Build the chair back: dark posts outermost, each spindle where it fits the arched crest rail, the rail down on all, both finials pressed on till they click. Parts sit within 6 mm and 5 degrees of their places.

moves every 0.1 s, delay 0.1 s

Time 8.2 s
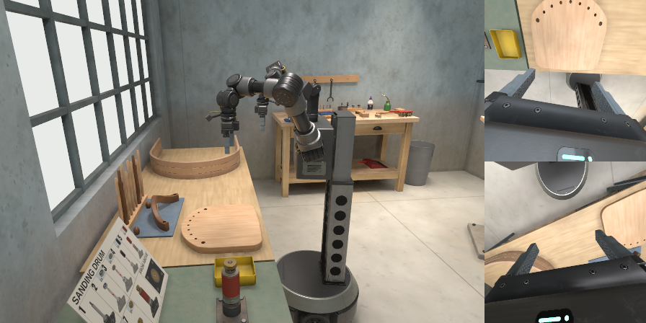C518 R527598696500600500489500401110e551525759 L483599592500600500511500599110e543533571

hold
R500498500 L500498500
R500494500e500494500 L500494500e500494500
R500488500e500488500 L500488500e500488499
R501482500e499481500 L501482500e500481499
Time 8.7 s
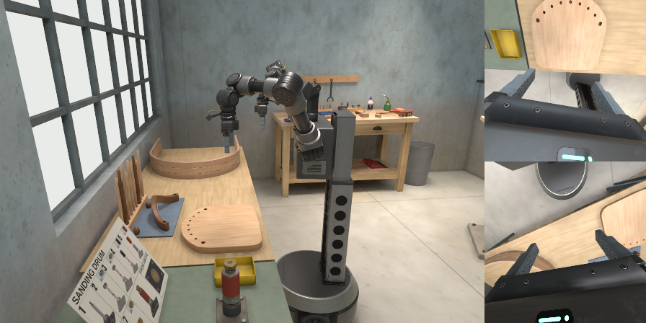C518 R527596696500600500489500401110e551522759 L483596592500600500511500599110e543530571

R501478501e500478500 L501478500e500478501
R500473501e503476500 L500472500e501475503
R500472500e503476500 L500472501e500475503
R500474500e502476499 L500474501e500476502
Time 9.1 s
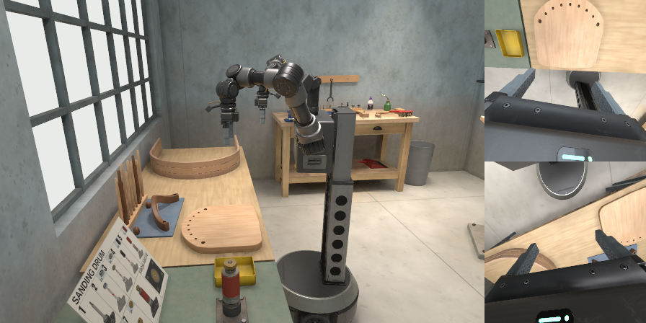C518 R527586697500600500489500401110e552513759 L483586592500600500511500599110e544521572

R500476500e501477500 L500476500e500477501
R500479500e500478500 L500479499e500478500
R500479500e499478500 L500479500e500478500
R500478500e499478500 L500478500e500478500
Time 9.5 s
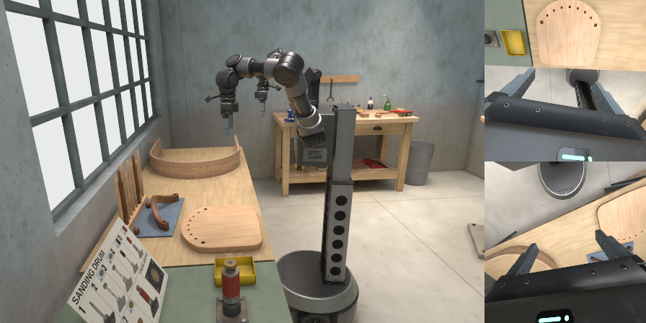C518 R527577696500600500489500401110e552504759 L483577592500600500511500599110e544512573

R500478500e499478500 L500478501e500478499
R500478500e499478500 L500478501e500478499
R500478500e500478500 L500478500e500478499
R500478500e500478500 L500478500e500478500
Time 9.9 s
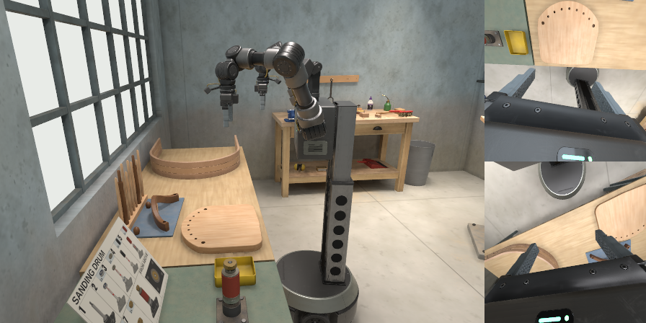C518 R527567696500600500489500401110e552495759 L483568592500600500511500599110e544503572

R500478500e501478500 L500478500e500478500
R500478500e500478500 L500477500e500478500
R500478501e500478500 L500478500e500478499
R500478501e499478500 L501479500e500478499
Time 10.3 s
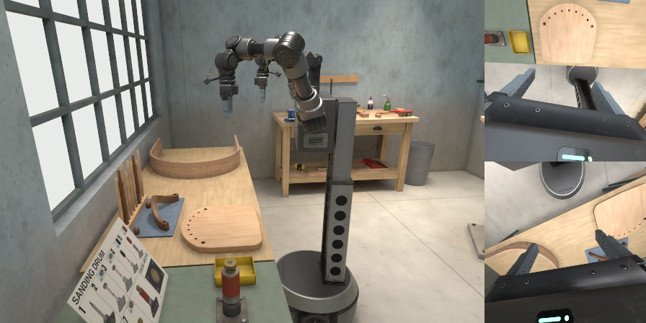C518 R527559696500600500489500401110e552486759 L483559592500600500511500599110e544494572

R500479500e499478501 L500479500e500478499
R501482500e497479501 L500482500e499480497
R501488500e496484501 L500487500e499485496
R500494500e497492500
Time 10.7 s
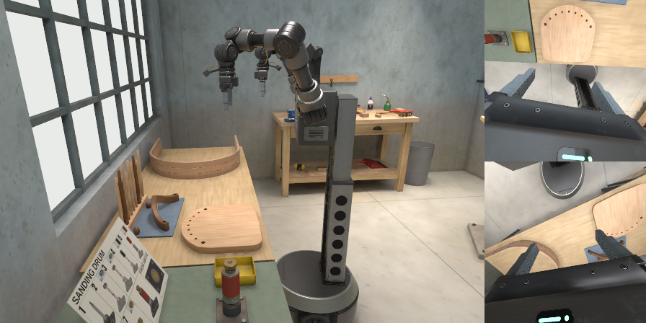C518 R527551697500600500489500401110e551478759 L483551592500600500511500599110e543486571

hold
hold
hold
hold
hold
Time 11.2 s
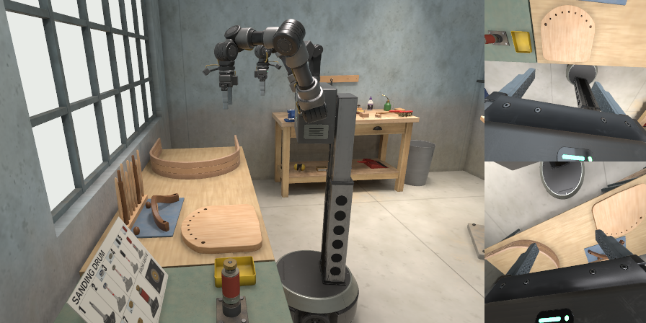C518 R527551696500600500489500401110e550477759 L483551592500600500511500599110e543485571

B507500500
B521500500
B536500500
B547500501
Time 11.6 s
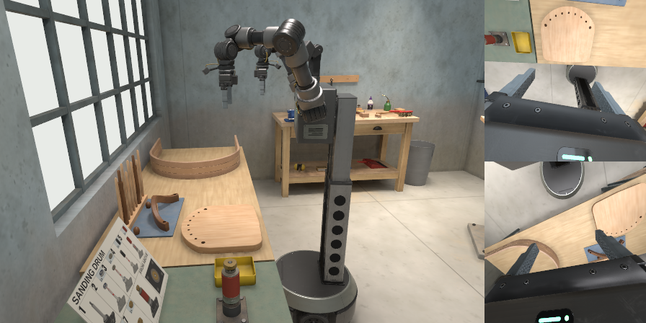C518 R524550697499600500489500401110e543477760 L480550592499600500511500599110e536485572

B553500501
B552500500
B544500500
B529500500
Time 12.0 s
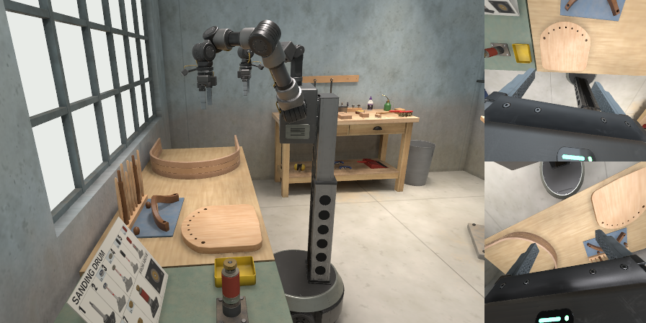C518 R499551699501600500489500401110e522477762 L455552595501600500511500599110e515485574

B512500501
B501500504
B499500510
B499500517
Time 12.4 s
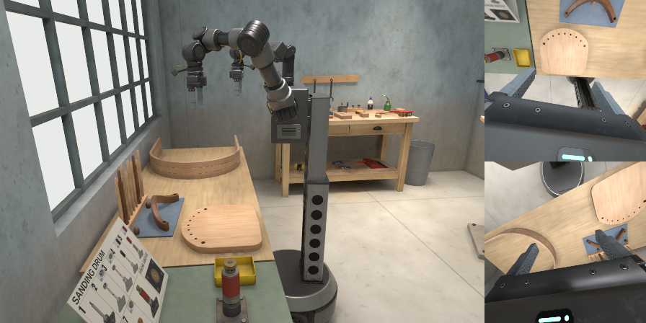C518 R495551699500600500490500401110e518477762 L453551594500600500510500599110e513485574

B500500523
B500500530
B500500536
L502499499 B500500543
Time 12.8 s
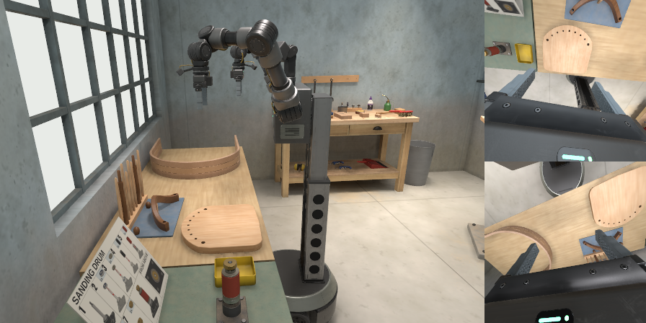C518 R493551694500600500497500400110e511477757 L459551586500600500503500600110e523485569

L505498499 B500500548
R503499499 B500500554
R500500499 B500500559
B500500564
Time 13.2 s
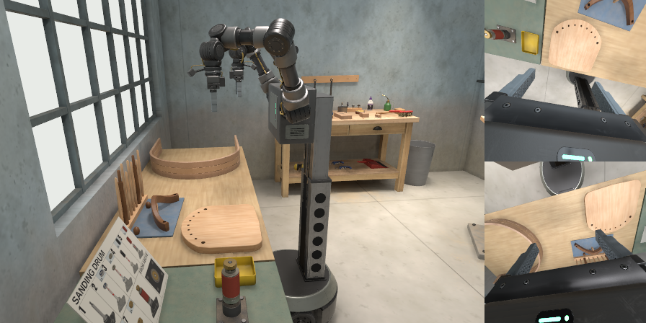C518 R494551682500600500511500401110e501477747 L475551570500600500488500599110e541485563

B500500568
B500500572
R502499500 L503499500 B500500576
B500500580
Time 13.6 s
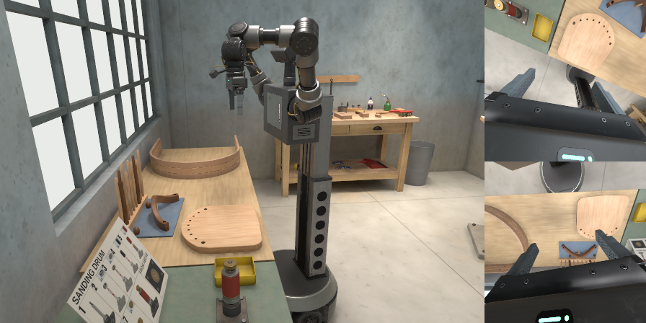C518 R495551666500600500531500405110e489477730 L499551552500600500468500595110e566485559

B500500582
B500500584
B500500585
B500500588
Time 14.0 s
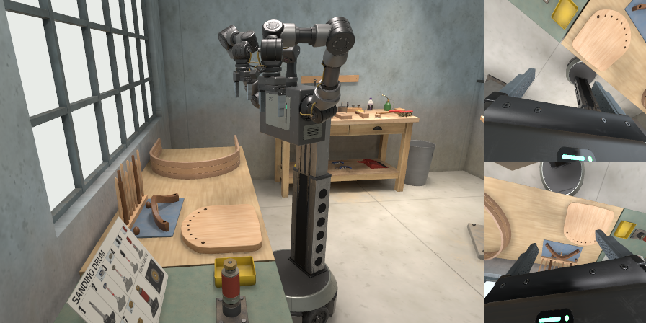C518 R501551647500600500553500415110e480477708 L533551539500600500446500584110e597485561

B500500587
B500500589
B500500589
B500500587
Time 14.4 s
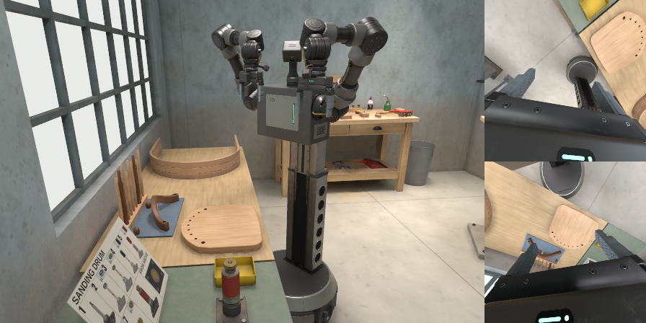C518 R513551631500600500573500432110e476477684 L571551533500600500427500568110e627485571

B500500586
B500500583
B500500581
B500500578
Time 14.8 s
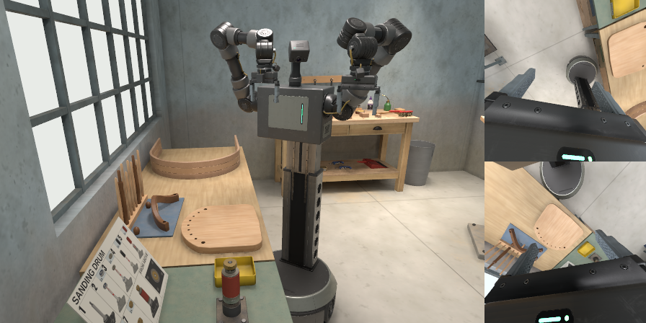C518 R527551617500600500588500452110e479477660 L608551538500600500412500548110e652485588

B500500575
B500500572
B500500567
B500500562
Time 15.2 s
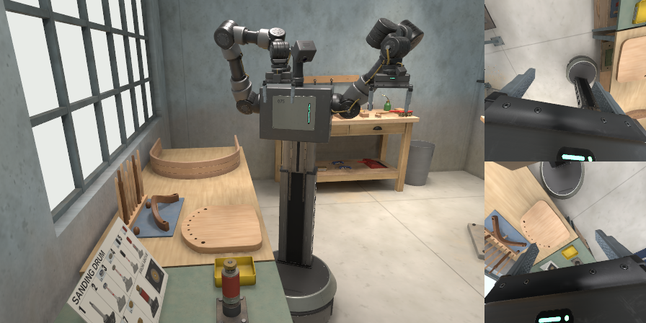C518 R543551609500600500596500472110e485477641 L639551549500600500404500528110e671485607

L499500500 B500500556
B500500551
B500500546
B500500540
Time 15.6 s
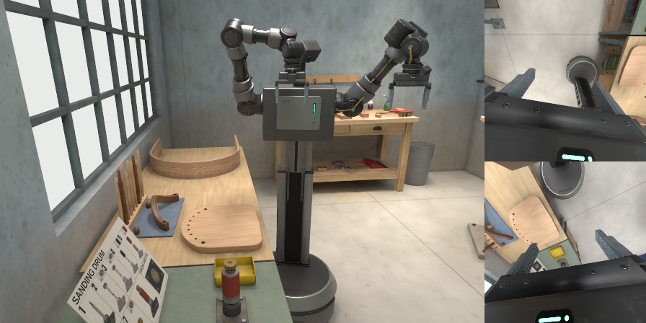C518 R555551605500600500599500488110e493477628 L659551561500600500401500512110e681485622

R499500500 L499499500 B500500533
B500500527
B500500520
L498500499 B500500514
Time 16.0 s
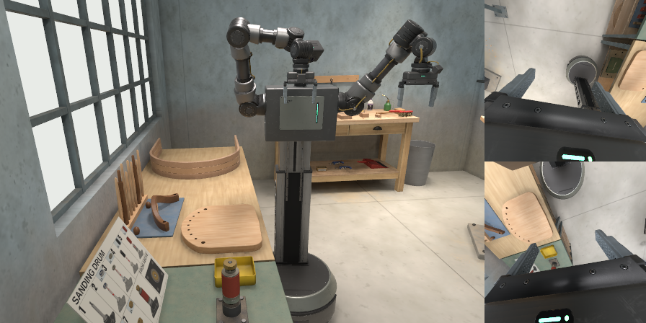C518 R562551604500600500600500497110e497477622 L670551570500600500400500503110e685485632

R498500500 B500500507
hold
hold
hold
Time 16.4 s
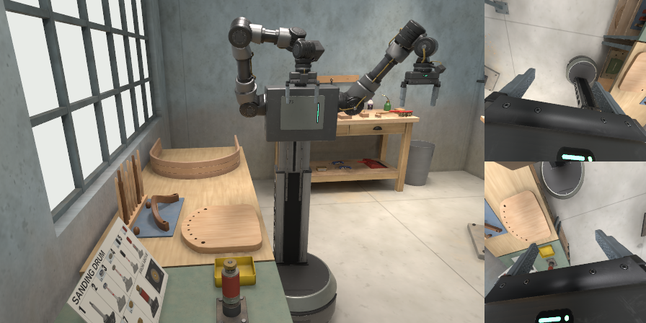C518 R563551604500600500600500499110e498477621 L672551571500600500400500501110e686485633

hold
hold
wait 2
R500500500502501499500
R500500500503503497500
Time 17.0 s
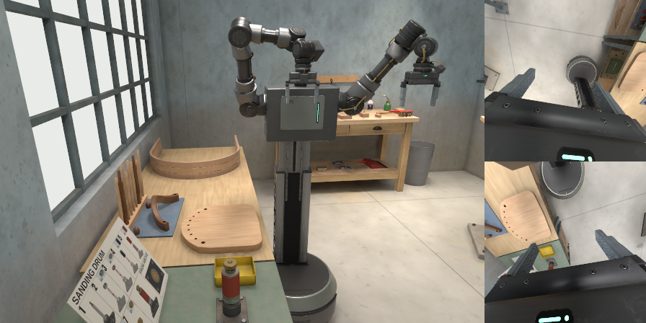C518 R563551604500600500600500499110e498478620 L672551571500600500400500501110e686485633

R500500500505504496500
R500500499507505495500
R500500499508507494500
R499500498510508493500
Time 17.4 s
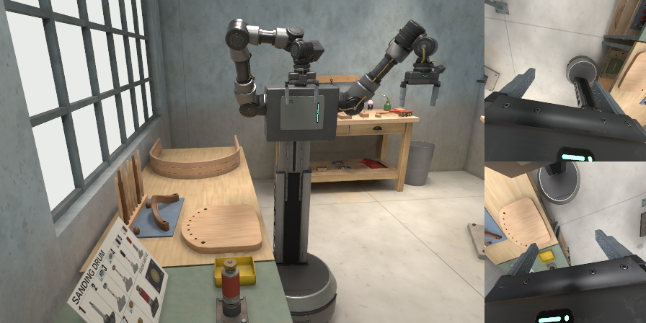C518 R563551604507599508600494492110e492481615 L672551571500600500400500501110e686485633

R498499497512510492500
R498499496514511491500
R496499495516513491500
R494498493518514491500
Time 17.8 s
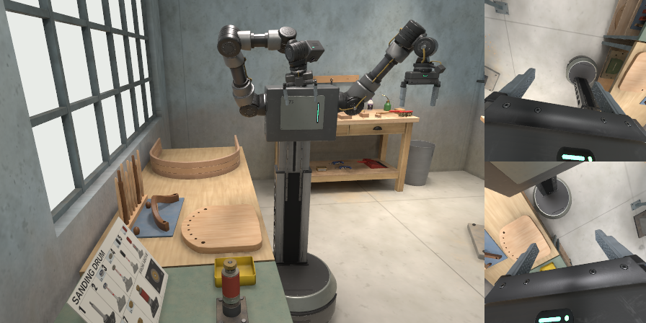C518 R563551602520595522596485476110e482491607 L672551571500600500400500501110e686485633

R492498491519515491500
R490499489521517491500
R487500486523518491500
R483501483525519492500
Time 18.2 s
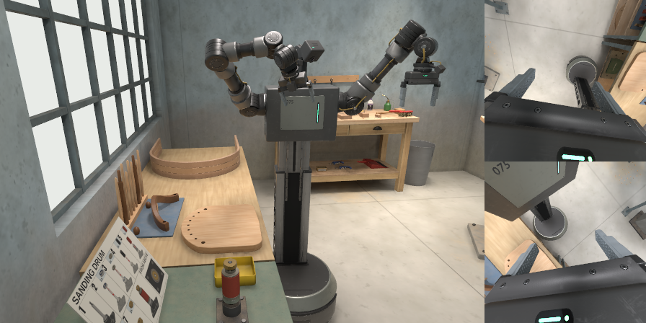C518 R559550599539583540586483451110e467507598 L672551571500600500400500501110e686485633

R479503481527520493500
R475505479528521494500
R471509477530521495500
R466512476531522495500
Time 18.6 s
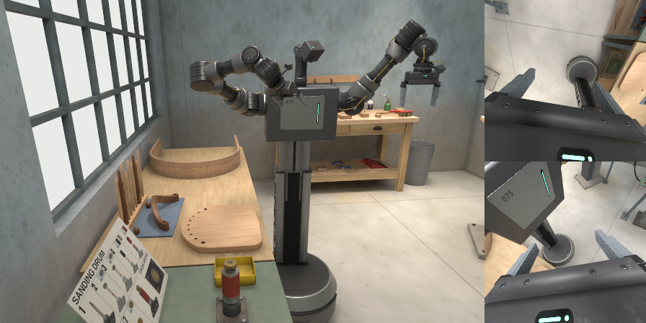C518 R550551591561560552567498425110e451529596 L672551571500600500400500501110e686485633

R462516476532522496500
R457520476533521498500
R452525478534521499500
R448529481535521500500
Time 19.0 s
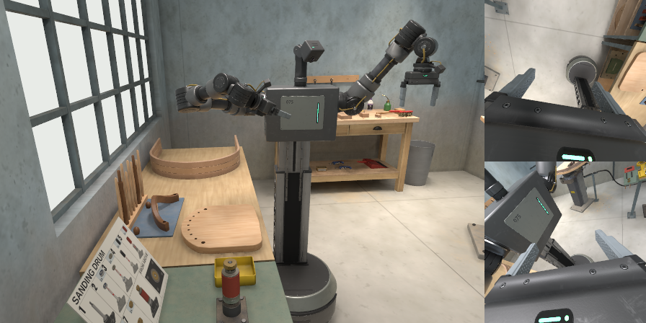C518 R533558581580531552542532415110e434553605 L671551571500600500400500501110e686485633

R445532486535521501500
R442534491535521503500
R439536496535520504500
R437535502535519504500
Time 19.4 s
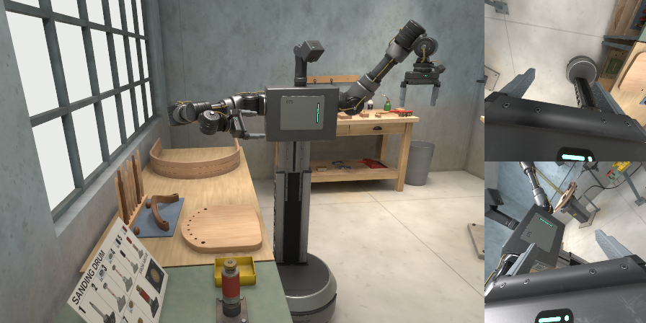C518 R510572577593510535518571432110e422567626 L671551571500600500400500501110e686485633

R437535508535518505500
R437533513535518506500
R439529517534517507500
R436525519533518509500
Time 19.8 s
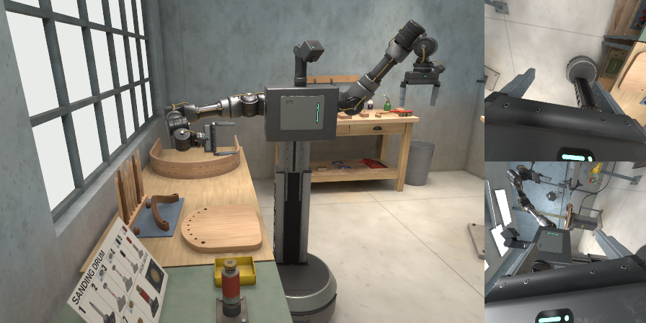C518 R485585581599503513501596472110e414567649 L671551571500600500400500501110e686485633

R428521515532522512500
R408518506530531516500e496459548
R384511498526540521500
R369499498521543525500
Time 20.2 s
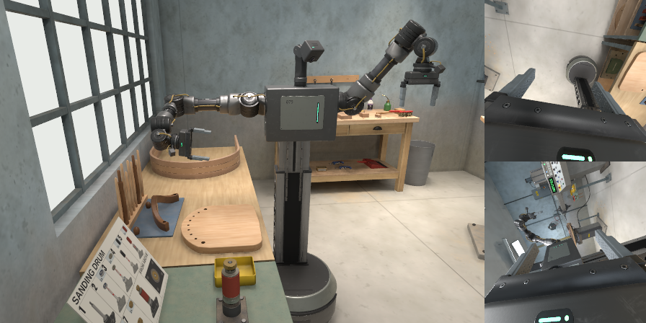C518 R451594587596520481483597519110e413552669 L672551571500600500400500501110e686485633

R368489508519543526500
R380492523520539525500
R401505538521532522500
R423520548523524519500
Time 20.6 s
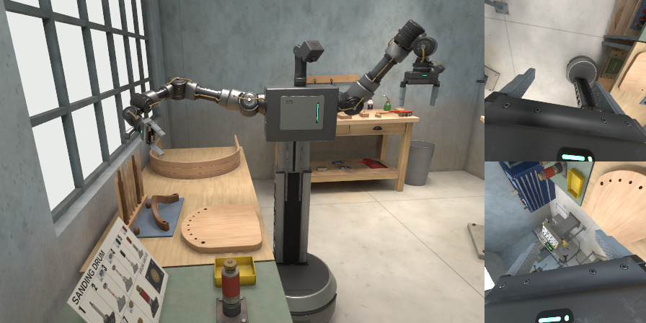C518 R401592594561559446476578558110e417532675 L671551571500600500400500501110e686485633

R438529554524518517500
R448528557525515515500
R454522558523513514500
R459513556521510513500
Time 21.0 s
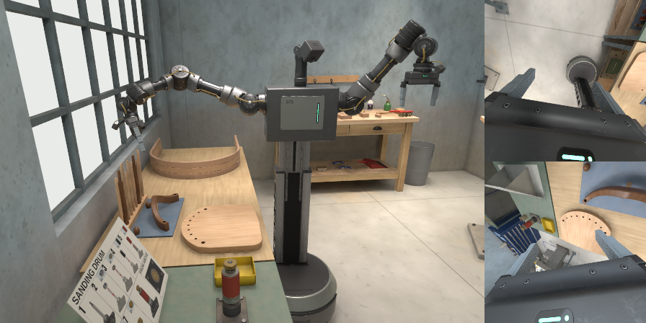C518 R378601617533585459481549585110e420524672 L671551571500600500400500501110e686485633

R463505554520509513500e507483487
R468499550518508512500e508482487
R472495544516506511500
R476493538514505510500
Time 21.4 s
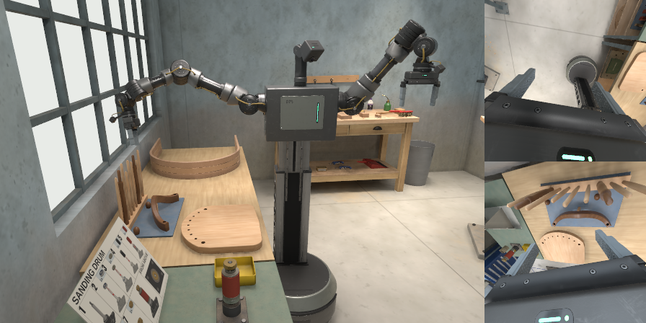C518 R364602638515597480487522597110e423518667 L672551571500600500400500501110e686485633

R479491532512504509500
R483491526510503507500
R487492520508502505500
R491493515506502504500
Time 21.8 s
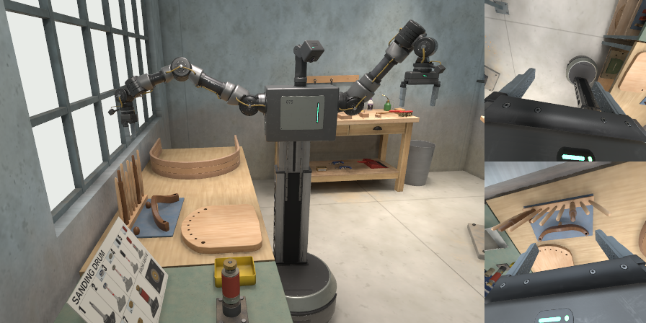C518 R356598650504600495491505599110e424515663 L671551571500600500400500501110e686485633

R495495509504501503500
R498498505502501502500
hold
hold
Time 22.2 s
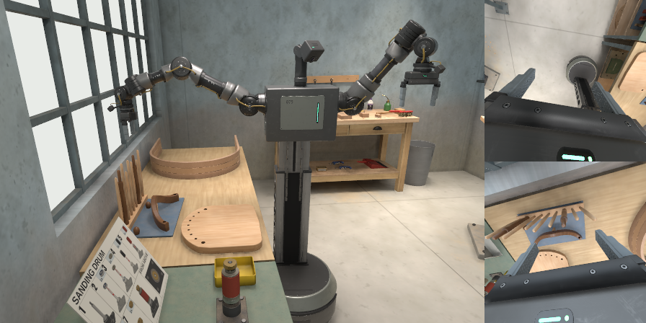C518 R354597654500600500493500600110e425515663 L672551571500600500400500501110e686485633

hold
R500503490500498500495
R501506478500495501484
R503511463500492501500
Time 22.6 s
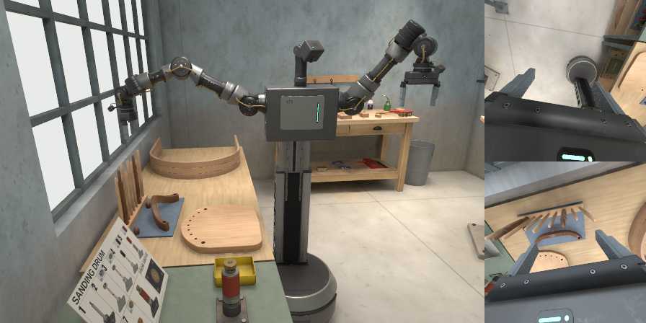C518 R354597652500600500491500600106e424515660 L672551571500600500400500501110e686485633

R503514453499489501481
R504516447499487502500
R503515446499486502484
R504514445499485502500
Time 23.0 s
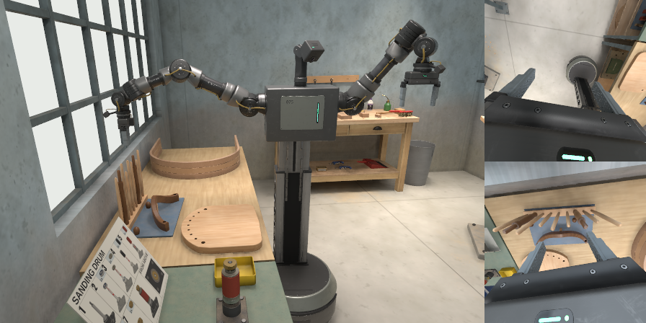C518 R355603633498600500476500597073e424519650 L671551571500600500400500501110e686485633

R504513445498483502481
R504511447498482503500
R504509449498482503482
R504512450498483502500
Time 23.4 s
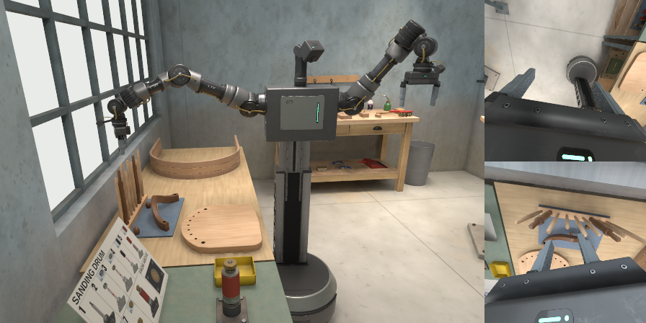C518 R355608611495600498454500589040e424524637 L671551571500600500400500501110e686485633

R504517453498485502500
R503522467498490501500
R501522482
R500514495
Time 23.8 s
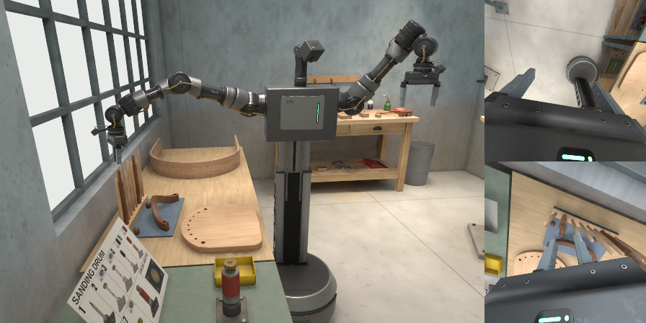C518 R356615595494600495439500579033e424533629 L672551571500600500400500501110e686485633

R499504499
hold
hold
hold
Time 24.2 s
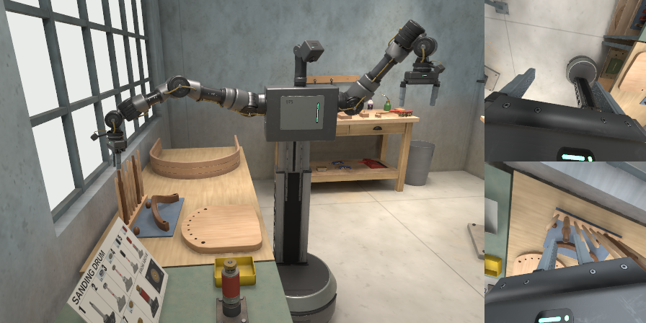C518 R356618594494600494439501579033e424534629 L671551571500600500400500501110e686485633

hold
hold
R500500500
hold
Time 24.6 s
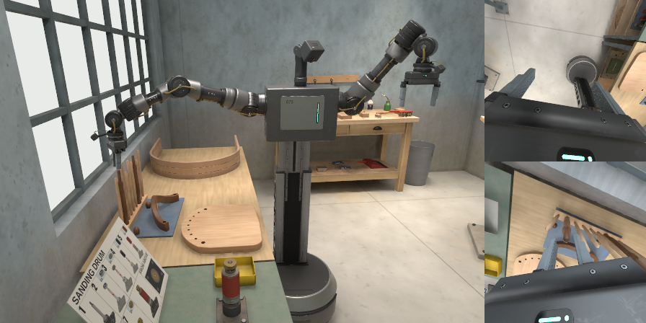C518 R356618594494600494439501579033e424534629 L671551571500600500400500501110e686485633

hold
hold
R501507500
R501516500500500500497
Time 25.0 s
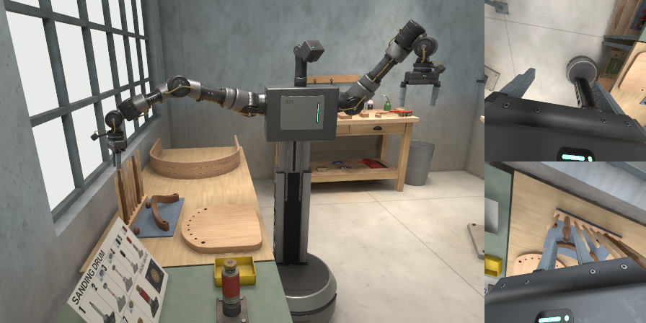C518 R356618594493600494439501579033e424534629 L672551571500600500400500501110e686485633

R501525501
R500529501
R500526501500500500494
R500518500
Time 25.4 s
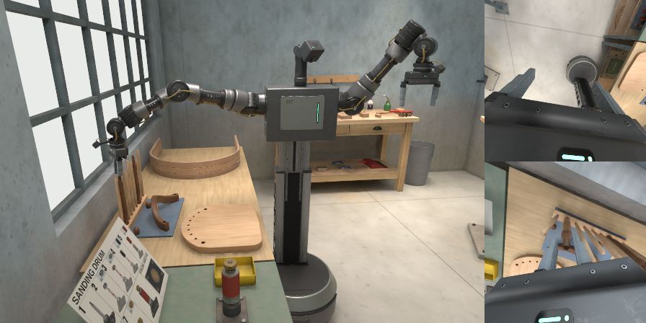C518 R356629594494600495439500579026e423540628 L671551571500600500400500501110e686485633

R501509500
hold
hold
R500499500500500501474
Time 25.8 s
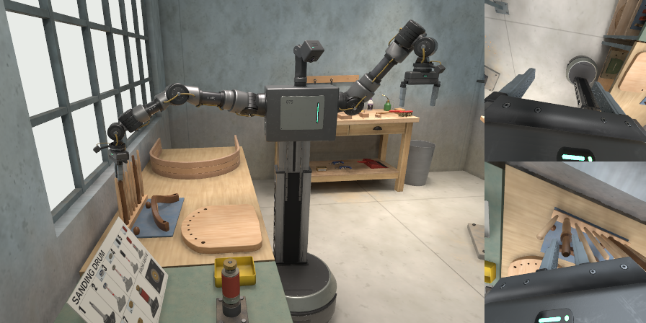C518 R357631594494600494439500579026e422542628 L672551571500600500400500501110e686485633

R500500500
R500501499500500500500
R500501500
hold
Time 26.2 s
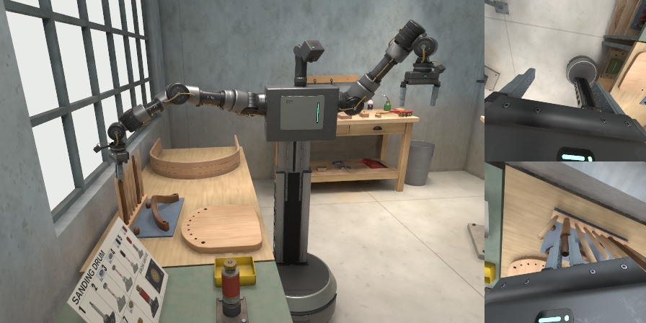C518 R357631594493600495439500579013e422542628 L672551571500600500400500501110e686485633

hold
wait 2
R500500500
R500491500
R501480500
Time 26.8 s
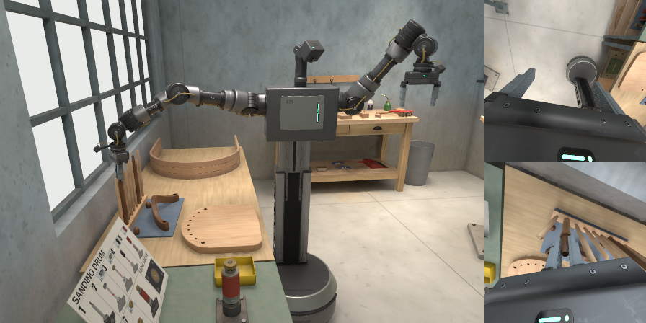C518 R357631594493600495439500579013e422541628 L672551571500600500400500501110e686485633

R504468498
R510464497
R525472493500501500500
R539485490
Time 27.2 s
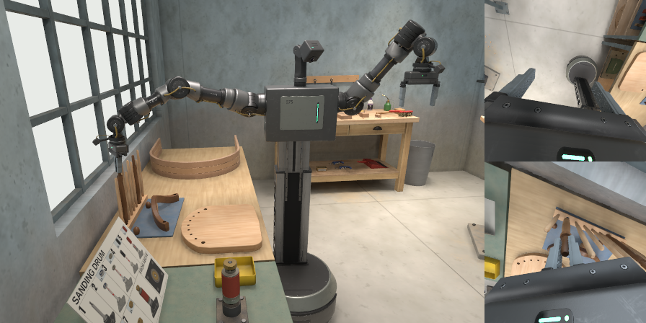C518 R359619593493600494439500579013e426529629 L671551571500600500400500501110e686485633

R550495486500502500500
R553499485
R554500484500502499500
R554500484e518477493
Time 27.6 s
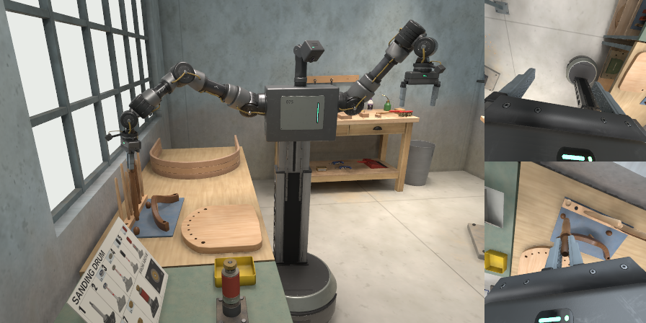C518 R378618587492600494441500581013e432516629 L672551571500600500400500501110e686485633

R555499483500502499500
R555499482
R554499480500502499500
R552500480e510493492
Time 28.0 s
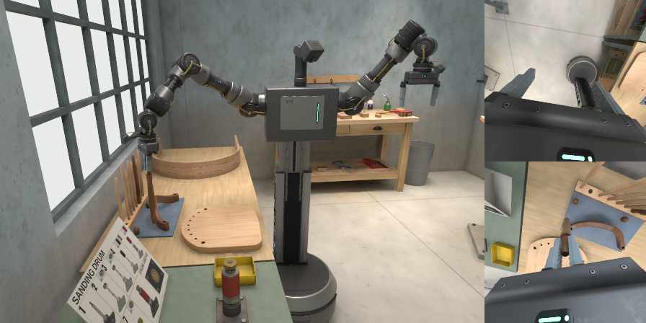C518 R400617579492600494443500582013e439509625 L672551571500600500400500501110e686485633

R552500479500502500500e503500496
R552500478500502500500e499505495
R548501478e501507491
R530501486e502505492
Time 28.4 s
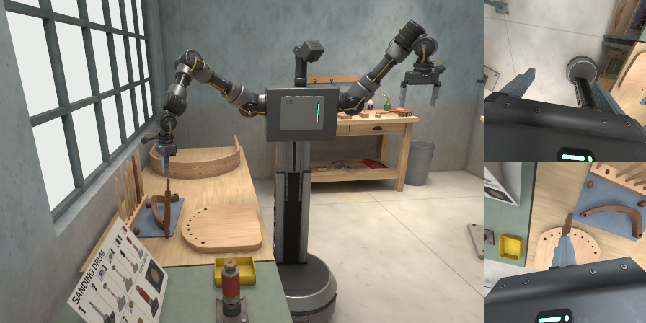C518 R421617570492600495445500584000e440509622 L672551571500600500400500501110e686485633

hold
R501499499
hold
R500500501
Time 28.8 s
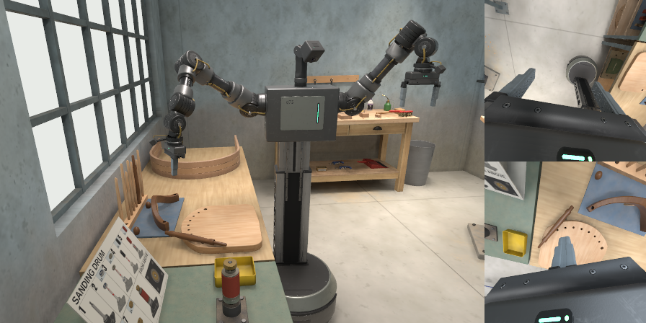C518 R426618567492600495445500584000e441510621 L672551571500600500400500501110e686485633

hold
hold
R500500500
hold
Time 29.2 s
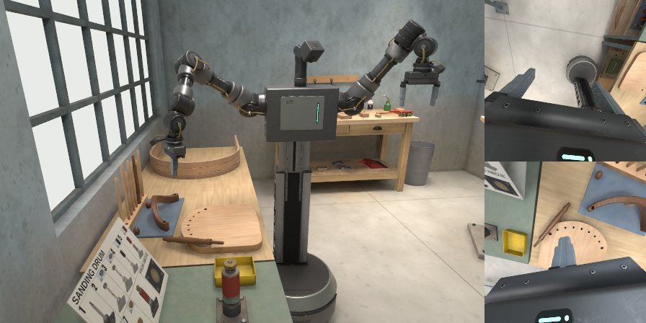C518 R426618567492600495445500584000e441510621 L672551571500600500400500501110e686485633

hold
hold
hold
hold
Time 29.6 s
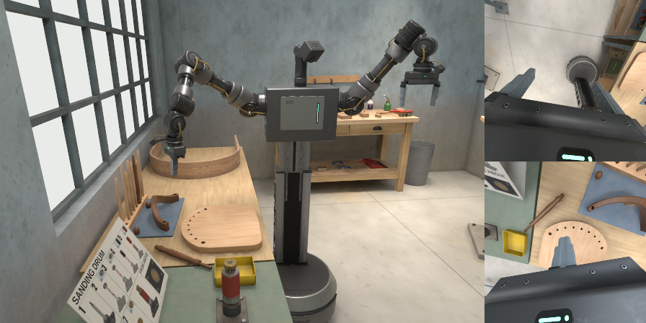C518 R426618567493600495445500584000e440510621 L671551571500600500400500501110e686485633

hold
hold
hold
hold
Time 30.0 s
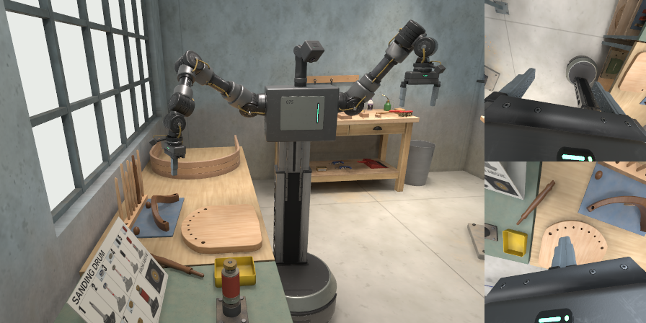C518 R426618567493600495445500584000e440510621 L672551571500600500400500501110e686485633

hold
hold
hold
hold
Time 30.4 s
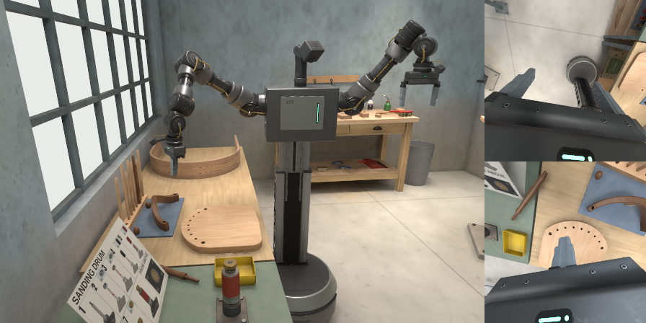C518 R426618567493600495445500584000e440510621 L672551571500600500400500501110e686485633

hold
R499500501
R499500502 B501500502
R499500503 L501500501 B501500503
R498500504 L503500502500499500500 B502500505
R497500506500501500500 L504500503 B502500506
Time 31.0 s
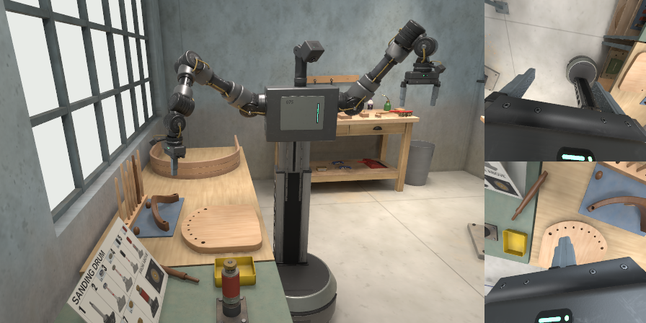C518 R426618567493600495445500583000e440510621 L672551571500600500400500500110e686485633

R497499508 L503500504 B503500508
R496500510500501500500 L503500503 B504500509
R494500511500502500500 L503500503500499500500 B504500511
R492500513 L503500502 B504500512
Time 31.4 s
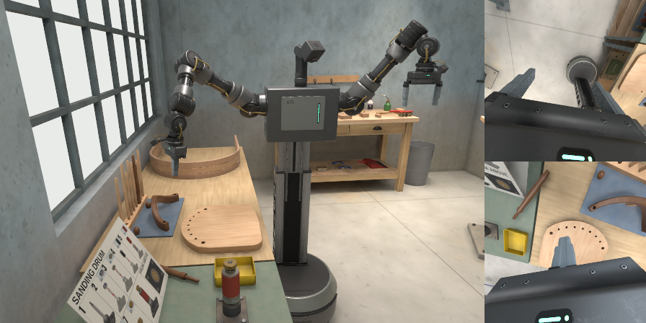C518 R427618565493600494444500583000e440510619 L676551574500600500400500497110e688486636

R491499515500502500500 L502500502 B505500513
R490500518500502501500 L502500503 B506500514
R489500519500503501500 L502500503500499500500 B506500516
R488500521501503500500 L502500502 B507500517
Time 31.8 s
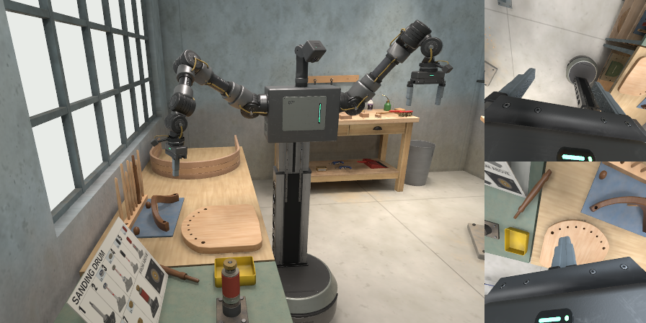C518 R428618564492600494443500582000e440509618 L681551577500600500400500492110e691486640

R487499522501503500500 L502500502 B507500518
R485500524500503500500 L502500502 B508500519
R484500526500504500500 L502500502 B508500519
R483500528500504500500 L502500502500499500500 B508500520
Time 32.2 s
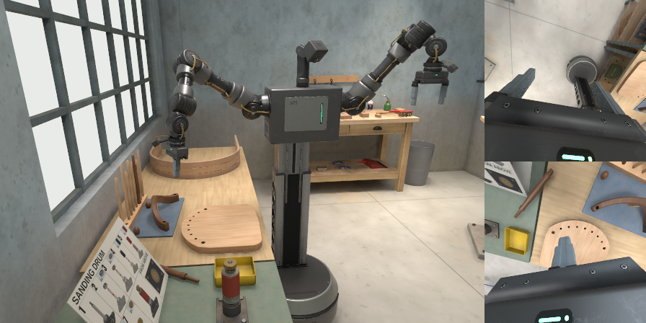C518 R429618562492600494442500582000e439509616 L688551580500600500401500486110e694486644

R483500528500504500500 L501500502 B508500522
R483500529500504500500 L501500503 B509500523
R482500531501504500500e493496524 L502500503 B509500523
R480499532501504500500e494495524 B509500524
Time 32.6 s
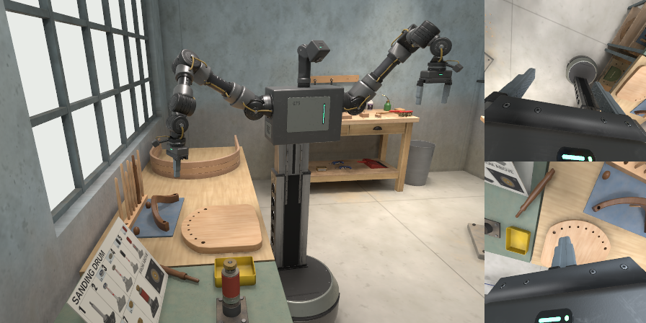C518 R430618562493600494442501581000e439508614 L694551585500600500402500479110e697486649

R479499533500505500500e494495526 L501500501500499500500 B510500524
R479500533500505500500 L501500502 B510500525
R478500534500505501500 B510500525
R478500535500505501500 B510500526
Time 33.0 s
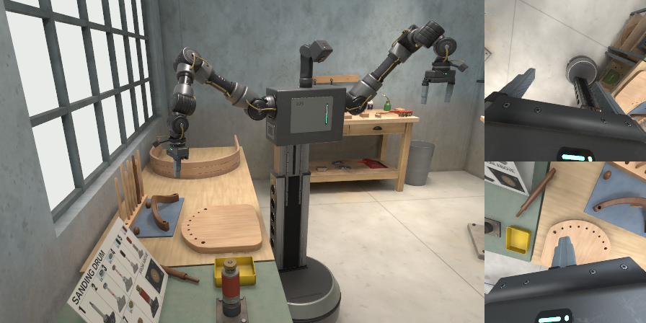C518 R430618561493600494441500581000e442506611 L702551591500600500404500471110e699486654

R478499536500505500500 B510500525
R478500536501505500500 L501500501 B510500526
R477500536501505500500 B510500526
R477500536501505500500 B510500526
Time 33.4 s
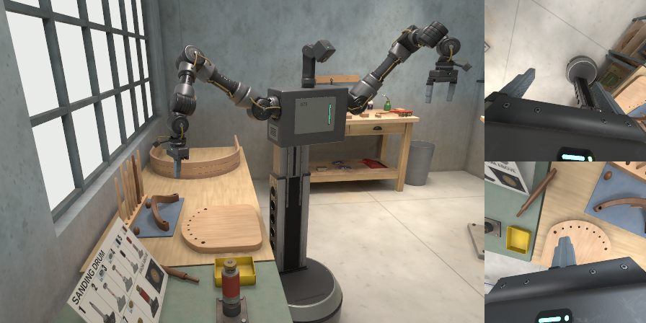C518 R431618560493600494441500581000e445505609 L708551597500600500407500464110e701486660

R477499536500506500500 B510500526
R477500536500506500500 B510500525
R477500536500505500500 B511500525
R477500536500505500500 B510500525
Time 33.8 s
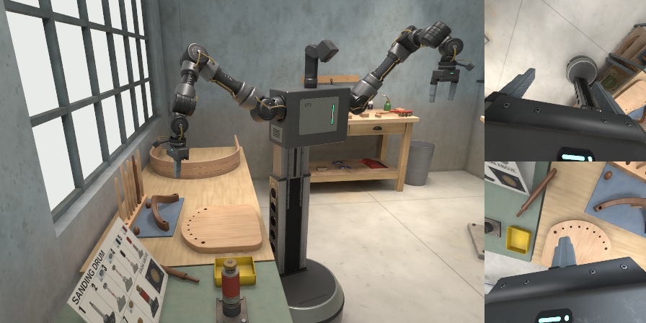C518 R430618560493600494441500581000e450503606 L715551603500600500410500457110e702486665

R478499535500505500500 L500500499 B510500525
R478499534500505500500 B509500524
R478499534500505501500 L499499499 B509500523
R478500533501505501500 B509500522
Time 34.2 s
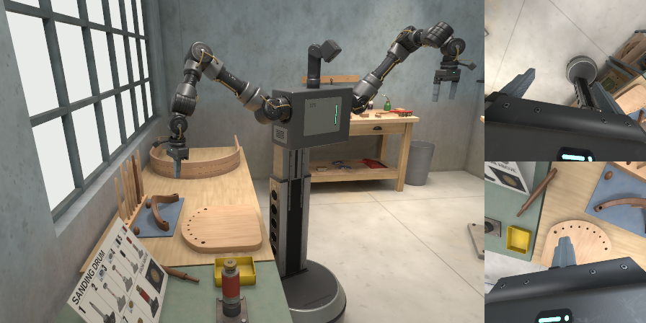C518 R430618560493600494441501581000e455502603 L720551609500600500413500451110e703486670

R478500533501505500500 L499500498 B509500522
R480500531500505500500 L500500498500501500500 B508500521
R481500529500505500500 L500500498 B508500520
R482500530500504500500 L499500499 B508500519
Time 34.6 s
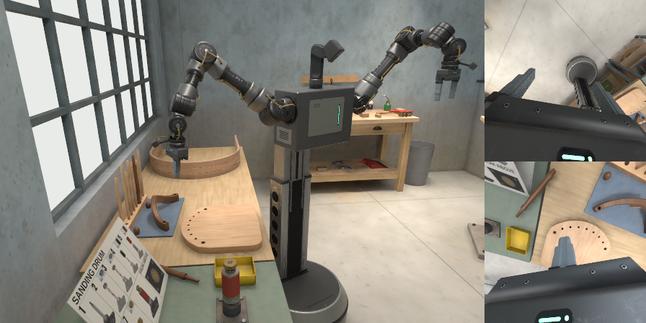C518 R430618561492600494442500581000e460502601 L724551614500600500416500446110e704486674

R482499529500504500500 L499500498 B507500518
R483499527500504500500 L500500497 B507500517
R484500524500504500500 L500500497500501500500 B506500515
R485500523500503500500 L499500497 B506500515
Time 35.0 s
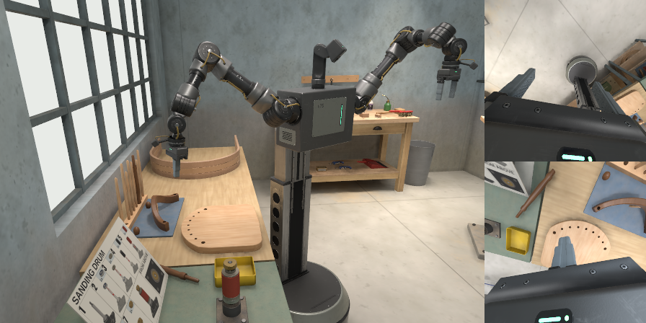C518 R429618562493600494442501582000e463502599 L727551618500600500419500442110e704486677

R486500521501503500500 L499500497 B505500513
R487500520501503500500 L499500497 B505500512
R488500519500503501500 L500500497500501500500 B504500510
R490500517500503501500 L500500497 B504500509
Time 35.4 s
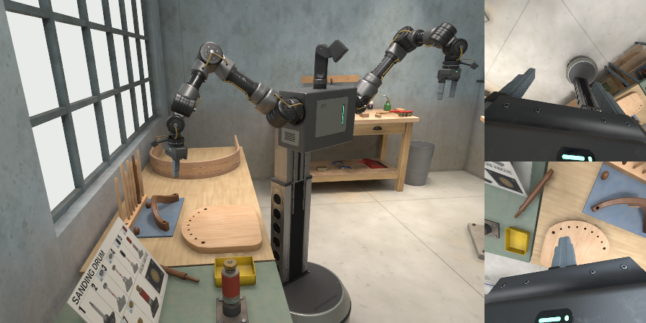C518 R428618563493600495443500582000e466503598 L729551620500600500420500440110e704486678

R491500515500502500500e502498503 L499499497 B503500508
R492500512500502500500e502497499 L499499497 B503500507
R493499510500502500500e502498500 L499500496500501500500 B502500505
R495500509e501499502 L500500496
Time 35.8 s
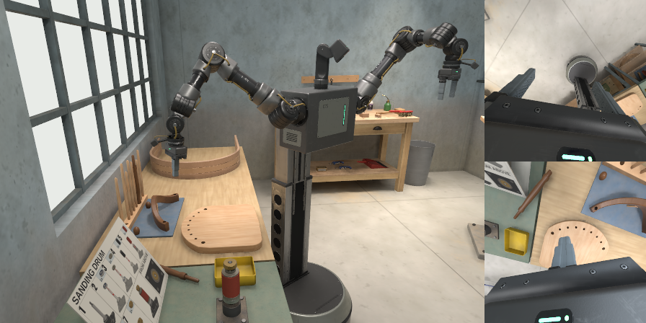C518 R428618564492600495443500582000e468502596 L731551621500600500421500439110e704485679

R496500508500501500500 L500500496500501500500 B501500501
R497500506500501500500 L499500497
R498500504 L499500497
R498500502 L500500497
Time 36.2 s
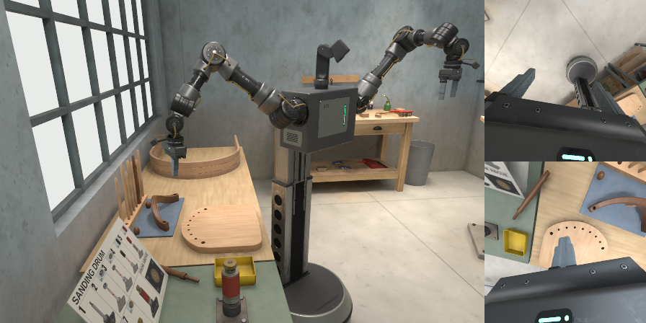C518 R427618566492600495444500583000e469502596 L731551620500600500421500439110e704485677

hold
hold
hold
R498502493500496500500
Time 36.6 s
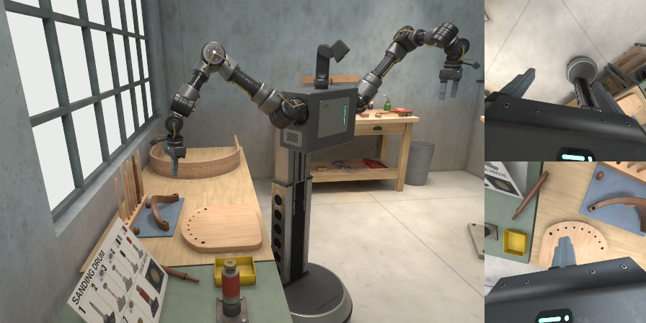C518 R426618566492600495444500583000e469502596 L730551619500600500421500439110e704485677

R495505484500492500500
R492509474501486500500
R489512467501482500500
R489514464501480499500
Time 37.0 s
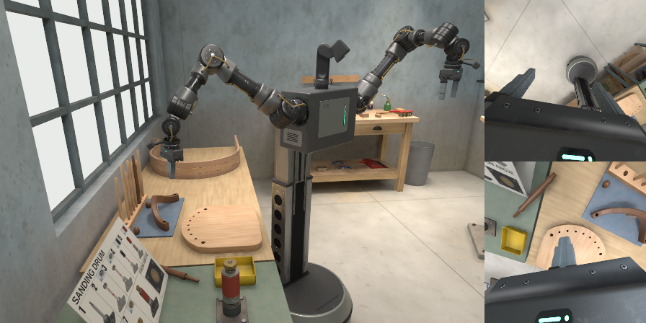C518 R423621557493600495431499572000e466506588 L731551620500600500421500439110e704485677

R491514464501480499500
R492513467501480500500
R493513469500480500500
R495513470500479500500
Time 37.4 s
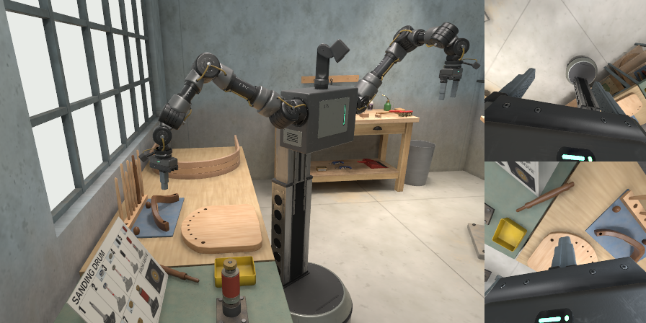C518 R419627544496600494413500550000e463514576 L731551619500600500421500439110e704485677

R496514471501480500500
R497514472501480500500
R497515473500480500500
R498514475500479500500
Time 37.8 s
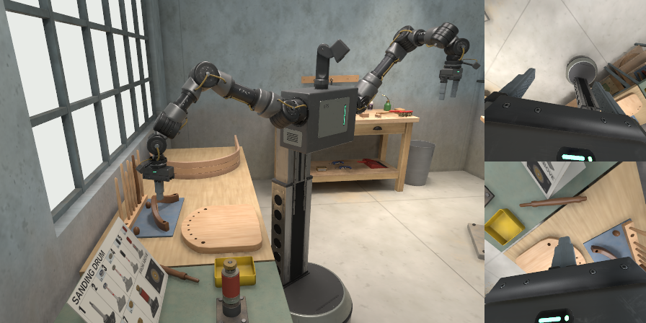C518 R417632532498600495403500523000e462521566 L730551619500600500421500439110e704485677

R500514477501480500500
R502514478501480500500
R503514478500480500500
R504514479500480500500
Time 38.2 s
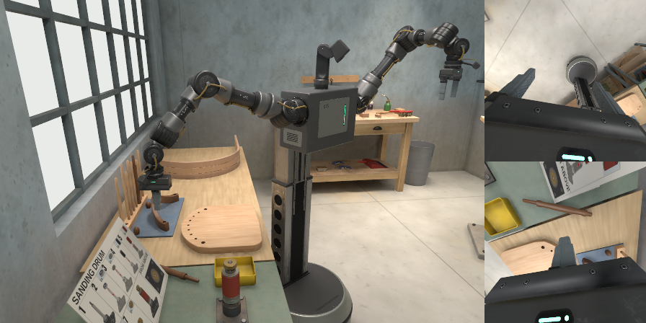C518 R417638523500600495400500495000e462528557 L731551619500600500421500439110e704485677

R505515481501480500510
R508518481501479500507
R510521479500479500510
R513523480500480501500
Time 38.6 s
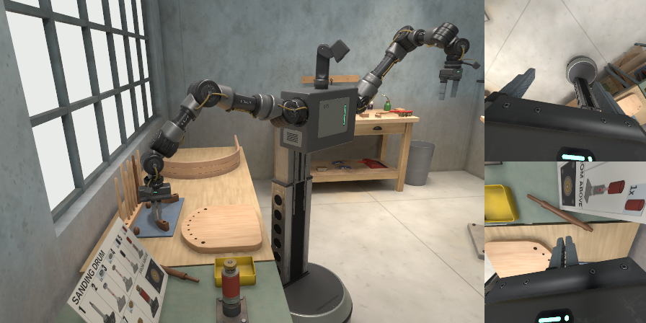C518 R420645515501600497406500466004e464535549 L731551619500600500421500439110e704485677

R516523482501480501510
R520523485501480501500
R523524488500480501505
R528527490500480501500
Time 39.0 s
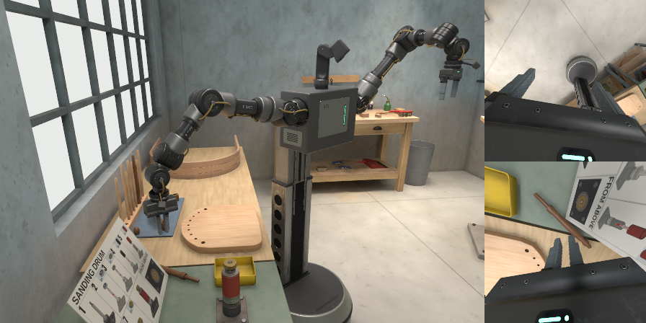C518 R427655508501600498419500441019e466541542 L731551619500600500421500439110e704485677

R532529490501480500505
R535532490501480500500
R536533490500479501504
R537535490500480501500
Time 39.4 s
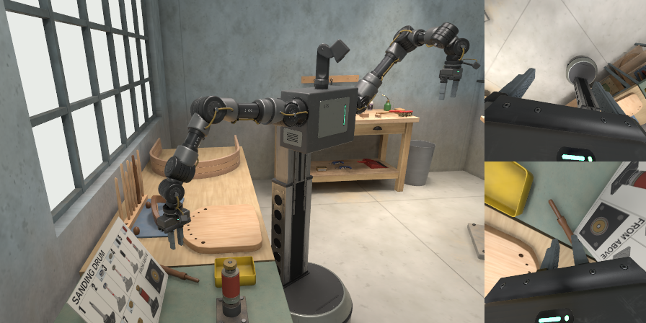C518 R441667503501600499439500421028e468548537 L731551619500600500421500439110e704485677

R535534490501481501500
R527529493501485500500
R517523496500490500500
R508513498
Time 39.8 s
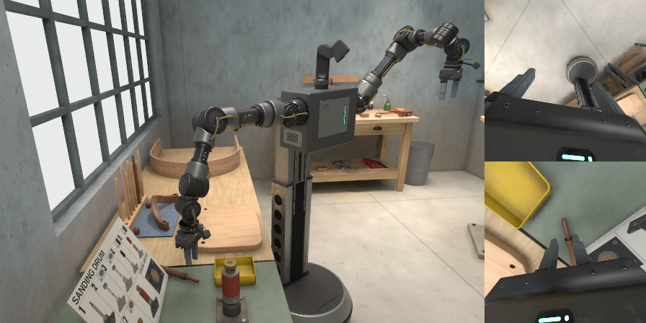C518 R452679500500600500457500410028e469558535 L731551619500600500421500439110e704485677

R503505499500499500503
hold
hold
hold
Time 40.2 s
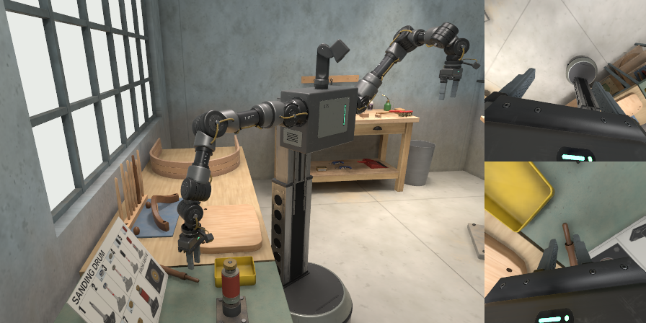C518 R452681500500600500458500409031e469560535 L731551619500600500421500439110e704485677

hold
hold
R500510500
R499522500500500500497
R499532500
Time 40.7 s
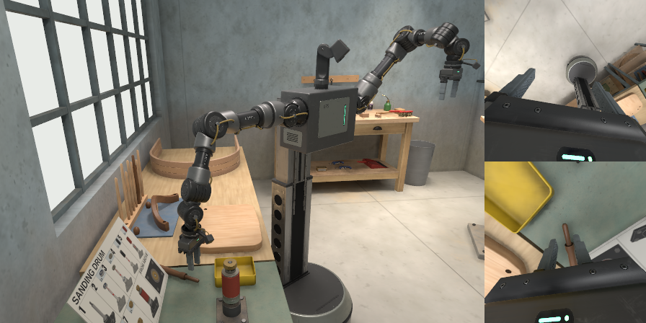C518 R452685500500600500458500409031e469564535 L731551620500600500421500439110e704485677

R499535499
R500530500500500501497
R500521500
R500510500
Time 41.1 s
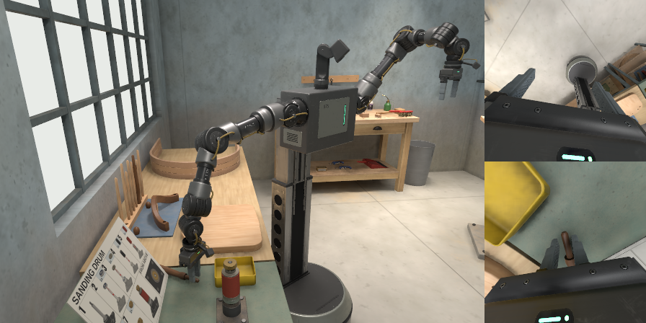C518 R452697499500600501458500409025e470576535 L730551619500600500421500439110e704485677

hold
hold
R500500500500500500497
R500500500500500500496
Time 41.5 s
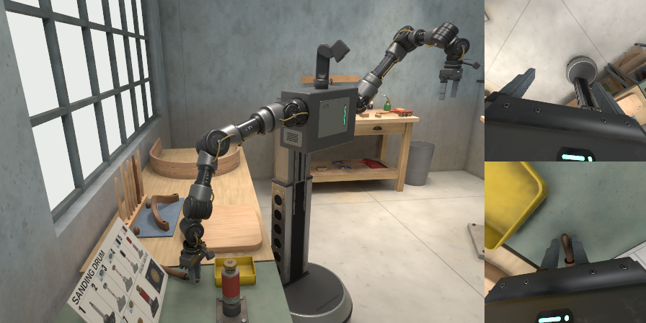C518 R452698500500600500458500409022e471578535 L731551619500600500421500439110e704485677

hold
R500500500500500500497
hold
R500500501500500500497
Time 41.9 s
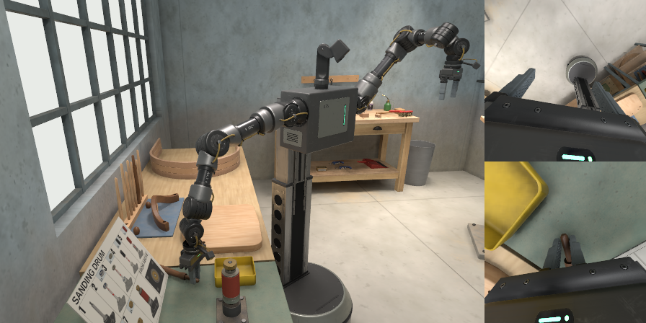C518 R452698499500600500458500409018e471578535 L731551619500600500421500439110e704485677

hold
R500500500500500500497
hold
hold
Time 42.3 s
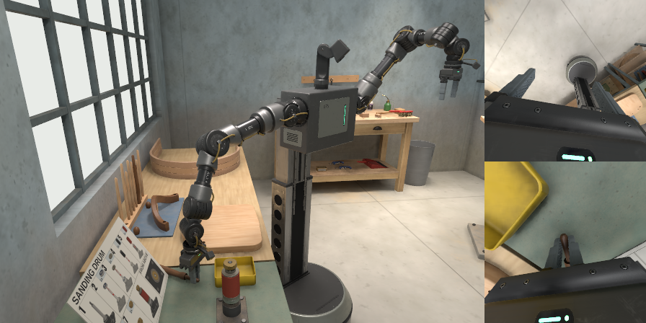C518 R452698500500600500458500409014e471578535 L731551619500600500421500439110e704485677

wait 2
R500498501500499500496
R500490504500499500509
R500481508500498500500
R500471512500497500500
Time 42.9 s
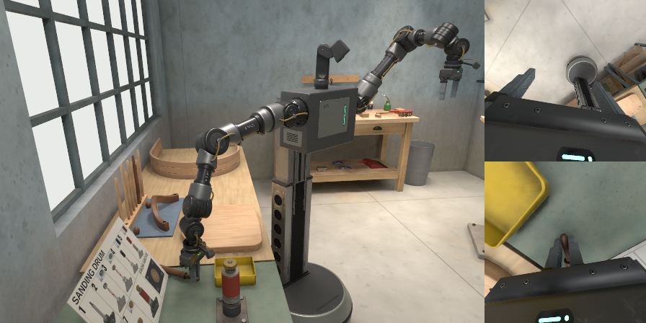C518 R452694501500600500460500409014e470573535 L730551619500600500421500439110e704485677

R500467516500496500500
R500465518500494500500
R500467521501492500500
R499469523501490501500e500461504
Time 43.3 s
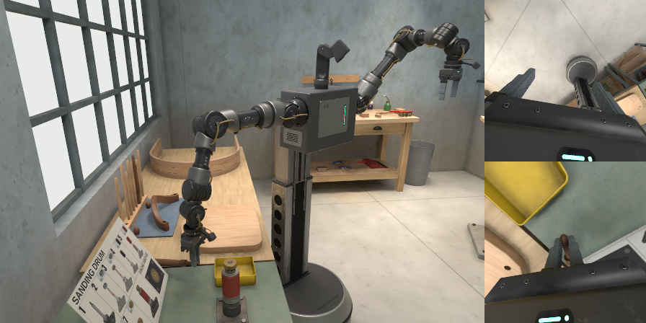C518 R452681508499600500467500405014e469555535 L731551619500600500421500439110e704485677

R498471525501488501500
R496473526500488501500
R494473528500488501500
R492473528500488500500
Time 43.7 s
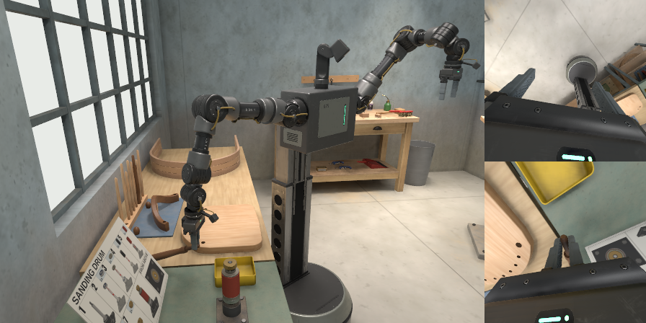C518 R451670518497600500484499401014e470541537 L730551619500600500421500439110e704485677

R490474527501488500500
R487474526501488501500
R485474525500488501500
R482473522500489501500
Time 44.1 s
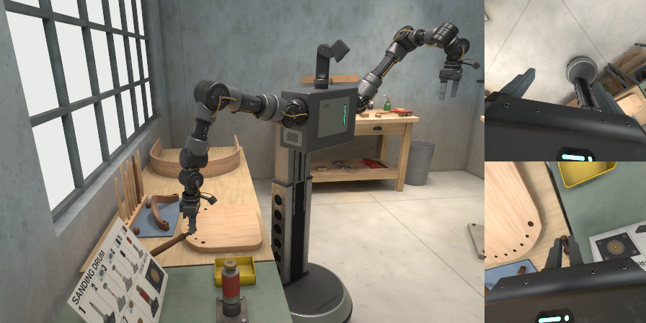C518 R447659529496600499501500400014e472531539 L731551619500600500421500439110e704485677

R480472518500490501500
R481469513500492502500
R485467509500494502500
R489464506500496502500
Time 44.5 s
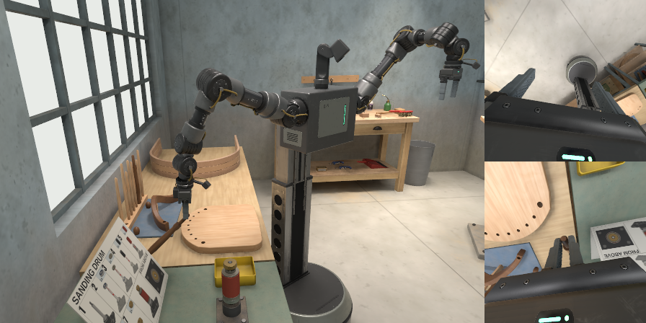C518 R440647535494600499513500401014e475522541 L730551619500600500421500439110e704485677

R494462503
R497461501500500501500
R499461500500500501500
R500466501500500501500
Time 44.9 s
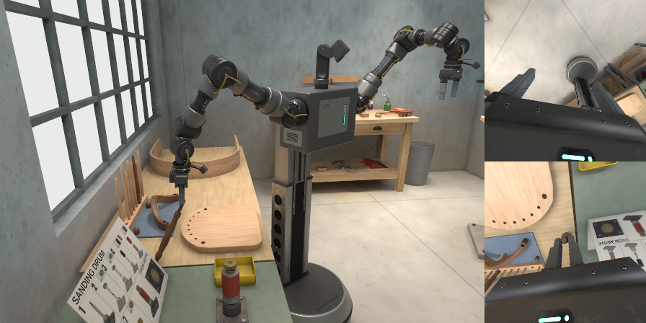C518 R438632536493600499514500401014e481510544 L731551619500600500421500439110e704485677

R499472501500500501500
R499485500
R500494500
hold
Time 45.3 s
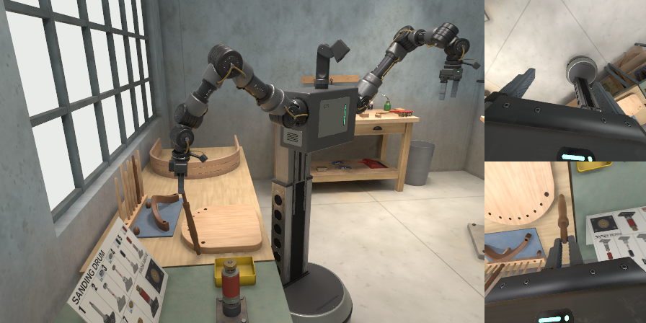C518 R438624536492600499514500401014e484505545 L731551620500600500421500439110e704485677

hold
hold
R500500500500500500490
hold
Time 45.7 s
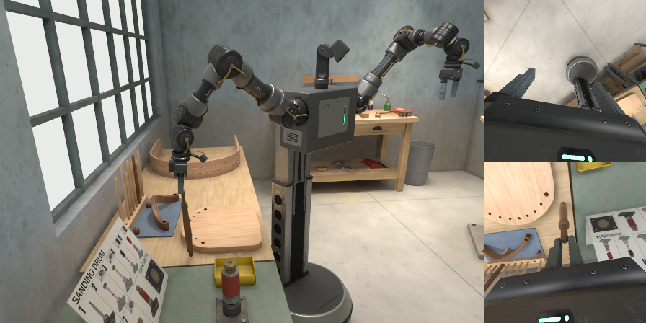C518 R438624536492600499514500401014e484505545 L731551619500600500421500439110e704485677

hold
hold
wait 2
R500488501
R501478501500501500500
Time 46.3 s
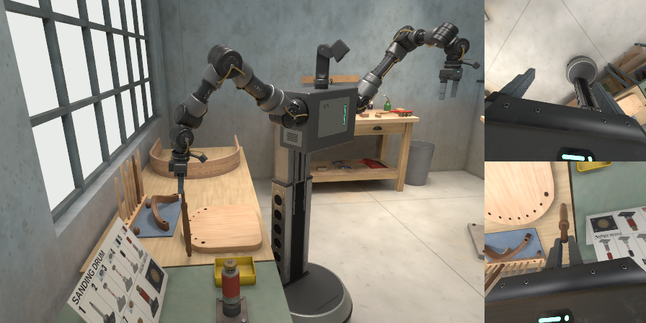C518 R438624536492600499514500401013e485504545 L730551619500600500421500439110e704485677

R501477504500505500500
R502484507500510500500
R502491510500515500500
R502495511500518501500
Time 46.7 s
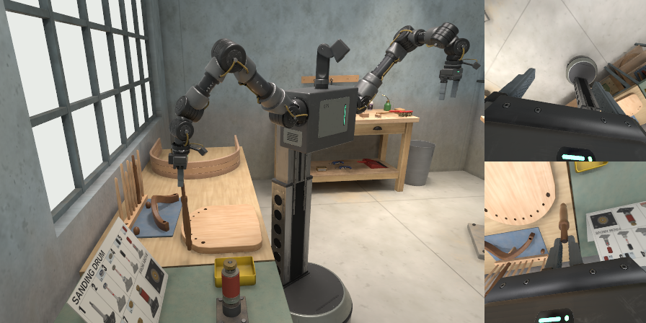C518 R438616538491600499505500400013e488499548 L731551619500600500421500439110e704485677

R503498512500520501500
R503497512500520500500
R504497511500520500500
R505498512501520500500
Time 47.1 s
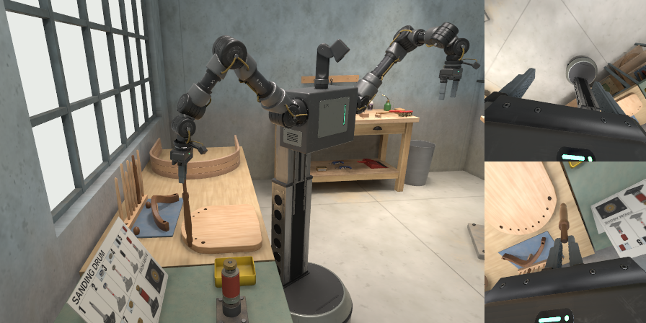C518 R440615542491600502478500403013e488497551 L730551619500600500421500439110e704485677

R506498511501520500500
R506498510500520500500
R507498509500520500500
R508498509500520500500
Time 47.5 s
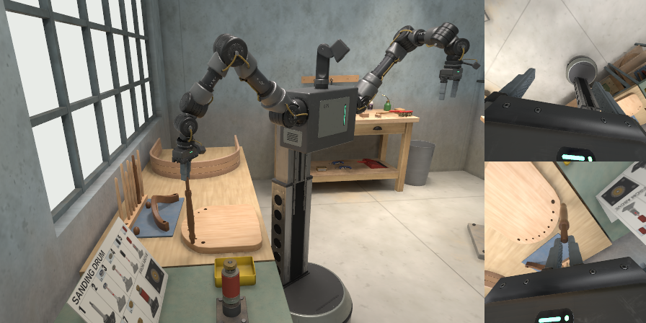C518 R442615547492600505451500413013e489495553 L731551619500600500421500439110e704485677

R509498509500520500500
R510498509500520501500
R510498509501520501500
R511499508501520500500
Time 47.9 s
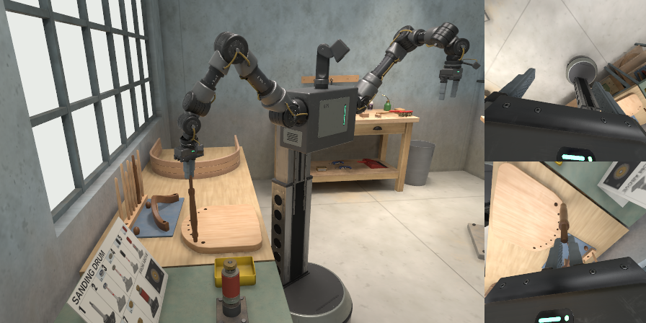C518 R446614550493599507429500430013e490493554 L731551619500600500421500439110e704485677

R511499507500520500500
R511499507500520500500
R510499507500520500500
R510500507500519500500
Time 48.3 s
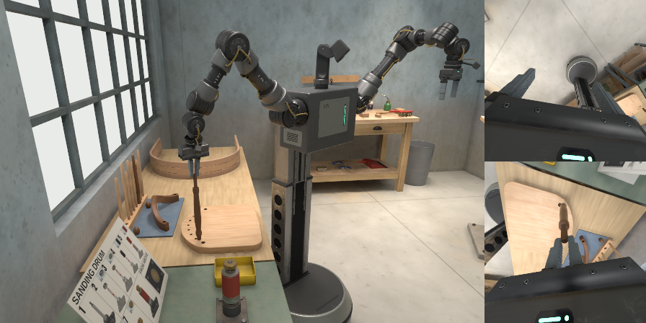C518 R450614553495599509412500453013e491491556 L730551619500600500421500439110e704485677

R507503505500514500500
R505505503500509500500
R503505502500505500500
hold
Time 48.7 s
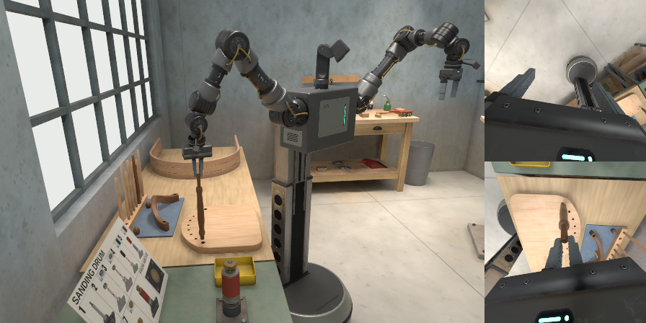C518 R453615555497599510405500470013e490491557 L731551619500600500421500439110e704485677

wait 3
R500499500
hold
R499499500
hold
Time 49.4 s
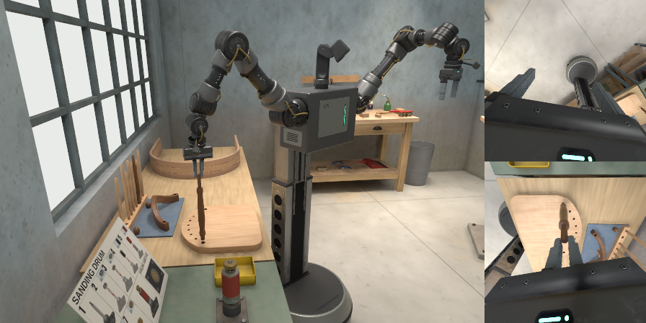C518 R453615555497599510404500471013e490491557 L731551619500600500421500439110e704485677

hold
hold
R501500500
R501503500
R501505500
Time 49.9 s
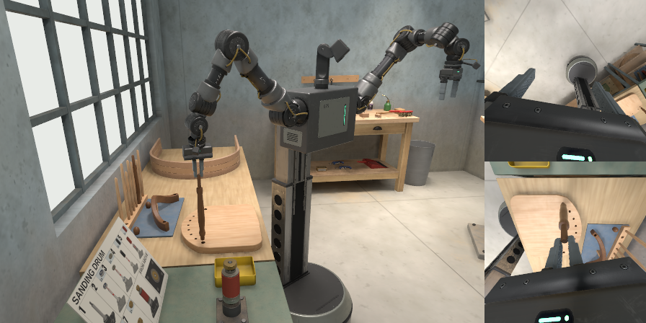C518 R453616555497599510404500471013e490492557 L731551619500600500421500439110e704485677

R501506500
R501506500
R501506500
R500506500
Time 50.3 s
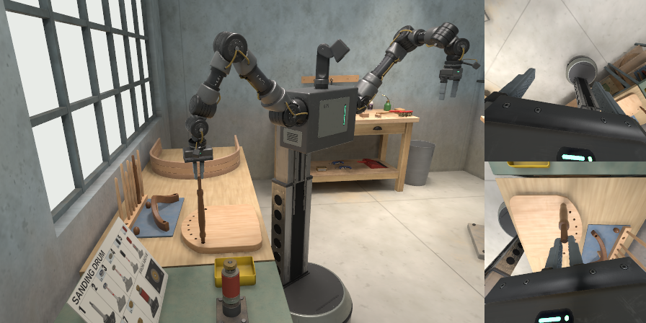C518 R454618555497599510404500471013e488493556 L730551619500600500421500439110e704485677

R500505500
R500505500
R500505500
R500506500
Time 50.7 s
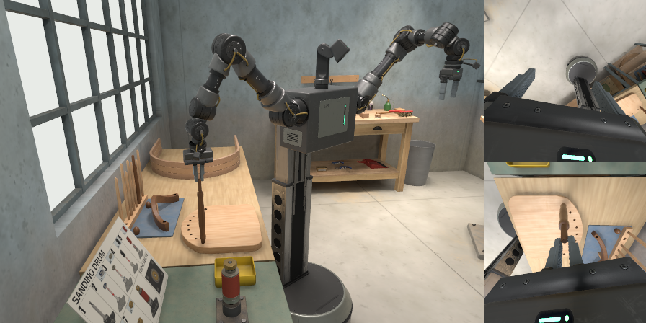C518 R454620555497599510404500471013e487495555 L731551619500600500421500439110e704485677

R500506500
R500506500
R500505500
R500505500
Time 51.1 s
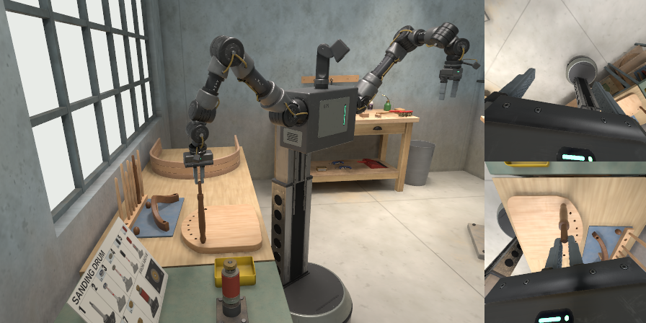C518 R453623555497599510404500471013e485497554 L731551619500600500421500439110e704485677

R500505500
R500506501
R500505501
hold
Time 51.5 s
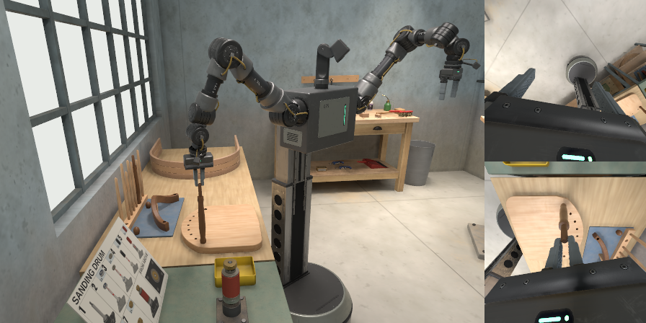C518 R453625555497599510404500471013e484498554 L731551619500600500421500439110e704485677

R500500500
hold
R500500499
hold
hold
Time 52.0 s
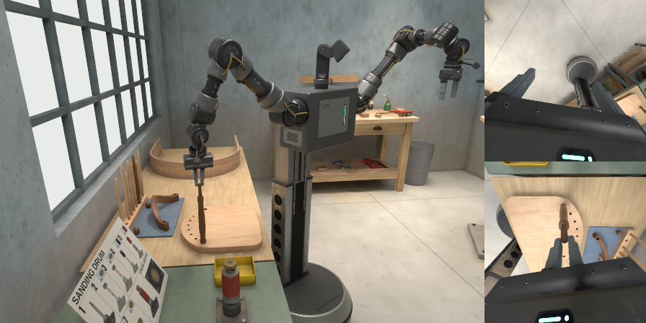C518 R453625555497599510404500471013e484498554 L730551619500600500421500439110e704485677

hold
R501500500500500500517
hold
hold
hold
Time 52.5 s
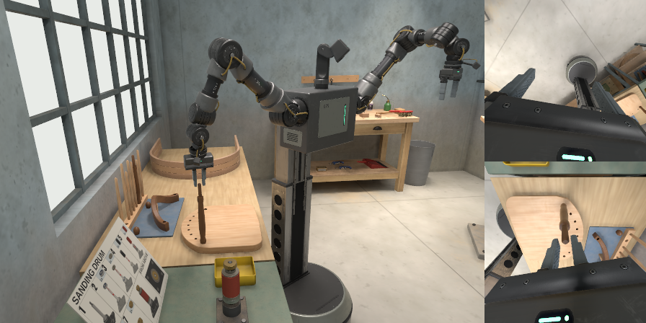C518 R454625555497599510404500471030e484498554 L731551619500600500421500439110e704485677

R500496500
R500488500
R500480500
R500477501500500500503
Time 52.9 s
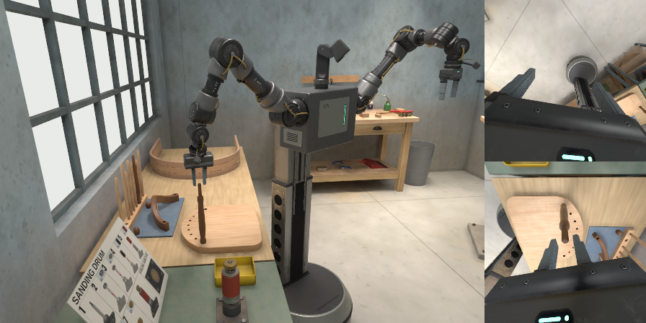C518 R454622555497599510404500471030e487495555 L730551619500600500421500439110e704485677

R500479501
R500488500
hold
hold
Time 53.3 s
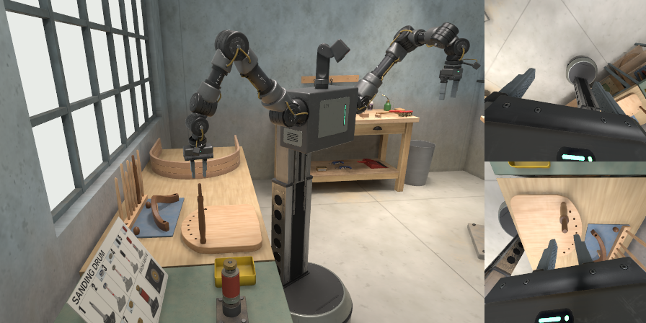C518 R454615555497599510404500471033e490491557 L731551620500600500421500439110e704485677

hold
hold
hold
hold
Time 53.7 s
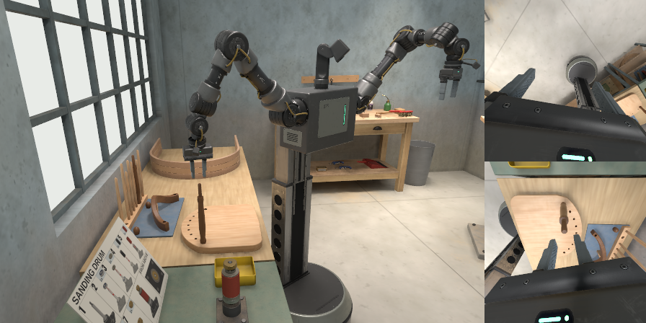C518 R453616555497599510404500471033e490491557 L730551619500600500421500439110e704485677

hold
B499500498
B496500490
B491500478
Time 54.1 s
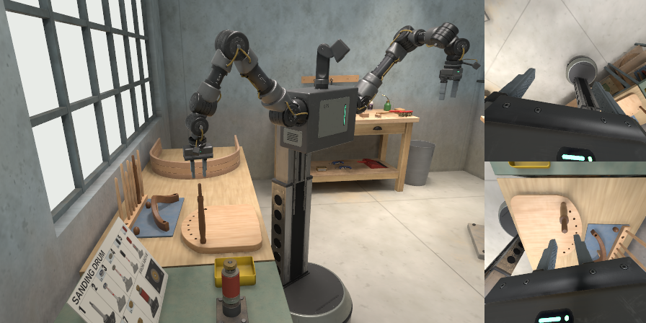C518 R453615555497599510404500471033e489491558 L730551619500600500420500440110e704485676

R498500502 B486500464
L497499501 B480501452
R497501503 B476501441
B473502433
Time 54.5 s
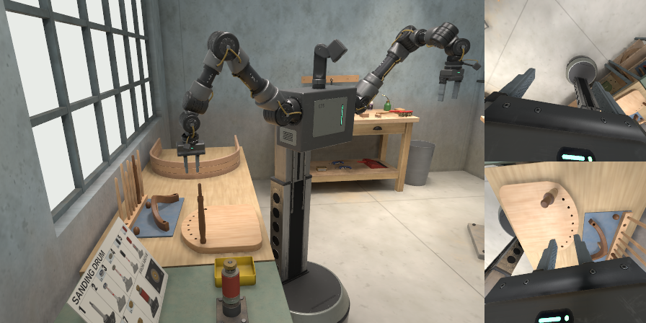C518 R440615576498599511402500482033e474492578 L723551608500600500414500449110e702485667

R499500502 L499499500 B470502427
B468502424
B468502423
B469502423
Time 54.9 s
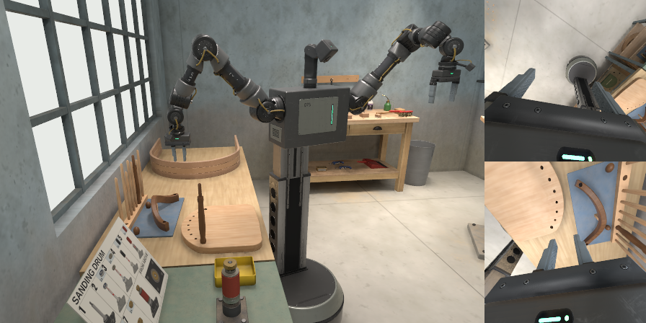C518 R421616620500599511400500503033e454492615 L704551590500600500405500468110e697485651

B470502426
B472502432
B475502440
B479501451
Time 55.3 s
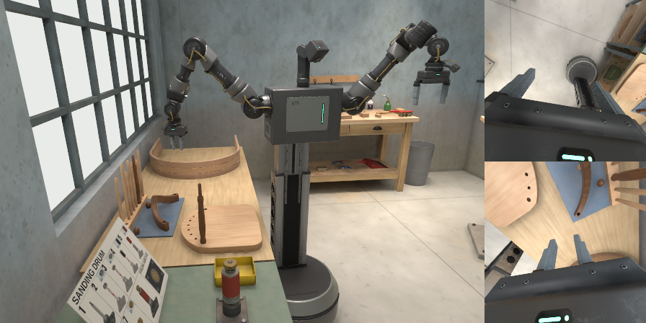C518 R412616666503599510403500525033e444492652 L682551577500600500401500489110e689485638

B484501463
R502499497 L503501499 B489501475
B495500488
R501499496 L502501499
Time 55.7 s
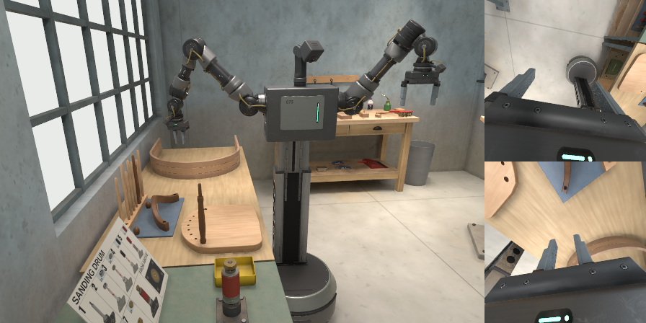C518 R412616688504599510406500534033e442491668 L672551573500600500400500499110e685485634

hold
R500500499
hold
hold
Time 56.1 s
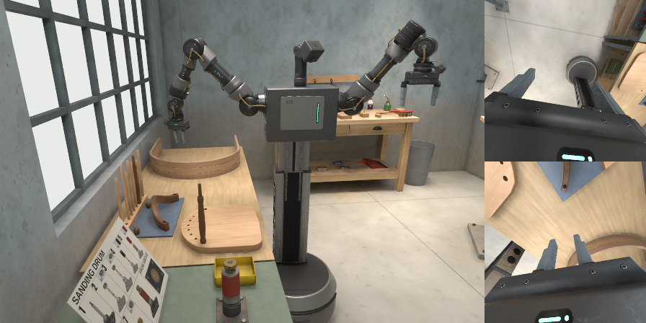C518 R412615687503599510406500534033e442492667 L673551572500600500400500499110e686485635

hold
hold
hold
R490500495500504500500
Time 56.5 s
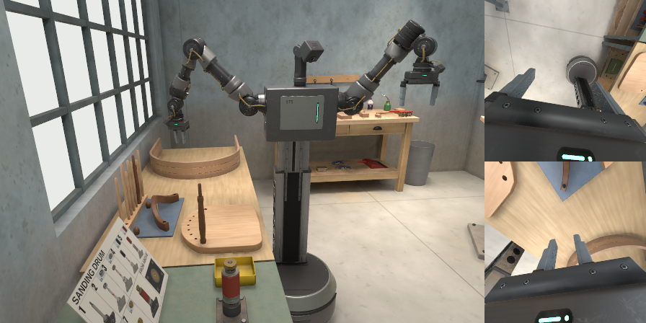C518 R412616687504599510406500534033e442492667 L672551573500600500400500499110e686485635

R478500491501508500500
R462502484501513499500
R453503479501517499500
R448503474501519499500
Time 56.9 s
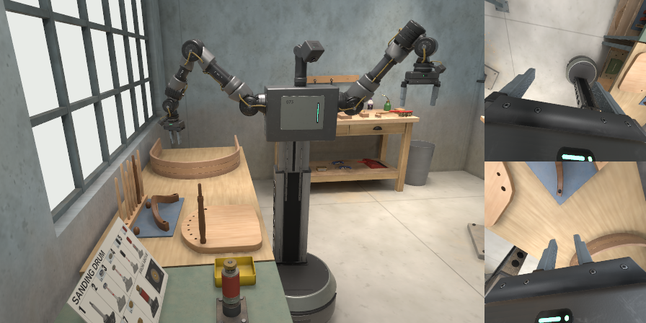C518 R401616683506599510411500546033e437497666 L673551573500600500400500499110e686485635

R449502472501520500500
R451502470501520500500
R454502469501520500500
R456502468501520499500
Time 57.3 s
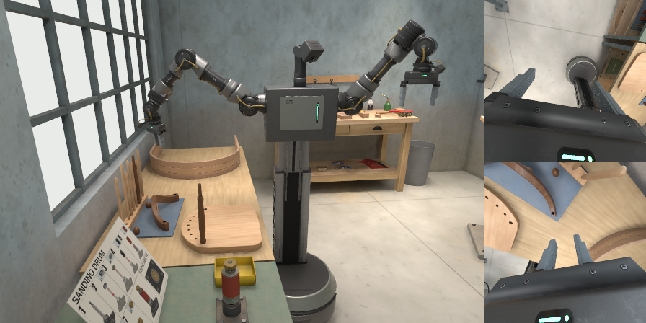C518 R381617672510599510427500569033e428508663 L672551573500600500400500499110e686485635

R457502467501520499500
R460503466501520499500
R463503465501519500500
R471502470501516500500
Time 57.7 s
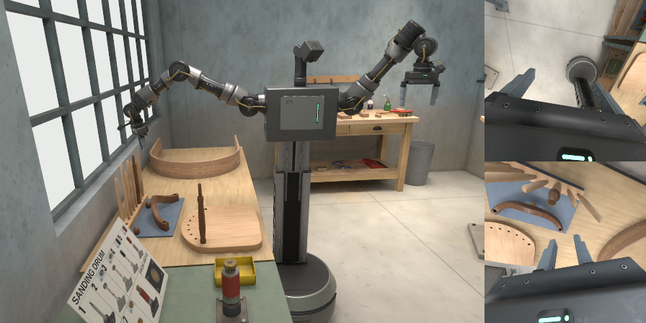C518 R364617659515599508450501586033e420524658 L672551573500600500400500499110e686485635

R480501478501511500500
R490501489500506500500
hold
hold
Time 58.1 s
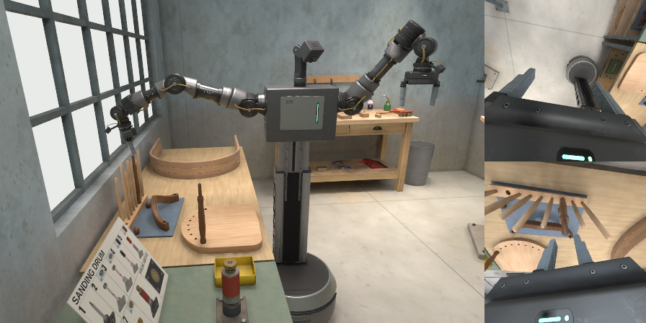C518 R356618652517598507462500593033e417533654 L672551572500600500400500499110e686485634

hold
R500499500
R500503500
R500511501
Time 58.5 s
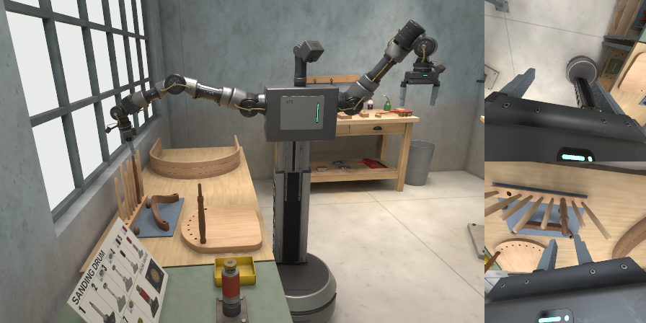C518 R356618652516598507462500593033e417532654 L672551573500600500400500499110e686485635

R500520502500500500496
R500527502
R500527501500500500493
R500522501
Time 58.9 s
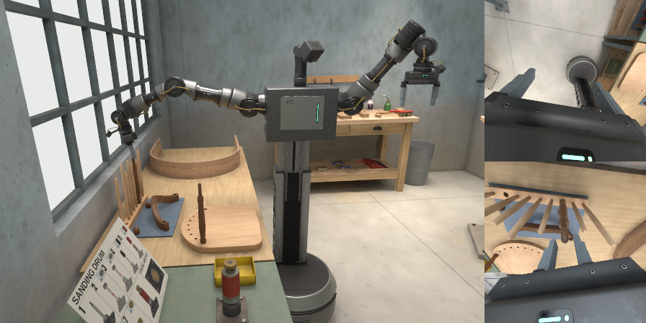C518 R356627653516598507462500593026e416538655 L672551573500600500400500499110e686485635

R500513501
hold
R501501500
hold
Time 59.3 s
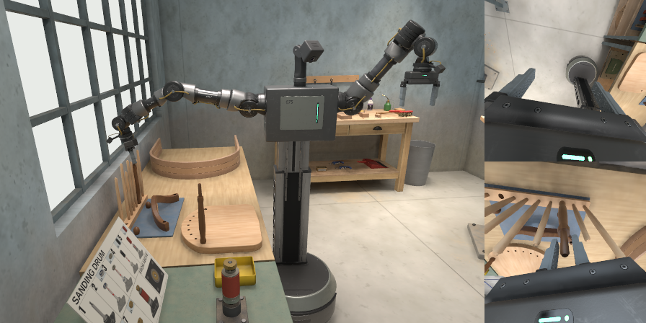C518 R356631653516598507462500593026e415541655 L672551573500600500400500499110e686485635

R500500500500500500474
hold
R500501500
hold
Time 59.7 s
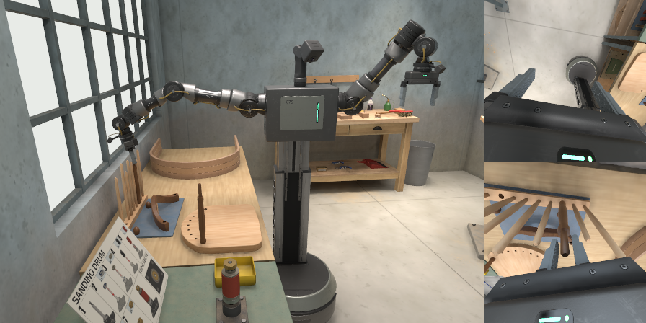C518 R356631653516598507462500593015e415541655 L672551573500600500400500499110e686485635

hold
hold
hold
hold
hold
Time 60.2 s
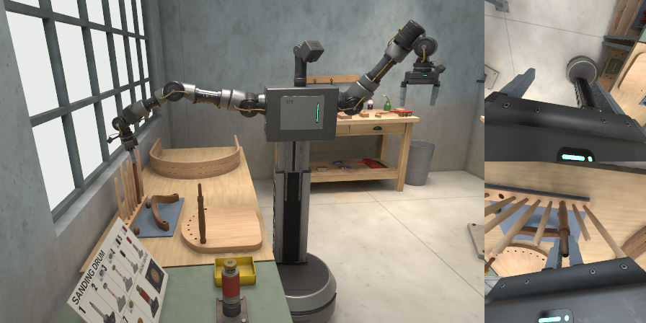C518 R356631653516598507462500593013e415541655 L672551573500600500400500499110e686485634

hold
R500495500
R500484500
R503467499
R508452498
R520447496
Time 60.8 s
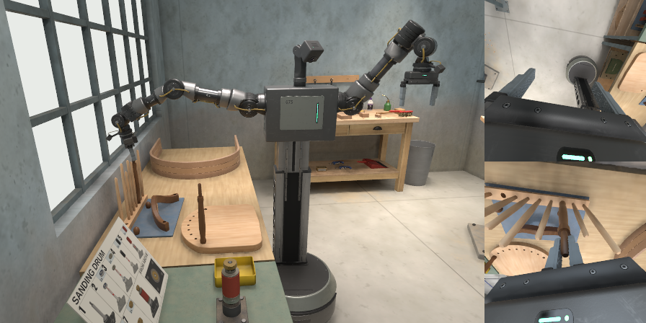C518 R357623653516598507462500593013e417532655 L672551573500600500400500499110e686485634

R533451494500501500500
R543459492500502500500
R548465491
R553475491500502499500
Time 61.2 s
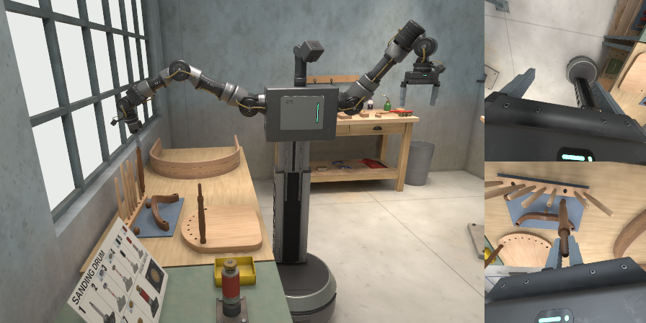C518 R370605650515599506464500593013e428509657 L672551573500600500400500499110e686485634

R557487491500502499500
R559499492500502499500
R559508492500502499500
R558516493500502499500
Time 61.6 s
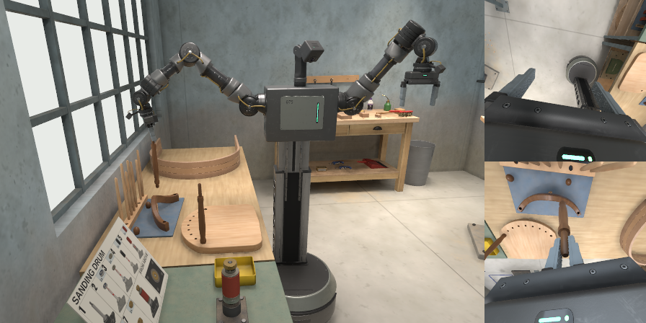C518 R392601646516599506466500594013e438495663 L672551573500600500400500499110e686485634

R556521494e509491511
R556523493500501499500e505495507
R555523493500502499500e502498504
R555522492e498501501
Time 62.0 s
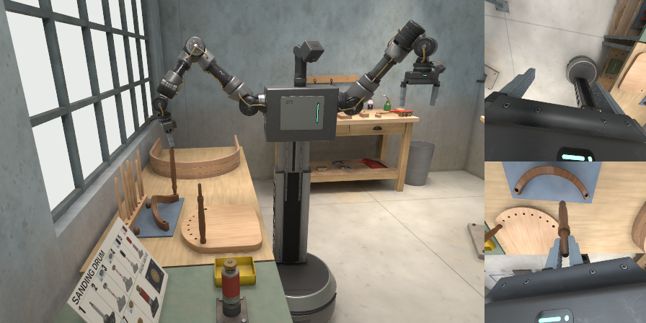C518 R415609642516599506468500595013e441493666 L672551573500600500400500499110e686485634

R555522490500502500500e496504496
R554521488e494506490
R552520487e493509485
R545516488e492509483
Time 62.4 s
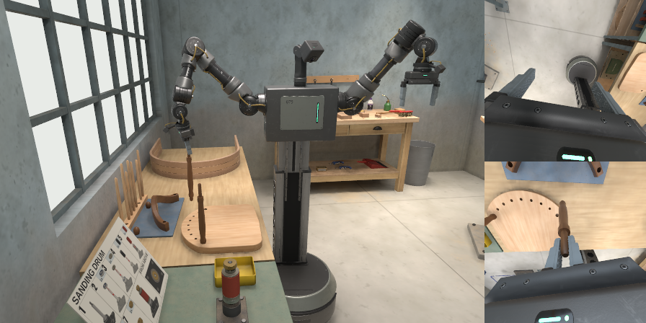C518 R437618637516599506470499595013e439495663 L672551573500600500400500499110e686485635

R534512490e494508485
R520507494e496505490
R509503498e498503496
Re499500500
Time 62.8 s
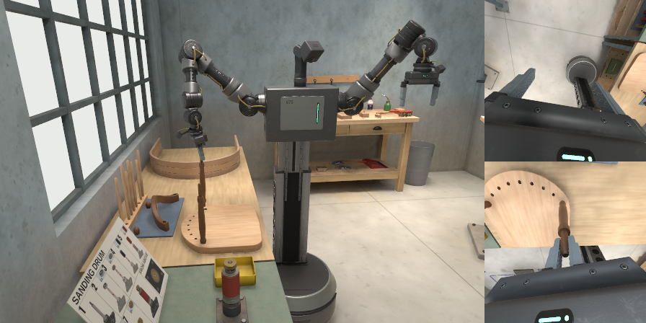C518 R449623633516599506470499595013e437498658 L672551572500600500400500499110e686485634

hold
hold
hold
hold
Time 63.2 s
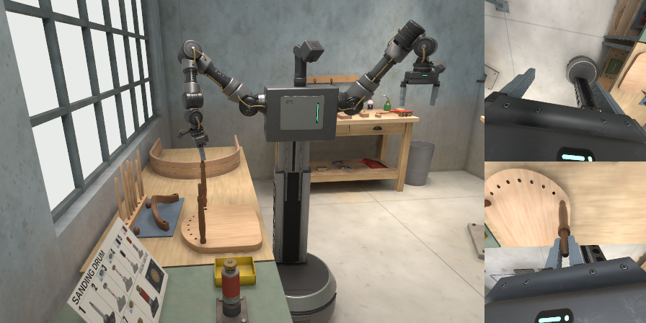C518 R449623633516599506470500595013e437498658 L672551573500600500400500499110e686485635

R500503499
R500507499
R500509500
R500509500
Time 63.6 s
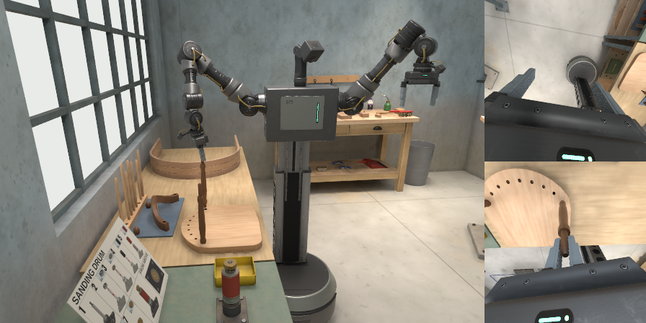C518 R449625633516598506470499595013e435500657 L672551573500600500400500499110e686485635

R500510500
R500511500
R499512500
R499512500
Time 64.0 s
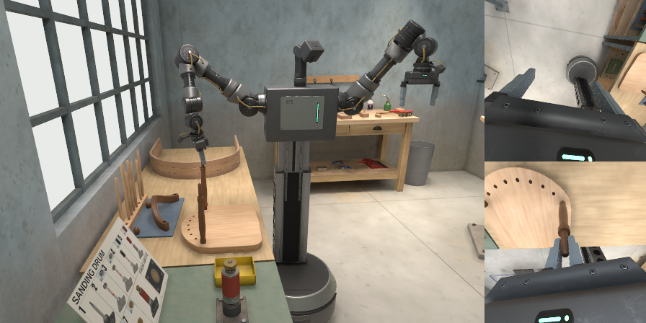C518 R449629633517598506470500595013e432504656 L672551573500600500400500499110e686485635

R500510500
R500507500
R500504500
hold
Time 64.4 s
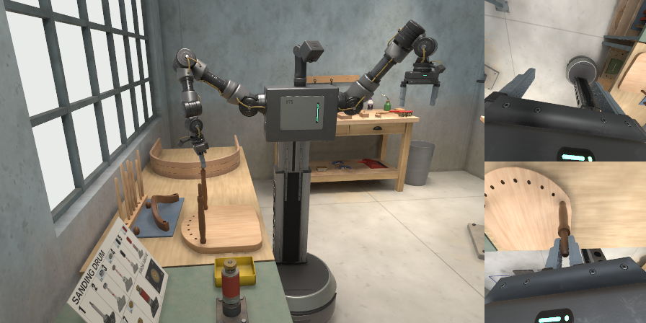C518 R449632633517598506470500595013e430507655 L672551573500600500400500499110e686485635

hold
hold
hold
R499501500
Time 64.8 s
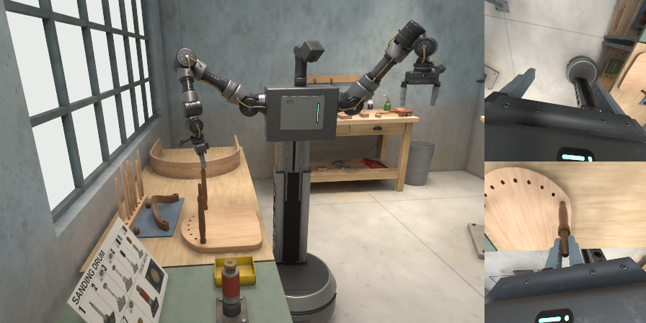C518 R449632633517598506470500595013e430507655 L673551573500600500400500499110e686485634

R499500500500500500517
hold
hold
hold
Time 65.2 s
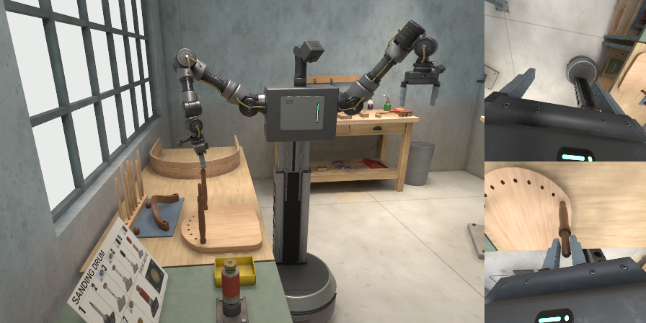C518 R449632633517598506470500595030e430507655 L672551573500600500400500499110e686485635

R501498500
R501489500
R500479500e515479506
R496468499e522470512
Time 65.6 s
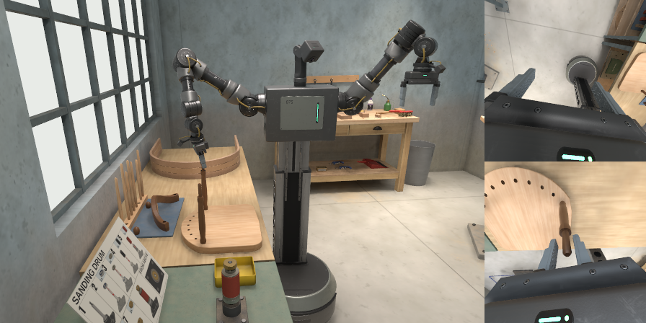C518 R449630633517598506470499595030e433503656 L672551572500600500400500499110e686485635

R491464498e520473522
R476473494499500501500e509487525
R461487491499500502500
R449498489499501502500
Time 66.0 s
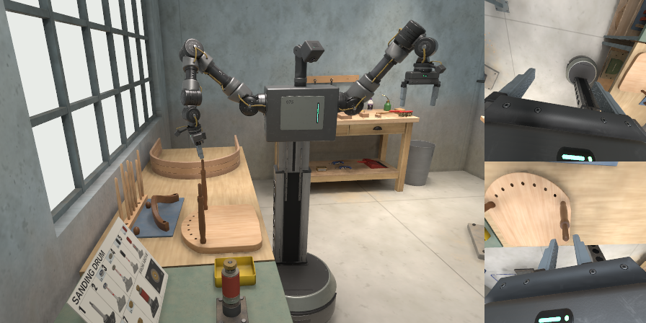C518 R443618631515599505470500595030e438496663 L673551573500600500400500499110e686485634

R444502487499501503500
R443503486499501503500
R446502486499501503500
R447501487499501504500
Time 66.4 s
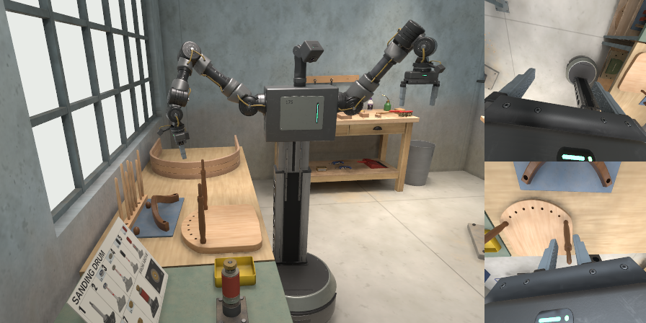C518 R420618627512599503471500596030e434501661 L672551572500600500400500499110e686485635

R447500486499501504500
R445499484499501504500e492514480
R446499482499501503500
R447498480499501503500
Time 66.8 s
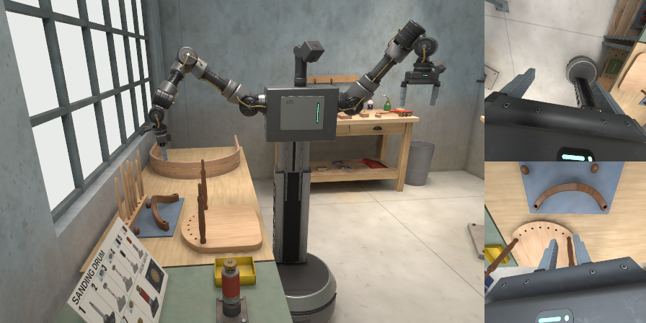C518 R398618622508600502473500596030e430507654 L672551573500600500400500499110e686485635

R448496479499501503500
R448495479499500504500
R448494479499500504500
R449494478499501504500
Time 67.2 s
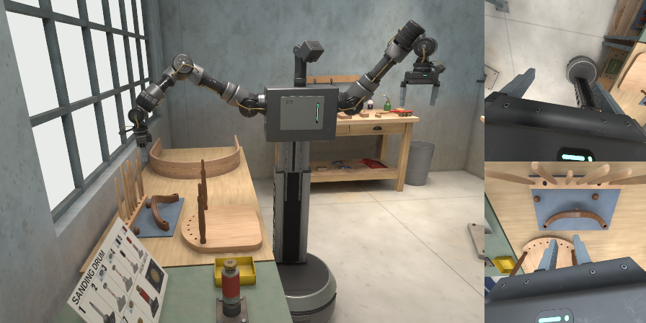C518 R377616614504600501474500596030e426517644 L672551573500600500400500499110e686485635

R452494478499501503503
R461495482
R472497487499500502500
R485498493
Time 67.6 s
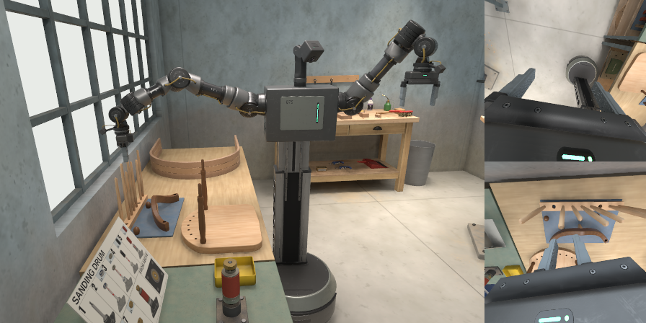C518 R359614607501600501474500597033e423530634 L672551572500600500400500499110e686485635

hold
hold
hold
hold
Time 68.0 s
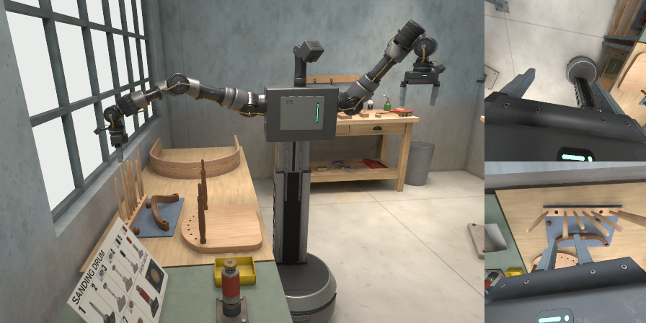C518 R357614606500600500474500597033e423531633 L672551573500600500400500499110e686485635

R499500499
hold
hold
hold
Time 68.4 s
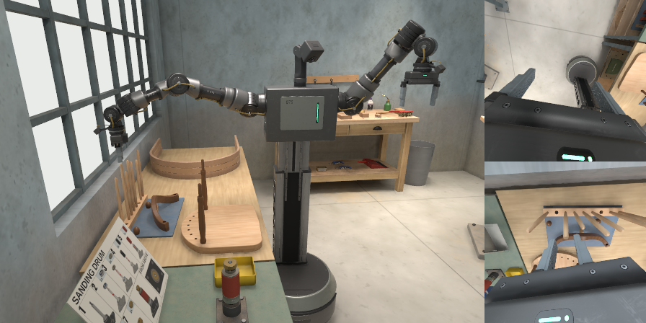C518 R356614606500600500474500597033e423531633 L672551573500600500400500499110e686485635

hold
hold
R500507500
R500515501500500500496
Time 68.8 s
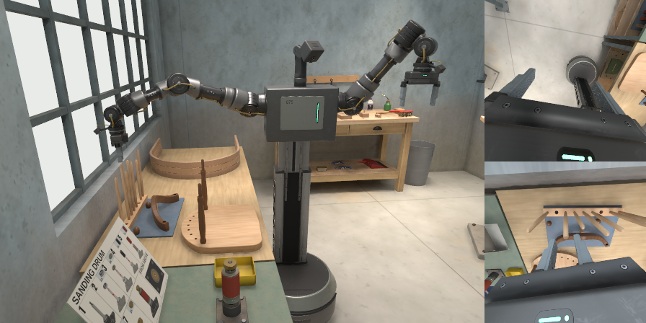C518 R357614606500600500474500597033e423532633 L672551573500600500400500499110e686485635

R501524501
R500528501500501500494
R500525501
R500518501500500500500
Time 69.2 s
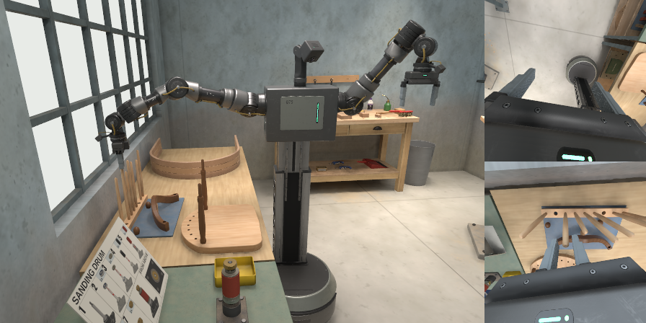C518 R357625606500600500475500597026e421537633 L672551573500600500400500499110e686485635

hold
R501502500
hold
R500500500500500500474
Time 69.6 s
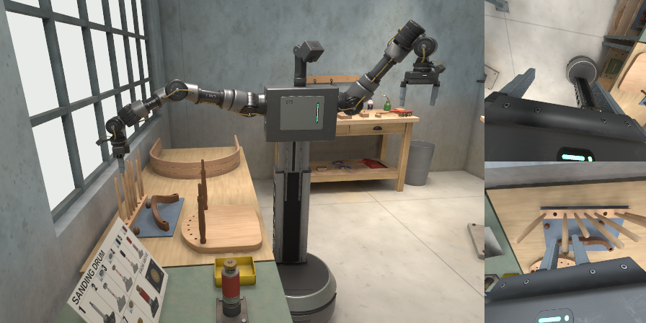C518 R357627606500600500475500597026e421539633 L672551573500600500400500499110e686485635

hold
R500501500
hold
hold
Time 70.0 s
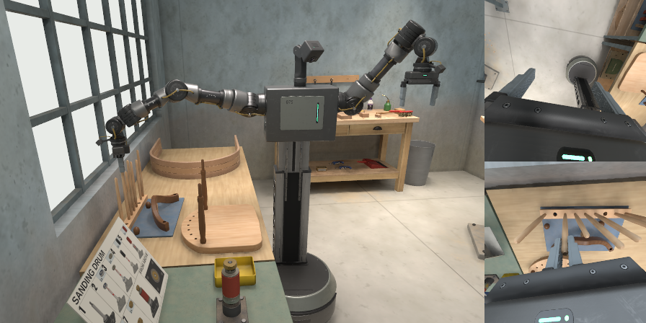C518 R357627606500600500475500597011e421539633 L672551573500600500400500499110e686485635

hold
hold
R500501500
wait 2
R500495500
R500483500
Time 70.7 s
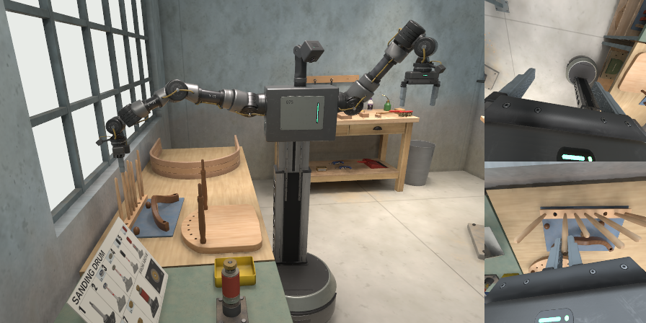C518 R357627606500600500475500597011e421538633 L672551573500600500400500499110e686485635

R503468498
R509456496
R522457490
R537469483500499500500
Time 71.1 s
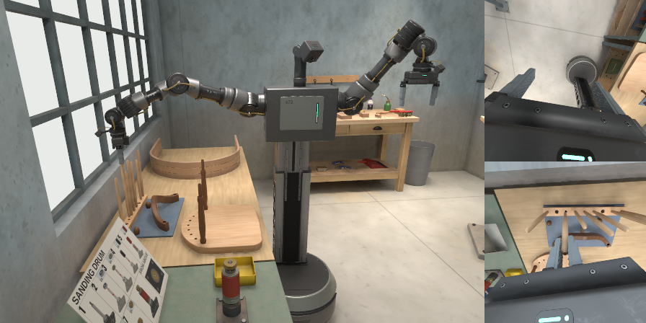C518 R360612604500600499475500597011e424527634 L672551573500600500400500499110e686485634

R549483480
R556492480501498500500
R558497485
R559501490500498499500
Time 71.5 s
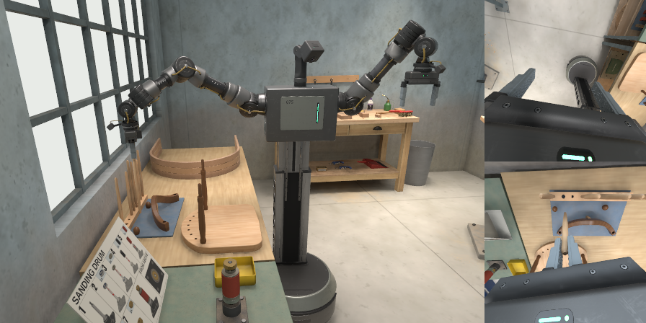C518 R381607596499600501473499596011e432512635 L672551572500600500400500499110e686485634

R560503495
R561505498e510480511
R561507499500499499500e510483508
R560509499
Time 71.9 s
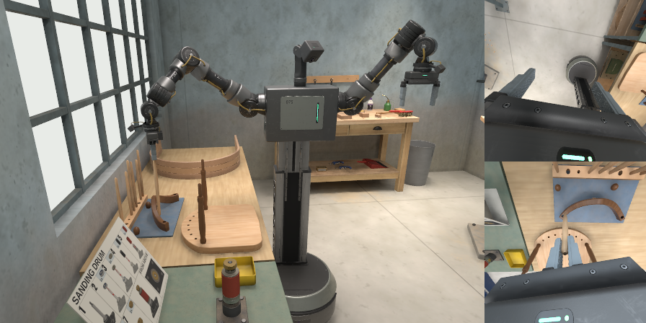C518 R405609594499600500471500596011e436503640 L672551573500600500400500499110e686485634

R558512499500498499500
R555514498
R547515498
R535513498
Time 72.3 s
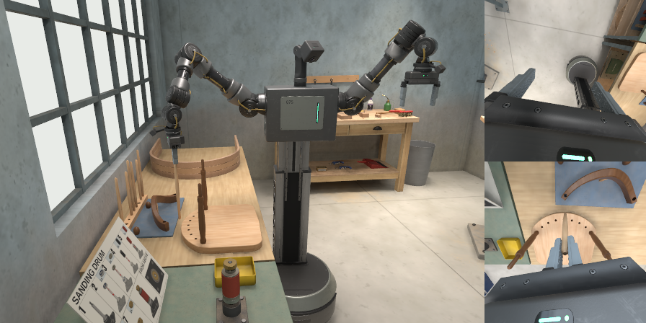C518 R427615592500600500470500595011e438502639 L672551573500600500400500499110e686485635

R521509499
R509505499
hold
hold
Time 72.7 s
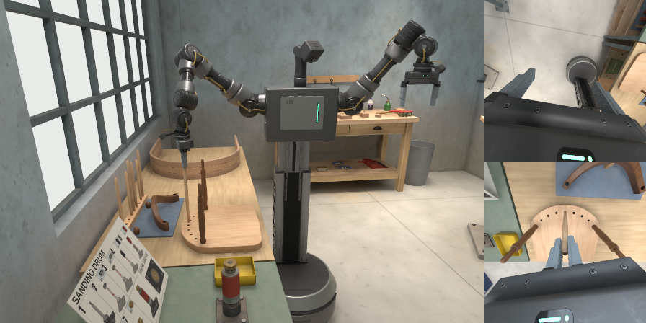C518 R433617591500600500470500595011e438503637 L672551572500600500400500499110e686485635

hold
R499503500
R498507500
R498510500
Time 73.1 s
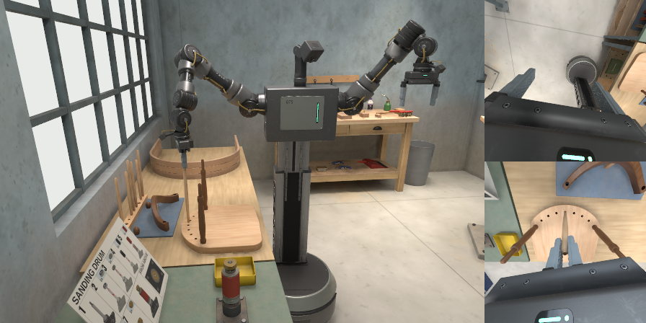C518 R432619592500600500470500595011e437504636 L672551573500600500400500499110e686485635

R499510500
R500510500
R500511500e499505493
R500513500
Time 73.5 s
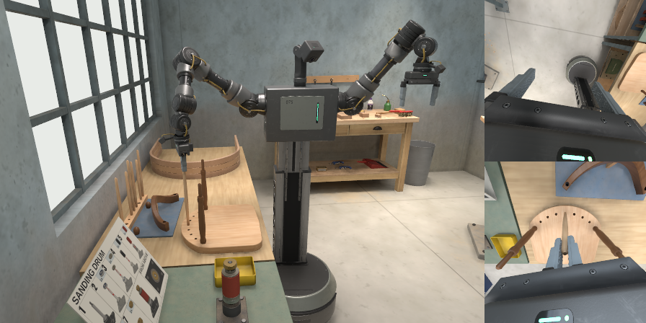C518 R432623591500600500470500595011e436506634 L672551573500600500400500499110e686485635

R500513500
R501511500
R500507500
hold
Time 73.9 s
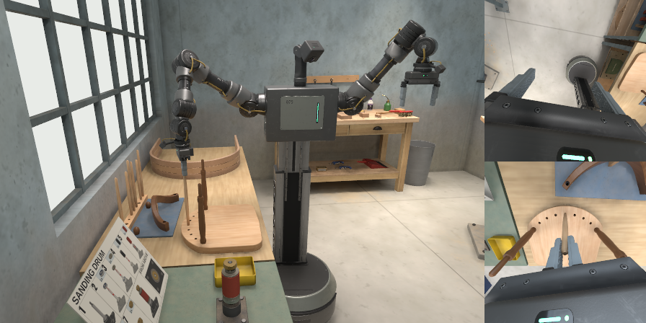C518 R432627591500600500470500595011e435509632 L672551572500600500400500499110e686485635

R500502501
hold
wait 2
R499500500
hold
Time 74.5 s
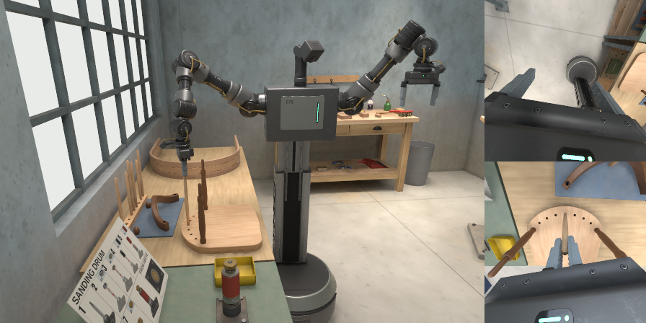C518 R432627591500600500470500595011e435509632 L672551573500600500400500499110e686485634

hold
hold
R500501500500500500519
hold
hold
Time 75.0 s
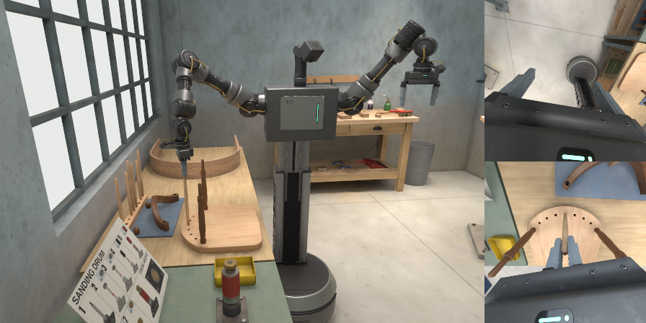C518 R432627591500600500470500595011e435509632 L672551573500600500400500499110e686485634

hold
R500499500
R501492500
R501481501
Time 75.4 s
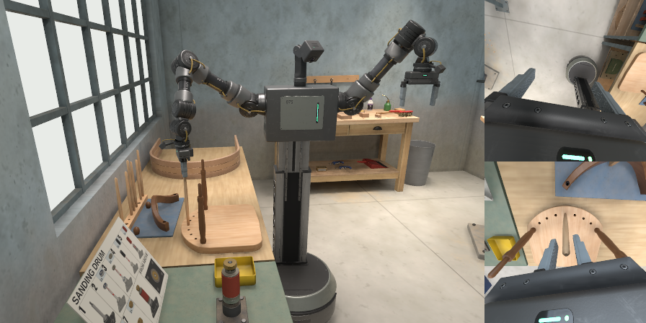C518 R432627591500600500470500595030e435509632 L672551572500600500400500499110e686485635

R497467501
R493455501e507478525
R480459503500503500500e501486526
R464473506500509500500e495496521
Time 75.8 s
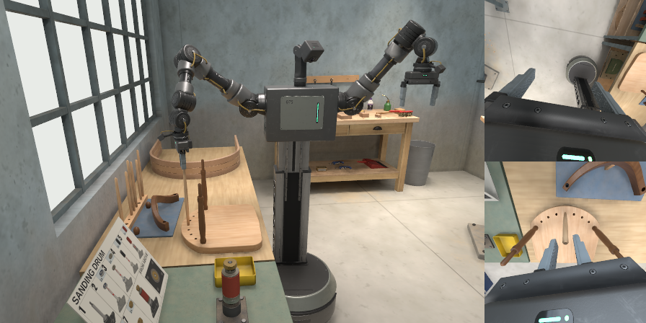C518 R430613592500600500470500595030e437501641 L672551572500600500400500499110e686485634

R451494508501512500500e490507511
R445508507501513500500
R444516508501514500500
R444515511500515501500
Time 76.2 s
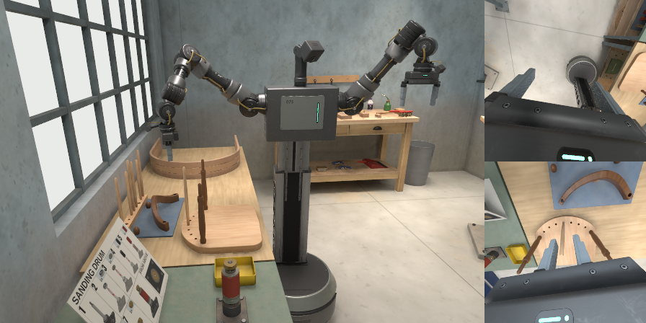C518 R411611595501600500486500599030e432506644 L672551573500600500400500499110e686485635

R445513516500515501500
R446510520500515501500
R448508524500514501500
R449506527500514501500
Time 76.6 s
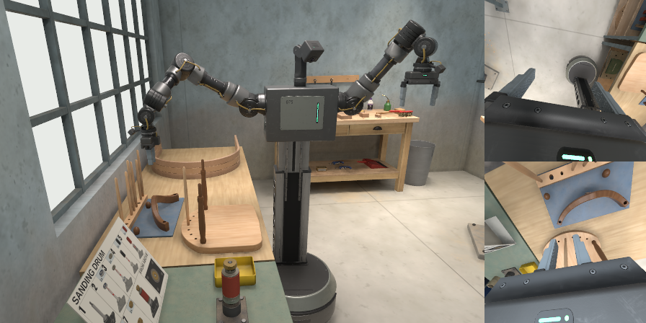C518 R389616603501600500507500600030e426515646 L672551573500600500400500499110e686485635

R451504530500513501500
R451502533500513501500
R454500535500512501500
R456500537500512500503
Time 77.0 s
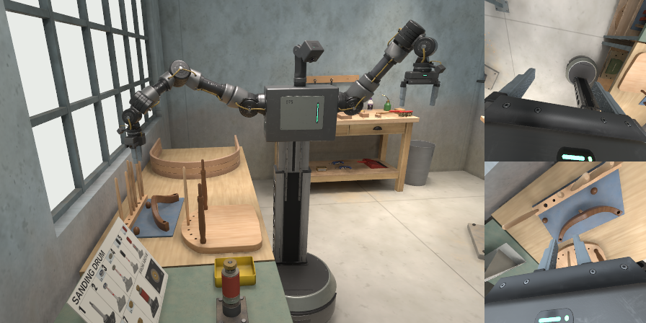C518 R370618616500600500525500597030e422523649 L672551572500600500400500499110e686485634

R463499533500510500500
R472499525500507501500
R484499514
R494499506
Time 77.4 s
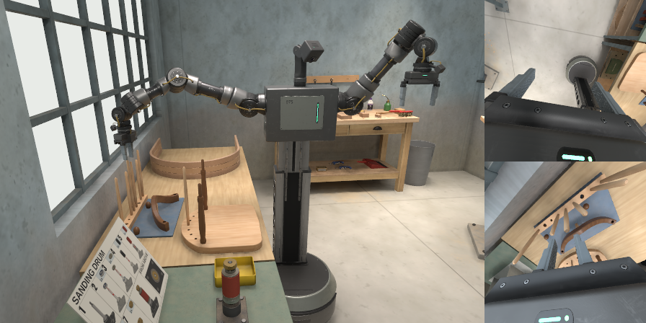C518 R356617628500600500537500593033e419529651 L672551573500600500400500499110e686485635

R499499502501501500500
hold
R501500500500500500500
hold
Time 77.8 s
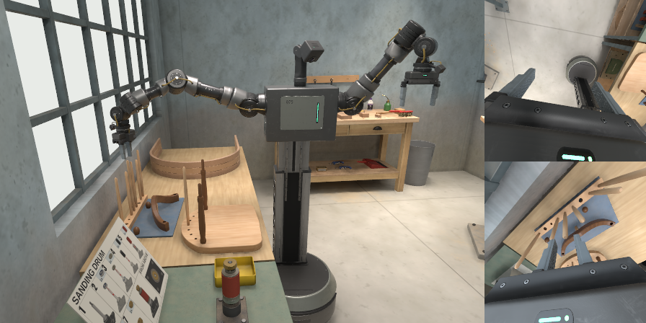C518 R356617629500600500538500593033e419529650 L672551573500600500400500499110e686485635

R500500500
hold
hold
R500507500
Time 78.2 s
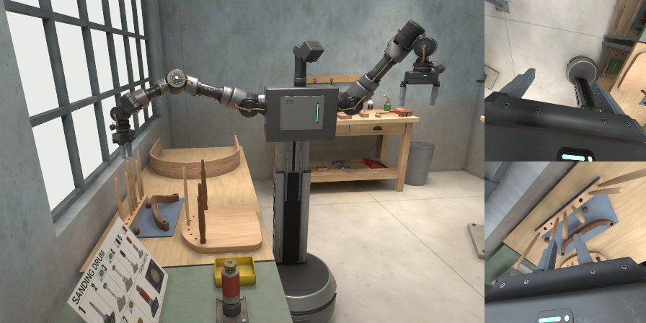C518 R356617629500600500537500593033e419529650 L672551573500600500400500499110e686485635

R500515500500500500496
R500524500
R500528500500500500493
R500525500
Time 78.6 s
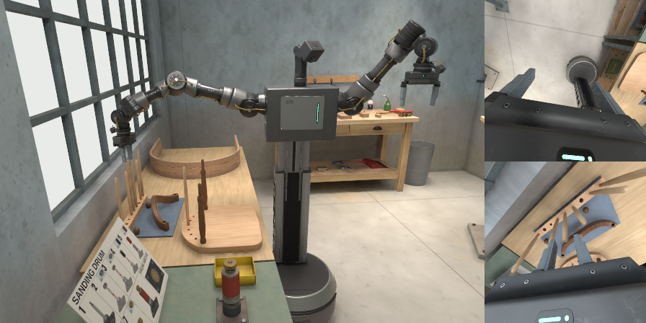C518 R356624629500600500537500593026e417534650 L672551573500600500400500499110e686485635

R500518501
R500508500
hold
hold
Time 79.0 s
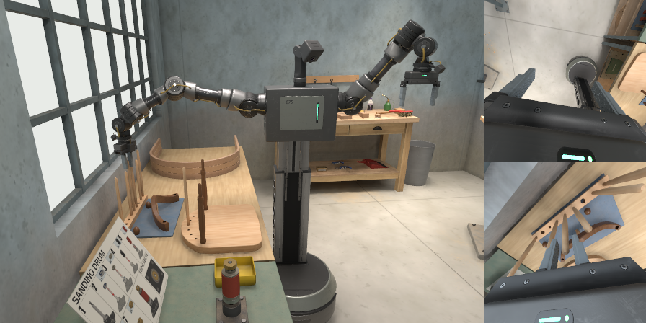C518 R356630629500600500537500593026e416537650 L672551573500600500400500499110e686485635

R500500500500500500474
R500501500
hold
hold
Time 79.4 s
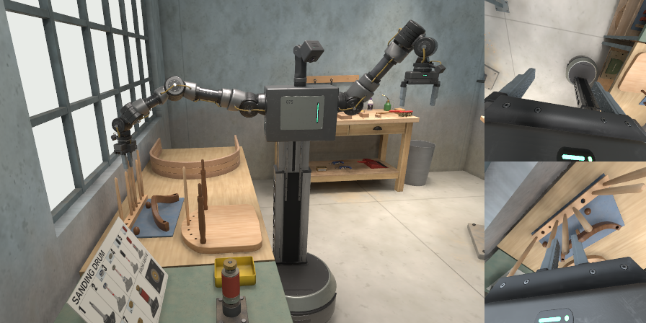C518 R356630629500600500537500593012e416538650 L672551573500600500400500499110e686485635

hold
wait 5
R500499500
R500489500
R501477500
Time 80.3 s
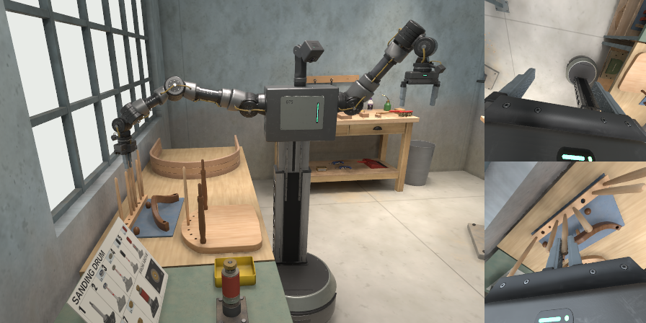C518 R356630629500600500537500593011e417537650 L672551573500600500400500499110e686485635

R504461497
R509453492
R520461480500502500500
R532476470500504500500
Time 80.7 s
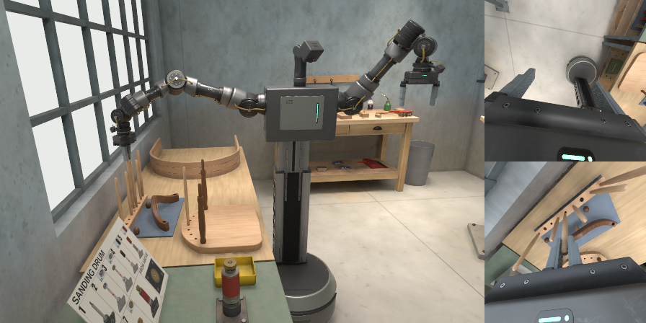C518 R358615627500600500538500593011e420525650 L672551573500600500400500499110e686485634

R539490462500504500500
R541496459500504500500
R542499459500504499500
R543499461500504499500e509489488
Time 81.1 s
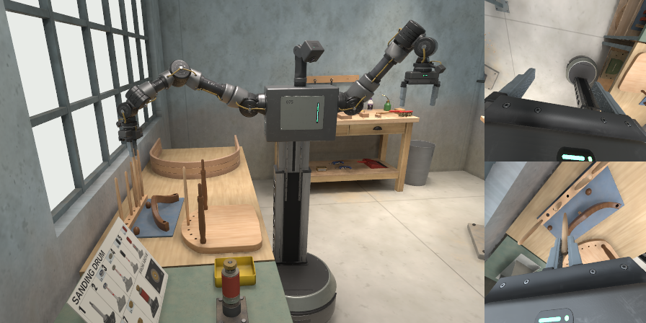C518 R373611611499600500543500590011e424518647 L672551573500600500400500499110e686485635

R545498463500504499500e510488488
R547497465499504500500
R549497467499505500500
R550497468500505499500
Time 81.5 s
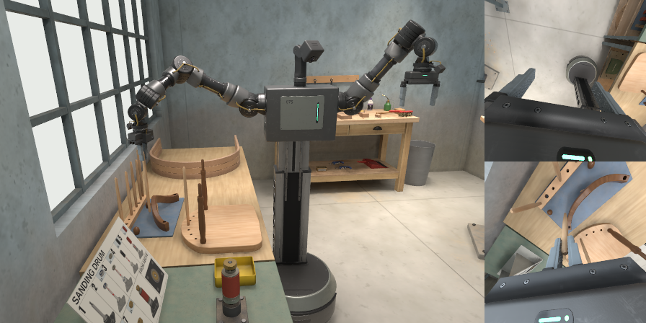C518 R391610596499600500548500588011e428514643 L672551572500600500400500499110e686485634

R551498471500504499500
R551500474500504499500
R553505479500504499500
R553510484500504500500
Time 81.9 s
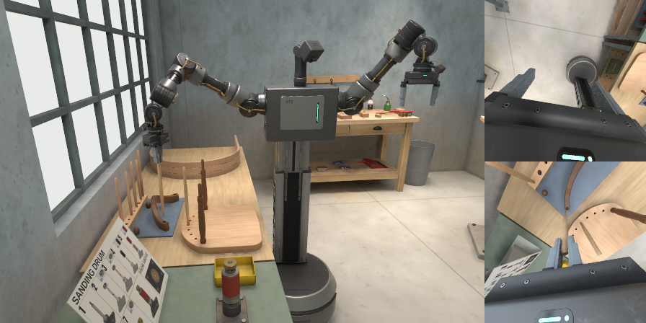C518 R411610583500600500554500584011e431512637 L672551572500600500400500499110e686485634

R552517491
R546522498
R535522502
R523517503
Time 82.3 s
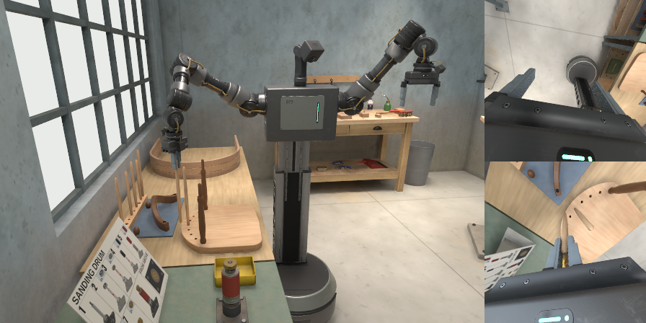C518 R431617579499600501556500583011e432514632 L673551573500600500400500499110e686485634

R511509502
R504503502
hold
hold
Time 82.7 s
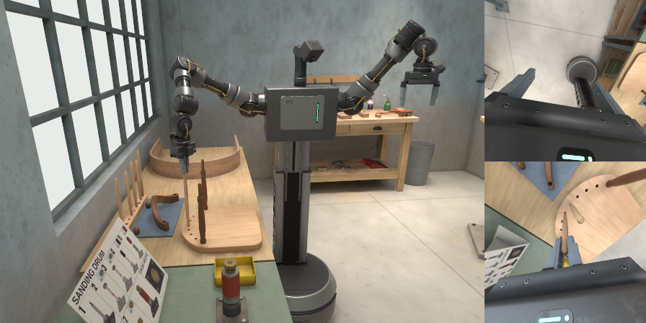C518 R435621580500600500556500583011e431515631 L672551573500600500400500499110e686485634

hold
R499504499
R499508499
R499510500
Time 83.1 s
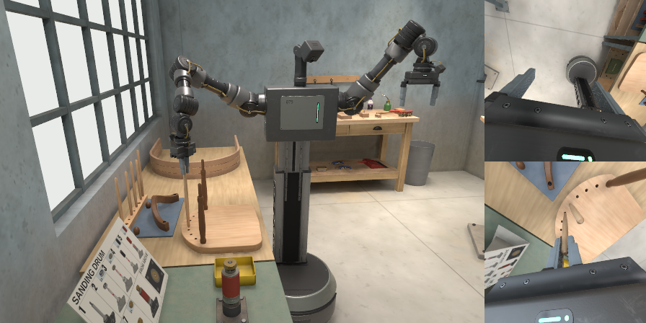C518 R435622580500600500556500583011e431516631 L672551573500600500400500499110e686485634

R500510500
R500510500
R500512500
R500513500
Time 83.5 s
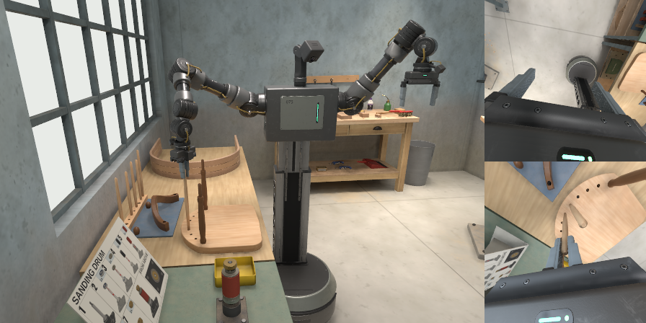C518 R435627580500600500556500583011e430518629 L672551573500600500400500499110e686485634

R500513501e499506495
R500510500e500504496
R500507500e500503498
R500504500e500502499
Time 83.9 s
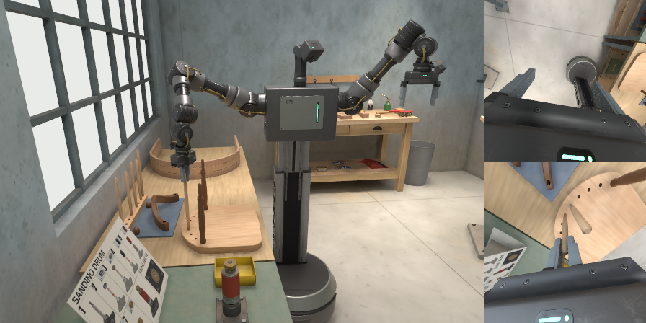C518 R435631580500600500556500583011e430520627 L672551573500600500400500499110e686485634

hold
hold
R500502500
hold
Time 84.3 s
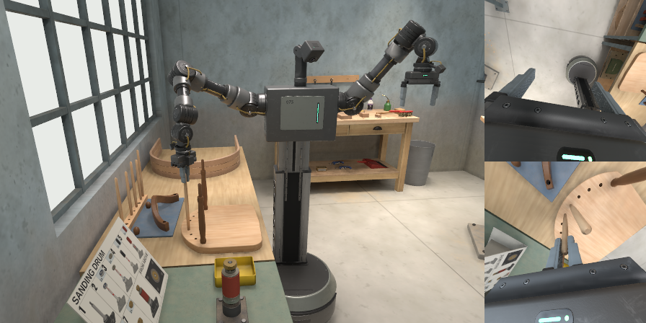C518 R435631580499600500556500583011e430520627 L673551573500600500400500499110e686485635

hold
R500501500
R500500500500500499519
hold
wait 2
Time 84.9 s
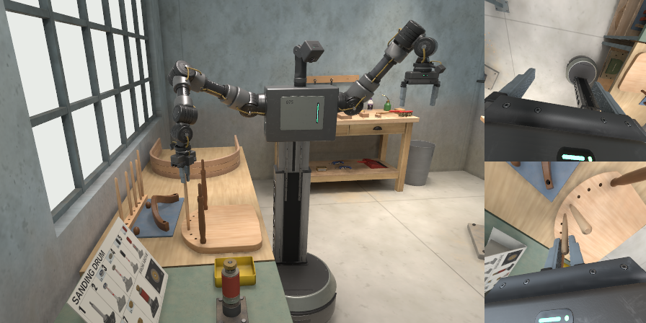C518 R435631580500600500556500583029e430521627 L672551573500600500400500499110e686485634

hold
hold
R500494500
R500483500
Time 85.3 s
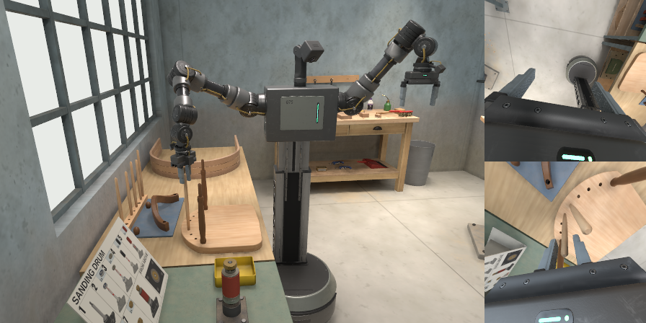C518 R435631580500600500556500583030e430520628 L672551573500600500400500499110e686485635

R498468502
R496454504
R488451511500501500500
R476459522500502500500
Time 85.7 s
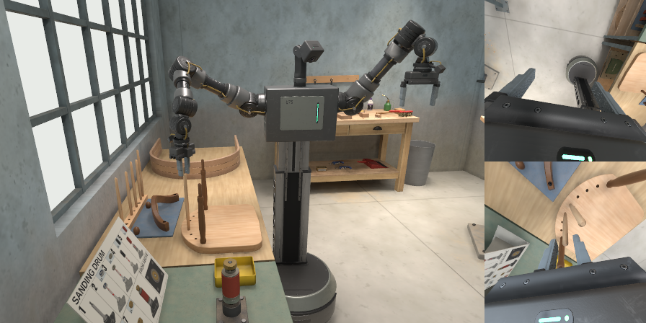C518 R433617581500600500556500583030e432512636 L672551572500600500400500499110e686485634

R465476531
R458494536501502500500
R454507538501502500500e488506532
R454512539500503500500e489507531
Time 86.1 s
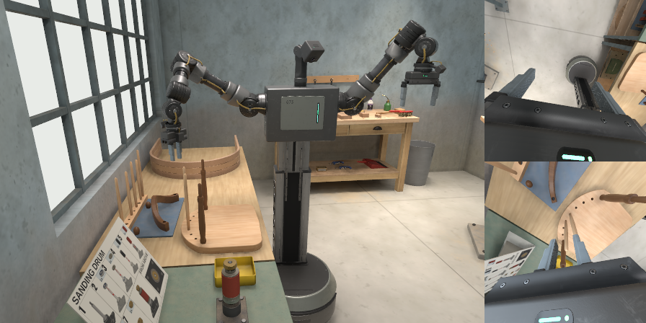C518 R420609594500600500558500581030e428511651 L672551573500600500400500499110e686485635

R456511539500503501500e490507529
R457510540e492507527
R457508542501502501500
R458508543501503500500
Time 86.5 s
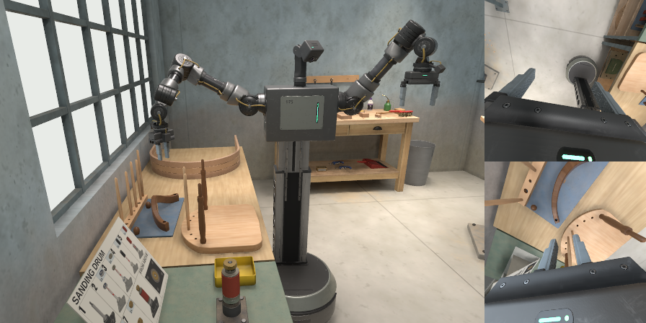C518 R403613610500600500561500579030e425514663 L672551573500600500400500499110e686485634

R459507543500503500500
R460506544500503501500
R461504545
R462503546501502501500
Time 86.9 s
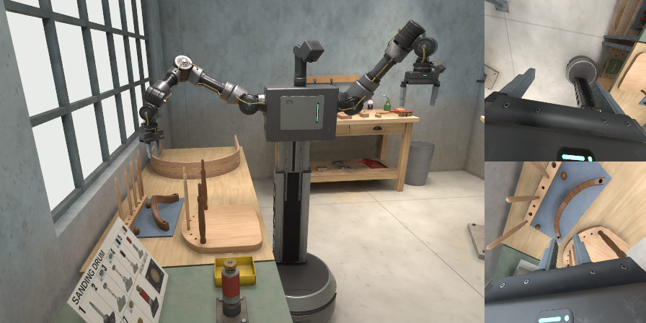C518 R387616628500600500564500577030e424515671 L672551573500600500400500499110e686485634

R463502547501502500500
R463502546500502500500
R463502546500502500500
R463502548500502501500
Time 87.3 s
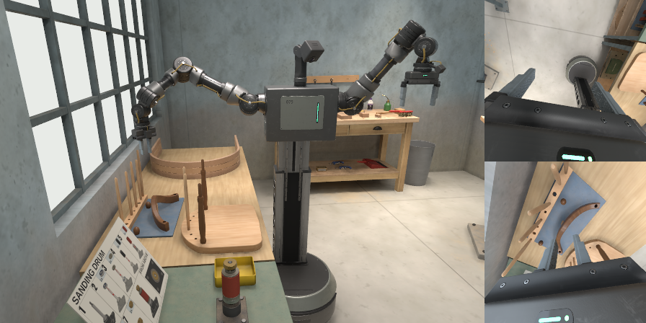C518 R372617647501600500566500575030e423518676 L672551573500600500400500499110e686485634

R465501548500502501500
R466500548500502501500
R470499543501502500500
R476499533
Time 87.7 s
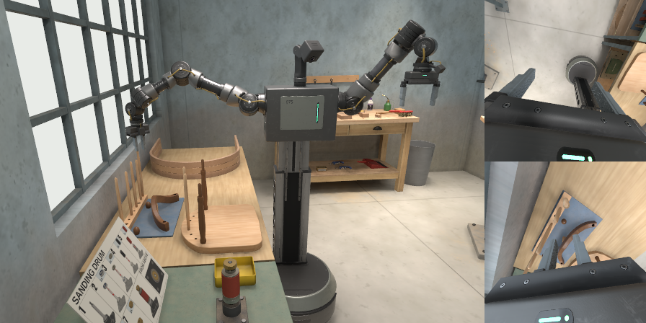C518 R359617667500600499568500573030e421524678 L672551573500600500400500499110e686485634

R485499521
R493500509500501501500
hold
hold
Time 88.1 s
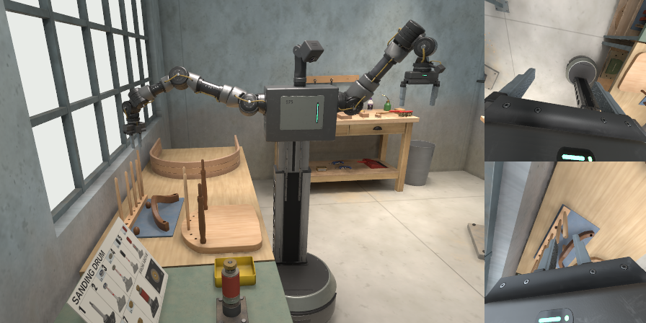C518 R354617675500600500569500572030e419527678 L672551573500600500400500499110e686485634

hold
hold
hold
hold
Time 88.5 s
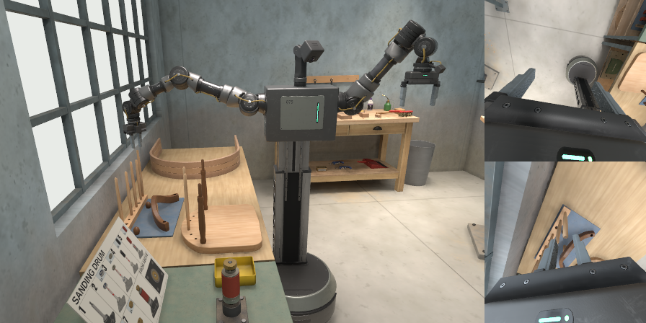C518 R354617675500600500569500572030e419527678 L672551573500600500400500499110e686485634

R500501501
hold
hold
hold
R500507500
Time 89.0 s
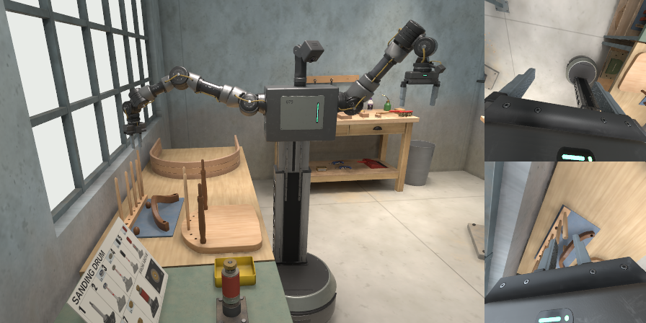C518 R354617675500600500569500572030e419527678 L672551573500600500400500499110e686485634

R500515500
R501524500
R500527500500500500496
R500525500
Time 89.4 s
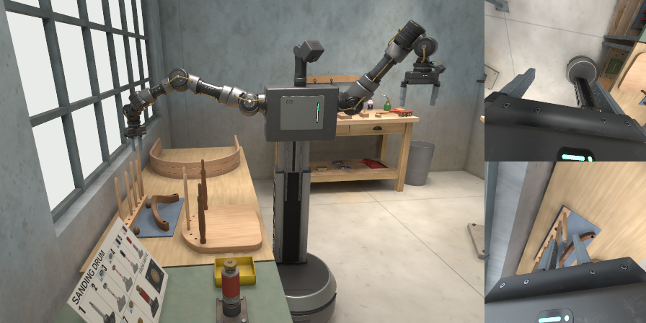C518 R354624675500600500569500572030e418532679 L672551573500600500400500499110e686485634

R500518500
R501509500
hold
hold
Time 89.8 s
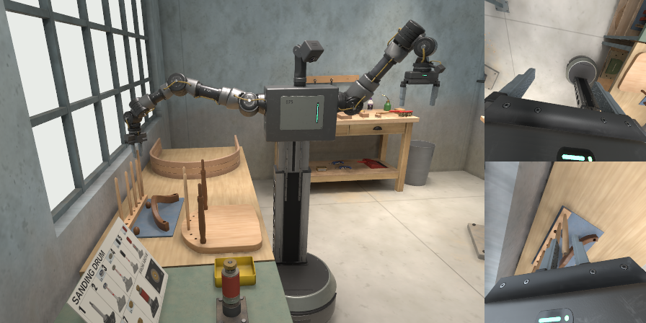C518 R354631675500600500569500572026e417535679 L672551573500600500400500499110e686485634

R500499500500500500474
hold
R499501500
hold
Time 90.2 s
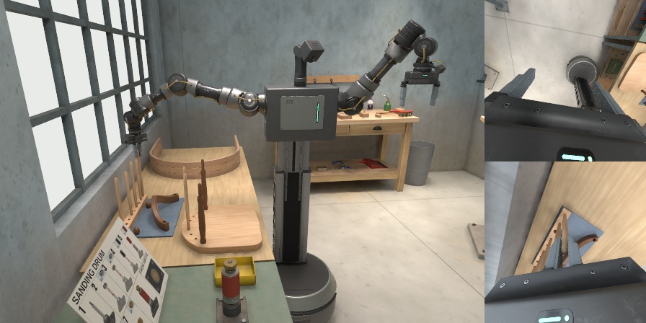C518 R354631675500600500569500572011e417535679 L672551573500600500400500499110e686485634

hold
hold
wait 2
R500500500
R500490500
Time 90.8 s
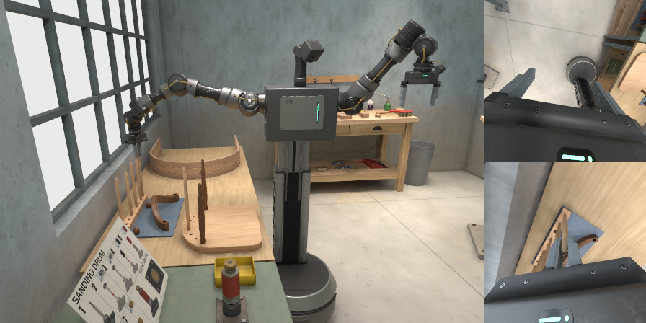C518 R354631675500600500569500572011e417535679 L672551573500600500400500499110e686485634

R501477500
R504460499
R509450495
R522453486
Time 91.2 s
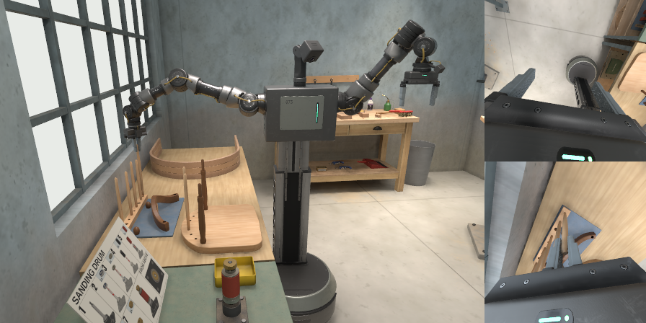C518 R355617674500600500569500572011e420525679 L672551573500600500400500499110e686485634

R536466477
R546481471
R549491468e519471512
R550497467e517477510
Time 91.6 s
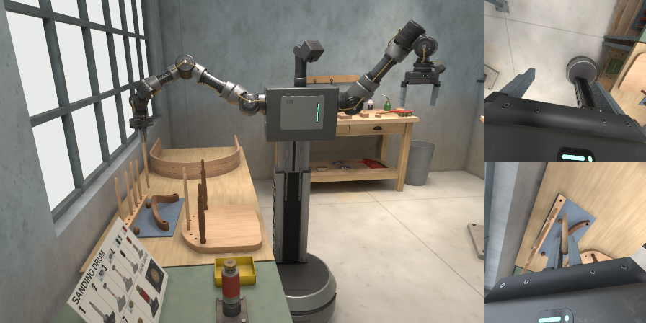C518 R371607663500600500569500572011e429511683 L672551573500600500400500499110e686485634

R550498467
R551498467
R551497467
R550498466
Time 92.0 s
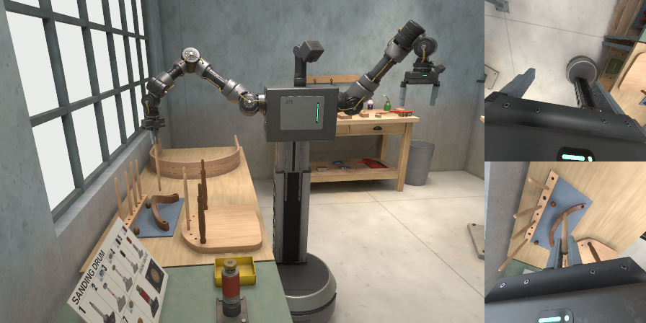C518 R391606649500600501569500572011e434504685 L672551573500600500400500499110e686485634

R549499465
R548501464
R546503462
R544505460
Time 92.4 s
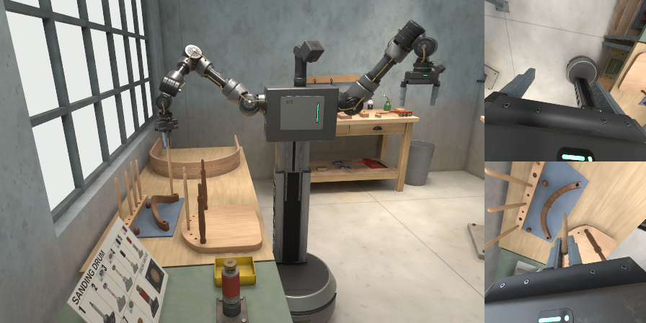C518 R410606634500600501569500572011e434503682 L672551573500600500400500499110e686485635

R542508458
R537513455e490509462
R532518453
R527522454
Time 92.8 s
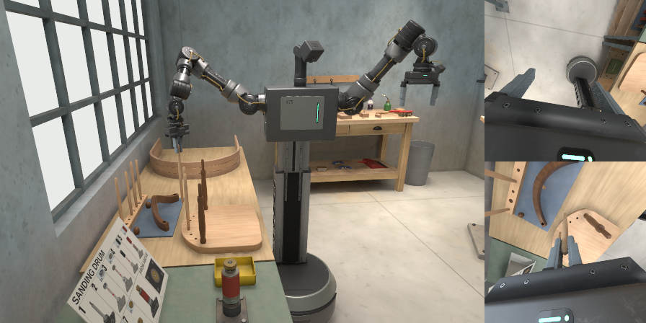C518 R424611616500600501569499572011e430506667 L672551573500600500400500499110e686485635

R524525458499500500500
R520523470
R515519483
R508510493
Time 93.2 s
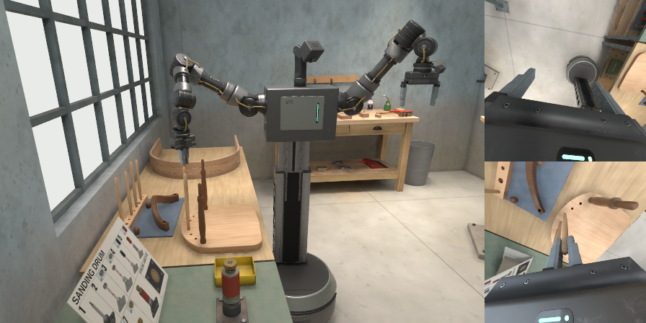C518 R432620603500600501569500572011e426514653 L672551572500600500400500499110e686485635

hold
hold
hold
hold
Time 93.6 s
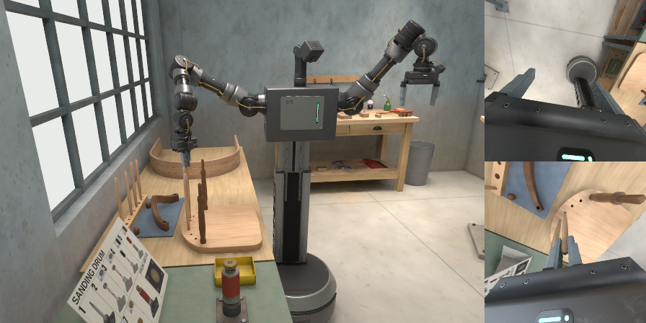C518 R433621602500600500569500572011e425515652 L672551573500600500400500499110e686485635

R500503501
R500507501
R500509501
R500509500
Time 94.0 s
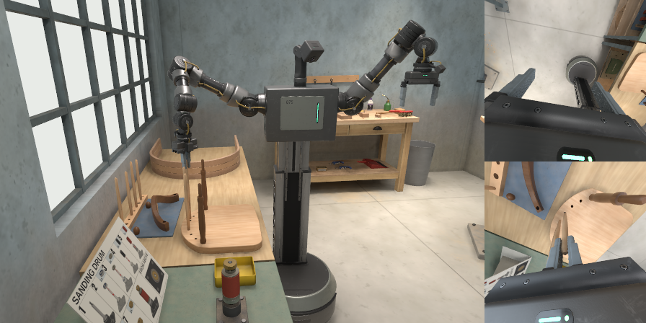C518 R433623602500600500569500572011e425516651 L672551573500600500400500499110e686485635

R500511500
R500512501
R500513501
R500512500
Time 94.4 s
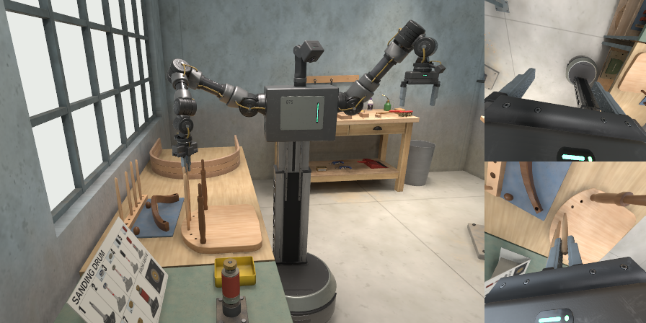C518 R433628602500600500569500572011e423520650 L672551572500600500400500499110e686485635

R500510500
R500507500
R501504500
hold
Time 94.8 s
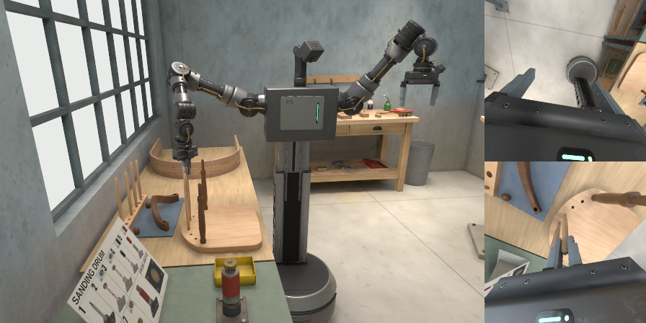C518 R433631602500600500569500572011e422522649 L672551573500600500400500499110e686485635

hold
hold
hold
R499500500500500500500
hold
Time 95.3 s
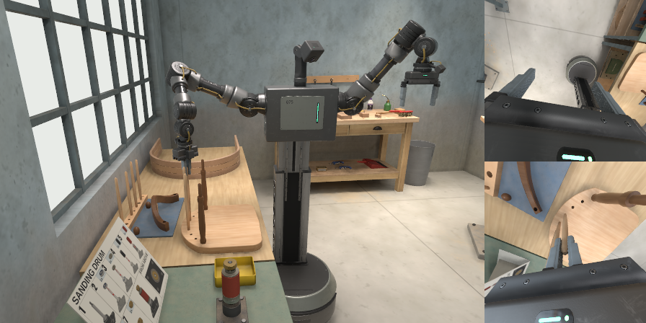C518 R433631602500600500569500572011e422522649 L672551573500600500400500499110e686485635

hold
hold
R500501500500500500519
hold
hold
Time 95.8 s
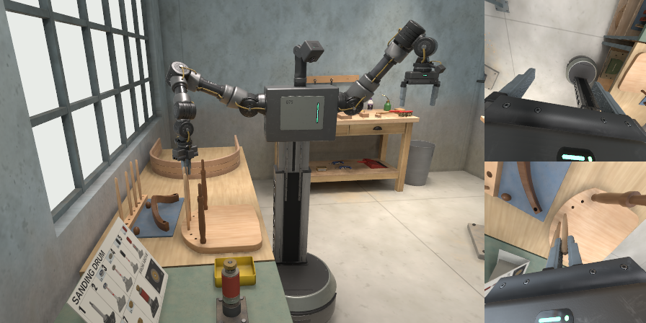C518 R433631602500600500569500572021e422522649 L672551573500600500400500499110e686485635

hold
R501499500
R501492500
R500481501
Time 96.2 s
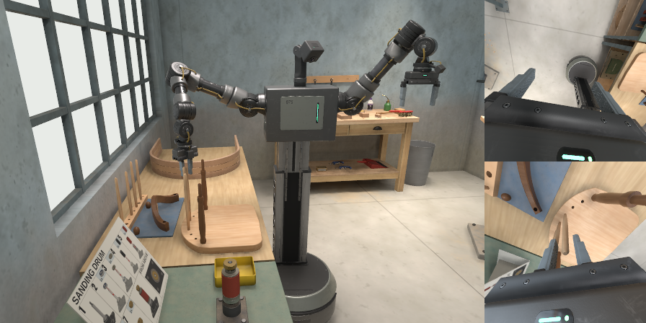C518 R433631602500600500569500572030e422521649 L672551573500600500400500499110e686485635

R497466500
R493454499
R484456496501496501500
R473467494502490502500
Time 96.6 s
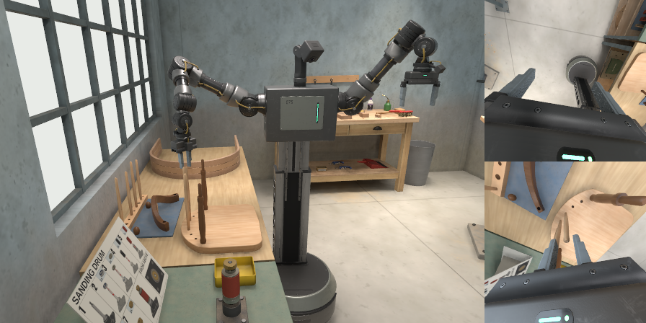C518 R431617602500600500569500572030e427511654 L672551573500600500400500499110e686485634

R461483491502485503500
R453496489502482504500
R450504488503481505500e504500479
R454507489503481506500e504502476
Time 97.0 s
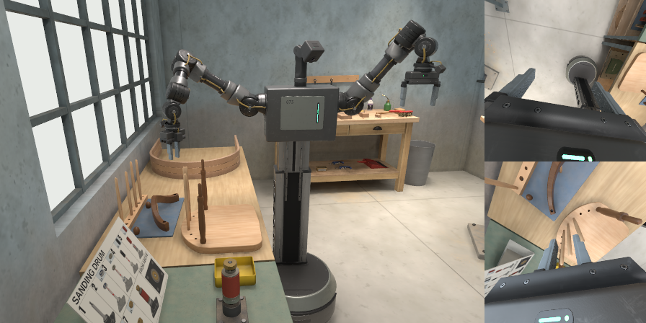C518 R415610599495600502552500585030e429509649 L672551573500600500400500499110e686485635

R456507489502481506500e503505477
R455508488502481506500
R452509486501481506500
R447511484500480506500
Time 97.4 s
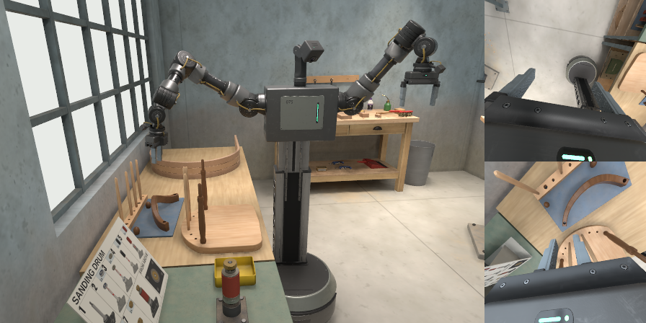C518 R397613595487599504528500596030e430512640 L673551573500600500400500499110e686485635

R444513483500481506500
R443514482500481506500
R444514481500482506500
R445513481499483505500
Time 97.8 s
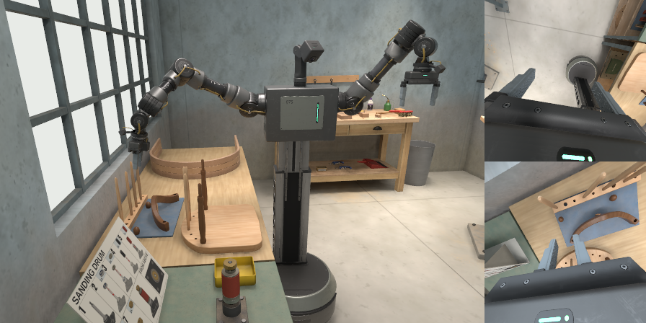C518 R374618589480598500501500600030e428522629 L672551573500600500400500499110e686485635

R454512483499486505500
R464510488499490504500
R478506492499494503500
hold
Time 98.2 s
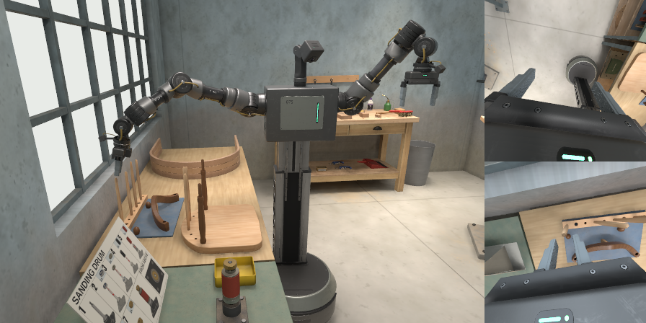C518 R357622583475597496484500599030e427535622 L672551572500600500400500499110e686485635

hold
R501500500500500500500
hold
hold
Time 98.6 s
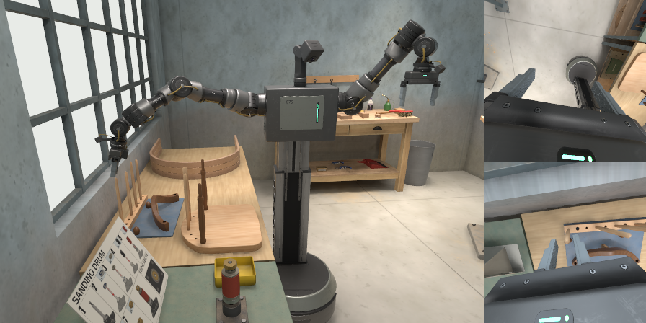C518 R356623583475597496482500598030e427535622 L672551573500600500400500499110e686485635

R500507500
R500514501
R500523502
R500526502500500500496
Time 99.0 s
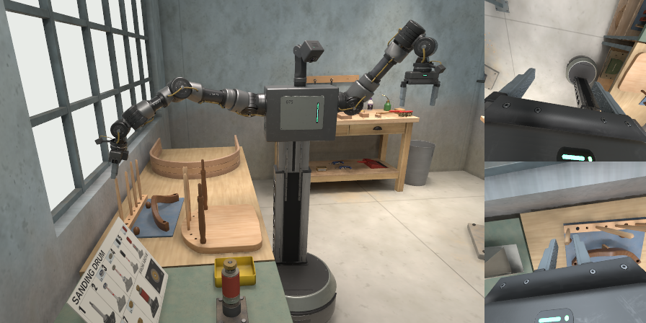C518 R356626583475597496482500598030e426538622 L672551573500600500400500499110e686485634

R500523501
R500516500
R500509500
hold
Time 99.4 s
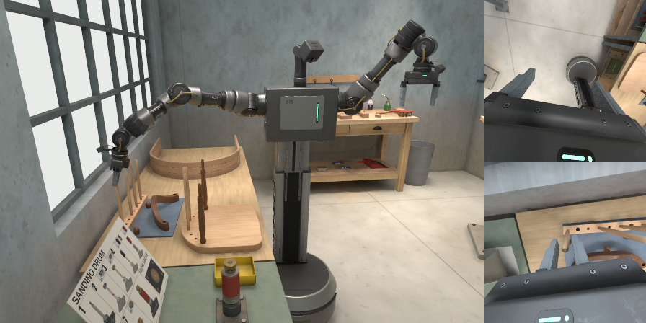C518 R356635583475597496482499598026e425543621 L672551572500600500400500499110e686485635

hold
R501499500499500500474
hold
R500501500500500500500
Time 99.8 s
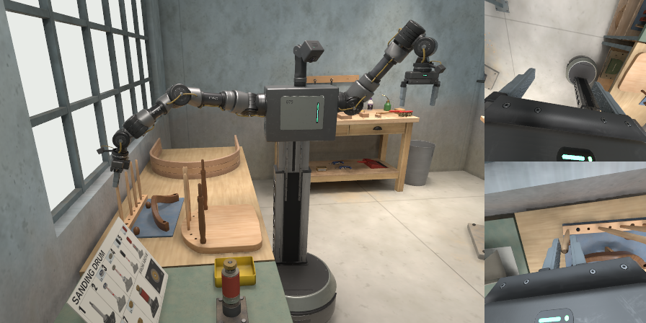C518 R356635583475597495482500598012e425543621 L672551573500600500400500499110e686485634

hold
hold
hold
hold
hold
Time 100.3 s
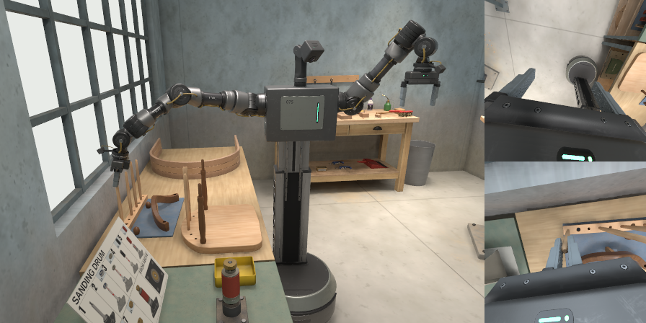C518 R356635583475597495482500598011e425543621 L672551573500600500400500499110e686485634

R500499500
R500490500
R501478500
R503461499
R508452497500501500500
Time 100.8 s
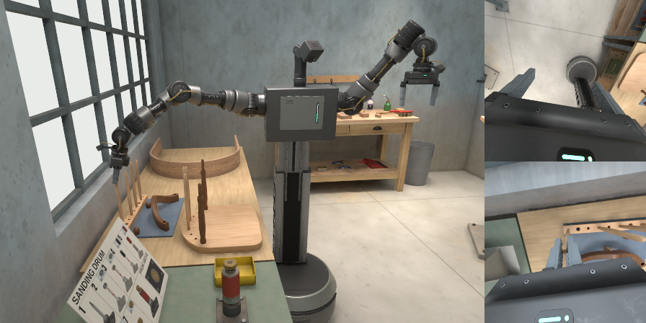C518 R356628583475597495482500598011e426537622 L672551572500600500400500499110e686485634

R521458491500506500500
R533472487500512500500
R545488486501516500500
R552497487501517500500
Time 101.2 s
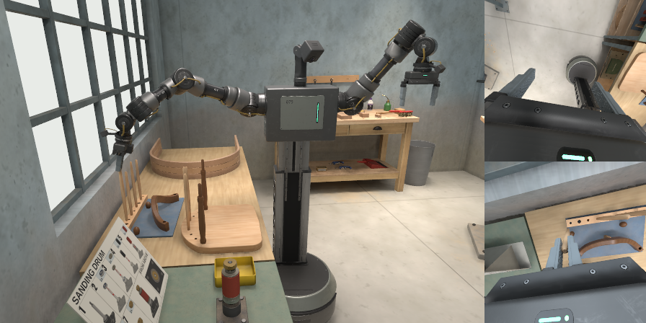C518 R368615578474597498496501600011e431525621 L672551573500600500400500499110e686485635

R556502491501516500500
R558502493500514500500
R559503495500513499500e513483496
R559504496500512499500
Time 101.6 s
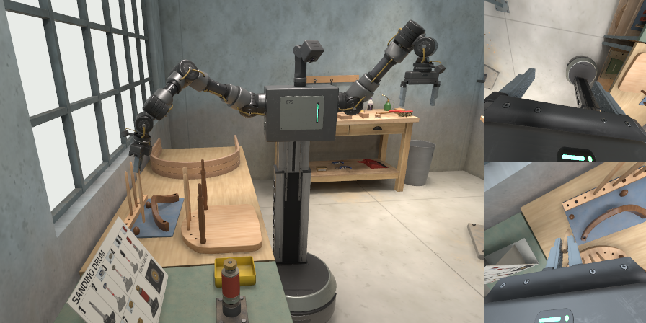C518 R391616574474596504517500599011e436517620 L672551573500600500400500499110e686485634

R559505496500513499500
R559507496500514499500
R557509497500514499500
R557512498501513499500e510502486
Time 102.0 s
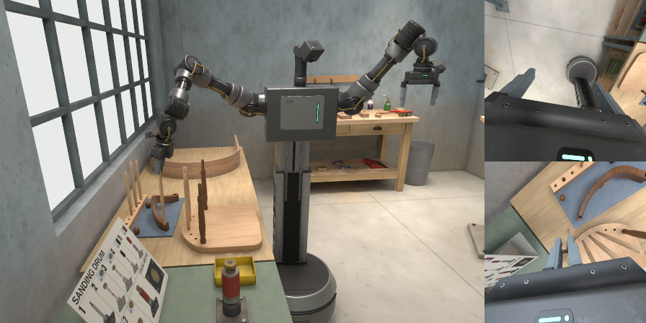C518 R414618572475597509535501594011e441514616 L672551572500600500400500499110e686485634

R555514499501508499500e507507486
R550515500500503500500e507508486
R539514500500501500500
R527511501e504507491
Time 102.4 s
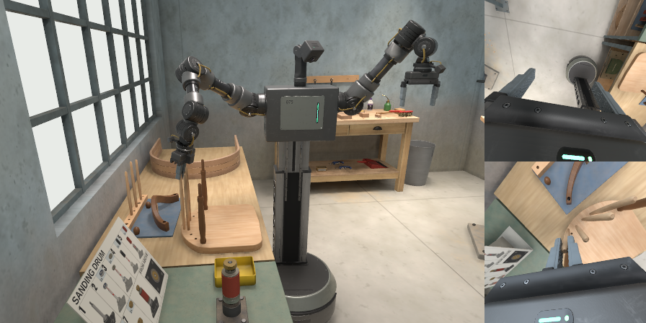C518 R434624571476596511542500591011e444516610 L672551573500600500400500499110e686485634

R514506501e499506497
Re498503500
hold
hold
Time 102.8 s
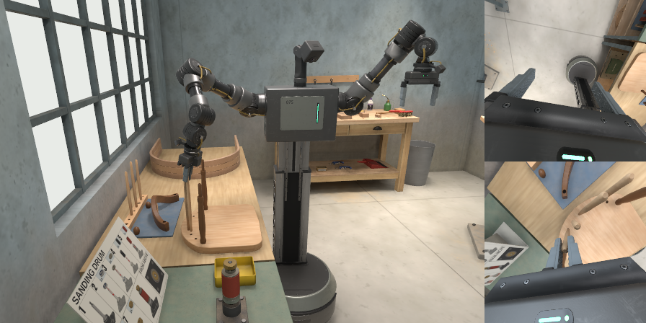C518 R437626571476597511542500591011e444518609 L672551573500600500400500499110e686485635

hold
R500503499
R500507499
R499510499
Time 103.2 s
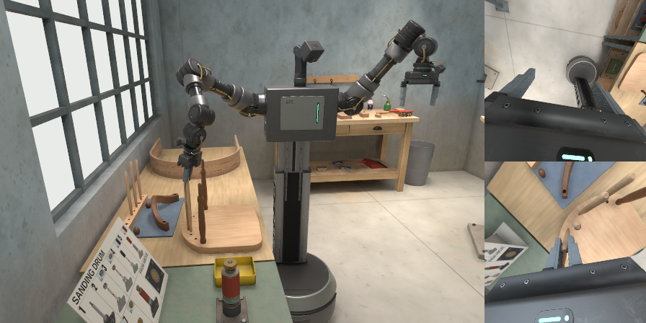C518 R437627571476597511542500591011e444519608 L672551573500600500400500499110e686485635

R499510499
R500510500
R501511501
R501512501
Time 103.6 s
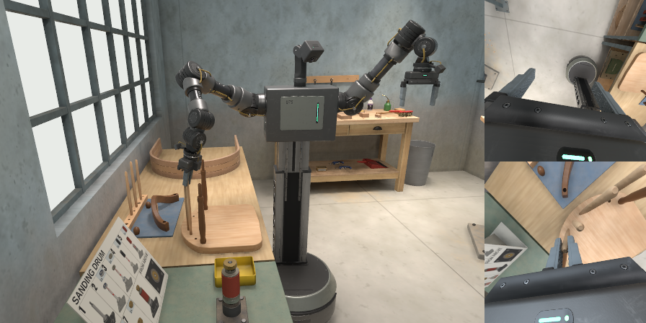C518 R437631571476597511542500591011e444521607 L672551573500600500400500499110e686485635

R500513500
R500511500
R500507500
R500504500
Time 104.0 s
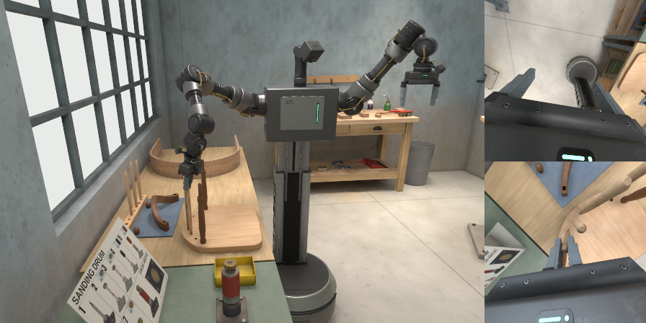C518 R437636570476597511542500591011e444524605 L672551572500600500400500499110e686485635

hold
hold
hold
hold
R499501500
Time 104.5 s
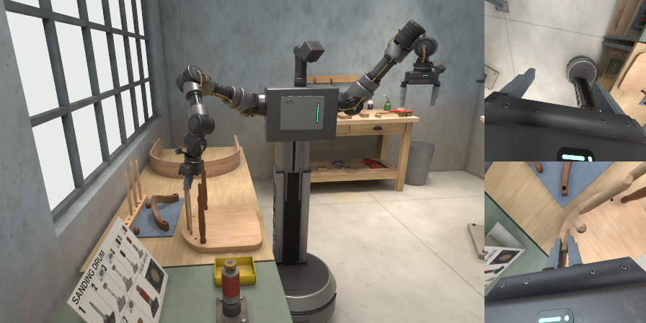C518 R437636570476596511542500591011e444524605 L672551573500600500400500499110e686485635

hold
hold
hold
R500500500
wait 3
R500500500500500500519
hold
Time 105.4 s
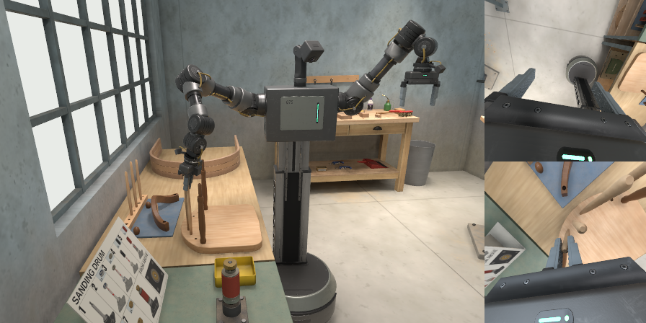C518 R437636570476597511542500591011e444524605 L672551573500600500400500499110e686485635

hold
hold
R500498500
R500490500
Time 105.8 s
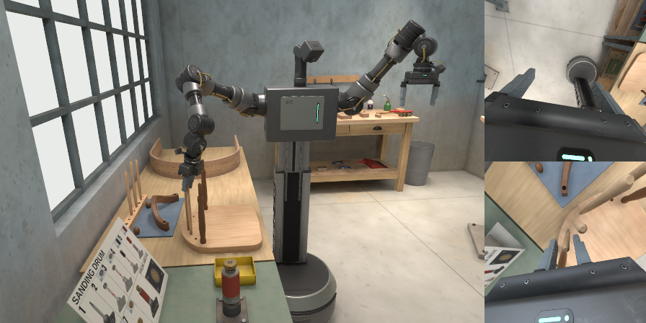C518 R437636570476597511542500591030e444524605 L672551573500600500400500499110e686485635

R500478501
R498463502
R494453503
R485451506500499499500
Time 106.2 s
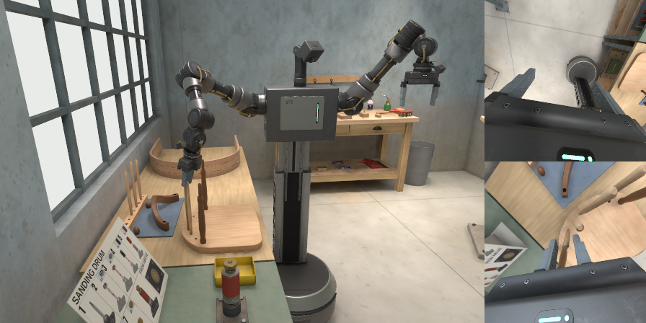C518 R437625571476597511542500591030e444516611 L672551572500600500400500499110e686485634

R475456509500497499500
R462469513500493498500
R454482516499490496500
R449494518499490495500
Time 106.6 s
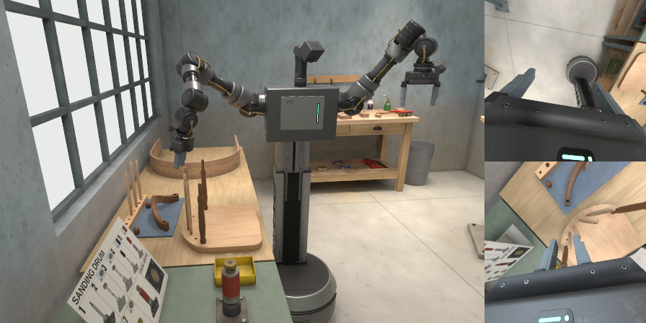C518 R426609575478597509536500593030e438510625 L673551573500600500400500499110e686485635

R448501520499489496500
R450505523499488496500
R453507525499488496500
R456508529499488496500
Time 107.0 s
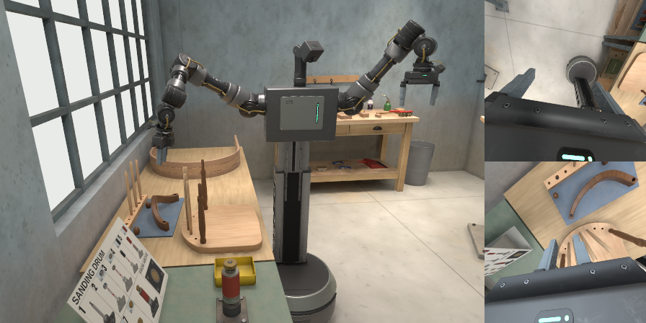C518 R405610584484599504520500598030e429515638 L672551573500600500400500499110e686485634

R457508532500489496500
R459508535500490496500
R460509536500490497500
R462509538501491497500
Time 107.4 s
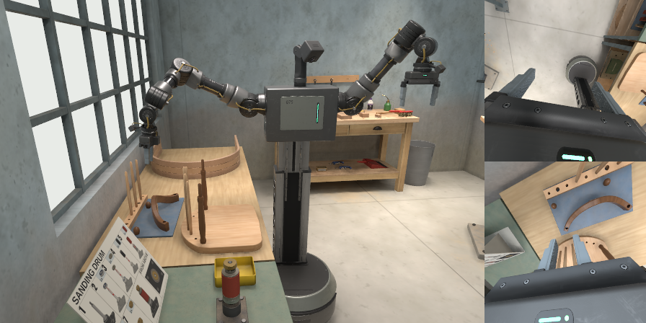C518 R389613598490600501505500600030e423519650 L672551573500600500400500499110e686485635

R462509539501491497500
R463509541501492497500
R464510541500492498500
R465510542500492498500
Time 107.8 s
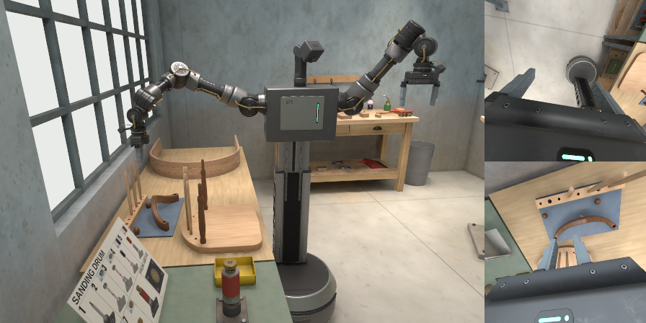C518 R374617615495600500493499600030e420524656 L672551573500600500400500499110e686485635

R466510543500493497500
R467509542501493497500
R469509540501494498500
R476507532501495499500
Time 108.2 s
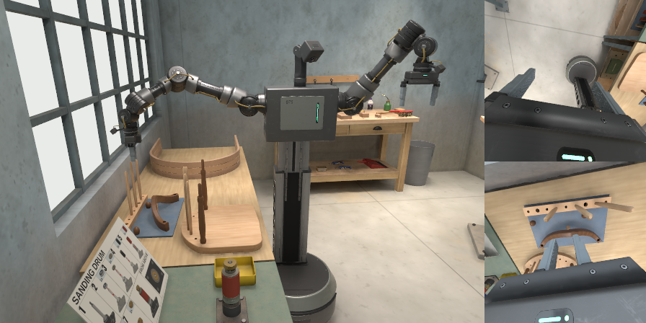C518 R361621632499600500482500598030e418530658 L672551573500600500400500499110e686485635

R484505523500497499500
R492502513500498500500
R497501505
hold
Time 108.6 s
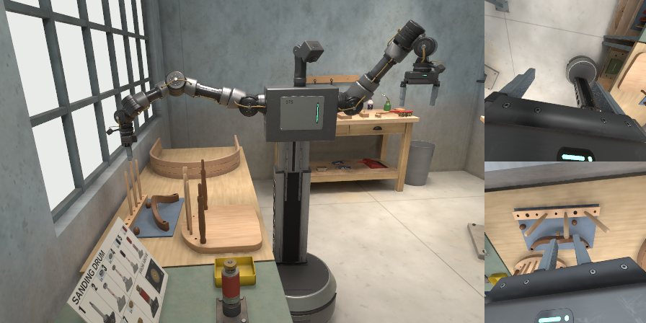C518 R355623641500600500478500598030e417533659 L672551573500600500400500499110e686485635

hold
hold
hold
R501507500
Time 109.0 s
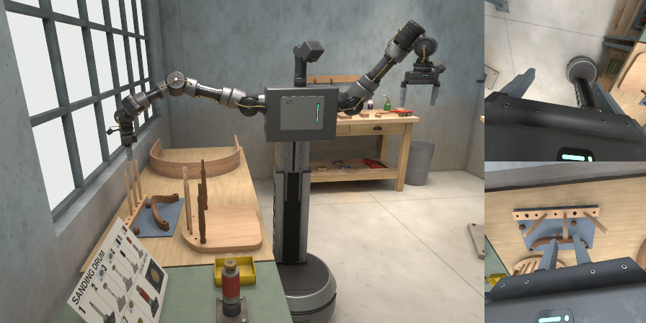C518 R355623641500600500478500598030e417533659 L672551572500600500400500499110e686485635

R501514500
R501523500
R500526500500500500496
R500525501
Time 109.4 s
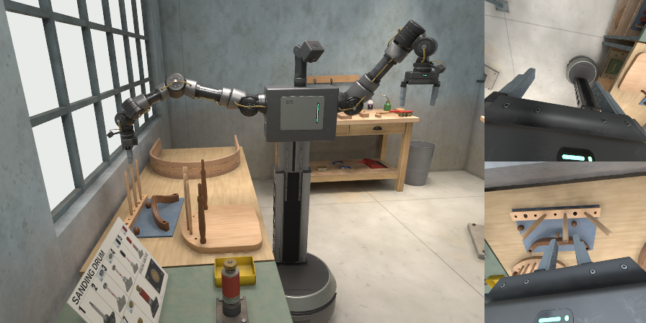C518 R355629641500600500478500598030e415538659 L672551573500600500400500499110e686485635

R500518501
R500509500
hold
hold
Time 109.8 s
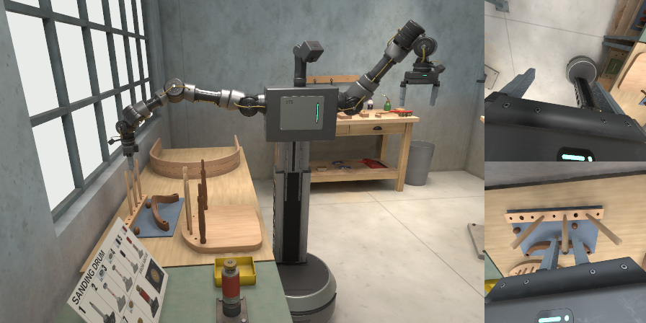C518 R355636641500600500478500598026e415541659 L672551573500600500400500499110e686485635

R500500500500500500474
hold
hold
hold
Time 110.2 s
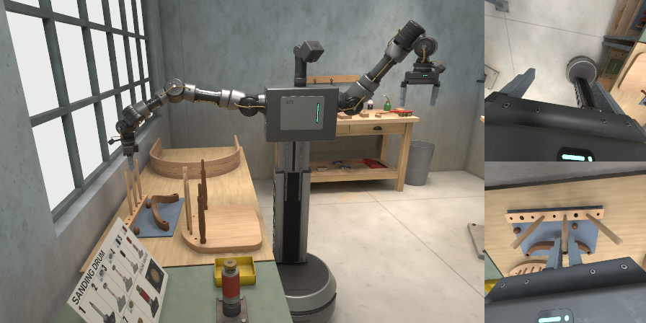C518 R355636641500600500478500598011e415541659 L672551573500600500400500499110e686485635

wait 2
R500501500
hold
R500499500
R500490500
R501478500
R506462499
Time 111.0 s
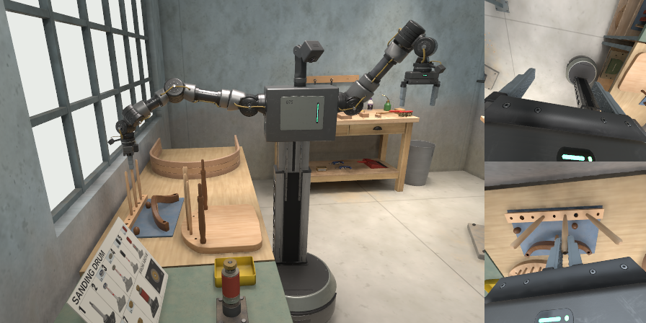C518 R355634641500600500478500598011e415538659 L672551573500600500400500499110e686485634

R514452497500499500500
R527451493500497500500
R539458490500496500500
R545463488500495500500
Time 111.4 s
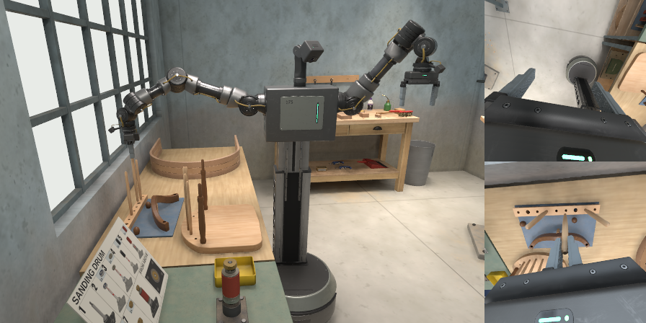C518 R362616638499600500476500597011e421521664 L672551573500600500400500499110e686485634

R546465487500495499500
R548468486500494499500
R550472485500494499500
R553480483500494499500
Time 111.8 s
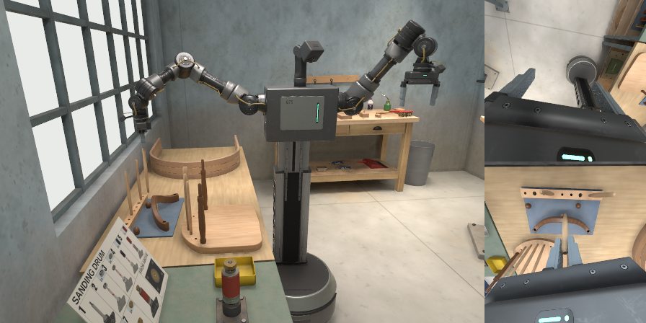C518 R381603632499600500469500595011e430507671 L672551573500600500400500499110e686485634

R555490483500494499500
R556502482500494499500e508490505
R554512482500494499500e503496500
R552521481500494499500
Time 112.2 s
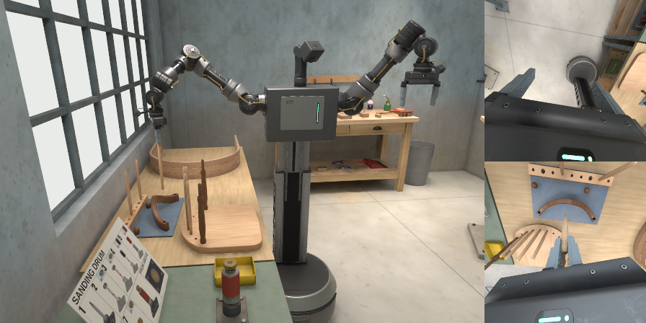C518 R403600625499600500461499592011e433502673 L673551573500600500400500499110e686485634

R550527481500494499500
R548531482500495499500
R546532484499496499500
R542534487499496499500
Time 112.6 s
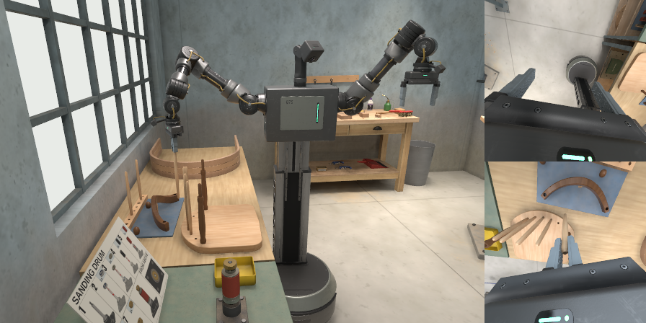C518 R422611617500600501454499589011e429507667 L672551573500600500400500499110e686485635

R538535491500495499500
R526531496500496500500
R514524500
R505513502
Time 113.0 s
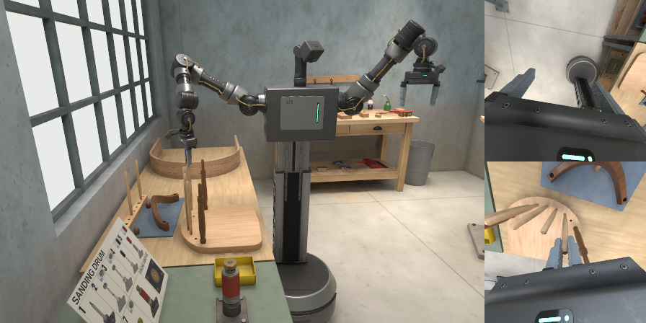C518 R435624613500600500449499586011e424516660 L672551572500600500400500499110e686485635

R502504502
hold
hold
hold
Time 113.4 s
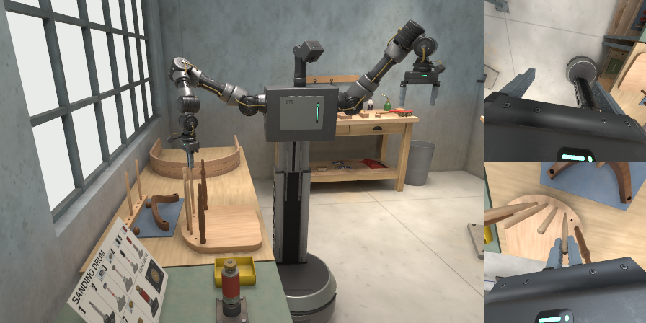C518 R436626614500600500449500586011e423517660 L672551573500600500400500499110e686485634

hold
R499504500
R499508500
R499510500
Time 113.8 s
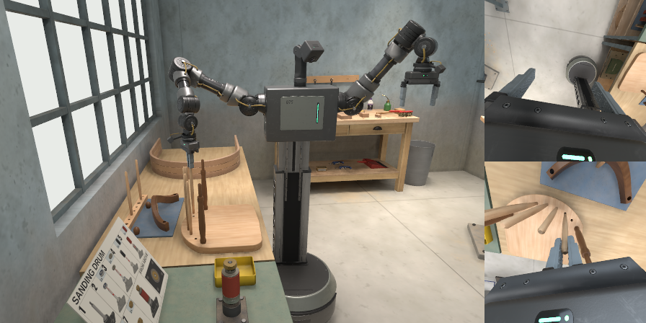C518 R436627614500600500449500586011e423518659 L672551573500600500400500499110e686485635

R500509499
R500510500
R500512500
R500513501
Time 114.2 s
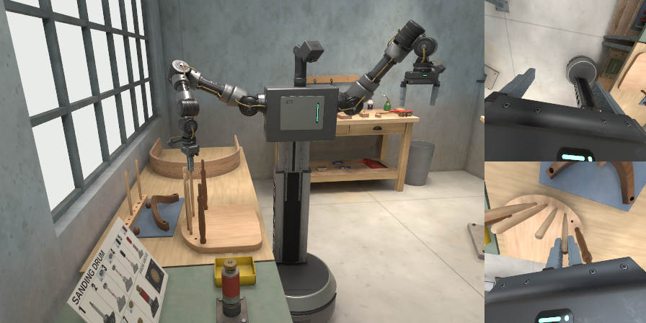C518 R436631614500600500449500586011e421522658 L672551572500600500400500499110e686485635

R500513500
R500510500
R500507500e499504496
R501504500
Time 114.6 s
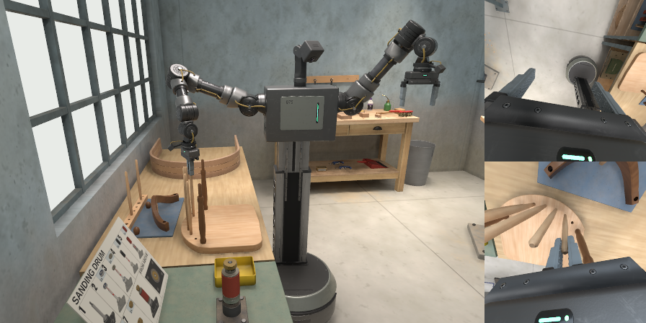C518 R435636614500600500449500586011e420525656 L672551573500600500400500499110e686485635

hold
hold
hold
hold
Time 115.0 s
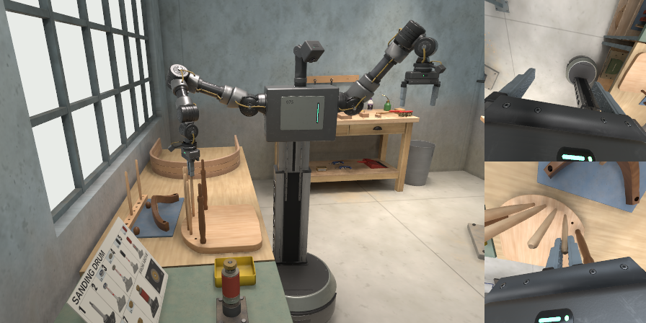C518 R436636613499600500449500586011e420525656 L673551573500600500400500499110e686485635

R499500500500500500500
hold
hold
hold
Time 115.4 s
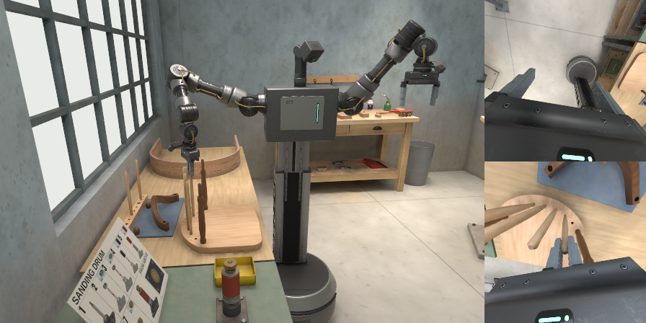C518 R435636613500600500449500586011e420525656 L672551573500600500400500499110e686485635

R500500500500500500519
hold
hold
hold
hold
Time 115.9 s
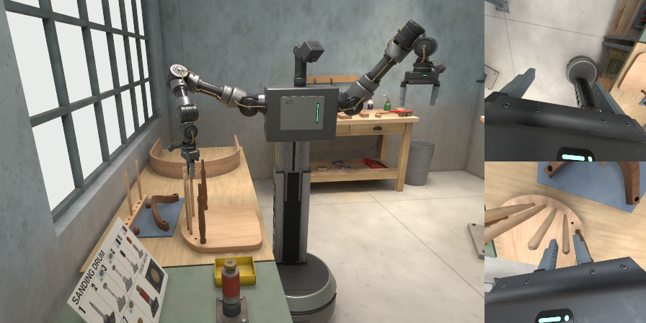C518 R435636613500600500449500586030e420525656 L672551573500600500400500499110e686485635

R501492500
R500481501
R496466500
R490455500
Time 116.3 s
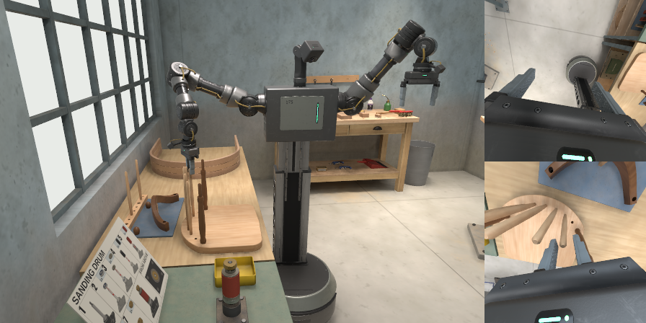C518 R435629614500600500449500586030e422519658 L672551572500600500400500499110e686485634

R476458499500502500500
R459472500500504500500
R446489500500507499500
R439501499500508499500
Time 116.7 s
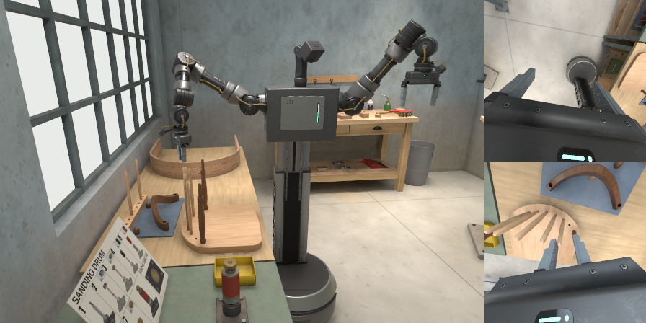C518 R421617614500600500454500589030e426511665 L673551573500600500400500499110e686485635

R439508499501508500500
R440510500501507501500
R442510501500507501500
R443510502500506501500
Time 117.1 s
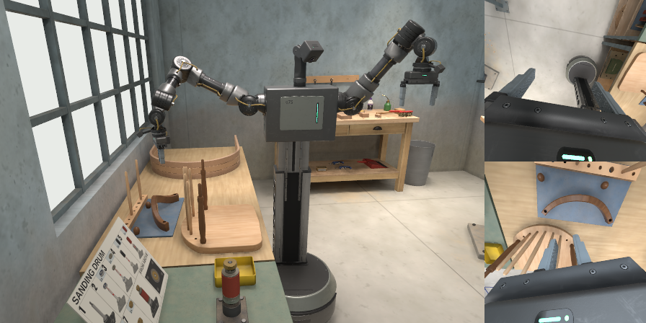C518 R396620615501600500464500593030e423517662 L672551572500600500400500499110e686485635

R442511502500506501500
R440512502500505501500
R441513502500505501500
R443513502500505501503
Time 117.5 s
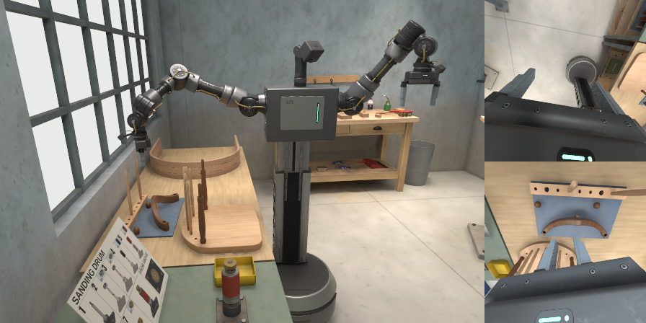C518 R373624616501600500471500596030e419528653 L672551573500600500400500499110e686485635

R451511502500504501500
R461509501500503501500
R476506501
R489503501
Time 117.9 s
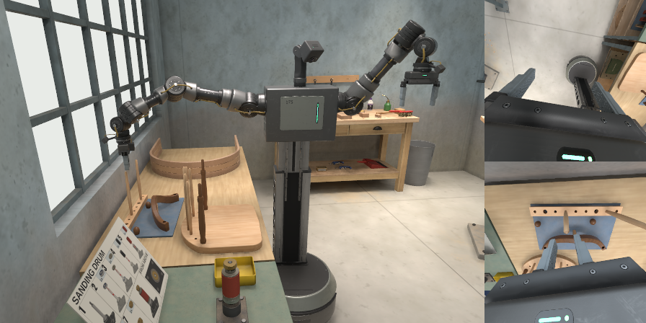C518 R357628617501600500475500597033e418539642 L672551572500600500400500499110e686485635

hold
R500500500
hold
hold
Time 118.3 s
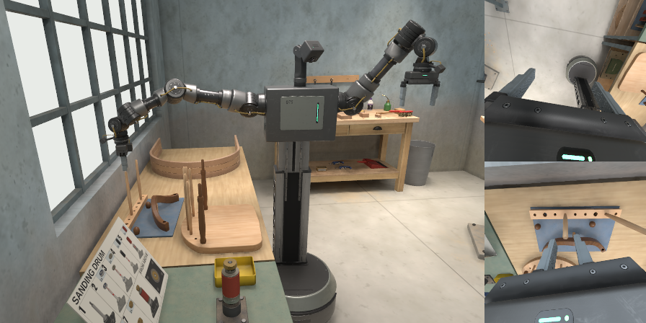C518 R356628618500600500475500597033e418540642 L672551573500600500400500499110e686485635

hold
hold
hold
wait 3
R501499500
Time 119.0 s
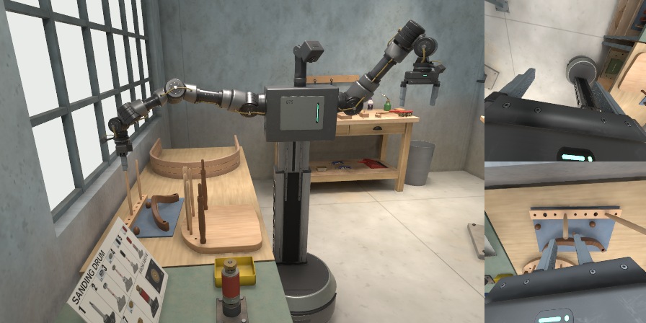C518 R356628617500600500475500597033e418540642 L672551573500600500400500499110e686485635

hold
hold
hold
R500506501
R500514501500500500497
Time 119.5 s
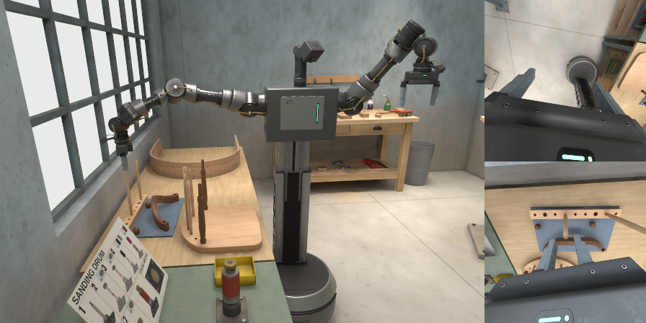C518 R356628617500600500475500597033e418540642 L672551573500600500400500499110e686485635

R501523501
R501526500
R500523501500500500496
R500516500
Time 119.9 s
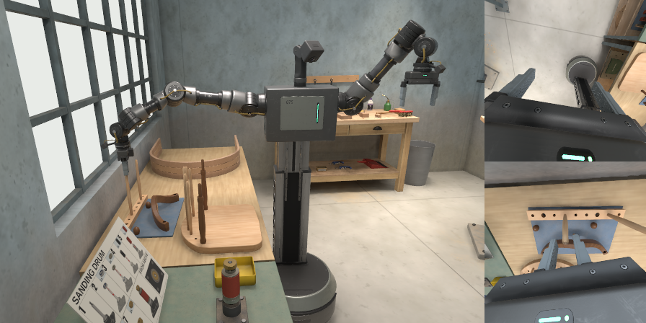C518 R357637618500600500475500597026e417545642 L672551573500600500400500499110e686485635

R500508500
hold
hold
R500500500500500500474
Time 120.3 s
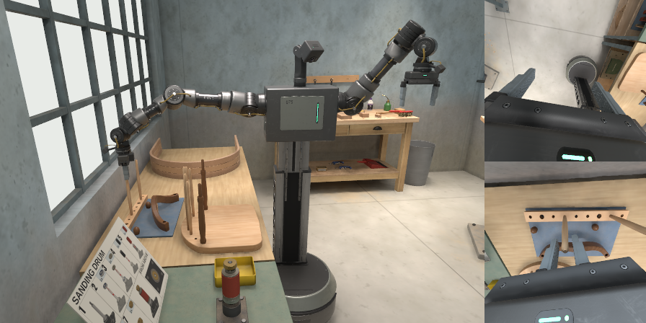C518 R357640618500600500475500597026e416547642 L672551573500600500400500499110e686485635

hold
hold
R500501500
hold
hold
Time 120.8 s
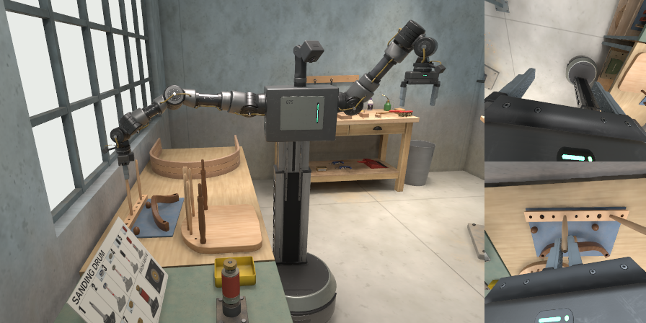C518 R357640618500600500475500597011e416547641 L672551573500600500400500499110e686485635

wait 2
R500499500
R500490500
R501477500
R504460497
R510450493
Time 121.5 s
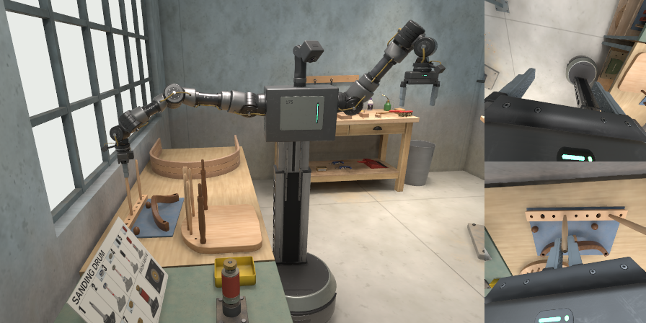C518 R357634618500600500475500597011e417541642 L672551572500600500400500499110e686485634

R523452485500501500500
R534460478500502500500
R542468472
R545474469500502499500
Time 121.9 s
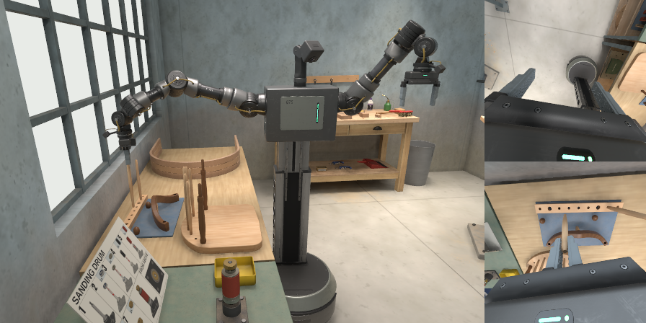C518 R366617611499600500477500597011e421526644 L672551573500600500400500499110e686485635

R547481467500503499500
R548486466500503499500
R548492465500502500500
R549497464500502500500
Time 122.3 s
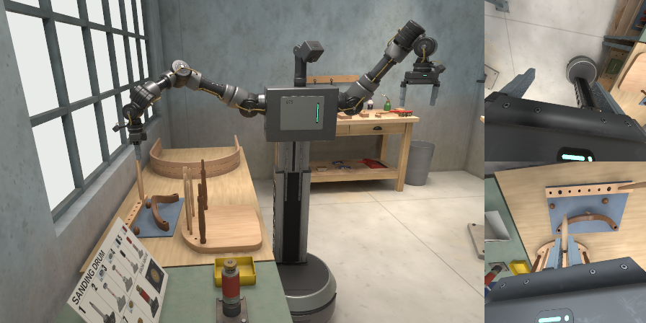C518 R384609597500600500480500598011e426518642 L672551573500600500400500499110e685485634

R548503464500503499500
R547508464500503499500
R547512464
R547514465499502500500
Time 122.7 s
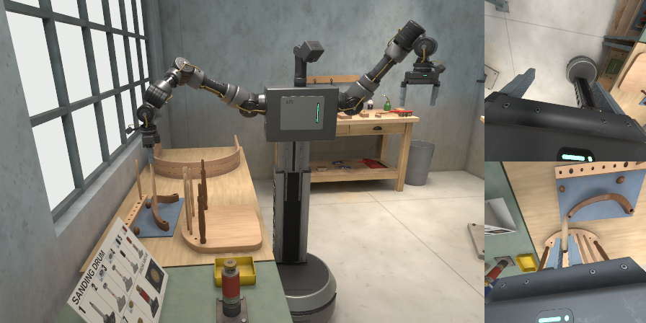C518 R403611582500600501484499599011e429517634 L672551573500600500400500499110e686485635

R547516467499503499500
R549518470
R550520474500502500500
R550522479
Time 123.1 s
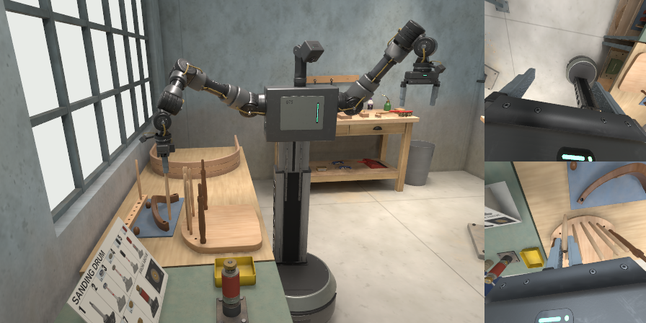C518 R422618568500600500487500599011e434519622 L672551573500600500400500499110e686485635

R549524485
R547525491
R538521495
R526514498
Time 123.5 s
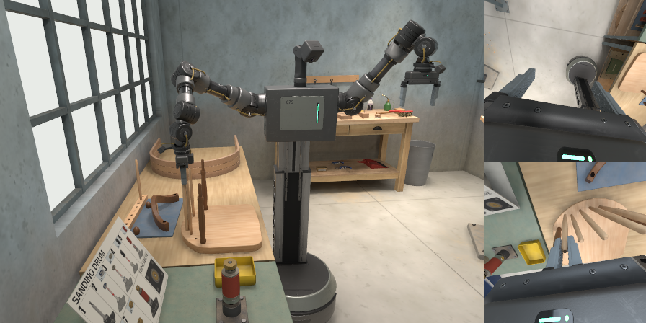C518 R441628562499600501488499599011e438522613 L672551572500600500400500499110e686485635

R513507500
hold
hold
hold
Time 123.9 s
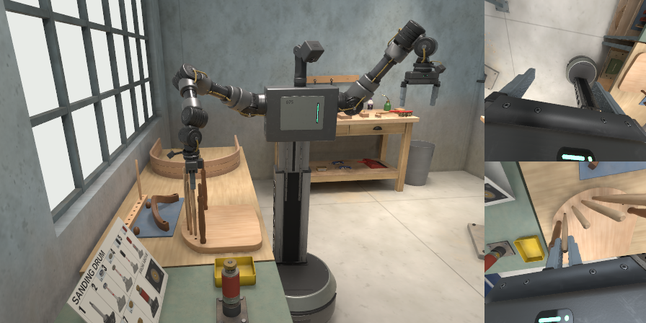C518 R446630561500600500488500599011e439523611 L672551573500600500400500499110e686485634

hold
hold
R498504500500500499500
R497508500500500498500
R497510500
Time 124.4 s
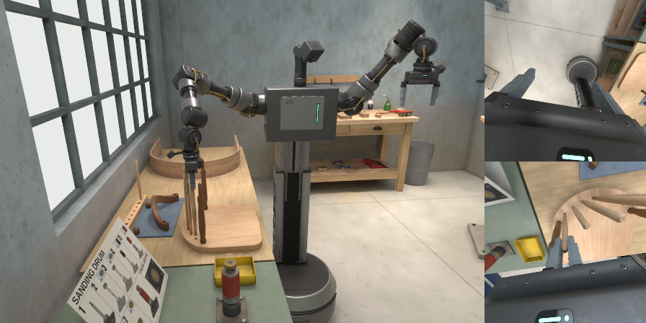C518 R446631561500600500487500599011e438524611 L672551573500600500400500499110e686485635

R498509499
R500510499
R501512500
R501512501
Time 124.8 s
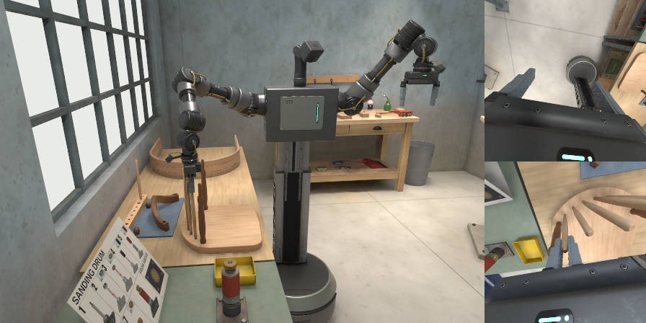C518 R445636561501600500488500599011e438527610 L672551573500600500400500499110e686485635

R500512501
R500510500
R500508500
R500504500
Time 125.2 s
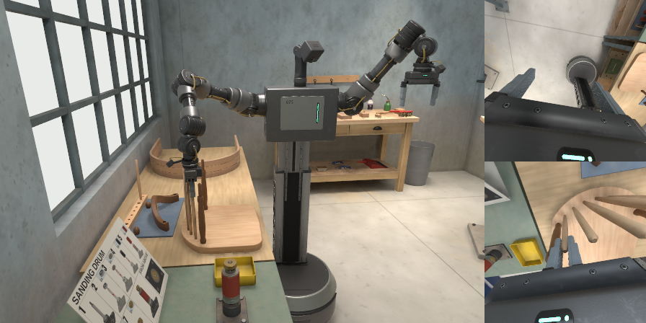C518 R445640561501600500487500599011e438530608 L672551573500600500400500499110e686485635

hold
hold
R499502500500500499500
hold
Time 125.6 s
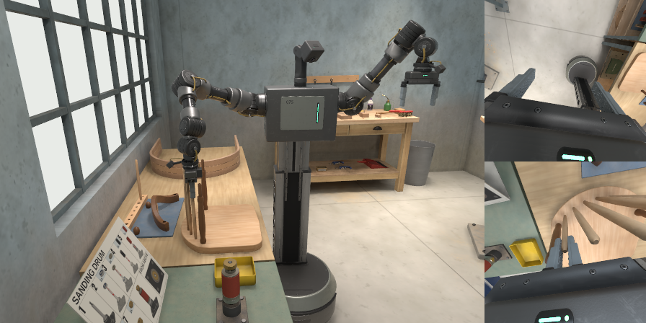C518 R445640561501600500487500599011e438530608 L673551573500600500400500499110e686485635

hold
R500501500
R500500500500500500519
hold
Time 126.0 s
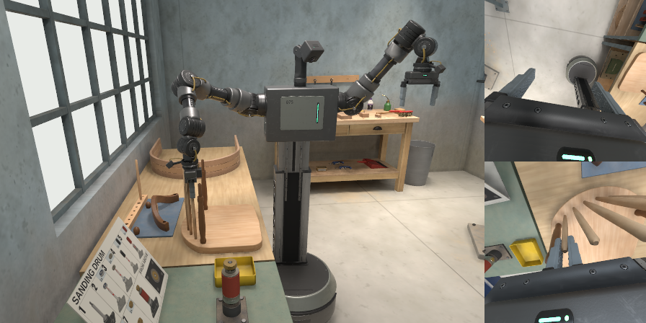C518 R445640561501600500487500599013e438530609 L672551573500600500400500499110e686485635

hold
hold
R500497501
R500489500
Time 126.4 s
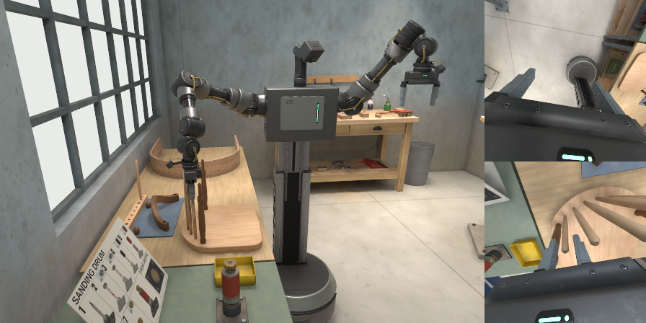C518 R445640561501600500487500599030e437530609 L672551573500600500400500499110e686485635

R500478500
R499463502
R497452505
R490449513
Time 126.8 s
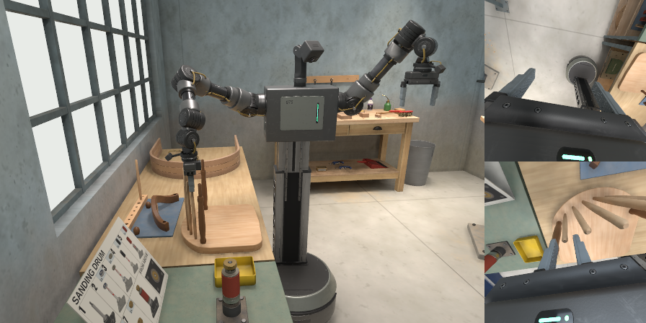C518 R444627562502600500487500599030e437522614 L672551572500600500400500499110e686485634

R483452521
R475463531501499500500
R469474537501498500500
R465486542
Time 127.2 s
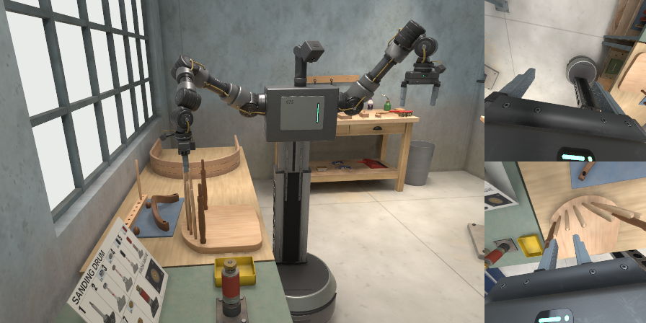C518 R436611573501600500486500599030e433514630 L673551573500600500400500499110e686485634

R463493543500498500500
R462499543500498500500
R462502543501497501500
R461504544501497501500
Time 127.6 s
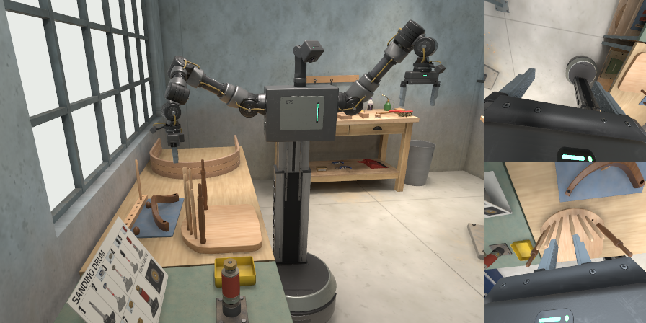C518 R421610591502600499483501599030e425516649 L672551573500600500400500499110e686485634

R461506543
R460507542501498501500
R460509542501498501500e497500529
R460509541
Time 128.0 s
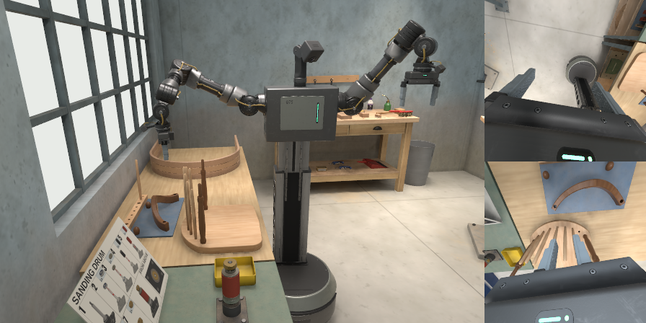C518 R406612608501600500480500598030e422519663 L672551573500600500400500499110e686485635

R460509541500499501500
R460510541500498501500
R460510541
R460510540
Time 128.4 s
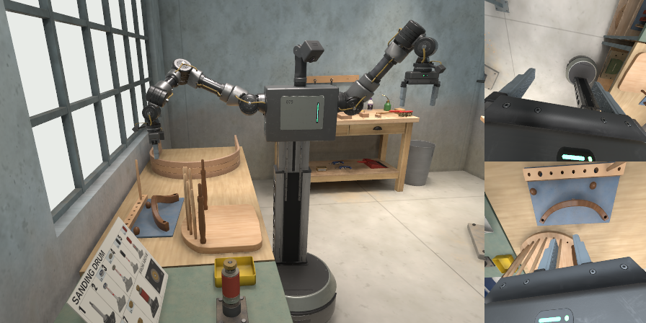C518 R391616625501600500478501598030e422519672 L672551573500600500400500499110e686485634

R460511539501499501500
R461511539501498501500
R460512540
R460511540500499501500
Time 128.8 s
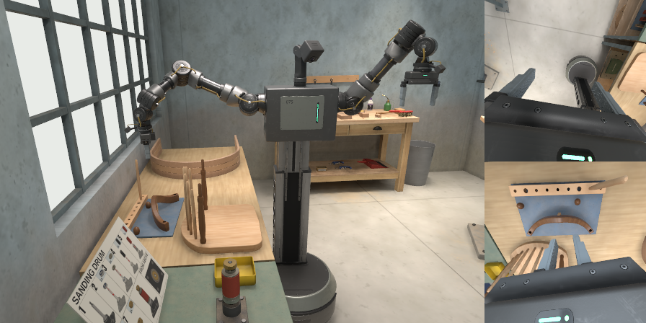C518 R375621641501600500476500597030e421522675 L672551573500600500400500499110e686485634

R460512539
R461512538500499500500
R463512536500499500503
R470510530500499501500
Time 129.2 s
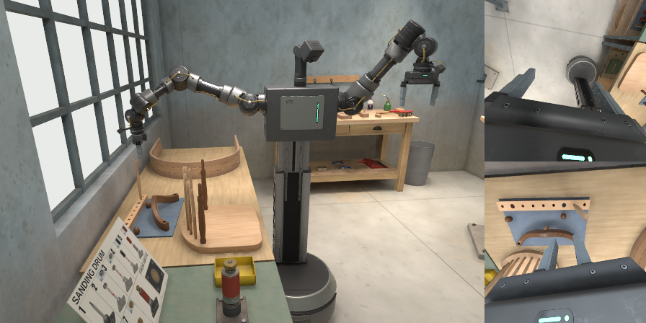C518 R360626657501600500475500597033e418529674 L672551573500600500400500499110e686485635

R478507522
R489503511
R496501504
hold
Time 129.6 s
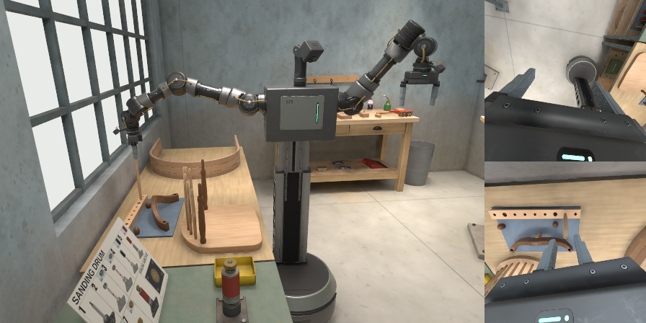C518 R354628664500600500475500597033e417534674 L672551573500600500400500499110e686485634

hold
hold
hold
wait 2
R501506500
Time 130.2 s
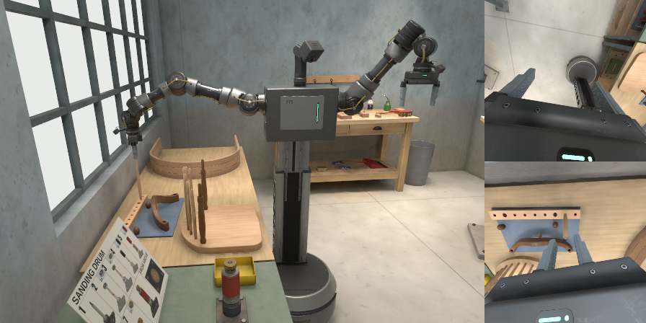C518 R354628664500600500475500597033e417534674 L672551573500600500400500499110e686485634

R501514500500500500497
R501523500
R500526501500500500494
R500523501
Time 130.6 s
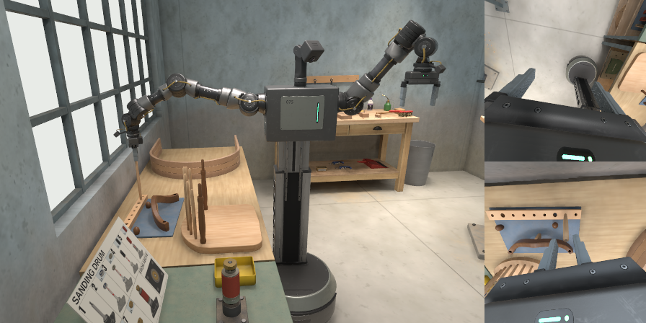C518 R355634664500600500475500597026e415539674 L672551573500600500400500499110e686485634

R500517500
R500508501
hold
hold
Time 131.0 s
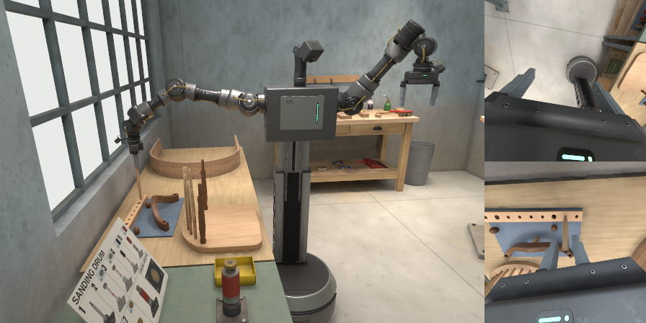C518 R355640664500600500475500597026e415542674 L672551573500600500400500499110e686485634

R500500500500500500474
hold
hold
R500500500
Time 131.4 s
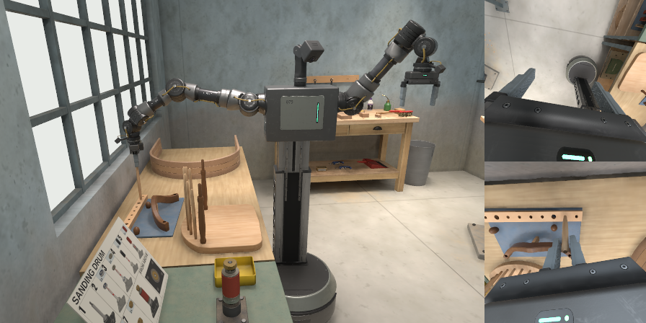C518 R355640664500600500475500597012e415542673 L672551573500600500400500499110e686485634

hold
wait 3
R500499500
R500489500
R501476500
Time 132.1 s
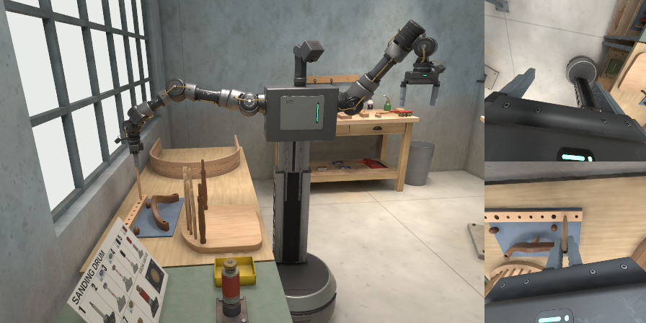C518 R355639664500600500475500597011e415541674 L672551573500600500400500499110e686485634

R505460499
R511451496
R524452490
R538461484
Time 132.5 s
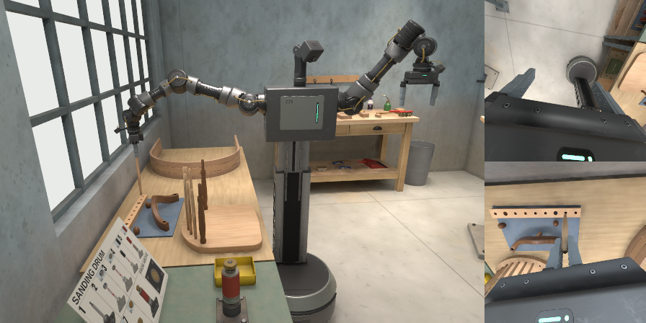C518 R359622662500600500475500597011e419527676 L672551573500600500400500499110e686485634

R547469480
R550475479
R552483478500501499500
R554490477e513484517
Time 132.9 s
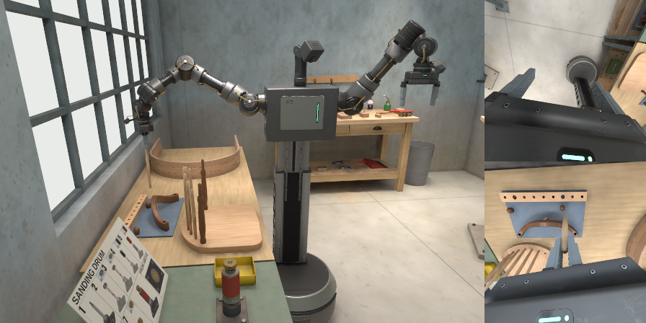C518 R378611653499600500475500597011e428512683 L672551573500600500400500499110e686485634

R555499477
R554505478
R555513478
R553517479
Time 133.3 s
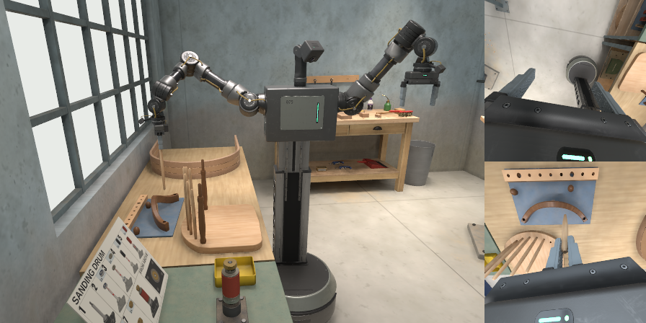C518 R399612643499600500476499597011e430510687 L672551573500600500400500499110e686485634

R553520479500501499500
R552521479
R552521478
R551522478
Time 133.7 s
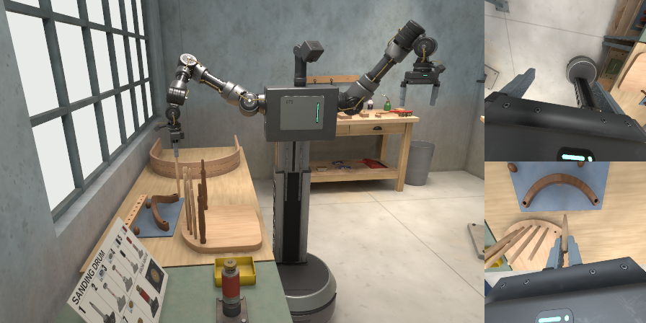C518 R420621634500600501477499597011e426514683 L672551573500600500400500499110e686485635

R549522479
R546521480
R536516484
R525511488
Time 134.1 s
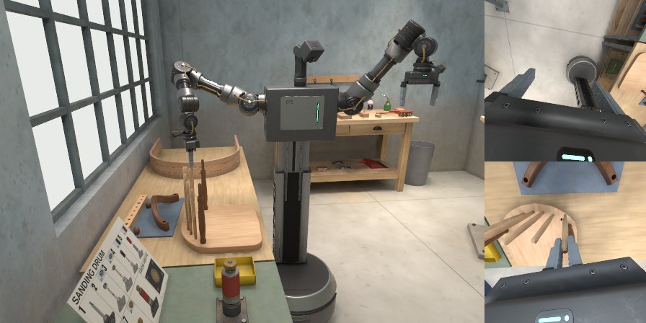C518 R438629625500600501477499597011e420524672 L672551572500600500400500499110e686485635

R513505494
hold
hold
hold
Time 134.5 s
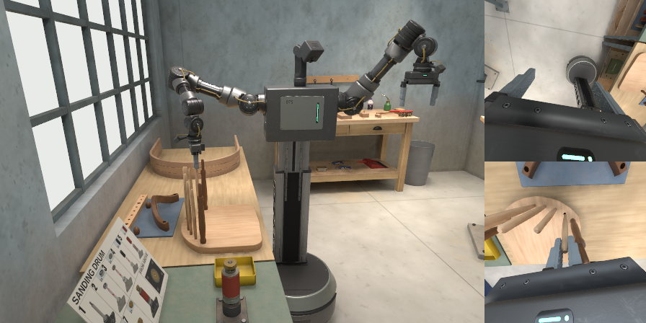C518 R441630624500600500477500597011e419527669 L672551573500600500400500499110e686485634

hold
R499504498
R498508498
R499510499
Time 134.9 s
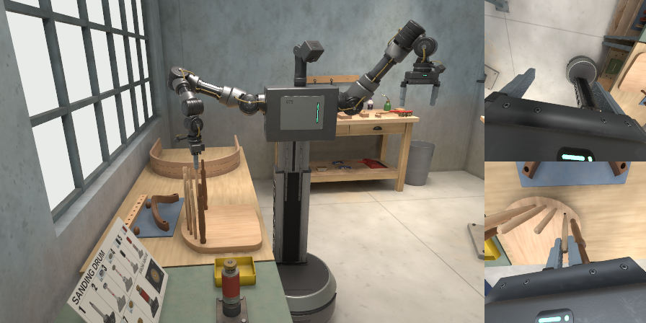C518 R441632623500600501476500597011e418528668 L672551573500600500400500499110e686485635

R499510500
R500511500
R500512500
R501513500
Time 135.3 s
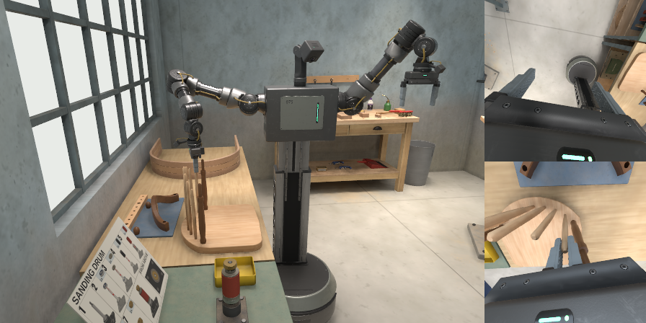C518 R440636623500600500476500597011e417532667 L672551573500600500400500499110e686485635

R500512500
R500510500
R500508500
hold
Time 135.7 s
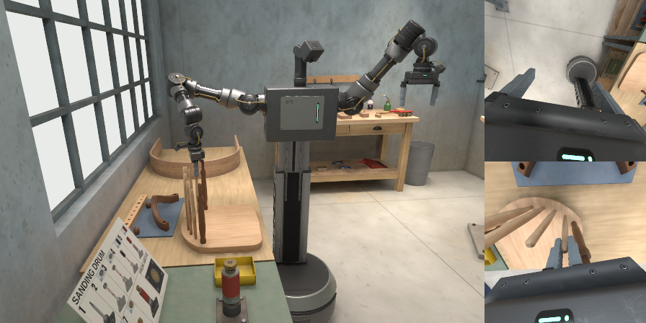C518 R440641623500600500476500597011e416535666 L672551573500600500400500499110e686485635

hold
hold
hold
R500502500500500500519
hold
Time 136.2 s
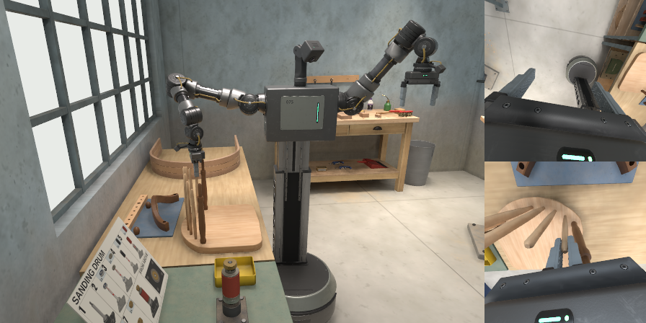C518 R441641623500600500476500597011e416536666 L672551573500600500400500499110e686485634

R500501500
hold
R500497500
R500489500
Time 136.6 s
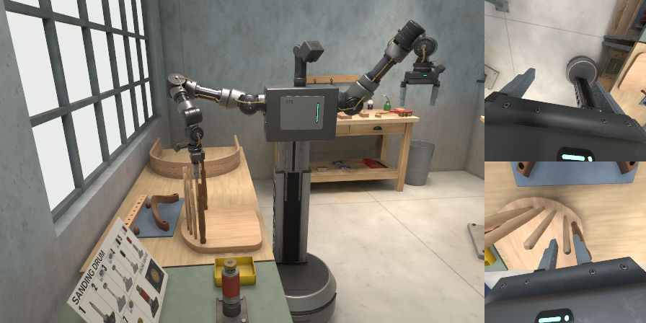C518 R441641623500600500477500597030e416536666 L672551573500600500400500499110e686485634

R499479500
R496468502
R493464504500499500503
R489473505500494500500
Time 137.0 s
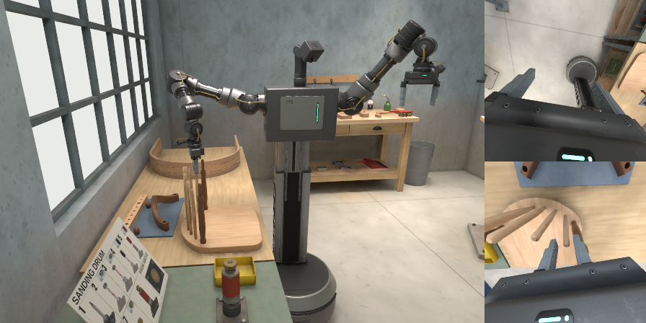C518 R439632624500600500476500597030e419526670 L672551572500600500400500499110e686485634

R485489506500488500505
R480502507500483499500
R476509509500481499503
R474513510500481500500
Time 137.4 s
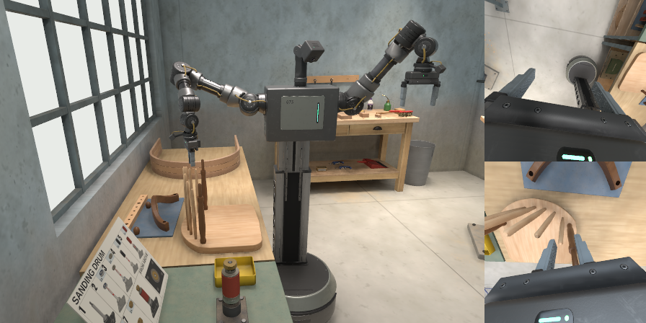C518 R433628626500600500459500591038e421522675 L673551573500600500400500499110e686485635

R474514511500481500500
R475514510500481500500
R475514510500481501505
R475515509500481501500
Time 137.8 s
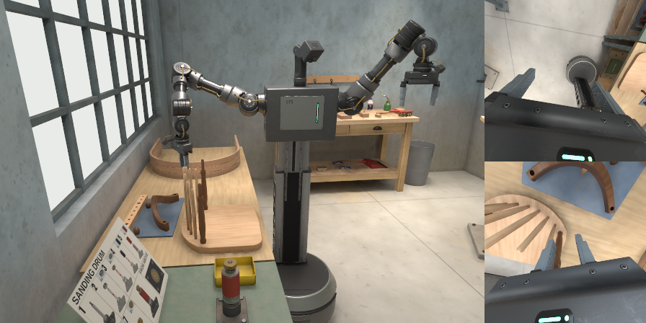C518 R423633631501600500437500577043e421523677 L672551573500600500400500499110e686485635

R475515508500481500503
R476515506500481500500
R476515505500481500500
R476516503500481500500
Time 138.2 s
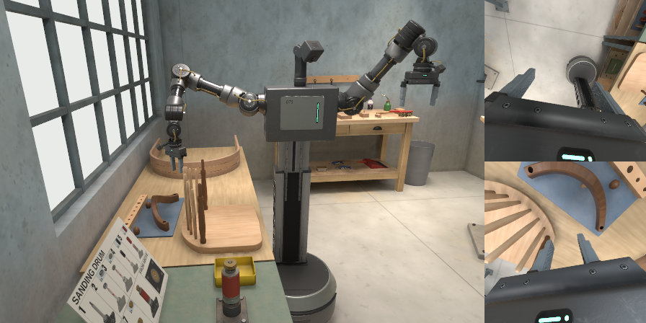C518 R413640634500600500418500558046e420526677 L672551573500600500400500499110e686485635

R476517502499482500505
R474520500500481501500
R471523498500481501503
R469526495500481500500
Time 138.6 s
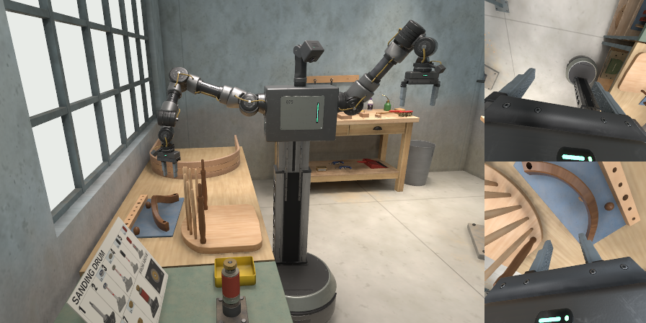C518 R403647635500600500406500534054e417532673 L672551573500600500400500499110e686485635

R467528494500481500503
R468528491500481500500
R470528489499482501500
R475523490499486501500
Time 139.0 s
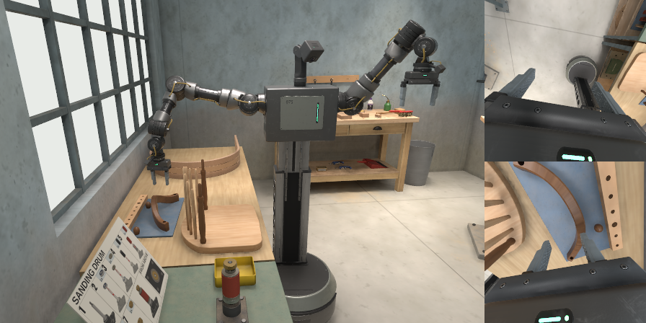C518 R390658633501600500400501509057e414544666 L672551573500600500400500499110e686485635

R482517493500490501500
R491509496500494500500
R497503498
hold
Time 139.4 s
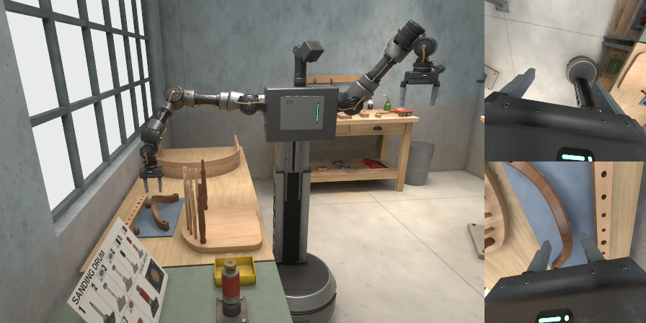C518 R383665630501600500400501496057e413550664 L672551572500600500400500499110e686485635

hold
hold
R500508500
R500517500500500501492
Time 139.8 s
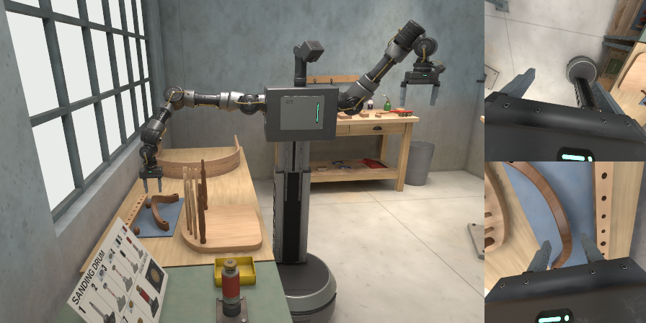C518 R383664630500600500400500496057e413551664 L672551573500600500400500499110e686485635

R500528501
R500532500500500500485
R500529500
R500521500
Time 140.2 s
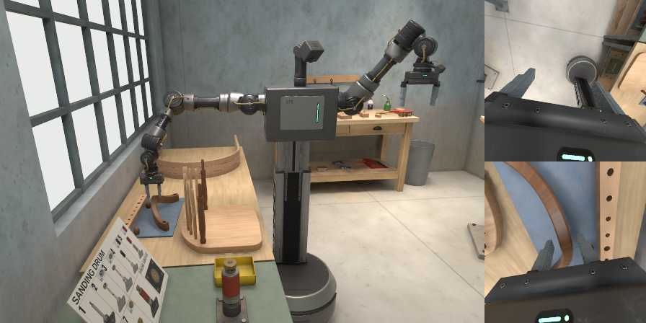C518 R383676630500600500400500496042e412561661 L672551573500600500400500499110e686485635

R500510500
hold
R500499500
R500500500500500500460
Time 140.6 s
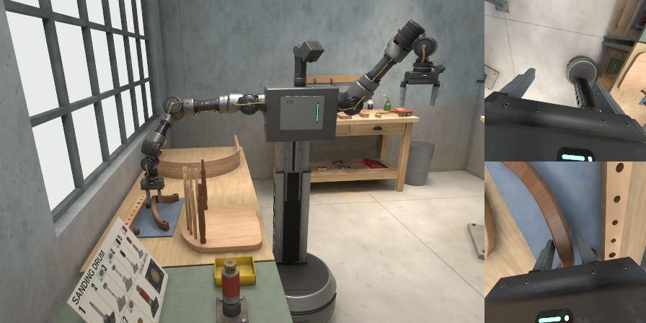C518 R383680630500600500400500496042e412563661 L672551573500600500400500499110e686485635

R500500500500500500460
R500501500500500500460
R500500500500500500463
hold
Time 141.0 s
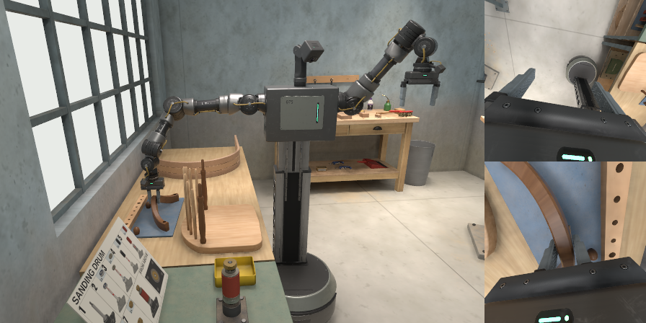C518 R383680630500600500400500496024e412563661 L672551573500600500400500499110e686485635

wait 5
R500499501
R500490501
R500477500
R500460499
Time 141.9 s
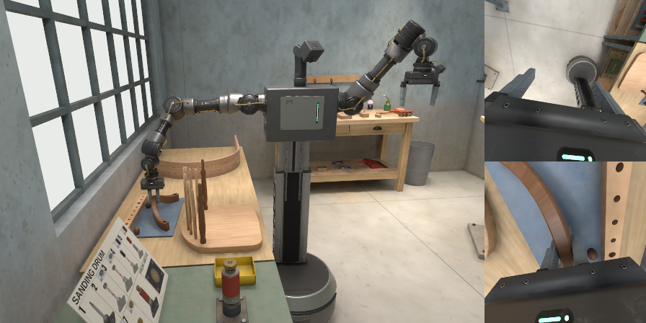C518 R383678630500600500400500496024e412560662 L672551572500600500400500499110e686485634

R502448499
R504441498
R507441495e506460513
R511443491
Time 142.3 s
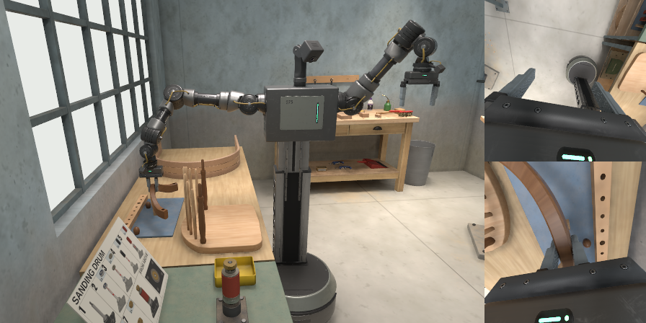C518 R384657630500600500400500496024e414543666 L672551573500600500400500499110e686485634

R514444489
R517446486
R521448483500499500500
R524450481
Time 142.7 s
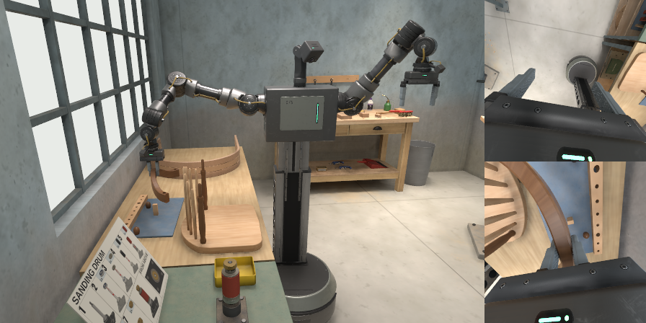C518 R389635625500600500400500496024e418529669 L672551573500600500400500499110e685485635

R526451480
R528454478500499499500
R531457476
R535462473500499499500
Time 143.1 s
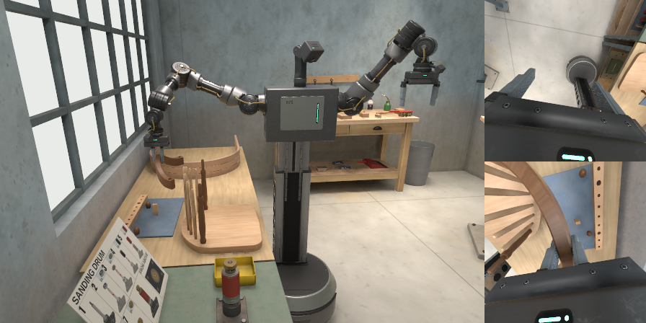C518 R400616616499600500400499494024e422519668 L672551573500600500400500499110e685485635

R538467472
R542474470
R545480469500499499500
R545488469
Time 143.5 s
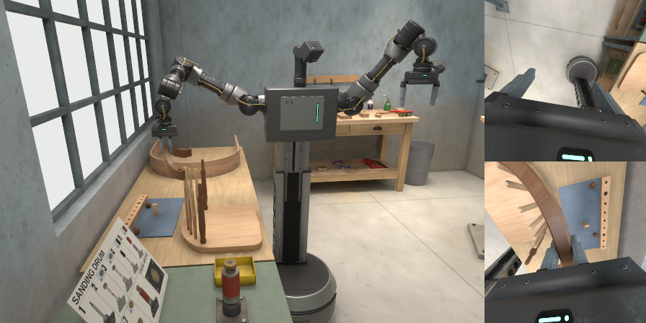C518 R415604604499600500400499493024e426513660 L672551573500600500400500499110e685485635

R543493471
R534498477
R524500484
R512501492
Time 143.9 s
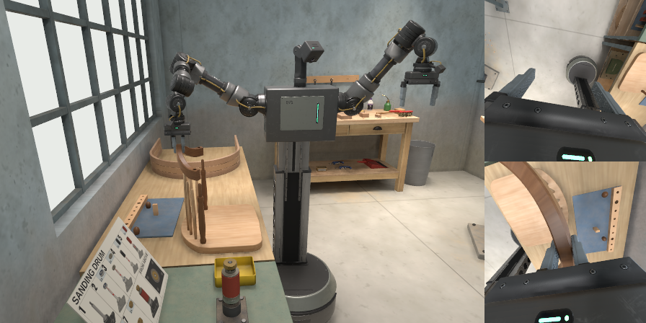C518 R430602593500600501400500493024e428510650 L672551572500600500400500499110e685485635

hold
hold
hold
R501499500
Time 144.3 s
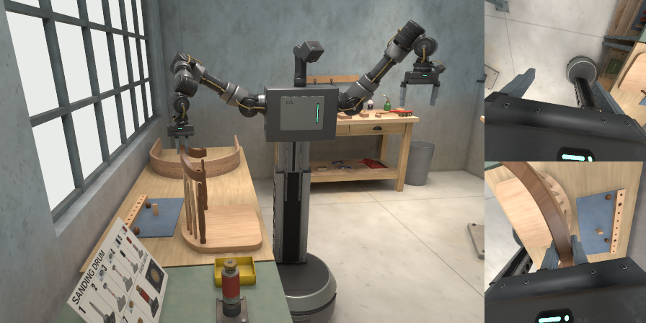C518 R432602591500600500400500493024e429510650 L672551573500600500400500499110e685485635

R501500500
R500502499
R500504499
R500505500
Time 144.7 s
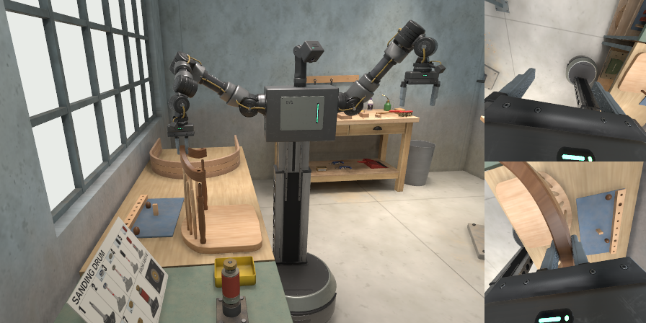C518 R432603591500600500400500493024e428511649 L672551572500600500400500499110e685485635

R500505501
R500505501
R500505500
R501505500
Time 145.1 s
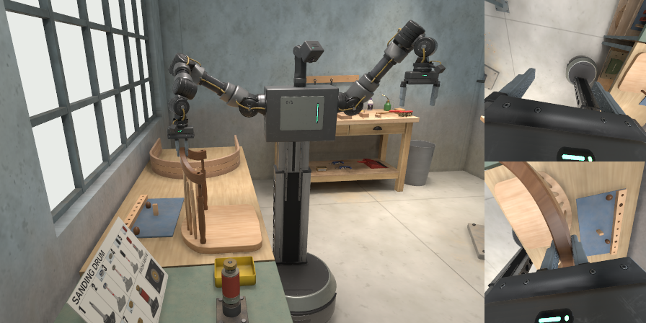C518 R432605591500600500400500493024e428512648 L672551573500600500400500499110e685485635

R501504500
R501504500
R500505500
R500505501
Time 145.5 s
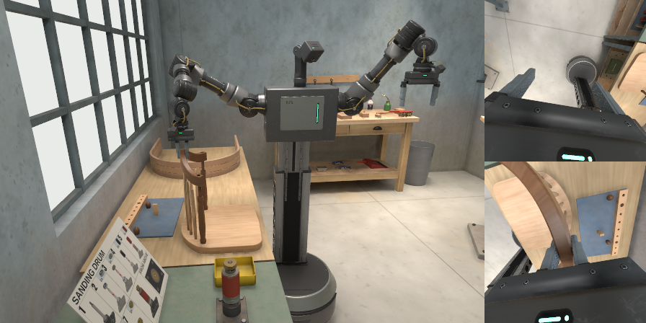C518 R432607591500600500400500493024e427513648 L672551573500600500400500499110e685485635

R500505501
R501505500
R501505500
R500504500
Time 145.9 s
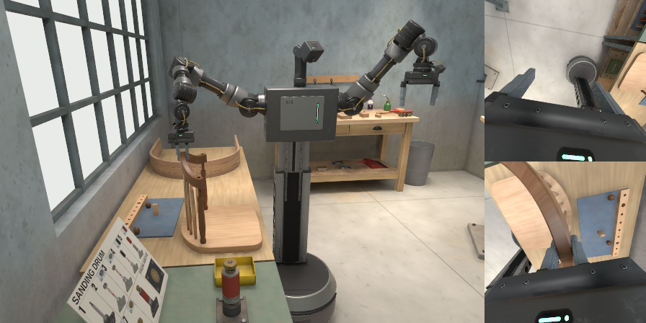C518 R432610591500600500400500493024e426515647 L672551573500600500400500499110e685485635

R500504500
R500505501
R501505501
R501505501
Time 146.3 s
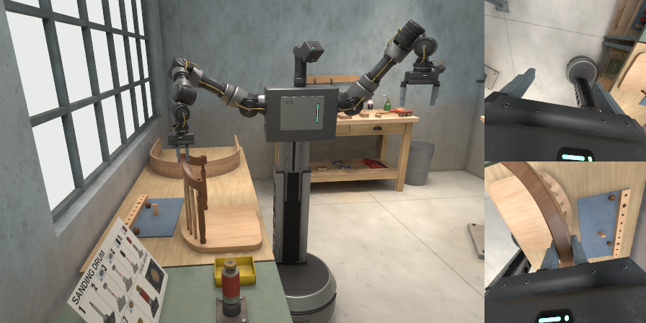C518 R432612591500600500400500493024e426516647 L672551573500600500400500499110e685485635

R500505500
R500505500
R500505500
R501504500
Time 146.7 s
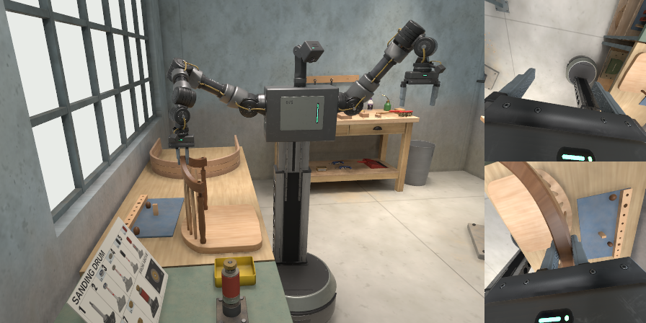C518 R432615591500600500400500493024e425518646 L672551572500600500400500499110e685485635

R501504500
R501504500
R500505500
R500505500
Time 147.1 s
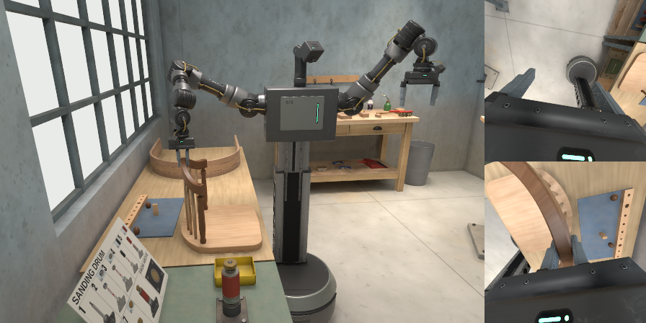C518 R432617591500600500400500493024e425519645 L672551573500600500400500499110e685485635

R500505501
R501505501
R501505501
R501504500
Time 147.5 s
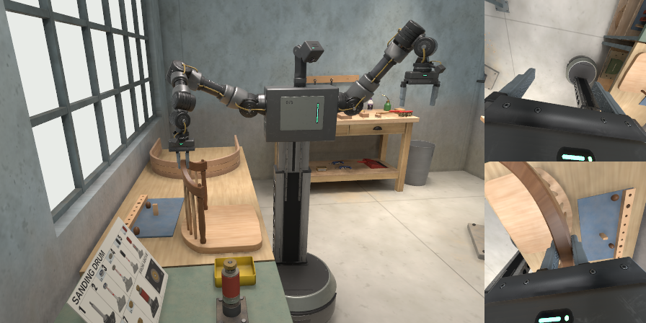C518 R432619591500600500400500493024e424520645 L672551573500600500400500499110e685485635

R500504500
hold
R500499500500500500500
hold
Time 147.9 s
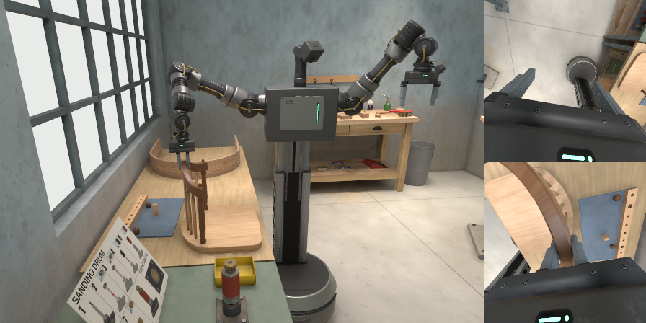C518 R432620591501600500400501493024e424521645 L673551573500600500400500499110e685485635

hold
hold
hold
hold
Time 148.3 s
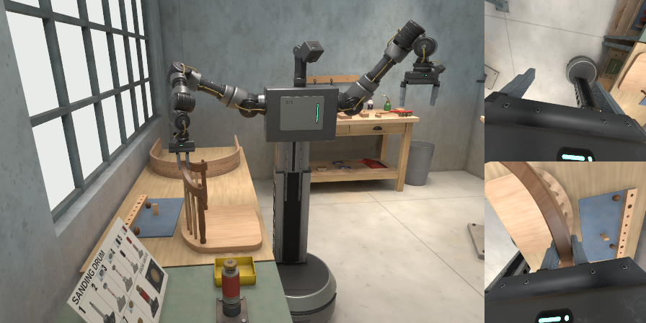C518 R432620591501600500400501493024e424521645 L672551573500600500400500499110e685485635

R500500500500500500522
R500500500500500501500
hold
hold
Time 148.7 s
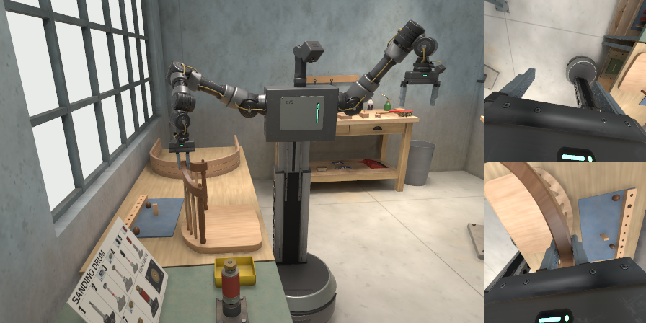C518 R432620591500600500400500493040e424520645 L672551573500600500400500499110e685485635

hold
R500493500
R500483500
R498469499
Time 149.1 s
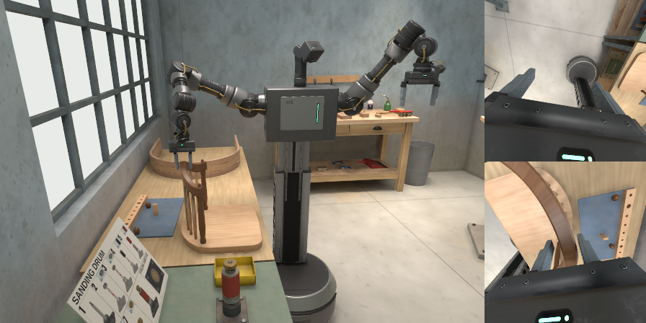C518 R432618591500600500400500493046e425519645 L672551573500600500400500499110e685485635

R495457497
R487460493500496500500
R478475488500490500500
R470495484500484500500
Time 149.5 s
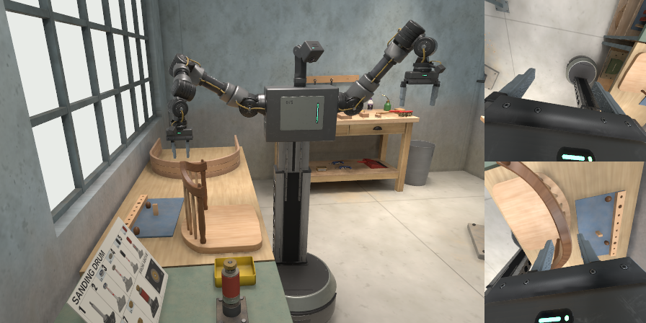C518 R429603589500600500401500489046e429511647 L673551573500600500400500499110e685485635

R465508482500482500500
R462515484500481501500
R461517487500480501500
R459519492500480501500
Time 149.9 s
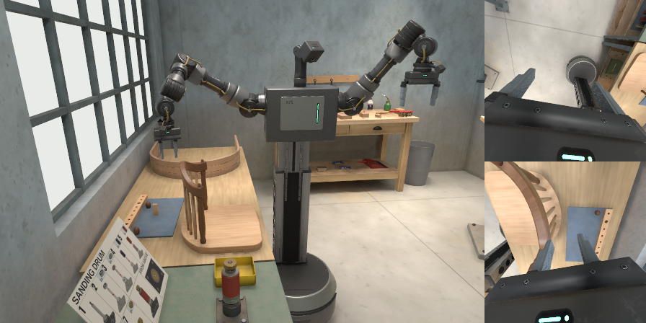C518 R414606583500600500407500464046e430513639 L672551572500600500400500499110e685485635

R455520494500480501500
R450523497500481500500
R447524498499482500500
R446526501499483500500
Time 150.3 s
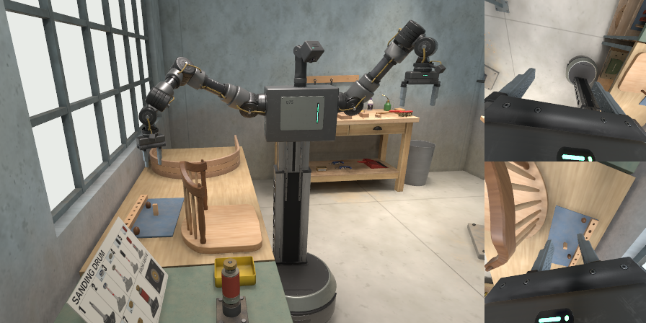C518 R396614582500600501420500440046e429521630 L673551573500600500400500499110e685485635

R446525502500485501500
R454521503500487501500
R464516503500490501500
R479509503499494501500
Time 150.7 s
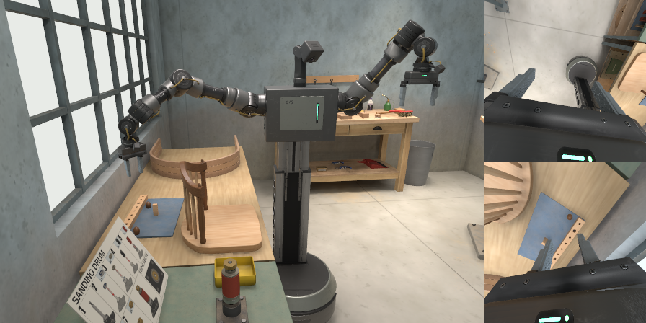C518 R376624583500600500434500425046e427533622 L672551572500600500400500499110e685485635

R491504502
hold
R500500500
hold
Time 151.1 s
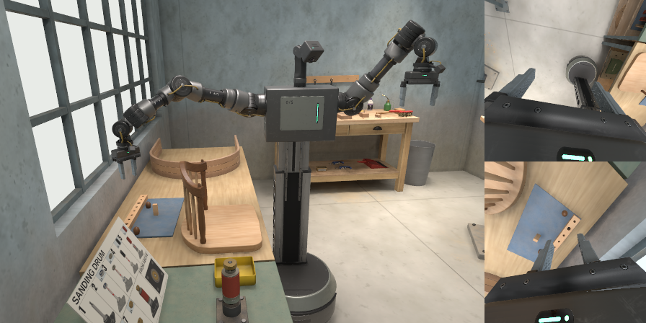C518 R372625584499600500436499423046e427535622 L672551573500600500400500499110e685485635

hold
hold
hold
R500501501 L500501501
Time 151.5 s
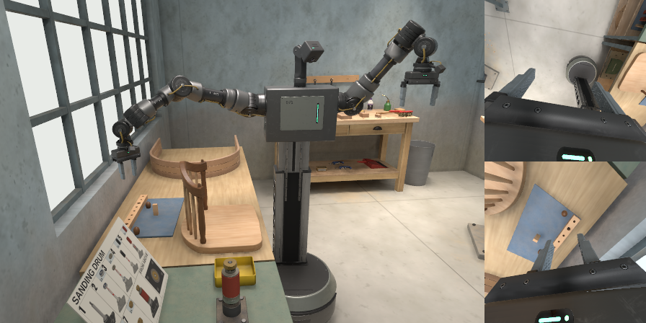C518 R372625583499600500436499423046e427535622 L672551572500600500400500499110e685485635

R500505501e500507500 L500505500e500505500
R500511500e500513500 L501511500e500511500
R500517500e500518500 L500517500e499517500
R500521499e500521499 L500521500e500521500
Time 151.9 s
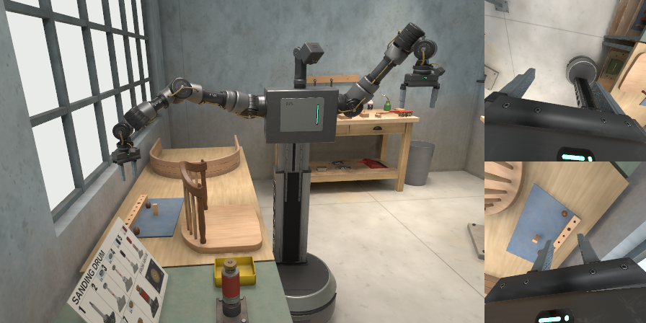C518 R372629584499600500436499423046e426539622 L672555573500600500400500499110e686489635

R501525500e500525499 L500526500e502524500
R501528500e499526499 L500528500e504526499
R501526501e500525499 L500526500e503525500
R500523500e500523499 L500523500e501523500
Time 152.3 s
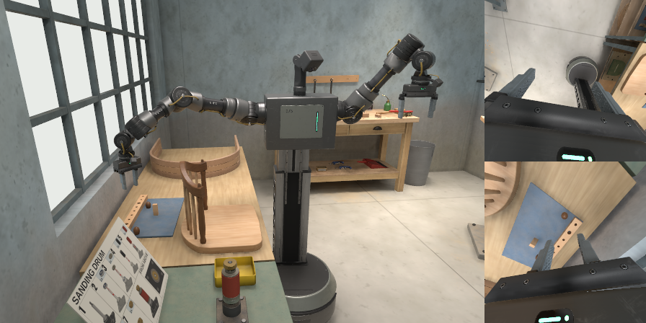C518 R372640584499600500436499423046e426549622 L672566573500600500400500499110e687499634

R500521500e500522500 L500521500e500521501
R500520500e500521500 L500521501e500521500
R500522501e500522500 L501522501e500522500
R500522500e501522499 L501522500e500522500
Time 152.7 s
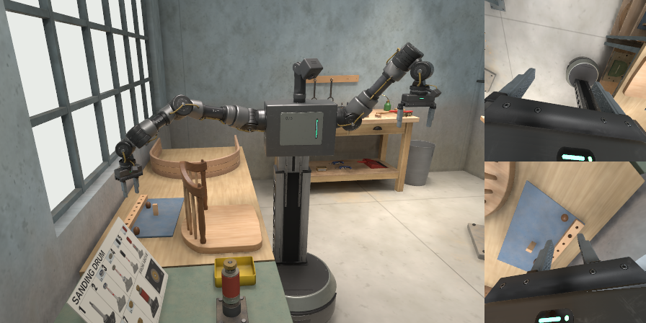C518 R372649583499600500436499423046e426558622 L672575573500600500400500499110e687508634

R500522500e500522499 L501522500e499522500
R500521499e500522499 L500522500e500522500
R500520500e500522500 L500521500e499521500
R500521501e500522500 L500521500e499522500
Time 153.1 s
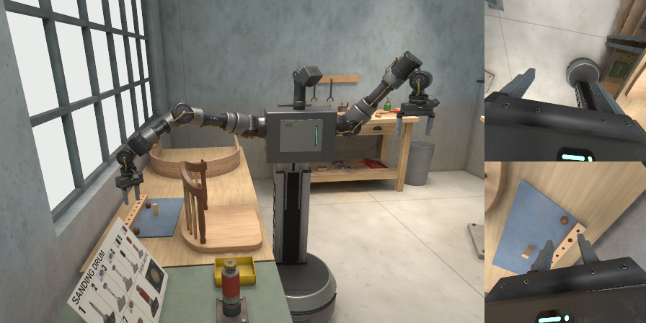C518 R372658583499600500436499423046e426567622 L672584573500600500400500499110e687517634

R500523500e500523500 L500522500e500523500
R501523500e500523499 L500523500e500523500
R501522500e500522500 L500523500e500522500
R500521500e500522500 L500521500e500522500
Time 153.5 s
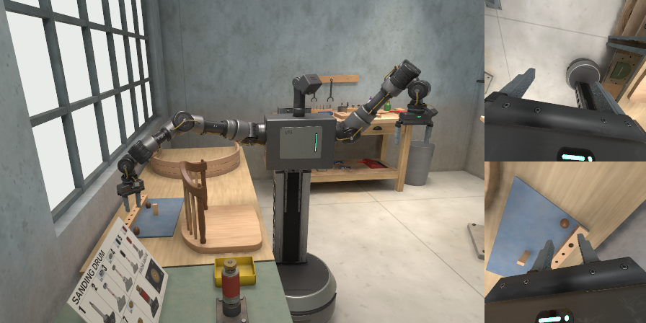C518 R372667583499600500436499423046e426576622 L672593572500600500400500499110e686526634

R500522501e500523499 L500522501e501523500
R500522500e500523499 L500522500e500523500
R500520500e501521500 L500521500e498521500
R500515500e501518500 L500515500e495518501
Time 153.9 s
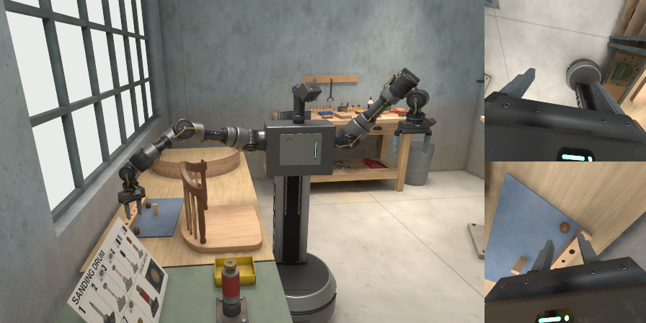C518 R372676583499600500436499423046e426585622 L672601572500600500400500499110e686535634

R500510500e501512500 L500510501e496513501
hold
hold
hold
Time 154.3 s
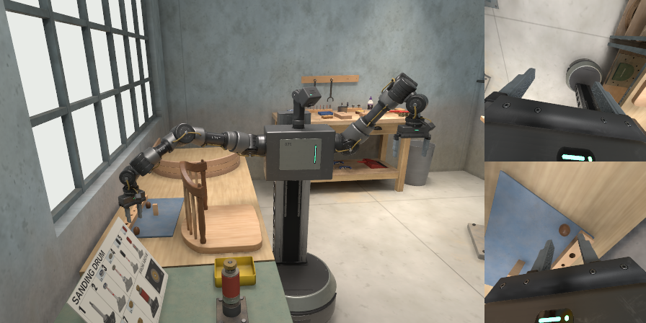C518 R372678583499600500436499423046e427588622 L672604573500600500400500499110e685538635

hold
hold
hold
R500501501500497500500 L500500500
R500502501500495500500
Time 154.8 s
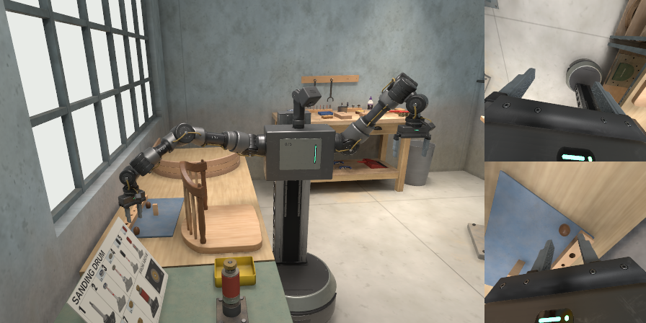C518 R372678583499600500437499422046e427588622 L672604573500600500400500499110e685538635

R500510501500493500500
R500520501500494500500
R500530501500496500500
R500535501500498500497
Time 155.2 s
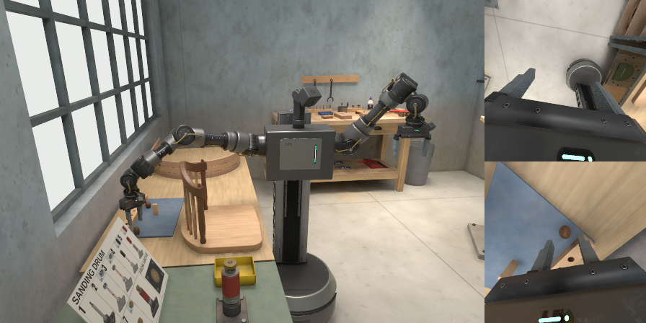C518 R372685584499600500444499417046e426592622 L672604573500600500400500499110e685538635

R500530500500499500497
R500521500500500500497
R500510500
R500504500
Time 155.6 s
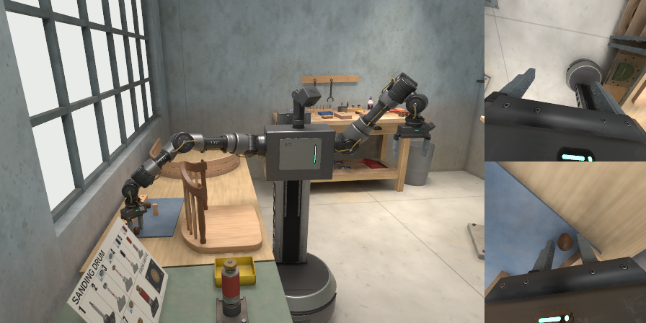C518 R372695584499600500444500417043e425598620 L672604573500600500400500499110e685538635

hold
R500500500500500500495
hold
R500499500500500500462
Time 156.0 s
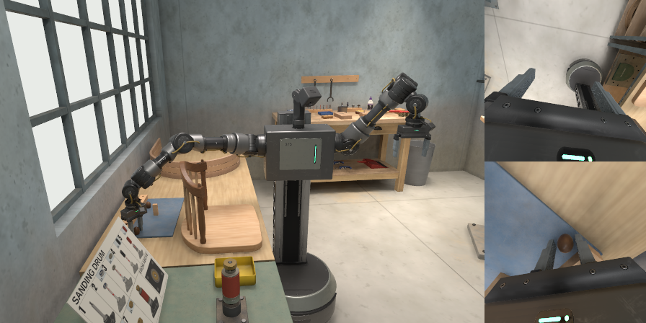C518 R372695584499600500444500417038e425598620 L672604573500600500400500499110e685538635

hold
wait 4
R500498500
R500489500
R501477500
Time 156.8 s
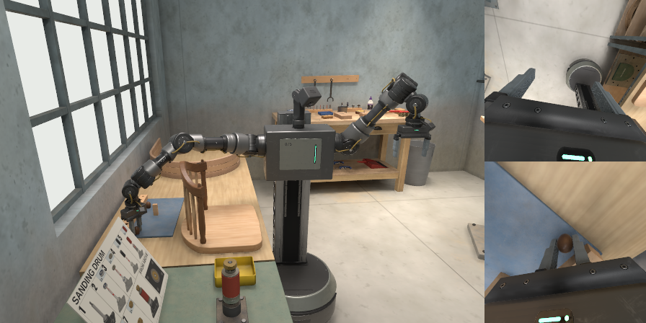C518 R372694584499600500444500417028e425597621 L672604573500600500400500499110e685538635

R505461500500503500500
R510449502500505500500
R517443502500509500500
R522443503500513499500e508458516
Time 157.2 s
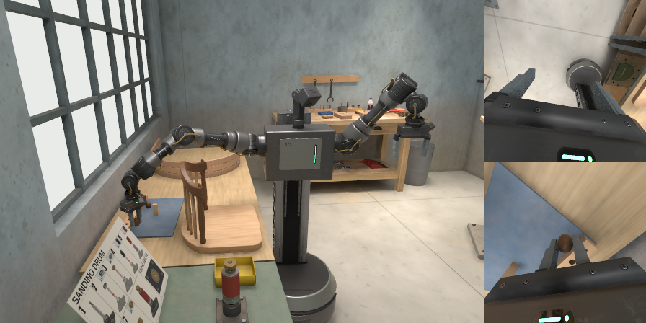C518 R374678584498600499440498420028e427583625 L672604573500600500400500499110e685538635

R525445503501516499500e509462516
R527448501501516499500
R530450496501516500500
R534452492501515500500
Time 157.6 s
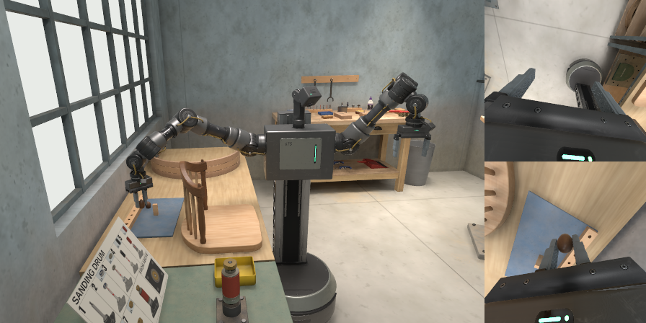C518 R384656584499600499425499434028e432568631 L672604573500600500400500499110e685538635

R539455488500513500500
R542459484500511499500
R544463480500509499500
R544467478501508499500
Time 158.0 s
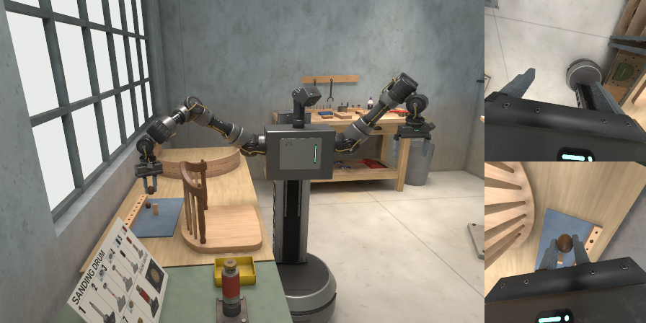C518 R400639578499600499414499448028e440556631 L672604573500600500400500499110e685538635

R546469476500508500500
R547471475500509500500
R547473475500509500500
R548475475500509499500
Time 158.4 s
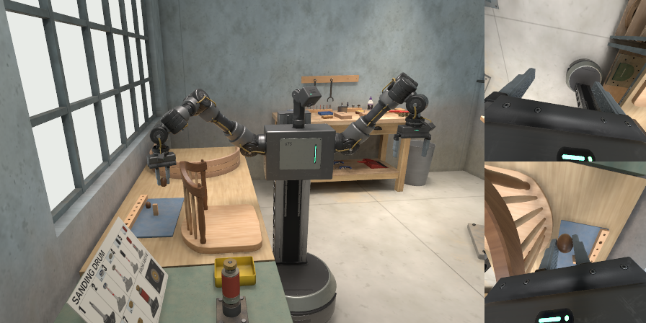C518 R418626568498600500409498459028e450549626 L672604573500600500400500499110e685538635

R551479478500507499500e522491488
R553483482500505499500e515495490
R554489488500503500500e509498494
R551494492e506499495
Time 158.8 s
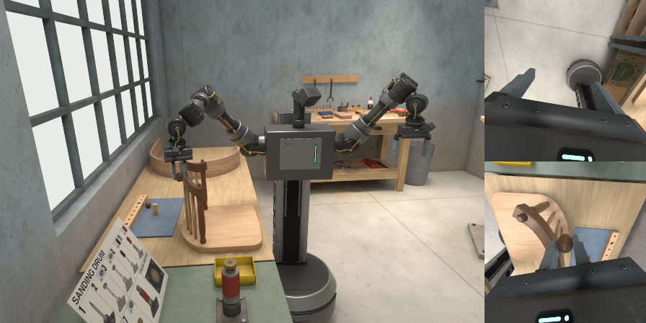C518 R438618559499600500406499467028e457546622 L672604573500600500400500499110e685538635

R541498496e504500497
R529499497500500499500e502500497
R515500499
R505500500
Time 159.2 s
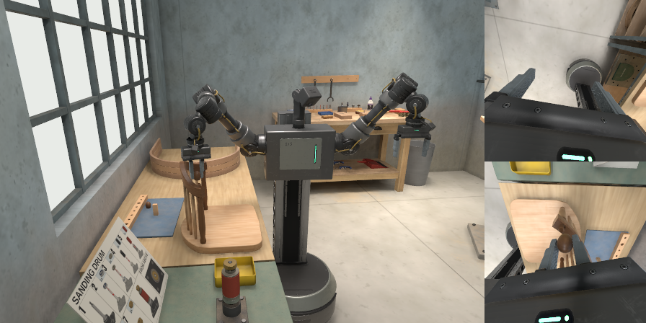C518 R453617557499600500405499468028e458546621 L672604573500600500400500499110e685538635

hold
hold
hold
R500500499
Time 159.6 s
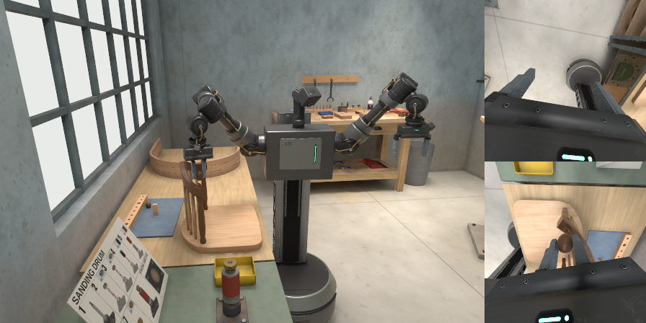C518 R454617557499600500405499468028e458546621 L672604573500600500400500499110e686538635

R500501497
R500502495e501505493
R500503494e500506493
R500504494
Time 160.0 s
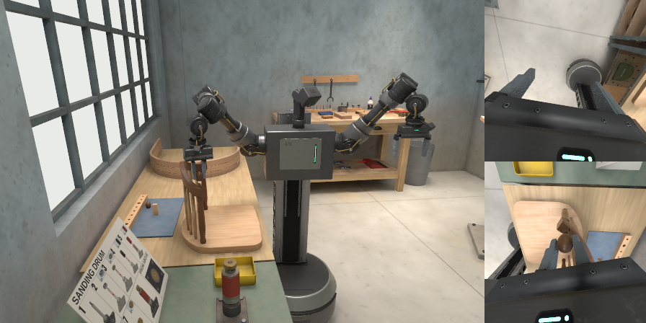C518 R454618555499600500405499468028e458548619 L672604573500600500400500499110e685538635

R500504495
R500504497
R500504499
R500505500
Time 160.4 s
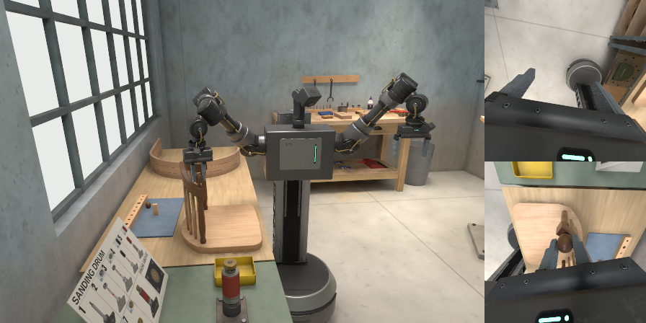C518 R454620553499600500405499468028e458548617 L672604573500600500400500499110e685538635

R500505500 L500500500
R500505500
R500505500
R500505500
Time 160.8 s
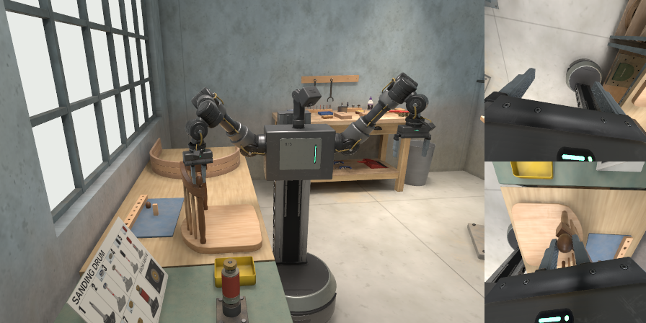C518 R454622553499600500405499468028e457549617 L672604573500600500400500499110e685538635

R500505500
R500505500
R500505500
R500505500
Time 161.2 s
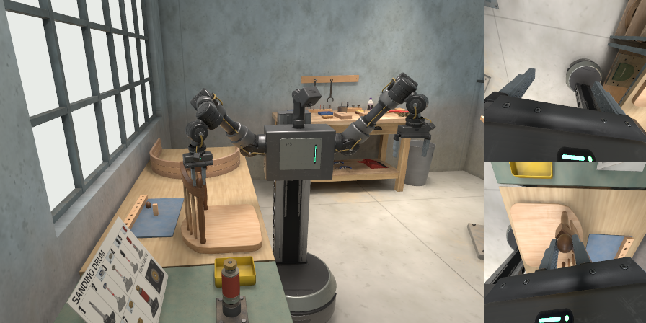C518 R454624553499600500405499468028e456550617 L672604573500600500400500499110e685538635

R500507500
R499509500
R499511500
R498512499
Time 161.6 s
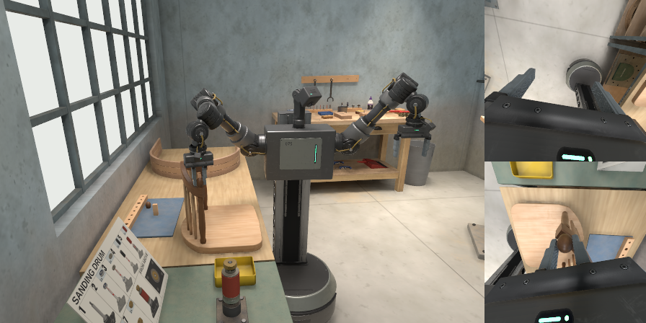C518 R454624554499600499405499468028e455550618 L673604573500600500400500499110e685538635

hold
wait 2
R498506499
R498501499
R498500499
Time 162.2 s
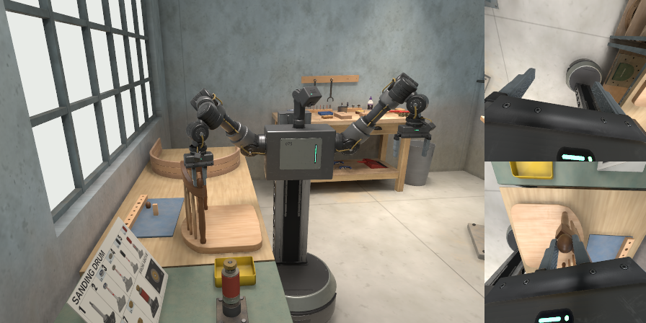C518 R454624554499600499405499468028e455550617 L673604573500600500400500499110e685538635

R499499500
hold
hold
hold
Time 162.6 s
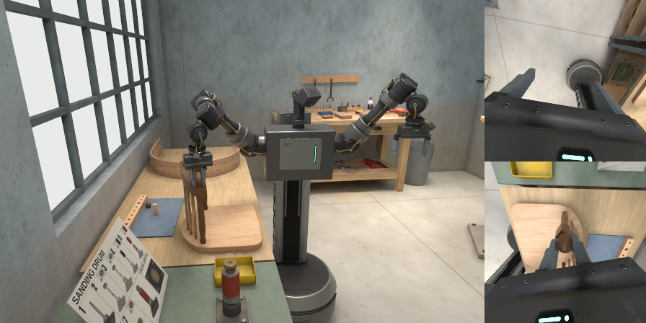C518 R454624553499600500405499468028e456550617 L672604573500600500400500499110e685538635

hold
hold
R500501500
R500503500500500500519
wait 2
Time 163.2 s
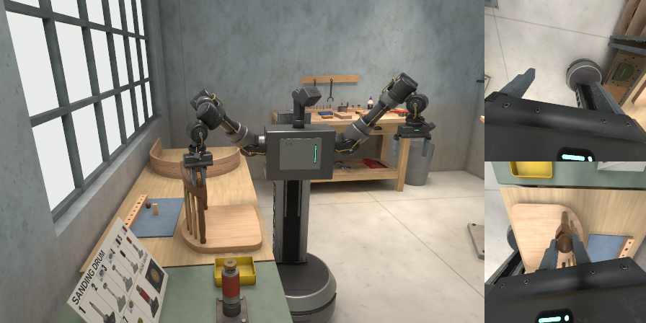C518 R454624554499600500405499468033e455550617 L672604573500600500400500499110e685538635

hold
hold
hold
R501497501
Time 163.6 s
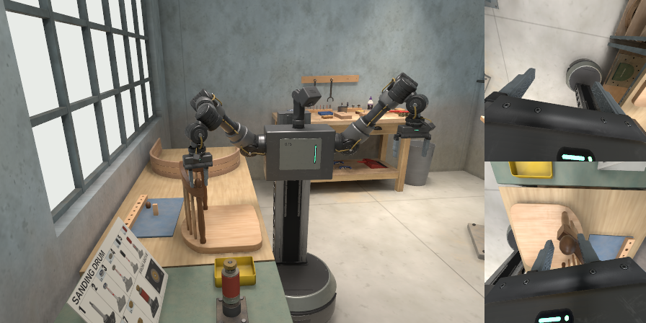C518 R454625553499600500405499468047e455551617 L672604573500600500400500499110e685538635

R500488501
R499478501e509492501
R494474505500504500500e507492503
R486477511500508500500
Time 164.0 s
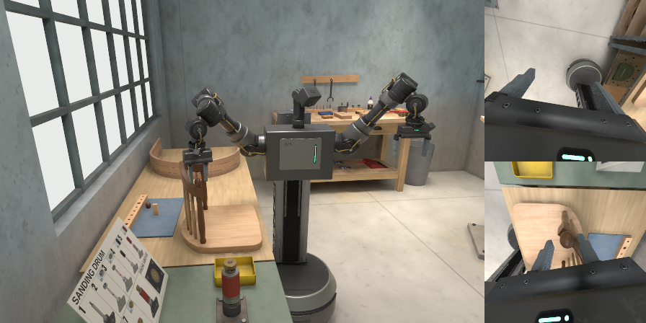C518 R453618554499600500405499470047e458548618 L672604572500600500400500499110e685538635

R475483519500513500500e497490517
R466488525500518500500e496488524
R462491529500520500500e495488526
R462491529500521501500e494491524
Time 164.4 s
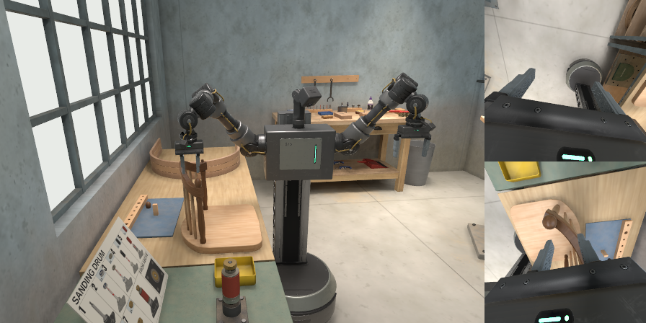C518 R441612564500600500400500492047e456544627 L672604573500600500400500499110e685538635

R465492526500520501500e494493520
R469493524500520500500e496494517
R471496523500520500500e494497515
R472499523500521500500e492499515
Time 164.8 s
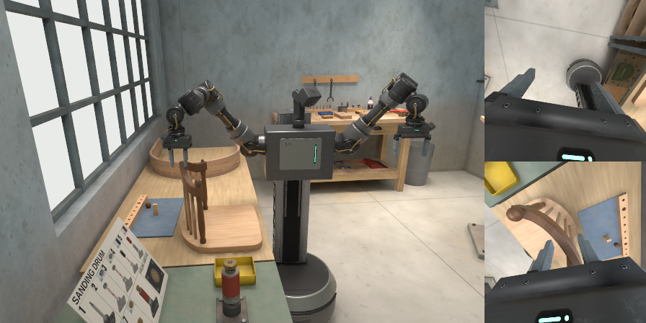C518 R428609574500600499402500520047e454542634 L672604573500600500400500499110e685538635

R473503524500521501500e490500516
R472506526500521501500e487502517
R471510529500520500500e485504520
R468514532500520500500e483505523
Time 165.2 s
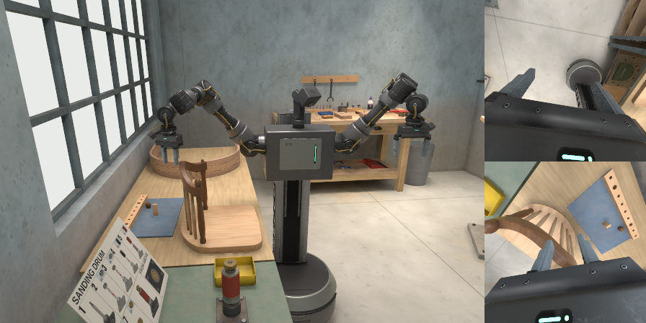C518 R417612585499600499412500547047e449543642 L672604573500600500400500499110e685538635

R465519536500520500500
R464523538500520500500e478511527
R465527540500520500500e479513528
R467529540501519501500
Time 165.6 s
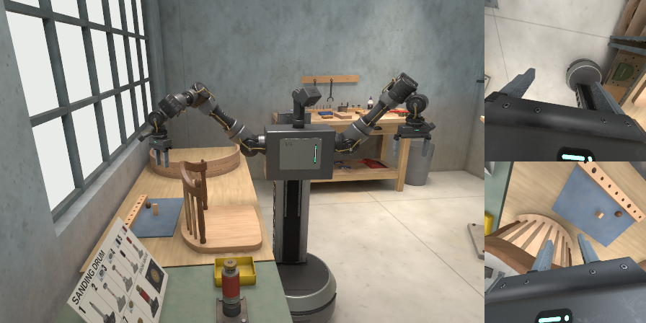C518 R404621600500600499429500570047e441547654 L672604573500600500400500499110e685538635

R468532539500518501500
R469534539500518501500e479520527
R470536539500518500500e483518524
R471536539501518500500
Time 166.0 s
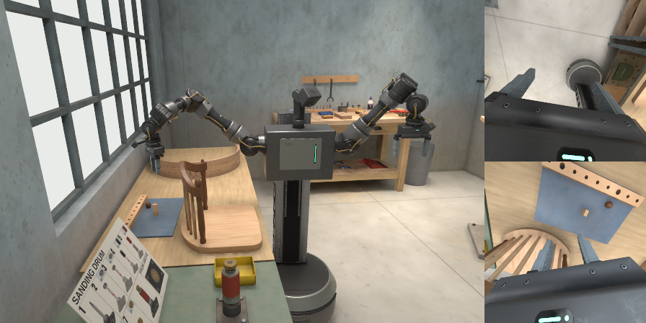C518 R392634617499600499449500586047e433555665 L672604573500600500400500499110e685538635

R472537538500518500500
R472537537500519501500
R471537538500520501500
R471537538500521501500
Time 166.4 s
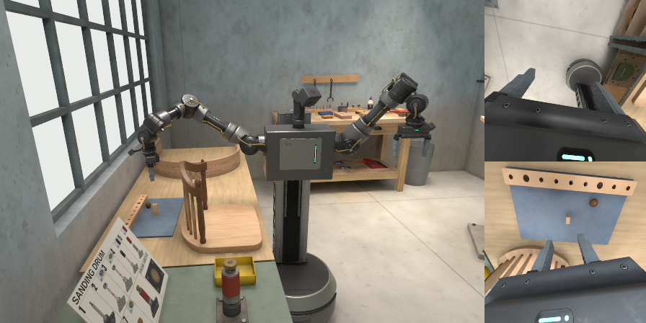C518 R381649632499600499473500596047e426565674 L672604573500600500400500499110e685538635

R472537537500520500500
R473538536500519500500
R476542532501518501500
R480544526501516501500
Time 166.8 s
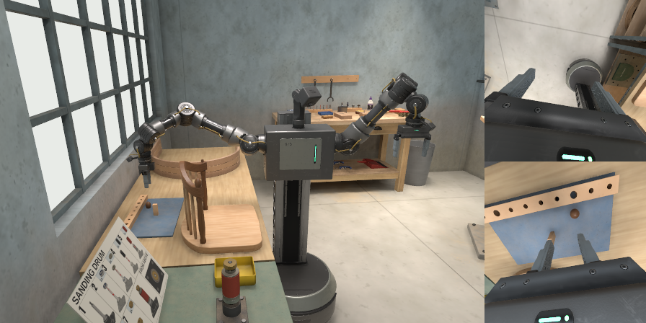C518 R370665647500600499500501600047e421577680 L672604573500600500400500499110e685538635

R487540517500510501500
R493531508
R499517503
hold
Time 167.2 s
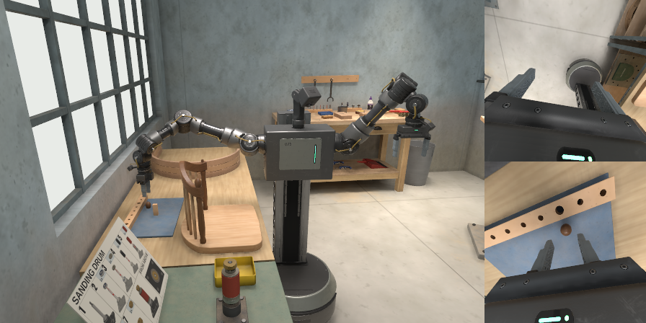C518 R367679652499600500509501600047e418585681 L672604573500600500400500499110e685538635

hold
R500499499
hold
R500505500
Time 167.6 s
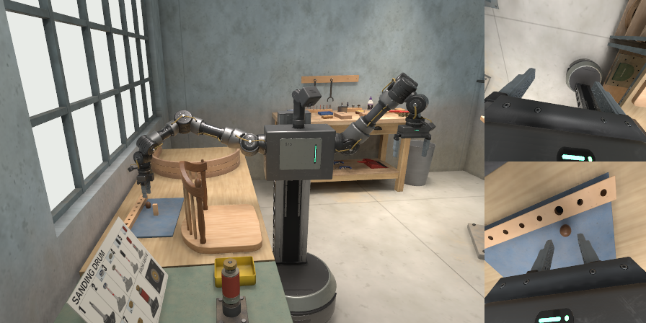C518 R367678652499600500509500600047e418585681 L672604573500600500400500499110e685538635

R501513500
R501524499
R501533499
R500533500500500500497
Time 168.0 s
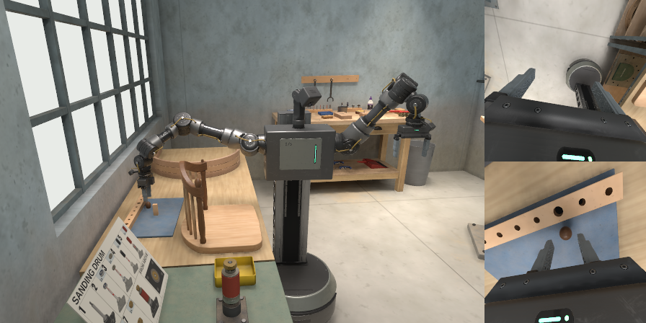C518 R367687652499600500509500600047e417589681 L672604573500600500400500499110e685538635

R500527500
R500516500
hold
hold
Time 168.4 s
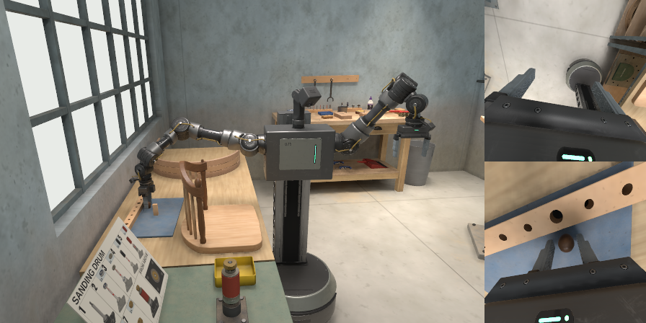C518 R367695651499600500509501600044e416594680 L672604573500600500400500499110e685538635

R500500501
R500500500500500500495
R500500500
hold
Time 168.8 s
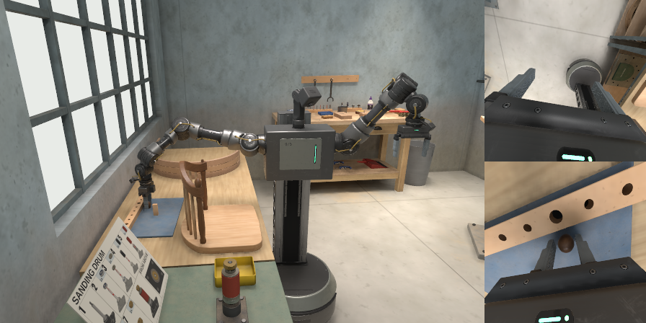C518 R367695651499600500509501600039e416594680 L672604573500600500400500499110e685538635

hold
R500500500500500500462
hold
hold
hold
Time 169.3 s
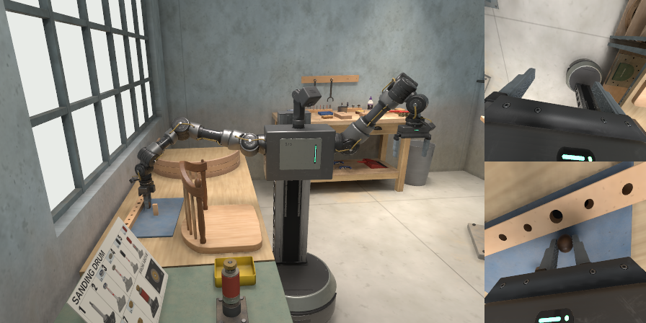C518 R367695651499600500509500600027e416594680 L672604573500600500400500499110e685538635

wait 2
R500494500
R500484500
R503470500
R509457498
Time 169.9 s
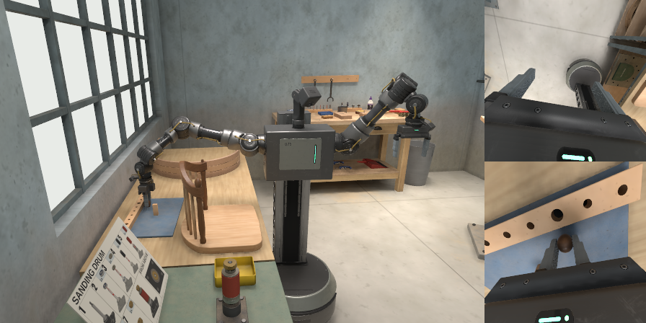C518 R367689651499600500509500600027e417590681 L672604573500600500400500499110e685538635

R518452494500499500500
R528453490500498499500
R536458487500497499500
R539461486500497499500e513476515
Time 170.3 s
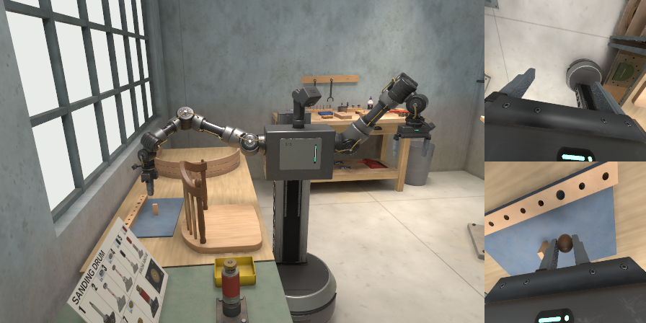C518 R377670648499600500507500600027e422577686 L672604573500600500400500499110e685538635

R541462486500497499500
R541462486500497499500
R541462486500497499500e518471505
R542462486500497499500e521467502
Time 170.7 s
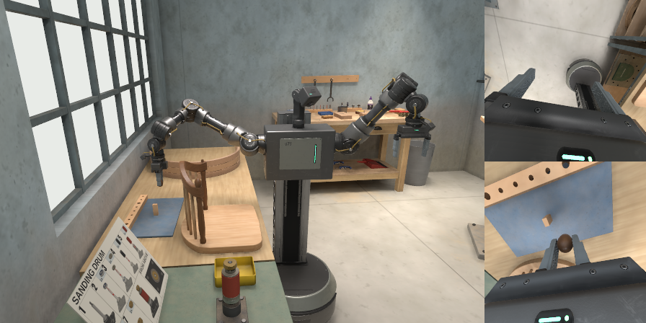C518 R393655641498600500503500600027e428567690 L672604573500600500400500499110e685538635

R543462487500497499500e521469502
R543463487500497499500
R543464489500497499500
R544465489500497499500
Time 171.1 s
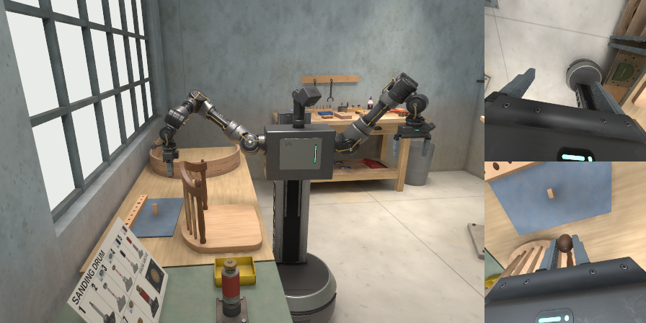C518 R410640636498600500498500600027e437556691 L672604573500600500400500499110e685538635

R545465490500497499500
R546465490500497499500
R546465492500497499500e517484503
R547466493500497498500
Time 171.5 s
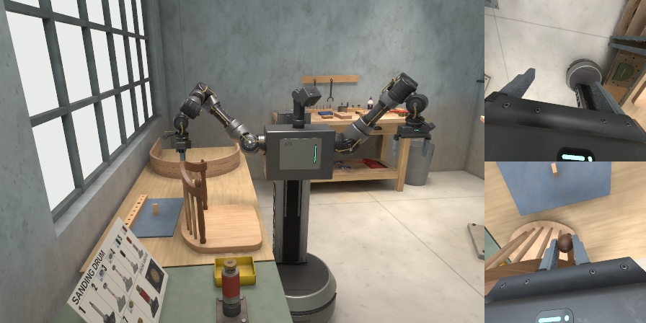C518 R428626632498600500494500600027e445548692 L672604573500600500400500499110e685538635

R547471497500497498500
R548478502
R542488507500498499500e508499513
R532498510e500506513
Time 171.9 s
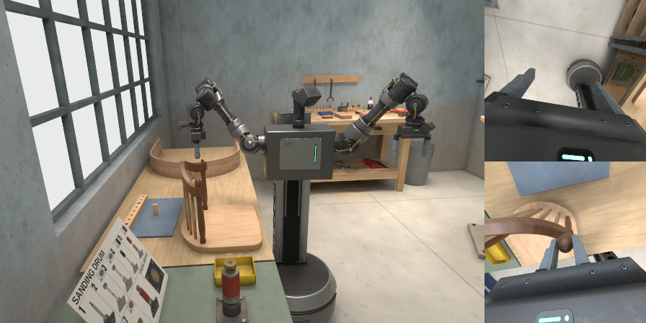C518 R446617631498600500491500600027e451544695 L672604573500600500400500499110e685538635

R518503509e497507510
R507503504e499503505
Re499501502
hold
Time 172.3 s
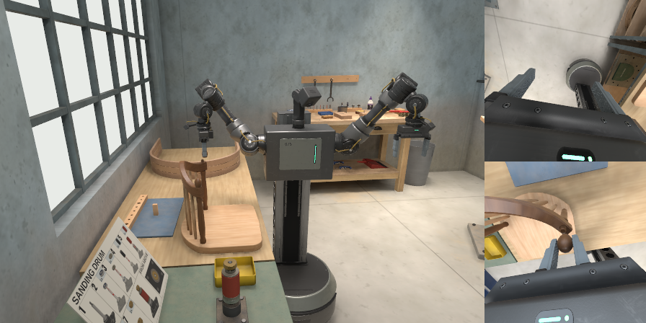C518 R451617633499600500490500600027e451545698 L672604573500600500400500499110e685538635

hold
hold
R498501500
R495501499
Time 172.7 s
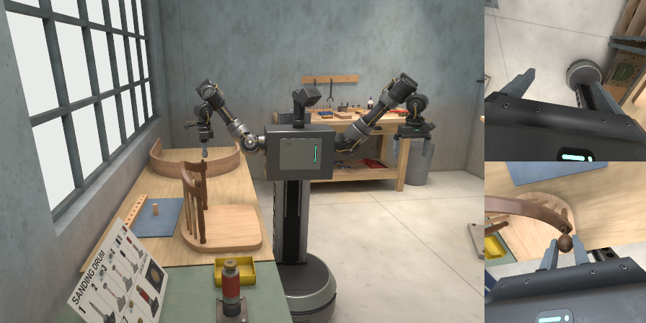C518 R451617633499600500490500600027e451545698 L672604573500600500400500499110e685538635

R494502498
R495502498
R496503499
R496504499
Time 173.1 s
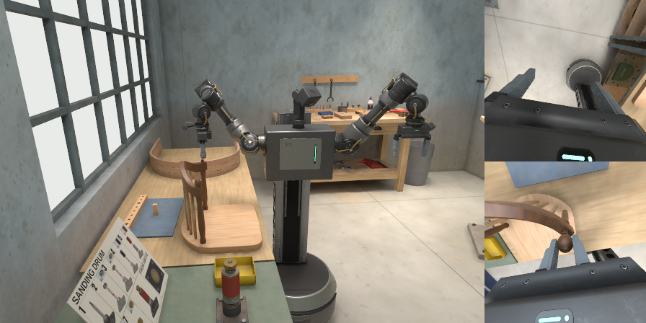C518 R449618633499600500490500600027e450546697 L672604573500600500400500499110e685538635

R497505500
R498505500
R500505500
R500505500
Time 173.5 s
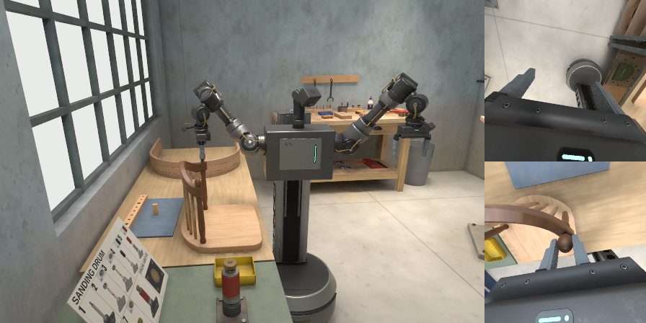C518 R448621633499600500490500600027e448547697 L672604573500600500400500499110e685538635

R500505500
R500505500
R500505500
R500505500
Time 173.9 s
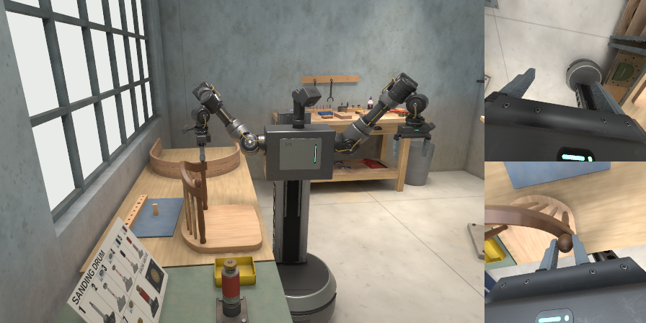C518 R448623633499600500490500600027e447548696 L672604573500600500400500499110e685538635

R500505500
R500505500
R500507500
R500509500
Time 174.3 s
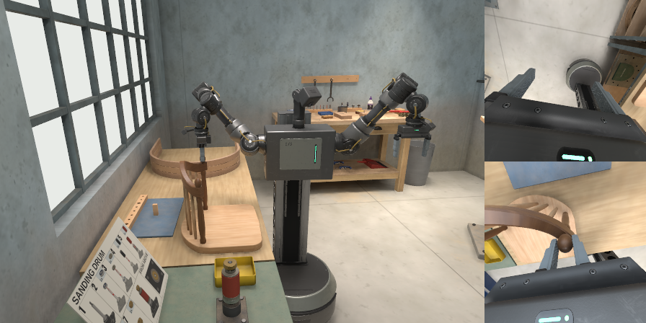C518 R448623633499600500490500600027e446549696 L673604573500600500400500499110e685538635

R499510500
R499512500
hold
hold
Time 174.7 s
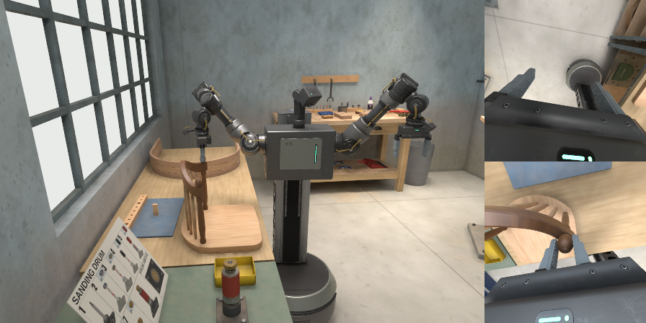C518 R448624633498600500490500600028e445549696 L673604573500600500400500499110e685538635

hold
R499509500
hold
R499508500
R499503500
R499500500
R499499499
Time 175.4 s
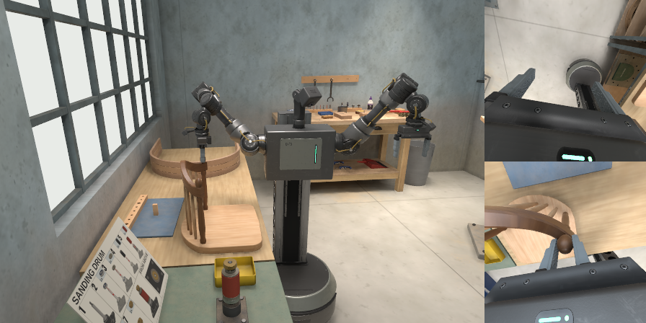C518 R448625633499600500490500600027e446549696 L672604573500600500400500499110e685538635

hold
hold
hold
hold
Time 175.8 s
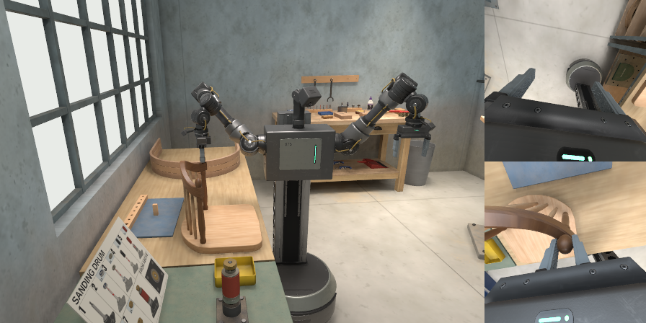C518 R448624632499600500490500600027e445549696 L672604573500600500400500499110e685538635

R500499501
hold
hold
R500499500
hold
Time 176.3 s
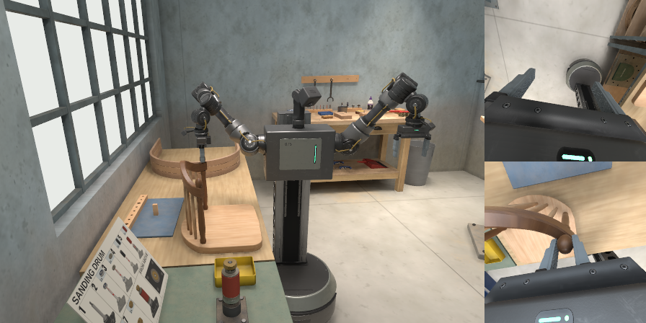C518 R448624633499600500490500600027e446549696 L672604573500600500400500499110e685538635

hold
R500501500
R500502500500500500519
R501502500
R500502500
hold
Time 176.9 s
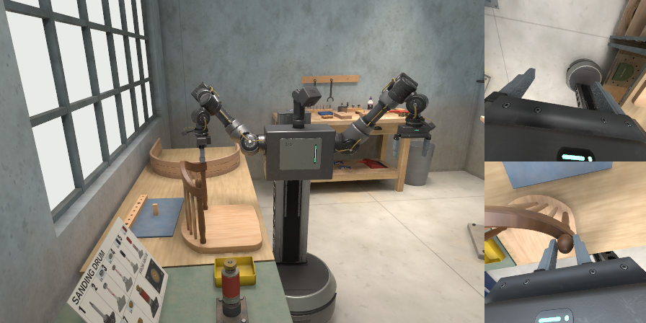C518 R448625633499600500490500600045e445550696 L672604573500600500400500499110e685538635

hold
R501492501
R501481500
R499475498500498500500
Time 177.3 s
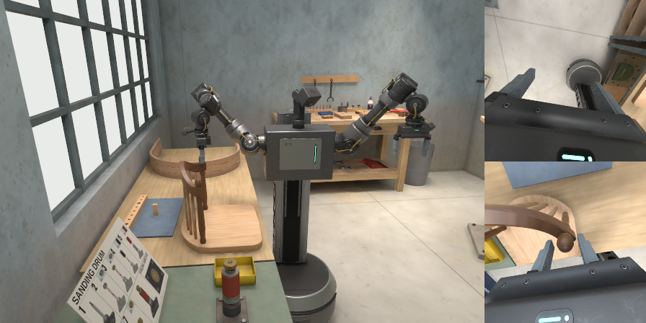C518 R448623633499600500490500600046e447548697 L672604573500600500400500499110e685538635

R496477495500494500500
R491484491500488500500
R488491487500483500500
R488496486500481500500
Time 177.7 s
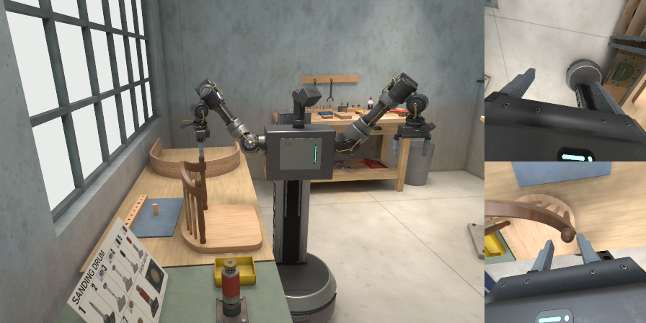C518 R446615630499600500479500598046e450544693 L672604573500600500400500499110e685538635

R491498489500480500500
R493498491500480500500
R494498491500480501500
R495498489500480501500
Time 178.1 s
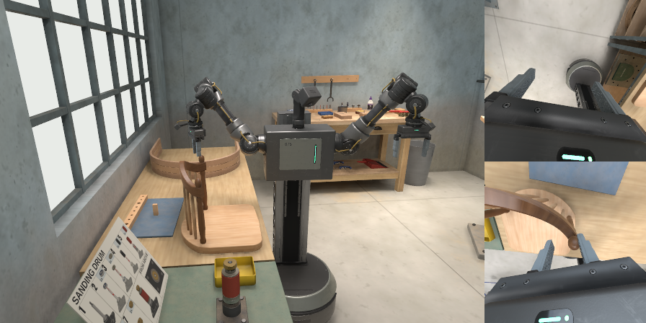C518 R442614626500600500453500588046e450542689 L672604573500600500400500499110e685538635

R495498488500480500500
R495497486500480500500
R494497485500480500500
R494497484500480500500
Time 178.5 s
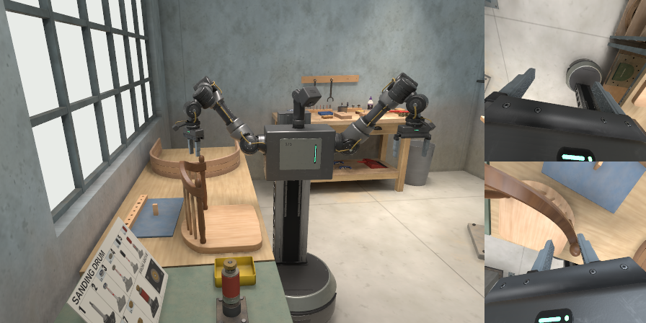C518 R440613621499600500430499571046e451540683 L672604573500600500400500499110e685538635

R494497483500480500500
R494497482500480500500
R495496480500480500500
R495496478500479500500e497499478
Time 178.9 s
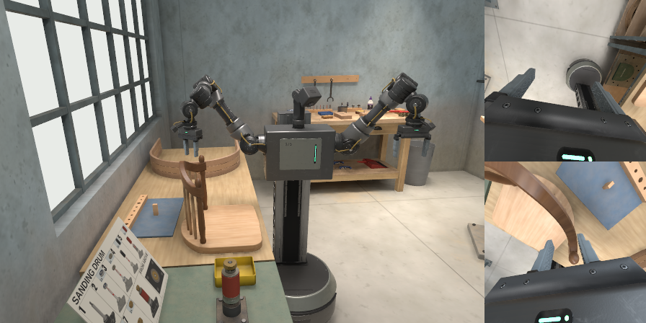C518 R437612614499600500413499549046e452538676 L672604573500600500400500499110e685538635

R494496477500479500500e497500476
R493496475500480500500
R494496474500480500500
R494495472500480501500
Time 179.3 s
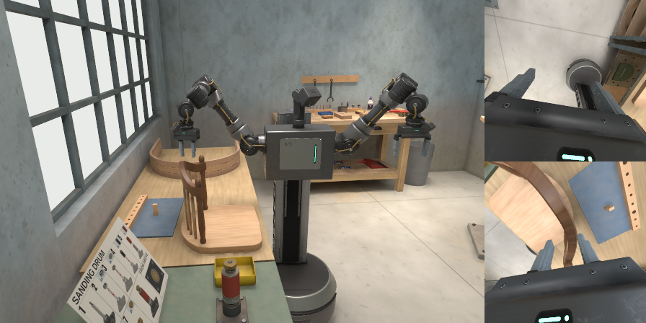C518 R434610604500600500402500522046e452537665 L672604573500600500400500499110e685538635

R494495472500480501500e503500471
R495496475499483500500e500503475
R495498480499487500500e501502480
R496498489500493500500e503500488
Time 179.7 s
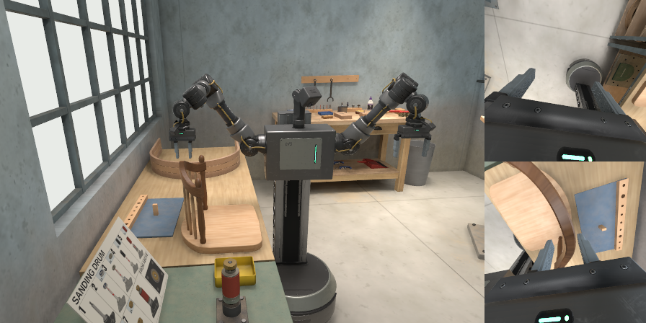C518 R432608594499600500400499496046e453537655 L672604572500600500400500499110e685538635

R499498496500497500500e501499494
hold
R501500500
hold
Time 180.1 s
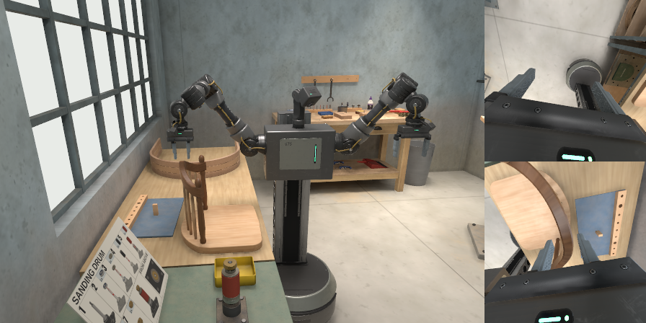C518 R431608592499600500400499491046e453537653 L672604573500600500400500499110e686538635

R499504500
R499513500
R499523499
R498528499
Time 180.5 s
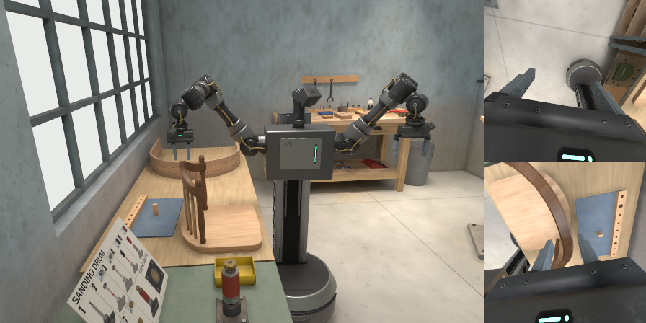C518 R431611592499600500400499492046e450539653 L672604573500600500400500499110e686538635

R499526499
R505516500
R512505501
R517499503
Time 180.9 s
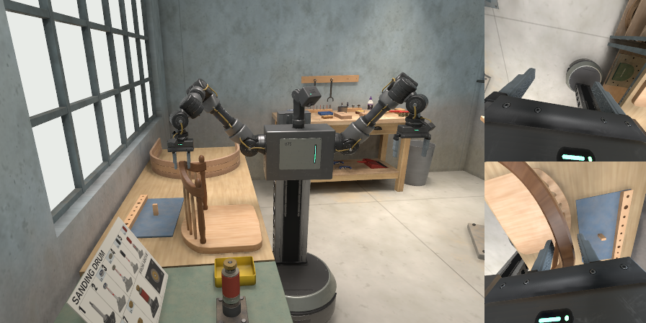C518 R431620591499600500400499492046e446542654 L672604572500600500400500499110e686538635

R516498502
R509500501
R502501500
R498501500
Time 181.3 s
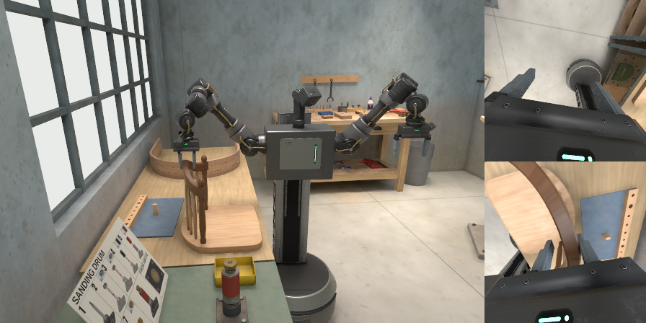C518 R436619592499600500400499492046e446542655 L672604573500600500400500499110e686538635

R496500500
R496499500
R495499499
R495500499
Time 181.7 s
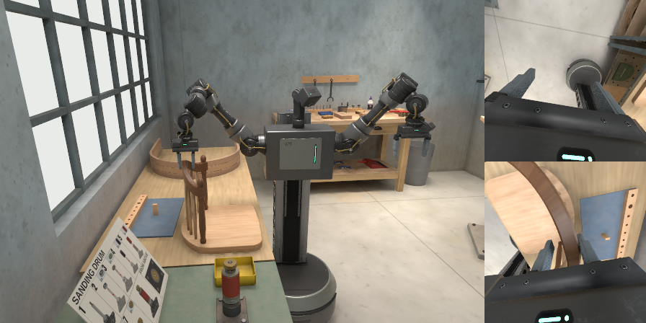C518 R435619592499600500400499492046e446542655 L672604573500600500400500499110e686538635

R495500499
R495500500
R495500500
R495500500
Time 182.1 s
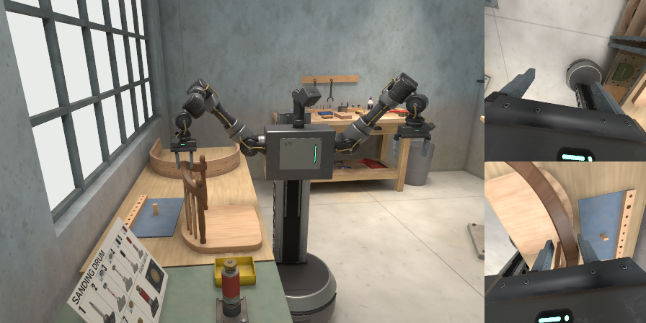C518 R433619591499600500400499492046e446542654 L672604573500600500400500499110e686538635

R496500499
R497500499
R498497500
R499489500
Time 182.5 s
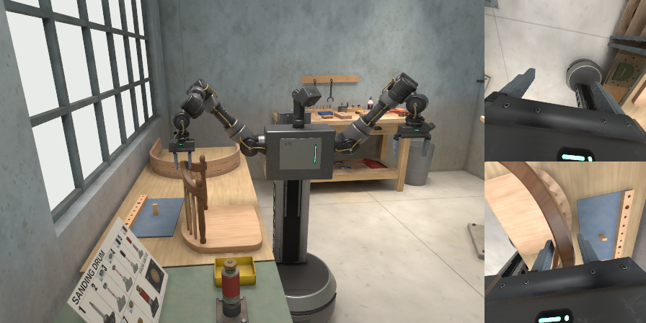C518 R431620591499600500400499492046e446542654 L672604573500600500400500499110e686538635

R500479501
R502467502
R505460505500500500517e523484502
R513461513e516488509
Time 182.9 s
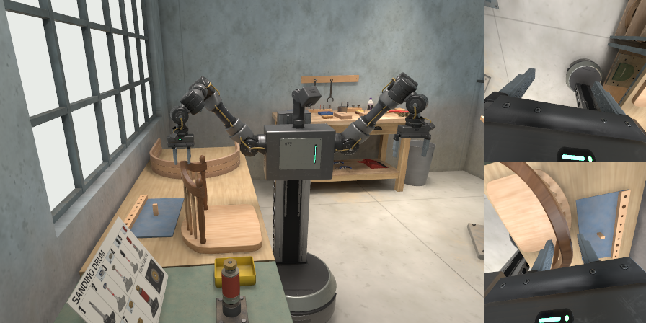C518 R431610592499600500400499492046e453537654 L672604573500600500400500499110e685538635

R519468519500500500524e507493516
R518478519e502496516
R513487515e501498512
R506495507
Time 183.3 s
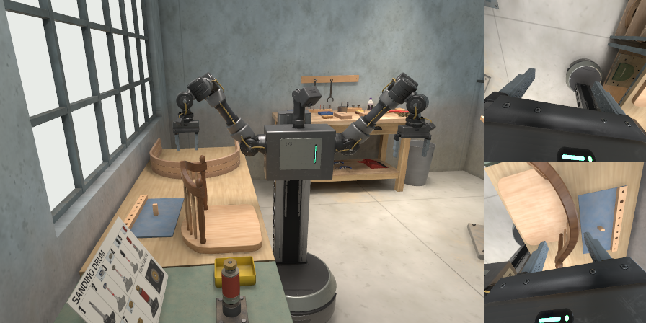C518 R438598598499600499400499492070e455535660 L672604573500600500400500499110e685538635

hold
hold
R500500500
hold
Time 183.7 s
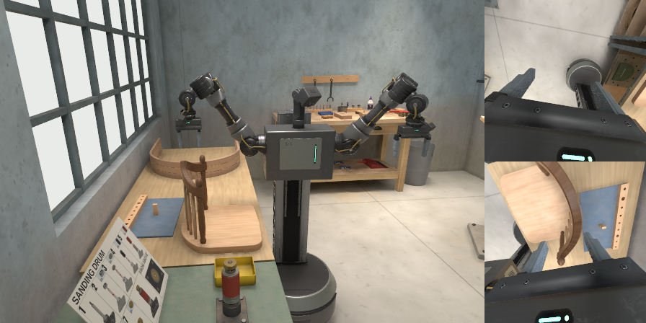C518 R439597599499600500400499492070e455535660 L672604572500600500400500499110e685538635

hold
hold
hold
hold
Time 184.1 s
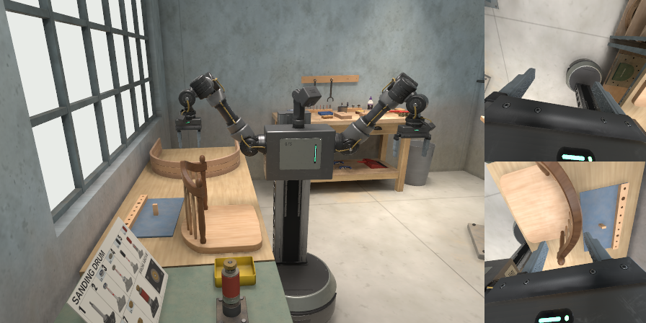C518 R439597599499600500400499492070e455535660 L672604573500600500400500499110e685538635

hold
hold
hold
hold
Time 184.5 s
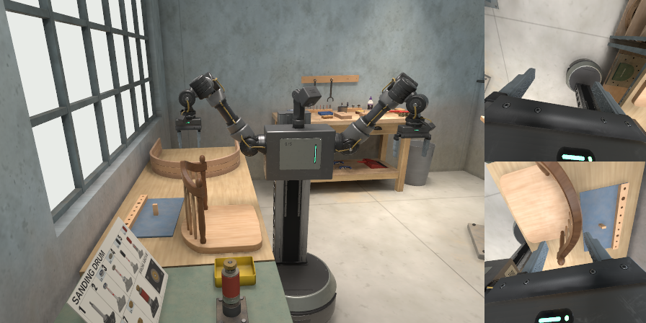C518 R439597599499600500400499492070e455535660 L672604573500600500400500499110e685538635

hold
hold
hold
hold
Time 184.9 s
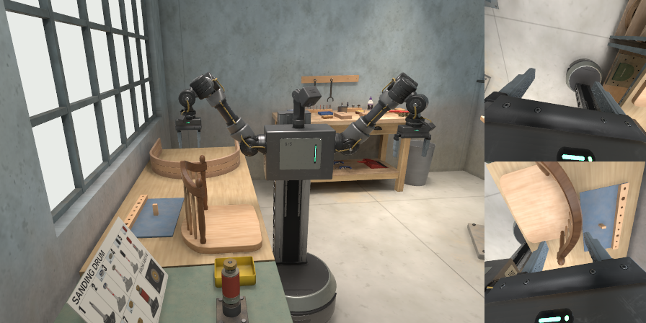C518 R439597599499600500400499492070e455535660 L672604573500600500400500499110e685538635

done
